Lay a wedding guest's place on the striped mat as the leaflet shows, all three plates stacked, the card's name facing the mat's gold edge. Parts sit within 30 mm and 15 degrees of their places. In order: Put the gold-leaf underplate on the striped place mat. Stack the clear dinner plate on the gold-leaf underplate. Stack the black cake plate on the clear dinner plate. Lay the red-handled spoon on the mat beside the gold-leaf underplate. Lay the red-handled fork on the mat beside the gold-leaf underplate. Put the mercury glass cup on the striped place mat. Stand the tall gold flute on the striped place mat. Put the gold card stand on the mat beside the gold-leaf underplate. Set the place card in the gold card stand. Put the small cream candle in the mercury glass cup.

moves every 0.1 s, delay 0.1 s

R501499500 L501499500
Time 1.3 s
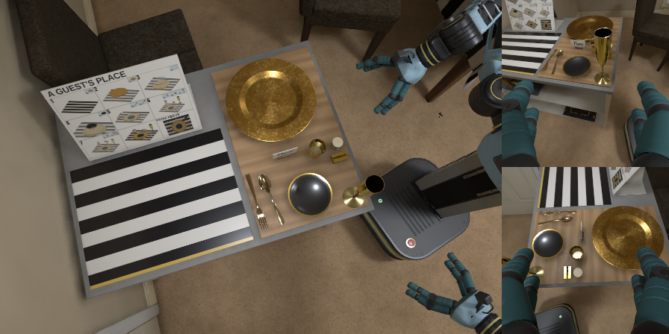C576 R580711356436574481475502597111t519434631i519566631m481566631r481434631e672692414 L610726237451552570585513551112t519566631i519434631m481434631r481566631e698743192

L501499501501500500500
L500496506506499500500
L499490514514498499500e501505503
L498482524524496496500e502508504
L497473531536495493500e503511506
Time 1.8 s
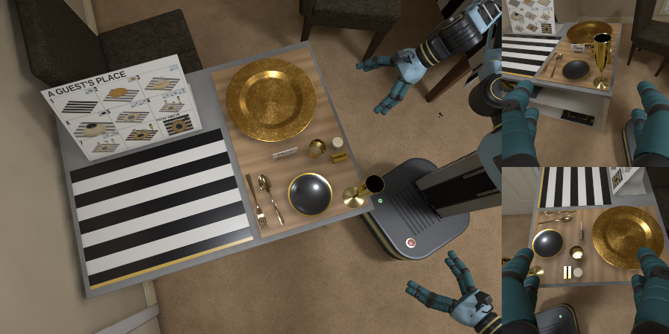C576 R580711356436574481475502597111t519434631i519566631m481566631r481434631e672692414 L609724239450547572585509552112t519566631i519434631m481434631r481566631e698744193

L497463533548494489500e505516509
L497453530559494484500e506519512
L496447520570495478500e508522515
L493445504580497471500e510525518
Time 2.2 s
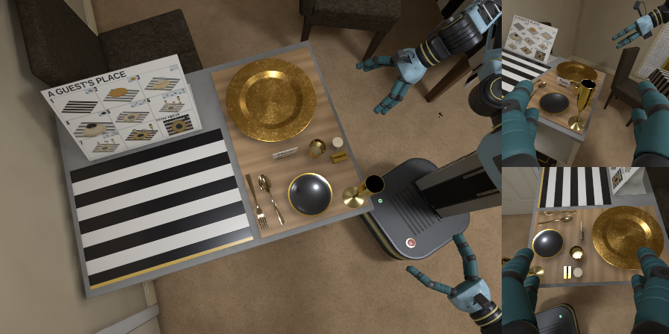C576 R580711356436574481475502597111t519434631i519566631m481566631r481434631e672692414 L608709251448506585578462550112t519566631i519434631m481434631r481566631e700750196

L489451485588500463500e512527521
L482465465595503457500e513528524
L475488449600506453500e515528526
L470519441604508451500e516528528
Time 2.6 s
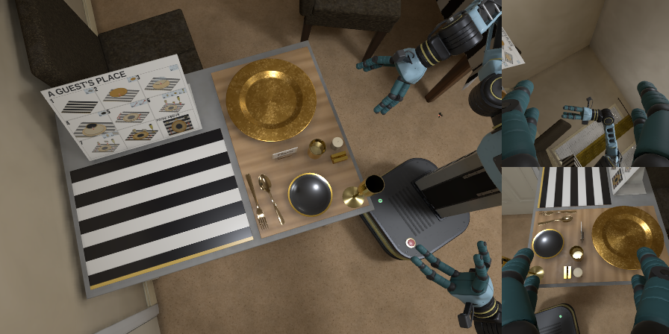C576 R580711356436574481475502597111t519434631i519566631m481566631r481434631e672692414 L602692245436451559545414476112t519566631i519434631m481434631r481566631e704758203

R502500500 L470552443605508450500e518527529
L473584455604508448500e518525530
L483606473601505449500e519522530
L496619496595503449500e518519528
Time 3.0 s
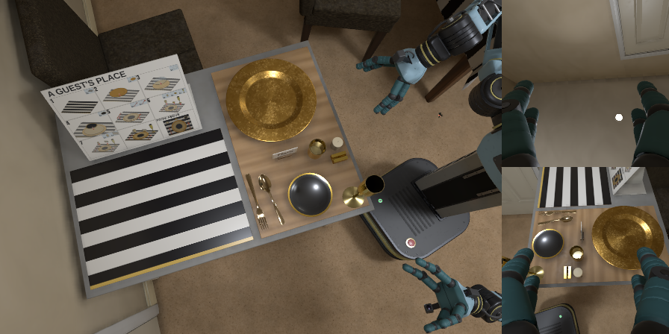C576 R580711356436574481475502597111t519434631i519566631m481566631r481434631e672692414 L591711225407462503500490401112t519566631i519434631m481434631r481566631e710766212

L511621517586500450500e518516526
L525613534575498452500e516513524
L535597543563497454500e514510521
L540579546552497458500e512507517
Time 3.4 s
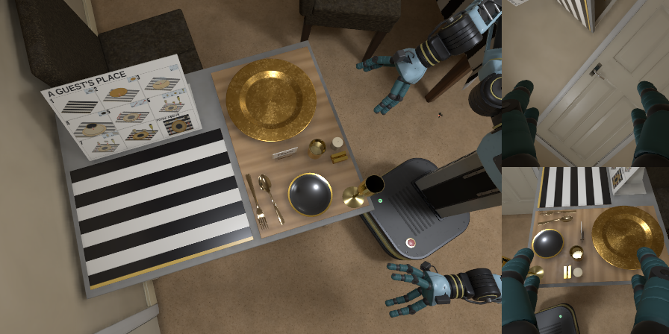C576 R580711356436574481475502597111t519434631i519566631m481566631r481434631e672692414 L595753230403525496522576439112t519566631i519434631m481434631r481566631e717772221

L540560544541497464500e509505513
L535543536530498471500
L526527525519499480500
L515514513510500489500
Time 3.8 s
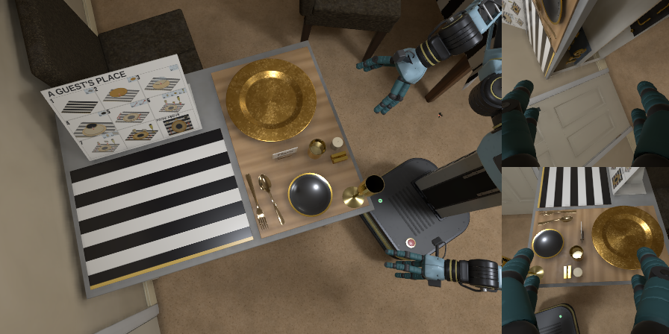C576 R580711357436574481475502597111t519434631i519566631m481566631r481434631e672692414 L608775245421560514557580480112t519566631i519434631m481434631r481566631e721773226

L506505505504500495500
L502501501
hold
hold
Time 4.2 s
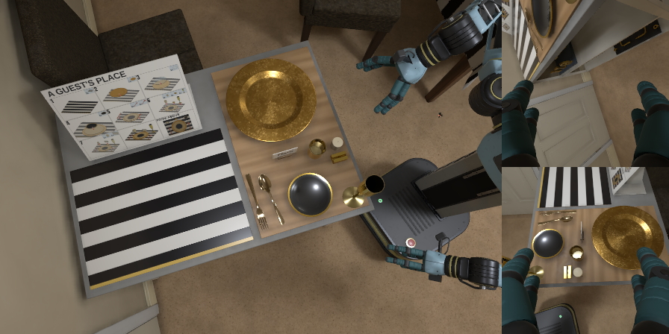C576 R580711356436574481475502597111t519434631i519566631m481566631r481434631e672692414 L611778248426564518563577485112t519566631i519434631m481434631r481566631e721773226

hold
hold
L501499499
L502499499
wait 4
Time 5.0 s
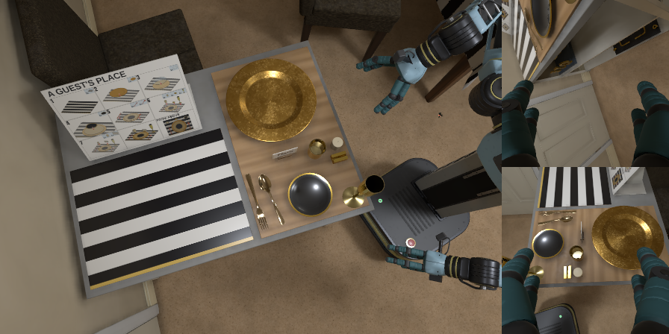C576 R580711357436574481475502597111t519434631i519566631m481566631r481434631e672692414 L611777247426564518563576485112t519566631i519434631m481434631r481566631e721773226

R500498499501499501500
R497496498504495501500
R493494495508489502500
R488491493512483503500
R484489489516477505500
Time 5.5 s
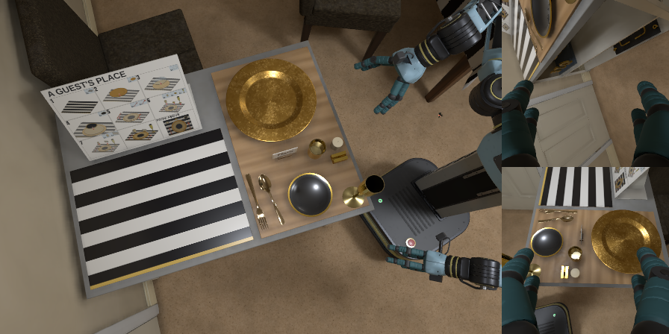C576 R578709355436575480464494593111t519434631i519566631m481566631r481434631e667691415 L611777248426564518563577485112t519566631i519434631m481434631r481566631e721773226

R479486486519471506500
R475485482522465508500e451504502
R472486478524460509500
R469488474525456510500
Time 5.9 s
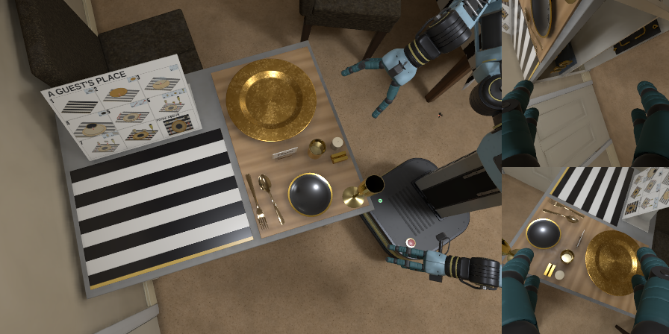C576 R569704349440576474432469567111t519434631i519566631m481566631r481434631e651692415 L611777248426564518563577485112t519566631i519434631m481434631r481566631e721773226

R467491471524452510500
R467496467523449511500
R467503465521446512500
R467511464519445512500
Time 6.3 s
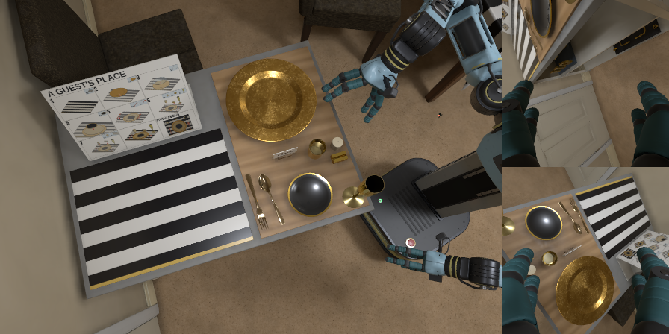C576 R557703338450578462415448505111t519434631i519566631m481566631r481434631e628698410 L611777247426564518563576485112t519566631i519434631m481434631r481566631e721773226

R469519463515445512500
R472528462511445511500e448541462 Le500500499
R476536462507445511500e455547457
R482545462503447510500e463550455
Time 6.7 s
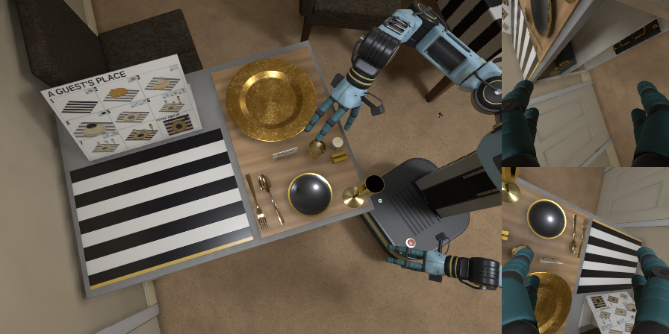C576 R547712325472580447441442444111t519434631i519566631m481566631r481434631e608712397 L611777247426564518563576485112t519566631i519434631m481434631r481566631e721773226

R487552463499450509500e473550455
R494556465496453508500e481547456
R501556466493457507500e488545457
R507555468491461506500e494541460
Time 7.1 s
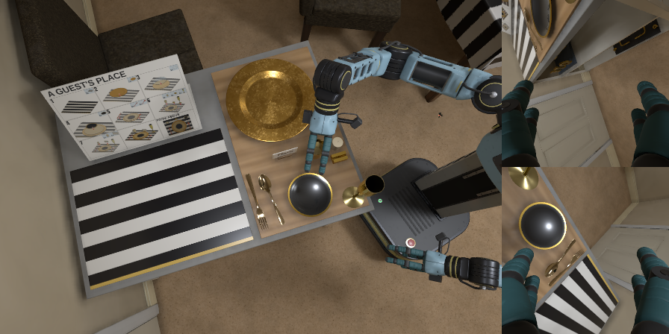C576 R544731312501576435487436425111t519434631i519566631m481566631r481434631e600729381 L611777247426564518563576485112t519566631i519434631m481434631r481566631e721773226

R511551471490466505500e498537463
R513545475490472504500e501531468
R513537479490478503500e503525474
R512528483492484502500e503518480
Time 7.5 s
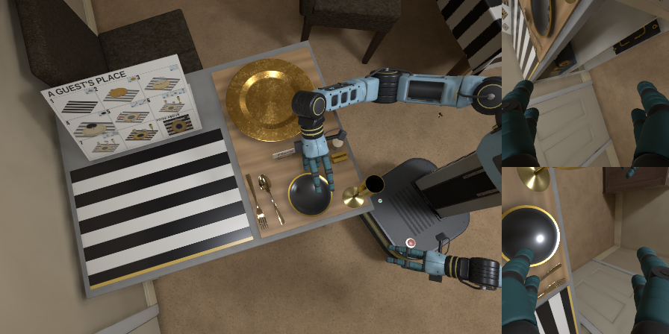C576 R547746304521569430515427433111t519434631i519566631m481566631r481434631e600738372 L611777247426564518563576485112t519566631i519434631m481434631r481566631e721773226

R510519489494489501500e503512486
R506510494
hold
R502500499
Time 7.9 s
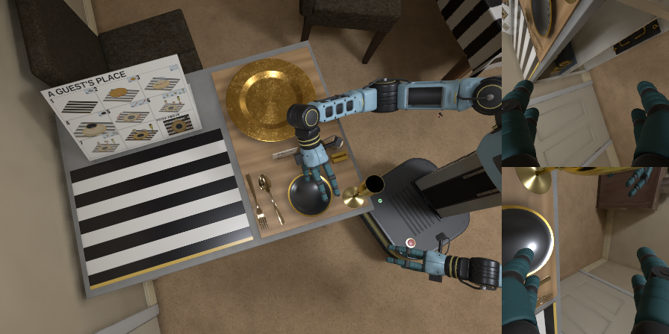C576 R550753300529564429524423441111t519434631i519566631m481566631r481434631e601744366 L611777247426564518563576485112t519566631i519434631m481434631r481566631e721773226

hold
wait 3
R502498500
R503498500
hold
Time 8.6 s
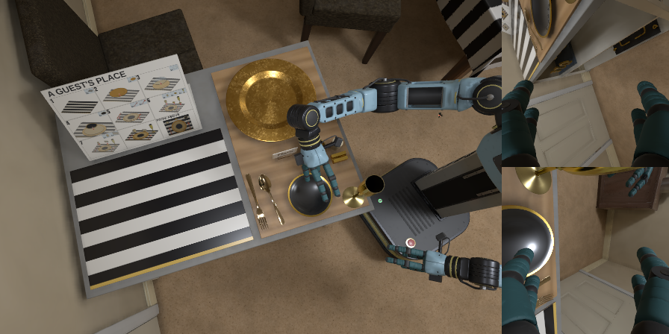C576 R550752300529564429524423441111t519434631i519566631m481566631r481434631e601744366 L611777247426564518563576485112t519566631i519434631m481434631r481566631e721773226

hold
hold
L501484499t500493500i500507500m500507500r500493500
L501468499t500488500i500512500m500512500r500488500
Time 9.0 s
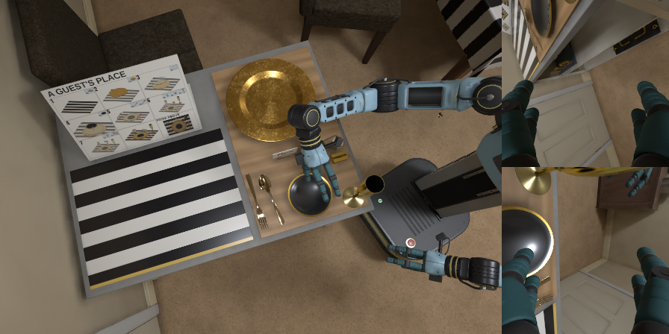C576 R551752300529564429524423441111t519434631i519566631m481566631r481434631e601744366 L611776247426565518563576485112t519564631i519435631m481435631r481565631e720773226

L501452500t500488500i500512500m500512500r500488500
L501445500t500489500i500511500m500511500r500489500
L501440500t500489500i500511500m500511500r500489500
L500438500t500489500i500511500m500511500r500489500
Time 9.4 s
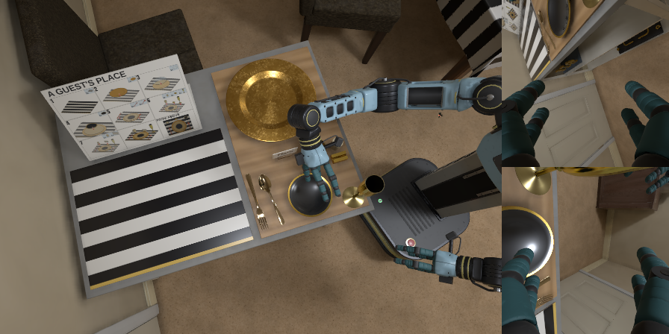C576 R550752300529564429524423441111t519434631i519566631m481566631r481434631e601744366 L611758247426564518563576485083t519549631i519450631m481450631r481550631e709772223

L501437500t500489500i500511500m500511500r500489500
L501438500t500489500i500511500m500511500r500489500
L501441500t500489500i500511500m500511500r500489500
L501446500t500488500i500511500m500511500r500489500e454469484
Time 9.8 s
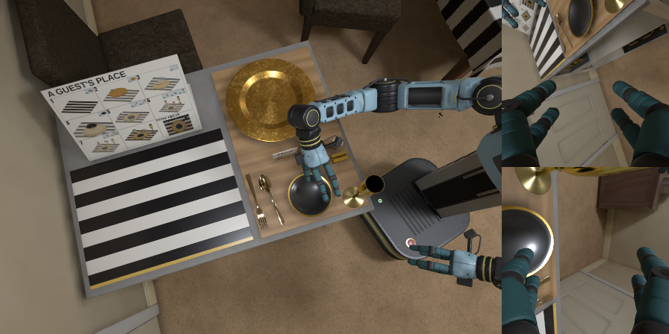C576 R550752300529564429524423441111t519434631i519566631m481566631r481434631e601744366 L611737247426564518563576485056t519535631i519463632m481463632r481537632e691765221

L501454500t500488500i500512500m500512500r500488500e465467478
L501463500t500488500i500512500m500512500r500488500e475468476
L502477500t500494500i500512500m500512500r500488500e486479484
Lt500496499i500506499m500506499r500494499
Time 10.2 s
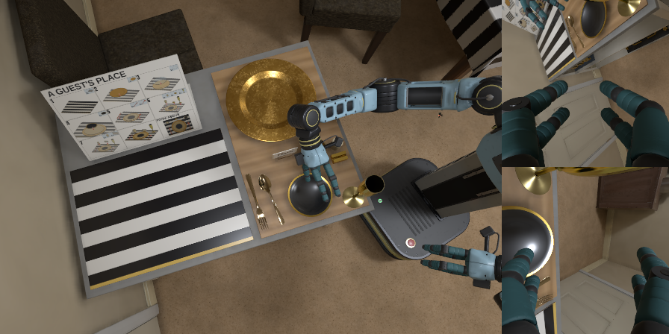C576 R550752300529564429524423441111t519434631i519566631m481566631r481434631e601744366 L611724247426565518563576485032t519522632i519474632m481474632r481526632e681756215

Lt500498499
L501499500t500494499i500507498m500507498r500493498
Lt500501500i500501500m500501500r500499500
Lt500496499i500508498m500508498r500492498
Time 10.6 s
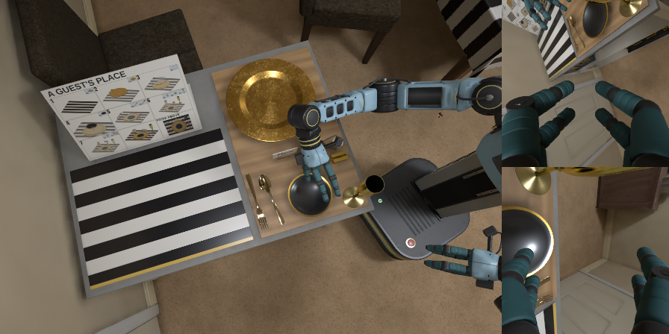C576 R550752300529564429524423441111t519434631i519566631m481566631r481434631e601744366 L611722248426565518563576485020t519517630i519481630m481481630r481519630e680753213

Lt500502501i500499501m500499501r500501501 B500496498
B500488496
B500480493
Lt500501500 B500472490
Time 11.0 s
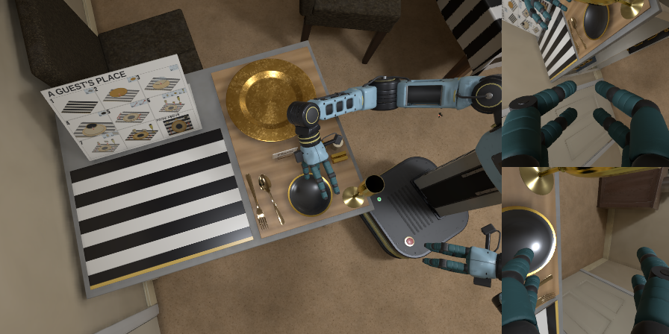C576 R549752305528564429523424440111t519434631i519566631m481566631r481434631e599744371 L608722252426564519562577484021t519519631i519482631m481482631r481518631e676754217

B500464487
B500456484
B499451482
B499446480
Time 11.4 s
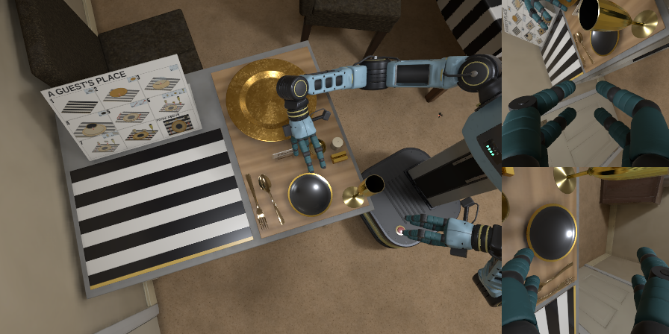C576 R539752327525564428521423439111t519434631i519566631m481566631r481434631e593744392 L596723272427564522562577482022t519519631i519481631m481481631r481519631e663754234

B499442479
B499438477
B499437477
B499436477
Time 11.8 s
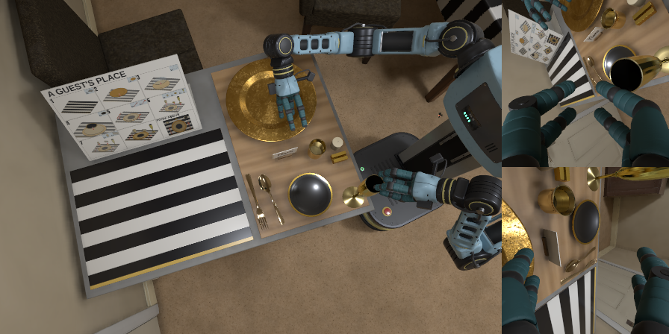C576 R528752361520564426516423438111t519434631i519566631m481566631r481434631e586744421 L581722302428564527560576477022t519519631i519481631m481481631r481519631e646754259

B499436477
B499437477
L502499499 B499440478
B499444479
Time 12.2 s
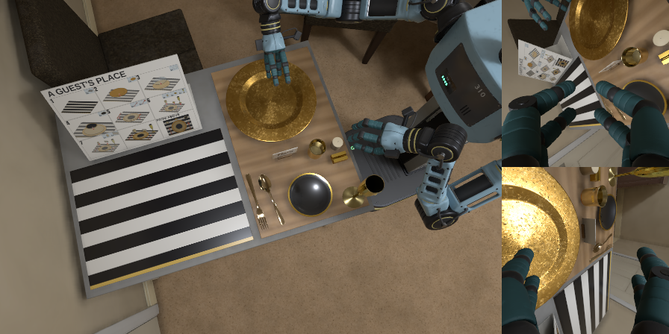C576 R519752397515564425512423437111t519434631i519566631m481566631r481434631e581744453 L568722334430565532559576473022t519519631i519481631m481481631r481519631e629754287

B500449481
B500455483
B500461486
B500468488
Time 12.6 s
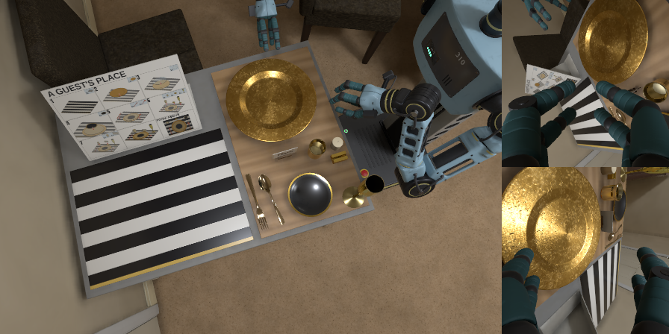C576 R514752421511564424509423437111t519434631i519566631m481566631r481434631e579744471 L560722356432565535557576470022t519519631i519481631m481481631r481519631e620754304

B500476491
B500484494
hold
hold
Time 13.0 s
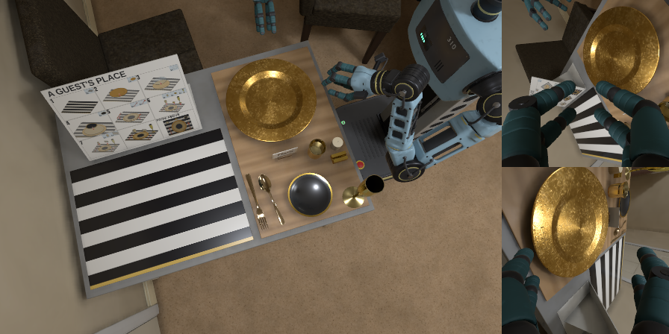C576 R512752434510564424508423437111t519434631i519566631m481566631r481434631e578744484 L556722368433565536557576469022t519519631i519481631m481481631r481519631e614754316

hold
hold
hold
R501503501t500503500i500497500m500497500r500503500 L501515502e512504487
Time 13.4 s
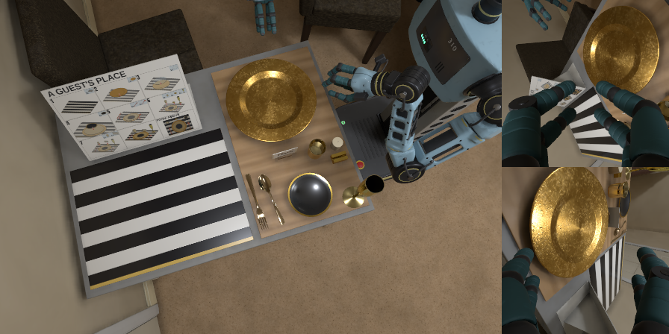C576 R512752433510564424508423436111t519434631i519566631m481566631r481434631e578744484 L557722366433564537557577469022t519519631i519481631m481481631r481519631e614754316

R501505499t500512500i500488500m500488500r500512500 L501531500e526512480
R502507498t500512500 L502548498e539521480
R502507498t500511500i500489500m500489500r500511500 L502555498
R501508500t500511499i500490499m500490499r500510499 L502559500
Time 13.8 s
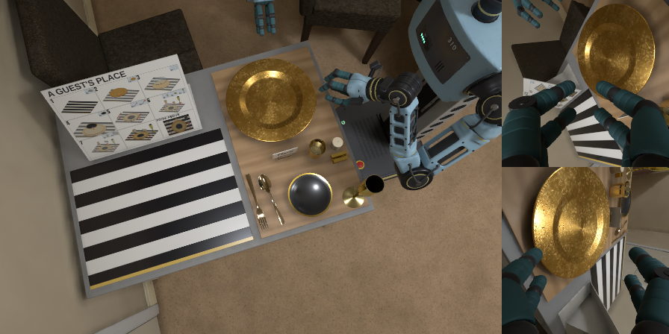C576 R512754433510564424508423436093t519446631i519555632m481555632r481445632e578744484 L556734367433564536557577469022t519519631i519481631m481481631r481519631e621757311

R501509500t500511500i500489500m500489500r500511500 L502561501
R501511500t500511500i500489500m500489500r500511500 L502562500
R501512499t500512500i500488500m500488500r500512500 L503561499
R501512499t500512500i500489500m500489500r500511500 L503558499
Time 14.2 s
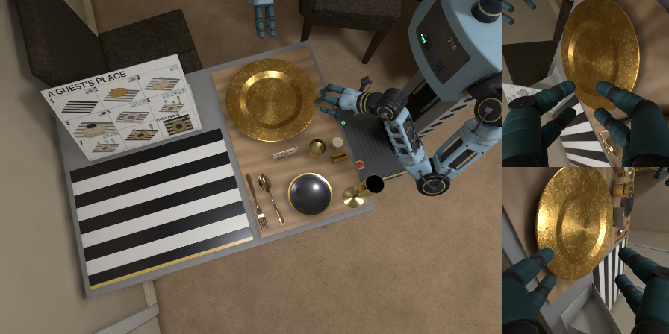C576 R512759433510564424508423436064t519461631i519542631m481542631r481458631e579746484 L556758367433564537557576469022t519519631i519481631m481481631r481519631e642766307

R501512499t500512500i500489500m500489500r500511500 L502553500500499500500
R501513500t500512500i500488500m500488500r500512500 L502545500
R501514500t500512500i500488500m500488500r500512500 L502536500
R500514500t500505500i500487500m500487500r500513500 L502522500
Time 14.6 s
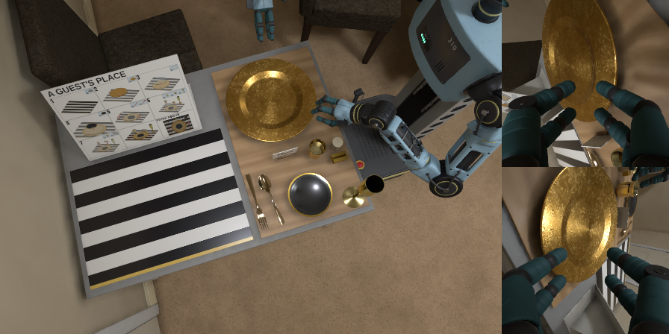C576 R512763433510564424508423436036t519476631i519528631m481528631r481472631e580747484 L557775367433564536557576470022t519519631i519481631m481481631r481519631e652768307

R500513499t500505500i500494500m500494500r500506500
R500513499500499500500i500494500m500494500r500506500 L501502499
R501512499t500507498i500492497m500492497r500508497
R501512500t500501499i500498499m500498499r500502499
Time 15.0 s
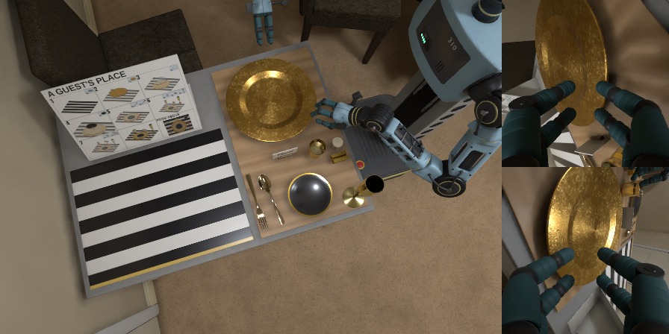C576 R511768433510564424508423437021t519482631i519519631m481519631r481481631e580748483 L557778367433564536557576470022t519519631i519481631m481481631r481519631e653768307

R501512500t500499500
R501511500i500502501m500502501r500498501
R501510499
R501509499
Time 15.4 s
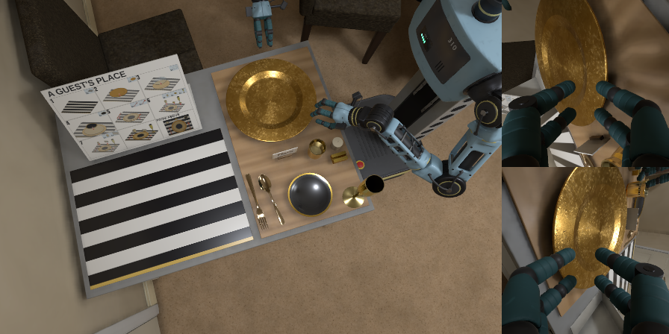C576 R511773433511564424508423437022t519481631i519519631m481519631r481481631e581749482 L557778367433565536557576470022t519519631i519481631m481481631r481519631e653768307

R501508500
R501507500
R501505500
R501505499
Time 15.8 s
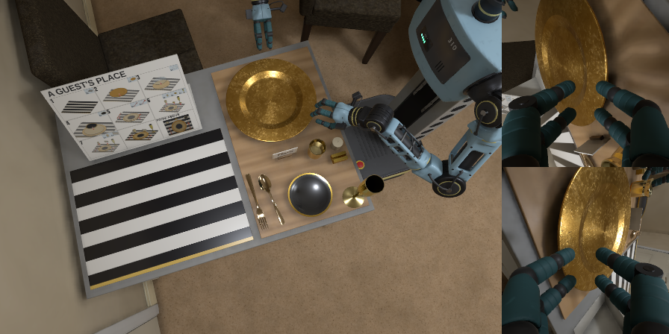C576 R511776433511564424508423437022t519481631i519519631m481519631r481481631e581750482 L557778367433565536557576470022t519519631i519481631m481481631r481519631e653768307

R501504499
R501505499
R501504500
hold
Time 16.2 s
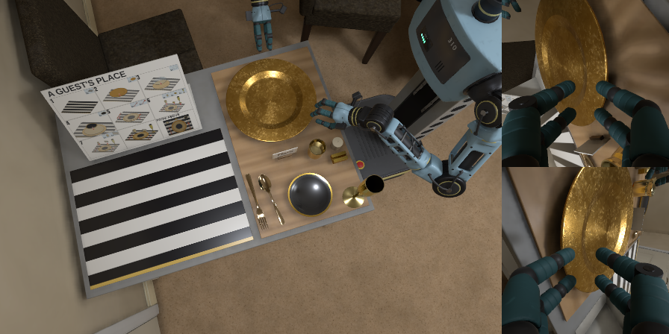C576 R511778433511564424508423437022t519481631i519519631m481519631r481481631e581750482 L557778367433565536557576470022t519519631i519481631m481481631r481519631e653768307

hold
hold
R503512496 L499513500
R504525493 L497526500
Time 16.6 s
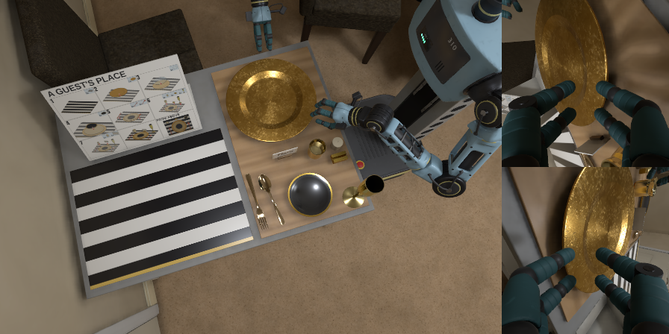C576 R511779433510564424508423437022t519481631i519519631m481519631r481481631e581750482 L556779367433565536557576470022t519519631i519481631m481481631r481519631e654768307

R504535492 L495534501
R504534492 L495533502
R503524490 L493523503
R503512488 L492512504
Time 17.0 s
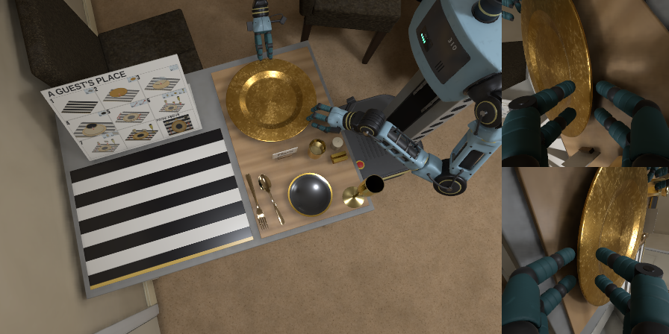C576 R512790430511564424508423437022t519481631i519519631m481519631r481481631e583753479 L554790368433564536557576470022t519519631i519481631m481481631r481519631e655770309

R503504487 L491504505
R503501487 L491501506
R503500488 L491500505
R503499489 L491500504
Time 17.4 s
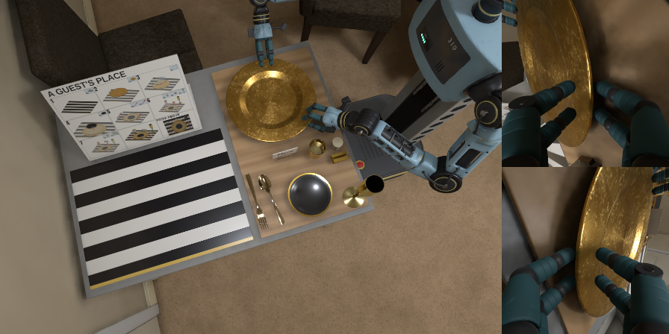C576 R513792425511564424508423437022t519481631i519519631m481519631r481481631e583755477 L550791370433565536557576470022t519519631i519481631m481481631r481519631e652770311

L494499503
R502499496
hold
Rt500504500i500495500m500495500r500505500 Lt500495500i500505500m500505500r500495500
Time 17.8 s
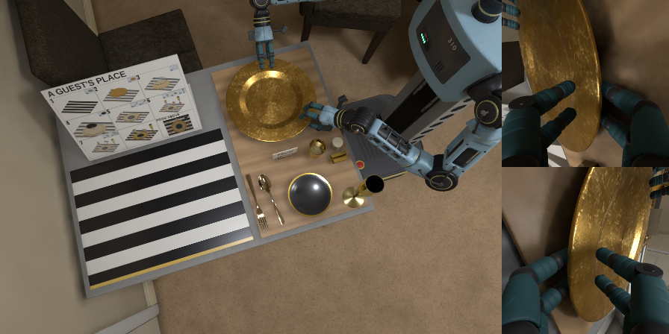C576 R513792423510564424508423436022t519481631i519519631m481519631r481481631e583755477 L549791371433565536557576470022t519519631i519481631m481481631r481519631e650771312

hold
Rt500504500i500495500m500495500r500505500 Lt500495500i500506500m500506500r500494500
Rt500504500i500495500m500495500r500505500 Lt500495500i500506500m500506500r500494500
Rt500504500i500495500m500495500r500505500 Lt500495500i500506500m500506500r500494500
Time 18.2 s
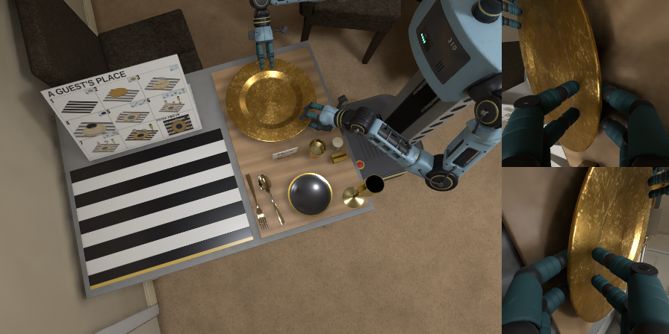C576 R513792423510564424508423437012t519486631i519514631m481514631r481486631e583755477 L549791371433565536557576470010t519513631i519487631m481487631r481513631e650771312

Rt500504500i500495500m500495500r500505500 Lt500499500i500506500m500506500r500494500
Rt500504500i500495500m500495500r500501500 Lt500499500i500501500m500501500r500499500
Rt500503499i500494498m500494498r500506498 Lt500490496i500514493m500514493r500486493
Rt500512494i500481490m500482490r500520490 Lt500481491i500526485m500526485r500473484
Rt500520489i500470481m500471481r500531481 Lt500477486i500534476m500534476r500466476
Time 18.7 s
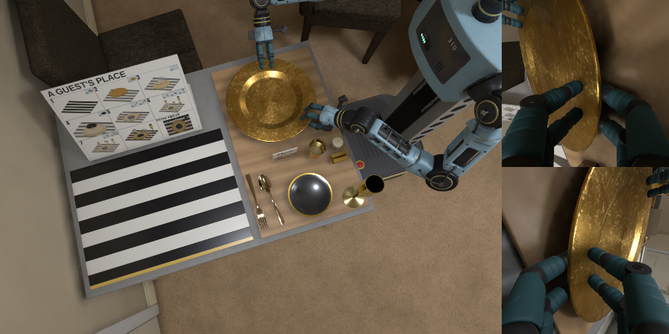C576 R513792423511564424508423437004t519489631i519510631m481510631r481489631e583755477 L549791371432564536557577470003t519510631i519491631m481491631r481509631e650771312

Rt500521488i500468478m500468478r500533478 Lt500479488i500532478m500532478r500468478
R501500500501500501500t500519489r500531479
R500500500
Rm500470480
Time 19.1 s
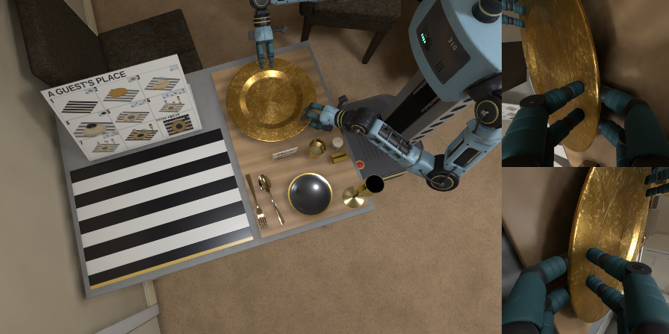C576 R513791423511563423508422438000t519492629i519508630m481508630r481492630e583755476 L549791371432563537556578471000t519508630i519492630m481492630r481508630e651771312

R500498500t500518490 L501498499
R500488500 L501488499
R500474500 L501475499
R501457500 L501459499
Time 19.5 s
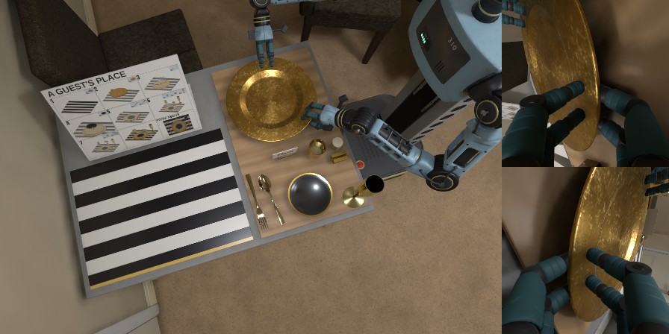C576 R513788423511562423508422438000t519492629i519509630m481506629r481491630e583755477 L548788371432563537556578471000t519508629i519492630m481494629r481509631e650770312

R501445501 L502446499t500481489m500529480
R501438501m500473481 L502438499
R501435501 L501436499
R500434500 L501436499
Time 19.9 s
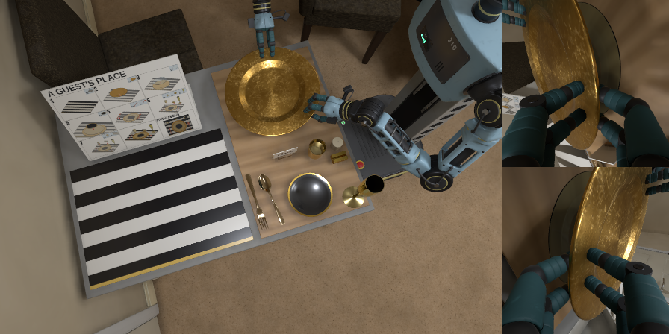C576 R513768423511563423507422438000t519493629i519509630m481506629r481491630e581751480 L549768371432563537556578471000t519507629i519491630m481494629r481509631e642768311

R501434500 L501435499
R501434500 L502435499i500532478m500527481r500467477
R501434501e482469506 L502435499
R501435501e482463510 L502437500
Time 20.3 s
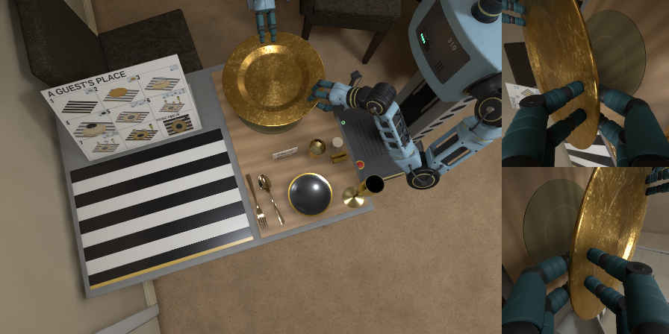C576 R513746423511563423507422438000t519493629i519509630m481505629r481491630e575743480 L548745371432563537556577471000t519507629i519491630m481495629r481509631e627763313

R501439501e484462510 L502441499
R502449501m500474483r500532478e485468504 L502450500
R502460500e489474502 L502462499
R502475500e493483501 L502477499
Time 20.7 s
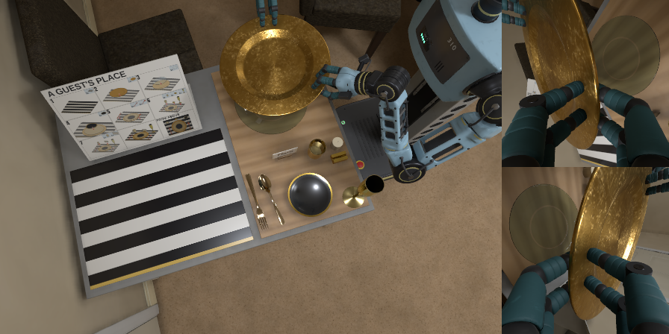C576 R513727423511563423507422438000t519493629i519509630m481505629r481491630e570732483 L549727371432563537556577471000t519507629i519491630m481495629r481509631e614754316

hold
hold
Lt500482490m500526483
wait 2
B500504499
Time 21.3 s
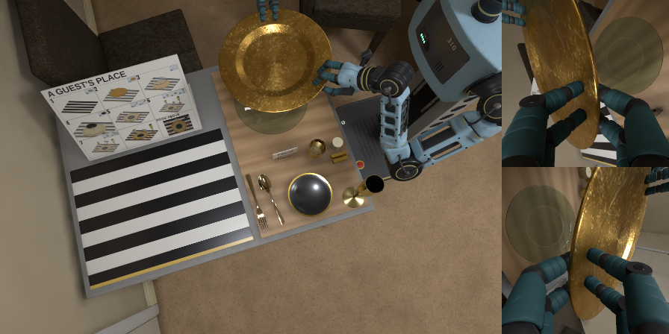C576 R513725423511563423507422438000t519493629i519509630m481505629r481491630e570731483 L549724371432563537556578471000t519507629i519491630m481495629r481509631e613753317

B499510496
L502499497 B498517494
B496524491
Li500532477r500466476 B496531489
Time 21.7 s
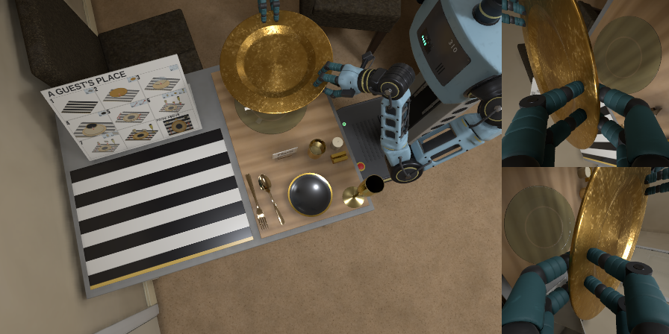C576 R515725421510562423506422438000t519493629i519509630m481505629r481491630e574731478 L550724368432563538556577470000t519507629i519491630m481495629r481509631e614753311

Rt500516491i500468478m500475484r500533477 B495538486
B495544484
B494549482
B494554481
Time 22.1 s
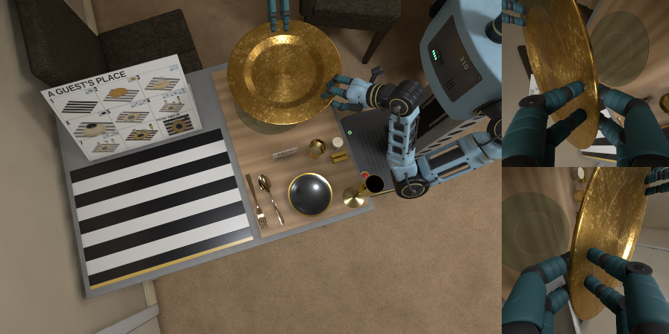C576 R523725411507562422504422438000t519493629i519509630m481505629r481491630e585731465 L555724357434563541554578468000t519507629i519491630m481495629r481509631e617753296

B493559479
B493563477
B492566476
B492568475
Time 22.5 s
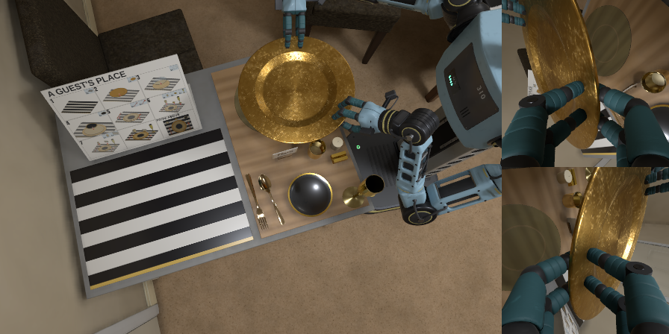C576 R534725396501563422500422437000t519493629i519509630m481505629r481491630e599731445 L563724340437563545552578464000t519507629i519491630m481495629r481509631e620753275

B492570475
R501499500 B492572474
Lm500525484r500466475 B492573474
B492573474
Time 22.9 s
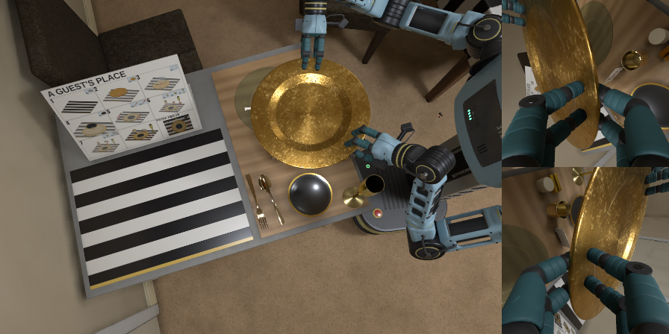C576 R545725377495563422495422438000t519493629i519509630m481505629r481491630e614731421 L570724319440563550549578461000t519507629i519491630m481495629r481509631e622752250

B492571474
B492569474
B492567476
Rr500533476 B492565477
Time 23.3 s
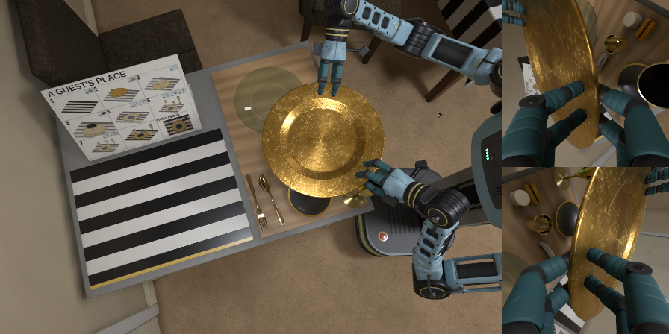C576 R555725357489563423490422438000t519493629i519509630m481505629r481491630e627731396 L575724297444563554546578457000t519507629i519491630m481495629r481509631e622752225

B493561478
B494556479
B494551481
B494546484
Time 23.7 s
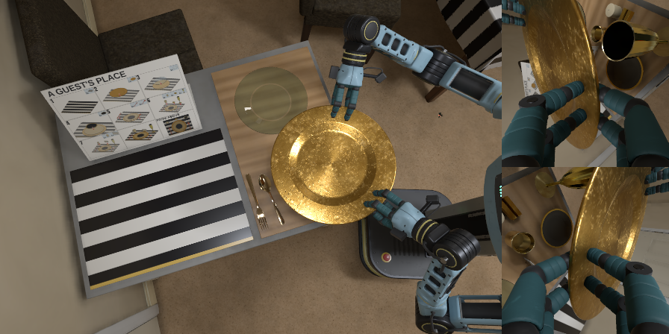C576 R562725340484563424486422439000t519493629i519509630m481505629r481491630e637731376 L578724279448563558543578454000t519507629i519491630m481495629r481509631e620752205

Lt499483491i500533477m500525485r500465474 B495540486
Rt500516492m500476485r500534475 B496534488
B497527490
B497520492
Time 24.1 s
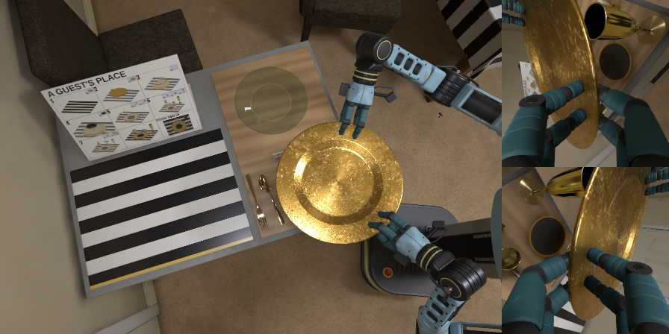C576 R566725329481563424483422440000t519493629i519509630m481505629r481491630e642731362 L580724267450563560541578452000t518507629i519491630m481494629r481509631e619752192

B498513495
B499506498
B502503499
B507505497
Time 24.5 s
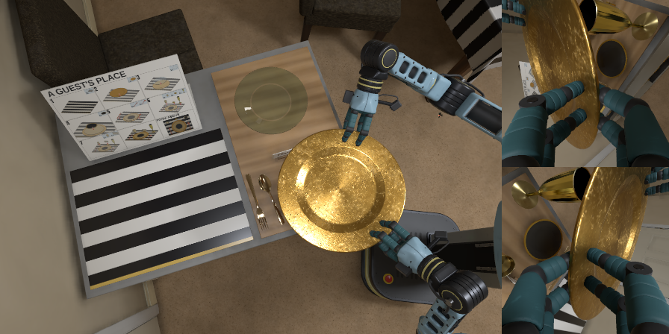C576 R567725326480563425483422440000t519493629i519509630m481505629r481491630e643731359 L580724264451563560541578452000t518507629i519491630m481494629r481509631e618752189

B513510494
B518515491
B524520489
L501500497498501500500 B529524487
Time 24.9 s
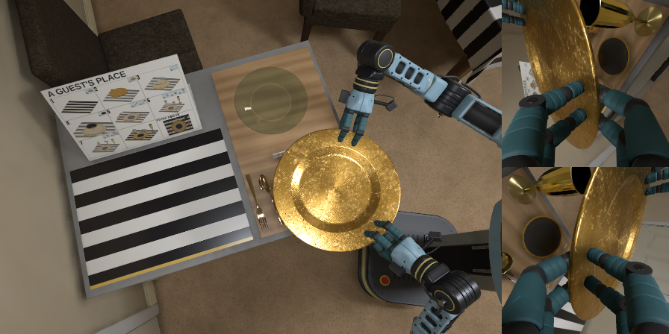C576 R562725325479562425481422440000t519493629i519509630m481505629r481491630e637731355 L574724262452563561540578451000t518507629i519491630m481494629r481509631e609753186

L501500498 B534527484
B538530482
Lt500483491r500465473 B543534480
B547537478
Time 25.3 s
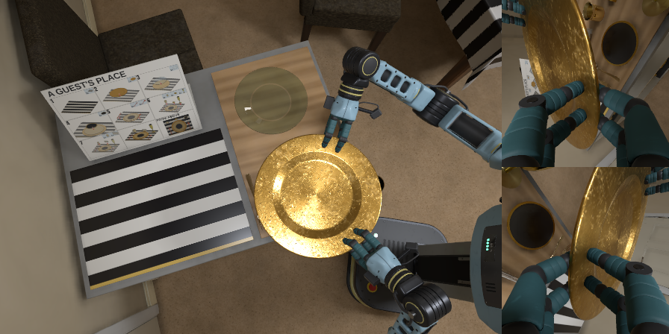C576 R550725321475563426479422441000t519493629i519509630m481505629r481491630e625731347 L558724258455563564537578449000t518507629i519491630m481495629r481509631e588753180

Ri500467477m500476486r500534474 B550539476
B552541476
B554543475
B556545474
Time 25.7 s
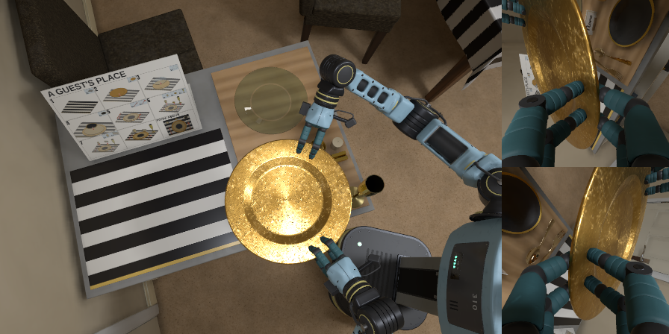C576 R531725316470563428474422443000t519493629i519509630m481506629r481491630e608731337 L535724253460563567533578447000t518507629i519491630m481495629r481509631e559753173

B557545473
B557545473
Lm500524485r500465472 B557545474
B556544474
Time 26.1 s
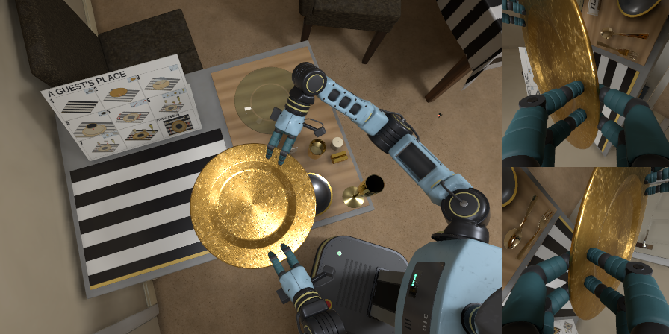C576 R510725313464563431470422445000t519493629i519509630m481506629r481491630e589731328 L509724250466563570529578444000t518507629i519491630m481494629r481509631e526753168

B555543474
B553542475
B550540477
B546537479
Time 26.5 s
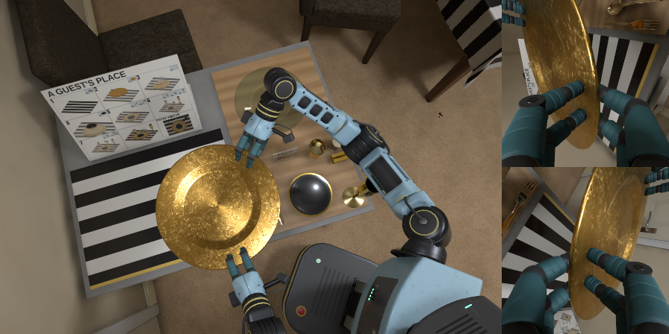C576 R490725312459563434466422448000t519493629i519509630m481506629r481491630e570731321 L484724249471563572525578442000t518507629i519491630m481494629r481509631e496753166

B543534480
B539531482
B534527484
B529523486
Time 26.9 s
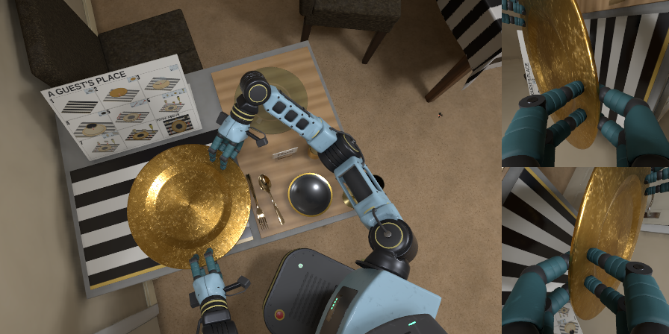C576 R474725311455563436463422450000t519493629i519509630m481506629r481491630e556731316 L465724249475563574521578441000t518507629i519491630m481494629r481509631e473753165

B524519488
Rt499515492m501477486r501535473 Li500533476m500524486r500464471 B518515491
B513511494
B507506497
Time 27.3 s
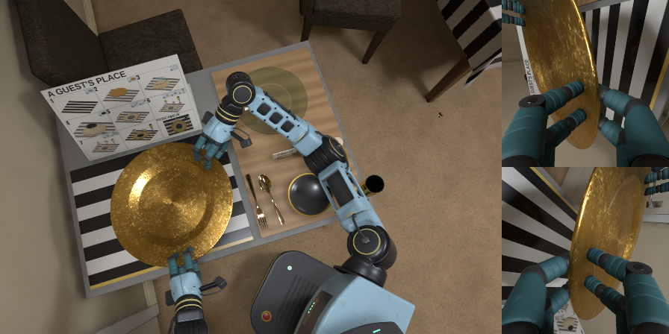C576 R466725312453563438461422451000t518493629i519509630m481506629r481491630e549731314 L455725250478563574519578440000t518507629i519491630m481494629r481509631e462753166

hold
hold
hold
hold
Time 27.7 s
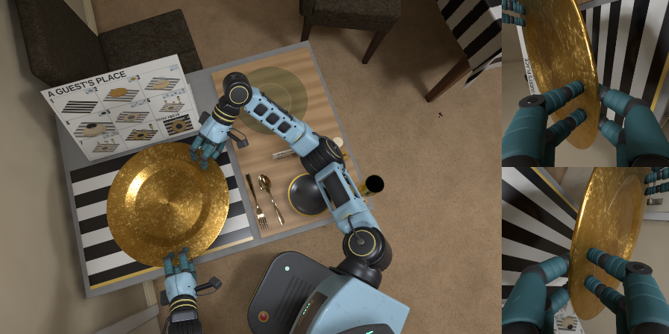C576 R466725312453562438461422451000t518493629i519509630m481506629r481491630e548731314 L454724250478563575519578440000t518507629i519491630m481494629r481509631e461753166

hold
hold
hold
hold
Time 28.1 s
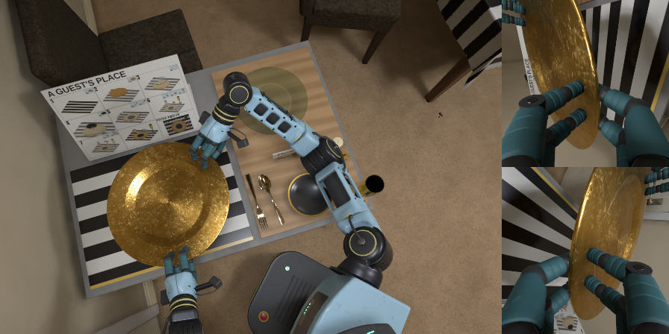C576 R466725312453563438461422451000t518493629i519509630m481506629r481491630e548731314 L454724250478563574519578440000t518507629i519491630m481494629r481509631e461753166

R497513498500501500500 L494513498500501500500
R491527497500502500500 L486528498500502500500t500484492m500523487r500464470
R486542496501503500500i500467475m501477487 L479542498499504500500
R484548495502504500500 L475549497499505501500
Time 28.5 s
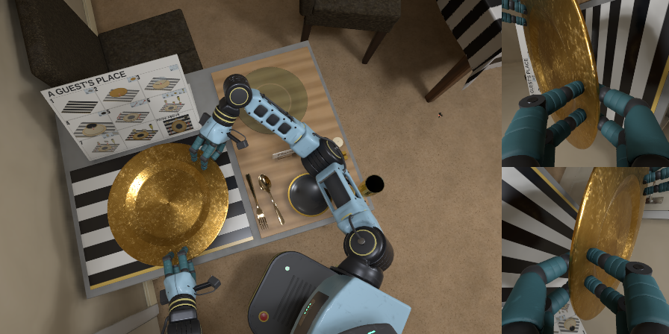C576 R464731312452561437460421453000t518493629i519508630m481505629r481491630e549734313 L451730250479562576519579441000t518507629i519492630m481494629r481509630e464757160

R484552495503504500500 L474553497499505501500
R484553495502504500500 L474554497498504501500
R484554496502504500500 L474554498498504501500
R484554496502504500500 L473555498498505501500
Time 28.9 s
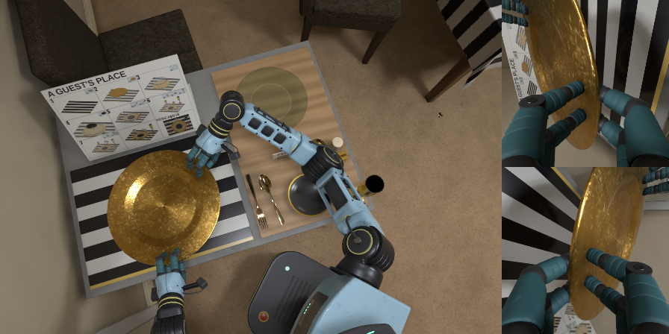C576 R458749311449561440458421455000t518493629i519508629m481505629r481491630e550742309 L442749250483562577516579440000t519507629i519492630m481494629r481509630e469763149

R483554495503504500500 L473555498498505501500
R483554495503504499500 L473555498498505501500
R484553495502504499500 L474554498498504501500
R485553496502504500500 L477553498499504501500
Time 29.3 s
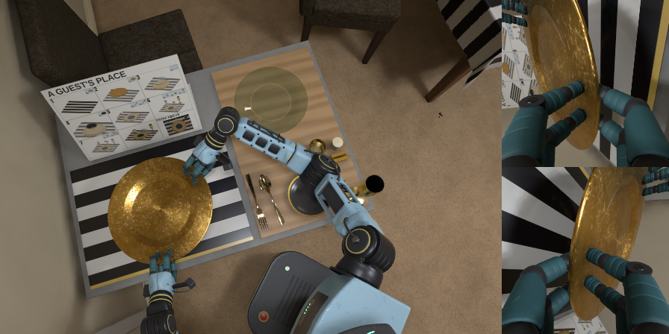C576 R451768310446561443456421457000t518493629i519508629m481505629r481491630e547747305 L432768250488562578512578439000t519507629i519492630m481494629r481509630e471765144

R488551497502503500500 L482551498
R492548497502502500500t500515493i500468477m500478488r500535472 L487548498498502501500
R496540498 L493540498
R499532499503501499500 L497531499e505504506
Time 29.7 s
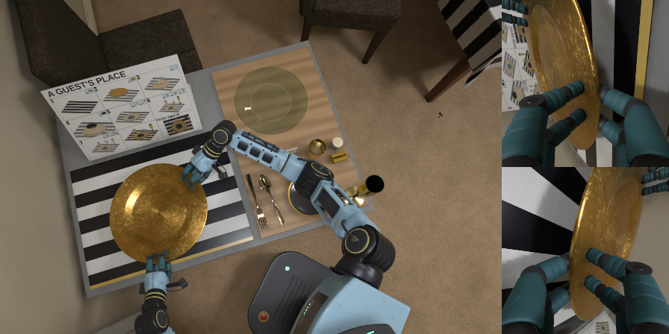C576 R447787309444561444454421459000t518493629i519508629m481505629r481491630e544751300 L425786249490562578511579439000t519507629i519492630m481494629r481509630e473766144

R500521499 L500521499498501502500
R501514499t500511495i500474484m500483491r500528481 L500514499t500488494i500526483m500518491r500471479
Rt500504498i500491496m500494497r500511495 Lt500496499i500509496m500506498r500489495
Rt500499500i500502500m500501500r500499500 Lt500501500i500498500m500499500r500501500
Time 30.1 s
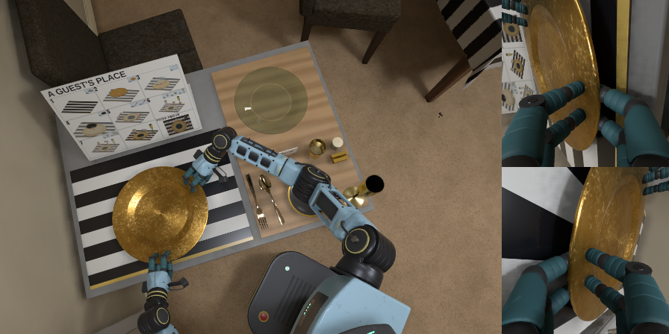C576 R447794309443561446454421459000t518492630i519508629m481506629r481491630e543752299 L425794249490562578509579439000t519508630i519492630m481494630r481508630e475767144

Rt500498499i500504500m500502500r500496500 Lt500502499i500496500m500497500r500503500
Rt500497499i500505500m500504500r500495500 Lt500503499i500495500m500496500r500505500
Rt500494500i500508501m500509501r500494500 Lt500506500i500492501m500491501r500507500
Rt500493501i500506502m500511502r500493501 Lt500507500i500494501m500490501r500507500
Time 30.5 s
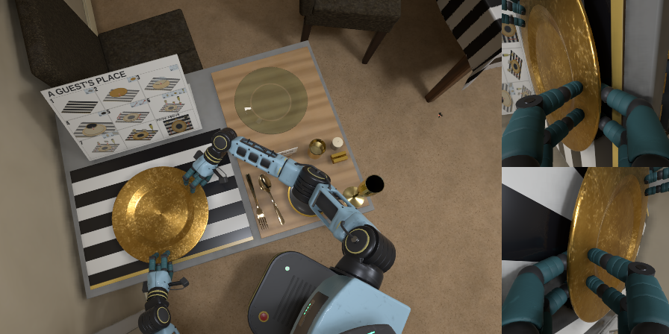C576 R446795309443563446454422458008t518488630i519512629m481510629r481488630e543752299 L425794249490563577509578438008t519512630i519488630m481490630r481512631e475767144

R501499500500500500500i500504501r500492501 Lt500506501m500493501r500507501
Rt500494502m500503501r500492501 L501500499t500506501m500497501r500507501
R501500500r500492501 L501500499t500505502r500507501
R501499500t500494502 L501500499t500505501
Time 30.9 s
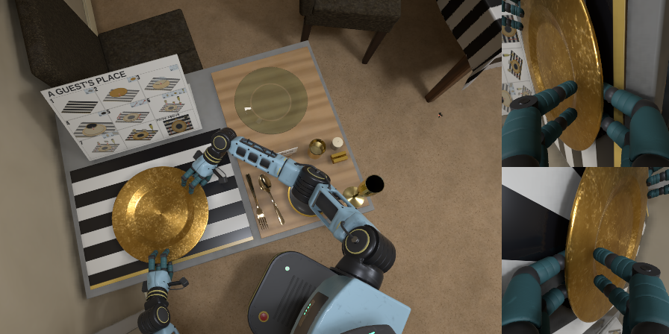C576 R446794309443562446454422458016t518484630i519517631m481518631r481485630e543752299 L425794249490563577509578438017t519516630i519483631m481482631r481516630e474767145

Rr500492502 L501500499t500502501i500502500m500503499r500501500
R502499500 L501500499t500497499i500507498m500508497r500494498
Rt500495501 Lt500494498i500511496m500512495r500489496
L501499499r500489497
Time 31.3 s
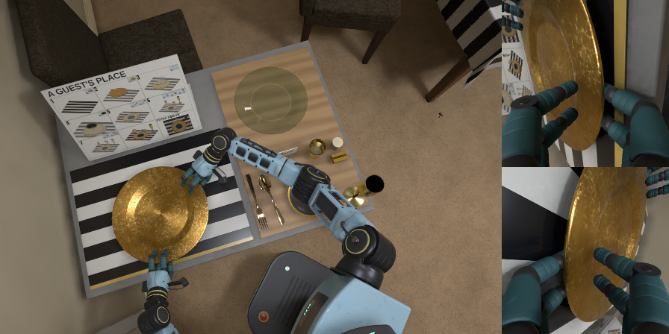C576 R446794309443562446454422458018t518483631i519517631m481518631r481483630e543752299 L425794249490563577509578438013t518515630i519487630m481486630r481515629e474767145

Rt501495501r500494502 Lt500503502i500494502m500494502r500505503
Rr500494502 Li500490504m500490504r500509504
Lt500505502i500490503m500490504r500509503
Rt500496501 Li500496501m500496501r500506501
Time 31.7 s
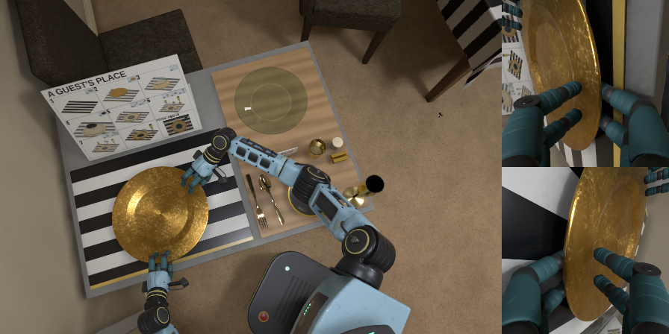C576 R446794309443562446454422458019t519482631i519517631m481518631r481482631e543752299 L425794249490563577509578438016t518516631i519484631m481485630r481516631e474767145

Lm500499500r500506501
R504501503t500494501i500502500m500502500r500492502 L501500496t500503500i500499500m500498500r500508501
R509500507 L502499489t500504500
R514498512 L503497482m500499500r500508501
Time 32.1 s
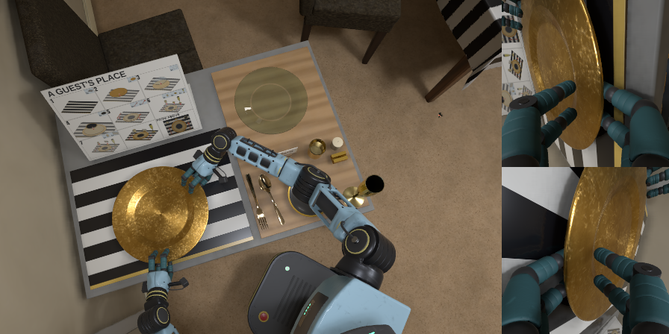C576 R447793310443562446454422458021t519481631i519518631m481519631r481481631e544752299 L425793248490563577509578438021t518518631i519481631m481481631r481518631e475767143

R517496514 L504495479r500508501
R515486513t500502499i500496499m500496499r500504499 L504485481t500498500i500505499m500504499r500496499
R511469508t500509498i500490497m500490497r500512496 L503469485t500492498i500512496m500511496r500487496
R507453502500499500500t500514496i500484494m500483494r500521492e509488513 L503454489500499499500t500487496i500519493m500518493r500478492
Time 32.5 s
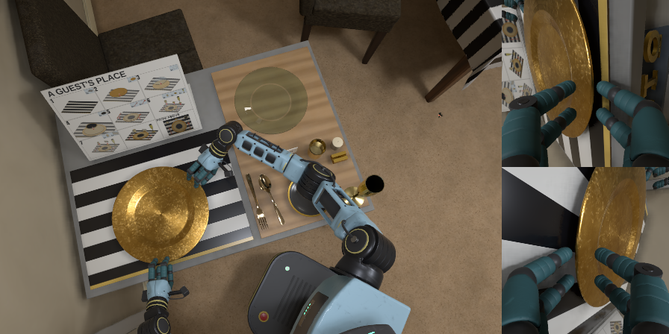C576 R452789314443563446453422458017t519482631i519515630m481516630r481483631e548751302 L426789242490563577509578438016t518517630i519485630m481485630r481517630e475766137

R504443496500498500500t500514495i500482493m500482492r500521491 L505444491t500501501i500497501m500497501r500501501
R502439492500497500500t500496502i500508503m500507503r500493503 L507439491500498500500t500505502m500492503r500508503
R499438488500496500500i500513505r500488504 L509438491500497500500
R498438486500495500500 L510438490500496500500
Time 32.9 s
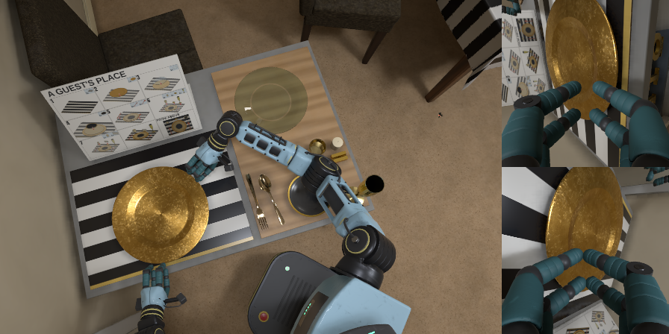C576 R453769312445563445454422456010t519485630i519512629m481513630r481488630e550746306 L428769239488563577511577438017t518517631i519484631m481484630r481516631e471763135

R498438485500495500500m500505501 L510438490500496500500
R498438485500495500500 L510437490500496500500e482487510
R498438485500496500500m500501500 L510438490500496500500e480485514
R499440485500496501500 L511439491500497500500
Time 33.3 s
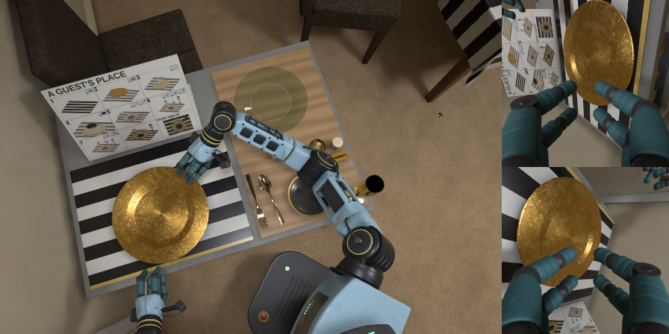C576 R452747307448564443457423453018t519483631i519517631m481518631r481483631e545739309 L431747235484563576514577438019t518518631i519483631m481482631r481518631e465758137

R499443486500496501500 L510442491500497500500
R499449487500496500500 L509448492500497500500
R499458489500497500500 L508457493
R500471492 L506470495500498500500
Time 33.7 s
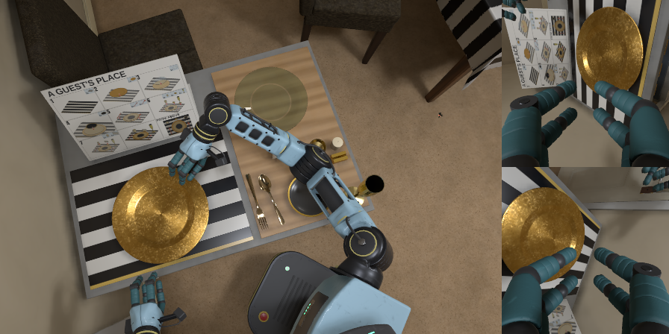C576 R451729303451564441459423451019t519483631i519518631m481518631r481483631e539732310 L434729232481564575516577438019t518518631i519482631m481482631r481518631e457751143

R500484496 L504484497
R501494498
L501498499
hold
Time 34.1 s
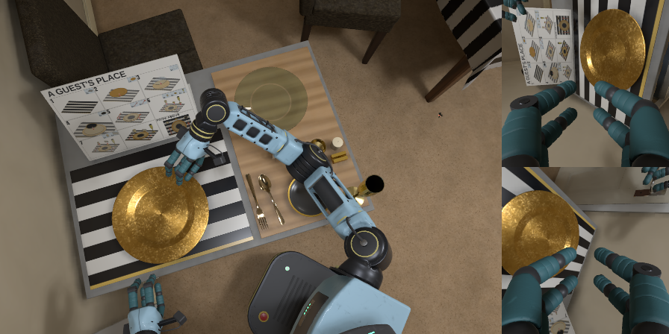C576 R451725302451564440459423451019t519483631i519518631m481518631r481483631e538730310 L435725232480564574517577439019t518518631i519482631m481482631r481518631e456749144

hold
R501499499500499500500
hold
L501500500
hold
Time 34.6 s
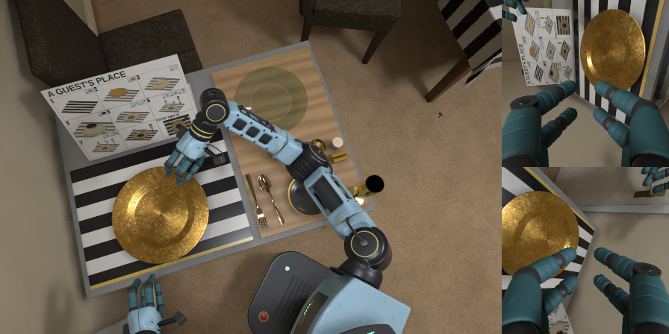C576 R451725302452564440460423451019t519483631i519518631m481518631r481483631e538730310 L435725232480564574517577439019t518518631i519482631m481482631r481518631e456749144

R501500499
hold
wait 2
B499499501
B495495502
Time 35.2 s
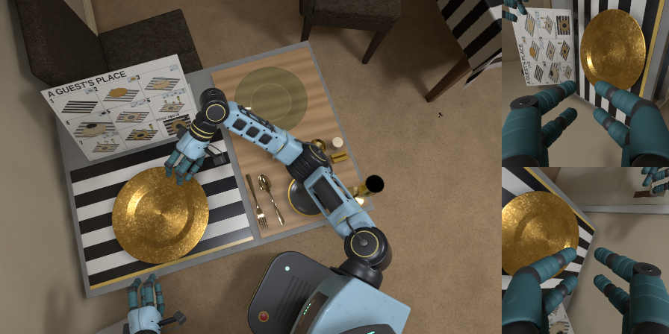C576 R451725302452564440460423451019t519483631i519518631m481518631r481483631e538730310 L435725232480564574517577439019t518518631i519482631m481482631r481518631e456749144

L502499499 B488490505
B482485508
B476480510
B471475513
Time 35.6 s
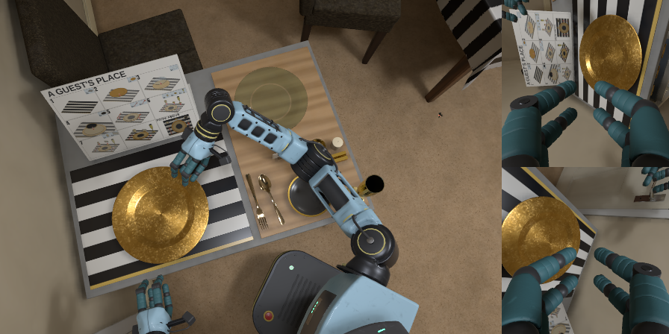C576 R458725301453564439461423450019t519483631i519518631m481518631r481483631e545730311 L443725231478564574518577439019t518518631i519482631m481482631r481518631e466749144

B466470515
B461466517
B457462519
B454459521
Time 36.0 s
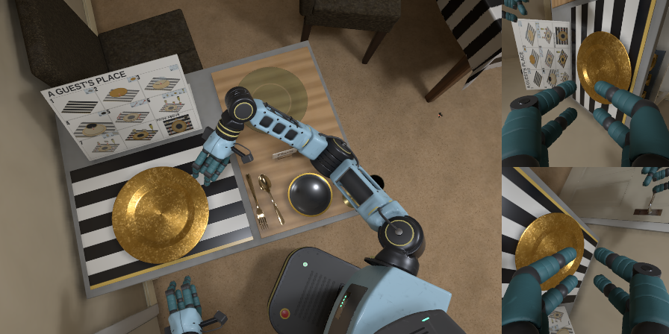C576 R473725301456564437463423448019t519483631i519518631m481518631r481483631e560730316 L462725230475564573521577440019t518518631i519482631m481482631r481518631e490749144

B451457522
B448455523
B447454524
B446453524
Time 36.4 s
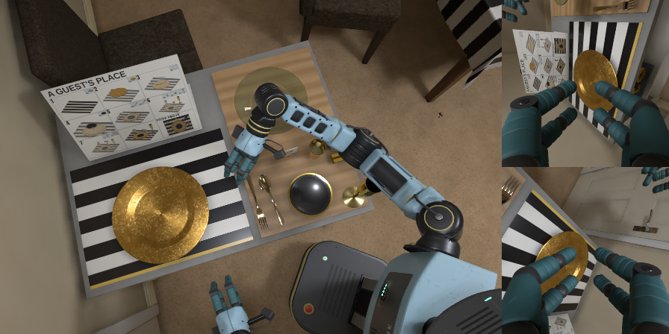C576 R495725302461564434467423446019t519483631i519518631m481518631r481483631e579730322 L489725231470564571525577442019t518518631i519482631m481482631r481518631e521749147

B446452524
B447453524
B448454523
B450456522
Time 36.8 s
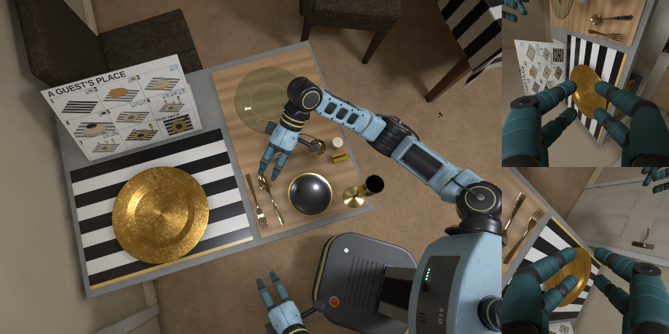C576 R517725305465564431471423443019t519483631i519518631m481518631r481483631e600730331 L516724233465564569529577444019t518518631i519482631m481482631r481518631e554749152

B452458521
B456461520
B459465518
B464469516
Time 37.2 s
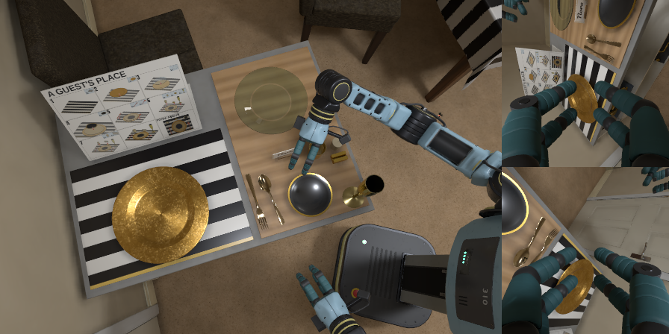C576 R535725309469564429474423442019t519483631i519518631m481518631r481483631e616730339 L539724237461564566533577445019t518518631i519482631m481482631r481518631e582749158

B469473514
B474477511
B479482509
B485488506
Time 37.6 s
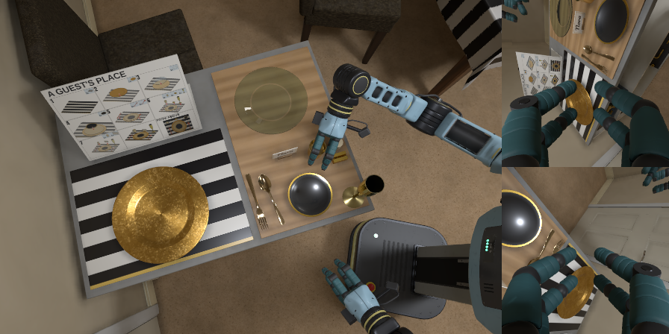C576 R546725312472563428476423441019t519483631i519518631m481518631r481483631e626730345 L552724240458564565535577447019t518518631i519482631m481482631r481518631e598749162

B492493504
hold
B500496502
B501491503
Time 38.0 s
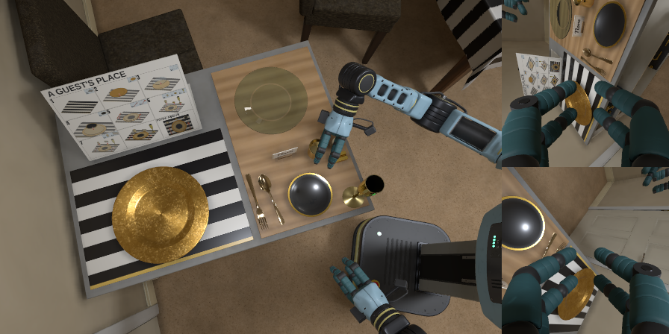C576 R547725312473564428477423441019t519483631i519518631m481518631r481483631e628730346 L554725240458564565535577447019t518518631i519482631m481482631r481518631e601749163

B502485505
B503480506
B503475508
B503469511
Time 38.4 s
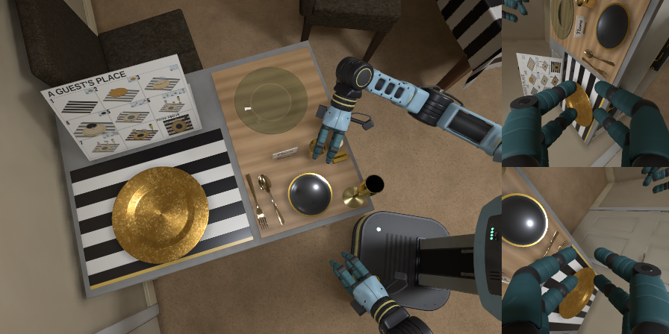C576 R547725316474564428478423440019t519483631i519518631m481518631r481483631e627730351 L555724245457564564536577448019t518518631i519482631m481482631r481518631e602749168

B504464513
B505460514
B505456515
B505452516
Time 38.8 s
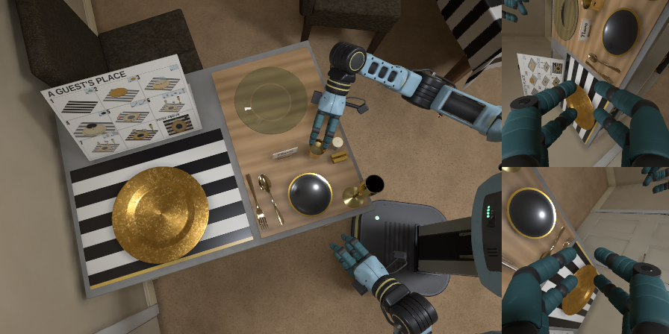C576 R545725329477564426480423439019t519483631i519518631m481518631r481483631e623730368 L556725258454564562538577449019t518518631i519482631m481482631r481518631e607749184

B506448518
B507444519
B507440520
B508438521
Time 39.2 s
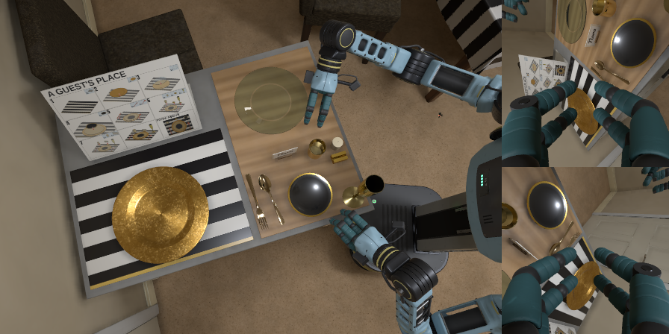C576 R541725345481564425484423438019t519483631i519518631m481518631r481483631e617730389 L556725275451564559541577452019t518518631i519482631m481482631r481518631e612749204

B508436522
B508434523
B508432524
B509430524
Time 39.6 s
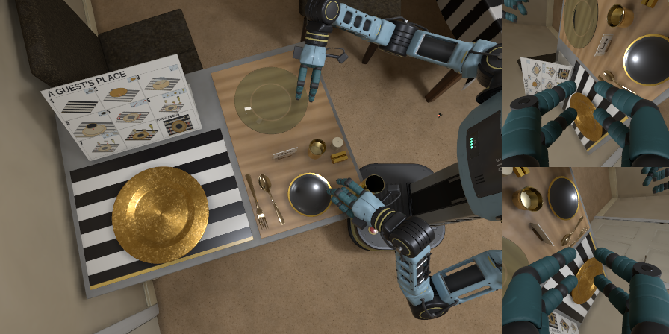C576 R536725364486564424488423437019t519483631i519518631m481518631r481483631e608730412 L556725295447564556544577454019t518518631i519482631m481482631r481518631e616749228

B509430524
B509430524
B509429524
B509430524
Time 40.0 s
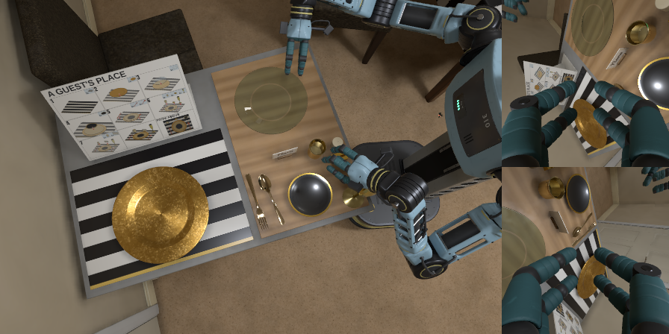C576 R528725384492564423493423437019t519483631i519518631m481518631r481483631e597730438 L553725316443564552548577458019t518518631i519482631m481482631r481518631e618749254

B508431524
B508432523
B508434522
B508437522
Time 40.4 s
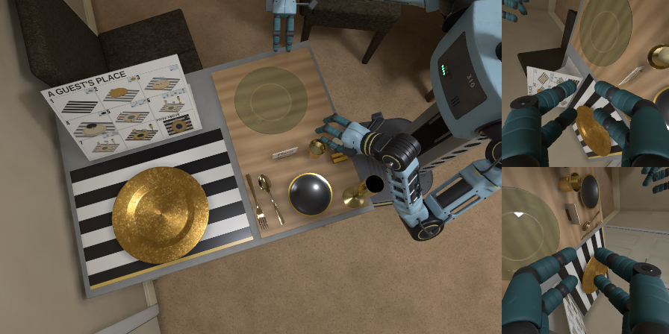C576 R520725403497564423497423436019t519483631i519518631m481518631r481483631e585730461 L550724337439564548550577461019t518518631i519482631m481482631r481518631e619749279

B508439521
B507441520
B506445519
B506449518
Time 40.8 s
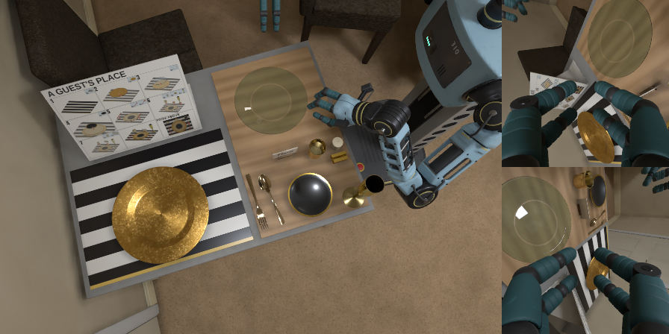C576 R512725418502564423501423436019t519483631i519518631m481518631r481483631e573730480 L545725354437564544553577464019t518518631i519482631m481482631r481518631e618749301

B506453516
B505457515
B504461513
B504466512
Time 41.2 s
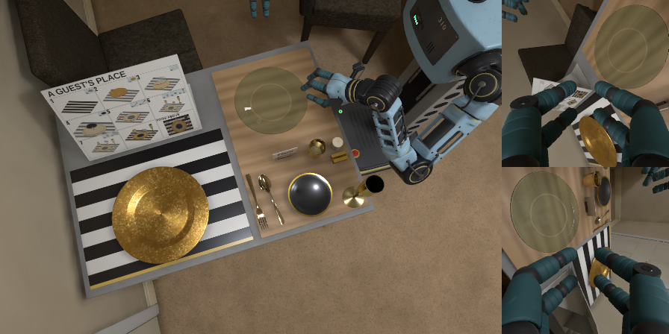C576 R505725429506564423504423437019t519483631i519518631m481518631r481483631e563730494 L541725367435564541554577467019t518518631i519482631m481482631r481518631e616749317

B503471510
B503476508
B502481506
B501486505
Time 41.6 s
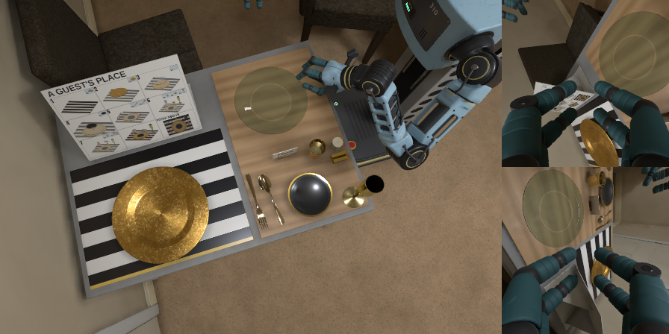C576 R501725436508564423506423437019t519483631i519518631m481518631r481483631e557730502 L538725374434564539555577468019t518518631i519482631m481482631r481518631e615749326

B501492503
hold
hold
hold
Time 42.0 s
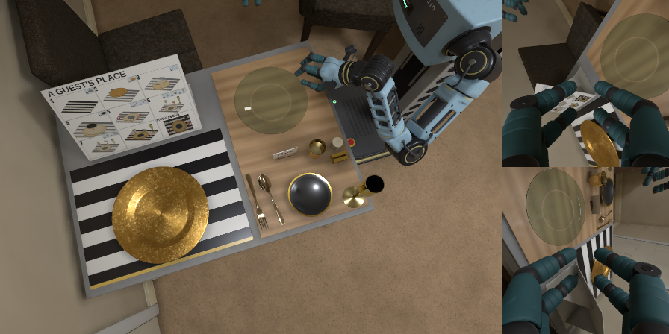C576 R500725437508564423506423437019t519483631i519518631m481518631r481483631e556730503 L538725375433564539555577468019t518518631i519482631m481482631r481518631e615749328

hold
hold
hold
hold
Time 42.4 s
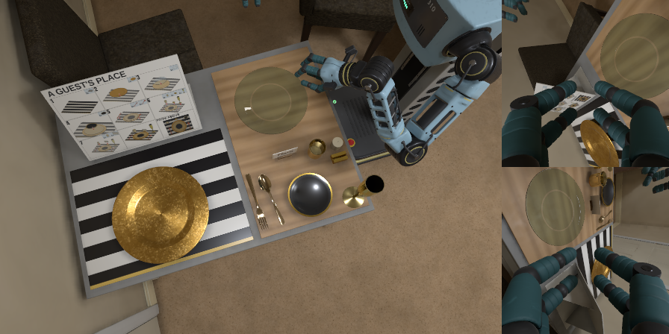C576 R500725437508564423506423437019t519483631i519518631m481518631r481483631e556730503 L538725375433564539555577468019t518518631i519482631m481482631r481518631e615749328

hold
R504514496500499500500 L505515499500499500500
R506530493500498500500 L509531499500498500500
R508546489500496500500 L513546499500497500500
R509553487500496501500 L515553499500496500500
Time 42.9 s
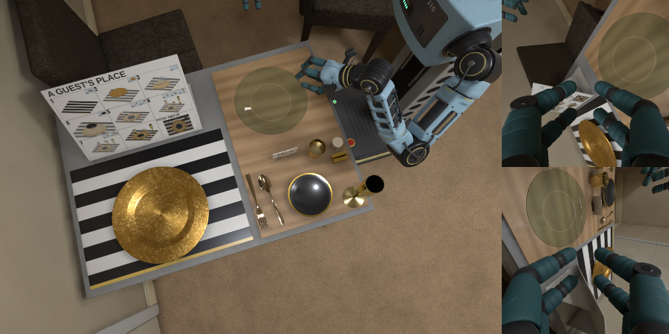C576 R501731435509564423507423437019t519483631i519518631m481518631r481483631e558735503 L540731375433564538556577469019t518518631i519482631m481482631r481518631e622754327

R510557486500496501500 L516557498500496500500
R511559486501496500500 L516559498499496500500
R511559487501495500500 L517560499499496500500
R510558487501495500500 L517559499500496499500
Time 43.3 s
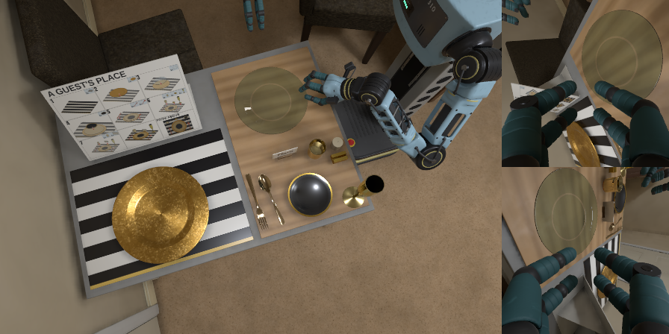C576 R504752430513564424510423437019t519483631i519518631m481518631r481483631e563744503 L545751374431564534557577472019t518518631i519482631m481482631r481518631e640762327

R510556487500496501500 L516556499500496499500e545511509
R509552488500497501500 L514551499500496500500
R508543490500497501500 L512544499499496500500
R506534492 L510535499
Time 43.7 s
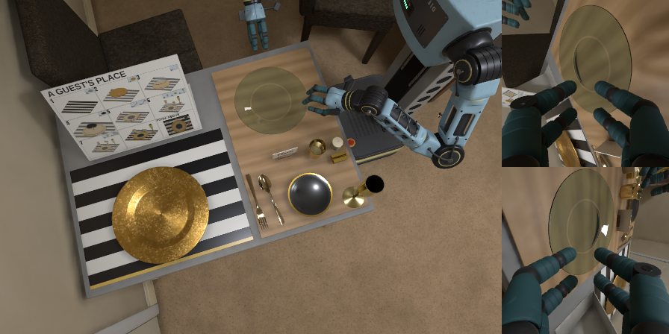C576 R507771426517564425514423438019t519483631i519518631m481518631r481483631e566750500 L549771374429564531559577475019t518518631i519482631m481482631r481518631e655765330

R504521496501499500500 L507522499
L504510500
hold
R501500500
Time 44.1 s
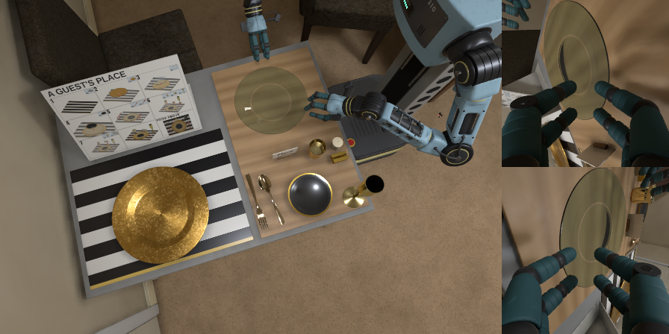C576 R508778424518564426515423438019t519483631i519518631m481518631r481483631e567751499 L551779374429564529559577475019t518518631i519482631m481482631r481518631e659765331

hold
hold
hold
R502515498 L498515501
R503530495 L495530501
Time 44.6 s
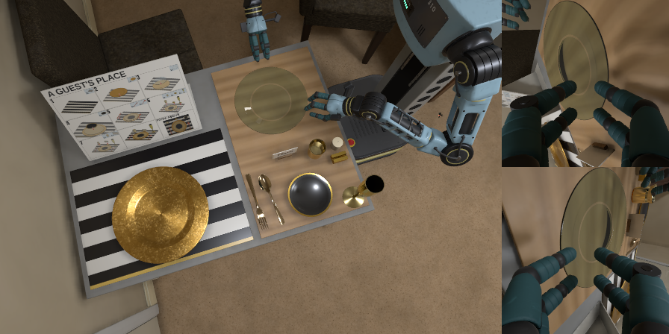C576 R508780424518564426515423437019t519483631i519518631m481518631r481483631e567752498 L551780374429564529559577475019t518518631i519482631m481482631r481518631e659765331

R504537492 L492537503
R504532489 L490531504500499500500
R504520488 L489520505
R504509487 L489509505
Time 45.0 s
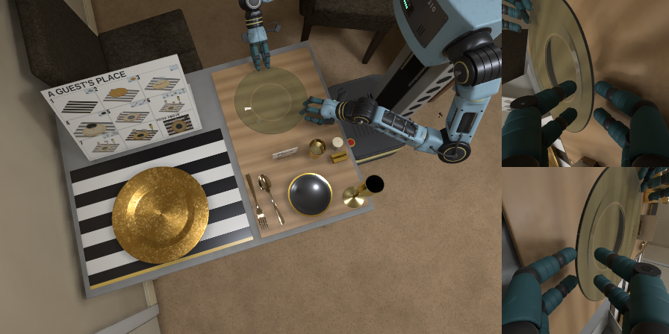C576 R509791421518564426515423438019t519483631i519518631m481518631r481483631e568754496 L548790375429564529559577476019t518518631i519482631m481482631r481518631e659767334

R504503487 L489502505500500500500
R504500488 L490500505
R503500491 L493499504
hold
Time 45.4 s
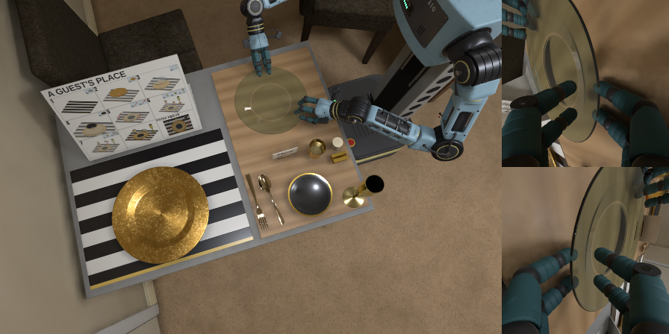C576 R510792416518564426515424437019t519482632i519518631m481518631r481482631e569755493 L544792377429564529560577476020t518518631i519482631m481482631r481518631e655769337

R502499499t499500499
Rt499501499i500495500m500495500r500499500 Li500505500m500505500
hold
Rt500501500i500495500m500495500 Li500506500
Ri500495500m500495500 Li500506500m500505500
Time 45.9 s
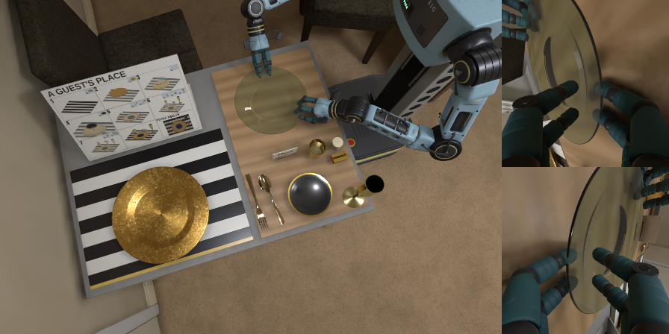C576 R511792416518564426515423437016t518482631i519514631m481514631r481481631e569755493 L543792377429564529560577476016t518519631i519486631m481486631r481519631e654769337

Ri500495500m500495500 Li500506500m500505500
Ri500495500m500495500 Li500506500m500505500
Ri500495500m500495500 Li500506500m500505500
Ri500495500m500495500 Lm500505500
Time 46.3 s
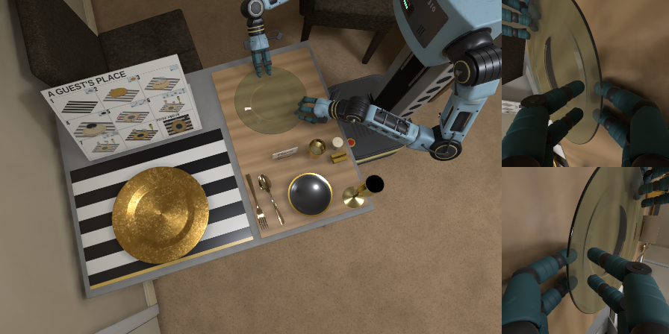C576 R511792416518564426515423437010t518482631i519509631m481509631r481481631e569755493 L543792377429564529560577476010t518519631i519493631m481491631r481519631e654769337

Rt500509497i500489494m500488494r500513496 Lt500495499i500506497m500506498r500492498
Rt500518493i500478486m500478486r500526489 Lt500486494i500518489m500517490r500478491
Rt500523488i500472478m500472478r500534481 Lt500478490i500527480m500527481r500468483
Ri500474480m500475481r500530482 Lt500479489i500529477m500526480r500468480
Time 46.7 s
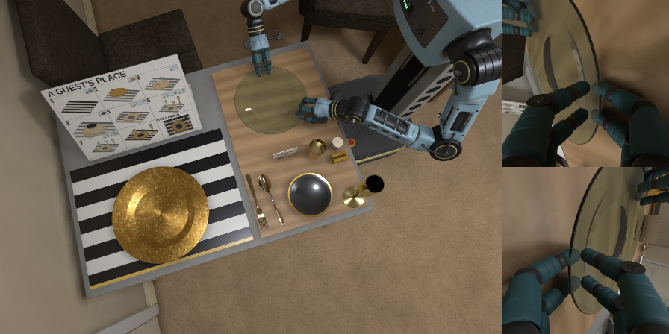C576 R511792416518564426515423437000t518486630i519502629m481501629r481485630e569755493 L543792377429564529560577476001t518515630i519498630m481498629r481515631e654769337

Rt500519490i500475481m500476482 Li500528478m500524482r500469481
Ri500475482m500477483 Lt500481490i500527479m500523483
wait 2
R501496501 L502497500
R501485501 L501486500
R500471501 L500472499
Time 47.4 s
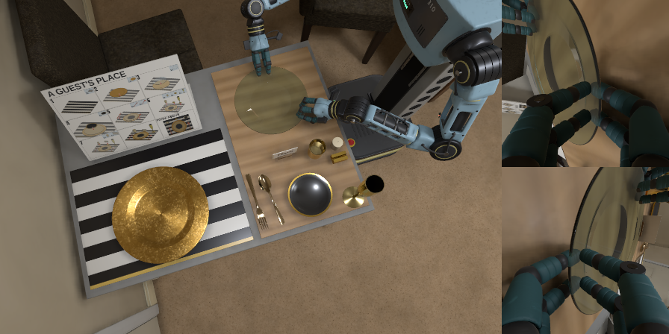C576 R511792416518564425514423438000t518487629i519501628m481500628r481486630e569755493 L543791377429564529559577476000t519514629i519499629m481500627r481514630e654769337

R498454500500501501500 L496455497499502500500
R495443500500504501500 L490443494499505500500i500527480m500522484
R492436500500506501500e488483508 L483437491499507500500
R490436499500508501500 L478436488499509500500
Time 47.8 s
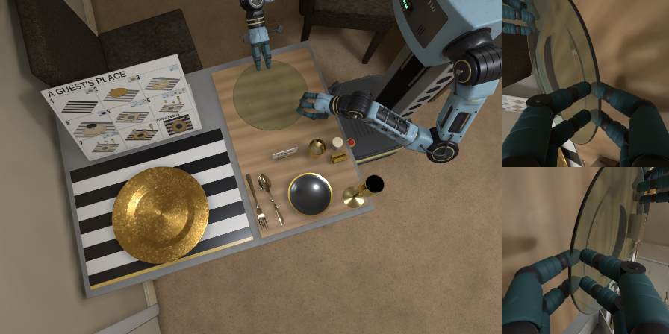C576 R509777416516564425512423437000t518487629i519501628m481500627r481486630e566751495 L541776376430564532559577475000t519514629i519499629m481500627r481514630e645766333

R489436499500509501500m500478484r500530481 L475436487499510500500
R489436499500510501500 L474436487499510500500
R489435499500510501500 L474436487499510500500e446473494
R490435498500510501500 L474436487499510501500
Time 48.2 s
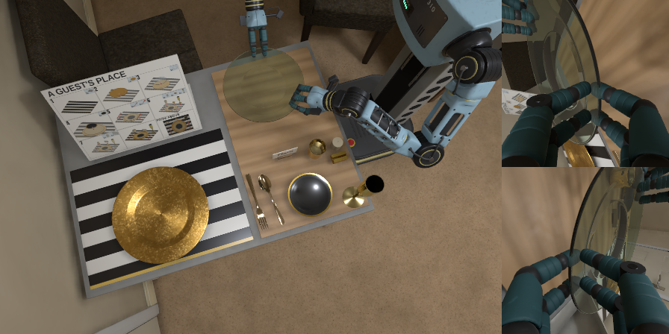C576 R505755415507564424505423436000t518487629i519501628m481500628r481486630e561744496 L532754372434564539556577468000t519513629i519499629m481500627r481514630e627758328

R490436498500510501500 L473436487499510501500r500468480
R490436498500509501500 L473436487499510501500
R489436497500509501500 L473436488499510500500
R489437497500509501500 L473436488499510501500
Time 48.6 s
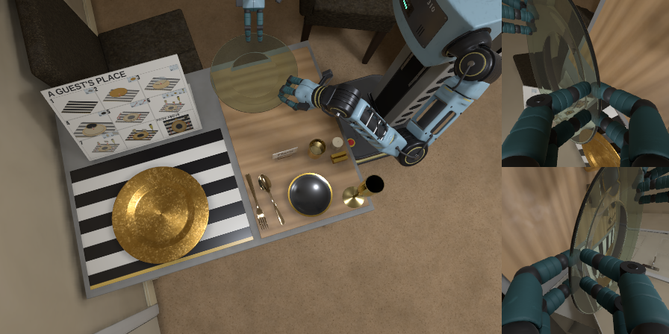C576 R501733414498564424497423436000t518487629i519501628m481500628r481486630e556735493 L522733368439564547551577462000t519513629i519499629m481500627r481514630e610745328

R490439497500509501500 L474439489499509501500
R492444498500509501500 L476443490499509501500
R493450498500508501500 L479450491499507501500
R495459498500507501500 L483458493499506501500i500526481m500521485
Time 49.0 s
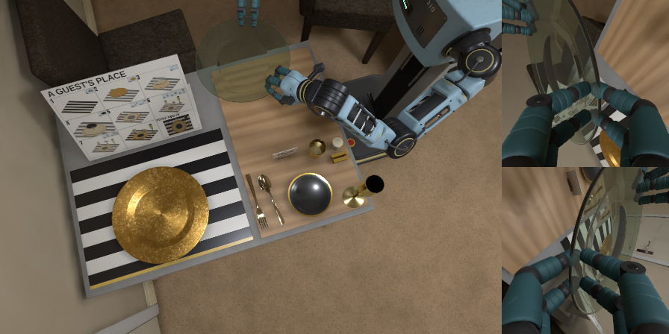C576 R496713412490564424490423436000t518487629i519501628m481500627r481486630e551723488 L512712364446564555546577456000t519513629i519499629m481500627r481514630e597727331

R497473499i500475482m500479485r500531480 L490473495
L497486498
hold
hold
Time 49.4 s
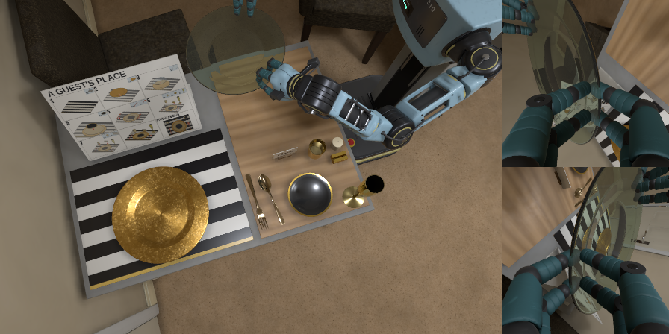C576 R495704412486564425487423437000t518487629i519501628m481500628r481486630e550719487 L508704363448564557544577454000t519513629i519499629m481500627r481514630e594720333

hold
hold
B500503499
B499508497
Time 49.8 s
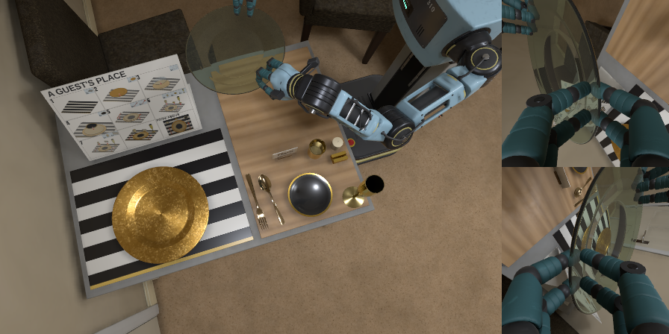C576 R495704412486564424487423437000t518487629i519501628m481500628r481486630e550719487 L508704363448564557544577454000t519513629i519499629m481500627r481514630e594721333

B497515494
B496521491
B495527489
L503498497 B495532487
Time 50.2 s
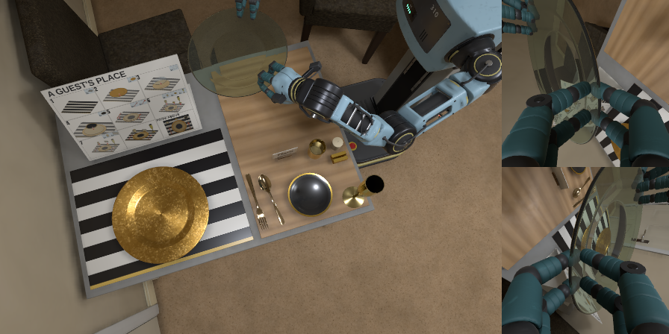C576 R498704408484564425485423438000t518487629i519501628m481500628r481486630e556719481 L511704359449564558543577453000t519513629i519499629m481500627r481514630e595721326

Ri500476483m500479486 B494538484
B493543482
Li500527480m500521486r500468479 B492548480
B492552479
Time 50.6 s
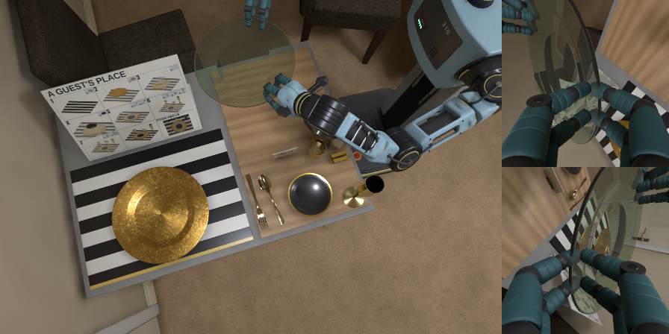C576 R505704399480564426482423439000t518487629i519502628m481500628r481486630e566719469 L514704350452564560541577451000t519513629i519499629m481500627r481514630e598720312

B492556477
B491560476
B490563474
B490566473
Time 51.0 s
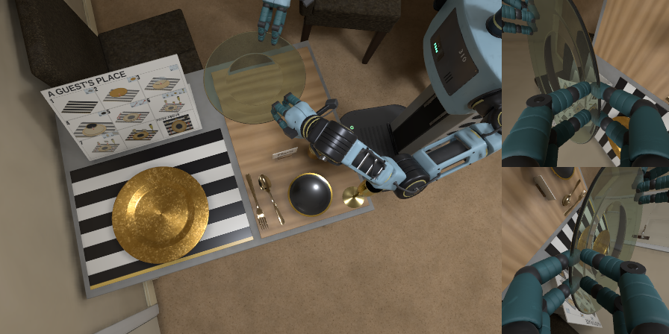C576 R513704386475564427478423440000t518487629i519502628m481500628r481486630e579719452 L519704336457564564537577448000t519513629i519499629m481500628r481514630e600720293

B490568472
B490570471
Rm500480487r500532479 B489571471
B489572471
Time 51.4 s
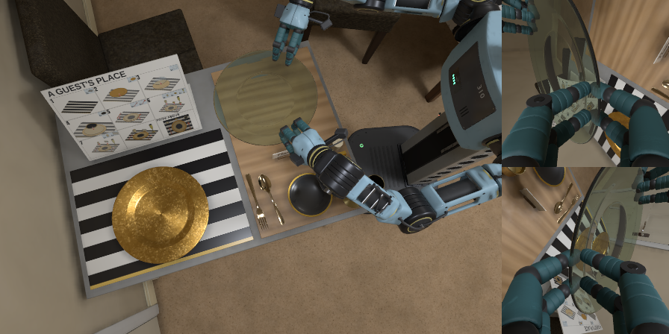C576 R522704370469564430473423442000t518487629i519502628m481500628r481486630e594719430 L524704320462564567532577445000t519513629i519499629m481500628r481514630e600720270

B489572470
B490572470
B490571471
Li500526481m500520486r500467478 B490569472
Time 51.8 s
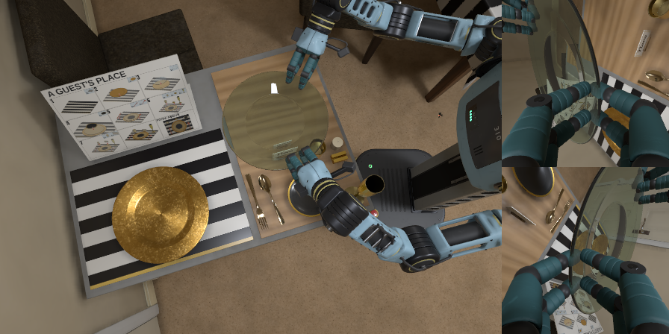C576 R530704353462564433468423445000t518487629i519502628m481500628r481486630e606719407 L527704302468564570527577443000t519513629i519499629m481500628r481514630e598720247

B489567472
B490564473
B491561475
B491558476
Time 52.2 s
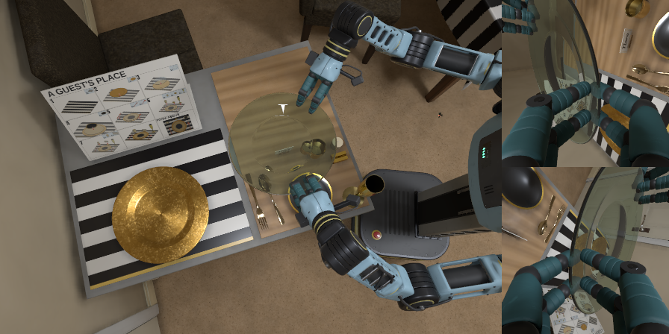C576 R535704339458564436464423447000t518487629i519502628m481500628r481486630e614719390 L528704289473564573523577441000t519513629i519499629m481500628r481514630e596720231

B491555478
B492551479
B493546481
B494540483
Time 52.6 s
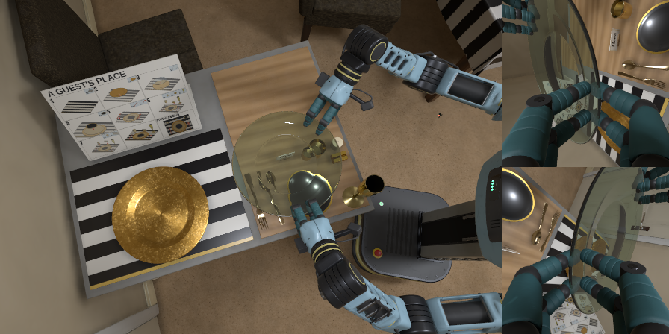C576 R539704324453564439460423450000t518487629i519502628m481501628r481486630e622719366 L529704274479563574519577439000t519513629i519499629m481500628r481514630e591720209

B494535486
B495529488
B496524490
B497518493
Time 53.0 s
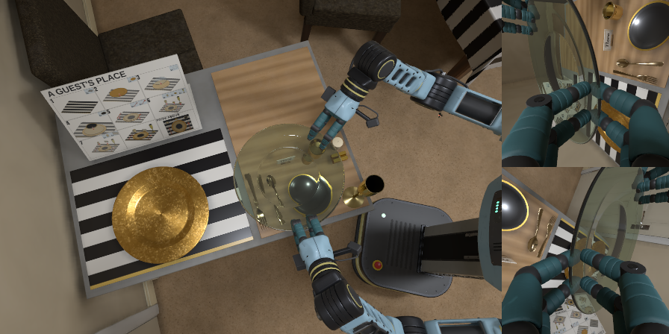C576 R540704316451564441458423452000t518487629i519502628m481501628r481486630e625719356 L528704267482563575517577439000t519513629i519499629m481500628r481514630e589720200

Rr500532478 B498512495
B499506497
B501503498
B504506497
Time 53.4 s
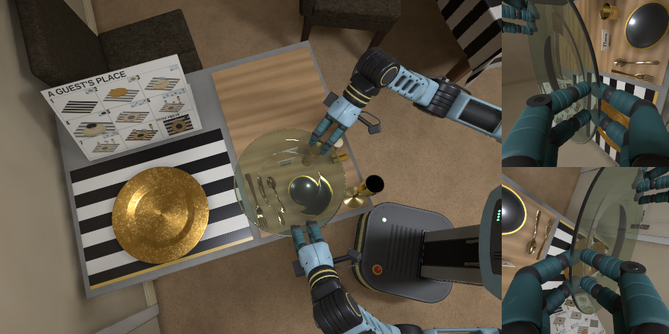C576 R541704315450564441458423452000t518487629i519502628m481501628r481486630e626719353 L528704265482564575516577438000t519513629i519499629m481500628r481514630e588720197

B507512494
B511518491
B515524488
B518530485
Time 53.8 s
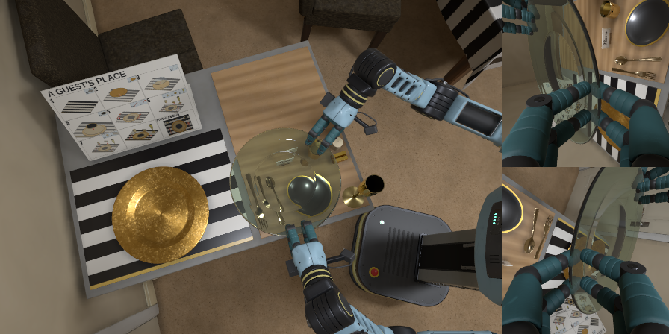C576 R537704313449564442457423453000t518487629i519502628m481501628r481486630e622719348 L523704264484564575514577438000t519513629i519499629m481500628r481514630e580720194

B521535481
L501499498499501501500 B524539479
Rm500481488r500532477 Lt500482491m500520487r500466477 B527543477
L501499498 B530547475
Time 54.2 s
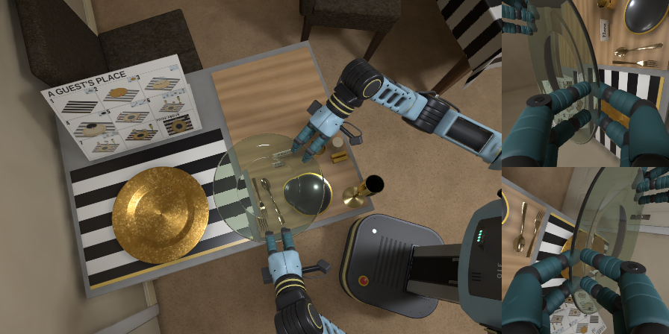C576 R527704308445564446454423456000t518487629i519502628m481501628r481486630e615719338 L510704260489564576510577437000t519513629i519499629m481500628r481514630e563720187

B533551473
B535555472
B536557470
B537559469
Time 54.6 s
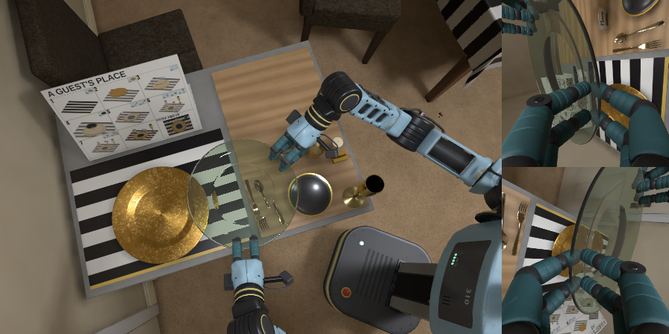C576 R511704303441564451450423460000t518487629i519502628m481501628r481487629e602719325 L490704257496564577505577436000t519513629i519499629m481500628r481514630e537720179

B538560468
B539561467
B540562467
B539562467
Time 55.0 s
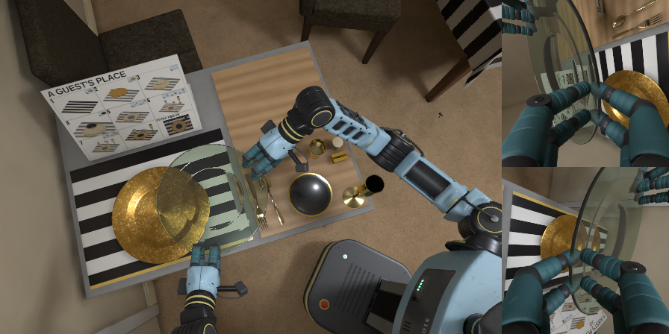C576 R494704299436564457446423465000t518487629i519502628m481501628r481487629e586719312 L469704254503564577498577436000t519513629i519499629m481500628r481514630e508720173

B539561468
B538560469
B537558470
B535556470
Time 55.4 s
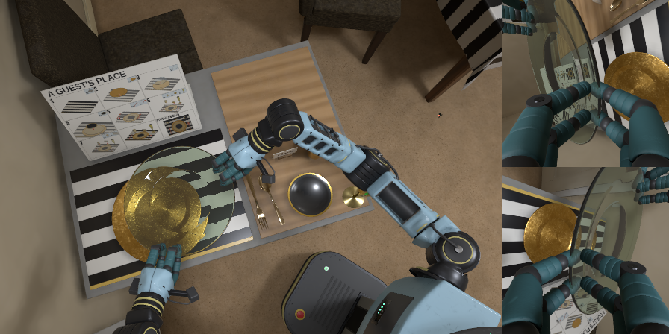C576 R479704296433564462444423470000t518487629i519502628m481501628r481487629e574719303 L450704254510564576493577437000t519513629i519499629m481500628r481514630e486720169

B533553472
B531549474
B529545476
B526542478
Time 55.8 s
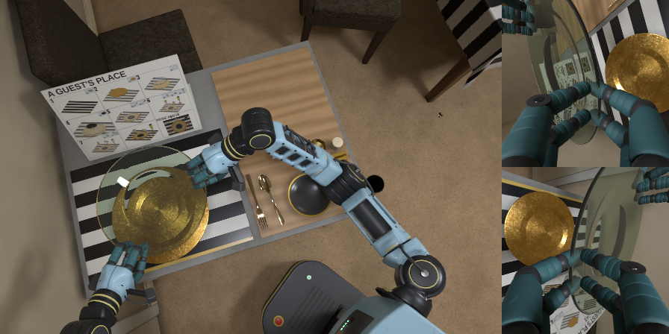C576 R463704294430564468441423474000t518487629i519502628m481501628r481487629e559719294 L431704255516564575488577437000t519513629i519499629m481500628r481514630e459720168

B523537480
B520532483
B516527486
Lm500519487r500466475 B513522489
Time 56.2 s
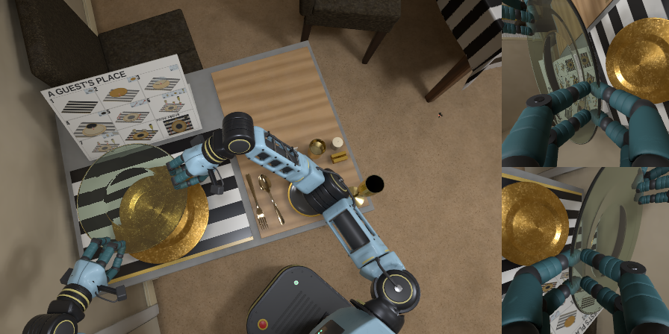C576 R452704294428564472440423478000t518487629i519502628m481501628r481487629e546719287 L417704257521564574484577438000t519513629i519499629m481500628r481514630e438720169

B509516492
B506509495
Ri500476484m500481489r500533477
hold
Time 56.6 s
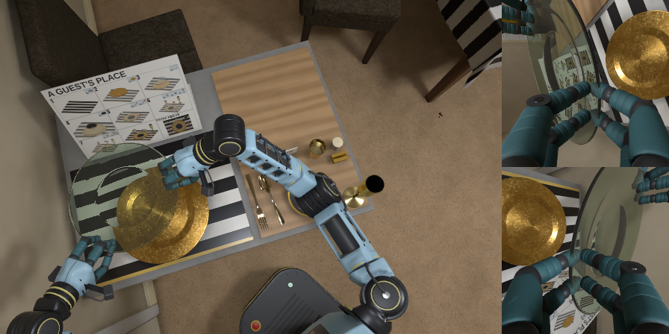C576 R449704295428564473439423479000t518487629i519502628m481501628r481487629e542719286 L414704258522564574483577439000t519513629i519499629m481500628r481514630e432720169

hold
hold
hold
hold
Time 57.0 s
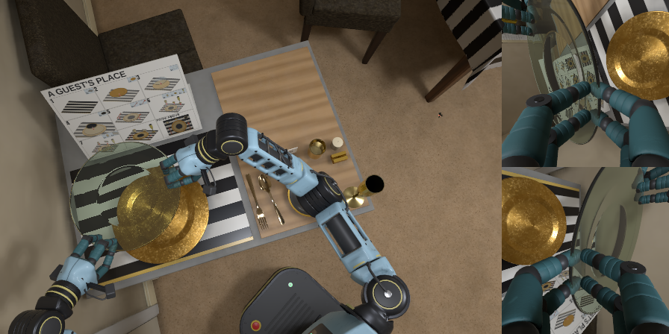C576 R450704295428564473440423479000t518487629i519502628m481501628r481487629e542719286 L414704258522564574483577438000t519513629i519499629m481500628r481514630e433720169

hold
hold
R502516498500500500500 L502516498500500500500
R501535498 L500535498
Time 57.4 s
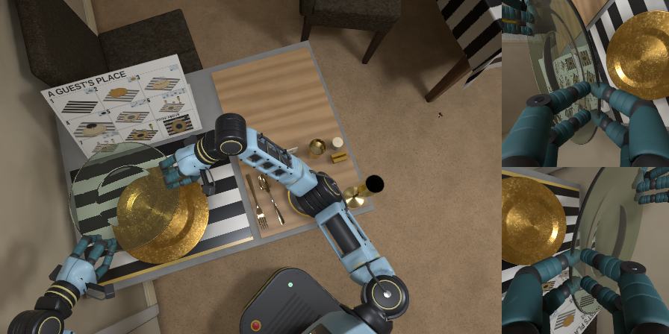C576 R450705295428564473440423479000t518487629i519502628m481501628r481487629e543720286 L414705258522564574483577439000t519513629i519499629m481500628r481514630e433721169

R500553498 L499553498
R499560499 L499560499
R500564498 L500565498
R501566497501500500500 L500566497
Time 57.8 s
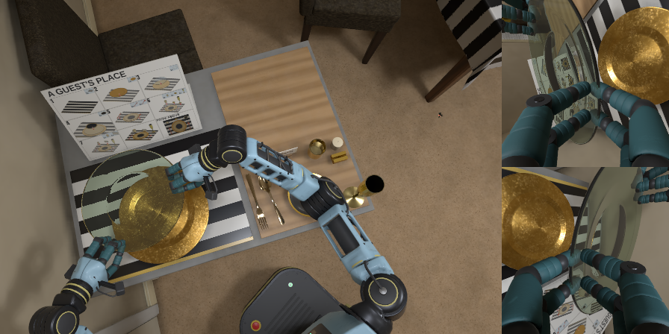C576 R449726295428563473440423480000t518487629i519502628m481501628r481487629e548733284 L414725258522563574484577439000t519513629i519499629m481500628r481514630e435735163

R501566497 L500566497
R500566497 L500566498
R500566498 L500566498500501501500
R500567498 L499566498
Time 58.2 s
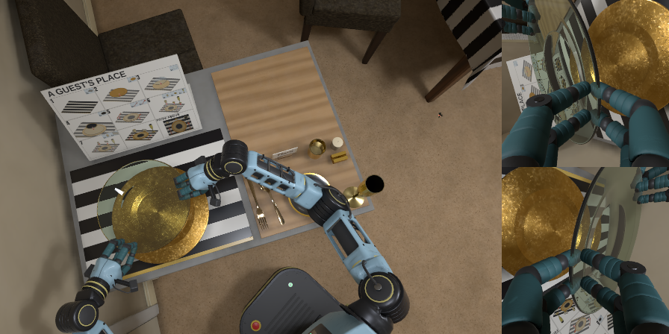C576 R448750294427563473440423480000t518487629i519502628m481501628r481487629e554744280 L413749258523563574484578439000t519513629i519499629m481500628r481514630e439746158

R500566498r500533475 L500566498
R500565498 L500565498
R501562498 L500562498m500519488
R501558498 L500558498
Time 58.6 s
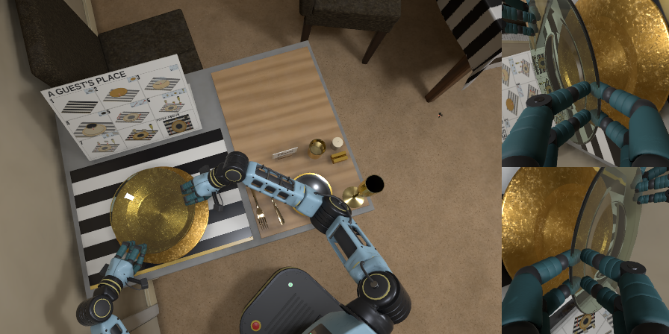C576 R448773294427563473440422480000t518488629i519502628m481501628r481487629e556752275 L413773258523563574484578439000t519513629i519499629m481500628r481514630e444753155

R501549498 L501549498
R501539498 L501539498
R501526499 L501526498
R501516499t500514493i500482489m500486492r500527483 L501516499t500486494i500521487m500514492r500472483
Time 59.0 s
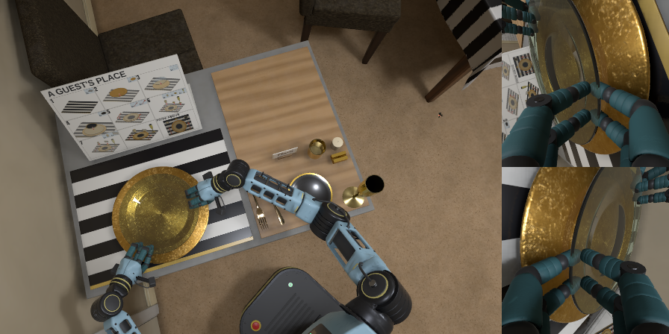C576 R448789294427563473440423480000t518488629i519502628m481501628r481487629e556756272 L412789257523563574484578439000t519513629i519499629m481500628r481514630e447756156

R501507499t500505498i500494497m500495498r500510496 Lt500495498i500507496m500505497r500490495
Rt500499500i500501500m500501500r500499500 Lt500501500i500499500m500499500r500501500
Rt500497500i500503500m500503500r500497500 Lt500503500i500497500m500497500r500503500
Rt500497500m500503500 Lt500503500
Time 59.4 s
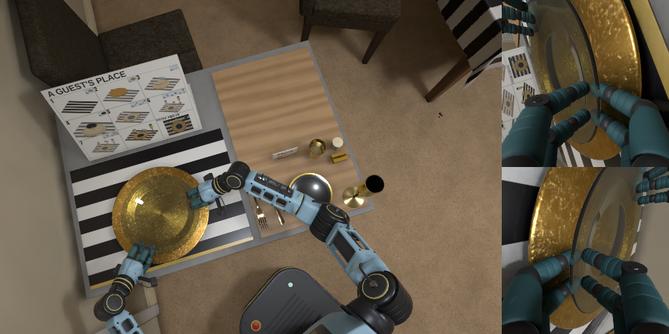C576 R448791294427563474440423480001t518486630i519504629m481502629r481485630e555756271 L412790257523563574483578439002t519515629i519497629m481499628r481515630e447757156

hold
Rt500499500i500501500r500498500 Lr500502500
Rr500497500
Lr500503500
Rr500496500 Lt500502500
R501500500 L501500499
R501499500t500498500r500496500 L501499499r500504501
Lt500502501r500504500
Rr500496501
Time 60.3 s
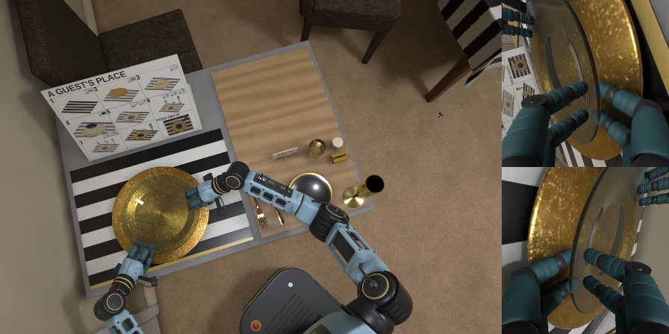C576 R448790294428564474440423479006t518483629i519506628m481504629r481483629e555756272 L413790257522564574483577439007t519518629i519495629m481496628r481517629e447756156

Rt500499501r500496501 Lr500503500
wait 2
R502500500 Lr500503501
R503500500t500499500i500501500m500502500r500494501 L500500498t500502500i500498500m500498500r500504501
R507499504 L496499493r500505501
R512498509t500498500 L492498488t500503500
R516497512i500501500r500494501 L489497484r500505501
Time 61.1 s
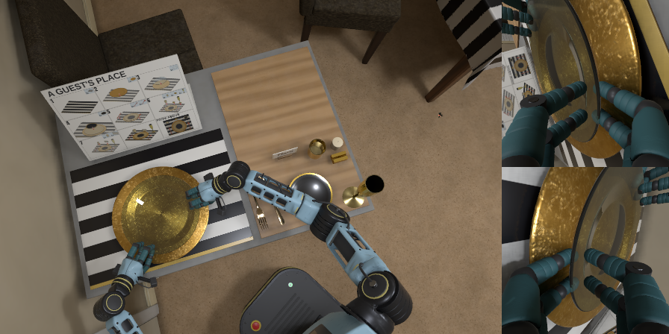C576 R449790295428564474440423479008t518482630i519507628m481506629r481482629e557756272 L412790256522564574483577439010t519519629i519493629m481495628r481518630e447756155

R517495513t500501500 L488496483
R516485512t500504499 L490487484
R513471509499501500500t500497501i500503503m500504502r500499502 L494477484i500491501m500490501r500506501
R509455504497502499500r500502501 L506468480500497500500t500499501i500488502m500487502r500503501
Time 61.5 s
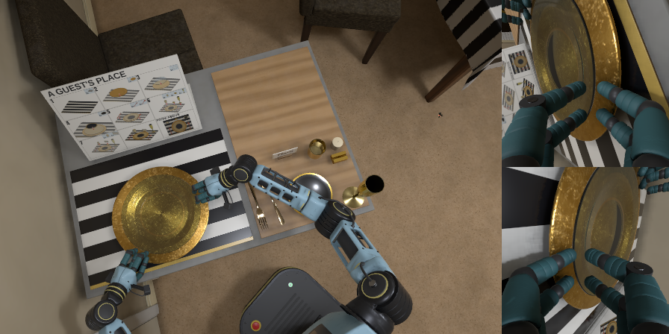C576 R455785299428564474440423480009t518483630i519508629m481507629r481477630e561755274 L408786250522564574483577439013t519521629i519492629m481493628r481523631e445756151

R505444498495503498500i500502502r500503501 L521468474500494500500i500489501m500488502r500498500
R501438492492505496500r500504500 L534477470500491500500t500500501i500493501m500492502r500497500
R497437488489507495500r500505500 L541489469500490500500i500496501m500495501
R495438486488508494500r500505500e486479512 L539497473500492500500m500497501
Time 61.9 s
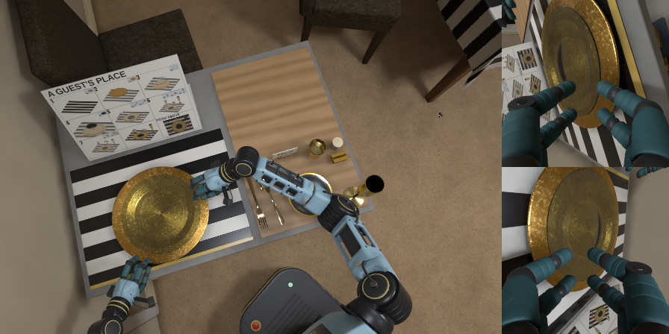C576 R455765298429565473435424490015t518478631i519510631m481510631r481482631e560750278 L417777241514564575488577437024t519520631i519481631m481481631r481521631e449760136

R494438485487508495500r500505500e484478512 L531500479500494500500i500498500
R495439484487508495500r500505500 L519500488i500499500
R495439484487508495500r500505500
R495438484487508494500t500505499i500493498m500494498r500506498
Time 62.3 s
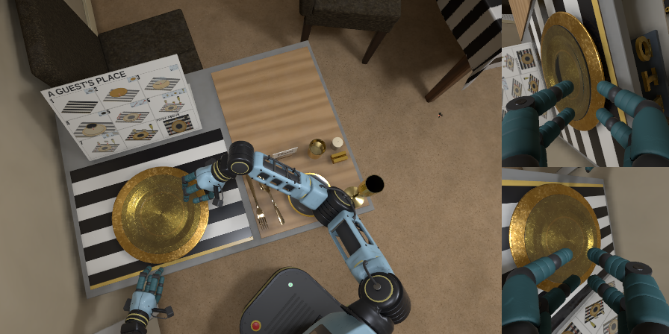C576 R453743292430565470430429509015t518478631i519510631m481510631r481488631e555742282 L425777236510564576492577436025t519520631i519479631m481479631r481521631e453763128

R495438484487507494500t500514495i500480490m500480490r500518491
R495438484487507495500t500504500i500501500m500501500r500501500
R495439485488508495500t500501502m500505502
R495442486488508495500t500500502
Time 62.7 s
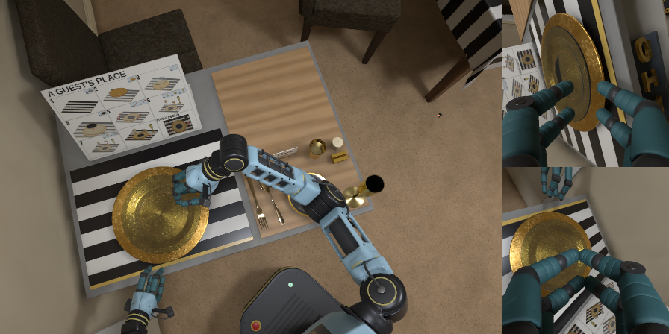C576 R451724288432565467427436524001t518486629i519502628m481506629r481492630e548735284 L425777236510564576492577436025t519520631i519479631m481479631r481521631e453763128

R496447486489507495500t500503501i500505502
R497454488490506496500t500505500
R498462490493505497500t500506498i500492497m500491497r500509497
R499476493495503499500t500513493i500480489m500480489r500521489
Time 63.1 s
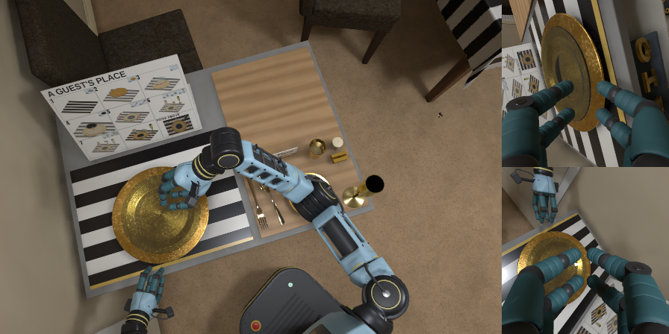C576 R449705283433565464426445539002t518490631i519508630m481508630r481492630e539721284 L425777235510564576492577436025t519520631i519479631m481479631r481521631e453763128

Rt500500501i500502501m500502501r500498501
R501497499t500498502
R501499500500500500500m500505502 L501500500500499500500
hold
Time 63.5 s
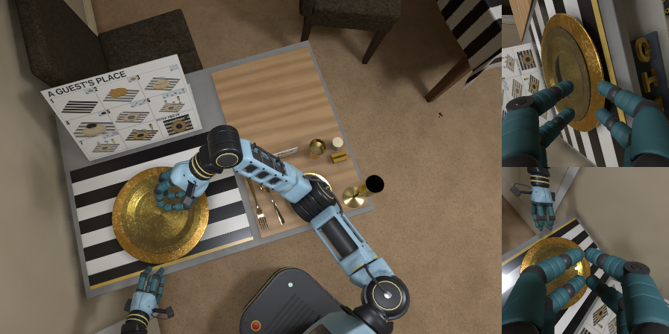C576 R449702282432564463427446541002t518490631i519509631m481509631r481491631e538720283 L425777236510564576492577436025t519520631i519479631m481479631r481521631e453763128

Rm500501500
L501499499
B498495498
B494486493
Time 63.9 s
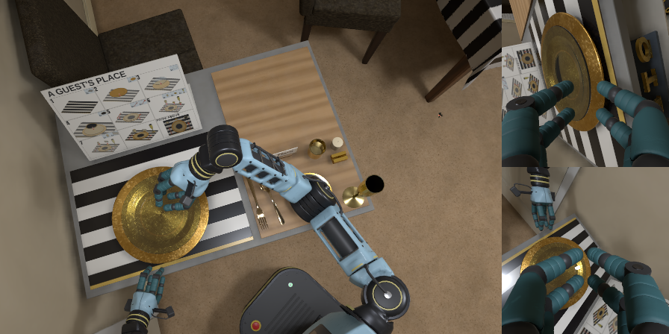C576 R449702282433564464426446541003t518490631i519510631m481510631r481490631e539720284 L425778236510564576492577436025t519520631i519479631m481479631r481521631e454763128

B490475488
B487466483
B483457479
B480450476
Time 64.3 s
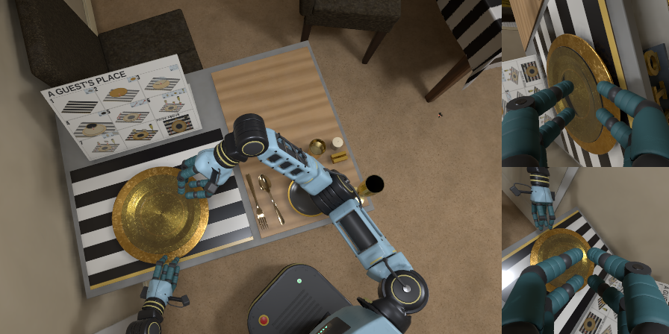C576 R469702293431564467429446545003t518490631i519510631m481510631r481490631e558720290 L442777248514564576489577437025t519520631i519479631m481479631r481521631e465763139

B477444473
B475441471
B474438469
B474438469
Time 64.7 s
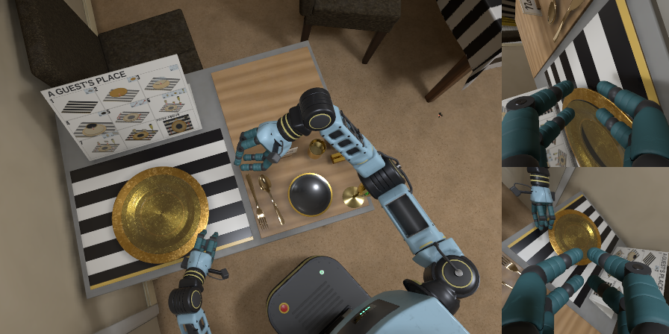C576 R505702310428564473433446551003t518490631i519510631m481510631r481490631e593720300 L474777267520564574484577438025t519520631i519479631m481479631r481521631e488763157

B475439470
B476442471
B478446474
B480452477
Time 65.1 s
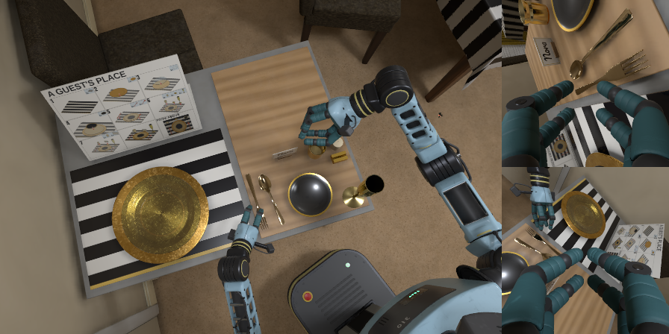C576 R542702325426564479437446556003t518490631i519510631m481510631r481490631e629720306 L508777284526564572478577439025t519520631i519479631m481479631r481521631e512763173

B484459480
B487468484
B491478489
B495488494
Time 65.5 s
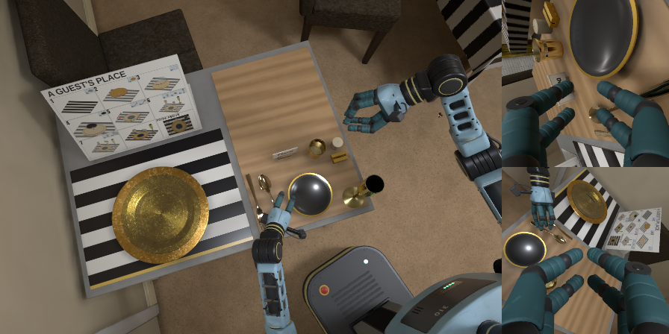C576 R565702331425564483440446559003t518490631i519510631m481510631r481490631e649720308 L528777293529564571475577441025t519520631i519479631m481479631r481521631e526763181

hold
hold
hold
hold
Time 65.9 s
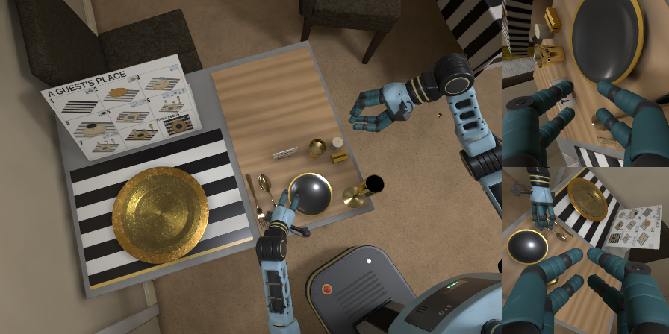C576 R564702331425564483440446560003t518490631i519510631m481510631r481490631e651720308 L528778293530564571476577441025t519520631i519479631m481479631r481521631e527763182

hold
hold
hold
hold
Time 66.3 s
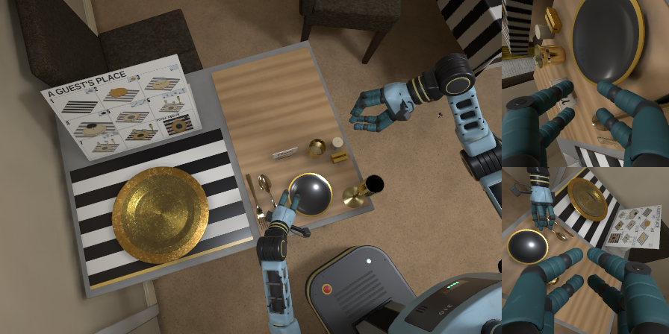C576 R565702331425564483440446560003t518490631i519510631m481510631r481490631e651720308 L529777293530564571475577441025t519520631i519479631m481479631r481521631e527763182

R498514496497502499500 L510500488500497500500
R496530493493504498500 L520500475500494500500
R494545489490506497500 L530500464500491501500
R493551487489507497500 L533501461500490500500
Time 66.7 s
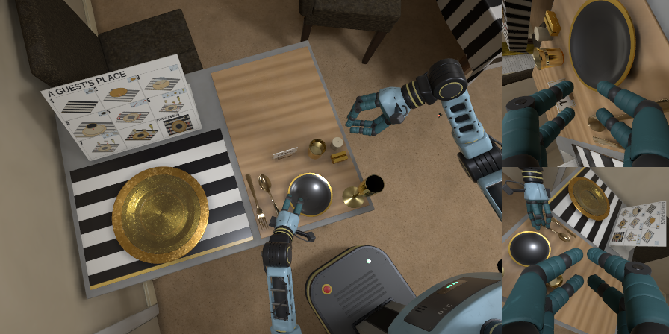C576 R564708330426564482441450564003t518490631i519510631m481510631r481490631e651723308 L532778288527564572478577440025t519520631i519479631m481479631r481521631e528764177

R492555487488508496500 L529501465500491500500
R491558488487508496500 L522501473500493500500
R491559488487508496500 L513500484500496500500
R490560487487508496500
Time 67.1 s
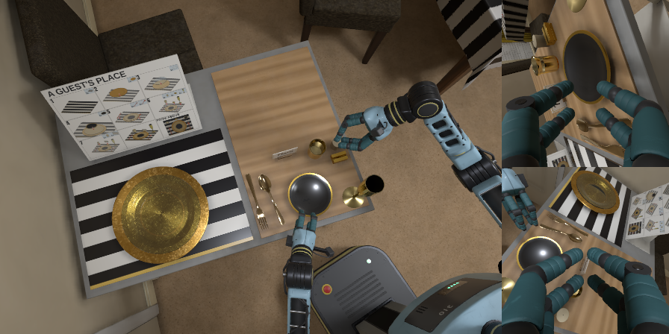C576 R560731325427565479447465577003t518490631i519510631m481510631r481490631e654738303 L542778276518564575484577438025t519520631i519479631m481479631r481521631e535765162

R491559487487508496500
R491559487487508496500
R491559487487508496500
R491559487487508496500
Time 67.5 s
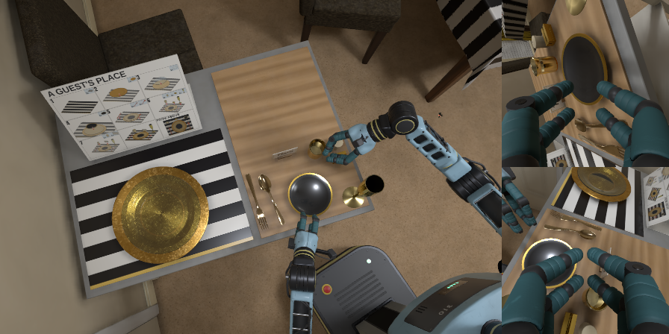C576 R556752321428565476454481587003t518490631i519510631m481510631r481490631e655748297 L542778276518564574485577438025t519520631i519479631m481479631r481521631e535764161

R492555487488507496500
R493550489490507496500
R494543490491506497500
R495536491493505497500
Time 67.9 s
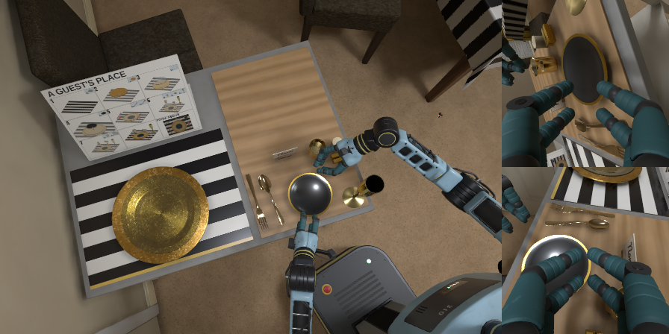C576 R553770317429564473461495592003t518490631i519510631m481510631r481490631e655755291 L542778276518564574485577438025t519520631i519479631m481479631r481521631e535764161

R497523494495504498500
R499510497
hold
hold
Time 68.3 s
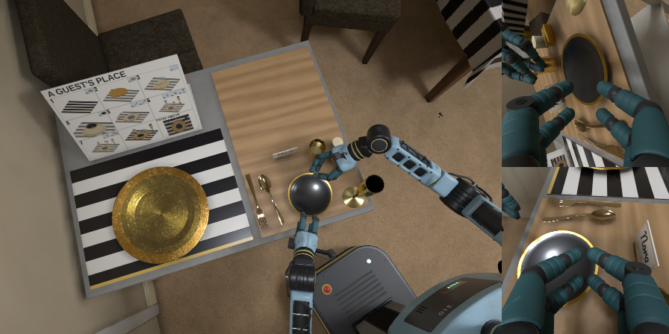C576 R552777315429564472464500593003t518490631i519510631m481510631r481490631e654757290 L542778276518564574485577438025t519520631i519479631m481479631r481521631e535764161

hold
hold
R501499500
R502499501 L502500500
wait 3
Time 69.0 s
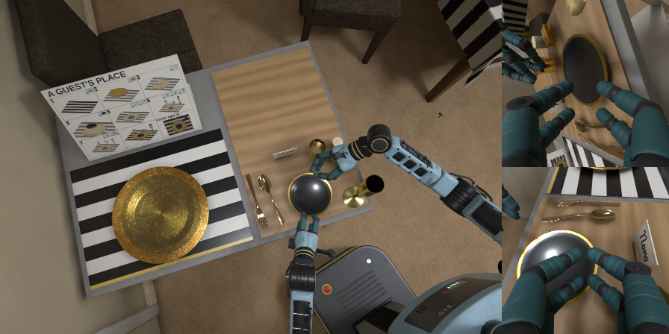C576 R553776316429564472464500593003t518490631i519510631m481510631r481490631e655757290 L542778276518564574485577438025t519520631i519479631m481479631r481521631e535765161

hold
R497514497
R494528496
R493534496
R496530497 L501501501
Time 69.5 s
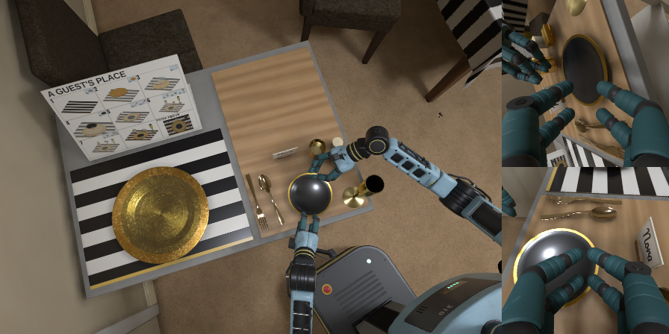C576 R551782315429564472464500593003t518490631i519510631m481510631r481490631e653758288 L542778276518564574485577438025t519520631i519479631m481479631r481521631e535765161

R498523498 L502511507
R500516499 L503522514e509509512
R501510499 L503524516
L503519516
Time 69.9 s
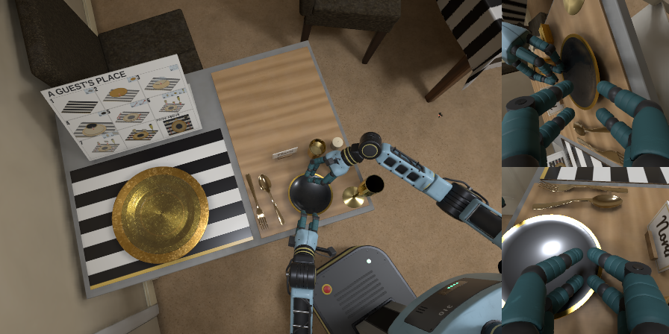C576 R550790315429564472464500593003t518490631i519510631m481510631r481490631e652759286 L543783279518564574485577438025t519520631i519479631m481479631r481521631e537767164

L503512513t500501500
R501500499 L503509511
L503510513i500493503
L503509513i500495502
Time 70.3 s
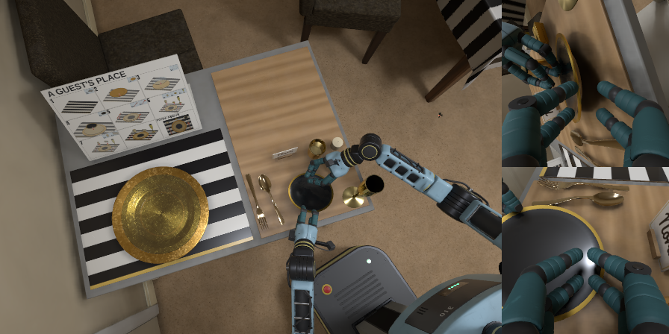C576 R550790314429564473464500593003t518490631i519510631m481511631r481490631e652759286 L544788283519564575485577438024t519521631i519481630m481479631r481521631e538769168

L503507510i500497501
L504506508
Rm500501501 L503504505i500501500
Li500502499
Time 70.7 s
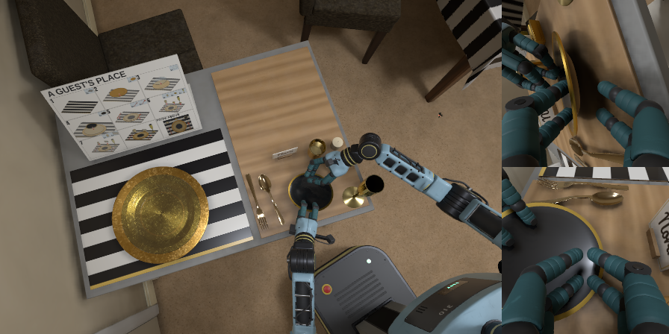C576 R550791315429564472464500593003t518490631i519510631m481510631r481490631e652759286 L545790287518564574485577438028t519521631i519477632m481479631r481521631e539770171

Rm500500501
Lt500496500i500504499m500505500r500496500
Li500501500
Lt500496500m500505500r500496500
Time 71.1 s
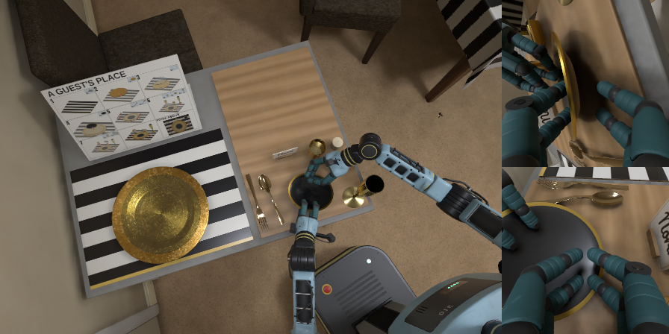C576 R550791315429564472464500593003t518490631i519510631m481510631r481490631e652759286 L545791288518564574485577438024t519518631i519479631m481481631r481519631e540770172

Lt500496501m500500499r500496501
Lt500496501m500499500r500496501
Lt500495500r500495500
Lt500494500r500494500
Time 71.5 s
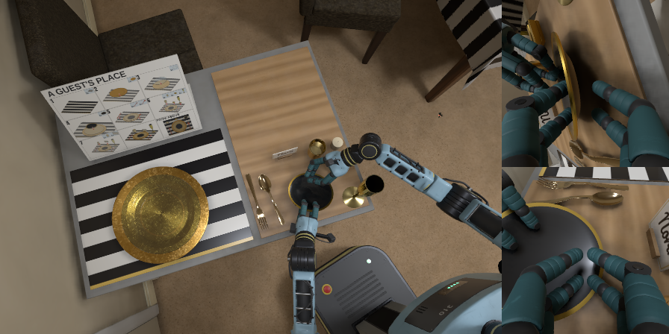C576 R550791315429564472464500593003t518490631i519510631m481510631r481490631e652759286 L545791288518564574485577438019t519514632i519478631m481481631r481514631e540770172

Lt500494500r500494500
Lt500494500r500494500
Rm500501500 Lt500494500r500494500
Lt500497498i500505498m500506498r500496498
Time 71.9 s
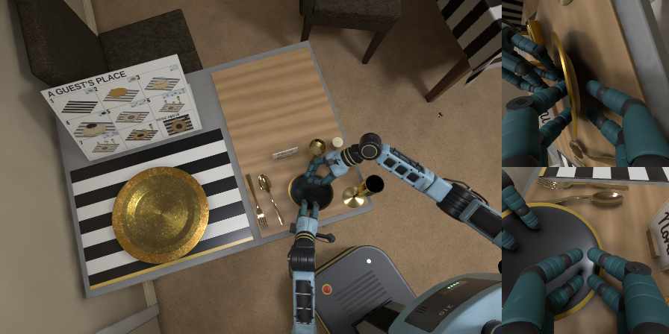C576 R550791315429564472464500593003t518490631i519510631m481510631r481490631e652759286 L545791288518564574485577438012t519506631i519478631m481480632r481507631e539770171

Lt500492495i500517494m500517493r500486492
L500499500t500485490i500529487m500529486r500477484
R501496500 L500494500t500482488i500533482m500533481r500473480
R503490501m500502501 L500487499t500485490i500529483m500530482
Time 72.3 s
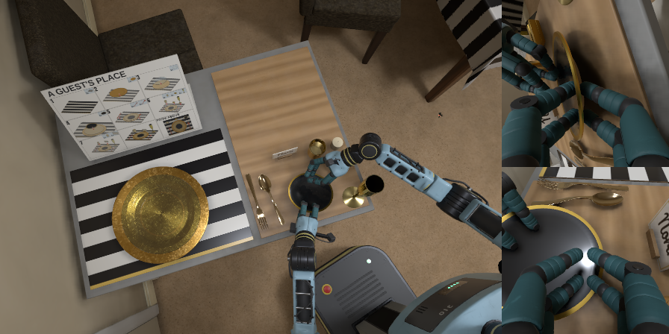C576 R550790315429564472464500593003t518490631i519510631m481509631r481490631e652759286 L545791288518564574485577438000t519500627i519486629m481487629r481501628e539770172

R512482504 L500478498t500486491i500528484
R522476507m500501500 L501472499
R532473511m500499500 L501472499
R537472514m500499500 L501476500
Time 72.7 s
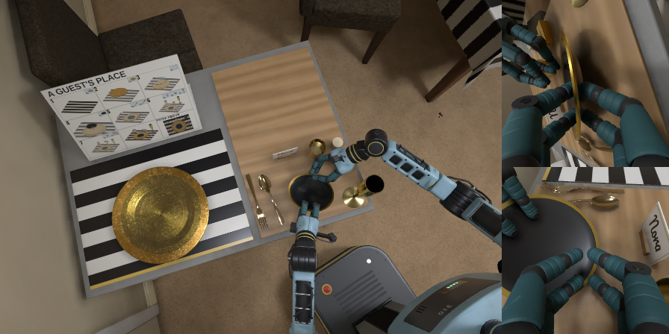C576 R556783317429565473464500593003t518490631i519510631m481511631r481490631e657759288 L545782288518564574485576437000t519500627i519487629m481488629r481501628e537769173

R534476512 L501485500
R527481509
R516489505
R507494502
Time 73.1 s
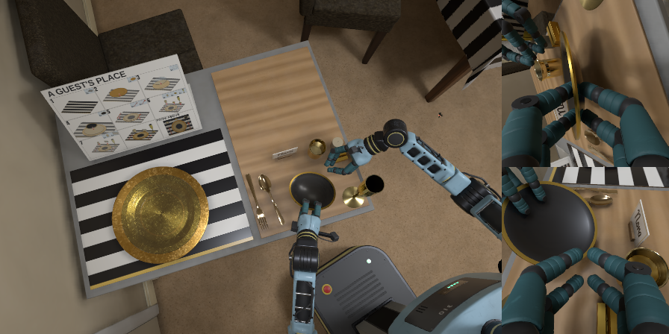C576 R566776321429565473464500593003t518490631i519510631m481510631r481490631e665758290 L545779288518565574485576437000t519500627i519487629m481488629r481501628e536769175

hold
hold
hold
L484496497501494500500
L466493496501488500500
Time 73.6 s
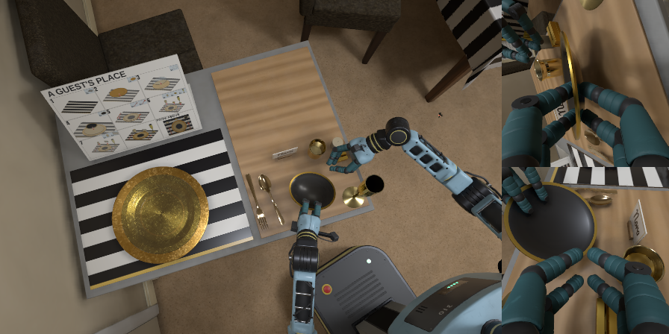C576 R566776321429564472464500593003t518490631i519510631m481510631r481490631e665758290 L545779288518564574485576437000t519500627i519487629m481488629r481501628e536768174

L449490494500483500500
L441489494500480500500e497498500
L437488494500478500500
L436488494501477500500
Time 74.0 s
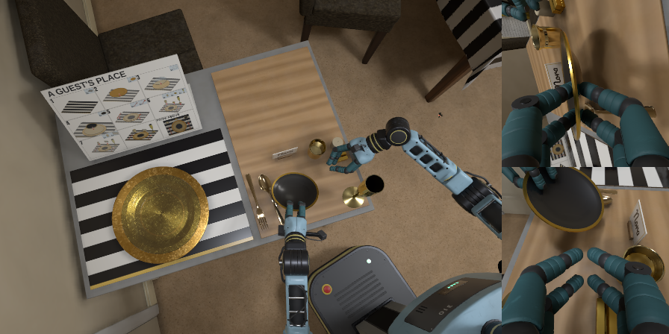C576 R566776321429564472464500593003t518490631i519510631m481510631r481490631e665758290 L526776286503564576498576436000t519500627i519487629m481488629r481501628e535767173

L435489494501477501500
L435491494500477501500
L435493494500477501500
L435495494500477501500t500487492i500528483m500530481r500476482
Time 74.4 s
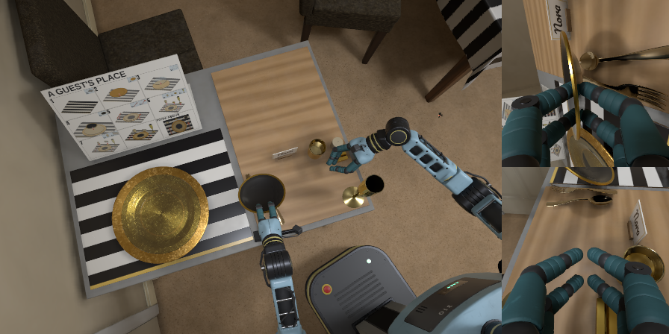C576 R566776321429564472464500593003t518490631i519510631m481510631r481490631e665758290 L503772285482564574516577438000t519500627i519487629m481488629r481501628e532766176

L435497494500477501500
L435499494500477501500
L435500494500477501500
L435502494500476501500
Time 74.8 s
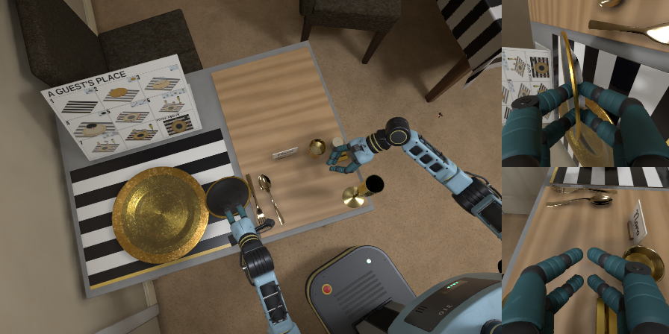C576 R566776321429565472464500593003t518490631i519510631m481510631r481490631e665758290 L479772283463565567532576444000t519500627i519487629m481488629r481501628e529764182

L435505494500476501500
L436506495500477501500
L436507495500477501500
L437509495501478501500
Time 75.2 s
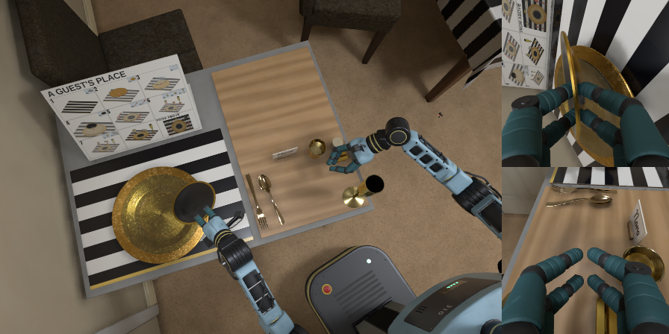C576 R566776321429565472464500593003t518490631i519510631m481510631r481490631e665758290 L455774281446565553547576455000t519500627i519487629m481488629r481501627e525761192

L443516495500480501500
L452523495500483502500
L469528496500488502500
L484529498500493502500
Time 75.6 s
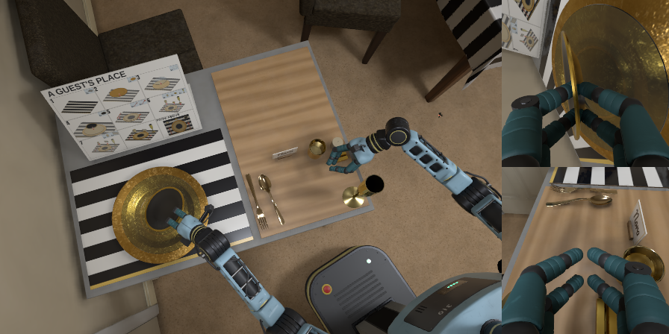C576 R566776321429565472464500593003t518490631i519510631m481510631r481490631e665758290 L436780279436565541555576466000t519500627i519487629m481488629r481501627e523756201

L496523499500497501500
L500515499t500490495i500522488m500524487r500481488
L501508499t500497499i500508497m500509497r500493497
Lt500501500i500499500m500499500r500501500
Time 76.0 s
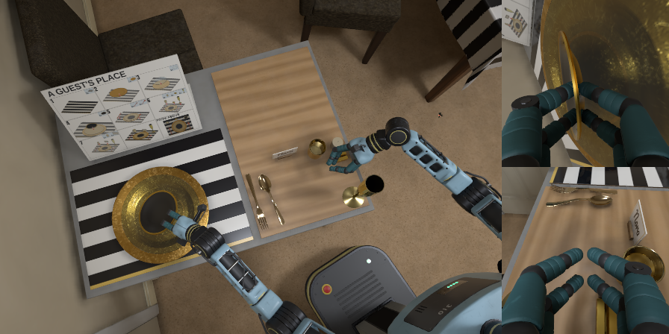C576 R566776321429565472464500593003t518490631i519510631m481510631r481490631e665758290 L432789279433564537557576469000t519500628i519487629m481488629r481501628e523755204

L501500500t500503500i500497500m500497500r500503500
Lt500504500i500495500m500495500r500504500
Lt500513501i500492500m500492500r500513501
Lt500515502i500494501m500494501r500515502
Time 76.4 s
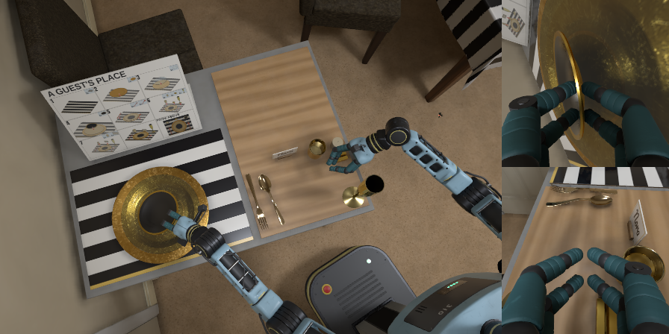C576 R566776321429565472464500593003t518490631i519510631m481510631r481490631e665758290 L432790279433564537556577469006t519505628i519483630m481484630r481506629e523755204

Lt500510502i500499501m500500501r500515502
Lt500505502i500503501r500511501
Lt500497500i500504499m500505499r500495499
Lt500489496i500514495m500514494r500481494
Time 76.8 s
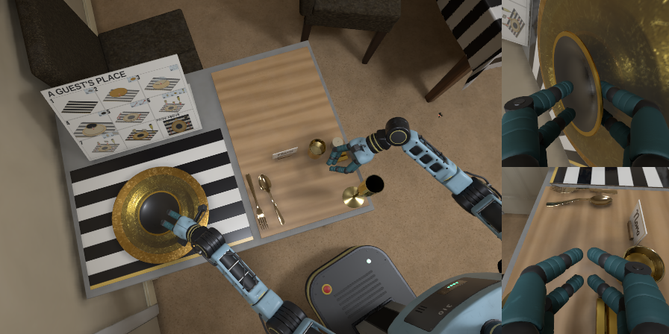C576 R566776321429564472464500593003t518490631i519510631m481510631r481490631e665758290 L432790279433564537556577469022t519519631i519480631m481481631r481521631e523754204

Lt500483493i500522490m500522489r500471488
L501498499t500490495i500514494m500515493r500481492
Lt500496500i500504500m500505499r500492498
Lt500500502i500498502m500501501r500497500
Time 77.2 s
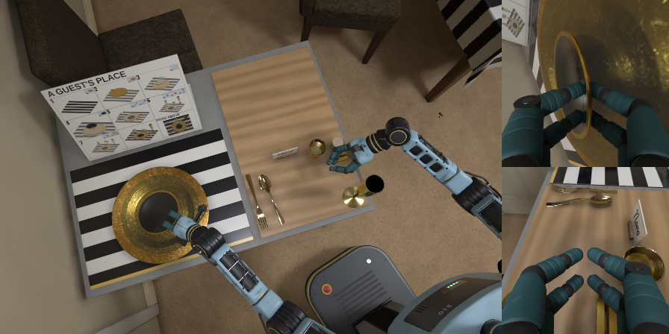C576 R566776321429565472464500593003t518490631i519510631m481510631r481490631e665758290 L432790279433564537556577469000t519508627i519492626m481491627r481506627e523755204

Lt500502502i500496502m500499501r500499501
Lt500503501i500495502m500498501r500501501
Lt500504501i500494502m500497501r500502501
Lt500501501i500496502m500498502r500501501
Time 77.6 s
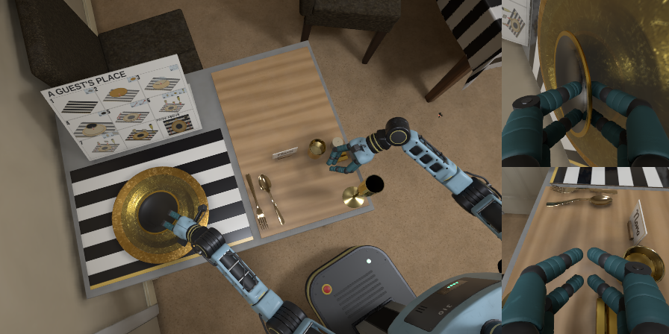C576 R566776321429565472464500593003t518490631i519510631m481510631r481490631e665758290 L432789279433564537556577469008t519511629i519487629m481488629r481508629e523755204

Lm500498501r500501501
L501498500t500500501i500498501m500498501r500501501
hold
hold
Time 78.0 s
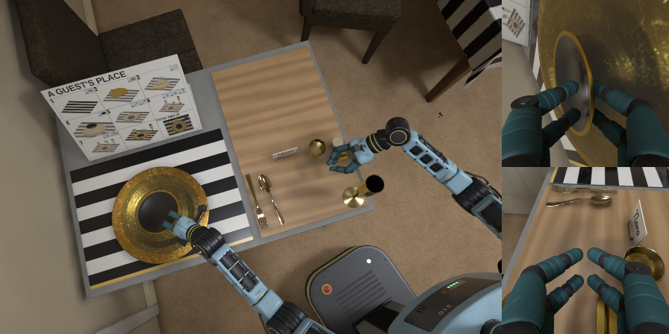C576 R566776321429565472464500593003t518490631i519510631m481510631r481490631e665758290 L432789279433564537556577469012t519512631i519484630m481486630r481510631e523754204

L502498499m500499501
hold
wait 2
L508497496
L514495492
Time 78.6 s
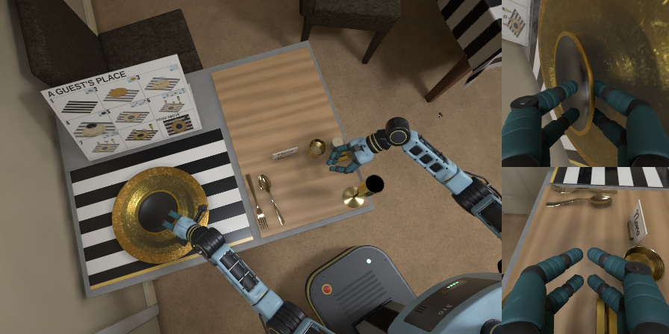C576 R566776321429565472464500593003t518490631i519510631m481510631r481490631e665758290 L432789279433564537556577469012t519512631i519484631m481485631r481510631e523755203

L519494489
L521491489
L523481489t500503500r500504500
L525470490501499499500t500506500i500498500m500497500r500508500
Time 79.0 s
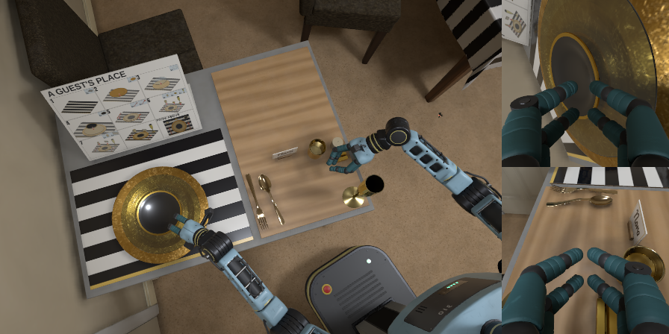C576 R566776321429564472464500593003t518490631i519510631m481510631r481490631e665758290 L439786275433564537556577469013t519512631i519484631m481485631r481511631e526760197

L534467494506497495500
L543472500510495490500
L549484506513494487500
L550493510515493485500
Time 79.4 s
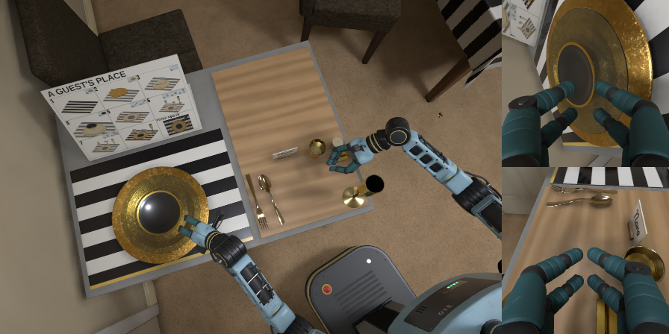C576 R566776321429564472464500593003t518490631i519510631m481510631r481490631e665758290 L453776274437566540564574480020t519518631i519482631m481482631r481518631e531765194

L550500512515492484500
L550502512515492483500
L550502512515492483500
L551502512515492483500
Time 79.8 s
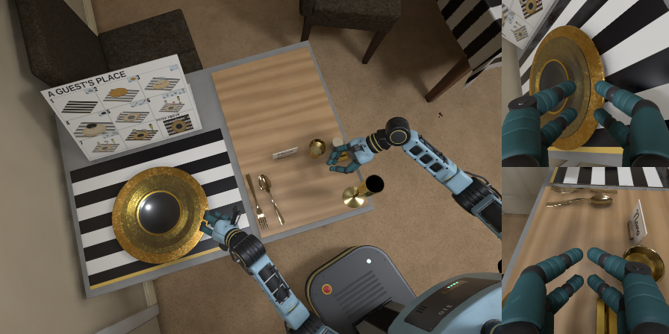C576 R566776321429564472464500593003t518490631i519510631m481510631r481490631e665758290 L470777279446570547579562499020t519518631i519482631m481482631r481518631e542770196

L551502512514491482500
L551503513513491482500
L551503513512491482500
L551503513512492482500
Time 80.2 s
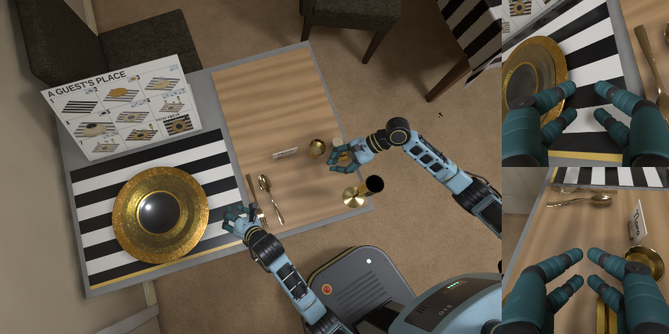C576 R566776321429564472464500593003t518490631i519510631m481510631r481490631e665758290 L488778283456572554589542517020t519518631i519482631m481482631r481518631e555773199

L550502512512491481500
L550502512512491481500
L548502511511492482500e530501503
L546502511510492483500e519502496
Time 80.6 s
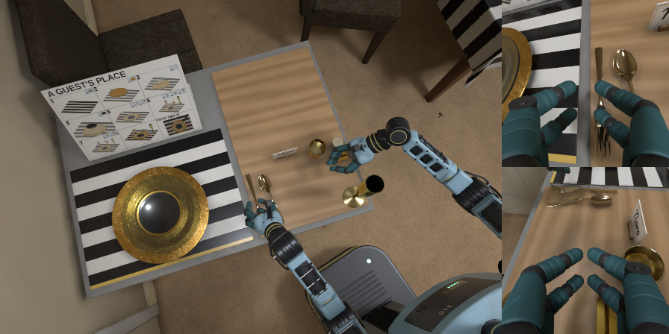C576 R566776321429564472464500593003t518490631i519510631m481510631r481490631e665758290 L506779288466572560593518531020t519518631i519482631m481482631r481518631e568774202

L538502508508494485500e507503492
L529501506506495488500e501502492
L517501503e498501495
L508500501501499496500
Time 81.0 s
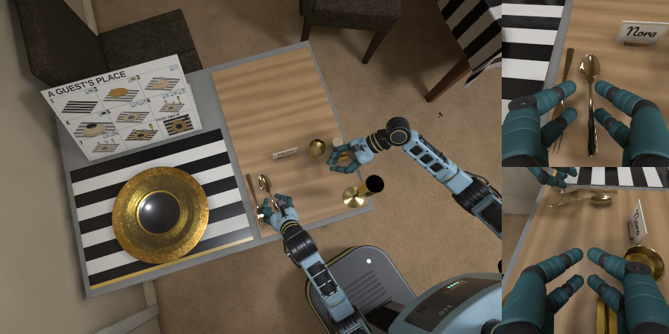C576 R566776321429564472464500593003t518490631i519510631m481510631r481490631e664758290 L518779291472572564592501539020t519518631i519482631m481482631r481518631e570775199

hold
hold
hold
hold
L500500499
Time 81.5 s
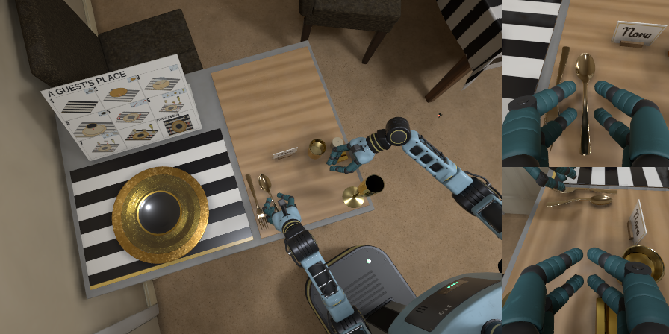C576 R566776321429564472464500593003t518490631i519510631m481510631r481490631e664758290 L518779291473572564592500539020t519518631i519482631m481482631r481518631e570775199

hold
L499501499
hold
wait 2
L500512502
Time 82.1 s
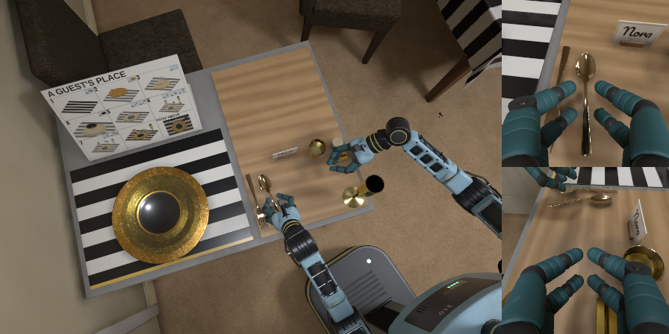C576 R566776321429564472464500593003t518490631i519510631m481510631r481490631e664758290 L518780291473572564592500539020t519518631i519482631m481482631r481518631e570775199

L499524506
L498529507
L498526506
L498520503
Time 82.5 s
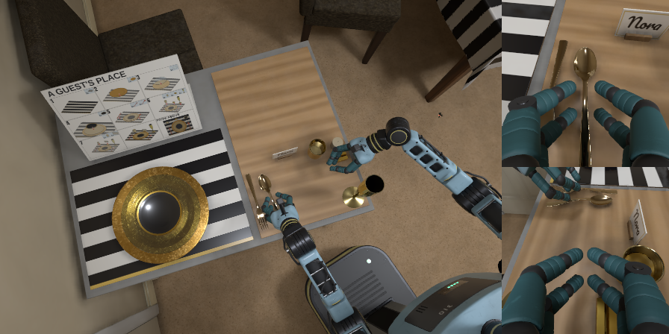C576 R566776321429564472464500593003t518490631i519510631m481510631r481490631e664758290 L517788293474573564592500539020t519518631i519482631m481482631r481518631e570775197

L499514501
L500508500
hold
hold
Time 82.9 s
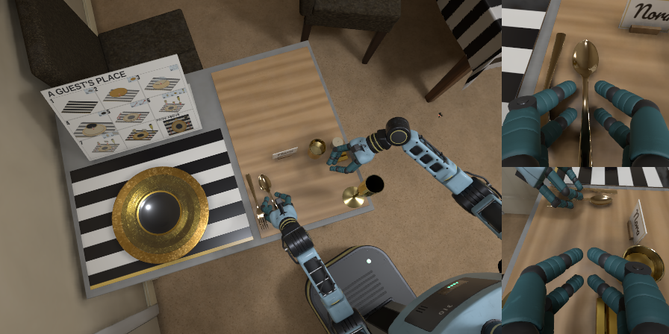C576 R567776321429564472464500593003t518490631i519510631m481510631r481490631e664758290 L517792294473572564592500539020t519518631i519482631m481482631r481518631e571775197

Lt500495500i500504500m500504500r500496500
hold
Lm500505500
Lt500495500i500504500m500505500r500496500
Lm500506499r500496500
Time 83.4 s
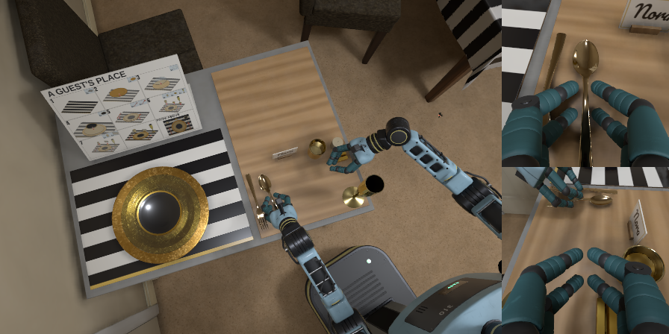C576 R566776321429564472464500593003t518490631i519510631m481510631r481490631e664758290 L517792294473572564592500539011t519513631i519486631m481483631r481515631e571775197

Lt500495500i500504500m500506499r500496500
Lt500495500i500504500m500507499r500496500
Lt500495500r500496500
Li500504500r500496500
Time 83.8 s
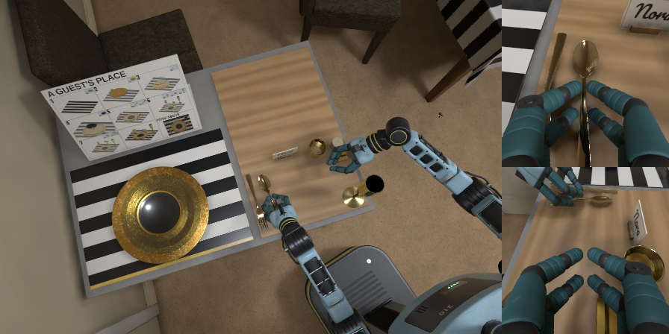C576 R566776321429564472464500593003t518490631i519510631m481510631r481490631e664758290 L517792293473572564592501539001t519507631i519490631m481484632r481510631e571775197

Li500504500m500502499r500496500
Li500504500r500501500
L501501500i500501500m500504499r500499500
L501500500t500496498i500504498m500509497r500495498
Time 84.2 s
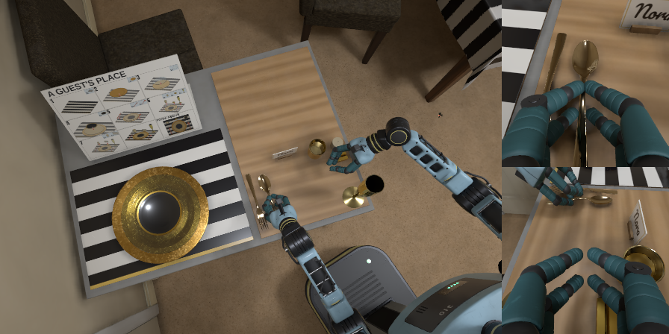C576 R566776321429564472464500593003t518490631i519510631m481510631r481490631e664758290 L517792294473572564592501539000t519506631i519492631m481483632r481509631e571775197

L501499500501500500500
L501498500
L501492499m500507498
L500485499
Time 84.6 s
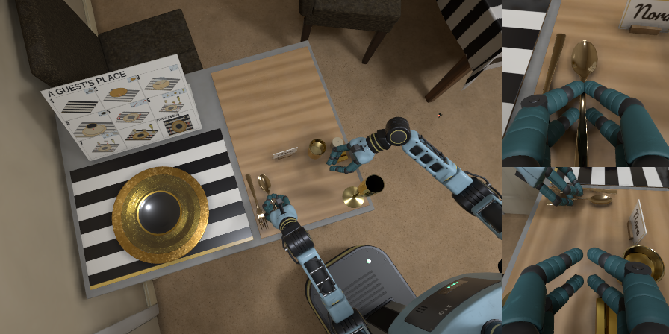C576 R566776321429564472464500593003t518490631i519510631m481510631r481490631e664758290 L517792294473572564592500539000t519505631i519492631m481486631r481508631e571775197

L500473499
L500463499
L500462499
L500468499
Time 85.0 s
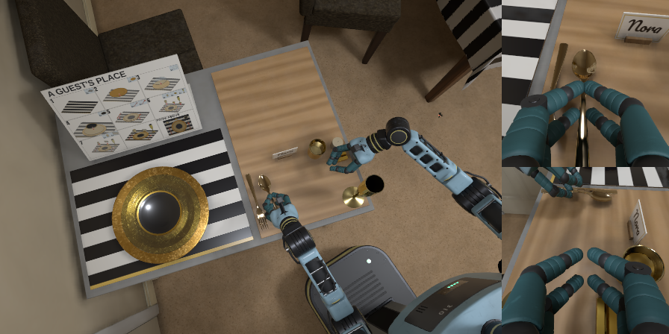C576 R566776321429564472464500593003t518490631i519510631m481510631r481490631e665758290 L517782294473572564592500539000t519505631i519492631m481486631r481508631e570775201

L500479500e492497509
hold
Lt500498499
hold
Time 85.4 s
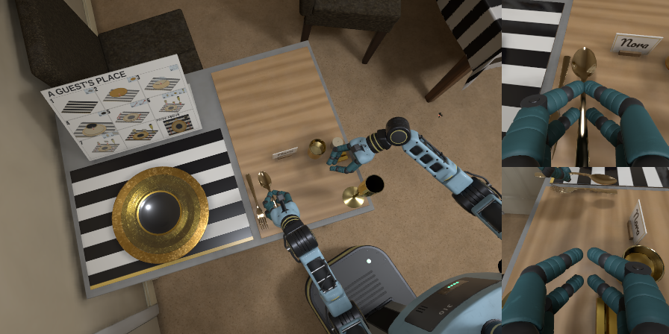C576 R566776321429564472464500593003t518490631i519510631m481510631r481490631e665758290 L517775294473572564592500539000t519505631i519492631m481486631r481508631e568774203

hold
L485500495500501500500
L469500492500502500500
R500500499 L452501488500504500500i500503498
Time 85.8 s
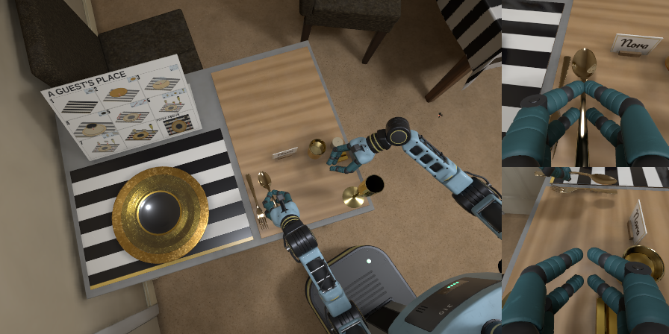C576 R567776321429564472464500593003t518490631i519510631m481510631r481490631e665758290 L514775293473572564592500538000t519505631i519492631m481486631r481508631e565774203

L444501486500504500500
L440500485500505500500
L440500485501504500500
L443505486501504500500
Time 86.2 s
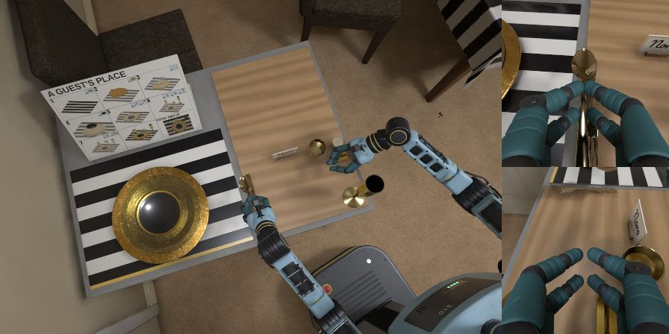C576 R566776321429564472464500593003t518490631i519510631m481510631r481490631e665758290 L495776289477572565595500533000t519505631i519492630m481486631r481508631e552771204

L448512486501504500500
L462524489
L476533493
L490535496500500501500
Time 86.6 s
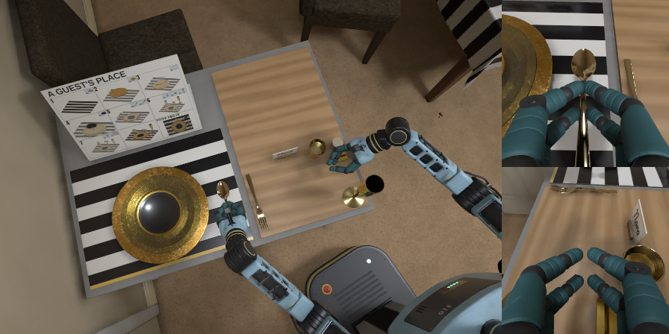C576 R566776321429565472464500593003t518490631i519510631m481510631r481490631e665758290 L478782285481572567596499528000t519505631i519492630m481486631r481508631e544769202

L498530498
L501522499
L501515499
L501508499t500502500i500500499m500504499r500499499
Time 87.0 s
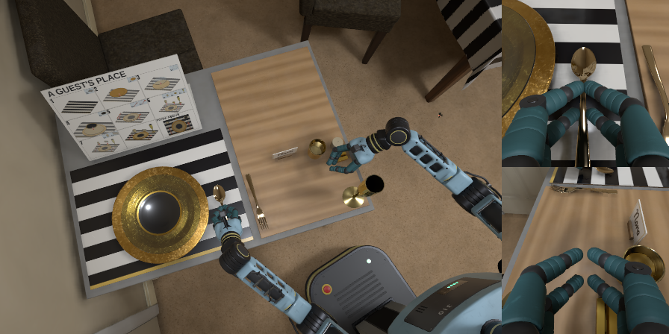C576 R566776321429564472464500593003t518490631i519510631m481510631r481490631e665758290 L476792285481572567596500528000t519505631i519492630m481486631r481508631e545770201

Lt500509500i500494500m500499499r500505499
Lt500513501i500490501m500496500r500509500
Lt500511500r500509500
Lm500495500
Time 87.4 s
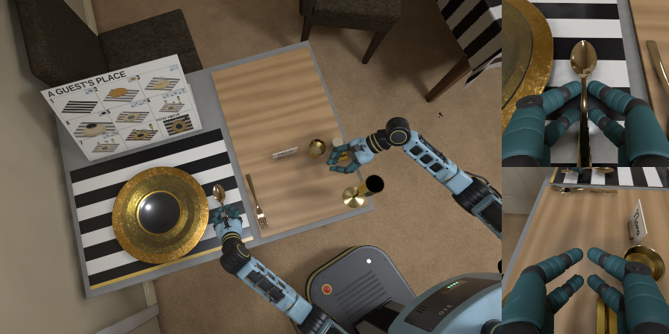C576 R566776321429564472464500593003t518490631i519510631m481510631r481490631e665758290 L476793285480572567596500528013t519515631i519485631m481485631r481514631e545770201

Lt500502500i500498500r500506500
Lm500496500
Lm500496501r500504501
hold
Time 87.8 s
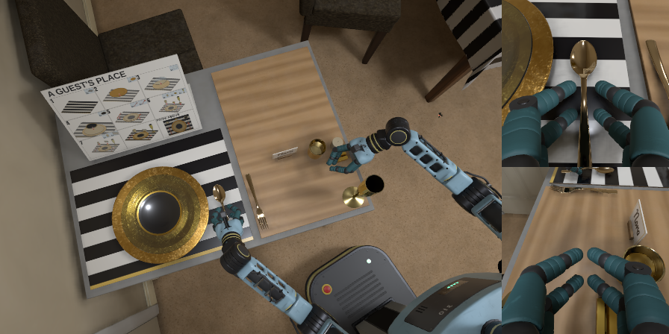C576 R566776321429564472464500593003t518490631i519510631m481510631r481490631e665758290 L476793284480572567596500528020t519518631i519482631m481482630r481519631e545770201

hold
R516497499500505501500e519503498 L501491499
R533494498500510501500 L502482497500501500500t500502500i500497500m500495501r500504501
R549492497500515501500 L507470492500504500500m500497500r500502500
R557491496500517501500 L514465487500508500500m500499500r500500499
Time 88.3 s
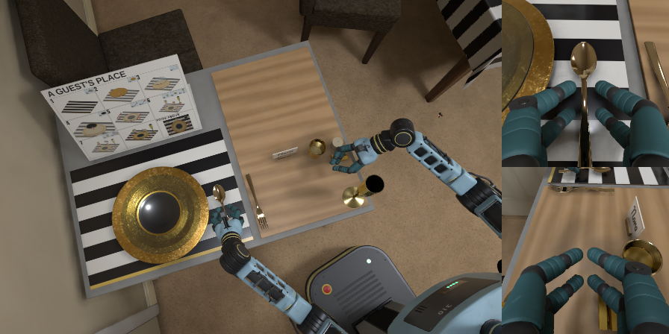C576 R573775321426564478471500596003t518490631i519510631m481510631r481490631e676760288 L476790284481572567596500528022t519519631i519481631m481479631r481521631e545770201

R561491496500518501500 L521472488501514500500i500499500m500501500r500499500
R562490496499519501500 L525483491502519500500r500499500
R562490496499519501500 L528493494502523499500
R561491496499519501500e554493463 L528497495502524499500
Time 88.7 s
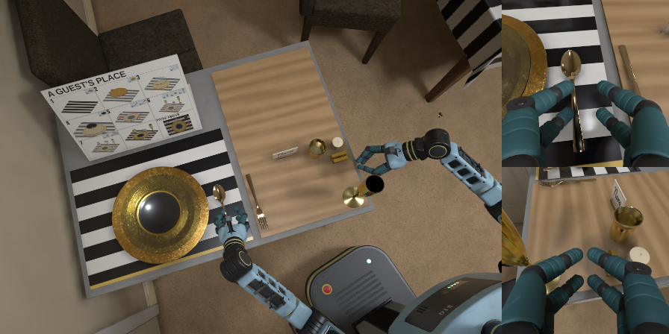C576 R594772320422563496494499600003t518490631i519510631m481510631r481490631e698761278 L484781280492571570599500511025t519520631i519479631m481479631r481521631e544770197

R558491496500518501500e547492460 L529499496502524499500
R553492496500517501500e538493459 L529499496502524499500
R545493497500514500500 L529500496502524499500
R536495498499511500500 L528500496502524498500
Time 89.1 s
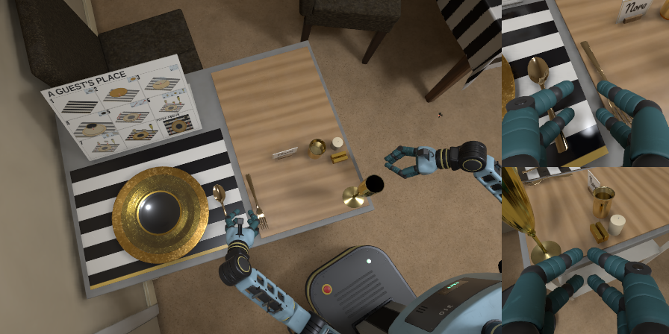C576 R614768320422561513516499599003t518490631i519510631m481510631r481490631e713758263 L494780279513570571598500483025t519520631i519479631m481479631r481521631e542770195

R523497499500507500500 L528500496502524498500
L528499497502524498500
L529500497502524499500
L529500497502524499500
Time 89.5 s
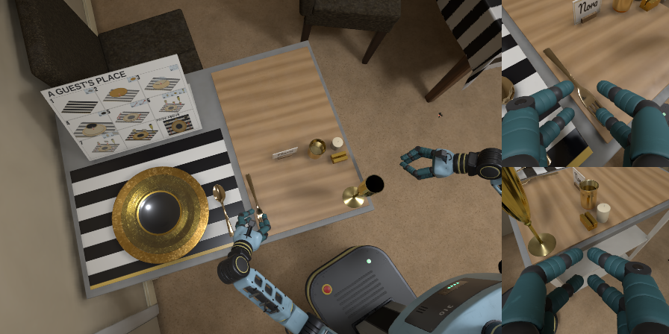C576 R622767320423561519524500597003t518490631i519510631m481510631r481490631e715758258 L503780278531568567591499459025t519520631i519479631m481479631r481521631e541770195

L529499497501524499500e487493497
L529499497501524498500e480491492
L528499496501524498500e476489490
L528500496502524498500e477488492
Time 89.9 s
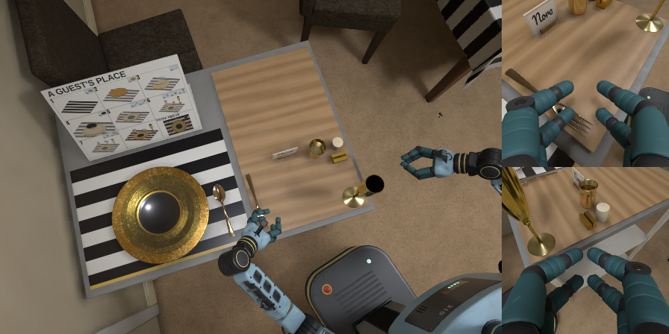C576 R622767320423561519524500597003t518490631i519510631m481510631r481490631e715758258 L515780277551567554573499432025t519520631i519479631m481479631r481521631e535767193

R500499499 L528499496502524498500e477486494
L529499497502524498500e478485497
L529499497501524498500e479484501
L529500497501523498500e481484504
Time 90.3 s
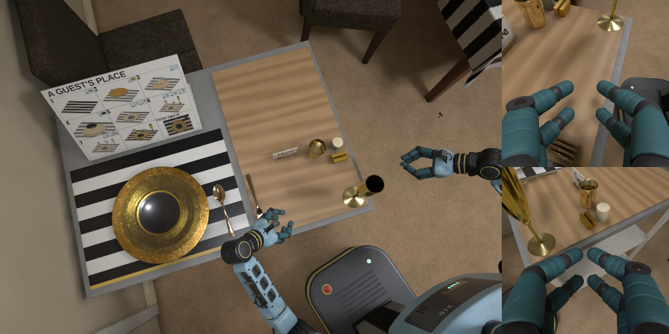C576 R622767320423562519524500597003t518490631i519510631m481510631r481490631e715757258 L524780276564565541554500416025t519520631i519479631m481479631r481521631e529764191

L527500497501522498500e484485507
L524499497501520498500e487487509
L522499497501518498500e490488511
L520499497501516498500e491489511
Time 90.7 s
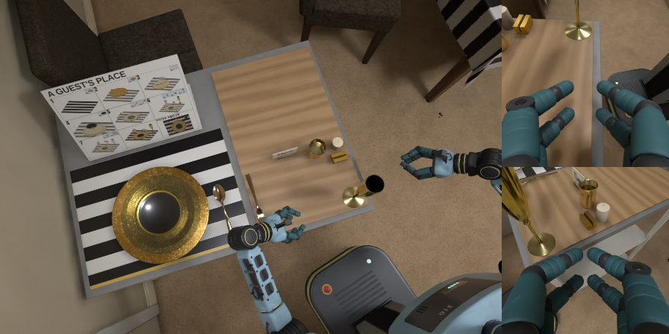C576 R622767320423562519524500597003t518490631i519510631m481510631r481490631e715757258 L534780275574564522529500404025t519520631i519479631m481479631r481521631e523759193

L519499498501515498500e492489510
L517499498501513499500e492490510
L511499498500509499500e495493507
hold
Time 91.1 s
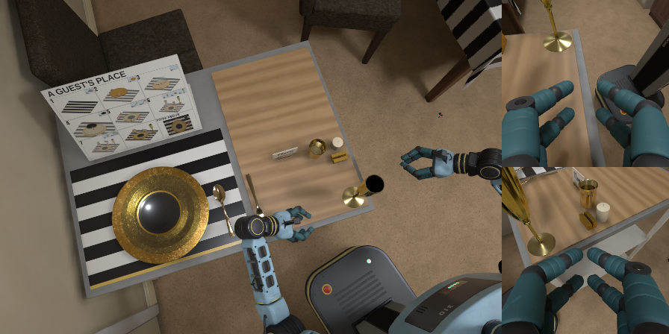C576 R622767320423562519524500597003t518490631i519510631m481510631r481490631e715758258 L542780274578562507509500400025t519520631i519479631m481479631r481521631e520754197

hold
hold
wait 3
R499500498
hold
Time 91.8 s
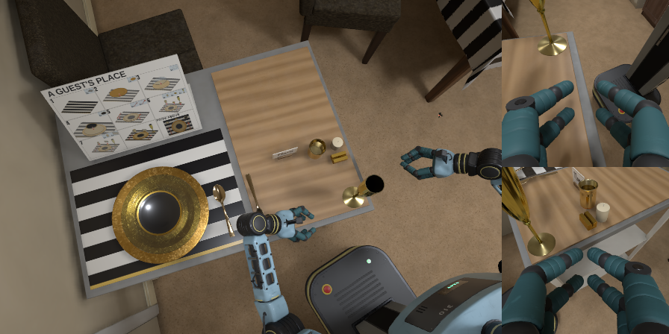C576 R622767320423562519524500597003t518490631i519510631m481510631r481490631e715758258 L542780274579562505507500400025t519520631i519479631m481479631r481521631e520754197

hold
hold
hold
B500504496
B500512489
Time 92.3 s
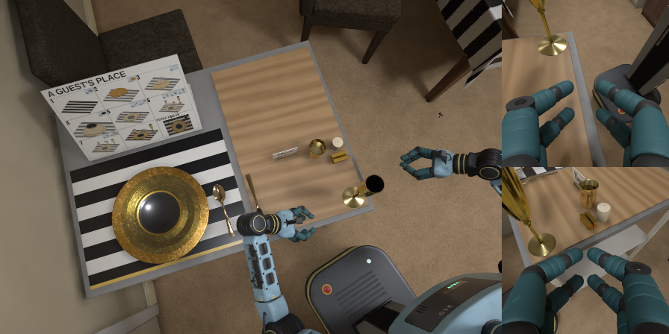C576 R622768319423561519524500597003t518490631i519510631m481510631r481490631e715758257 L542780274579562505507500400025t519520631i519479631m481479631r481521631e519754198

B501521481
B501529474
B501537467
L499500499 B502544460
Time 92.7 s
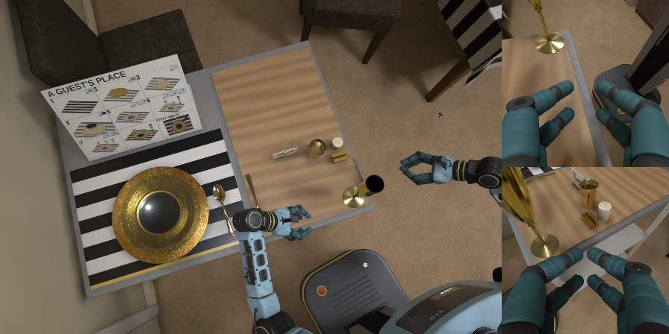C576 R620768314425561525531500595003t518490631i519510631m481510631r481490631e709758245 L538780274579562499499500400025t519520631i519479631m481479631r481521631e509754200

R500499499 B502551454
B503556449
B503561444
B504565441
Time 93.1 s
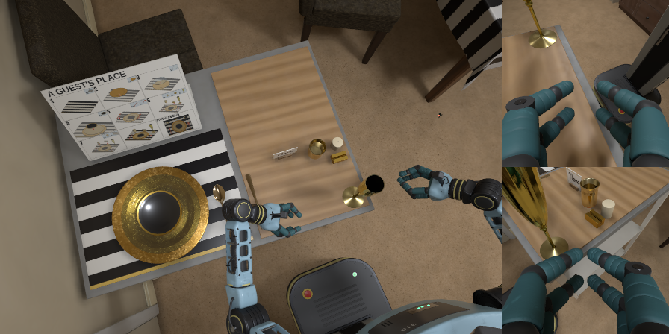C576 R617767303430561536545500589003t518490631i519510631m481510631r481490631e694758222 L529780276578562487484500401025t519520631i519479631m481479631r481521631e490754207

B504569438
B505571436
B505571435
B505570436
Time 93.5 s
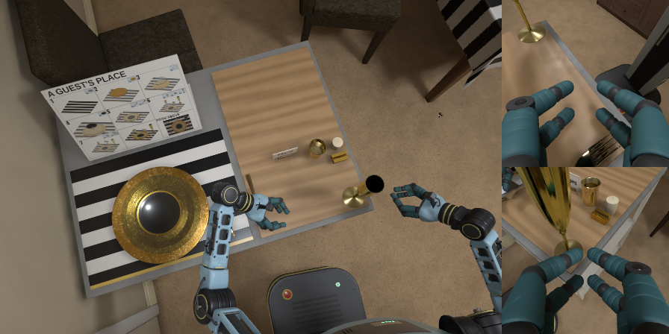C576 R609767290438561549561500579003t518490631i519510631m481510631r481490631e670758196 L518780281574562473466500406025t519520631i519479631m481479631r481521631e467754221

B504569437
B504568439
B504564441
B503560445
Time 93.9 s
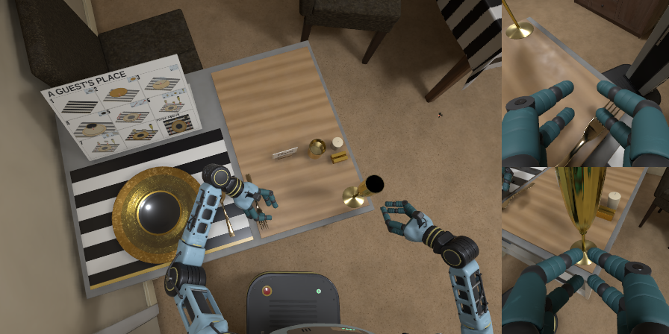C576 R600767279448562559575499566003t518490631i519510631m481510631r481490631e643758176 L509780287568561460449500414025t519520631i519479631m481479631r481521631e448754237

B503554451
B502548457
B502541462
B501534469
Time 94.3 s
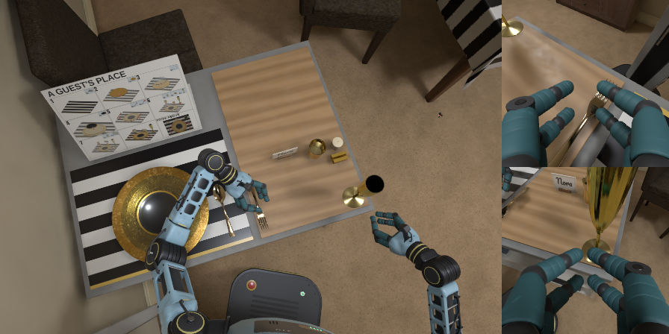C576 R593767274455562565582500557003t518490631i519510631m481510631r481490631e626758166 L504780292562561452439500421025t519520631i519479631m481479631r481521631e438754248

B501526476
B500518484
B500509492
hold
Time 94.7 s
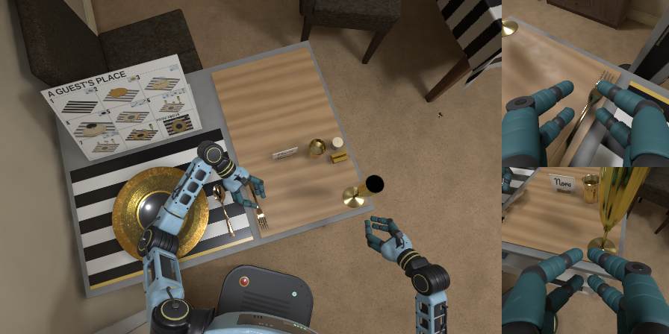C576 R589767271460562568586499551003t518490631i519510631m481510631r481490631e612758160 L501780295559561448434500425025t519520631i519479631m481479631r481521631e432754257

hold
hold
hold
hold
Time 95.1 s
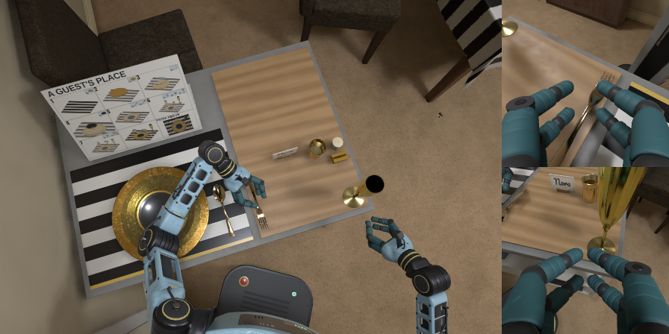C576 R590768271460561568586500551003t518490631i519510631m481510631r481490631e612758161 L502780295559562448434500425025t519520631i519479631m481479631r481521631e432754257

L502512496
L505524493
L506529493500499500500
L504526494
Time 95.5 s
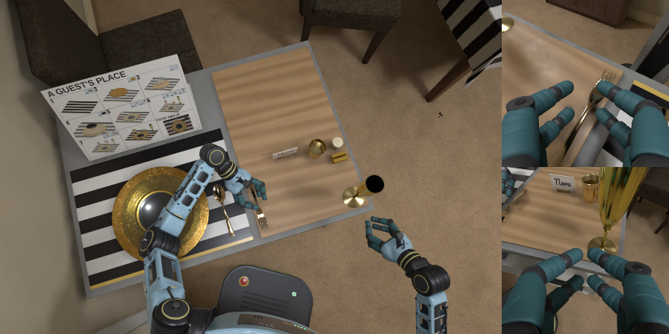C576 R590767271460562568586500551003t518490631i519510631m481510631r481490631e612758161 L503785293559561448434500425025t519520631i519479631m481479631r481521631e432755256

L503520496
L501514497501500500500
L501508498
hold
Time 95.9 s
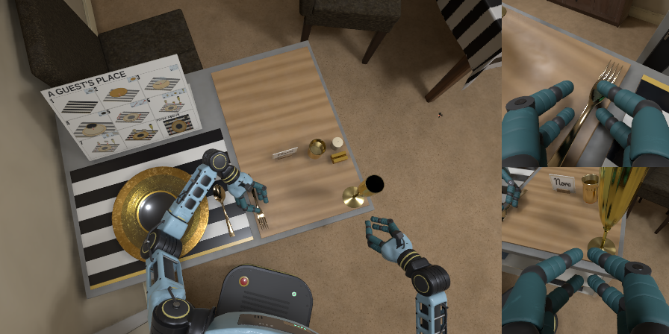C576 R590767271460562568586500551003t518490631i519510631m481510631r481490631e612758161 L504792292560561448434500425025t519520631i519479631m481479631r481521631e433757254

hold
Lt500495500i500505500m500505500r500495500
hold
Lt500495500i500505500
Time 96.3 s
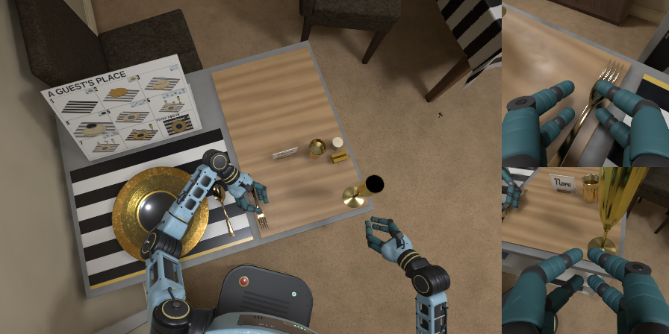C576 R590767271460561568586500551003t518490631i519510631m481510631r481490631e612758161 L504792293560562449434500424019t519517631i519482631m481480632r481521632e433757254

Lt500495500i500505500m500507499r500494499
Lt500495500i500505500m500507499r500493499
Lt500495500i500505500m500507499
Lt500495500i500505500m500507499
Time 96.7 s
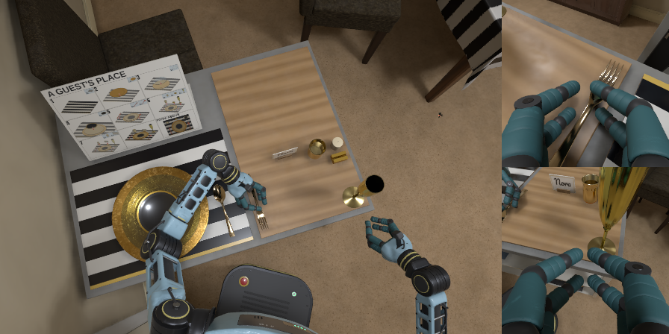C576 R590767271460561568586500551003t518490631i519510631m481510631r481490631e612758161 L504792293560562449434500424009t519512631i519487631m481481632r481520632e433757254

Lt500495500i500505500m500507499r500493499
Lt500495500i500505500m500507499r500493499
Lt500496500i500505500m500508499r500493499
Li500504500r500493499
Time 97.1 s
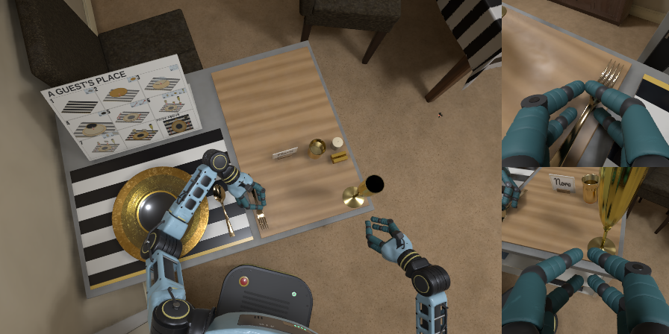C576 R590767271460561568586500551003t518490631i519510631m481510631r481490631e612758161 L504792293560562449434501424000t519506632i519492631m481483632r481517632e433757254

L499502498m500508499r500493500
L499501498m500508499r500494500
Lm500508499r500494500
L499499497m500509498r500493499
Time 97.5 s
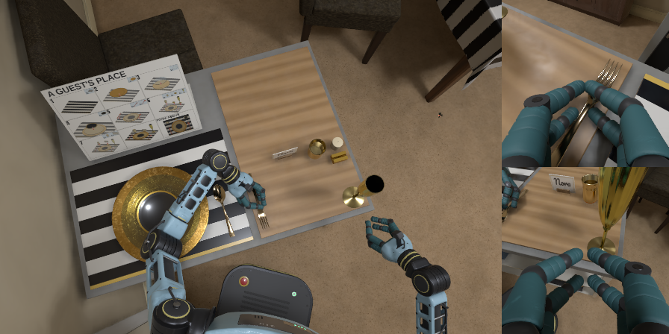C576 R590768271460561568586500551003t518490631i519510631m481510631r481490631e612758161 L504792293560562449435501424000t519506632i519493632m481484633r481510632e433757254

L499496497t500495498i500506497m500508497r500495498
L499490498t500494497i500508496m500509496r500495497
L499481499i500508497
L499474499t500495498i500507497
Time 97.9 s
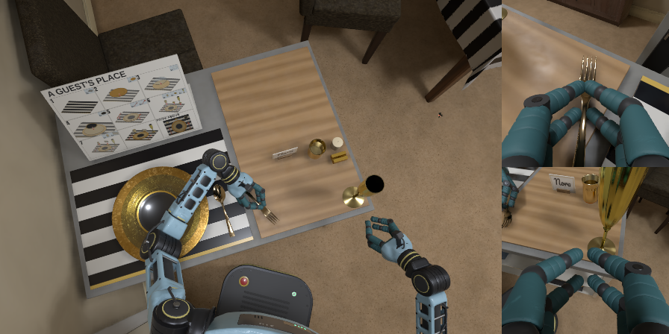C576 R590767271460562568586500551003t518490631i519510631m481510631r481490631e612758161 L504789292559562449434500425000t519505631i519493632m481488631r481509631e433757255

L500474499m500505498
L500478500t500496498
L500486500
Li500506497
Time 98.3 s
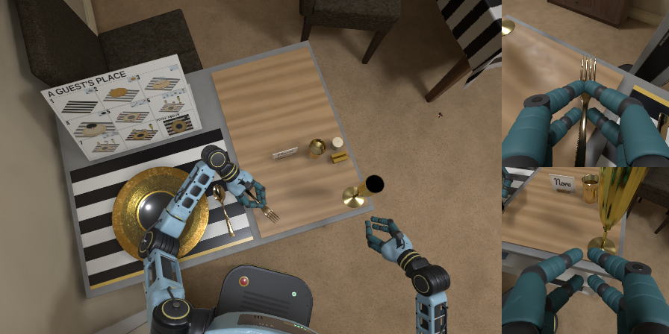C576 R590767271460561568586500551003t518490631i519510631m481510631r481490631e612758161 L504781292559562449434500424000t519505631i519493632m481488631r481509631e432755256

L499498499t500496498
hold
Lt500497498
hold
L498499499500499500500i500505497
L489498497500494500500
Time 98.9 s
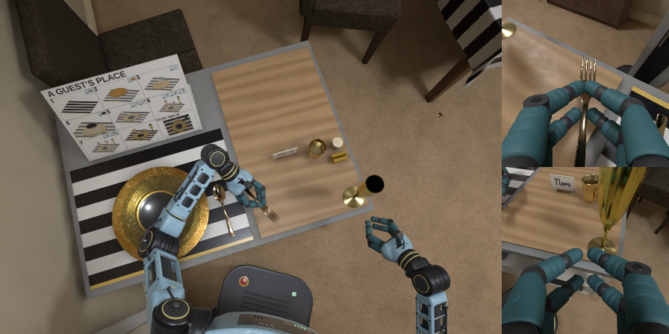C576 R590767271460562568586500551003t518490631i519510631m481510631r481490631e612758161 L504781292559562448434500425000t519506631i519493631m481488631r481509631e432755256

L478497494500488500500i500505498
L468495491500483500500t500497499i500505498
L462495490500480499500
L459495490500478499500i500505498
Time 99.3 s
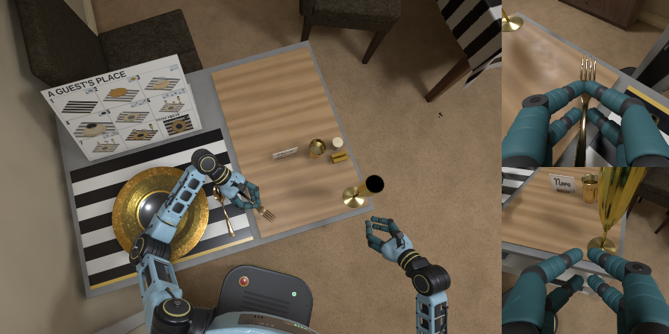C576 R590767271460561568586500552003t518490631i519510631m481510631r481490631e612758161 L496779291566562458447500415000t519506631i519493631m481488631r481509631e419756246

L458495489500478499500r500495498
L459494489500478500500t500498499
L459494489499478500500
L459494489499478500500i500504498
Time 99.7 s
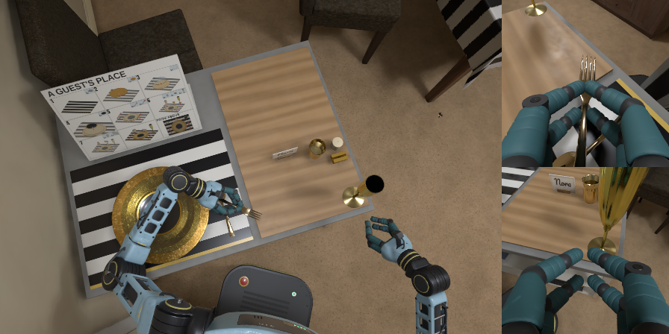C576 R590767271460561568586500552003t518490631i519510631m481510631r481490631e612758161 L482778288576562478472501404000t519506631i519493631m481488631r481509631e404751230

L459495489499477500500
L460495489500478500500
L460496489500478500500
L460496489500478500500
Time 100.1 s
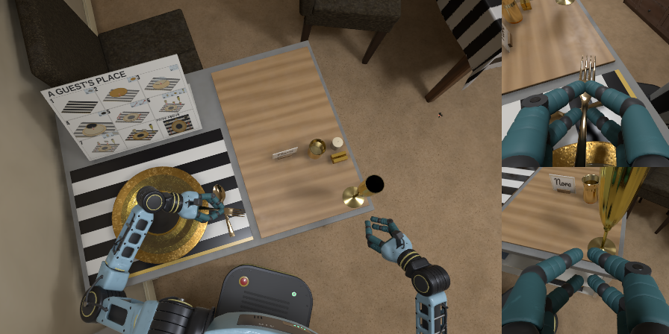C576 R590767271460561568586500552003t518490631i519510631m481510631r481490631e612758161 L468776285579561500500501400000t519506631i519493631m481488631r481509631e399748211

L459497489499477500500
L459497489499477500500
L459498489499477500500
L459499489500477500500
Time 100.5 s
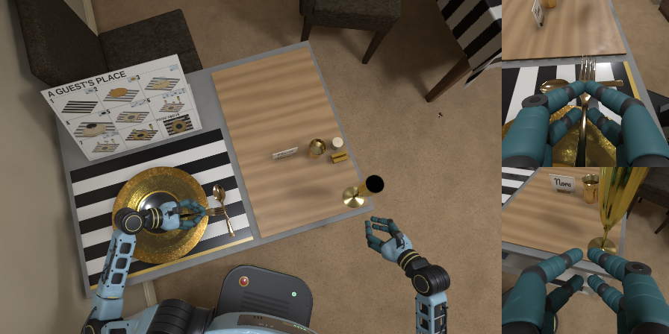C576 R590767271460561568586500552003t518490631i519510631m481510631r481490631e612758161 L453774282576561522527500404000t519506631i519493631m481488631r481509631e403749192

L460500489500477500500
L460500489500477500500
L460500490499477500500e527506469
L460501490499477500500e531511474
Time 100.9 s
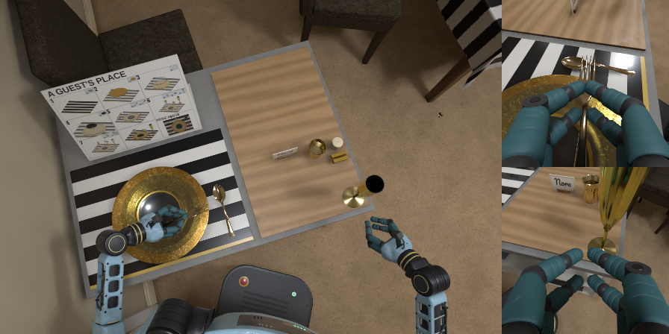C576 R590767270460561568586500551003t518490631i519510631m481510631r481490631e612758161 L439774279567561542553501415000t519506631i519493631m481488631r481509631e410750179

L461502490499477500500e531510477
L461503490500477500500e530510480
L461504490500477500500e532513486
L460505490500477500500e530512489
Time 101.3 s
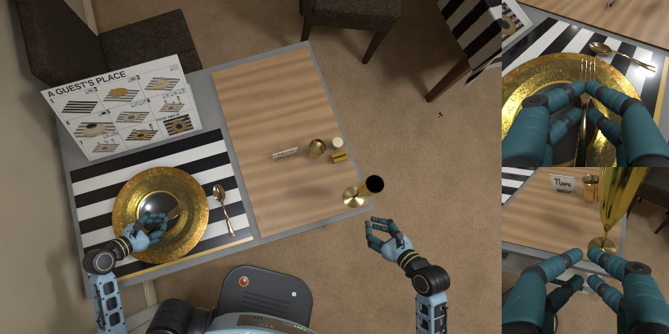C576 R590767270460561568586500551003t518490631i519510631m481510631r481490631e612758161 L426774276555561557572500430000t519506631i519493631m481488631r481509631e418752173

L461505490500476500500t500498499e526508490
L461506491500476500500i500503498e522504489
L461506490500476500500
L461507490500477500500
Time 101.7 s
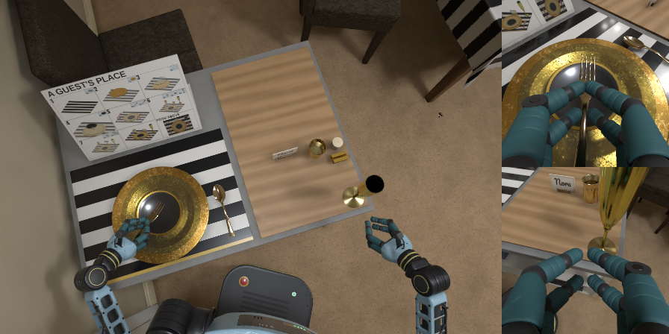C576 R590767270460561568586500551003t518490631i519510631m481510631r481490631e612758161 L410775273534561571590501456000t519506631i519493630m481488631r481509631e429755168

L461508490499477500500
L461508491499476500500
L461508491500476500500
L461507491500476500500
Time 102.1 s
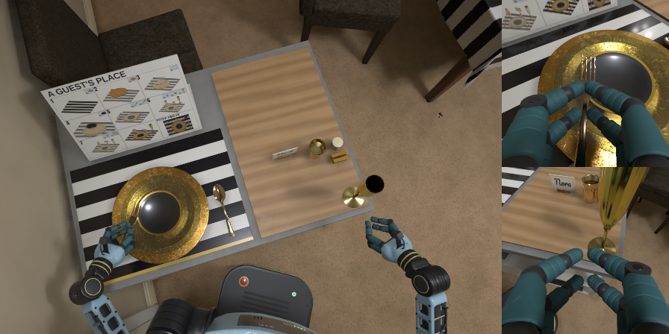C576 R590767270460561568586500551003t518490631i519510631m481510631r481490631e612758161 L398777270516562577598500479000t519506631i519493630m481488631r481509631e432756167

L462508491500476500500
L462508491500476500500
L462510492500477500500
L463517492500477500500
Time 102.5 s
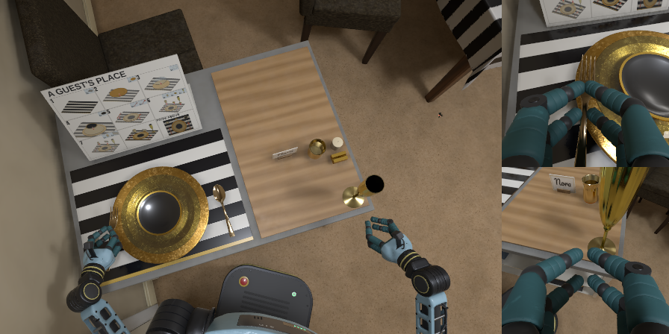C576 R590767270460561568586500551003t518490631i519510631m481510631r481490631e612758161 L381779267491562578599501511000t519506631i519493630m481488631r481509631e436758167

L467526493500479499500
L477531495500485499500
L487532497500491500500
L496527498
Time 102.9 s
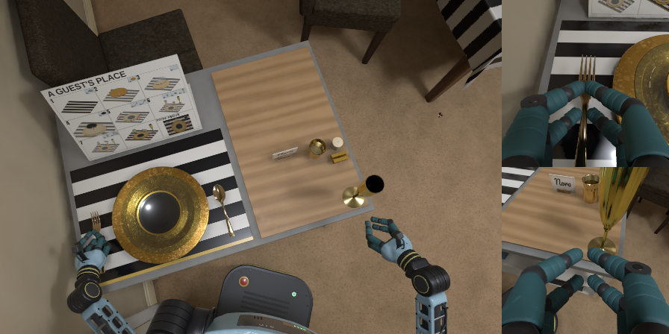C576 R590767270460561568586500551003t518490631i519510631m481510631r481490631e612758161 L370787265475561575595500532000t519506631i519493630m481488631r481509631e439761170

L500519499t500499499
L501510499t500503500i500499500m500502499r500498499
Lt500510500i500491500m500497499r500504499
L500502500t500514501i500486501m500494500r500508500
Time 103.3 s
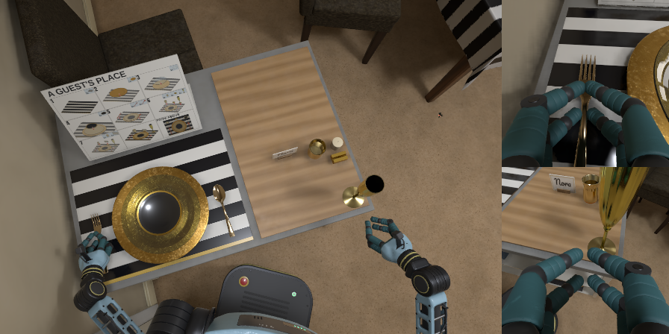C576 R590767270460561568586500551003t518490631i519510631m481510631r481490631e612758161 L369793264473561574594501534000t519508631i519492630m481488631r481509631e440762171

Li500488501m500494500r500509500
Lt500506500i500494501m500494501r500509501
Lt500501500m500494501r500508501
Lr500507501
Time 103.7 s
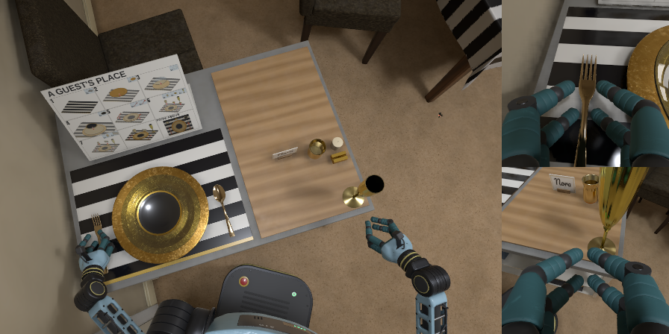C576 R590767270460561568586500551003t518490631i519510631m481510631r481490631e612758161 L369793264473561574594501534024t519520631i519480631m481484631r481516630e440763171

Lt500499500i500501500m500495501r500506501
hold
Lm500496501r500505501
Lt500499500r500504501
L500500500i500501500
L501493499t500499500
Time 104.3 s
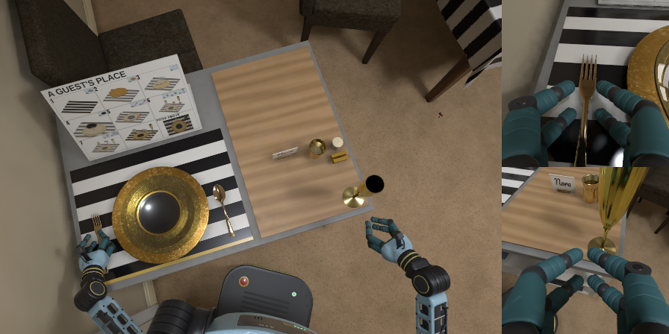C576 R590767270460561568586500551003t518490631i519510631m481510631r481490631e612758161 L369793264473561574594501534022t519519631i519481631m481481631r481519631e440762171

L502484498t500506500i500494500m500490501r500510501
L509471498500502500500t500518500i500482500m500482500r500518500
L519464500500504500500t500526500i500474500m500476500r500524500
L533467511500507500500m500481499r500518499
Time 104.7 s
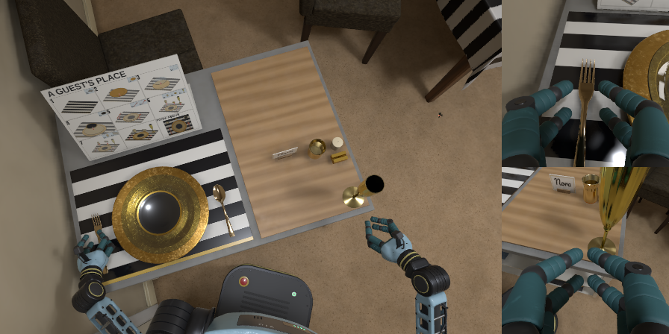C576 R590767270460562568586500551003t518490631i519510631m481510631r481490631e612758161 L371786264474562574594501533043t519530632i519471632m481469632r481532632e440761169

L544476524500510500500m500489499
L551485534500513499500
L554489538500514499500
L555490538500514499500
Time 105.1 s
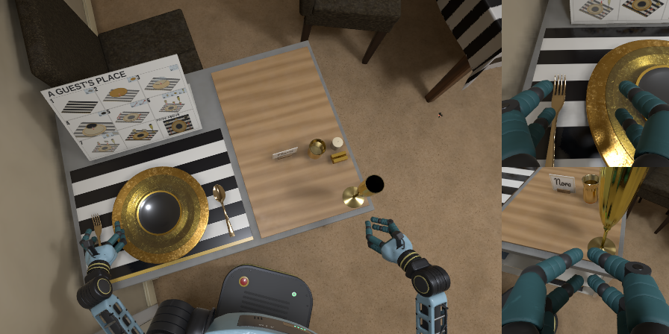C576 R590767270460561568586500551003t518490631i519510631m481510631r481490631e612758161 L387778272483562577598501522074t519545631i519455631m481455631r481546631e440761170

L555490538500514500500
L555490538500514500500
L555490538500514500500
L555490538500514499500
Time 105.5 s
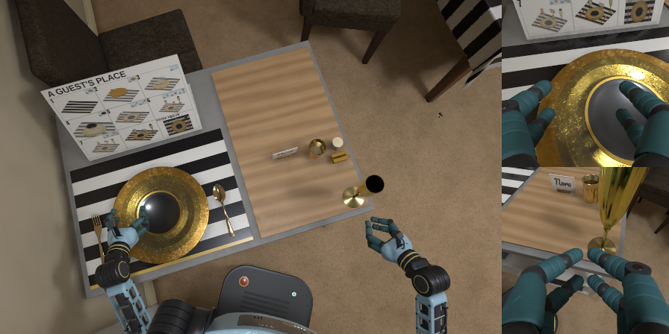C576 R590767270460562568586500551003t518490631i519510631m481510631r481490631e612758161 L406775285495562578600501506075t519545631i519455631m481454631r481546631e437765177

L555490538500514499500
L555490538500514499500
L555490537500514500500e482509540
L556491536500514500500
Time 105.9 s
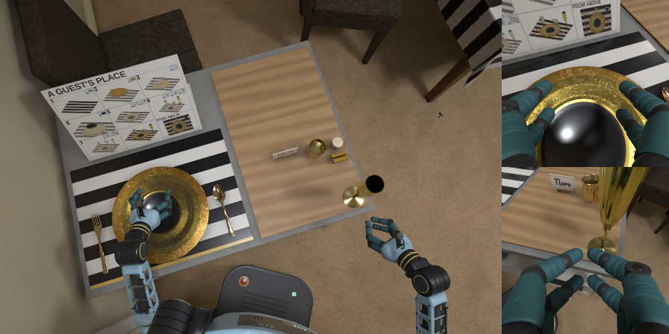C576 R590767270460562568586500551003t518490631i519510631m481510631r481490631e612758161 L426771299508562578599501490075t519545631i519455631m481454631r481546631e432769189

L557492534500514500500
L558493532499514499500
L560493530500515499500
L561494527500515500500
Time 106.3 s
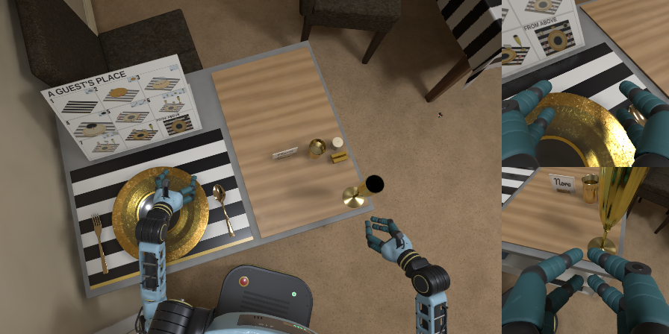C576 R590767271460562568586500551003t518490631i519510631m481510631r481490631e612758161 L447769311520563575596500474075t519546631i519455631m481454631r481546631e429772205

L562494525500514500500
L563495522500514500500
L564496520500514499500
L564497518500514499500
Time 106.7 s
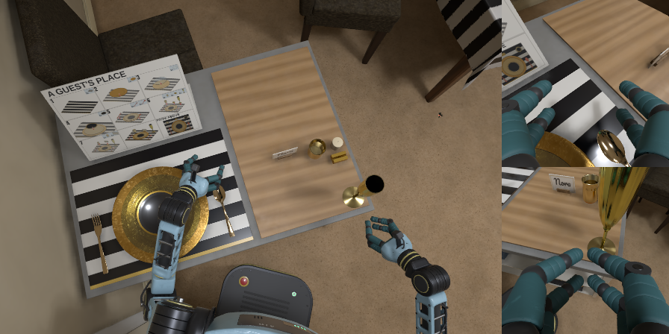C576 R590767271460562568586500551003t518490631i519510631m481510631r481490631e612758161 L469767320532564570591501458075t519546631i519455631m481454631r481546631e432773221

L565498516500514499500
L565498514500514500500
L566499513500515500500
L566499513500514500500
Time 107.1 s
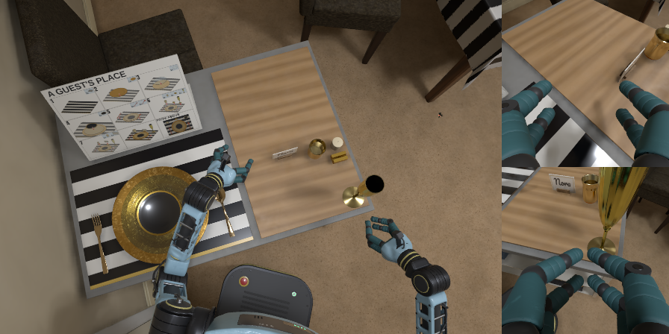C576 R590767271460562568586500551003t518490631i519510631m481510631r481490631e612758161 L492767325543564564583501444075t519546631i519455631m481454631r481546631e441772234

L566499513500514499500
L566499513500514499500
L566499513500514499500
L566499513501514499500
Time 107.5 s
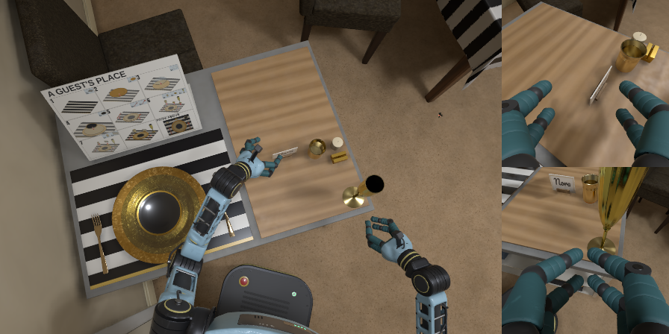C576 R590767271460562568586500551003t518490631i519510631m481510631r481490631e612758161 L516767330553565555572500431075t519546631i519455631m481454631r481546631e453768245

L565498513501514500500
L562498512501513500500
L558498511500512500500
L550499509500510499500
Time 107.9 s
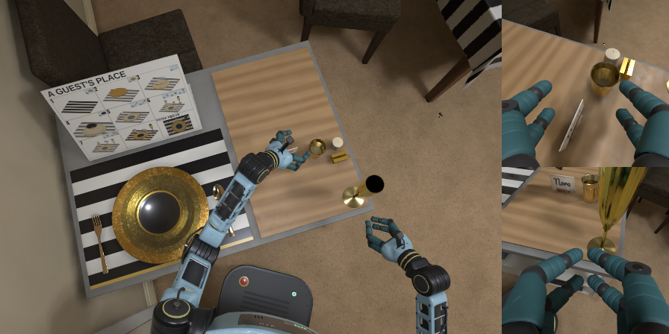C576 R590768271460562568586500551003t518490631i519510631m481510631r481490631e612758161 L539767335561565546560500420075t519546631i519455631m481454631r481546631e465761254

L540499508500509499500
L525499504
hold
hold
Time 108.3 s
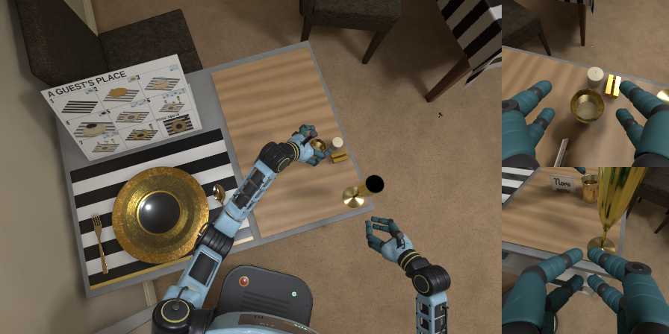C576 R590768271460561568586500551003t518490631i519510631m481510631r481490631e612758161 L552767338565565540552500415075t519546631i519455631m481454631r481546631e472756258

hold
hold
L505514502
L509528505
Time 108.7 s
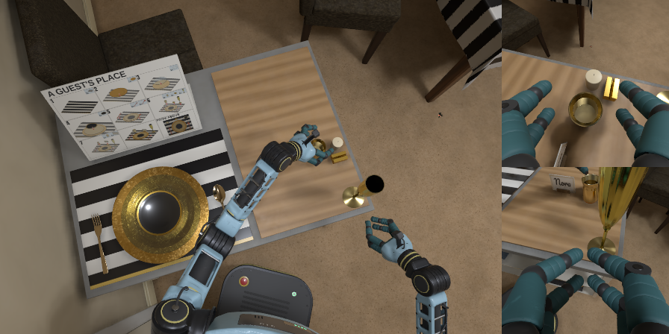C576 R590767271460561568586500551003t518490631i519510631m481510631r481490631e612758161 L552767338565564540552500415075t519546631i519455631m481454631r481546631e472756258

L511536506
L508534505
L505526502
L502518501
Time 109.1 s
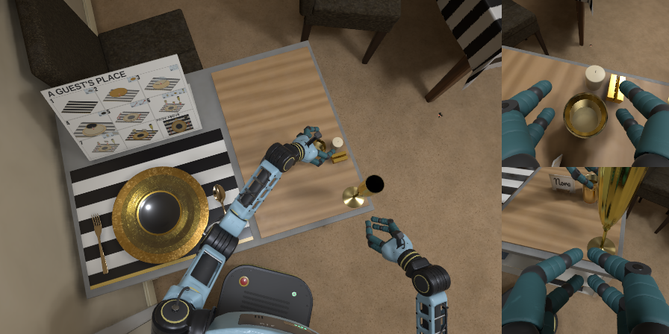C576 R590768271460561568586500551003t518490631i519510631m481510631r481490631e612758161 L556779340565564540552500414075t519546631i519455631m481454631r481546631e475755257

L500509500
hold
L499501499
L499500499t500495500i500505500m500506500r500493500
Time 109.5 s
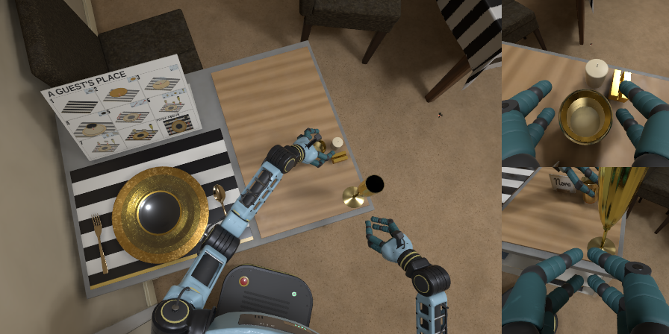C576 R590768271460561568586500551003t518490631i519510631m481510631r481490631e612758161 L557782340565564540552500415075t519546631i519455631m481454631r481546631e475756257

Lt500489500i500511500m500512500r500487500
Lt500489500i500511500m500512500r500487500
Lt500488500i500511500m500512500r500488500
Lt500490500i500511500m500511500r500490500
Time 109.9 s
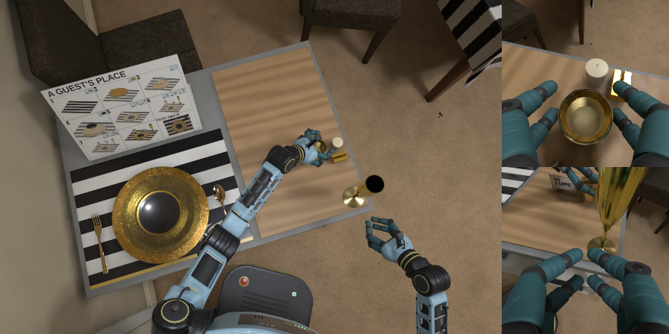C576 R590768271460561568586500551003t518490631i519510631m481510631r481490631e612758161 L557782340565564540552500415055t519535631i519464631m481465631r481535631e475756257

Lt500493499i500510499m500510499r500490499
Lt500488496i500521494m500521494r500478494
Lt500482493i500530488m500533488r500466488
Lr500467488
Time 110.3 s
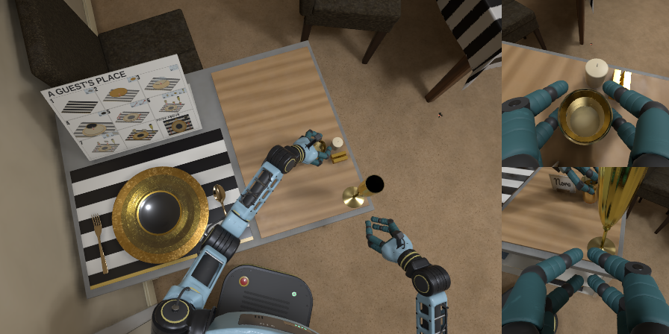C576 R590768271460561568586500551003t518490631i519510631m481510631r481490631e612758161 L557782340565564540552500415025t519522629i519481629m481470631r481530631e475756257

Lt500508503i500488504m500504500r500496500
L499498499m500505500r500495500
L499493499r500494500
L499487499m500508500r500492500e497497505
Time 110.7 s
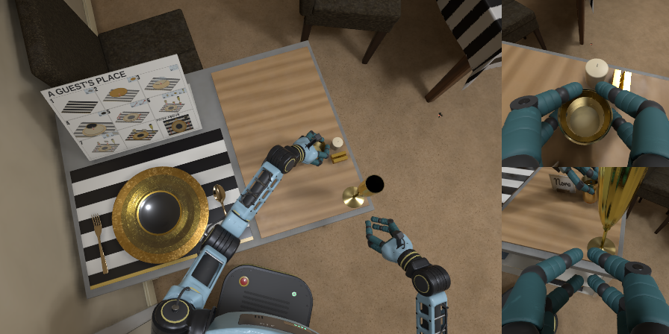C576 R590767271460561568586500551003t518490631i519510631m481510631r481490631e612758161 L557782340565564540552500415028t519524630i519480630m481469631r481531631e475756257

L499478499r500491500
L499473499m500510499r500490499
L498473500r500489498
L499477500m500511498r500489498
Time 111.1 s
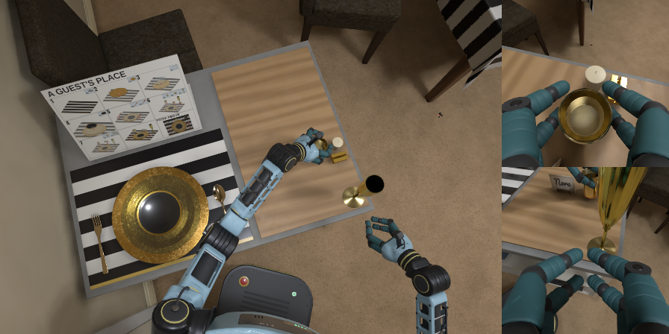C576 R590768271460561568586500551003t518490631i519510631m481510631r481490631e612758161 L557775340565564540552500415035t519526631i519475631m481469632r481531632e475754259

L499485500m500512497r500488497
Lm500513497r500487497
Lm500514497r500486497
Lr500485496
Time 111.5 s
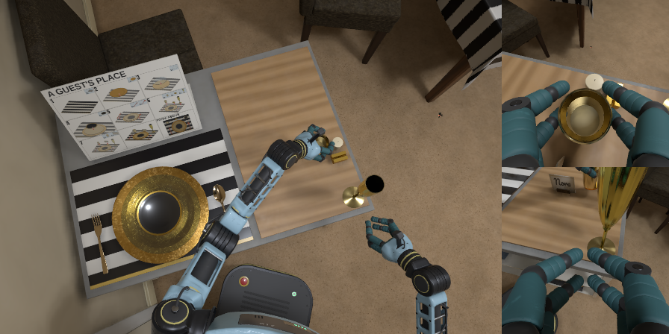C576 R590768271460561568586500551003t518490631i519510631m481510631r481490631e612758161 L557770340565564540552500415035t519526631i519475631m481470632r481531632e475753260

Lm500515496
L497497498m500516496r500484496
L487487493500497500500m500517496r500483496
L476476487500493500500r500482495
L463468482500490500500m500518495
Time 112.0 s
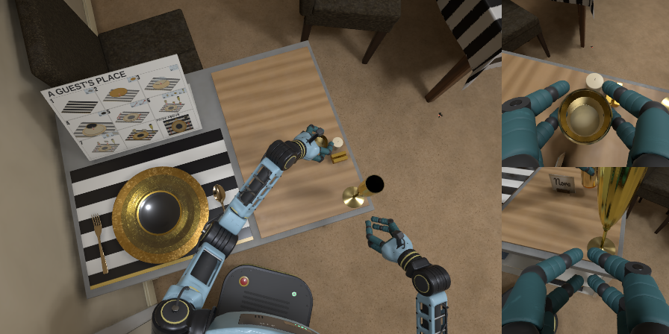C576 R590768271460561568586500551003t518490631i519510631m481510631r481490631e612758161 L555768339565564541554500416035t519526631i519475631m481470632r481530632e474754259

L453467481500488500500m500519495r500481495
L445471481500487500500r500480494
L440477483500487500500m500520494r500479494
L437484486500487500500m500521494
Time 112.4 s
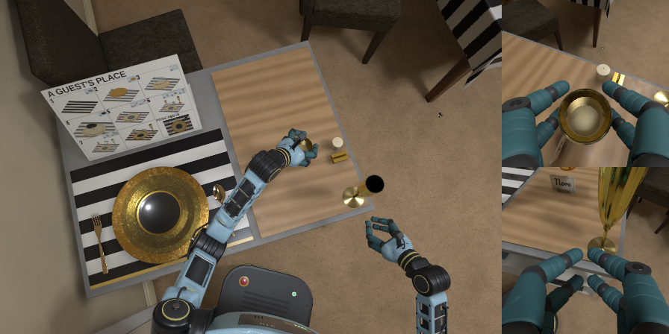C576 R590768271459561568586500552003t518490631i519510631m481510631r481490631e612758161 L535756332557564551567500426036t519526631i519475631m481470632r481530631e463762254

L435490488500487500500m500522494r500478494
L434496490499487501500
L434501491499488501500m500523493r500477493
L433504493499488501500m500524493r500476493e466509479
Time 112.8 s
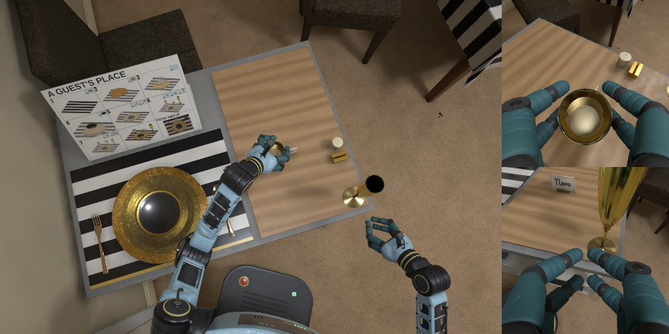C576 R590767271459561568586500552003t518490631i519510631m481510631r481490631e612758161 L513754329549564559577500437036t519526631i519475631m481470632r481530631e452767247

L433506493500488500500r500475493e466508476
L433507493500488500500m500525492e467507475
L433507493500488501500m500526492r500474492
L433507494500487501500r500473492
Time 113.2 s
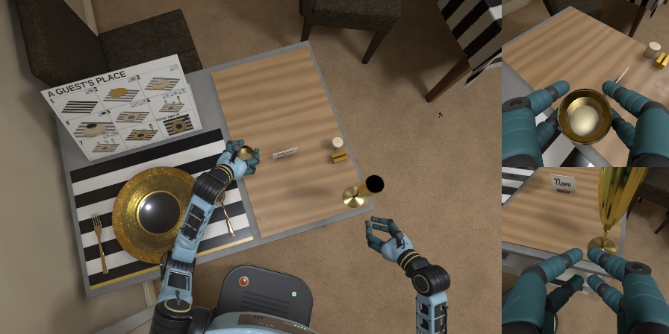C576 R590767271460561568586500552003t518490631i519510631m481510631r481490631e612758161 L489757326540564566586500448036t519526631i519475631m481470631r481530631e440770238

L433507494500487501500m500527491
L433507494500487501500r500472491
L433507494500488501500m500528491r500471491
L433507494500488501500m500529490
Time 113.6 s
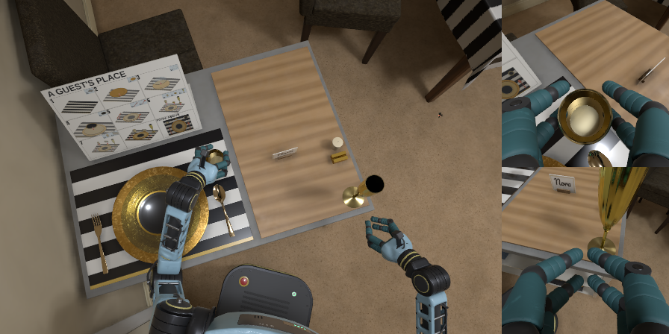C576 R590767271460561568586500551003t518490631i519510631m481510631r481490631e612758161 L466759325529564571592500462036t519526631i519475631m481470631r481530631e433771228

L433507494500488500500r500470490
L434507493500487500500m500530490r500469490
L434507493499487500500
L433507493500487501500m500531489r500468489
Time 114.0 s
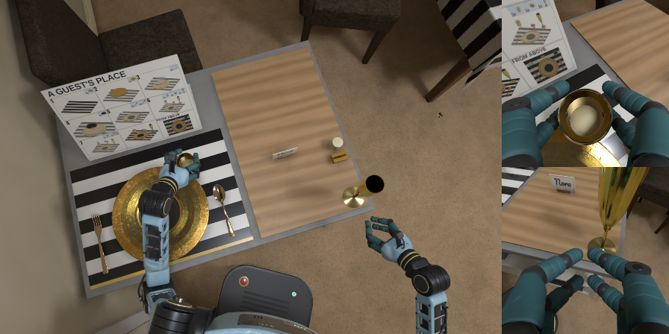C576 R590767271460561568586500551003t518490631i519510631m481510631r481490631e612758161 L442762323519564574597499475036t519526631i519475631m481470631r481530631e428771220

L433506494500487501500m500532489e489496486
L433507494500487501500r500467488
L433506494500488501500m500533488
L433507493500488501500r500466487
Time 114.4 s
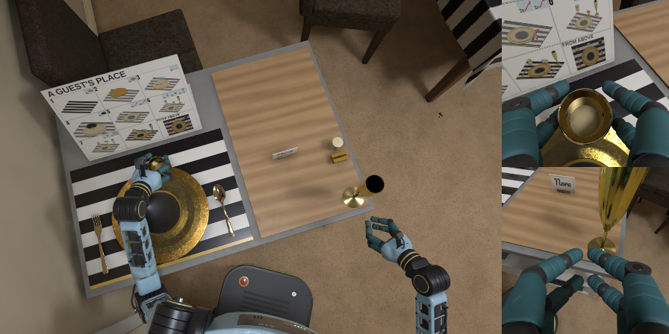C576 R590767271460561568586500551003t518490631i519510631m481510631r481490631e612758161 L419764321508564576599500490036t519526631i519475631m481470631r481530631e425770216

L434507493500487501500m500534488r500465487
L434507493500487501500m500535487
L434507493500487500500r500464486
L433506493500487500500
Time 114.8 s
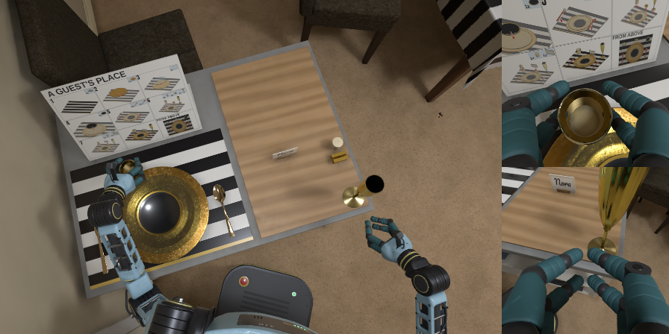C576 R590767271460562568586500551003t518490631i519510631m481510631r481490631e612758161 L395767319497564577600500504036t519526631i519475631m481470631r481530631e422769215

L433506494500487501500m500536486r500463485
L433506494500487501500m500537486e484490506
L435508493500488501500r500462485
L440515493500489501500m500538485
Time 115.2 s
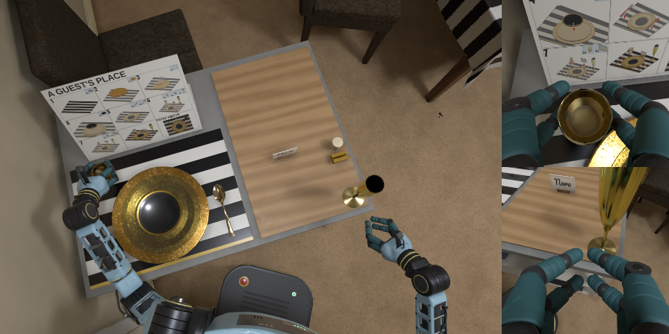C576 R590767271460562568586500551003t518490631i519510631m481510631r481490631e612758161 L372770318486565575598500519036t519526631i519475631m481471631r481530631e417766217

L449522494500490501500r500461484
L466528496500493501500m500539484
L482529497500495501500r500460483
L493523498m500540484
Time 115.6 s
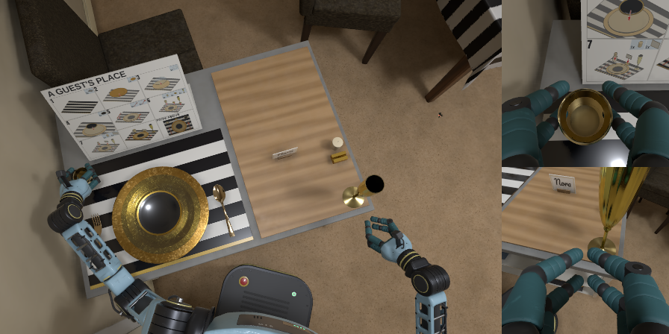C576 R590767271460562568586500551003t518490631i519510631m481510631r481490631e612758161 L358779317479565574596500527036t519526631i519475631m481471631r481530631e416764219

L498516498t500507500i500492500m500534487r500465486
Lt500518500i500481500m500523492r500475492
L500503499m500521493r500478493
Li500488500m500518494r500480494
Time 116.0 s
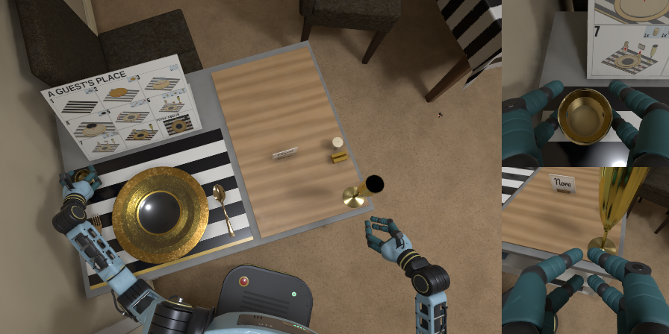C576 R590767271460562568586500551003t518490631i519510631m481510631r481490631e612758161 L357783316478564573596501528064t519540631i519461631m481470631r481530631e417765219

Lm500516496r500483495
Lm500514497r500486496
Lm500512497r500488496
Lm500509498r500491497
Lm500507498r500493498
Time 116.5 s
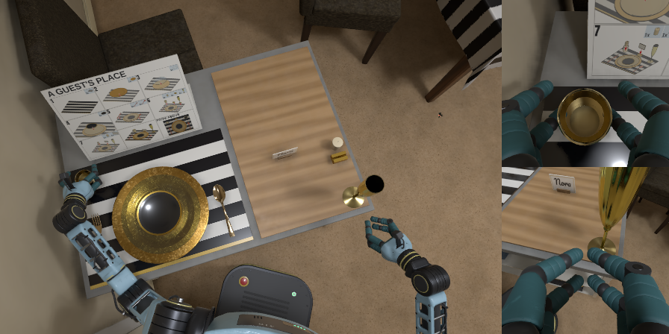C576 R590767271460562568586500551003t518490631i519510631m481510631r481490631e612758161 L357783316478564573596501528072t519544631i519456631m481469631r481530631e417765219

Lm500504499r500496499
Lm500502500r500498500
Lm500499500r500501500
Lm500497500r500503500
Lm500495500r500505500
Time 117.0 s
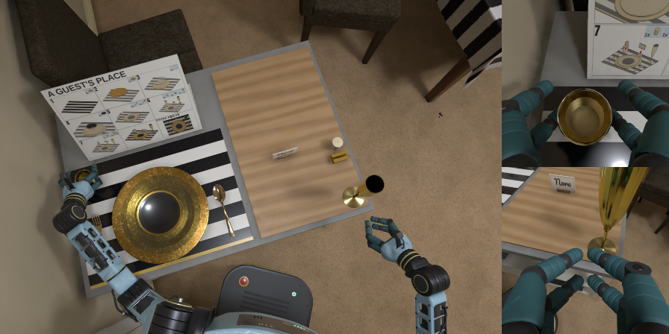C576 R590767271460562568586500551003t518490631i519510631m481510631r481490631e612758161 L357783316478564573596501528072t519544631i519456631m481468631r481532630e417765219

Lm500493501r500508501
Lm500491501r500510501
Lm500492500
Lr500505500
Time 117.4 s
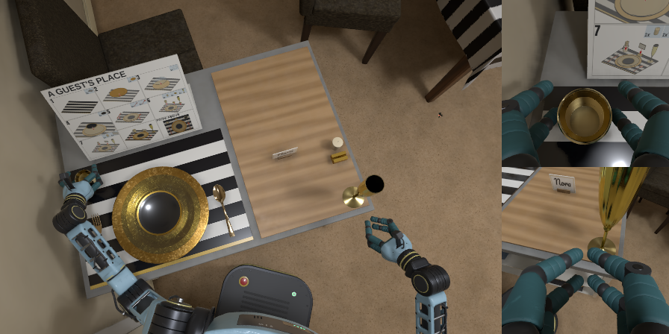C576 R590767271460562568586500551003t518490631i519510631m481510631r481490631e612758161 L357783316478564573596501528072t519544631i519456631m481460632r481540631e417765219

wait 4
L501499499
hold
hold
L501499499
hold
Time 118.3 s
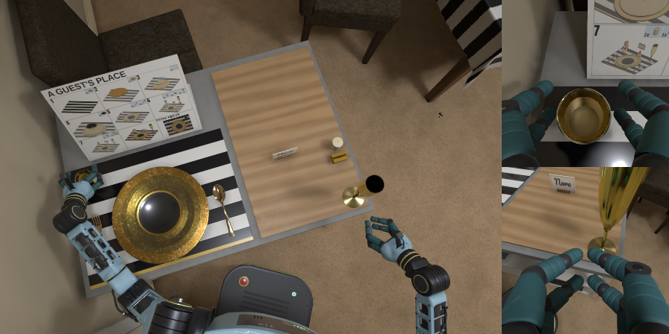C576 R590767271460562568586500551003t518490631i519510631m481510631r481490631e612758161 L357783316478564573596501528072t519544631i519456631m481456631r481543631e417765219

hold
L501491497
L502481496t500499500i500501500m500501500
L505467491500501500500
L511459487500503500500
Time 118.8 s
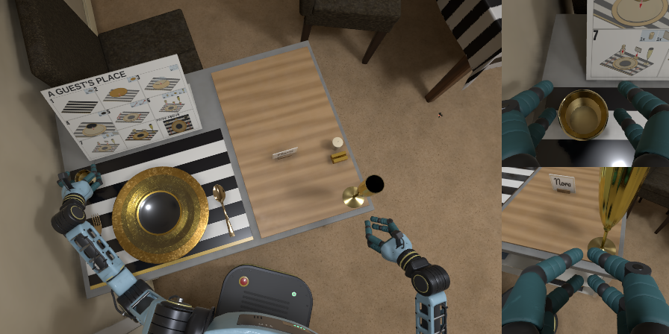C576 R590767271460562568586500551003t518490631i519510631m481510631r481490631e612758161 L358779316478564573596501528071t519544631i519456631m481456631r481543631e417765219

L526458485500508500500
L541463485500513499500e499500485
L553471487500517499500e502502484
L559478489500520499500
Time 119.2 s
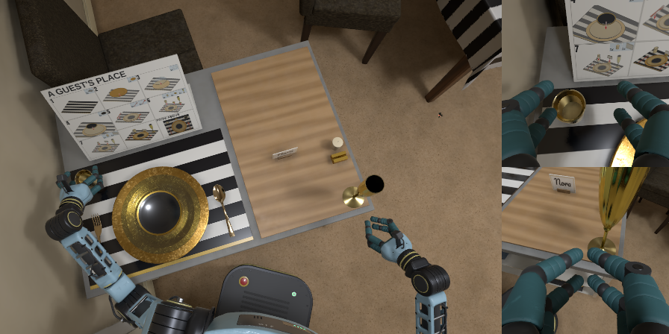C576 R590767271460562568586500551003t518490631i519510631m481510631r481490631e612758161 L370764310487564575599501516070t519543631i519457631m481457631r481543631e416765214

L562482491500521499500
L563482491500522499500
L563482491500522499500
L563482491500522499500
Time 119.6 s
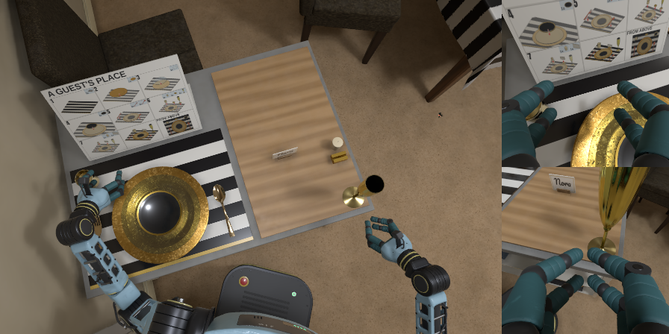C576 R590767271460562568586500551003t518490631i519510631m481510631r481490631e612758161 L392758307506564576600501491070t519543631i519457631m481457631r481544631e418767210

L563482491500522499500
L564483491500522499500
L564483491500523499500
L563482492500523499500
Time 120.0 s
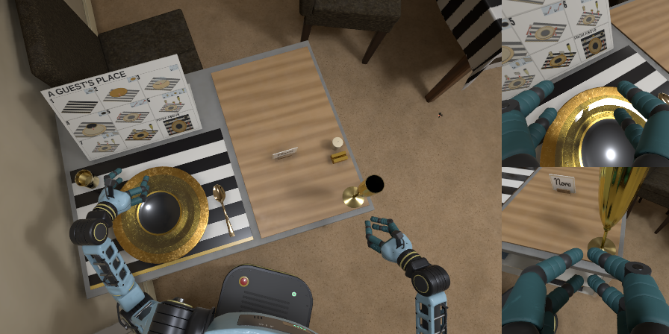C576 R590767271460562568586500551003t518490631i519510631m481510631r481490631e612758161 L415752304525564572594501467070t519543631i519457631m481457631r481544631e419767210

L563482492500522499500e493496509
L563482492500522499500
L563482491500522499500
L563482491500522499500
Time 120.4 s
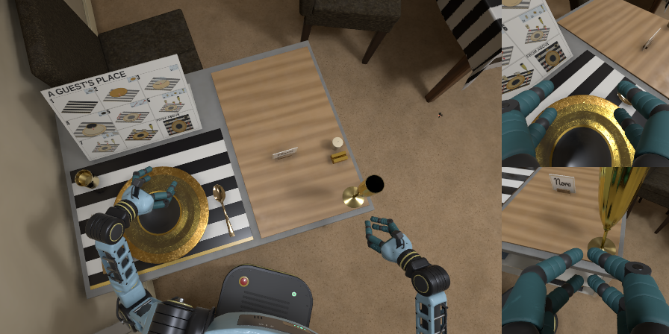C576 R590767271460562568586500551003t518490631i519510631m481510631r481490631e612758161 L438746301543564563583501444070t519543631i519457631m481457631r481544631e416766214

L563482491500522499500
L563482491500522500500
L563481491500522499500
L563482491500522499500
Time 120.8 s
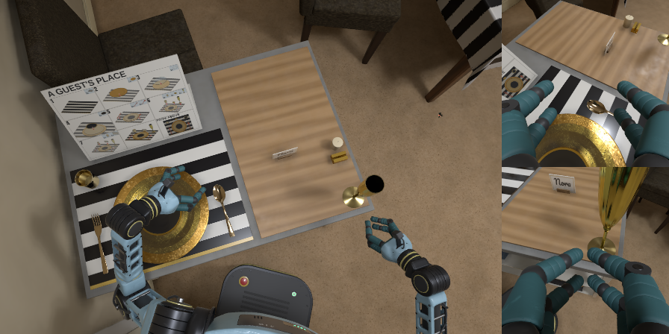C576 R590767271460562568586500551003t518490631i519510631m481510631r481490631e612758161 L460740298557565550565501424070t519543631i519457631m481457631r481544631e414762224

L563482492500522499500
L563482492500521499500
L562482492500521499500e508483546
L559482492500520499500
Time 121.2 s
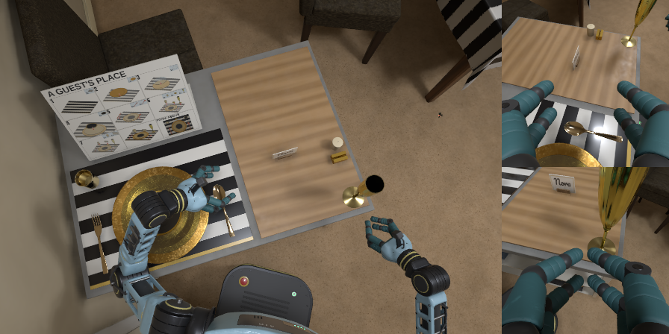C576 R590767271460562568586500551003t518490631i519510631m481510631r481490631e612758161 L483734296568565534544500410070t519543631i519457631m481457631r481544631e413756239

L550485493501517499500
L538488494501513499500
L522493495500508498500
L510496497
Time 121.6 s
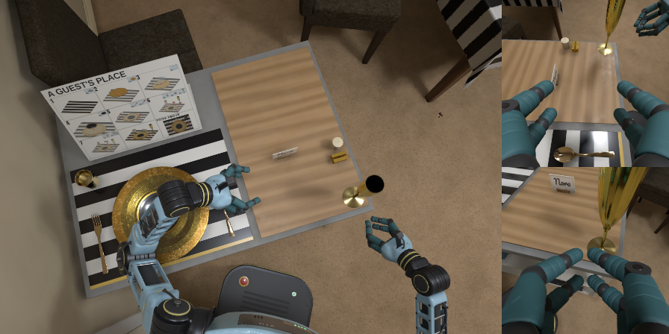C576 R590768271460562568586500551003t518490631i519510631m481510631r481490631e612758161 L498730293573565522529501404070t519543631i519457631m481457631r481544631e418752250

hold
hold
hold
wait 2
B501497500
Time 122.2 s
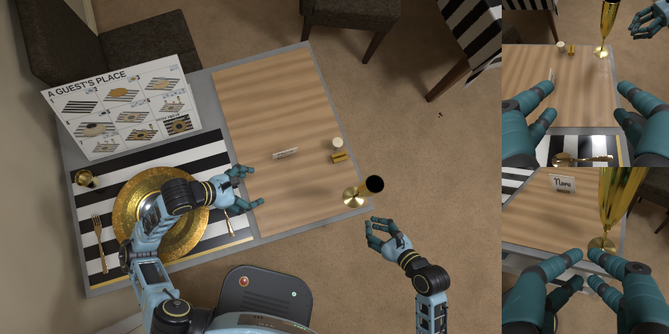C576 R590767271460562568586500551003t518490631i519510631m481510631r481490631e612758161 L498729293574564521528500404070t519543631i519457631m481457631r481544631e419752250

B503490500
B506479500
B509467500
B511457500
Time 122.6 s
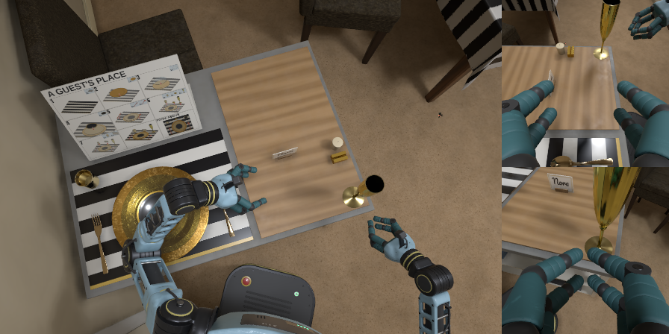C576 R595767271460562568586499551003t518490631i519510631m481510631r481490631e621758161 L503729294574564521528500404070t519543631i519457631m481457631r481544631e428752251

B514449501
B516443501
B517439501
B517436500
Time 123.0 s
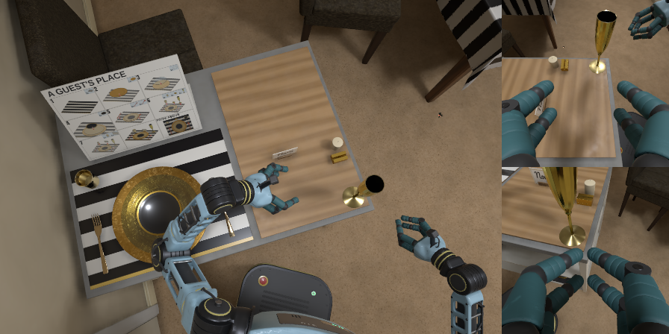C576 R619767272460562568586500552003t518490631i519510631m481510631r481490631e646758162 L528729294574564521528500404070t519543631i519457631m481457631r481544631e452752251

B517436500
B517438500
B516442501
B514448501
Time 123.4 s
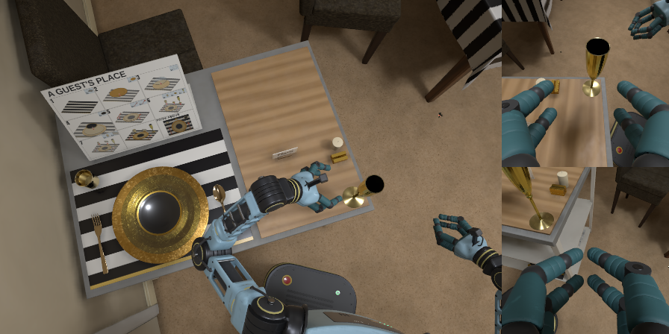C576 R648768272459561568586500552003t518490631i519510631m481510631r481490631e673758162 L556729294574564521528500404070t519543631i519457631m481457631r481544631e480752252

B512457500
B509466500
B506477500
B503488500
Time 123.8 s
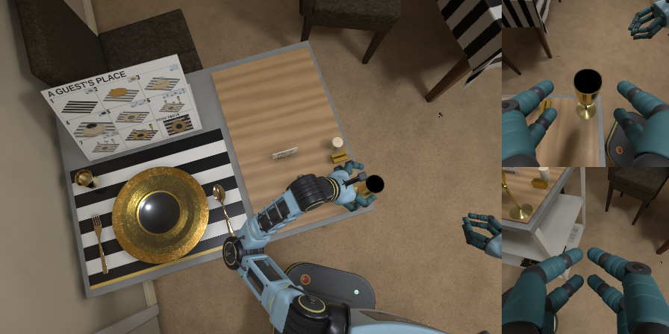C576 R666768273459561568586500552003t518490631i519510631m481510631r481490631e689758163 L574729295573564521528500404070t519543631i519457631m481457631r481544631e495752252

hold
hold
hold
hold
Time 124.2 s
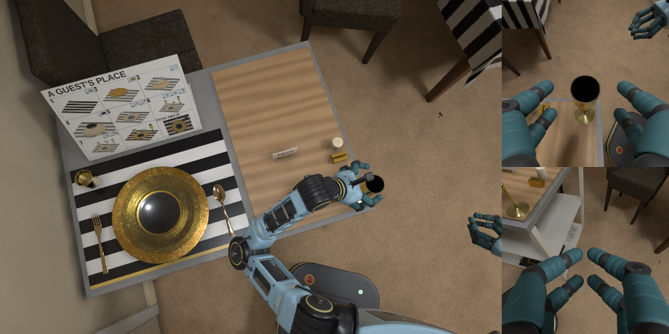C576 R667767273459562568586499552003t518490631i519510631m481510631r481490631e690758163 L575729295574564521528500404070t519543631i519457631m481457631r481544631e496752252

L502502499
L506514500
L510528501
L514539503
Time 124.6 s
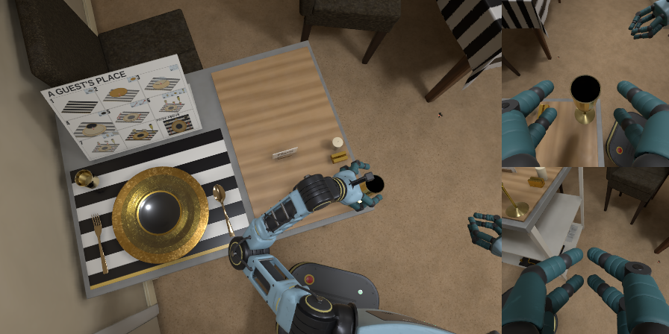C576 R667767273459561568586500552003t518490631i519510631m481510631r481490631e690758163 L577732295574564521528500404070t519543631i519457631m481457631r481544631e496754250

L514542503
L512539502
L509533501
L506525500
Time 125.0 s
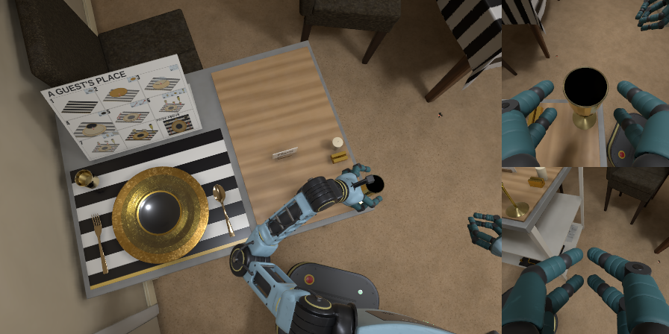C576 R667767273459562568586500552003t518490631i519510631m481510631r481490631e690758163 L582746297574564521528500404070t519543631i519457631m481457631r481544631e497759243

L503517500
L501509499
L500504499
hold
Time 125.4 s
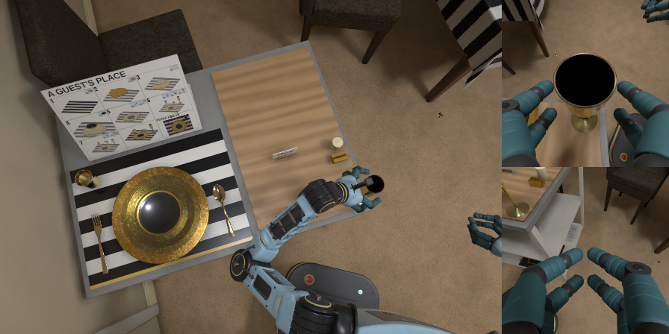C576 R667767273459562568586500552003t518490631i519510631m481510631r481490631e690758163 L583752297574564521528500404070t519543631i519457631m481457631r481544631e497760241

Lt500493500i500506500m500506500r500494500
Lt500487500i500512500m500512500r500488500
Li500512500m500512500
Lt500495500i500505500m500505500r500495500
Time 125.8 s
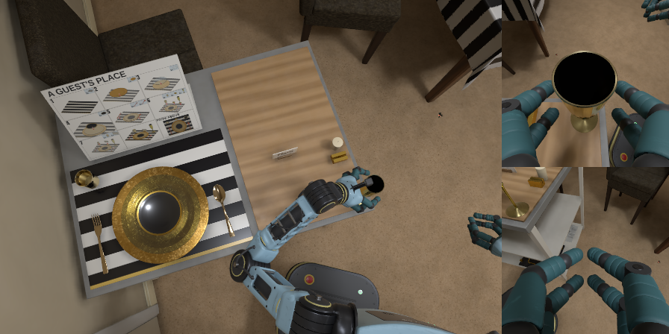C576 R667767273459562568586500552003t518490631i519510631m481510631r481490631e690758163 L583753297574564521528500404059t519537631i519462631m481462631r481539631e497760241

Lt500497500i500505500m500505500r500495500
Lt500491499i500514498m500513498r500487498
Lt500482495i500528492m500526492r500473492
Lt500478493i500534488m500530489r500469489
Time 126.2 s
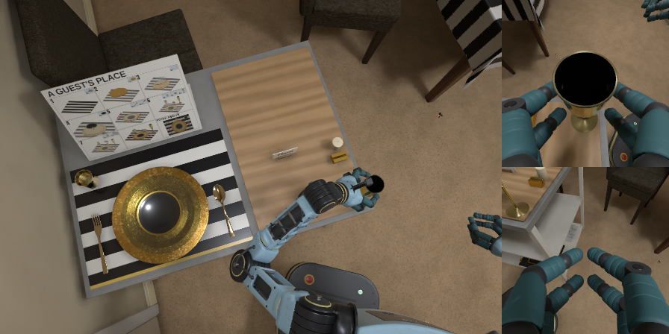C576 R667767273459562568586500552003t518490631i519510631m481510631r481490631e690758163 L583752297574564521528500404046t519530631i519468631m481474630r481526631e497760241

L499498499t500484495i500525492m500514495r500487495
L499494500t500490498i500517495m500504499r500498499
L499487500t499494500i500512498m500498501r500503501
L500479499t499496500i500508499m500494502r500507502
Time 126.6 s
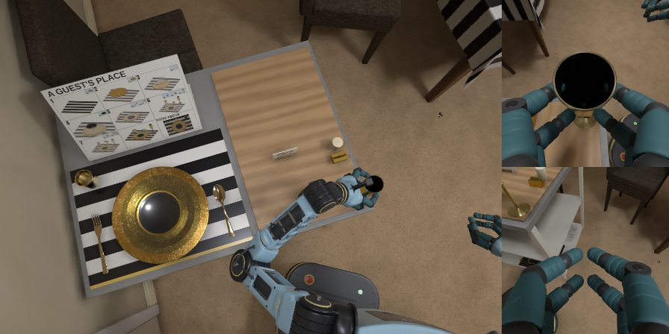C576 R667767273459562568586500552003t518490631i519510631m481510631r481490631e690758163 L583751297574564521528500404043t519529630i519470631m481480629r481519629e497760242

L500473499t500497500i500505499m500492502r500508502
L500473499t500498499i500503499m500492501
L500477499t500499500i500502500r500505501
L500486499i500502500r500504500
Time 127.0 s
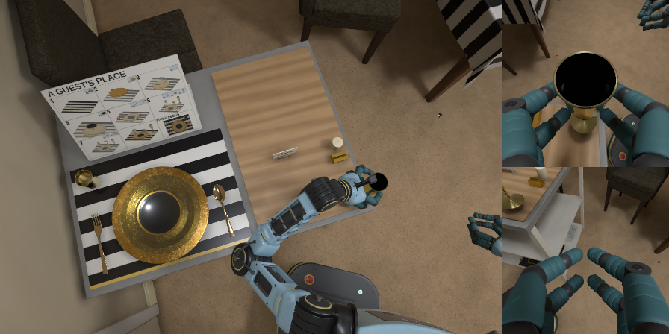C576 R667767273459562568586500552003t518490631i519510631m481510631r481490631e690758163 L583743297573564521528500404047t519531631i519468631m481472631r481527631e498757248

Lt500496500i500506500m500502500r500499500
L499498499t500492499i500512498m500508499r500493499
Lt500490498i500515497m500512498r500489498
Lt500492498i500513497m500507498r500493498
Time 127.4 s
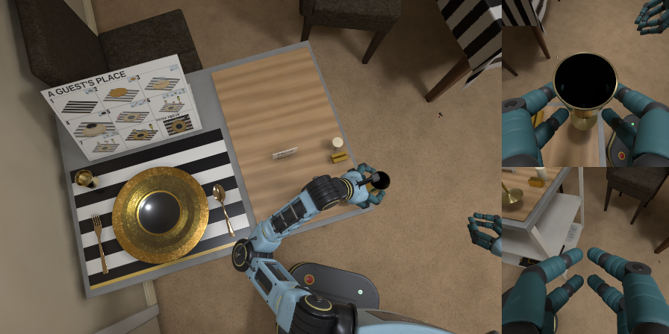C576 R667767273459562568586500552003t518490631i519510631m481510631r481490631e690758163 L583740297574564521528500404046t519530631i519468631m481475630r481525630e499756249

Lt500495499i500509499m500499500r500500499
Lt500497500i500506499m500494501r500507501
Lt500498499i500504499m500493501r500508501
L499500499t500499500i500502500
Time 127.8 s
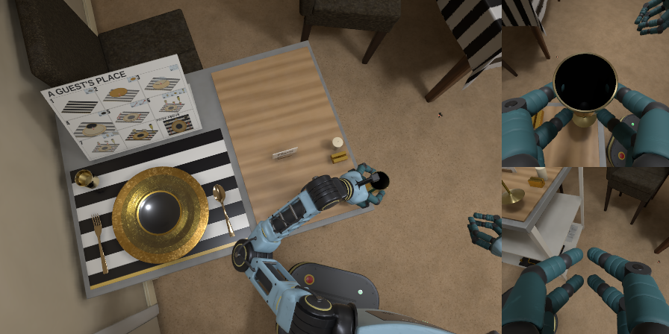C576 R667767273459562568586500552003t518490631i519510631m481510631r481490631e690758163 L583740297574564521528500404046t519530631i519469631m481476630r481523629e499756249

Lm500496501r500505501
Lt500496500i500506499m500502500r500499500
Lt500492499i500512498m500508499r500492499
Lt500490498i500516497m500512497r500488498
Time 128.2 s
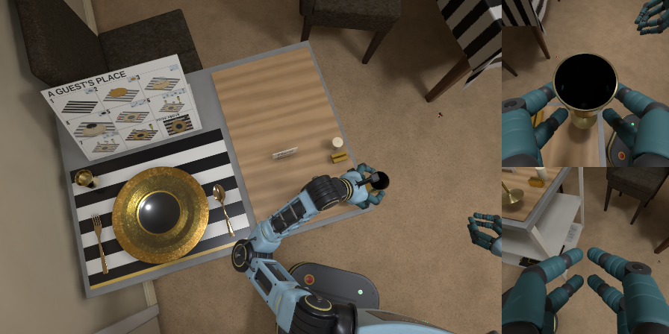C576 R667767273459562568586500552003t518490631i519510631m481510631r481490631e690758163 L583741297574564521528500404047t519531631i519468631m481472631r481528630e498756249

Lt500492498i500513497m500508498r500492498
L491497502500497500500t500492499i500511498m500502500r500498500
L477492506500492500500t500494499i500508499m500496501r500504501
L461487511500486500500t500495499i500506499m500495501r500506501e485496489
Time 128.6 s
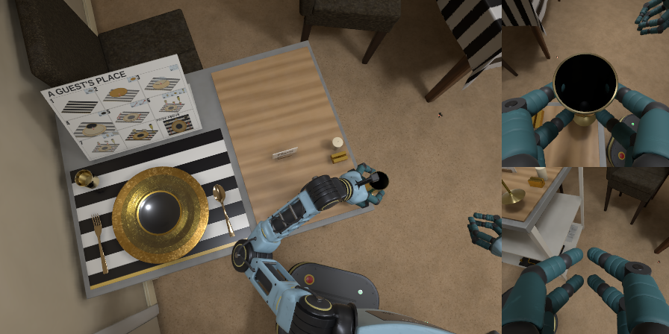C576 R667768273459562568586500552003t518490631i519510631m481510631r481490631e690758163 L581740297573564523530500405045t519530631i519469631m481478630r481521629e497756248

L449484514500481500500t500496500i500505499m500495501e482496485
L442485517500479500500t500497500i500505500r500504501
L439487518500477501500i499504500r500503501
L438489519500477501500t500497500r500503501
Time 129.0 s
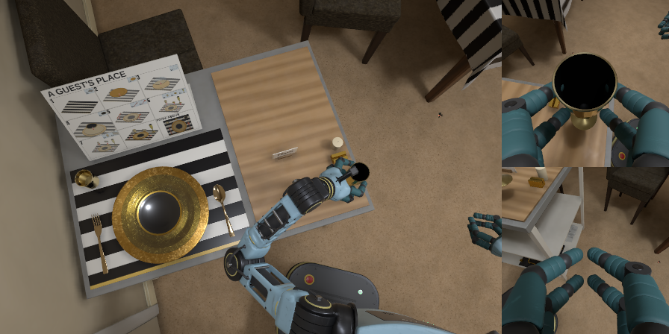C576 R667767273459561568586500552003t518490631i519510631m481510631r481490631e690758163 L563735303567564538550499413046t519530631i519468631m481473631r481526630e491755242

L438491519500477501500m500498500
L438493519500477501500t500498500i499504499r500502500
L438496519500477501500
L437498519500477501500
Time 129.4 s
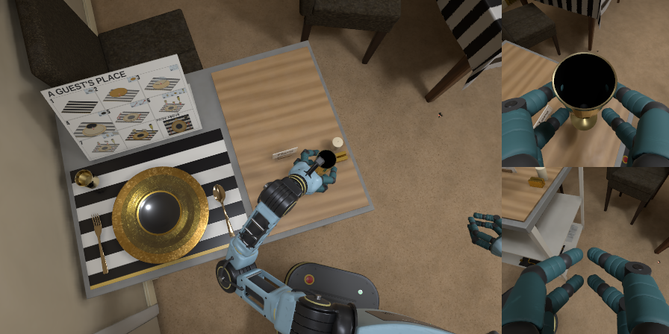C576 R667767273459561568586500552003t518490631i519510631m481510631r481490631e690758163 L541732311554564555572499430047t519530631i519467631m481472631r481529631e487754236

L437499519500477501500
L437499519500477501500t500496499i499506499m500502500r500498500
L438499519500476501500i499507499m500503500r500497500
L438500520500476501500i499507499
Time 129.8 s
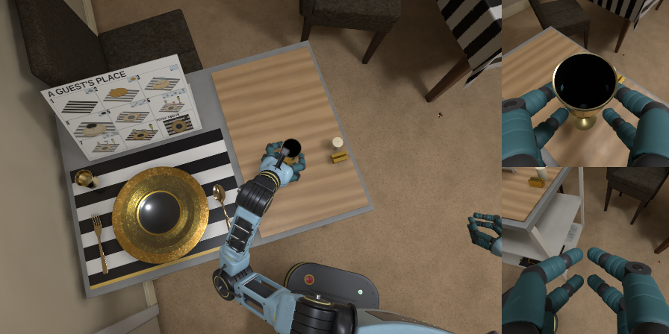C576 R667767273459561568586500552003t518490631i519510631m481510631r481490631e690758163 L519732318537564567588499452046t519530631i519467631m481472631r481529631e485754233

L438500520500477501500m500501500
L437502520501477501500i499505500m500499500r500501500
L438503519501476501500t500497500i499505500
L438506519500476501500t500498500i499504500m500498500r500502500
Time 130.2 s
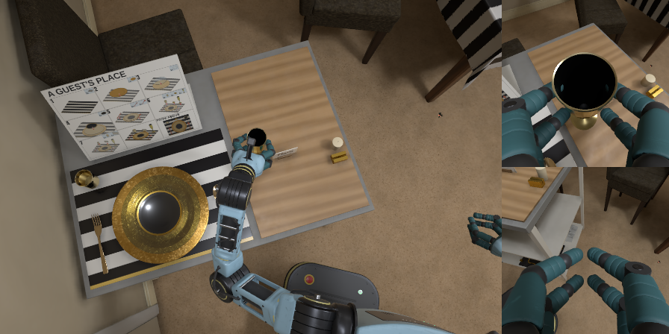C576 R667767273459562568586500552003t518490631i519510631m481510631r481490631e690758163 L497732326518564574597499477047t519530631i519467631m481473631r481527631e483752233

L439508519500476501500
L439512519500476501500
L440515519501476501500m500499500r500501500
L445521518501478501500
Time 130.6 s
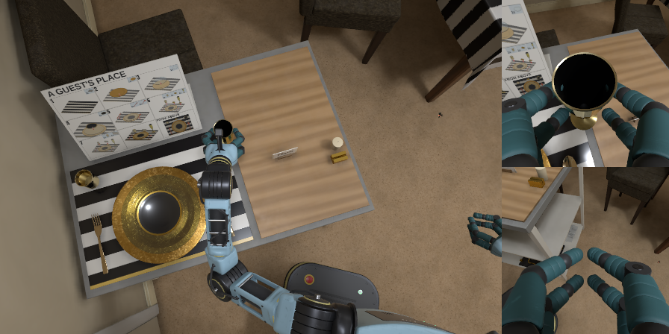C576 R667767273459562568586500552003t518490631i519510631m481510631r481490631e690758163 L475736333497565576600499505047t519530631i519467632m481472631r481529631e482750234

L452529515501481501500e501501500
L465535510500486501500t500497499i499506499m500501500r500499500
L480536505500491501500t500496499m500502500r500498500
L492529501i499507499
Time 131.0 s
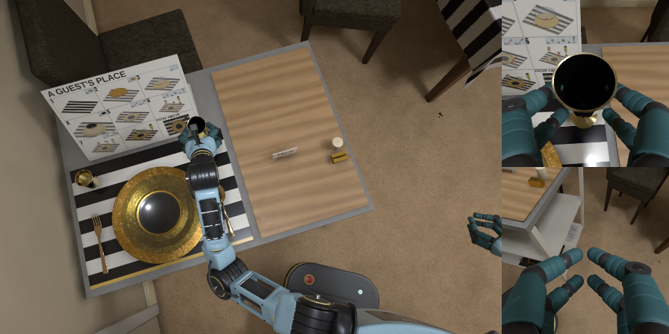C576 R667767273459562568586500552003t518490631i519510631m481510631r481490631e690758163 L459746338481565574597499526047t519530631i519467631m481472631r481529631e483751234

L498521499i499507499m500502500
L500512499t500498500i500503500m500501500
Lt500501500i500499500m500499500r500501500
Lt500502500i500498500m500496500r500503500
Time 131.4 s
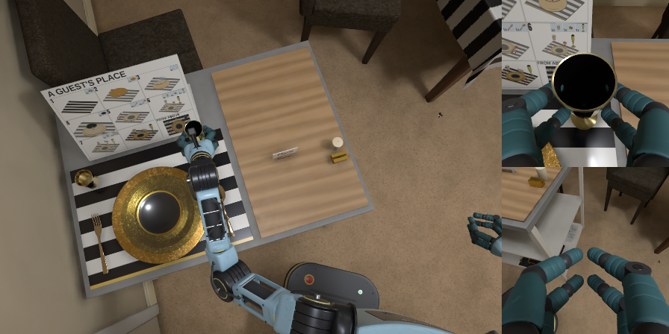C576 R667767273459562568586500552003t518490631i519510631m481510631r481490631e690758163 L457753339479564573596500528047t519530631i519467632m481474631r481527631e485754233

L500501499t500504500i500496500m500494500r500506500
Lt500511500i500490500m500487500r500512500
Lm500488500r500512500
Li500495499
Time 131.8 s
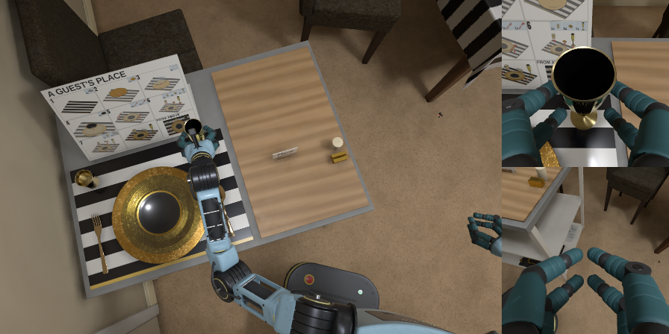C576 R667767273459562568586500552003t518490631i519510631m481510631r481490631e690758163 L457754339479565573596500528061t519538631i519461632m481465631r481535631e485754233

Lm500495500r500505500
hold
hold
hold
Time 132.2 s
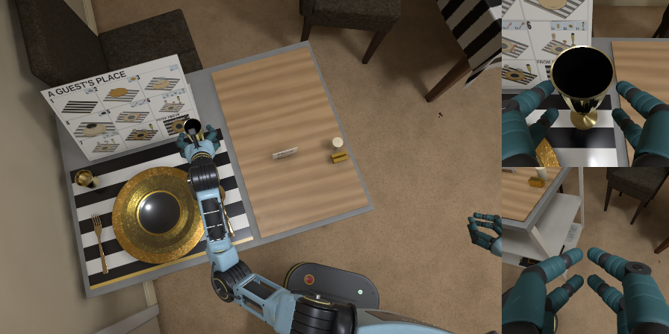C576 R667767273459562568586500552003t518490631i519510631m481510631r481490631e690758163 L457754339479565573596500528068t519542631i519458631m481459631r481542631e485754233

hold
hold
hold
L501498499
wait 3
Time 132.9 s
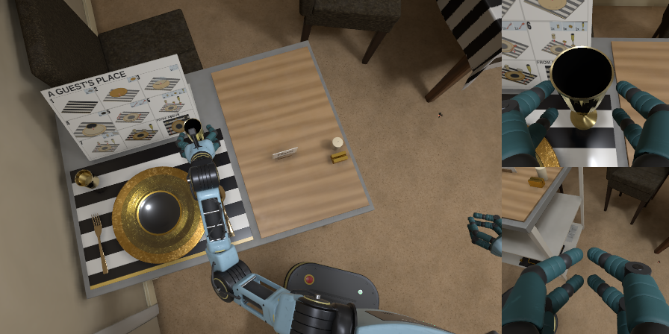C576 R667767273459562568586500552003t518490631i519510631m481510631r481490631e690758163 L457753339479565573596500528068t519542631i519458631m481458631r481542631e485754233

L501491497
L501481496
L503467491
L506457487t500501500i500499500m500499500r500501500
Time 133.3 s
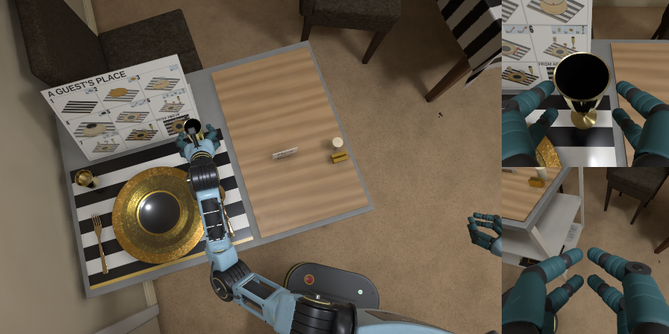C576 R667767273459562568586500552003t518490631i519510631m481510631r481490631e690758163 L458748338479565573596500528068t519542631i519458631m481458631r481542631e484752234

L516454483e490487503
L528459483
L542479487m500499500r500501500
L554501493
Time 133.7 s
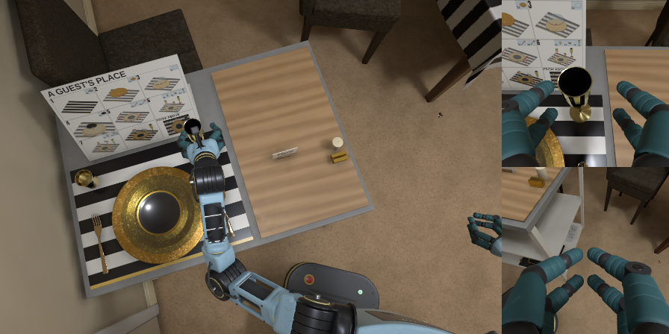C576 R667767273459562568586500552003t518490631i519510631m481510631r481490631e690758163 L466734332478564573596500528069t519543631i519457631m481458631r481542631e482749235

L561517497
L563522498e511514497
L563524498e511512499
L562524498e511511501
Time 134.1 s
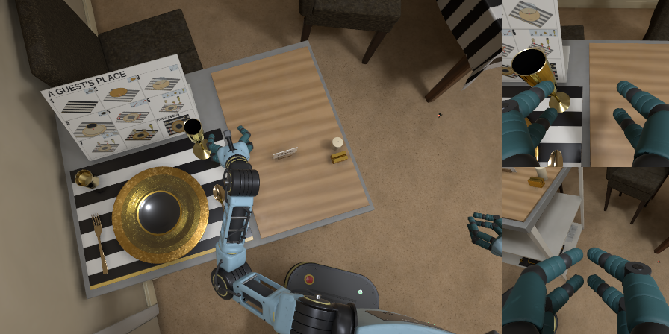C576 R667767273459562568586500552003t518490631i519510631m481510631r481490631e690758163 L488741332478564573596500529069t519543631i519457631m481457631r481543631e485754234

L563524498e514511505
L563523498e515510508
L563523498
L562523498
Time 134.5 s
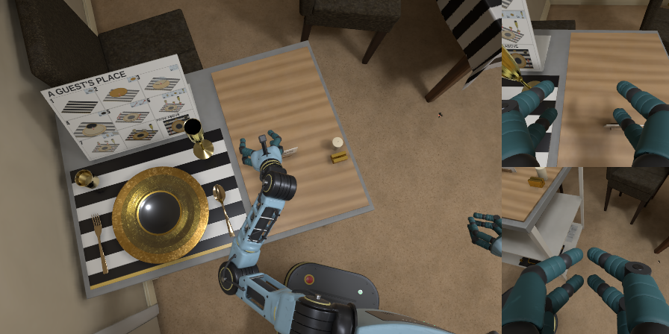C576 R667767273460562568586500552003t518490631i519510631m481510631r481490631e690758163 L510750331478564573596501529069t519543631i519457631m481457631r481543631e491758236

L562524498
L562523498e527512514
L562523498e530511515
L562523498e532511514
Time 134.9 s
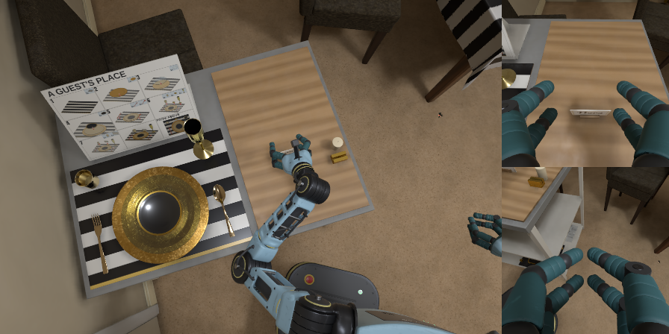C576 R667767273460562568586500552003t518490631i519510631m481510631r481490631e690758163 L532758331478564573596500529069t519543631i519457631m481457631r481543631e500762242

L562523498e536511513
L562523498e538510511
L561523498e539509510
L558522498e538507508
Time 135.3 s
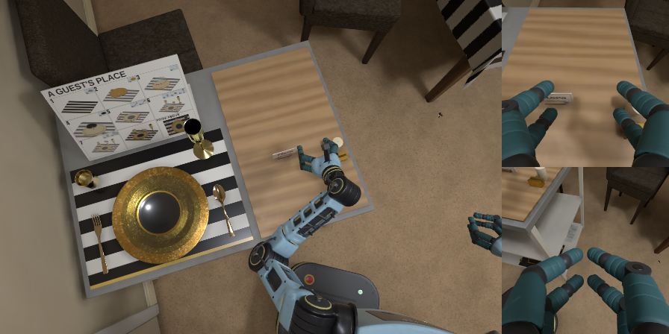C576 R667767273459562568586500552003t518490631i519510631m481510631r481490631e690758163 L554767331478565573596500529069t519543631i519457631m481457631r481543631e514766246

L550519498e534505507
L543516498e529503505
L537514498
L533513498
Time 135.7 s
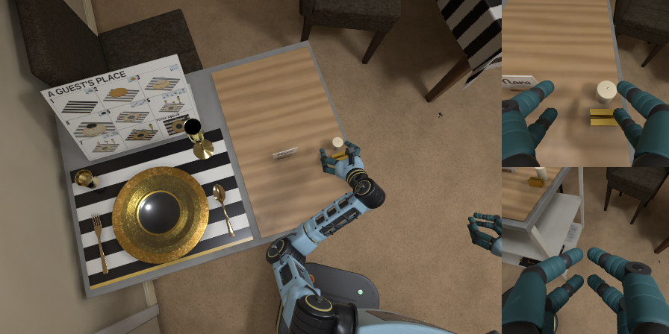C576 R667768273459562568586500552003t518490631i519510631m481510631r481490631e690758163 L569773330478564573596500529069t519543631i519457631m481457631r481543631e523767248

L523508498
hold
L502501499
hold
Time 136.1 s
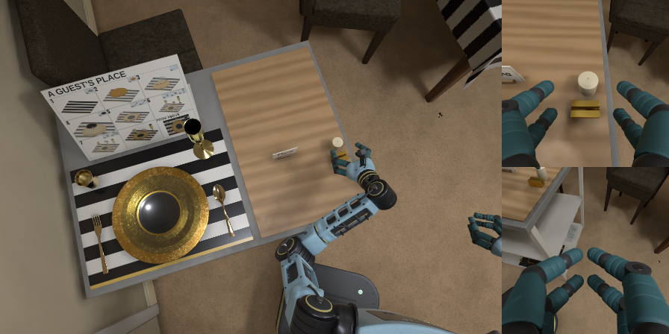C576 R667768273459561568586500552003t518490631i519510631m481510631r481490631e690758163 L577775330478564573596500528069t519543631i519457631m481457631r481543631e530767249

hold
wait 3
L498500500
hold
hold
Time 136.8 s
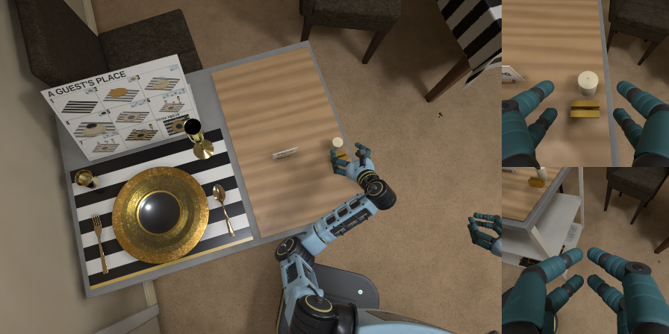C576 R667767273459561568586500552003t518490631i519510631m481510631r481490631e690758163 L576776330479565573596500528069t519543631i519457631m481457631r481543631e530767248

hold
L497514505
L496528510
L496535512
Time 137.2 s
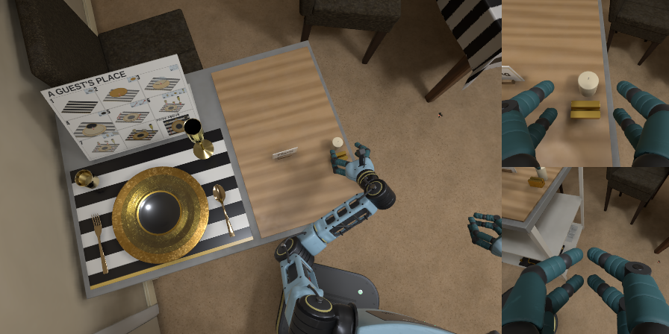C576 R667767273459561568586500552003t518490631i519510631m481510631r481490631e690758163 L576778331478565573596500528069t519543631i519457631m481457631r481543631e529768248

L496533510e496501498
L497526506
L498518503
L499510500
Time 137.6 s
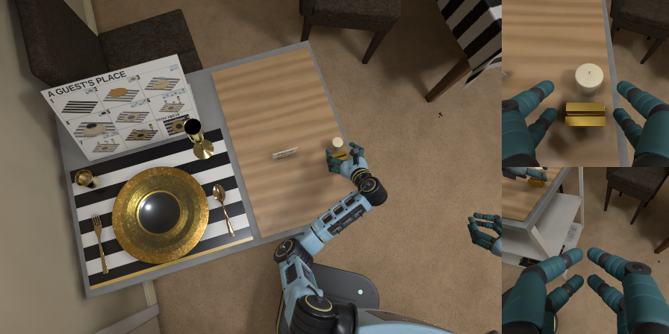C576 R667767273459561568586500552003t518490631i519510631m481510631r481490631e690758163 L575789335478565573596500528069t519543631i519457631m481457631r481543631e529768247

L499504499
hold
Lt500494500i500507500m500506500r500494500
Lt500488500i500513500m500512500r500488500
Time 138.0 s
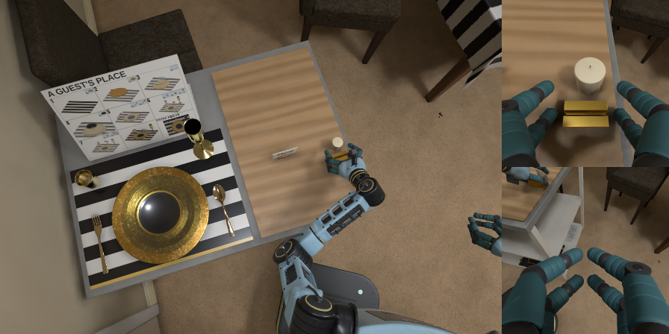C576 R667767273459561568586500552003t518490631i519510631m481510631r481490631e690758163 L575791335479565573596500528069t519543631i519457631m481457631r481543631e528768247

Lt500488500m500512500r500488500
Lt500497500i500506500m500506500r500494500
Lt500489498i500518497m500518497r500482497
Lt500482495i500529491m500530491r500470491
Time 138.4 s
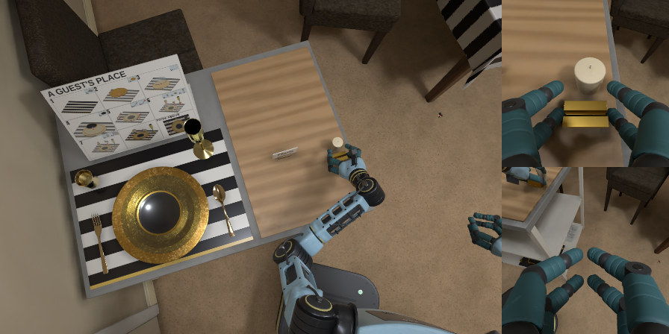C576 R667768273459561568586500552003t518490631i519510631m481510631r481490631e690758163 L575791335479565573596500528047t519532631i519469631m481467631r481533631e528768247

Lt500480494i500529490m500532489r500467489
Lt500507502i500489503m500502500r500498500
Lr500497500
hold
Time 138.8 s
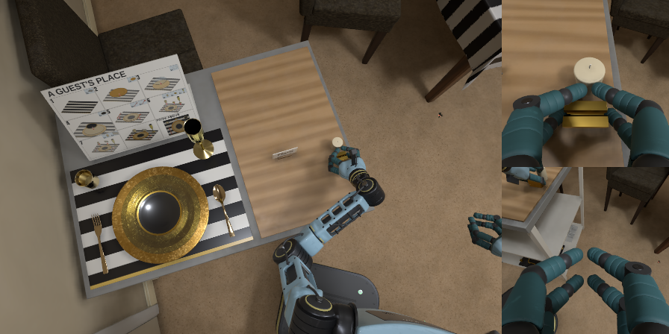C576 R667767273459561568586500552003t518490631i519510631m481510631r481490631e690758163 L575791335479565573596500528008t519516627i519492625m481469631r481532631e528768247

hold
Li500496500m500504500r500495499
L499497500m500505500r500494499
L499487500r500493499
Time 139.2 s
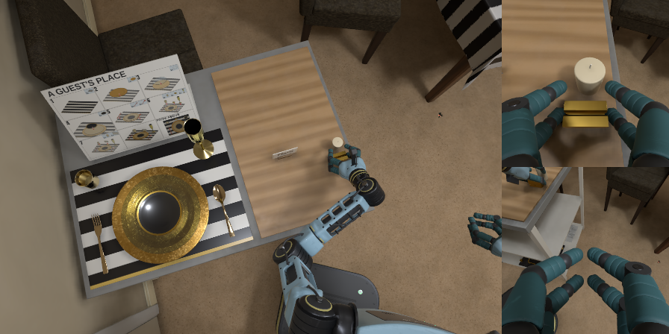C576 R667768273459561568586500552003t518490631i519510631m481510631r481490631e690758163 L575791335479565573596500528043t519530631i519471631m481468631r481532631e528768247

L499474500m500506499
L499459499r500493499
L499450499m500507499r500493499e504491514
L500453499m500508499r500492499e505490515
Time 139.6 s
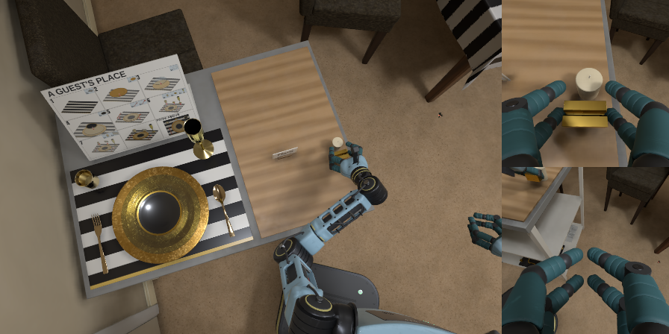C576 R667767273459561568586500552003t518490631i519510631m481510631r481490631e690758163 L575781335479565573596500528043t519530631i519471631m481468632r481532631e529767249

L499462500e505491514
L499477500m500509498r500491499
hold
hold
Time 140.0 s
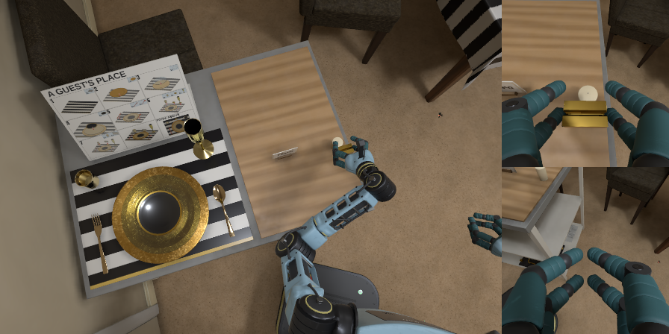C576 R667768273459561568586500552003t518490631i519510631m481510631r481490631e690758163 L575769335479565573596500528043t519530631i519471631m481468631r481532631e531764253

Lm500510498r500490498
hold
Lm500510498r500489498
Lm500511498r500489498
Lr500488498 B500502500
Lm500512498 B500504500
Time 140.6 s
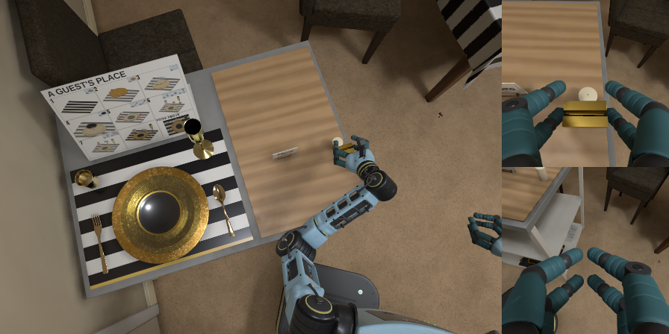C576 R667768273459561568586500552003t518490631i519510631m481510631r481490631e690758163 L575769335479565573596500528043t519530631i519471631m481468631r481532631e530764253

B500506500
Lr500487498 B501507500
Lm500513498 B501508500
Lr500486497 B500509500
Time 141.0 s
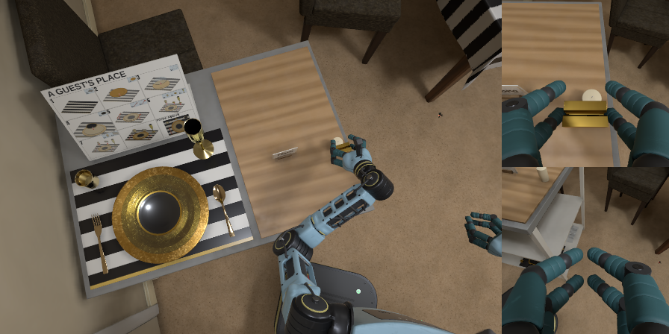C576 R664767274459561568586500552003t518490631i519510631m481510631r481490631e687758164 L572769336479565573596500528043t519530631i519471631m481468631r481532631e528764254

B500510500
Lm500514497 B501510500
Lr500486497 B501510501
Lm500515497r500485497 B501510501
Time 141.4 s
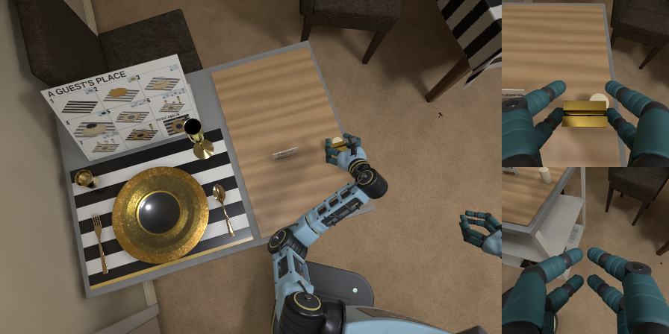C576 R660767275459561568586500552003t518490631i519510631m481510631r481490631e683758165 L568769337479565573596500528043t519530631i519471631m481468631r481531631e523764255

B500510500
Lm500516497 B500510500
B500509500
Lr500484497 B501507500
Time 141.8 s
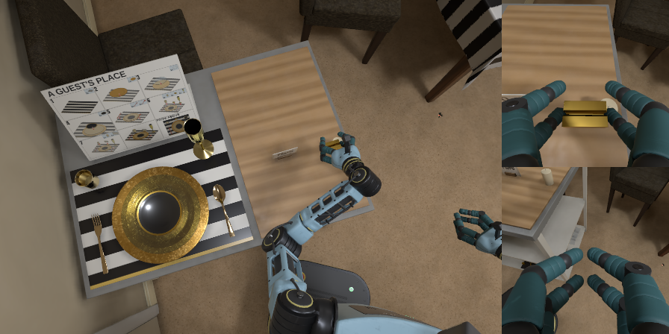C576 R656767276459561568585500552003t518490631i519510631m481510631r481490631e679758166 L563769338479565573596500528043t519530631i519471631m481468631r481531631e519764256

Lm500517497 B501506500
B500505500
Lm500518496r500483496 B500504500
hold
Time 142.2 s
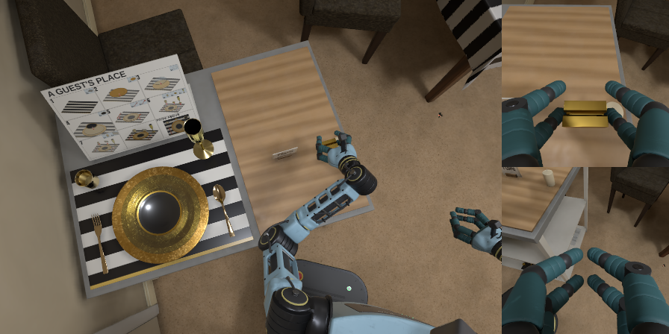C576 R654768277459562568585500552003t518490631i519510631m481510631r481490631e677758167 L561769339479565573596500528043t519530631i519471631m481469631r481531631e517764257

hold
Lm500518496r500482496 B500501500
L500499499m500519496 B500503500
Lr500481496 B500505500
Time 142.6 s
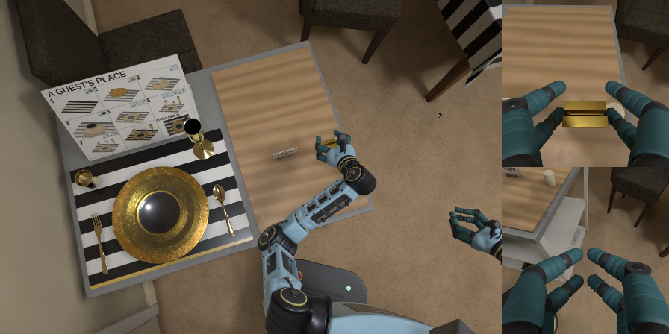C576 R654768277459561568585500552003t518490631i519510631m481510631r481490631e676758167 L561769339478565573596500528043t519530631i519471631m481469631r481531631e517764257

Lm500519495 B500506500
Lr500481495 B501507500
Lm500520495 B501509500
Lr500480495 B501510500
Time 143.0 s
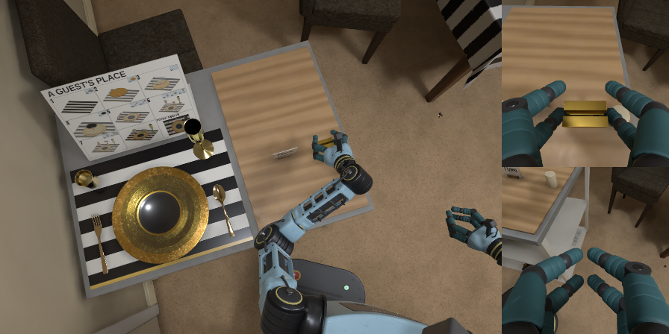C576 R650768278459561568585500552003t518490631i519510631m481510631r481490631e673758168 L558769340478565573596500528043t519530631i519471631m481469631r481531631e514764258

B500510500
Lm500520495 B500510501
Lm500521495r500479495 B500510501
B501510500
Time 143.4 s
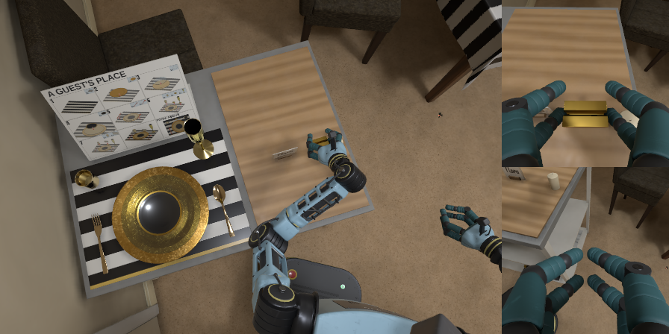C576 R646767279459561567585500552003t518490631i519510631m481510631r481490631e669758169 L553769341478565573596500528043t519530631i519471631m481469631r481531631e509764259

Lm500521494 B501510500
Lr500478494 B501509500
Lm500522494 B500508500
B500507500
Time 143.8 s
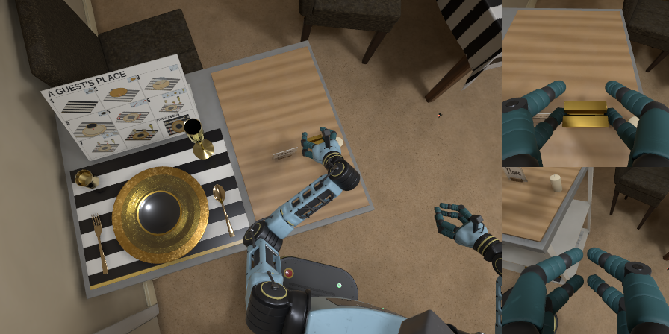C576 R642768281459562567585500552003t518490631i519510631m481510631r481490631e665758171 L550769343478565573596500528043t519530631i519471631m481469631r481531631e506764260

Lr500477494 B500506500
B501505500
B501503500
Lm500523494
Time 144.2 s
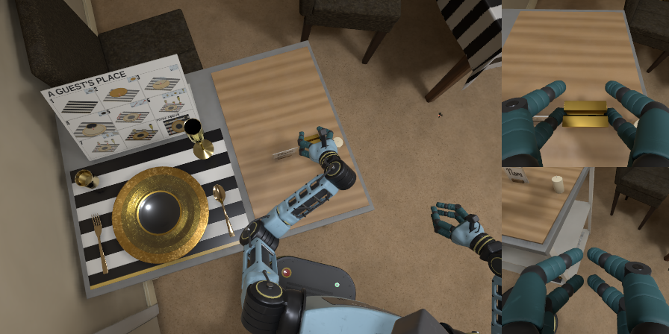C576 R640767281459562567585500552003t518490631i519510631m481510631r481490631e663758171 L548769344478565573596500528043t519530631i519471631m481469631r481531631e504764261

Lr500476493 B500501500
Lm500523493 B500503500
B500505500
Lm500524493r500475493 B500507500
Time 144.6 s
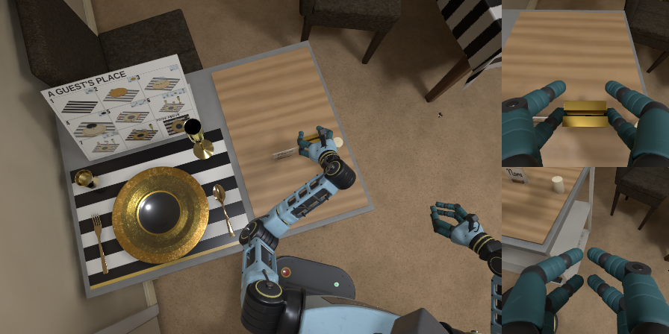C576 R639768281459561567585500552003t518490631i519510631m481510631r481490631e662758172 L547769344478565573596500528043t519530631i519471631m481469631r481531631e503764261

B500508500
B500509500
B501510500
Lr500474492 B501509500
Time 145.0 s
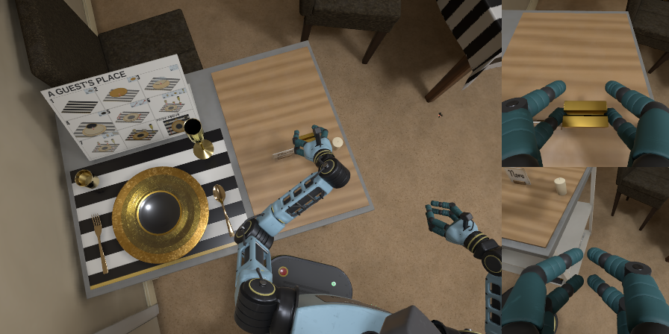C576 R636767282459561567585500552003t518490631i519510631m481510631r481490631e659758172 L543769345478565573596500528043t519530631i519471631m481469631r481531631e500764262

Lm500525493 B500508501
B500507501
Lm500525492r500473492 B500505500
B500503500
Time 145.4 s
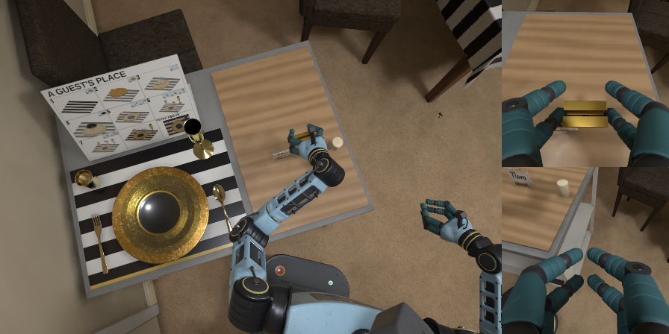C576 R632767283459562567585500552003t518490631i519510631m481510631r481490631e656758174 L540769346478565573596500529043t519530631i519471631m481469631r481531631e496764263

Lm500526492
hold
hold
L486499488r500472491
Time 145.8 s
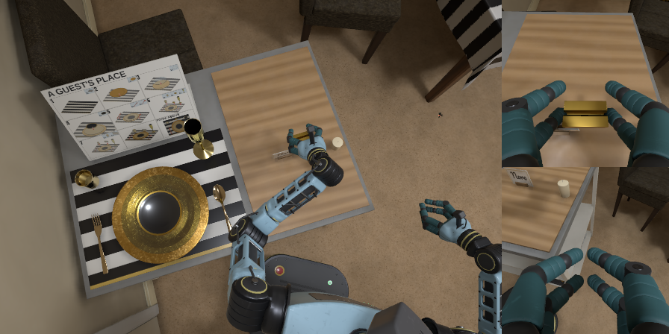C576 R632768284459561567585500552003t518490631i519510631m481510631r481490631e655758174 L539769346478565573596500529043t519530631i519471631m481469631r481531631e496764263

L472499477
L458500467m500527492
L450500463r500471491e453508470
L444500464m500527491e448503467
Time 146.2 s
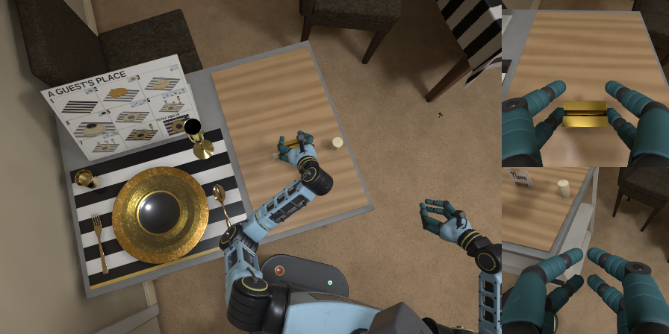C576 R632767283459561567585500552003t518490631i519510631m481510631r481490631e655758174 L528769336479564573596499528043t519530631i519471631m481469631r481531631e484768255

L441500467e446498464
L439500472m500528491e446493462
L437500476e447487459
L435500481r500470490e449481458
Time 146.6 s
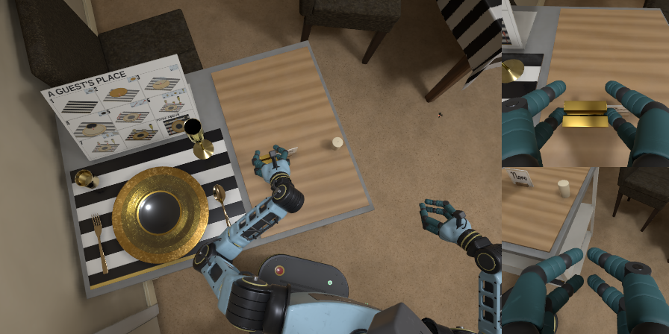C576 R632767283459561567585500552003t518490631i519510631m481510631r481490631e655758174 L507769326479565573596499528043t519530631i519471631m481469631r481531631e465766241

L434499486e454477456
L434499490e461476455
L434498492m500529491e470477454
L434499493r500469490e479480454
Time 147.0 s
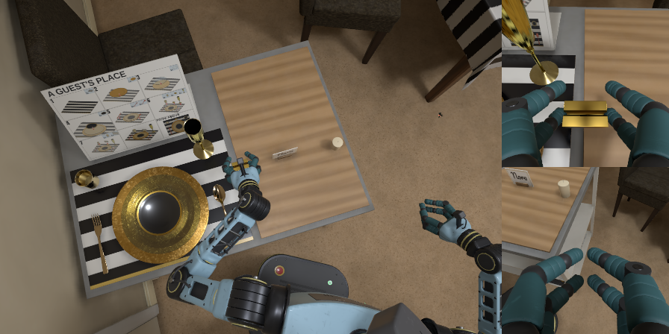C576 R632767283459561567585500552003t518490631i519510631m481510631r481490631e655758174 L484769322479565573596499528043t519530631i519471631m481469631r481531631e450758225

L433499494e487484457
L433499495m500529490e493487461
L433499495e497489466
L433501497m500530490r500469489e497489473
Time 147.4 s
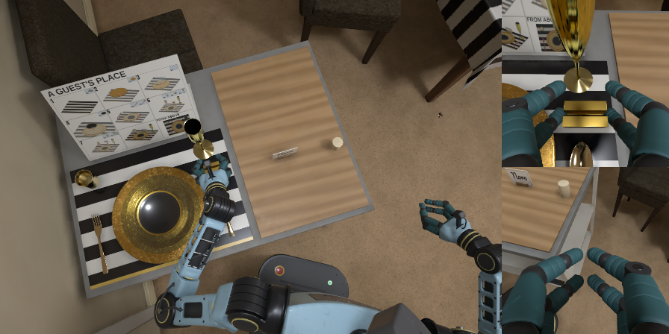C576 R632767283459561567585500552003t518490631i519510631m481510631r481490631e655758174 L460769321479565573596499528043t519530631i519471631m481469631r481531631e446753211

L433502500r500468489e497490482
L434505504e494490491
L435507509e492490500
L437510514e490490509
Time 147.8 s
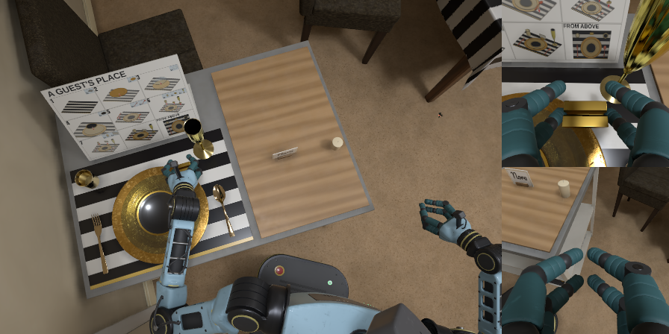C576 R632767283459561567585500552003t518490631i519510631m481510631r481490631e655758174 L437771322479565573596499528043t519530631i519471631m481469631r481531631e444749207

L439512518m500531490e488490517
L441515523r500467489e487489524
L445518527501500501500m500531489e487489530
L452524526r500467488e490490532
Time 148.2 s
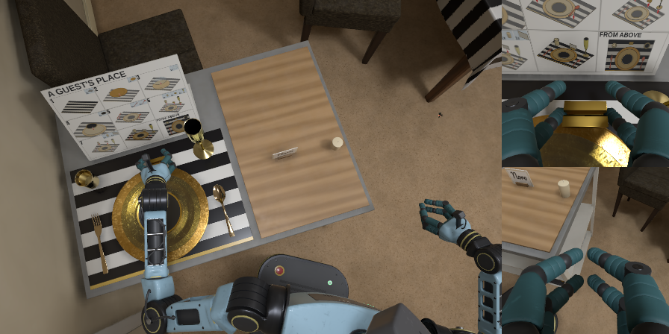C576 R632767283459561567585500552003t518490631i519510631m481510631r481490631e655758174 L416776330479565573596499528043t519530631i519471631m481469631r481531631e440745214

L462531522e493493530
L476533514m500532489
L488531507r500466488
L496523501
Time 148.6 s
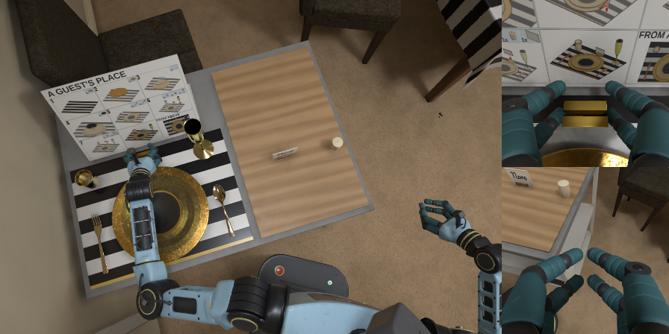C576 R632767284459562567585500552003t518490631i519510631m481510631r481490631e655758174 L405787337479564574596499528043t519530631i519471631m481469631r481531631e438743223

L500516499t500506500i500494500m500527491r500472490
L501509499t500512500i500487500m500519494r500479494
Lt500511500m500517495r500481494
L501500499i500492500m500516496r500483495
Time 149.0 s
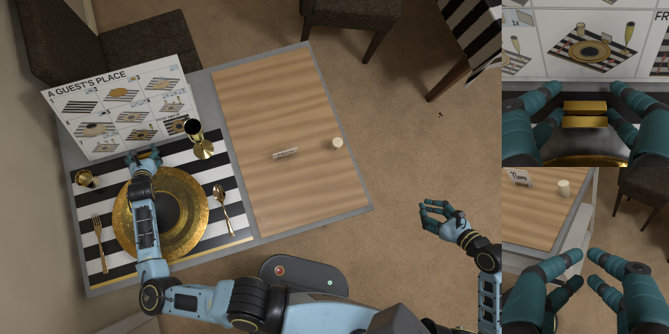C576 R632767284459562567585500552003t518490631i519510631m481510631r481490631e655758174 L405792337479564574596500528059t519538631i519463631m481468631r481531631e439745224

Lm500515497r500485496
Lm500513497r500487497
Lm500511498r500489498
L501499499m500509498r500491498
Lm500508499r500493499
Lm500506499r500495499
Lm500504499r500498499
Lm500502499r500499500
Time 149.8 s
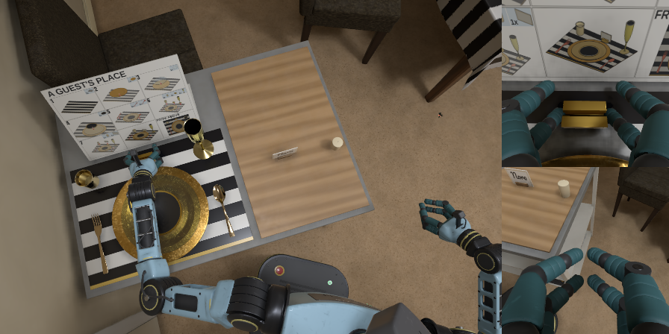C576 R632767284459562567585500552003t518490631i519510631m481510631r481490631e655758174 L405792337479564574596500528068t519542631i519458631m481467630r481532631e439745224

Lm500501500r500501500
Lm500499500r500503500
Lm500497500r500504500
Lm500496500r500506500
Lm500494501r500507501
Lm500494501
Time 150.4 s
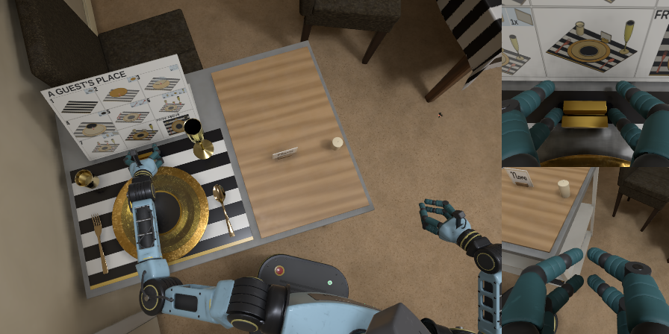C576 R632767284459562567585500552003t518490631i519510631m481510631r481490631e655758174 L405792337479564574596500528068t519542631i519458631m481463631r481538631e439745224

Lm500495500r500504500
hold
hold
Lm500499500
hold
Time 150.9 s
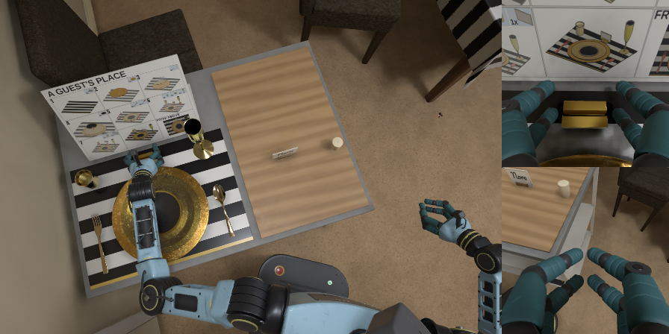C576 R632767284459562567585500552003t518490631i519510631m481510631r481490631e655758174 L405792337479564574596500528068t519542631i519458631m481458631r481542631e439745224

L501499499
hold
hold
L501498499
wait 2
L501491498
L502482496t500506500i500494500m500494500r500506500
L504470491t500518500i500482500m500482500r500518500
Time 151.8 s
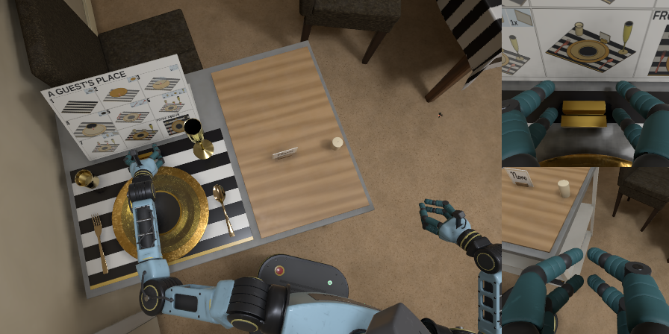C576 R632767284459562567585500552003t518490631i519510631m481510631r481490631e655758174 L405790337479564574596500528068t519542631i519458631m481458631r481542631e439744223

L510463486t500518500i500482500m500482500r500518500
L524464481499500500500e501499476
L539471478e505503473
L551483477e509508473
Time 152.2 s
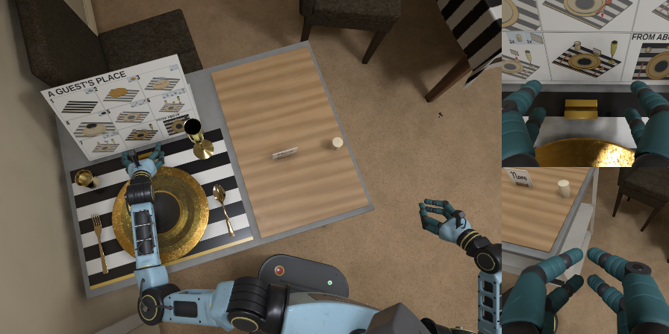C576 R632767284459562567585500552003t518490631i519510631m481510631r481490631e655758174 L410779332479564573596500528104t519560631i519440631m481440631r481559631e439744215

L557491477499500499500e513512475
L560496478e514513478
L561498479499500499500e514512482
L562498480e513511486
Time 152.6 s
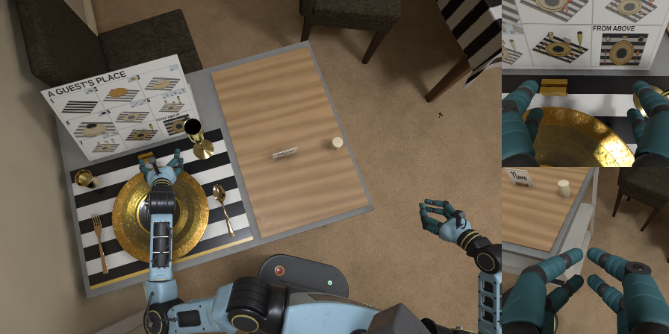C576 R632767283459562567585500552003t518490631i519510631m481510631r481490631e655758174 L430775324478565573596500528106t519561631i519439631m481439631r481561631e444749207

L562498481498501499500e512510490
L563498484e510510497
L564499487e508511504
L564499491499500499500e506512513
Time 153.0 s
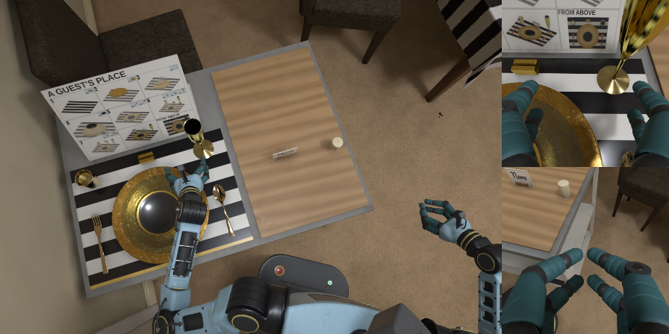C576 R632767283459562567585500552003t518490631i519510631m481510631r481490631e655758174 L452775317479566572596501528106t519561631i519439631m481439631r481561631e448752205

L564499495498500499500e504513522
L565499499e505514533
L565499502e507515540
L564499505499501499500e513518547
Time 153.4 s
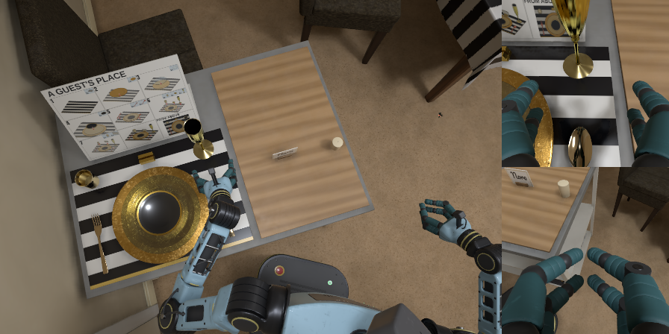C576 R632767283459562567585500552003t518490631i519510631m481510631r481490631e655758174 L474775316478568570596501529106t519561631i519439631m481439631r481561631e450757215

L563499508498501499500e521520551
L562499512e530522552
L563499515e539522551
L563499517499501498500e545520548
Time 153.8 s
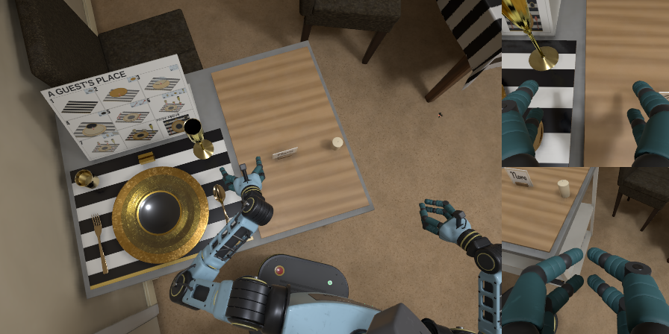C576 R632767283459562567585500552003t518490631i519510631m481510631r481490631e655758174 L493775318478569569596501529106t519561631i519439631m481439631r481561631e456763228

L563499517499501498500e549516544
L561498517e550511539
L557498515499501499500e549506533
L548498513e541503525
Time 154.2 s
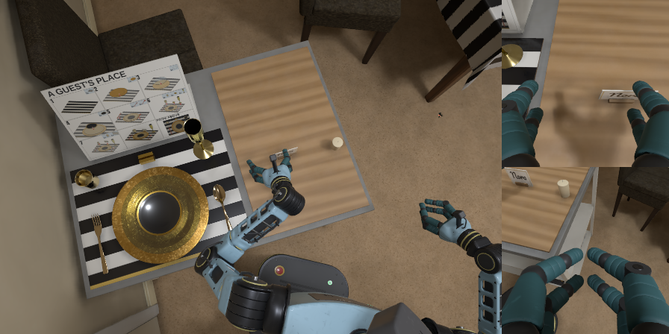C576 R632767284459562567585500552003t518490631i519510631m481510631r481490631e655758174 L518774325479570568596500529106t519561631i519439631m481439631r481561631e477770247

L537499509e531501518
L521500505
L509500502
hold
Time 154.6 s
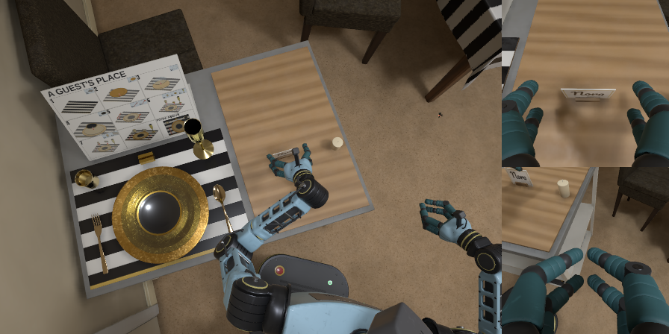C576 R632768283459562567585500552003t518490631i519510631m481510631r481490631e655758174 L530774328479570568596500529106t519561631i519439631m481439631r481561631e485770252

hold
hold
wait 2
L498500499
hold
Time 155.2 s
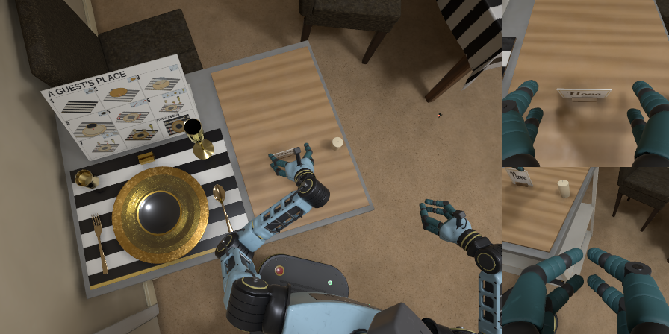C576 R632767283459561567585500552003t518490631i519510631m481510631r481490631e655758174 L530774329480570568596500528106t519561631i519439631m481439631r481561631e485770252

L498501500
hold
hold
L499499499
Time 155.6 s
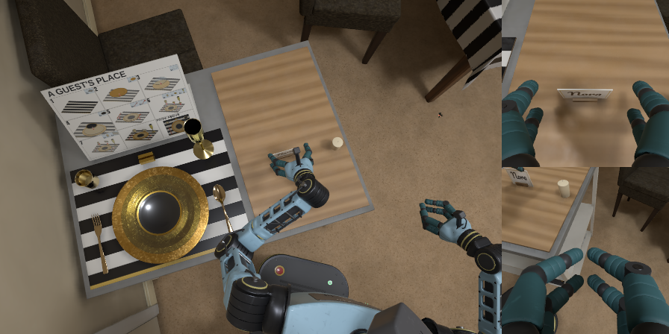C576 R632767283459561567585500552003t518490631i519510631m481510631r481490631e655758174 L530775329480570568596500528106t519561631i519439631m481439631r481561631e485770252

hold
L498508502
L496523508
L495535511
L494538511
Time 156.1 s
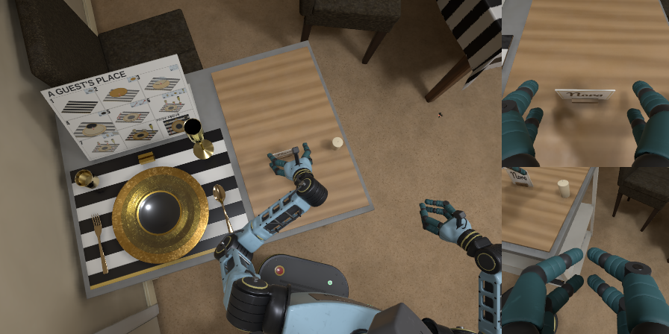C576 R632767283459561567585500552003t518490631i519510631m481510631r481490631e655758174 L529781331480570568596500529106t519561631i519439631m481439631r481561631e484770250

L496533509
L497524505e495500496
L499515502
hold
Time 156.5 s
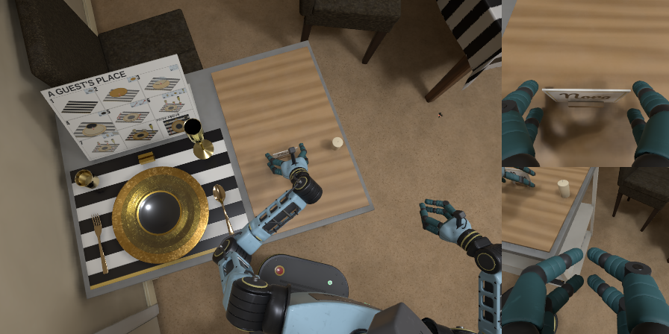C576 R632767283459561567585500552003t518490631i519510631m481510631r481490631e655758174 L528791334480570568596500529106t519561631i519439631m481439631r481561631e483771248

hold
L499500499
Lt500489500i500511500m500512500r500488500
Li500512500
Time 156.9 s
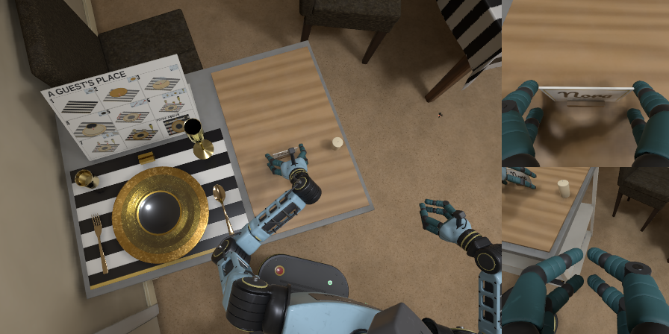C576 R632768283459561567585500552003t518490631i519510631m481510631r481490631e655758174 L528791334480570568596500528101t519558632i519441631m481441631r481558631e483771248

Lt500496500i500501500m500501500r500499500
Lt500494500i500511501m500511501r500488501
Lt500483500i500528499m500527499r500472499
Lt500472498i500543494m500543494r500457494
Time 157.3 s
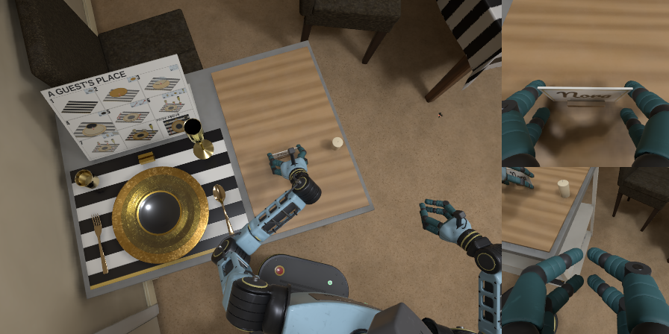C576 R632767283459561567585500552003t518490631i519510631m481510631r481490631e655758174 L528791334480570568596500528083t519550631i519450632m481457632r481543632e483771248

Li500539495m500534494
Lt500483500i500529498m500509499r500491499
L499497499t500490501i500519500m500487504r500514504
L499491499t500494501i500513501m500478505r500523505
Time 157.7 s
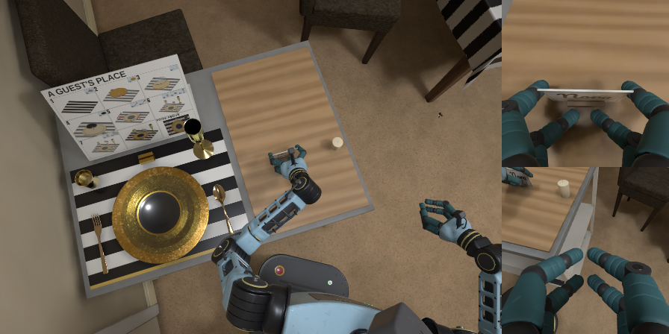C576 R632767283459561567585500552003t518490631i519510631m481510631r481490631e655758174 L528791334480570568596500528082t519549631i519451632m481481630r481519630e483771248

L499483499t500496501i500509501m500479503r500522503
L500475500t500498500i500505500m500483500r500516500
L500473500t500499500i500503500m500487499r500512499
L500475500t500499500i500502500m500491499r500509499
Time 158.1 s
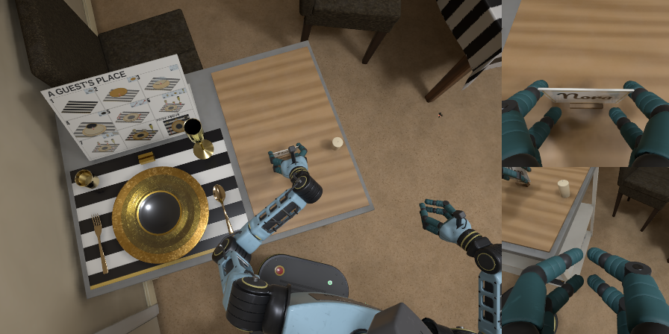C576 R632767283459561567585500552003t518490631i519510631m481510631r481490631e655758174 L528784334480570568596500528085t519551631i519450631m481459632r481541632e484770250

L499482499t500500501i500501500m500493499r500507499
Li500501500m500495499
Lt500496501i500504501m500501500r500499500
Lt500491501i500511501m500509501r500491501
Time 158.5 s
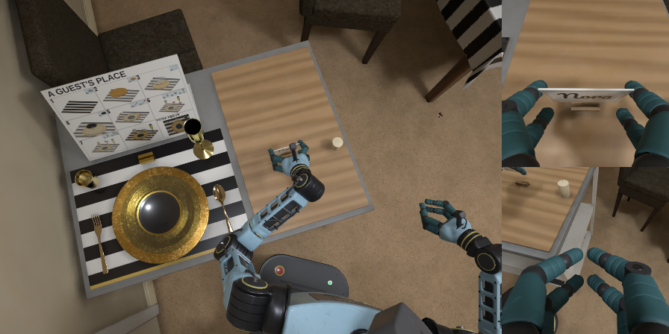C576 R632767283459561567585500552003t518490631i519510631m481510631r481490631e655758174 L528779334480570568596500528086t519551632i519449631m481452632r481547631e484770251

Lt500485500i500522500m500520500r500480500
Lt500482500i500529499m500525498r500476498
L491499496t500488500i500522500m500512499r500489499e490498499
L475499491t500493500i500515500m500497500r500503500
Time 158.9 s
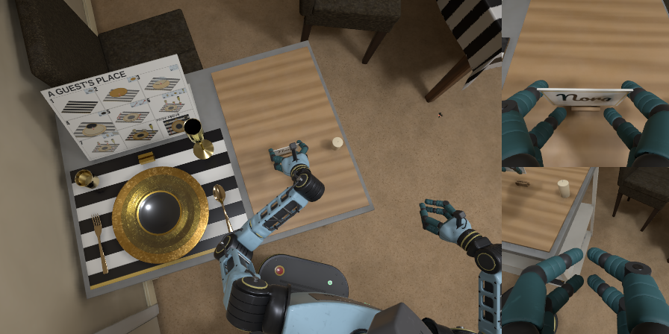C576 R632768283459561567585500552003t518490631i519510631m481510631r481490631e655758174 L528779333480570568596500528082t519548632i519451631m481474631r481526631e484770251

L456499485t500496500i500510501m500486501r500513501
L443499481t500498501i500506501m500485501r500515501
L437499478t500499500i500503500m500487500r500513500e448489465
L435499478t500499501i500502501m500490500r500510500e447483461
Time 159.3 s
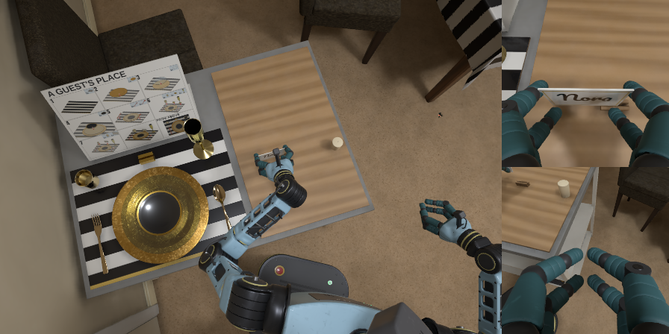C576 R632767283459561567585500552003t518490631i519510631m481510631r481490631e655758174 L510779328481570568596499528084t519551631i519450631m481459632r481541632e468768241

L435499478t500499500i500501500m500492499r500507499e449478458
L434499480e454474455
L434499482t500495500i500507500m500503500r500497500e461472453
L433498486t500490501i500516501m500513501r500487501
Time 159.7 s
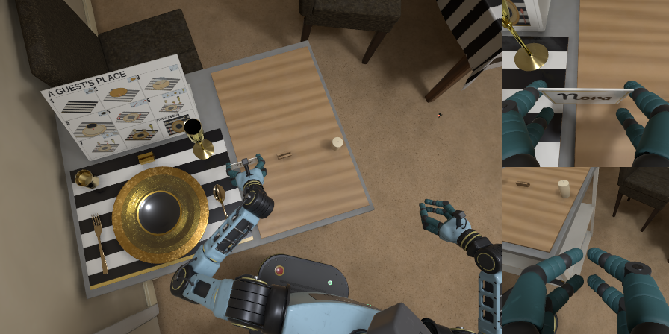C576 R632767283459561567585500552003t518490631i519510631m481510631r481490631e655758174 L487779321481571568596499528085t519551631i519450631m481453632r481546631e451760225

L432498490t500487501i500520501m500518500r500483500
L431499494t500491501i500515501m500509500r500491500
L430499498t500495501i500509501m500499500r500502500e491482469
L430499502500499501500t500497500i500506500m500491500r500509500e492484479
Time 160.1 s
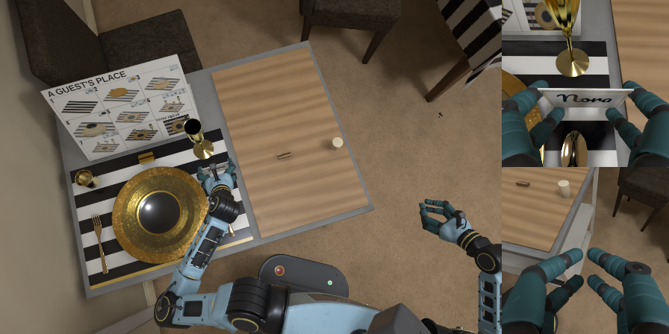C576 R632767283459561567585500552003t518490631i519510631m481510631r481490631e655758174 L464779319481571568596499527083t519550631i519451632m481466632r481534632e446752211

L431499506t500499500i500503500m500489500r500511500e491485489
L432499510t500499500i500502500m500490499r500509499e491487498
L433499514t500500501i500501500m500492499r500507499e490488505
L433499517i500500501r500506499e489488512
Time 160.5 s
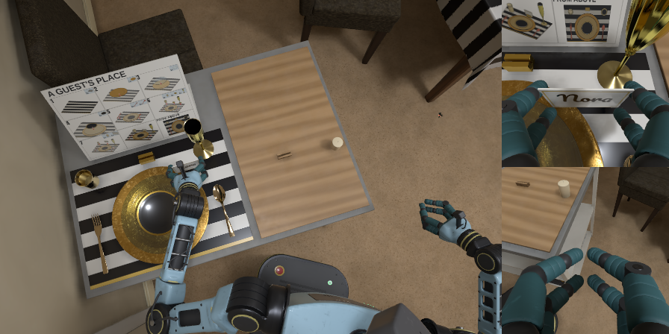C576 R632767283459561567585500552003t518490631i519510631m481510631r481490631e655758174 L440779322481571568596500527086t519551631i519450631m481454632r481545632e442747209

L434499518t500497500i500503501m500499500r500501500e488487517
L434499519t500493500i500510501m500508501r500493501e488486521
L438502518t500487500i500521500m500519500r500481500e489486523
L445507516t500483500i500529498m500525498r500475498
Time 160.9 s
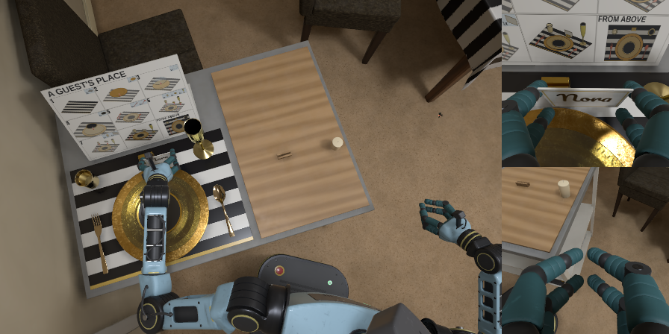C576 R632767283459561567585500552003t518490631i519510631m481510631r481490631e655758174 L416779329481571568596499528083t519549631i519450632m481459632r481541632e438742216

L459512511t500488500i500521500m500512499r500488499
L476515506t500493501i500514501m500497501r500502501
L490514501t500496501i500509501m500487502r500513502
Lt500498501i500505501m500486501r500514501
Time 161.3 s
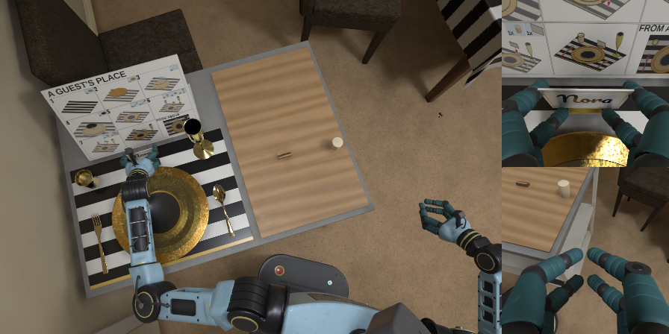C576 R632767284459562567585500552003t518490631i519510631m481510631r481490631e655758174 L405784332481571568596499528083t519550631i519451632m481467632r481533632e437740221

Lt500499501i500503501m500488500r500512500
L501500499t500499500i500501500m500490499r500510499
Lt500499500i500501500m500493499r500508499
Lt500495501i500506501m500501500r500499500
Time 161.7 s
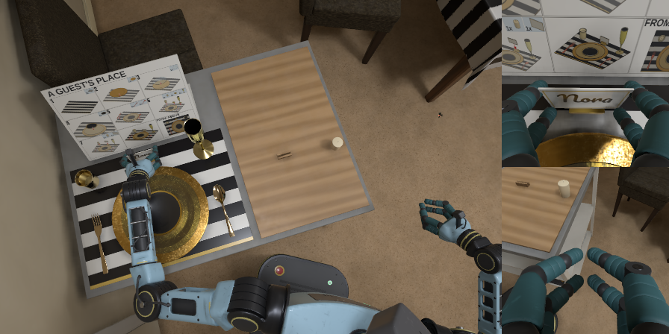C576 R632767284459562567585500552003t518490631i519510631m481510631r481490631e655758174 L405785332480570568596500528086t519551631i519449631m481454632r481546632e437741221

Lt500490501i500515501m500511500r500489500
L501499499t500485500i500523500m500520499r500480499
L502498499i500523500
Lt500491501i500517501m500509500r500491500
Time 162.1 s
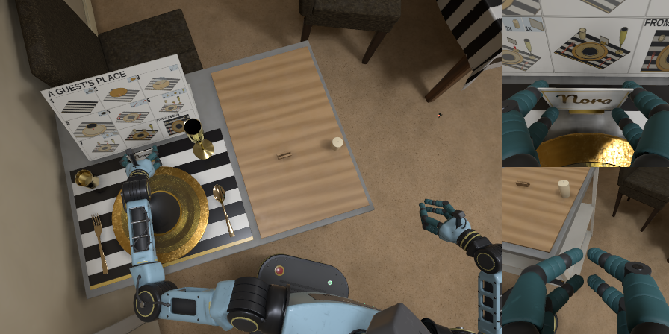C576 R632767284459562567585500552003t518490631i519510631m481510631r481490631e655758174 L405785332480570568596500528082t519549632i519451632m481459632r481541632e437741221

Lt500495501i500511501m500503500r500497500
Lt500497501i500507501m500499500r500501500
Lt500499500i500504500m500496500r500503500
Lt500499500i500502500m500494500r500505500
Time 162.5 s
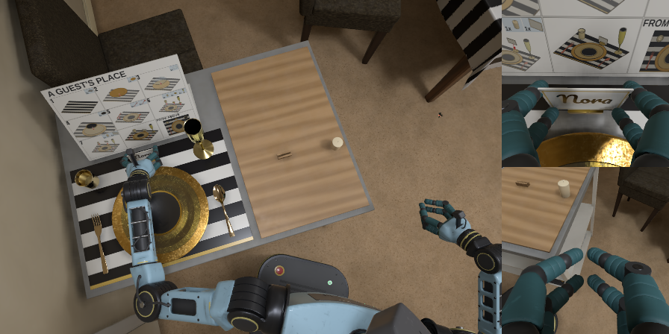C576 R632767284459562567585500552003t518490631i519510631m481510631r481490631e655758174 L406785332480570568596500528084t519550632i519450632m481458632r481542632e437741221

Lt500499500r500505500
L501500500503500501500t500495501i500507501m500501500r500499500
L500500501507500502500t500491501i500513501m500509500r500491500
L500501501511500503500t500486500i500522500m500518499r500482499
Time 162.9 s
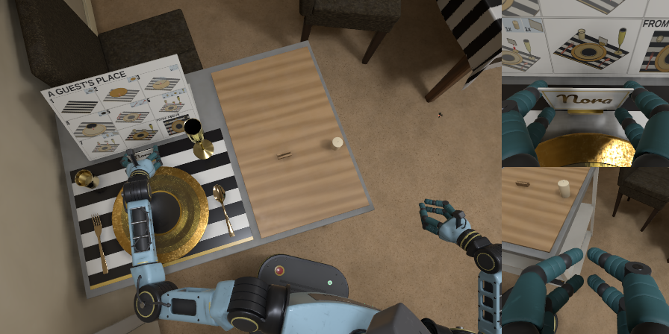C576 R632767284459562567585500552003t518490631i519510631m481510631r481490631e655758174 L406785333479568570596500528083t519550632i519450632m481457632r481543632e438742220

L500501501512500504500
L500501501511500503500t500492501i500516501m500508500r500492500
L501500501508500502500t500495501i500511501m500503500r500497500
L500500500505500502500t500498501i500507501m500499500r500501500
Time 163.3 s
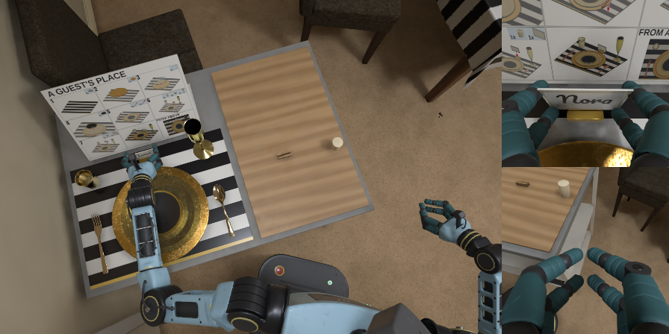C576 R632767283459562567585500552003t518490631i519510631m481510631r481490631e655758174 L406785334477558578596500528083t519549632i519451632m481459633r481541632e440746218

Lt500499500i500504500m500496499r500503499
Lt500499500i500502500m500494499r500505499
Lt500499500
Lt500497500i500503500m500498500r500502500
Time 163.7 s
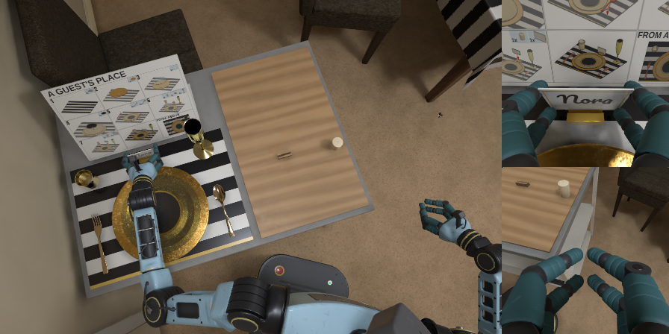C576 R632767283459562567585500552003t518490631i519510631m481510631r481490631e655758174 L405785334476556579596500528085t519551631i519450631m481454632r481545631e441747217

Lt500495501i500507501m500503501r500498501
L500501500t500494501i500509501m500506501r500495501
L500504500m500505500
L500505500t500492500i500512501m500506500r500494500
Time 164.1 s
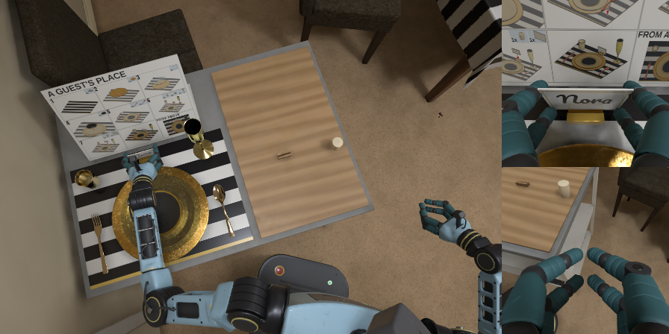C576 R632767283459562567585500552003t518490631i519510631m481510631r481490631e655758174 L405786334476556579596500528083t519550632i519450631m481458632r481542632e441747217

L500506500t500493500i500511500m500504499
L500506499t500495500i500508500m500500499r500499499
L500507499t500497500i501506500m500498499r500502499e498498501
L501507499t500498500i501505501m500497500r500503500e498498501
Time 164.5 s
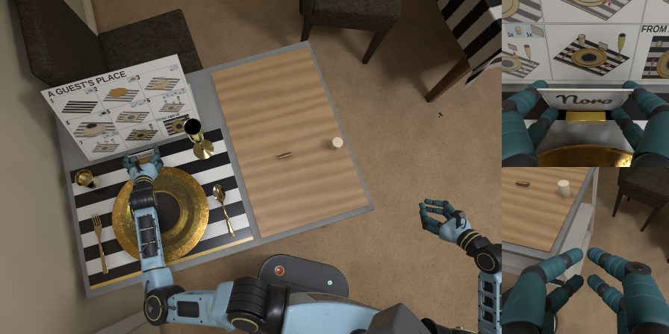C576 R632767284459562567585500552003t518490631i519510631m481510631r481490631e655758174 L405788334476556579596500528083t519549631i519450631m481458631r481541632e441748218

L501507499i501504501m500496500r500504500e499499501
L500504499t500498500i501503500m500496500r500504500e500501501
L500502499t500499500e500500501
Li500503500m500497499r500503499
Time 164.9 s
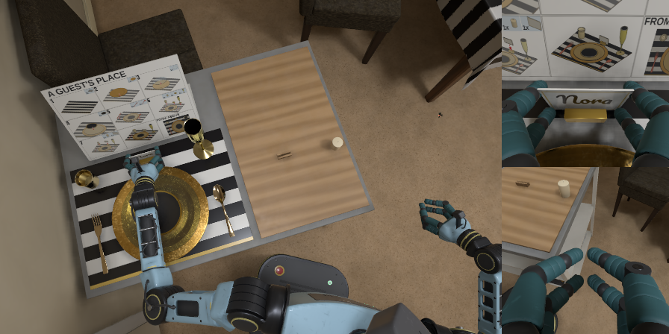C576 R632767284459562567585500552003t518490631i519510631m481510631r481490631e655758174 L405790334476556579596500528085t519550631i519450631m481454632r481545632e441747218

Li500502501m500498500
Lm500498500r500502500
Lt500499500i500502500m500499500r500501500
Li500501500m500501500r500499500
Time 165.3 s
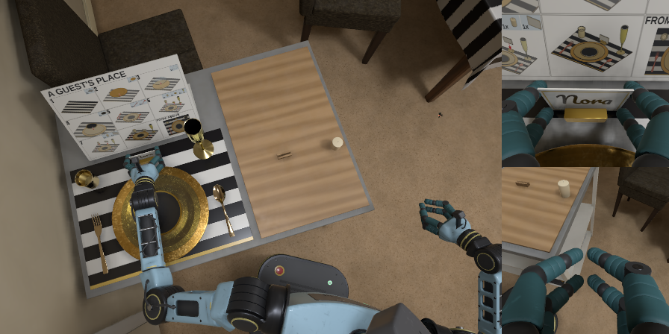C576 R632767283459562567585500552003t518490631i519510631m481510631r481490631e655758174 L405791334476556579596500528085t519551631i519449631m481452631r481547631e441747218

Lt500501500i500499500m500499500r500500501
Lt500503500i500497500m500497500r500503500
Lt500506500i500495500m500495500r500505500
Lt500510500i500490500m500488500r500512500
Lt500507500i500493500
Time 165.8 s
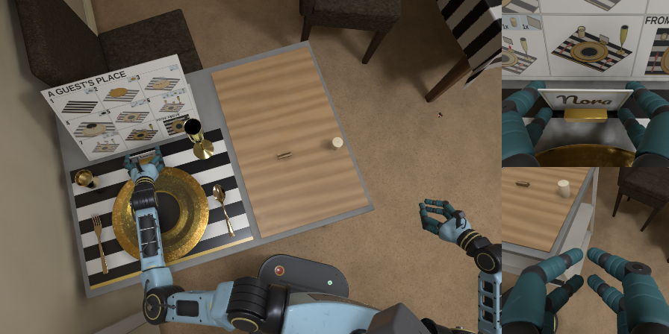C576 R632767283459562567585500552003t518490631i519510631m481510631r481490631e655758174 L405790334476556579596500528093t519555631i519446631m481449631r481550631e441747218

hold
hold
hold
L501491498
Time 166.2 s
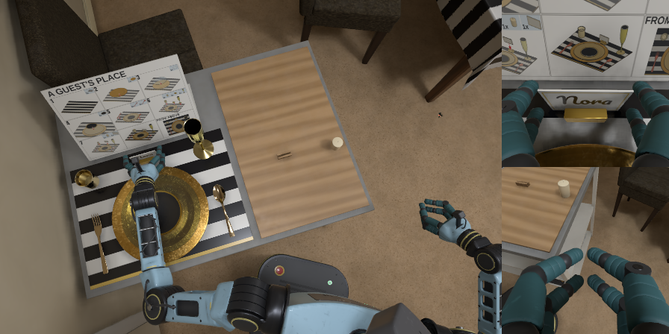C576 R632767284459562567585500552003t518490631i519510631m481510631r481490631e655758174 L405790334476556579596500528105t519561631i519440631m481440631r481560632e441747218

L502481496t500493501i500506500m500506500r500495500
L504467491500501500500t500487501i500512500m500512500r500489500
L510459486500502500500t500488500i500512500
L525460484500505500500t500489500i500511500m500511500r500490500
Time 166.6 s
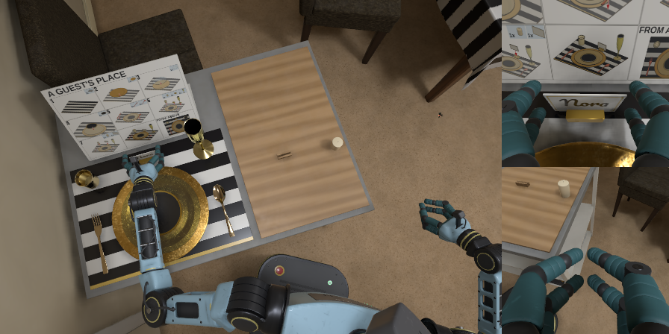C576 R632767284459562567585500552003t518490631i519510631m481510631r481490631e655758174 L406783332477556579596500528088t519552632i519447631m481447631r481553632e440746214

L542468484500509500500t500489500i500511500m500511500r500490500
L555481486499512500500t500489500i500512500m500511500r500490500e504497477
L562490488499514499500t500496500i500510500m500510500r500490500e504497480
L565496489499515499500t500496500i500504500m500504500r500497500e503497484
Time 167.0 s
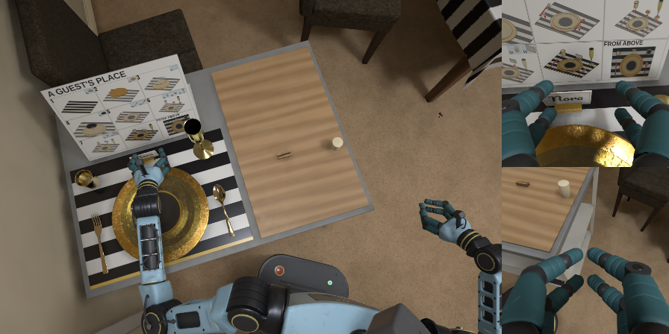C576 R632767283459562567585500552003t518490631i519510631m481510631r481490631e655758174 L421773327485557581598501518062t519538631i519460631m481459631r481542632e442745206

L566497490499516499500t500497500i500503500m500504500r500496500e503499487
L567498490499516499500t500499500m500501500r500499500e503499490
L567498490499516499500t500494499i500512499m500511499r500489499e502498493
L567498490499516499500t500499500i500501500m500502500r500497500e501498496
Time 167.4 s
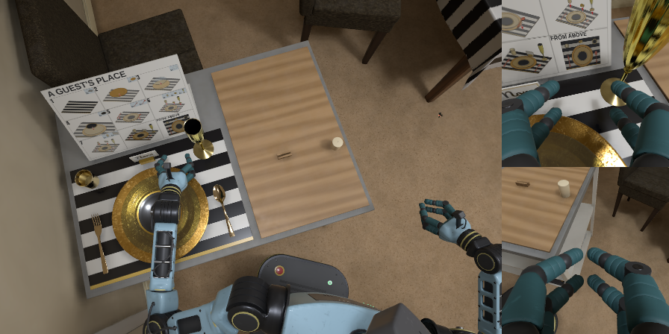C576 R632767283459562567585500552003t518490631i519510631m481510631r481490631e655758174 L444772323500558582600501500056t519536631i519464631m481463631r481538632e443745202

L567498491498516500500t500494499i500508499m500509499r500492499e498498500
L567498492499516500500t500502500i500496500m500497500r500502500e497499505
L567498494499516499500e496500510
L567498497499516499500e494500518
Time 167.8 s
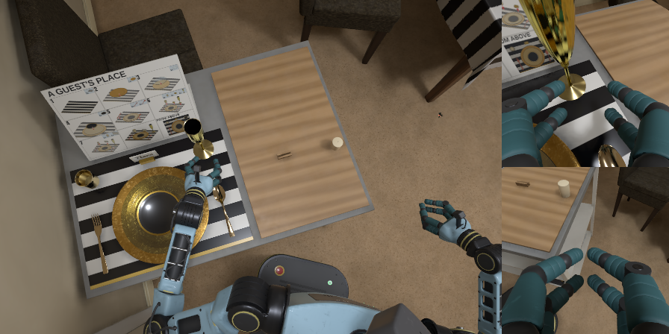C576 R632767283459562567585500552003t518490631i519510631m481510631r481490631e655758174 L468772320514559580598501482048t519533631i519469631m481469631r481532631e443745203

L567498500498516499500e492500527
L567498503499516500500e491500536
L567499505499516500500e491499543
L567499509499516500500
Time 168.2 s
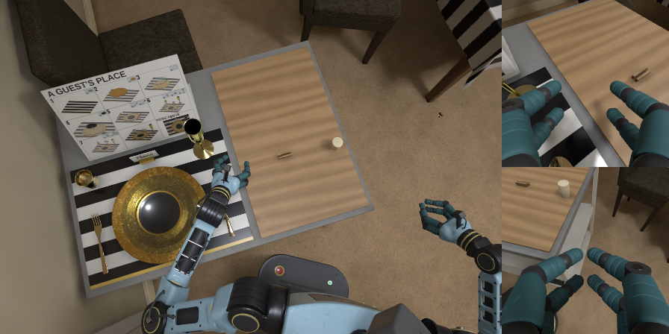C576 R632767283459562567585500552003t518490631i519510631m481510631r481490631e655758174 L491771321528560575593501464054t519535631i519465631m481466631r481535631e440745214

L566499511499516499500
L565499514499516500500
L564499516499516500500
L562499519499516500500
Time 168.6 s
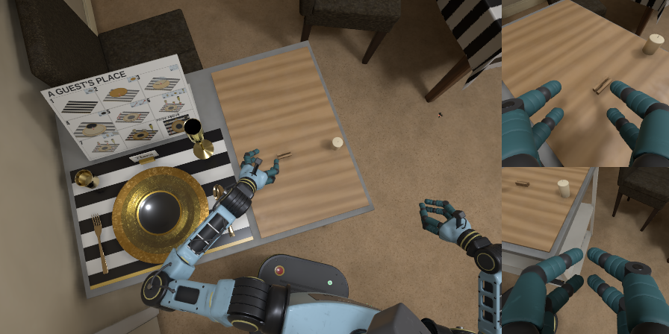C576 R632767284459562567585500552003t518490631i519510631m481510631r481490631e655758174 L515771325541561568585501448054t519535631i519465631m481465631r481535631e441747235

L562499520499516500500
L563498521499516500500
L564498521499516500500
L565498520499516500500
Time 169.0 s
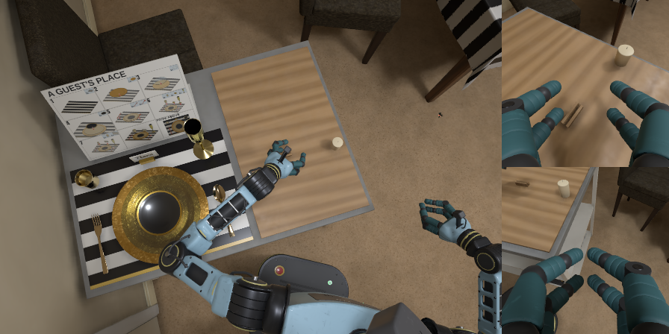C576 R632767284459562567585500552003t518490631i519510631m481510631r481490631e655758174 L534771331550563559576501435054t519535631i519465631m481465631r481535631e451752248

L564498520499516500500
L562498519500515500500
L558498518500514500500
L549498515500512500500
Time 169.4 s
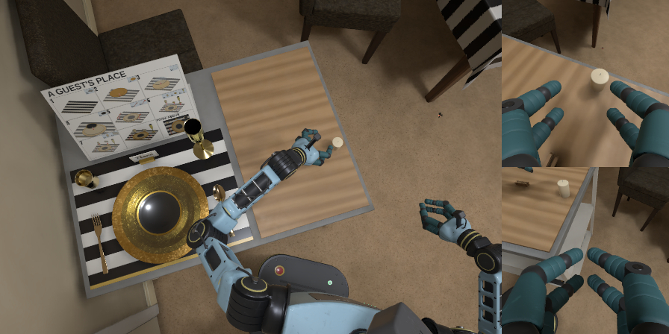C576 R632767284459562567585500552003t518490631i519510631m481510631r481490631e655758174 L559771340561564547561500421054t519535631i519465631m481465631r481535631e473756266

L539498512500509500500
L523498507500506500500
hold
L502499500
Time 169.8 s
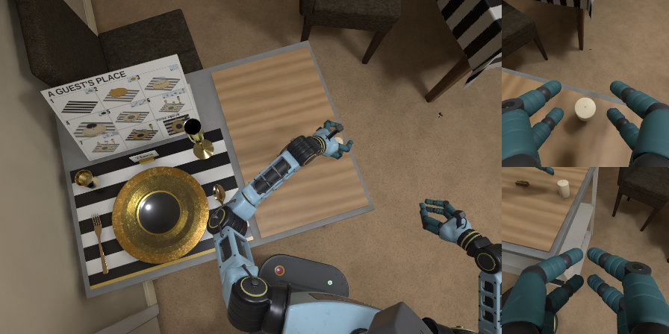C576 R632768284459562567585500552003t518490631i519510631m481510631r481490631e655758174 L572771343565565540552500415054t519535631i519465631m481465631r481535631e482755271

hold
hold
hold
hold
L499500500
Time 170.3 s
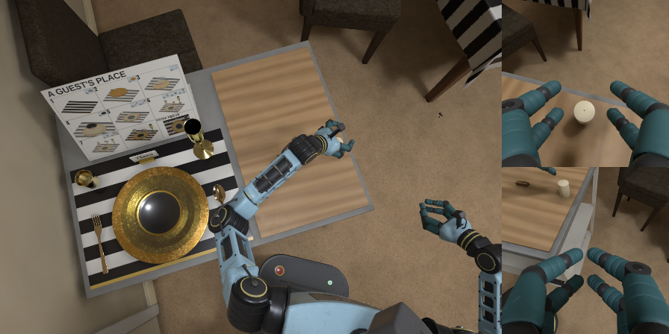C576 R632767283459561567585500552003t518490631i519510631m481510631r481490631e655758174 L572771344566564540552500414054t519535631i519465631m481465631r481535631e482755271

L498500500
hold
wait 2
L504512502
L508524504
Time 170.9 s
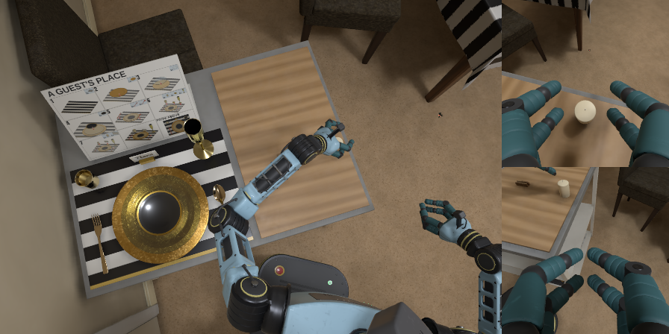C576 R632767283459561567585500552003t518490631i519510631m481510631r481490631e655758174 L572771344566564540552500414054t519535631i519465631m481465631r481535631e482755271

L510530505
L508527504
L504520502
L501514500
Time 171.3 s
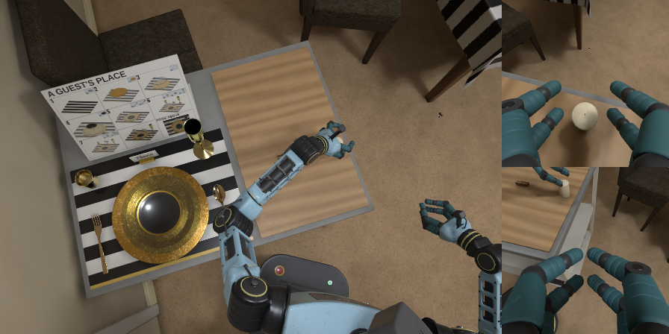C576 R632768284459562567585500552003t518490631i519510631m481510631r481490631e655758174 L575781346566564539552500414054t519535631i519465631m481465631r481535631e486757270

L500508499
hold
hold
Lt500494500i500506500m500506500r500494500
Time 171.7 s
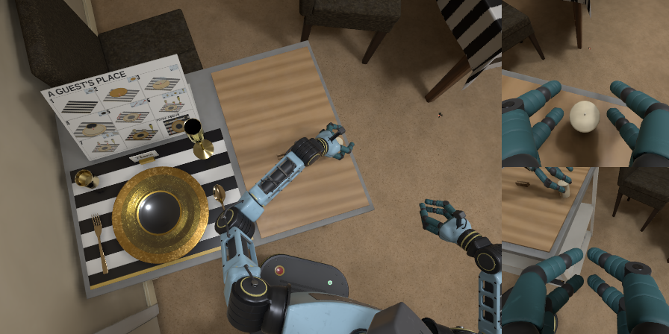C576 R632767283459561567585500552003t518490631i519510631m481510631r481490631e655758174 L576784346566564539552500414054t519535631i519465631m481465631r481535631e486758270

Lt500488500i500512500m500512500r500488500
Lt500488500i500512500m500512500r500488500
Lt500496499i500506499m500506499r500494499
Lt500490497i500517495m500517495r500483495
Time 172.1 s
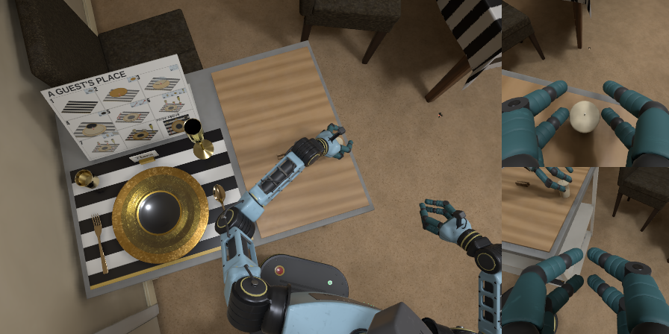C576 R632767283459561567585500552003t518490631i519510631m481510631r481490631e655758174 L576784346566564540552500414033t519524631i519475631m481475631r481525632e486758270

Lt500483493i500526489m500528488r500472488
Lt500481492i500529486m500533485r500467485
Lt500490497i500516493m500529488r500471488
L499498500t500512506i500481508m500502501r500498501
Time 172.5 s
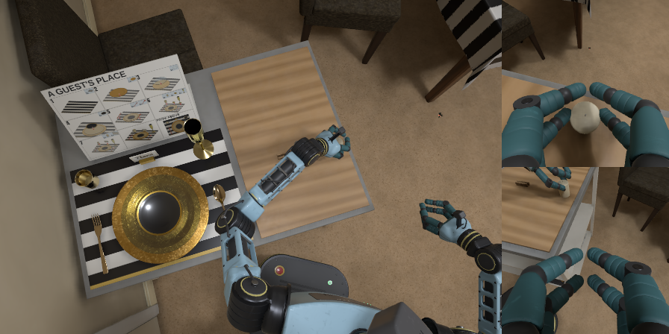C576 R632767283459561567585500552003t518490631i519510631m481510631r481490631e655758174 L576784346566564540552500414000t519509625i519498623m481477630r481523631e486758270

L499494500
L499487499
L499479499t500504501m500505500r500495499
L499473499i500497501
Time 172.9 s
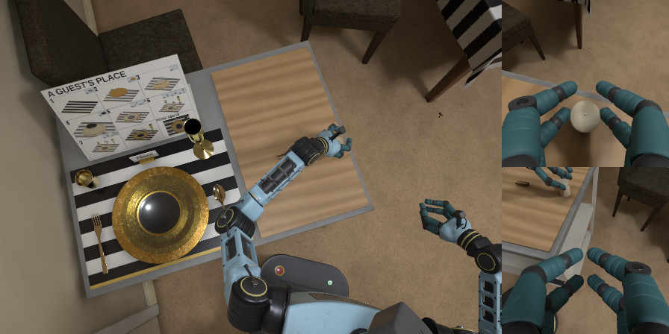C576 R632768284459561567585500552003t518490631i519510631m481510631r481490631e655758174 L576782346566564540552500414025t519521631i519480631m481475632r481525632e486757270

L499473500m500506499r500494499
L499477500
L499486499m500507498r500493498
L500492499
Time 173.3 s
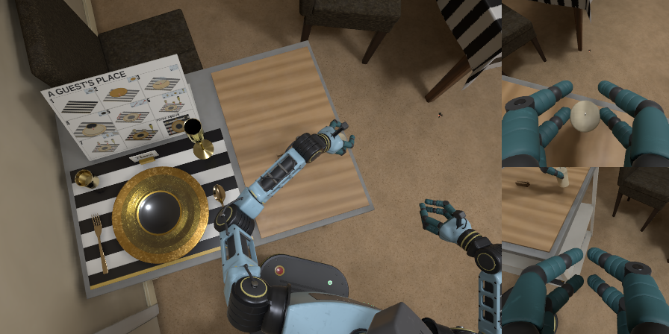C576 R632768283459561567585500552003t518490631i519510631m481510631r481490631e655758174 L575773346566564540552500415027t519521631i519478631m481475632r481525632e486755272

Lm500508498r500492498
Lm500508497r500492498
Lm500509497r500491498
L497499498500499500500
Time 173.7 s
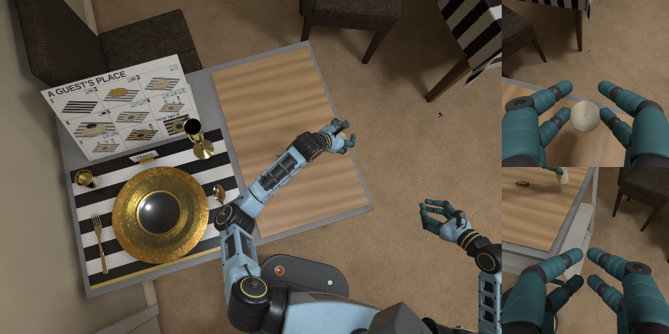C576 R632767283459561567585500552003t518490631i519510631m481510631r481490631e655758174 L576772346566564540552500414027t519521631i519478631m481476632r481524632e486755272

L485496491500496500500m500510497r500490497e484501494
L471492482500492500500
L458488475500489500500m500510497
L450487472500486500500m500511497r500489497
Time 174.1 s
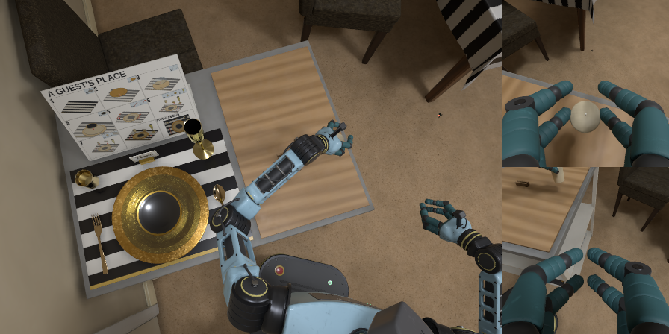C576 R632768284459561567585500552003t518490631i519510631m481510631r481490631e655758174 L570770342563564544557500418027t519521631i519478631m481476631r481524632e477756268

L445487473500485500500
L442488474500485500500m500512497r500488497
L440489476500485500500r500488496
L438491478500484500500r500487496
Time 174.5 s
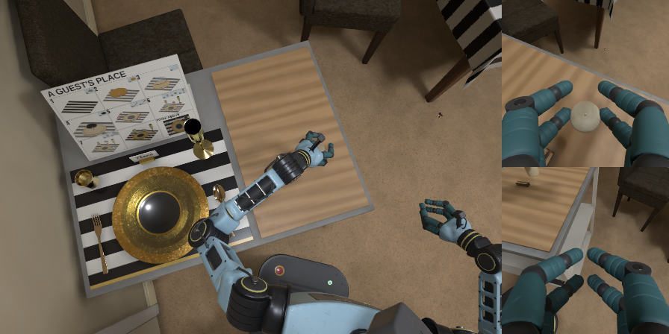C576 R632767283459561567585500552003t518490631i519510631m481510631r481490631e655758174 L553767334556564553569500428027t519521631i519478631m481476631r481524632e465756260

L437492482500484500500m500513497e453478466
L436493485499484501500r500487496e455473465
L436494488499484501500m500514496
L436495489500484501500r500486496
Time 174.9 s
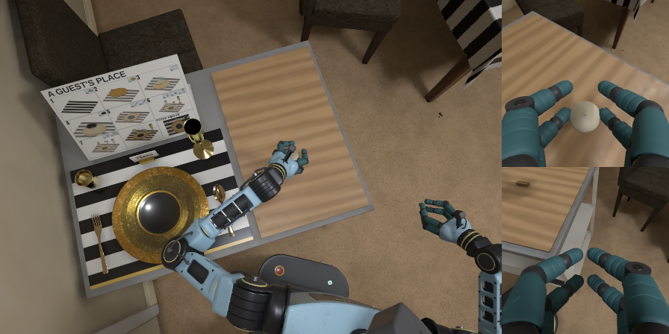C576 R632767283459561567585500552003t518490631i519510631m481510631r481490631e655758174 L527763328543564564583499444027t519522631i519478631m481476632r481524631e445747244

L437497491500484501500m500515496
L437497493500485501500
L435498495500484501500m500516495r500485496
L434498495500484501500
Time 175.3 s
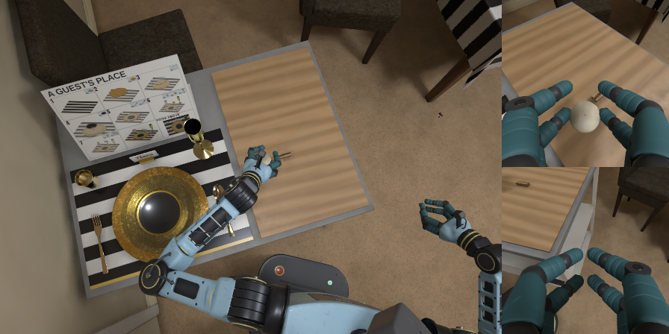C576 R632767283459561567585500552003t518490631i519510631m481510631r481490631e655758174 L505762325531564570592499460027t519522631i519478631m481476632r481524631e438743228

L433498494500484501500
L433498494500484501500m500517495r500484495
L433499494500483501500e508507468
L434499495500483501500r500483495e507504473
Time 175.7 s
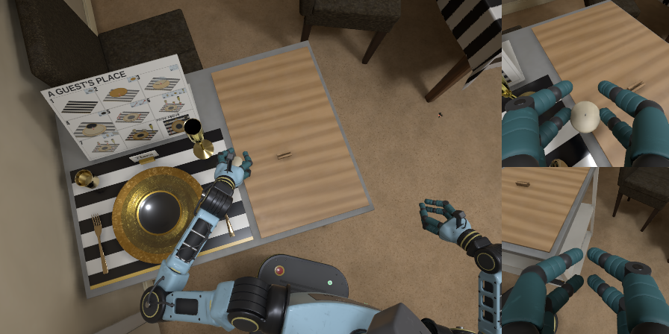C576 R632767283459561567585500552003t518490631i519510631m481510631r481490631e655758174 L482761324518564575597499477027t519522631i519478631m481476631r481524631e441747214

L434498495500483501500m500518495e507503478
L434498495500484501500e507503482
L434498494500484500500m500518494r500482495e506503486
L434498494500484500500e504502490
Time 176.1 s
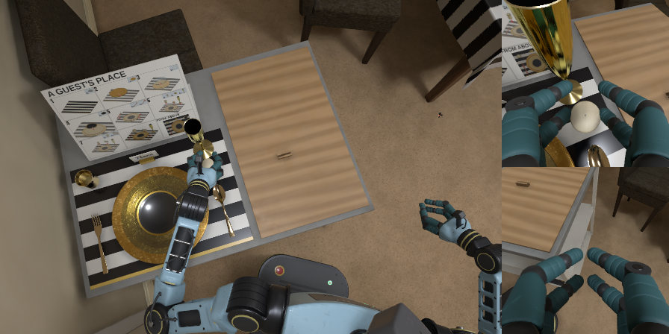C576 R632767283459561567585500552003t518490631i519510631m481510631r481490631e655758174 L459761322503564577600500496027t519522631i519478631m481476632r481524631e443747207

L434498494500484501500m500519494r500481494e502501494
L434498494500483501500e501500497
L434498495500483501500
L434498495500483501500r500480494
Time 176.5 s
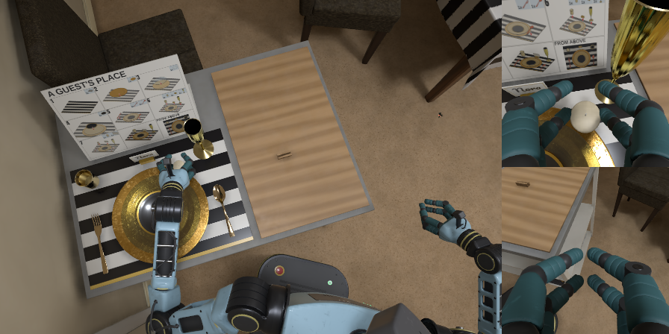C576 R632767283459562567585500552003t518490631i519510631m481510631r481490631e655758174 L435760321489564576599499515027t519522631i519478631m481477631r481524632e444748206

L434498495500484501500m500520493r500480493
L435498494500484501500r500479493e495496508
L435497494500484500500e493494509
L435497494500484500500m500521493e492492512
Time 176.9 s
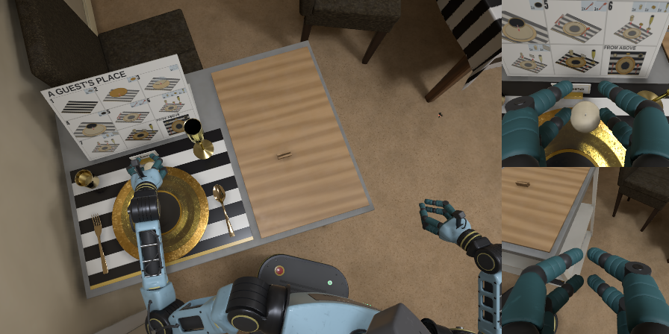C576 R632767283459562567585500552003t518490631i519510631m481510631r481490631e655758174 L412760319475564572594500533027t519522631i519478631m481477631r481524632e442747209

L435497495500484501500r500478493e492492515
L435497495500483501500r500478492e491491517
L435497495500483501500m500522492e490489519
L435497494500484501500r500477492e490487521
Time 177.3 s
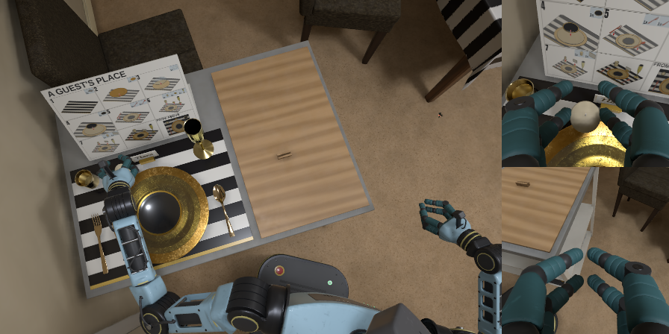C576 R632767283459562567585500552003t518490631i519510631m481510631r481490631e655758174 L392760318463565567588499548027t519522631i519478631m481477631r481524632e440744213

L435497494500484501500e490485524
L436498494500484501500e490483526
L442503495500485501500m500523492e491482525
L452508495500487501500m500523491r500476491
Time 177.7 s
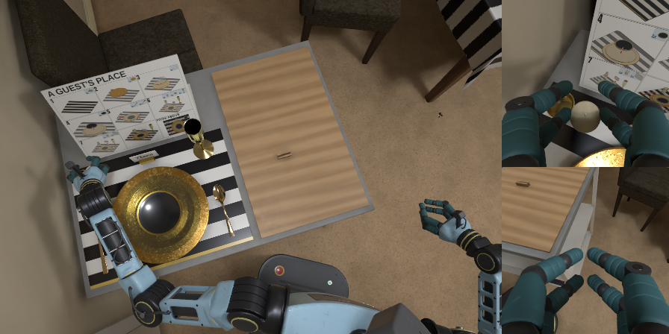C576 R632767283459562567585500552003t518490631i519510631m481510631r481490631e655758174 L366759316451565558576499565027t519522631i519478631m481477631r481524632e435737224

L469512496
L485513497
L496510498m500524491r500475491
L500504498501499501500
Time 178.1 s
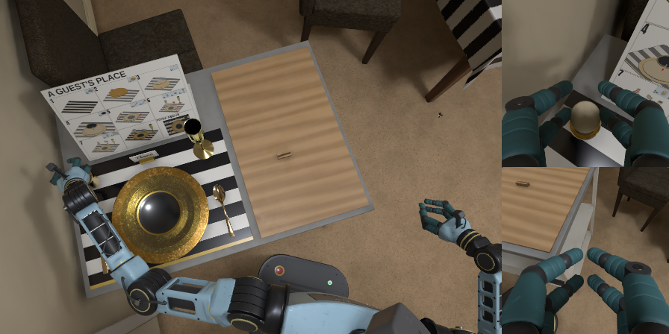C576 R632767284459562567585500552003t518490631i519510631m481510631r481490631e655758174 L356764316445565553570500572027t519522631i519478631m481477631r481524632e434735228

Lr500475490
Lr500474490
Lm500525490
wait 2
Lr500473489
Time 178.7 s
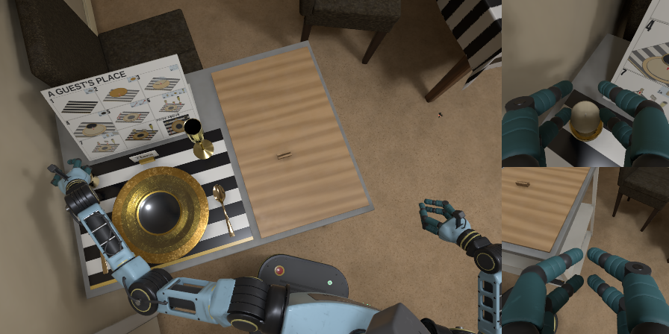C576 R632767284459562567585500552003t518490631i519510631m481510631r481490631e655758174 L355765316445564553569500572027t519522631i519478631m481477631r481524631e435736227

L502498498m500526490
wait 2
Lm500526489r500472488
Lm500527489
hold
L501502500r500472488
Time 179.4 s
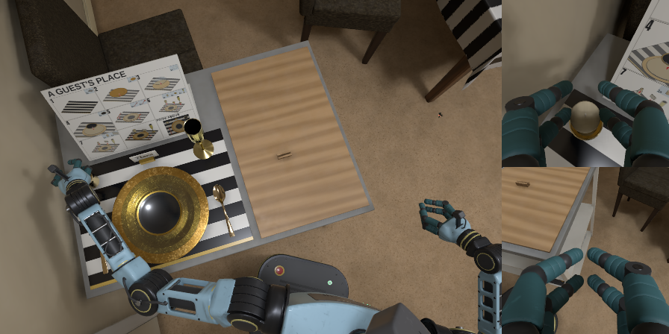C576 R632767284459562567585500552003t518490631i519510631m481510631r481490631e655758174 L356764315445564553569500572027t519522631i519478631m481477631r481523631e435736227

L502507501r500471488
L502513501
L501516500m500528488
L501517499
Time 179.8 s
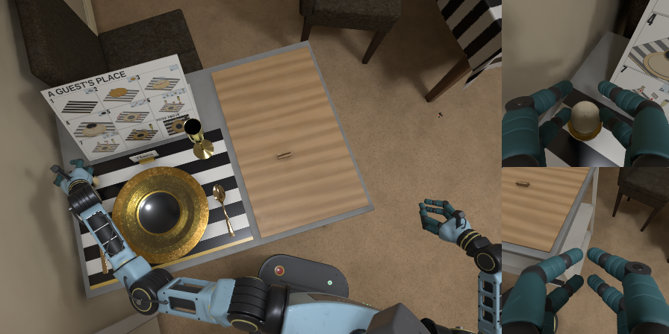C576 R632767284459562567585500552003t518490631i519510631m481510631r481490631e655758174 L356769316445564553569500572027t519522631i519478631m481477631r481523631e435737228

L501517499r500470487
L501516499m500529488
L501513499
L501508499t500510500i500490500m500519491r500479491
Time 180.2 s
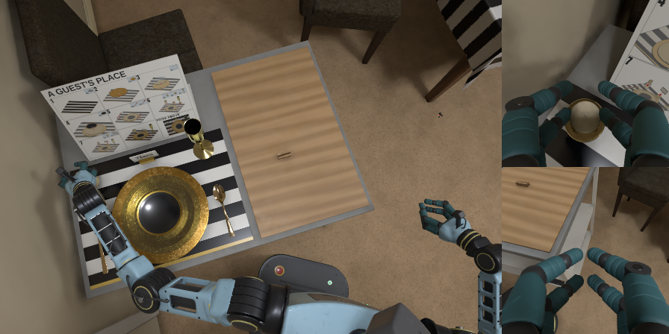C576 R632767284459562567585500552003t518490631i519510631m481510631r481490631e655758174 L356774316445564553569500572027t519522631i519478631m481477631r481523631e436739228

Lm500518492r500481491
Lm500517492r500482492
Lm500516493r500484493
Lm500515494r500486494
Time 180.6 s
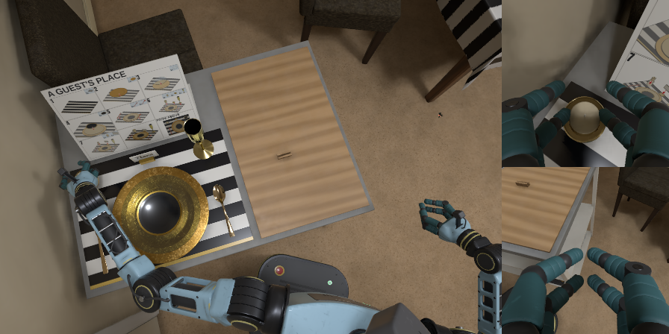C576 R632767284459562567585500552003t518490631i519510631m481510631r481490631e655758174 L356776316445564553569500572046t519531631i519469631m481476630r481523630e436739228

Lm500513495r500487495
Lm500512496r500488495
Lm500511496r500490496
Lm500510497r500491497
Lm500508498r500492498
Lm500507499r500494499
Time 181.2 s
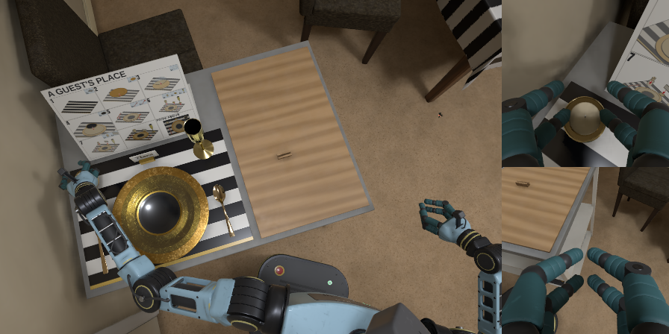C576 R632767284459562567585500552003t518490631i519510631m481510631r481490631e655758174 L356776316445564553569500572047t519531631i519468631m481475629r481524629e436739228

Lm500506499r500495499
Rt500488500i500512500m500512500r500488500 L501495498m500504500r500496500
Rt500479500i500521500m500521500r500479500 L502487498m500503500r500497500e497495496
L506477495t500511500i500489500m500490501r500510502
L513467490m500486501r500514501
L524464482t500509500m500484501r500516501
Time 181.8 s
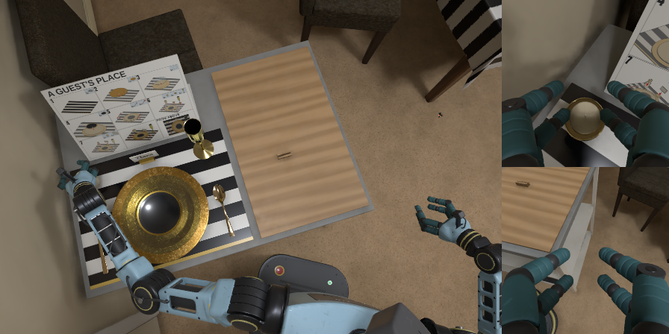C576 R632767284459562567585500552040t518471631i519528632m481528632r481472631e655758174 L357771315445564553569500572057t519537631i519464631m481471630r481528631e436738225

L536469474r500512500
L545476468m500493500e513518459
L550482466e517518457
L553486465i500499500e520516459
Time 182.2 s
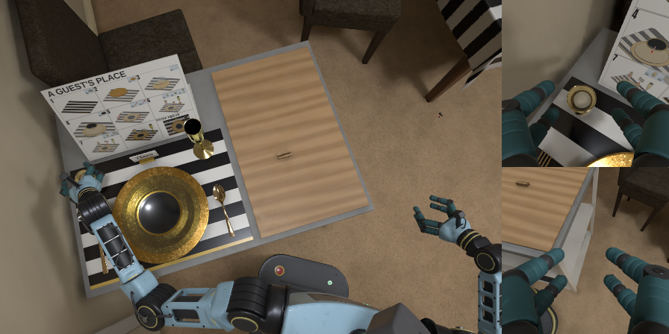C576 R632767283459562567585500552045t518469631i519531631m481531631r481469631e655758174 L370761306444564553569500572069t519543631i519458631m481458631r481542631e440744211

L554488465e522515461
L554489465e524513463
L554489466e525511465
L552489467e526509468
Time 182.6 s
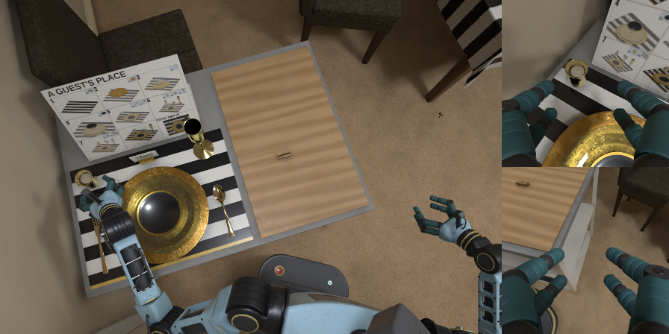C576 R632767283459562567585500552045t518469631i519531631m481531631r481469631e655758174 L389756294444563553569500572069t519543631i519457631m481457631r481543631e448750197

L550490468e526507470
L544491471e524505474
L537493477e520503479
L526495484
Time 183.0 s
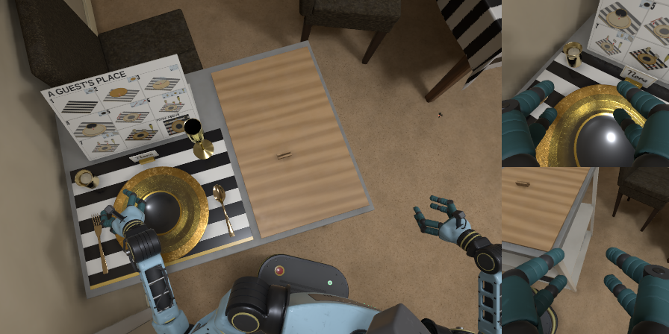C576 R632767283459562567585500552045t518469631i519531631m481531631r481469631e655758174 L405753283444563553569500572069t519543631i519457631m481457631r481543631e457752187

L514498492
hold
L501500499
hold
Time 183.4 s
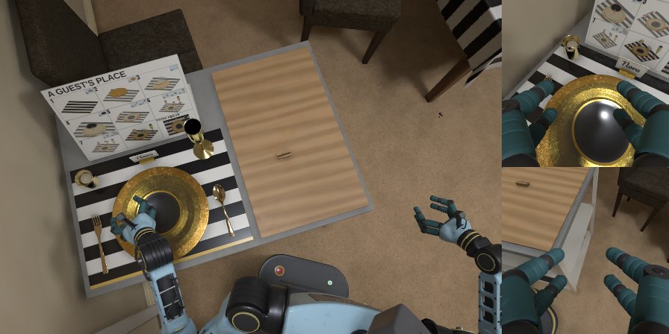C576 R632767283459562567585500552045t518469631i519531631m481531631r481469631e655758174 L410752280444564553569500572069t519543631i519457631m481457631r481543631e459752186

hold
hold
hold
hold
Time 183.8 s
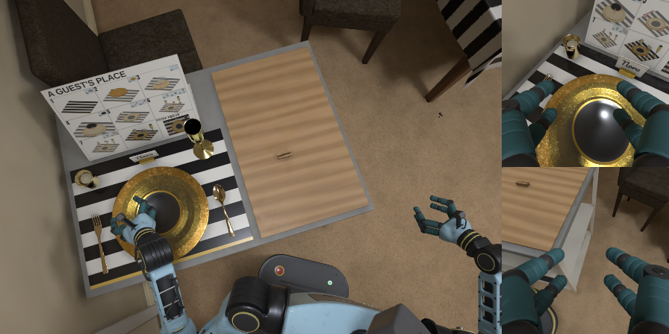C576 R632767283459561567585500552045t518469631i519531631m481531631r481469631e655758174 L410752280445564553569500572069t519543631i519457631m481457631r481543631e459752186

hold
hold
hold
hold
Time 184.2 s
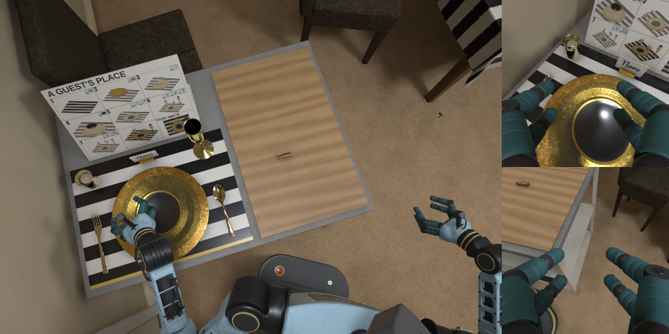C576 R632767283459561567585500552045t518469631i519531631m481531631r481469631e655758174 L410752280445564553569500572069t519543631i519457631m481457631r481543631e459752186

done
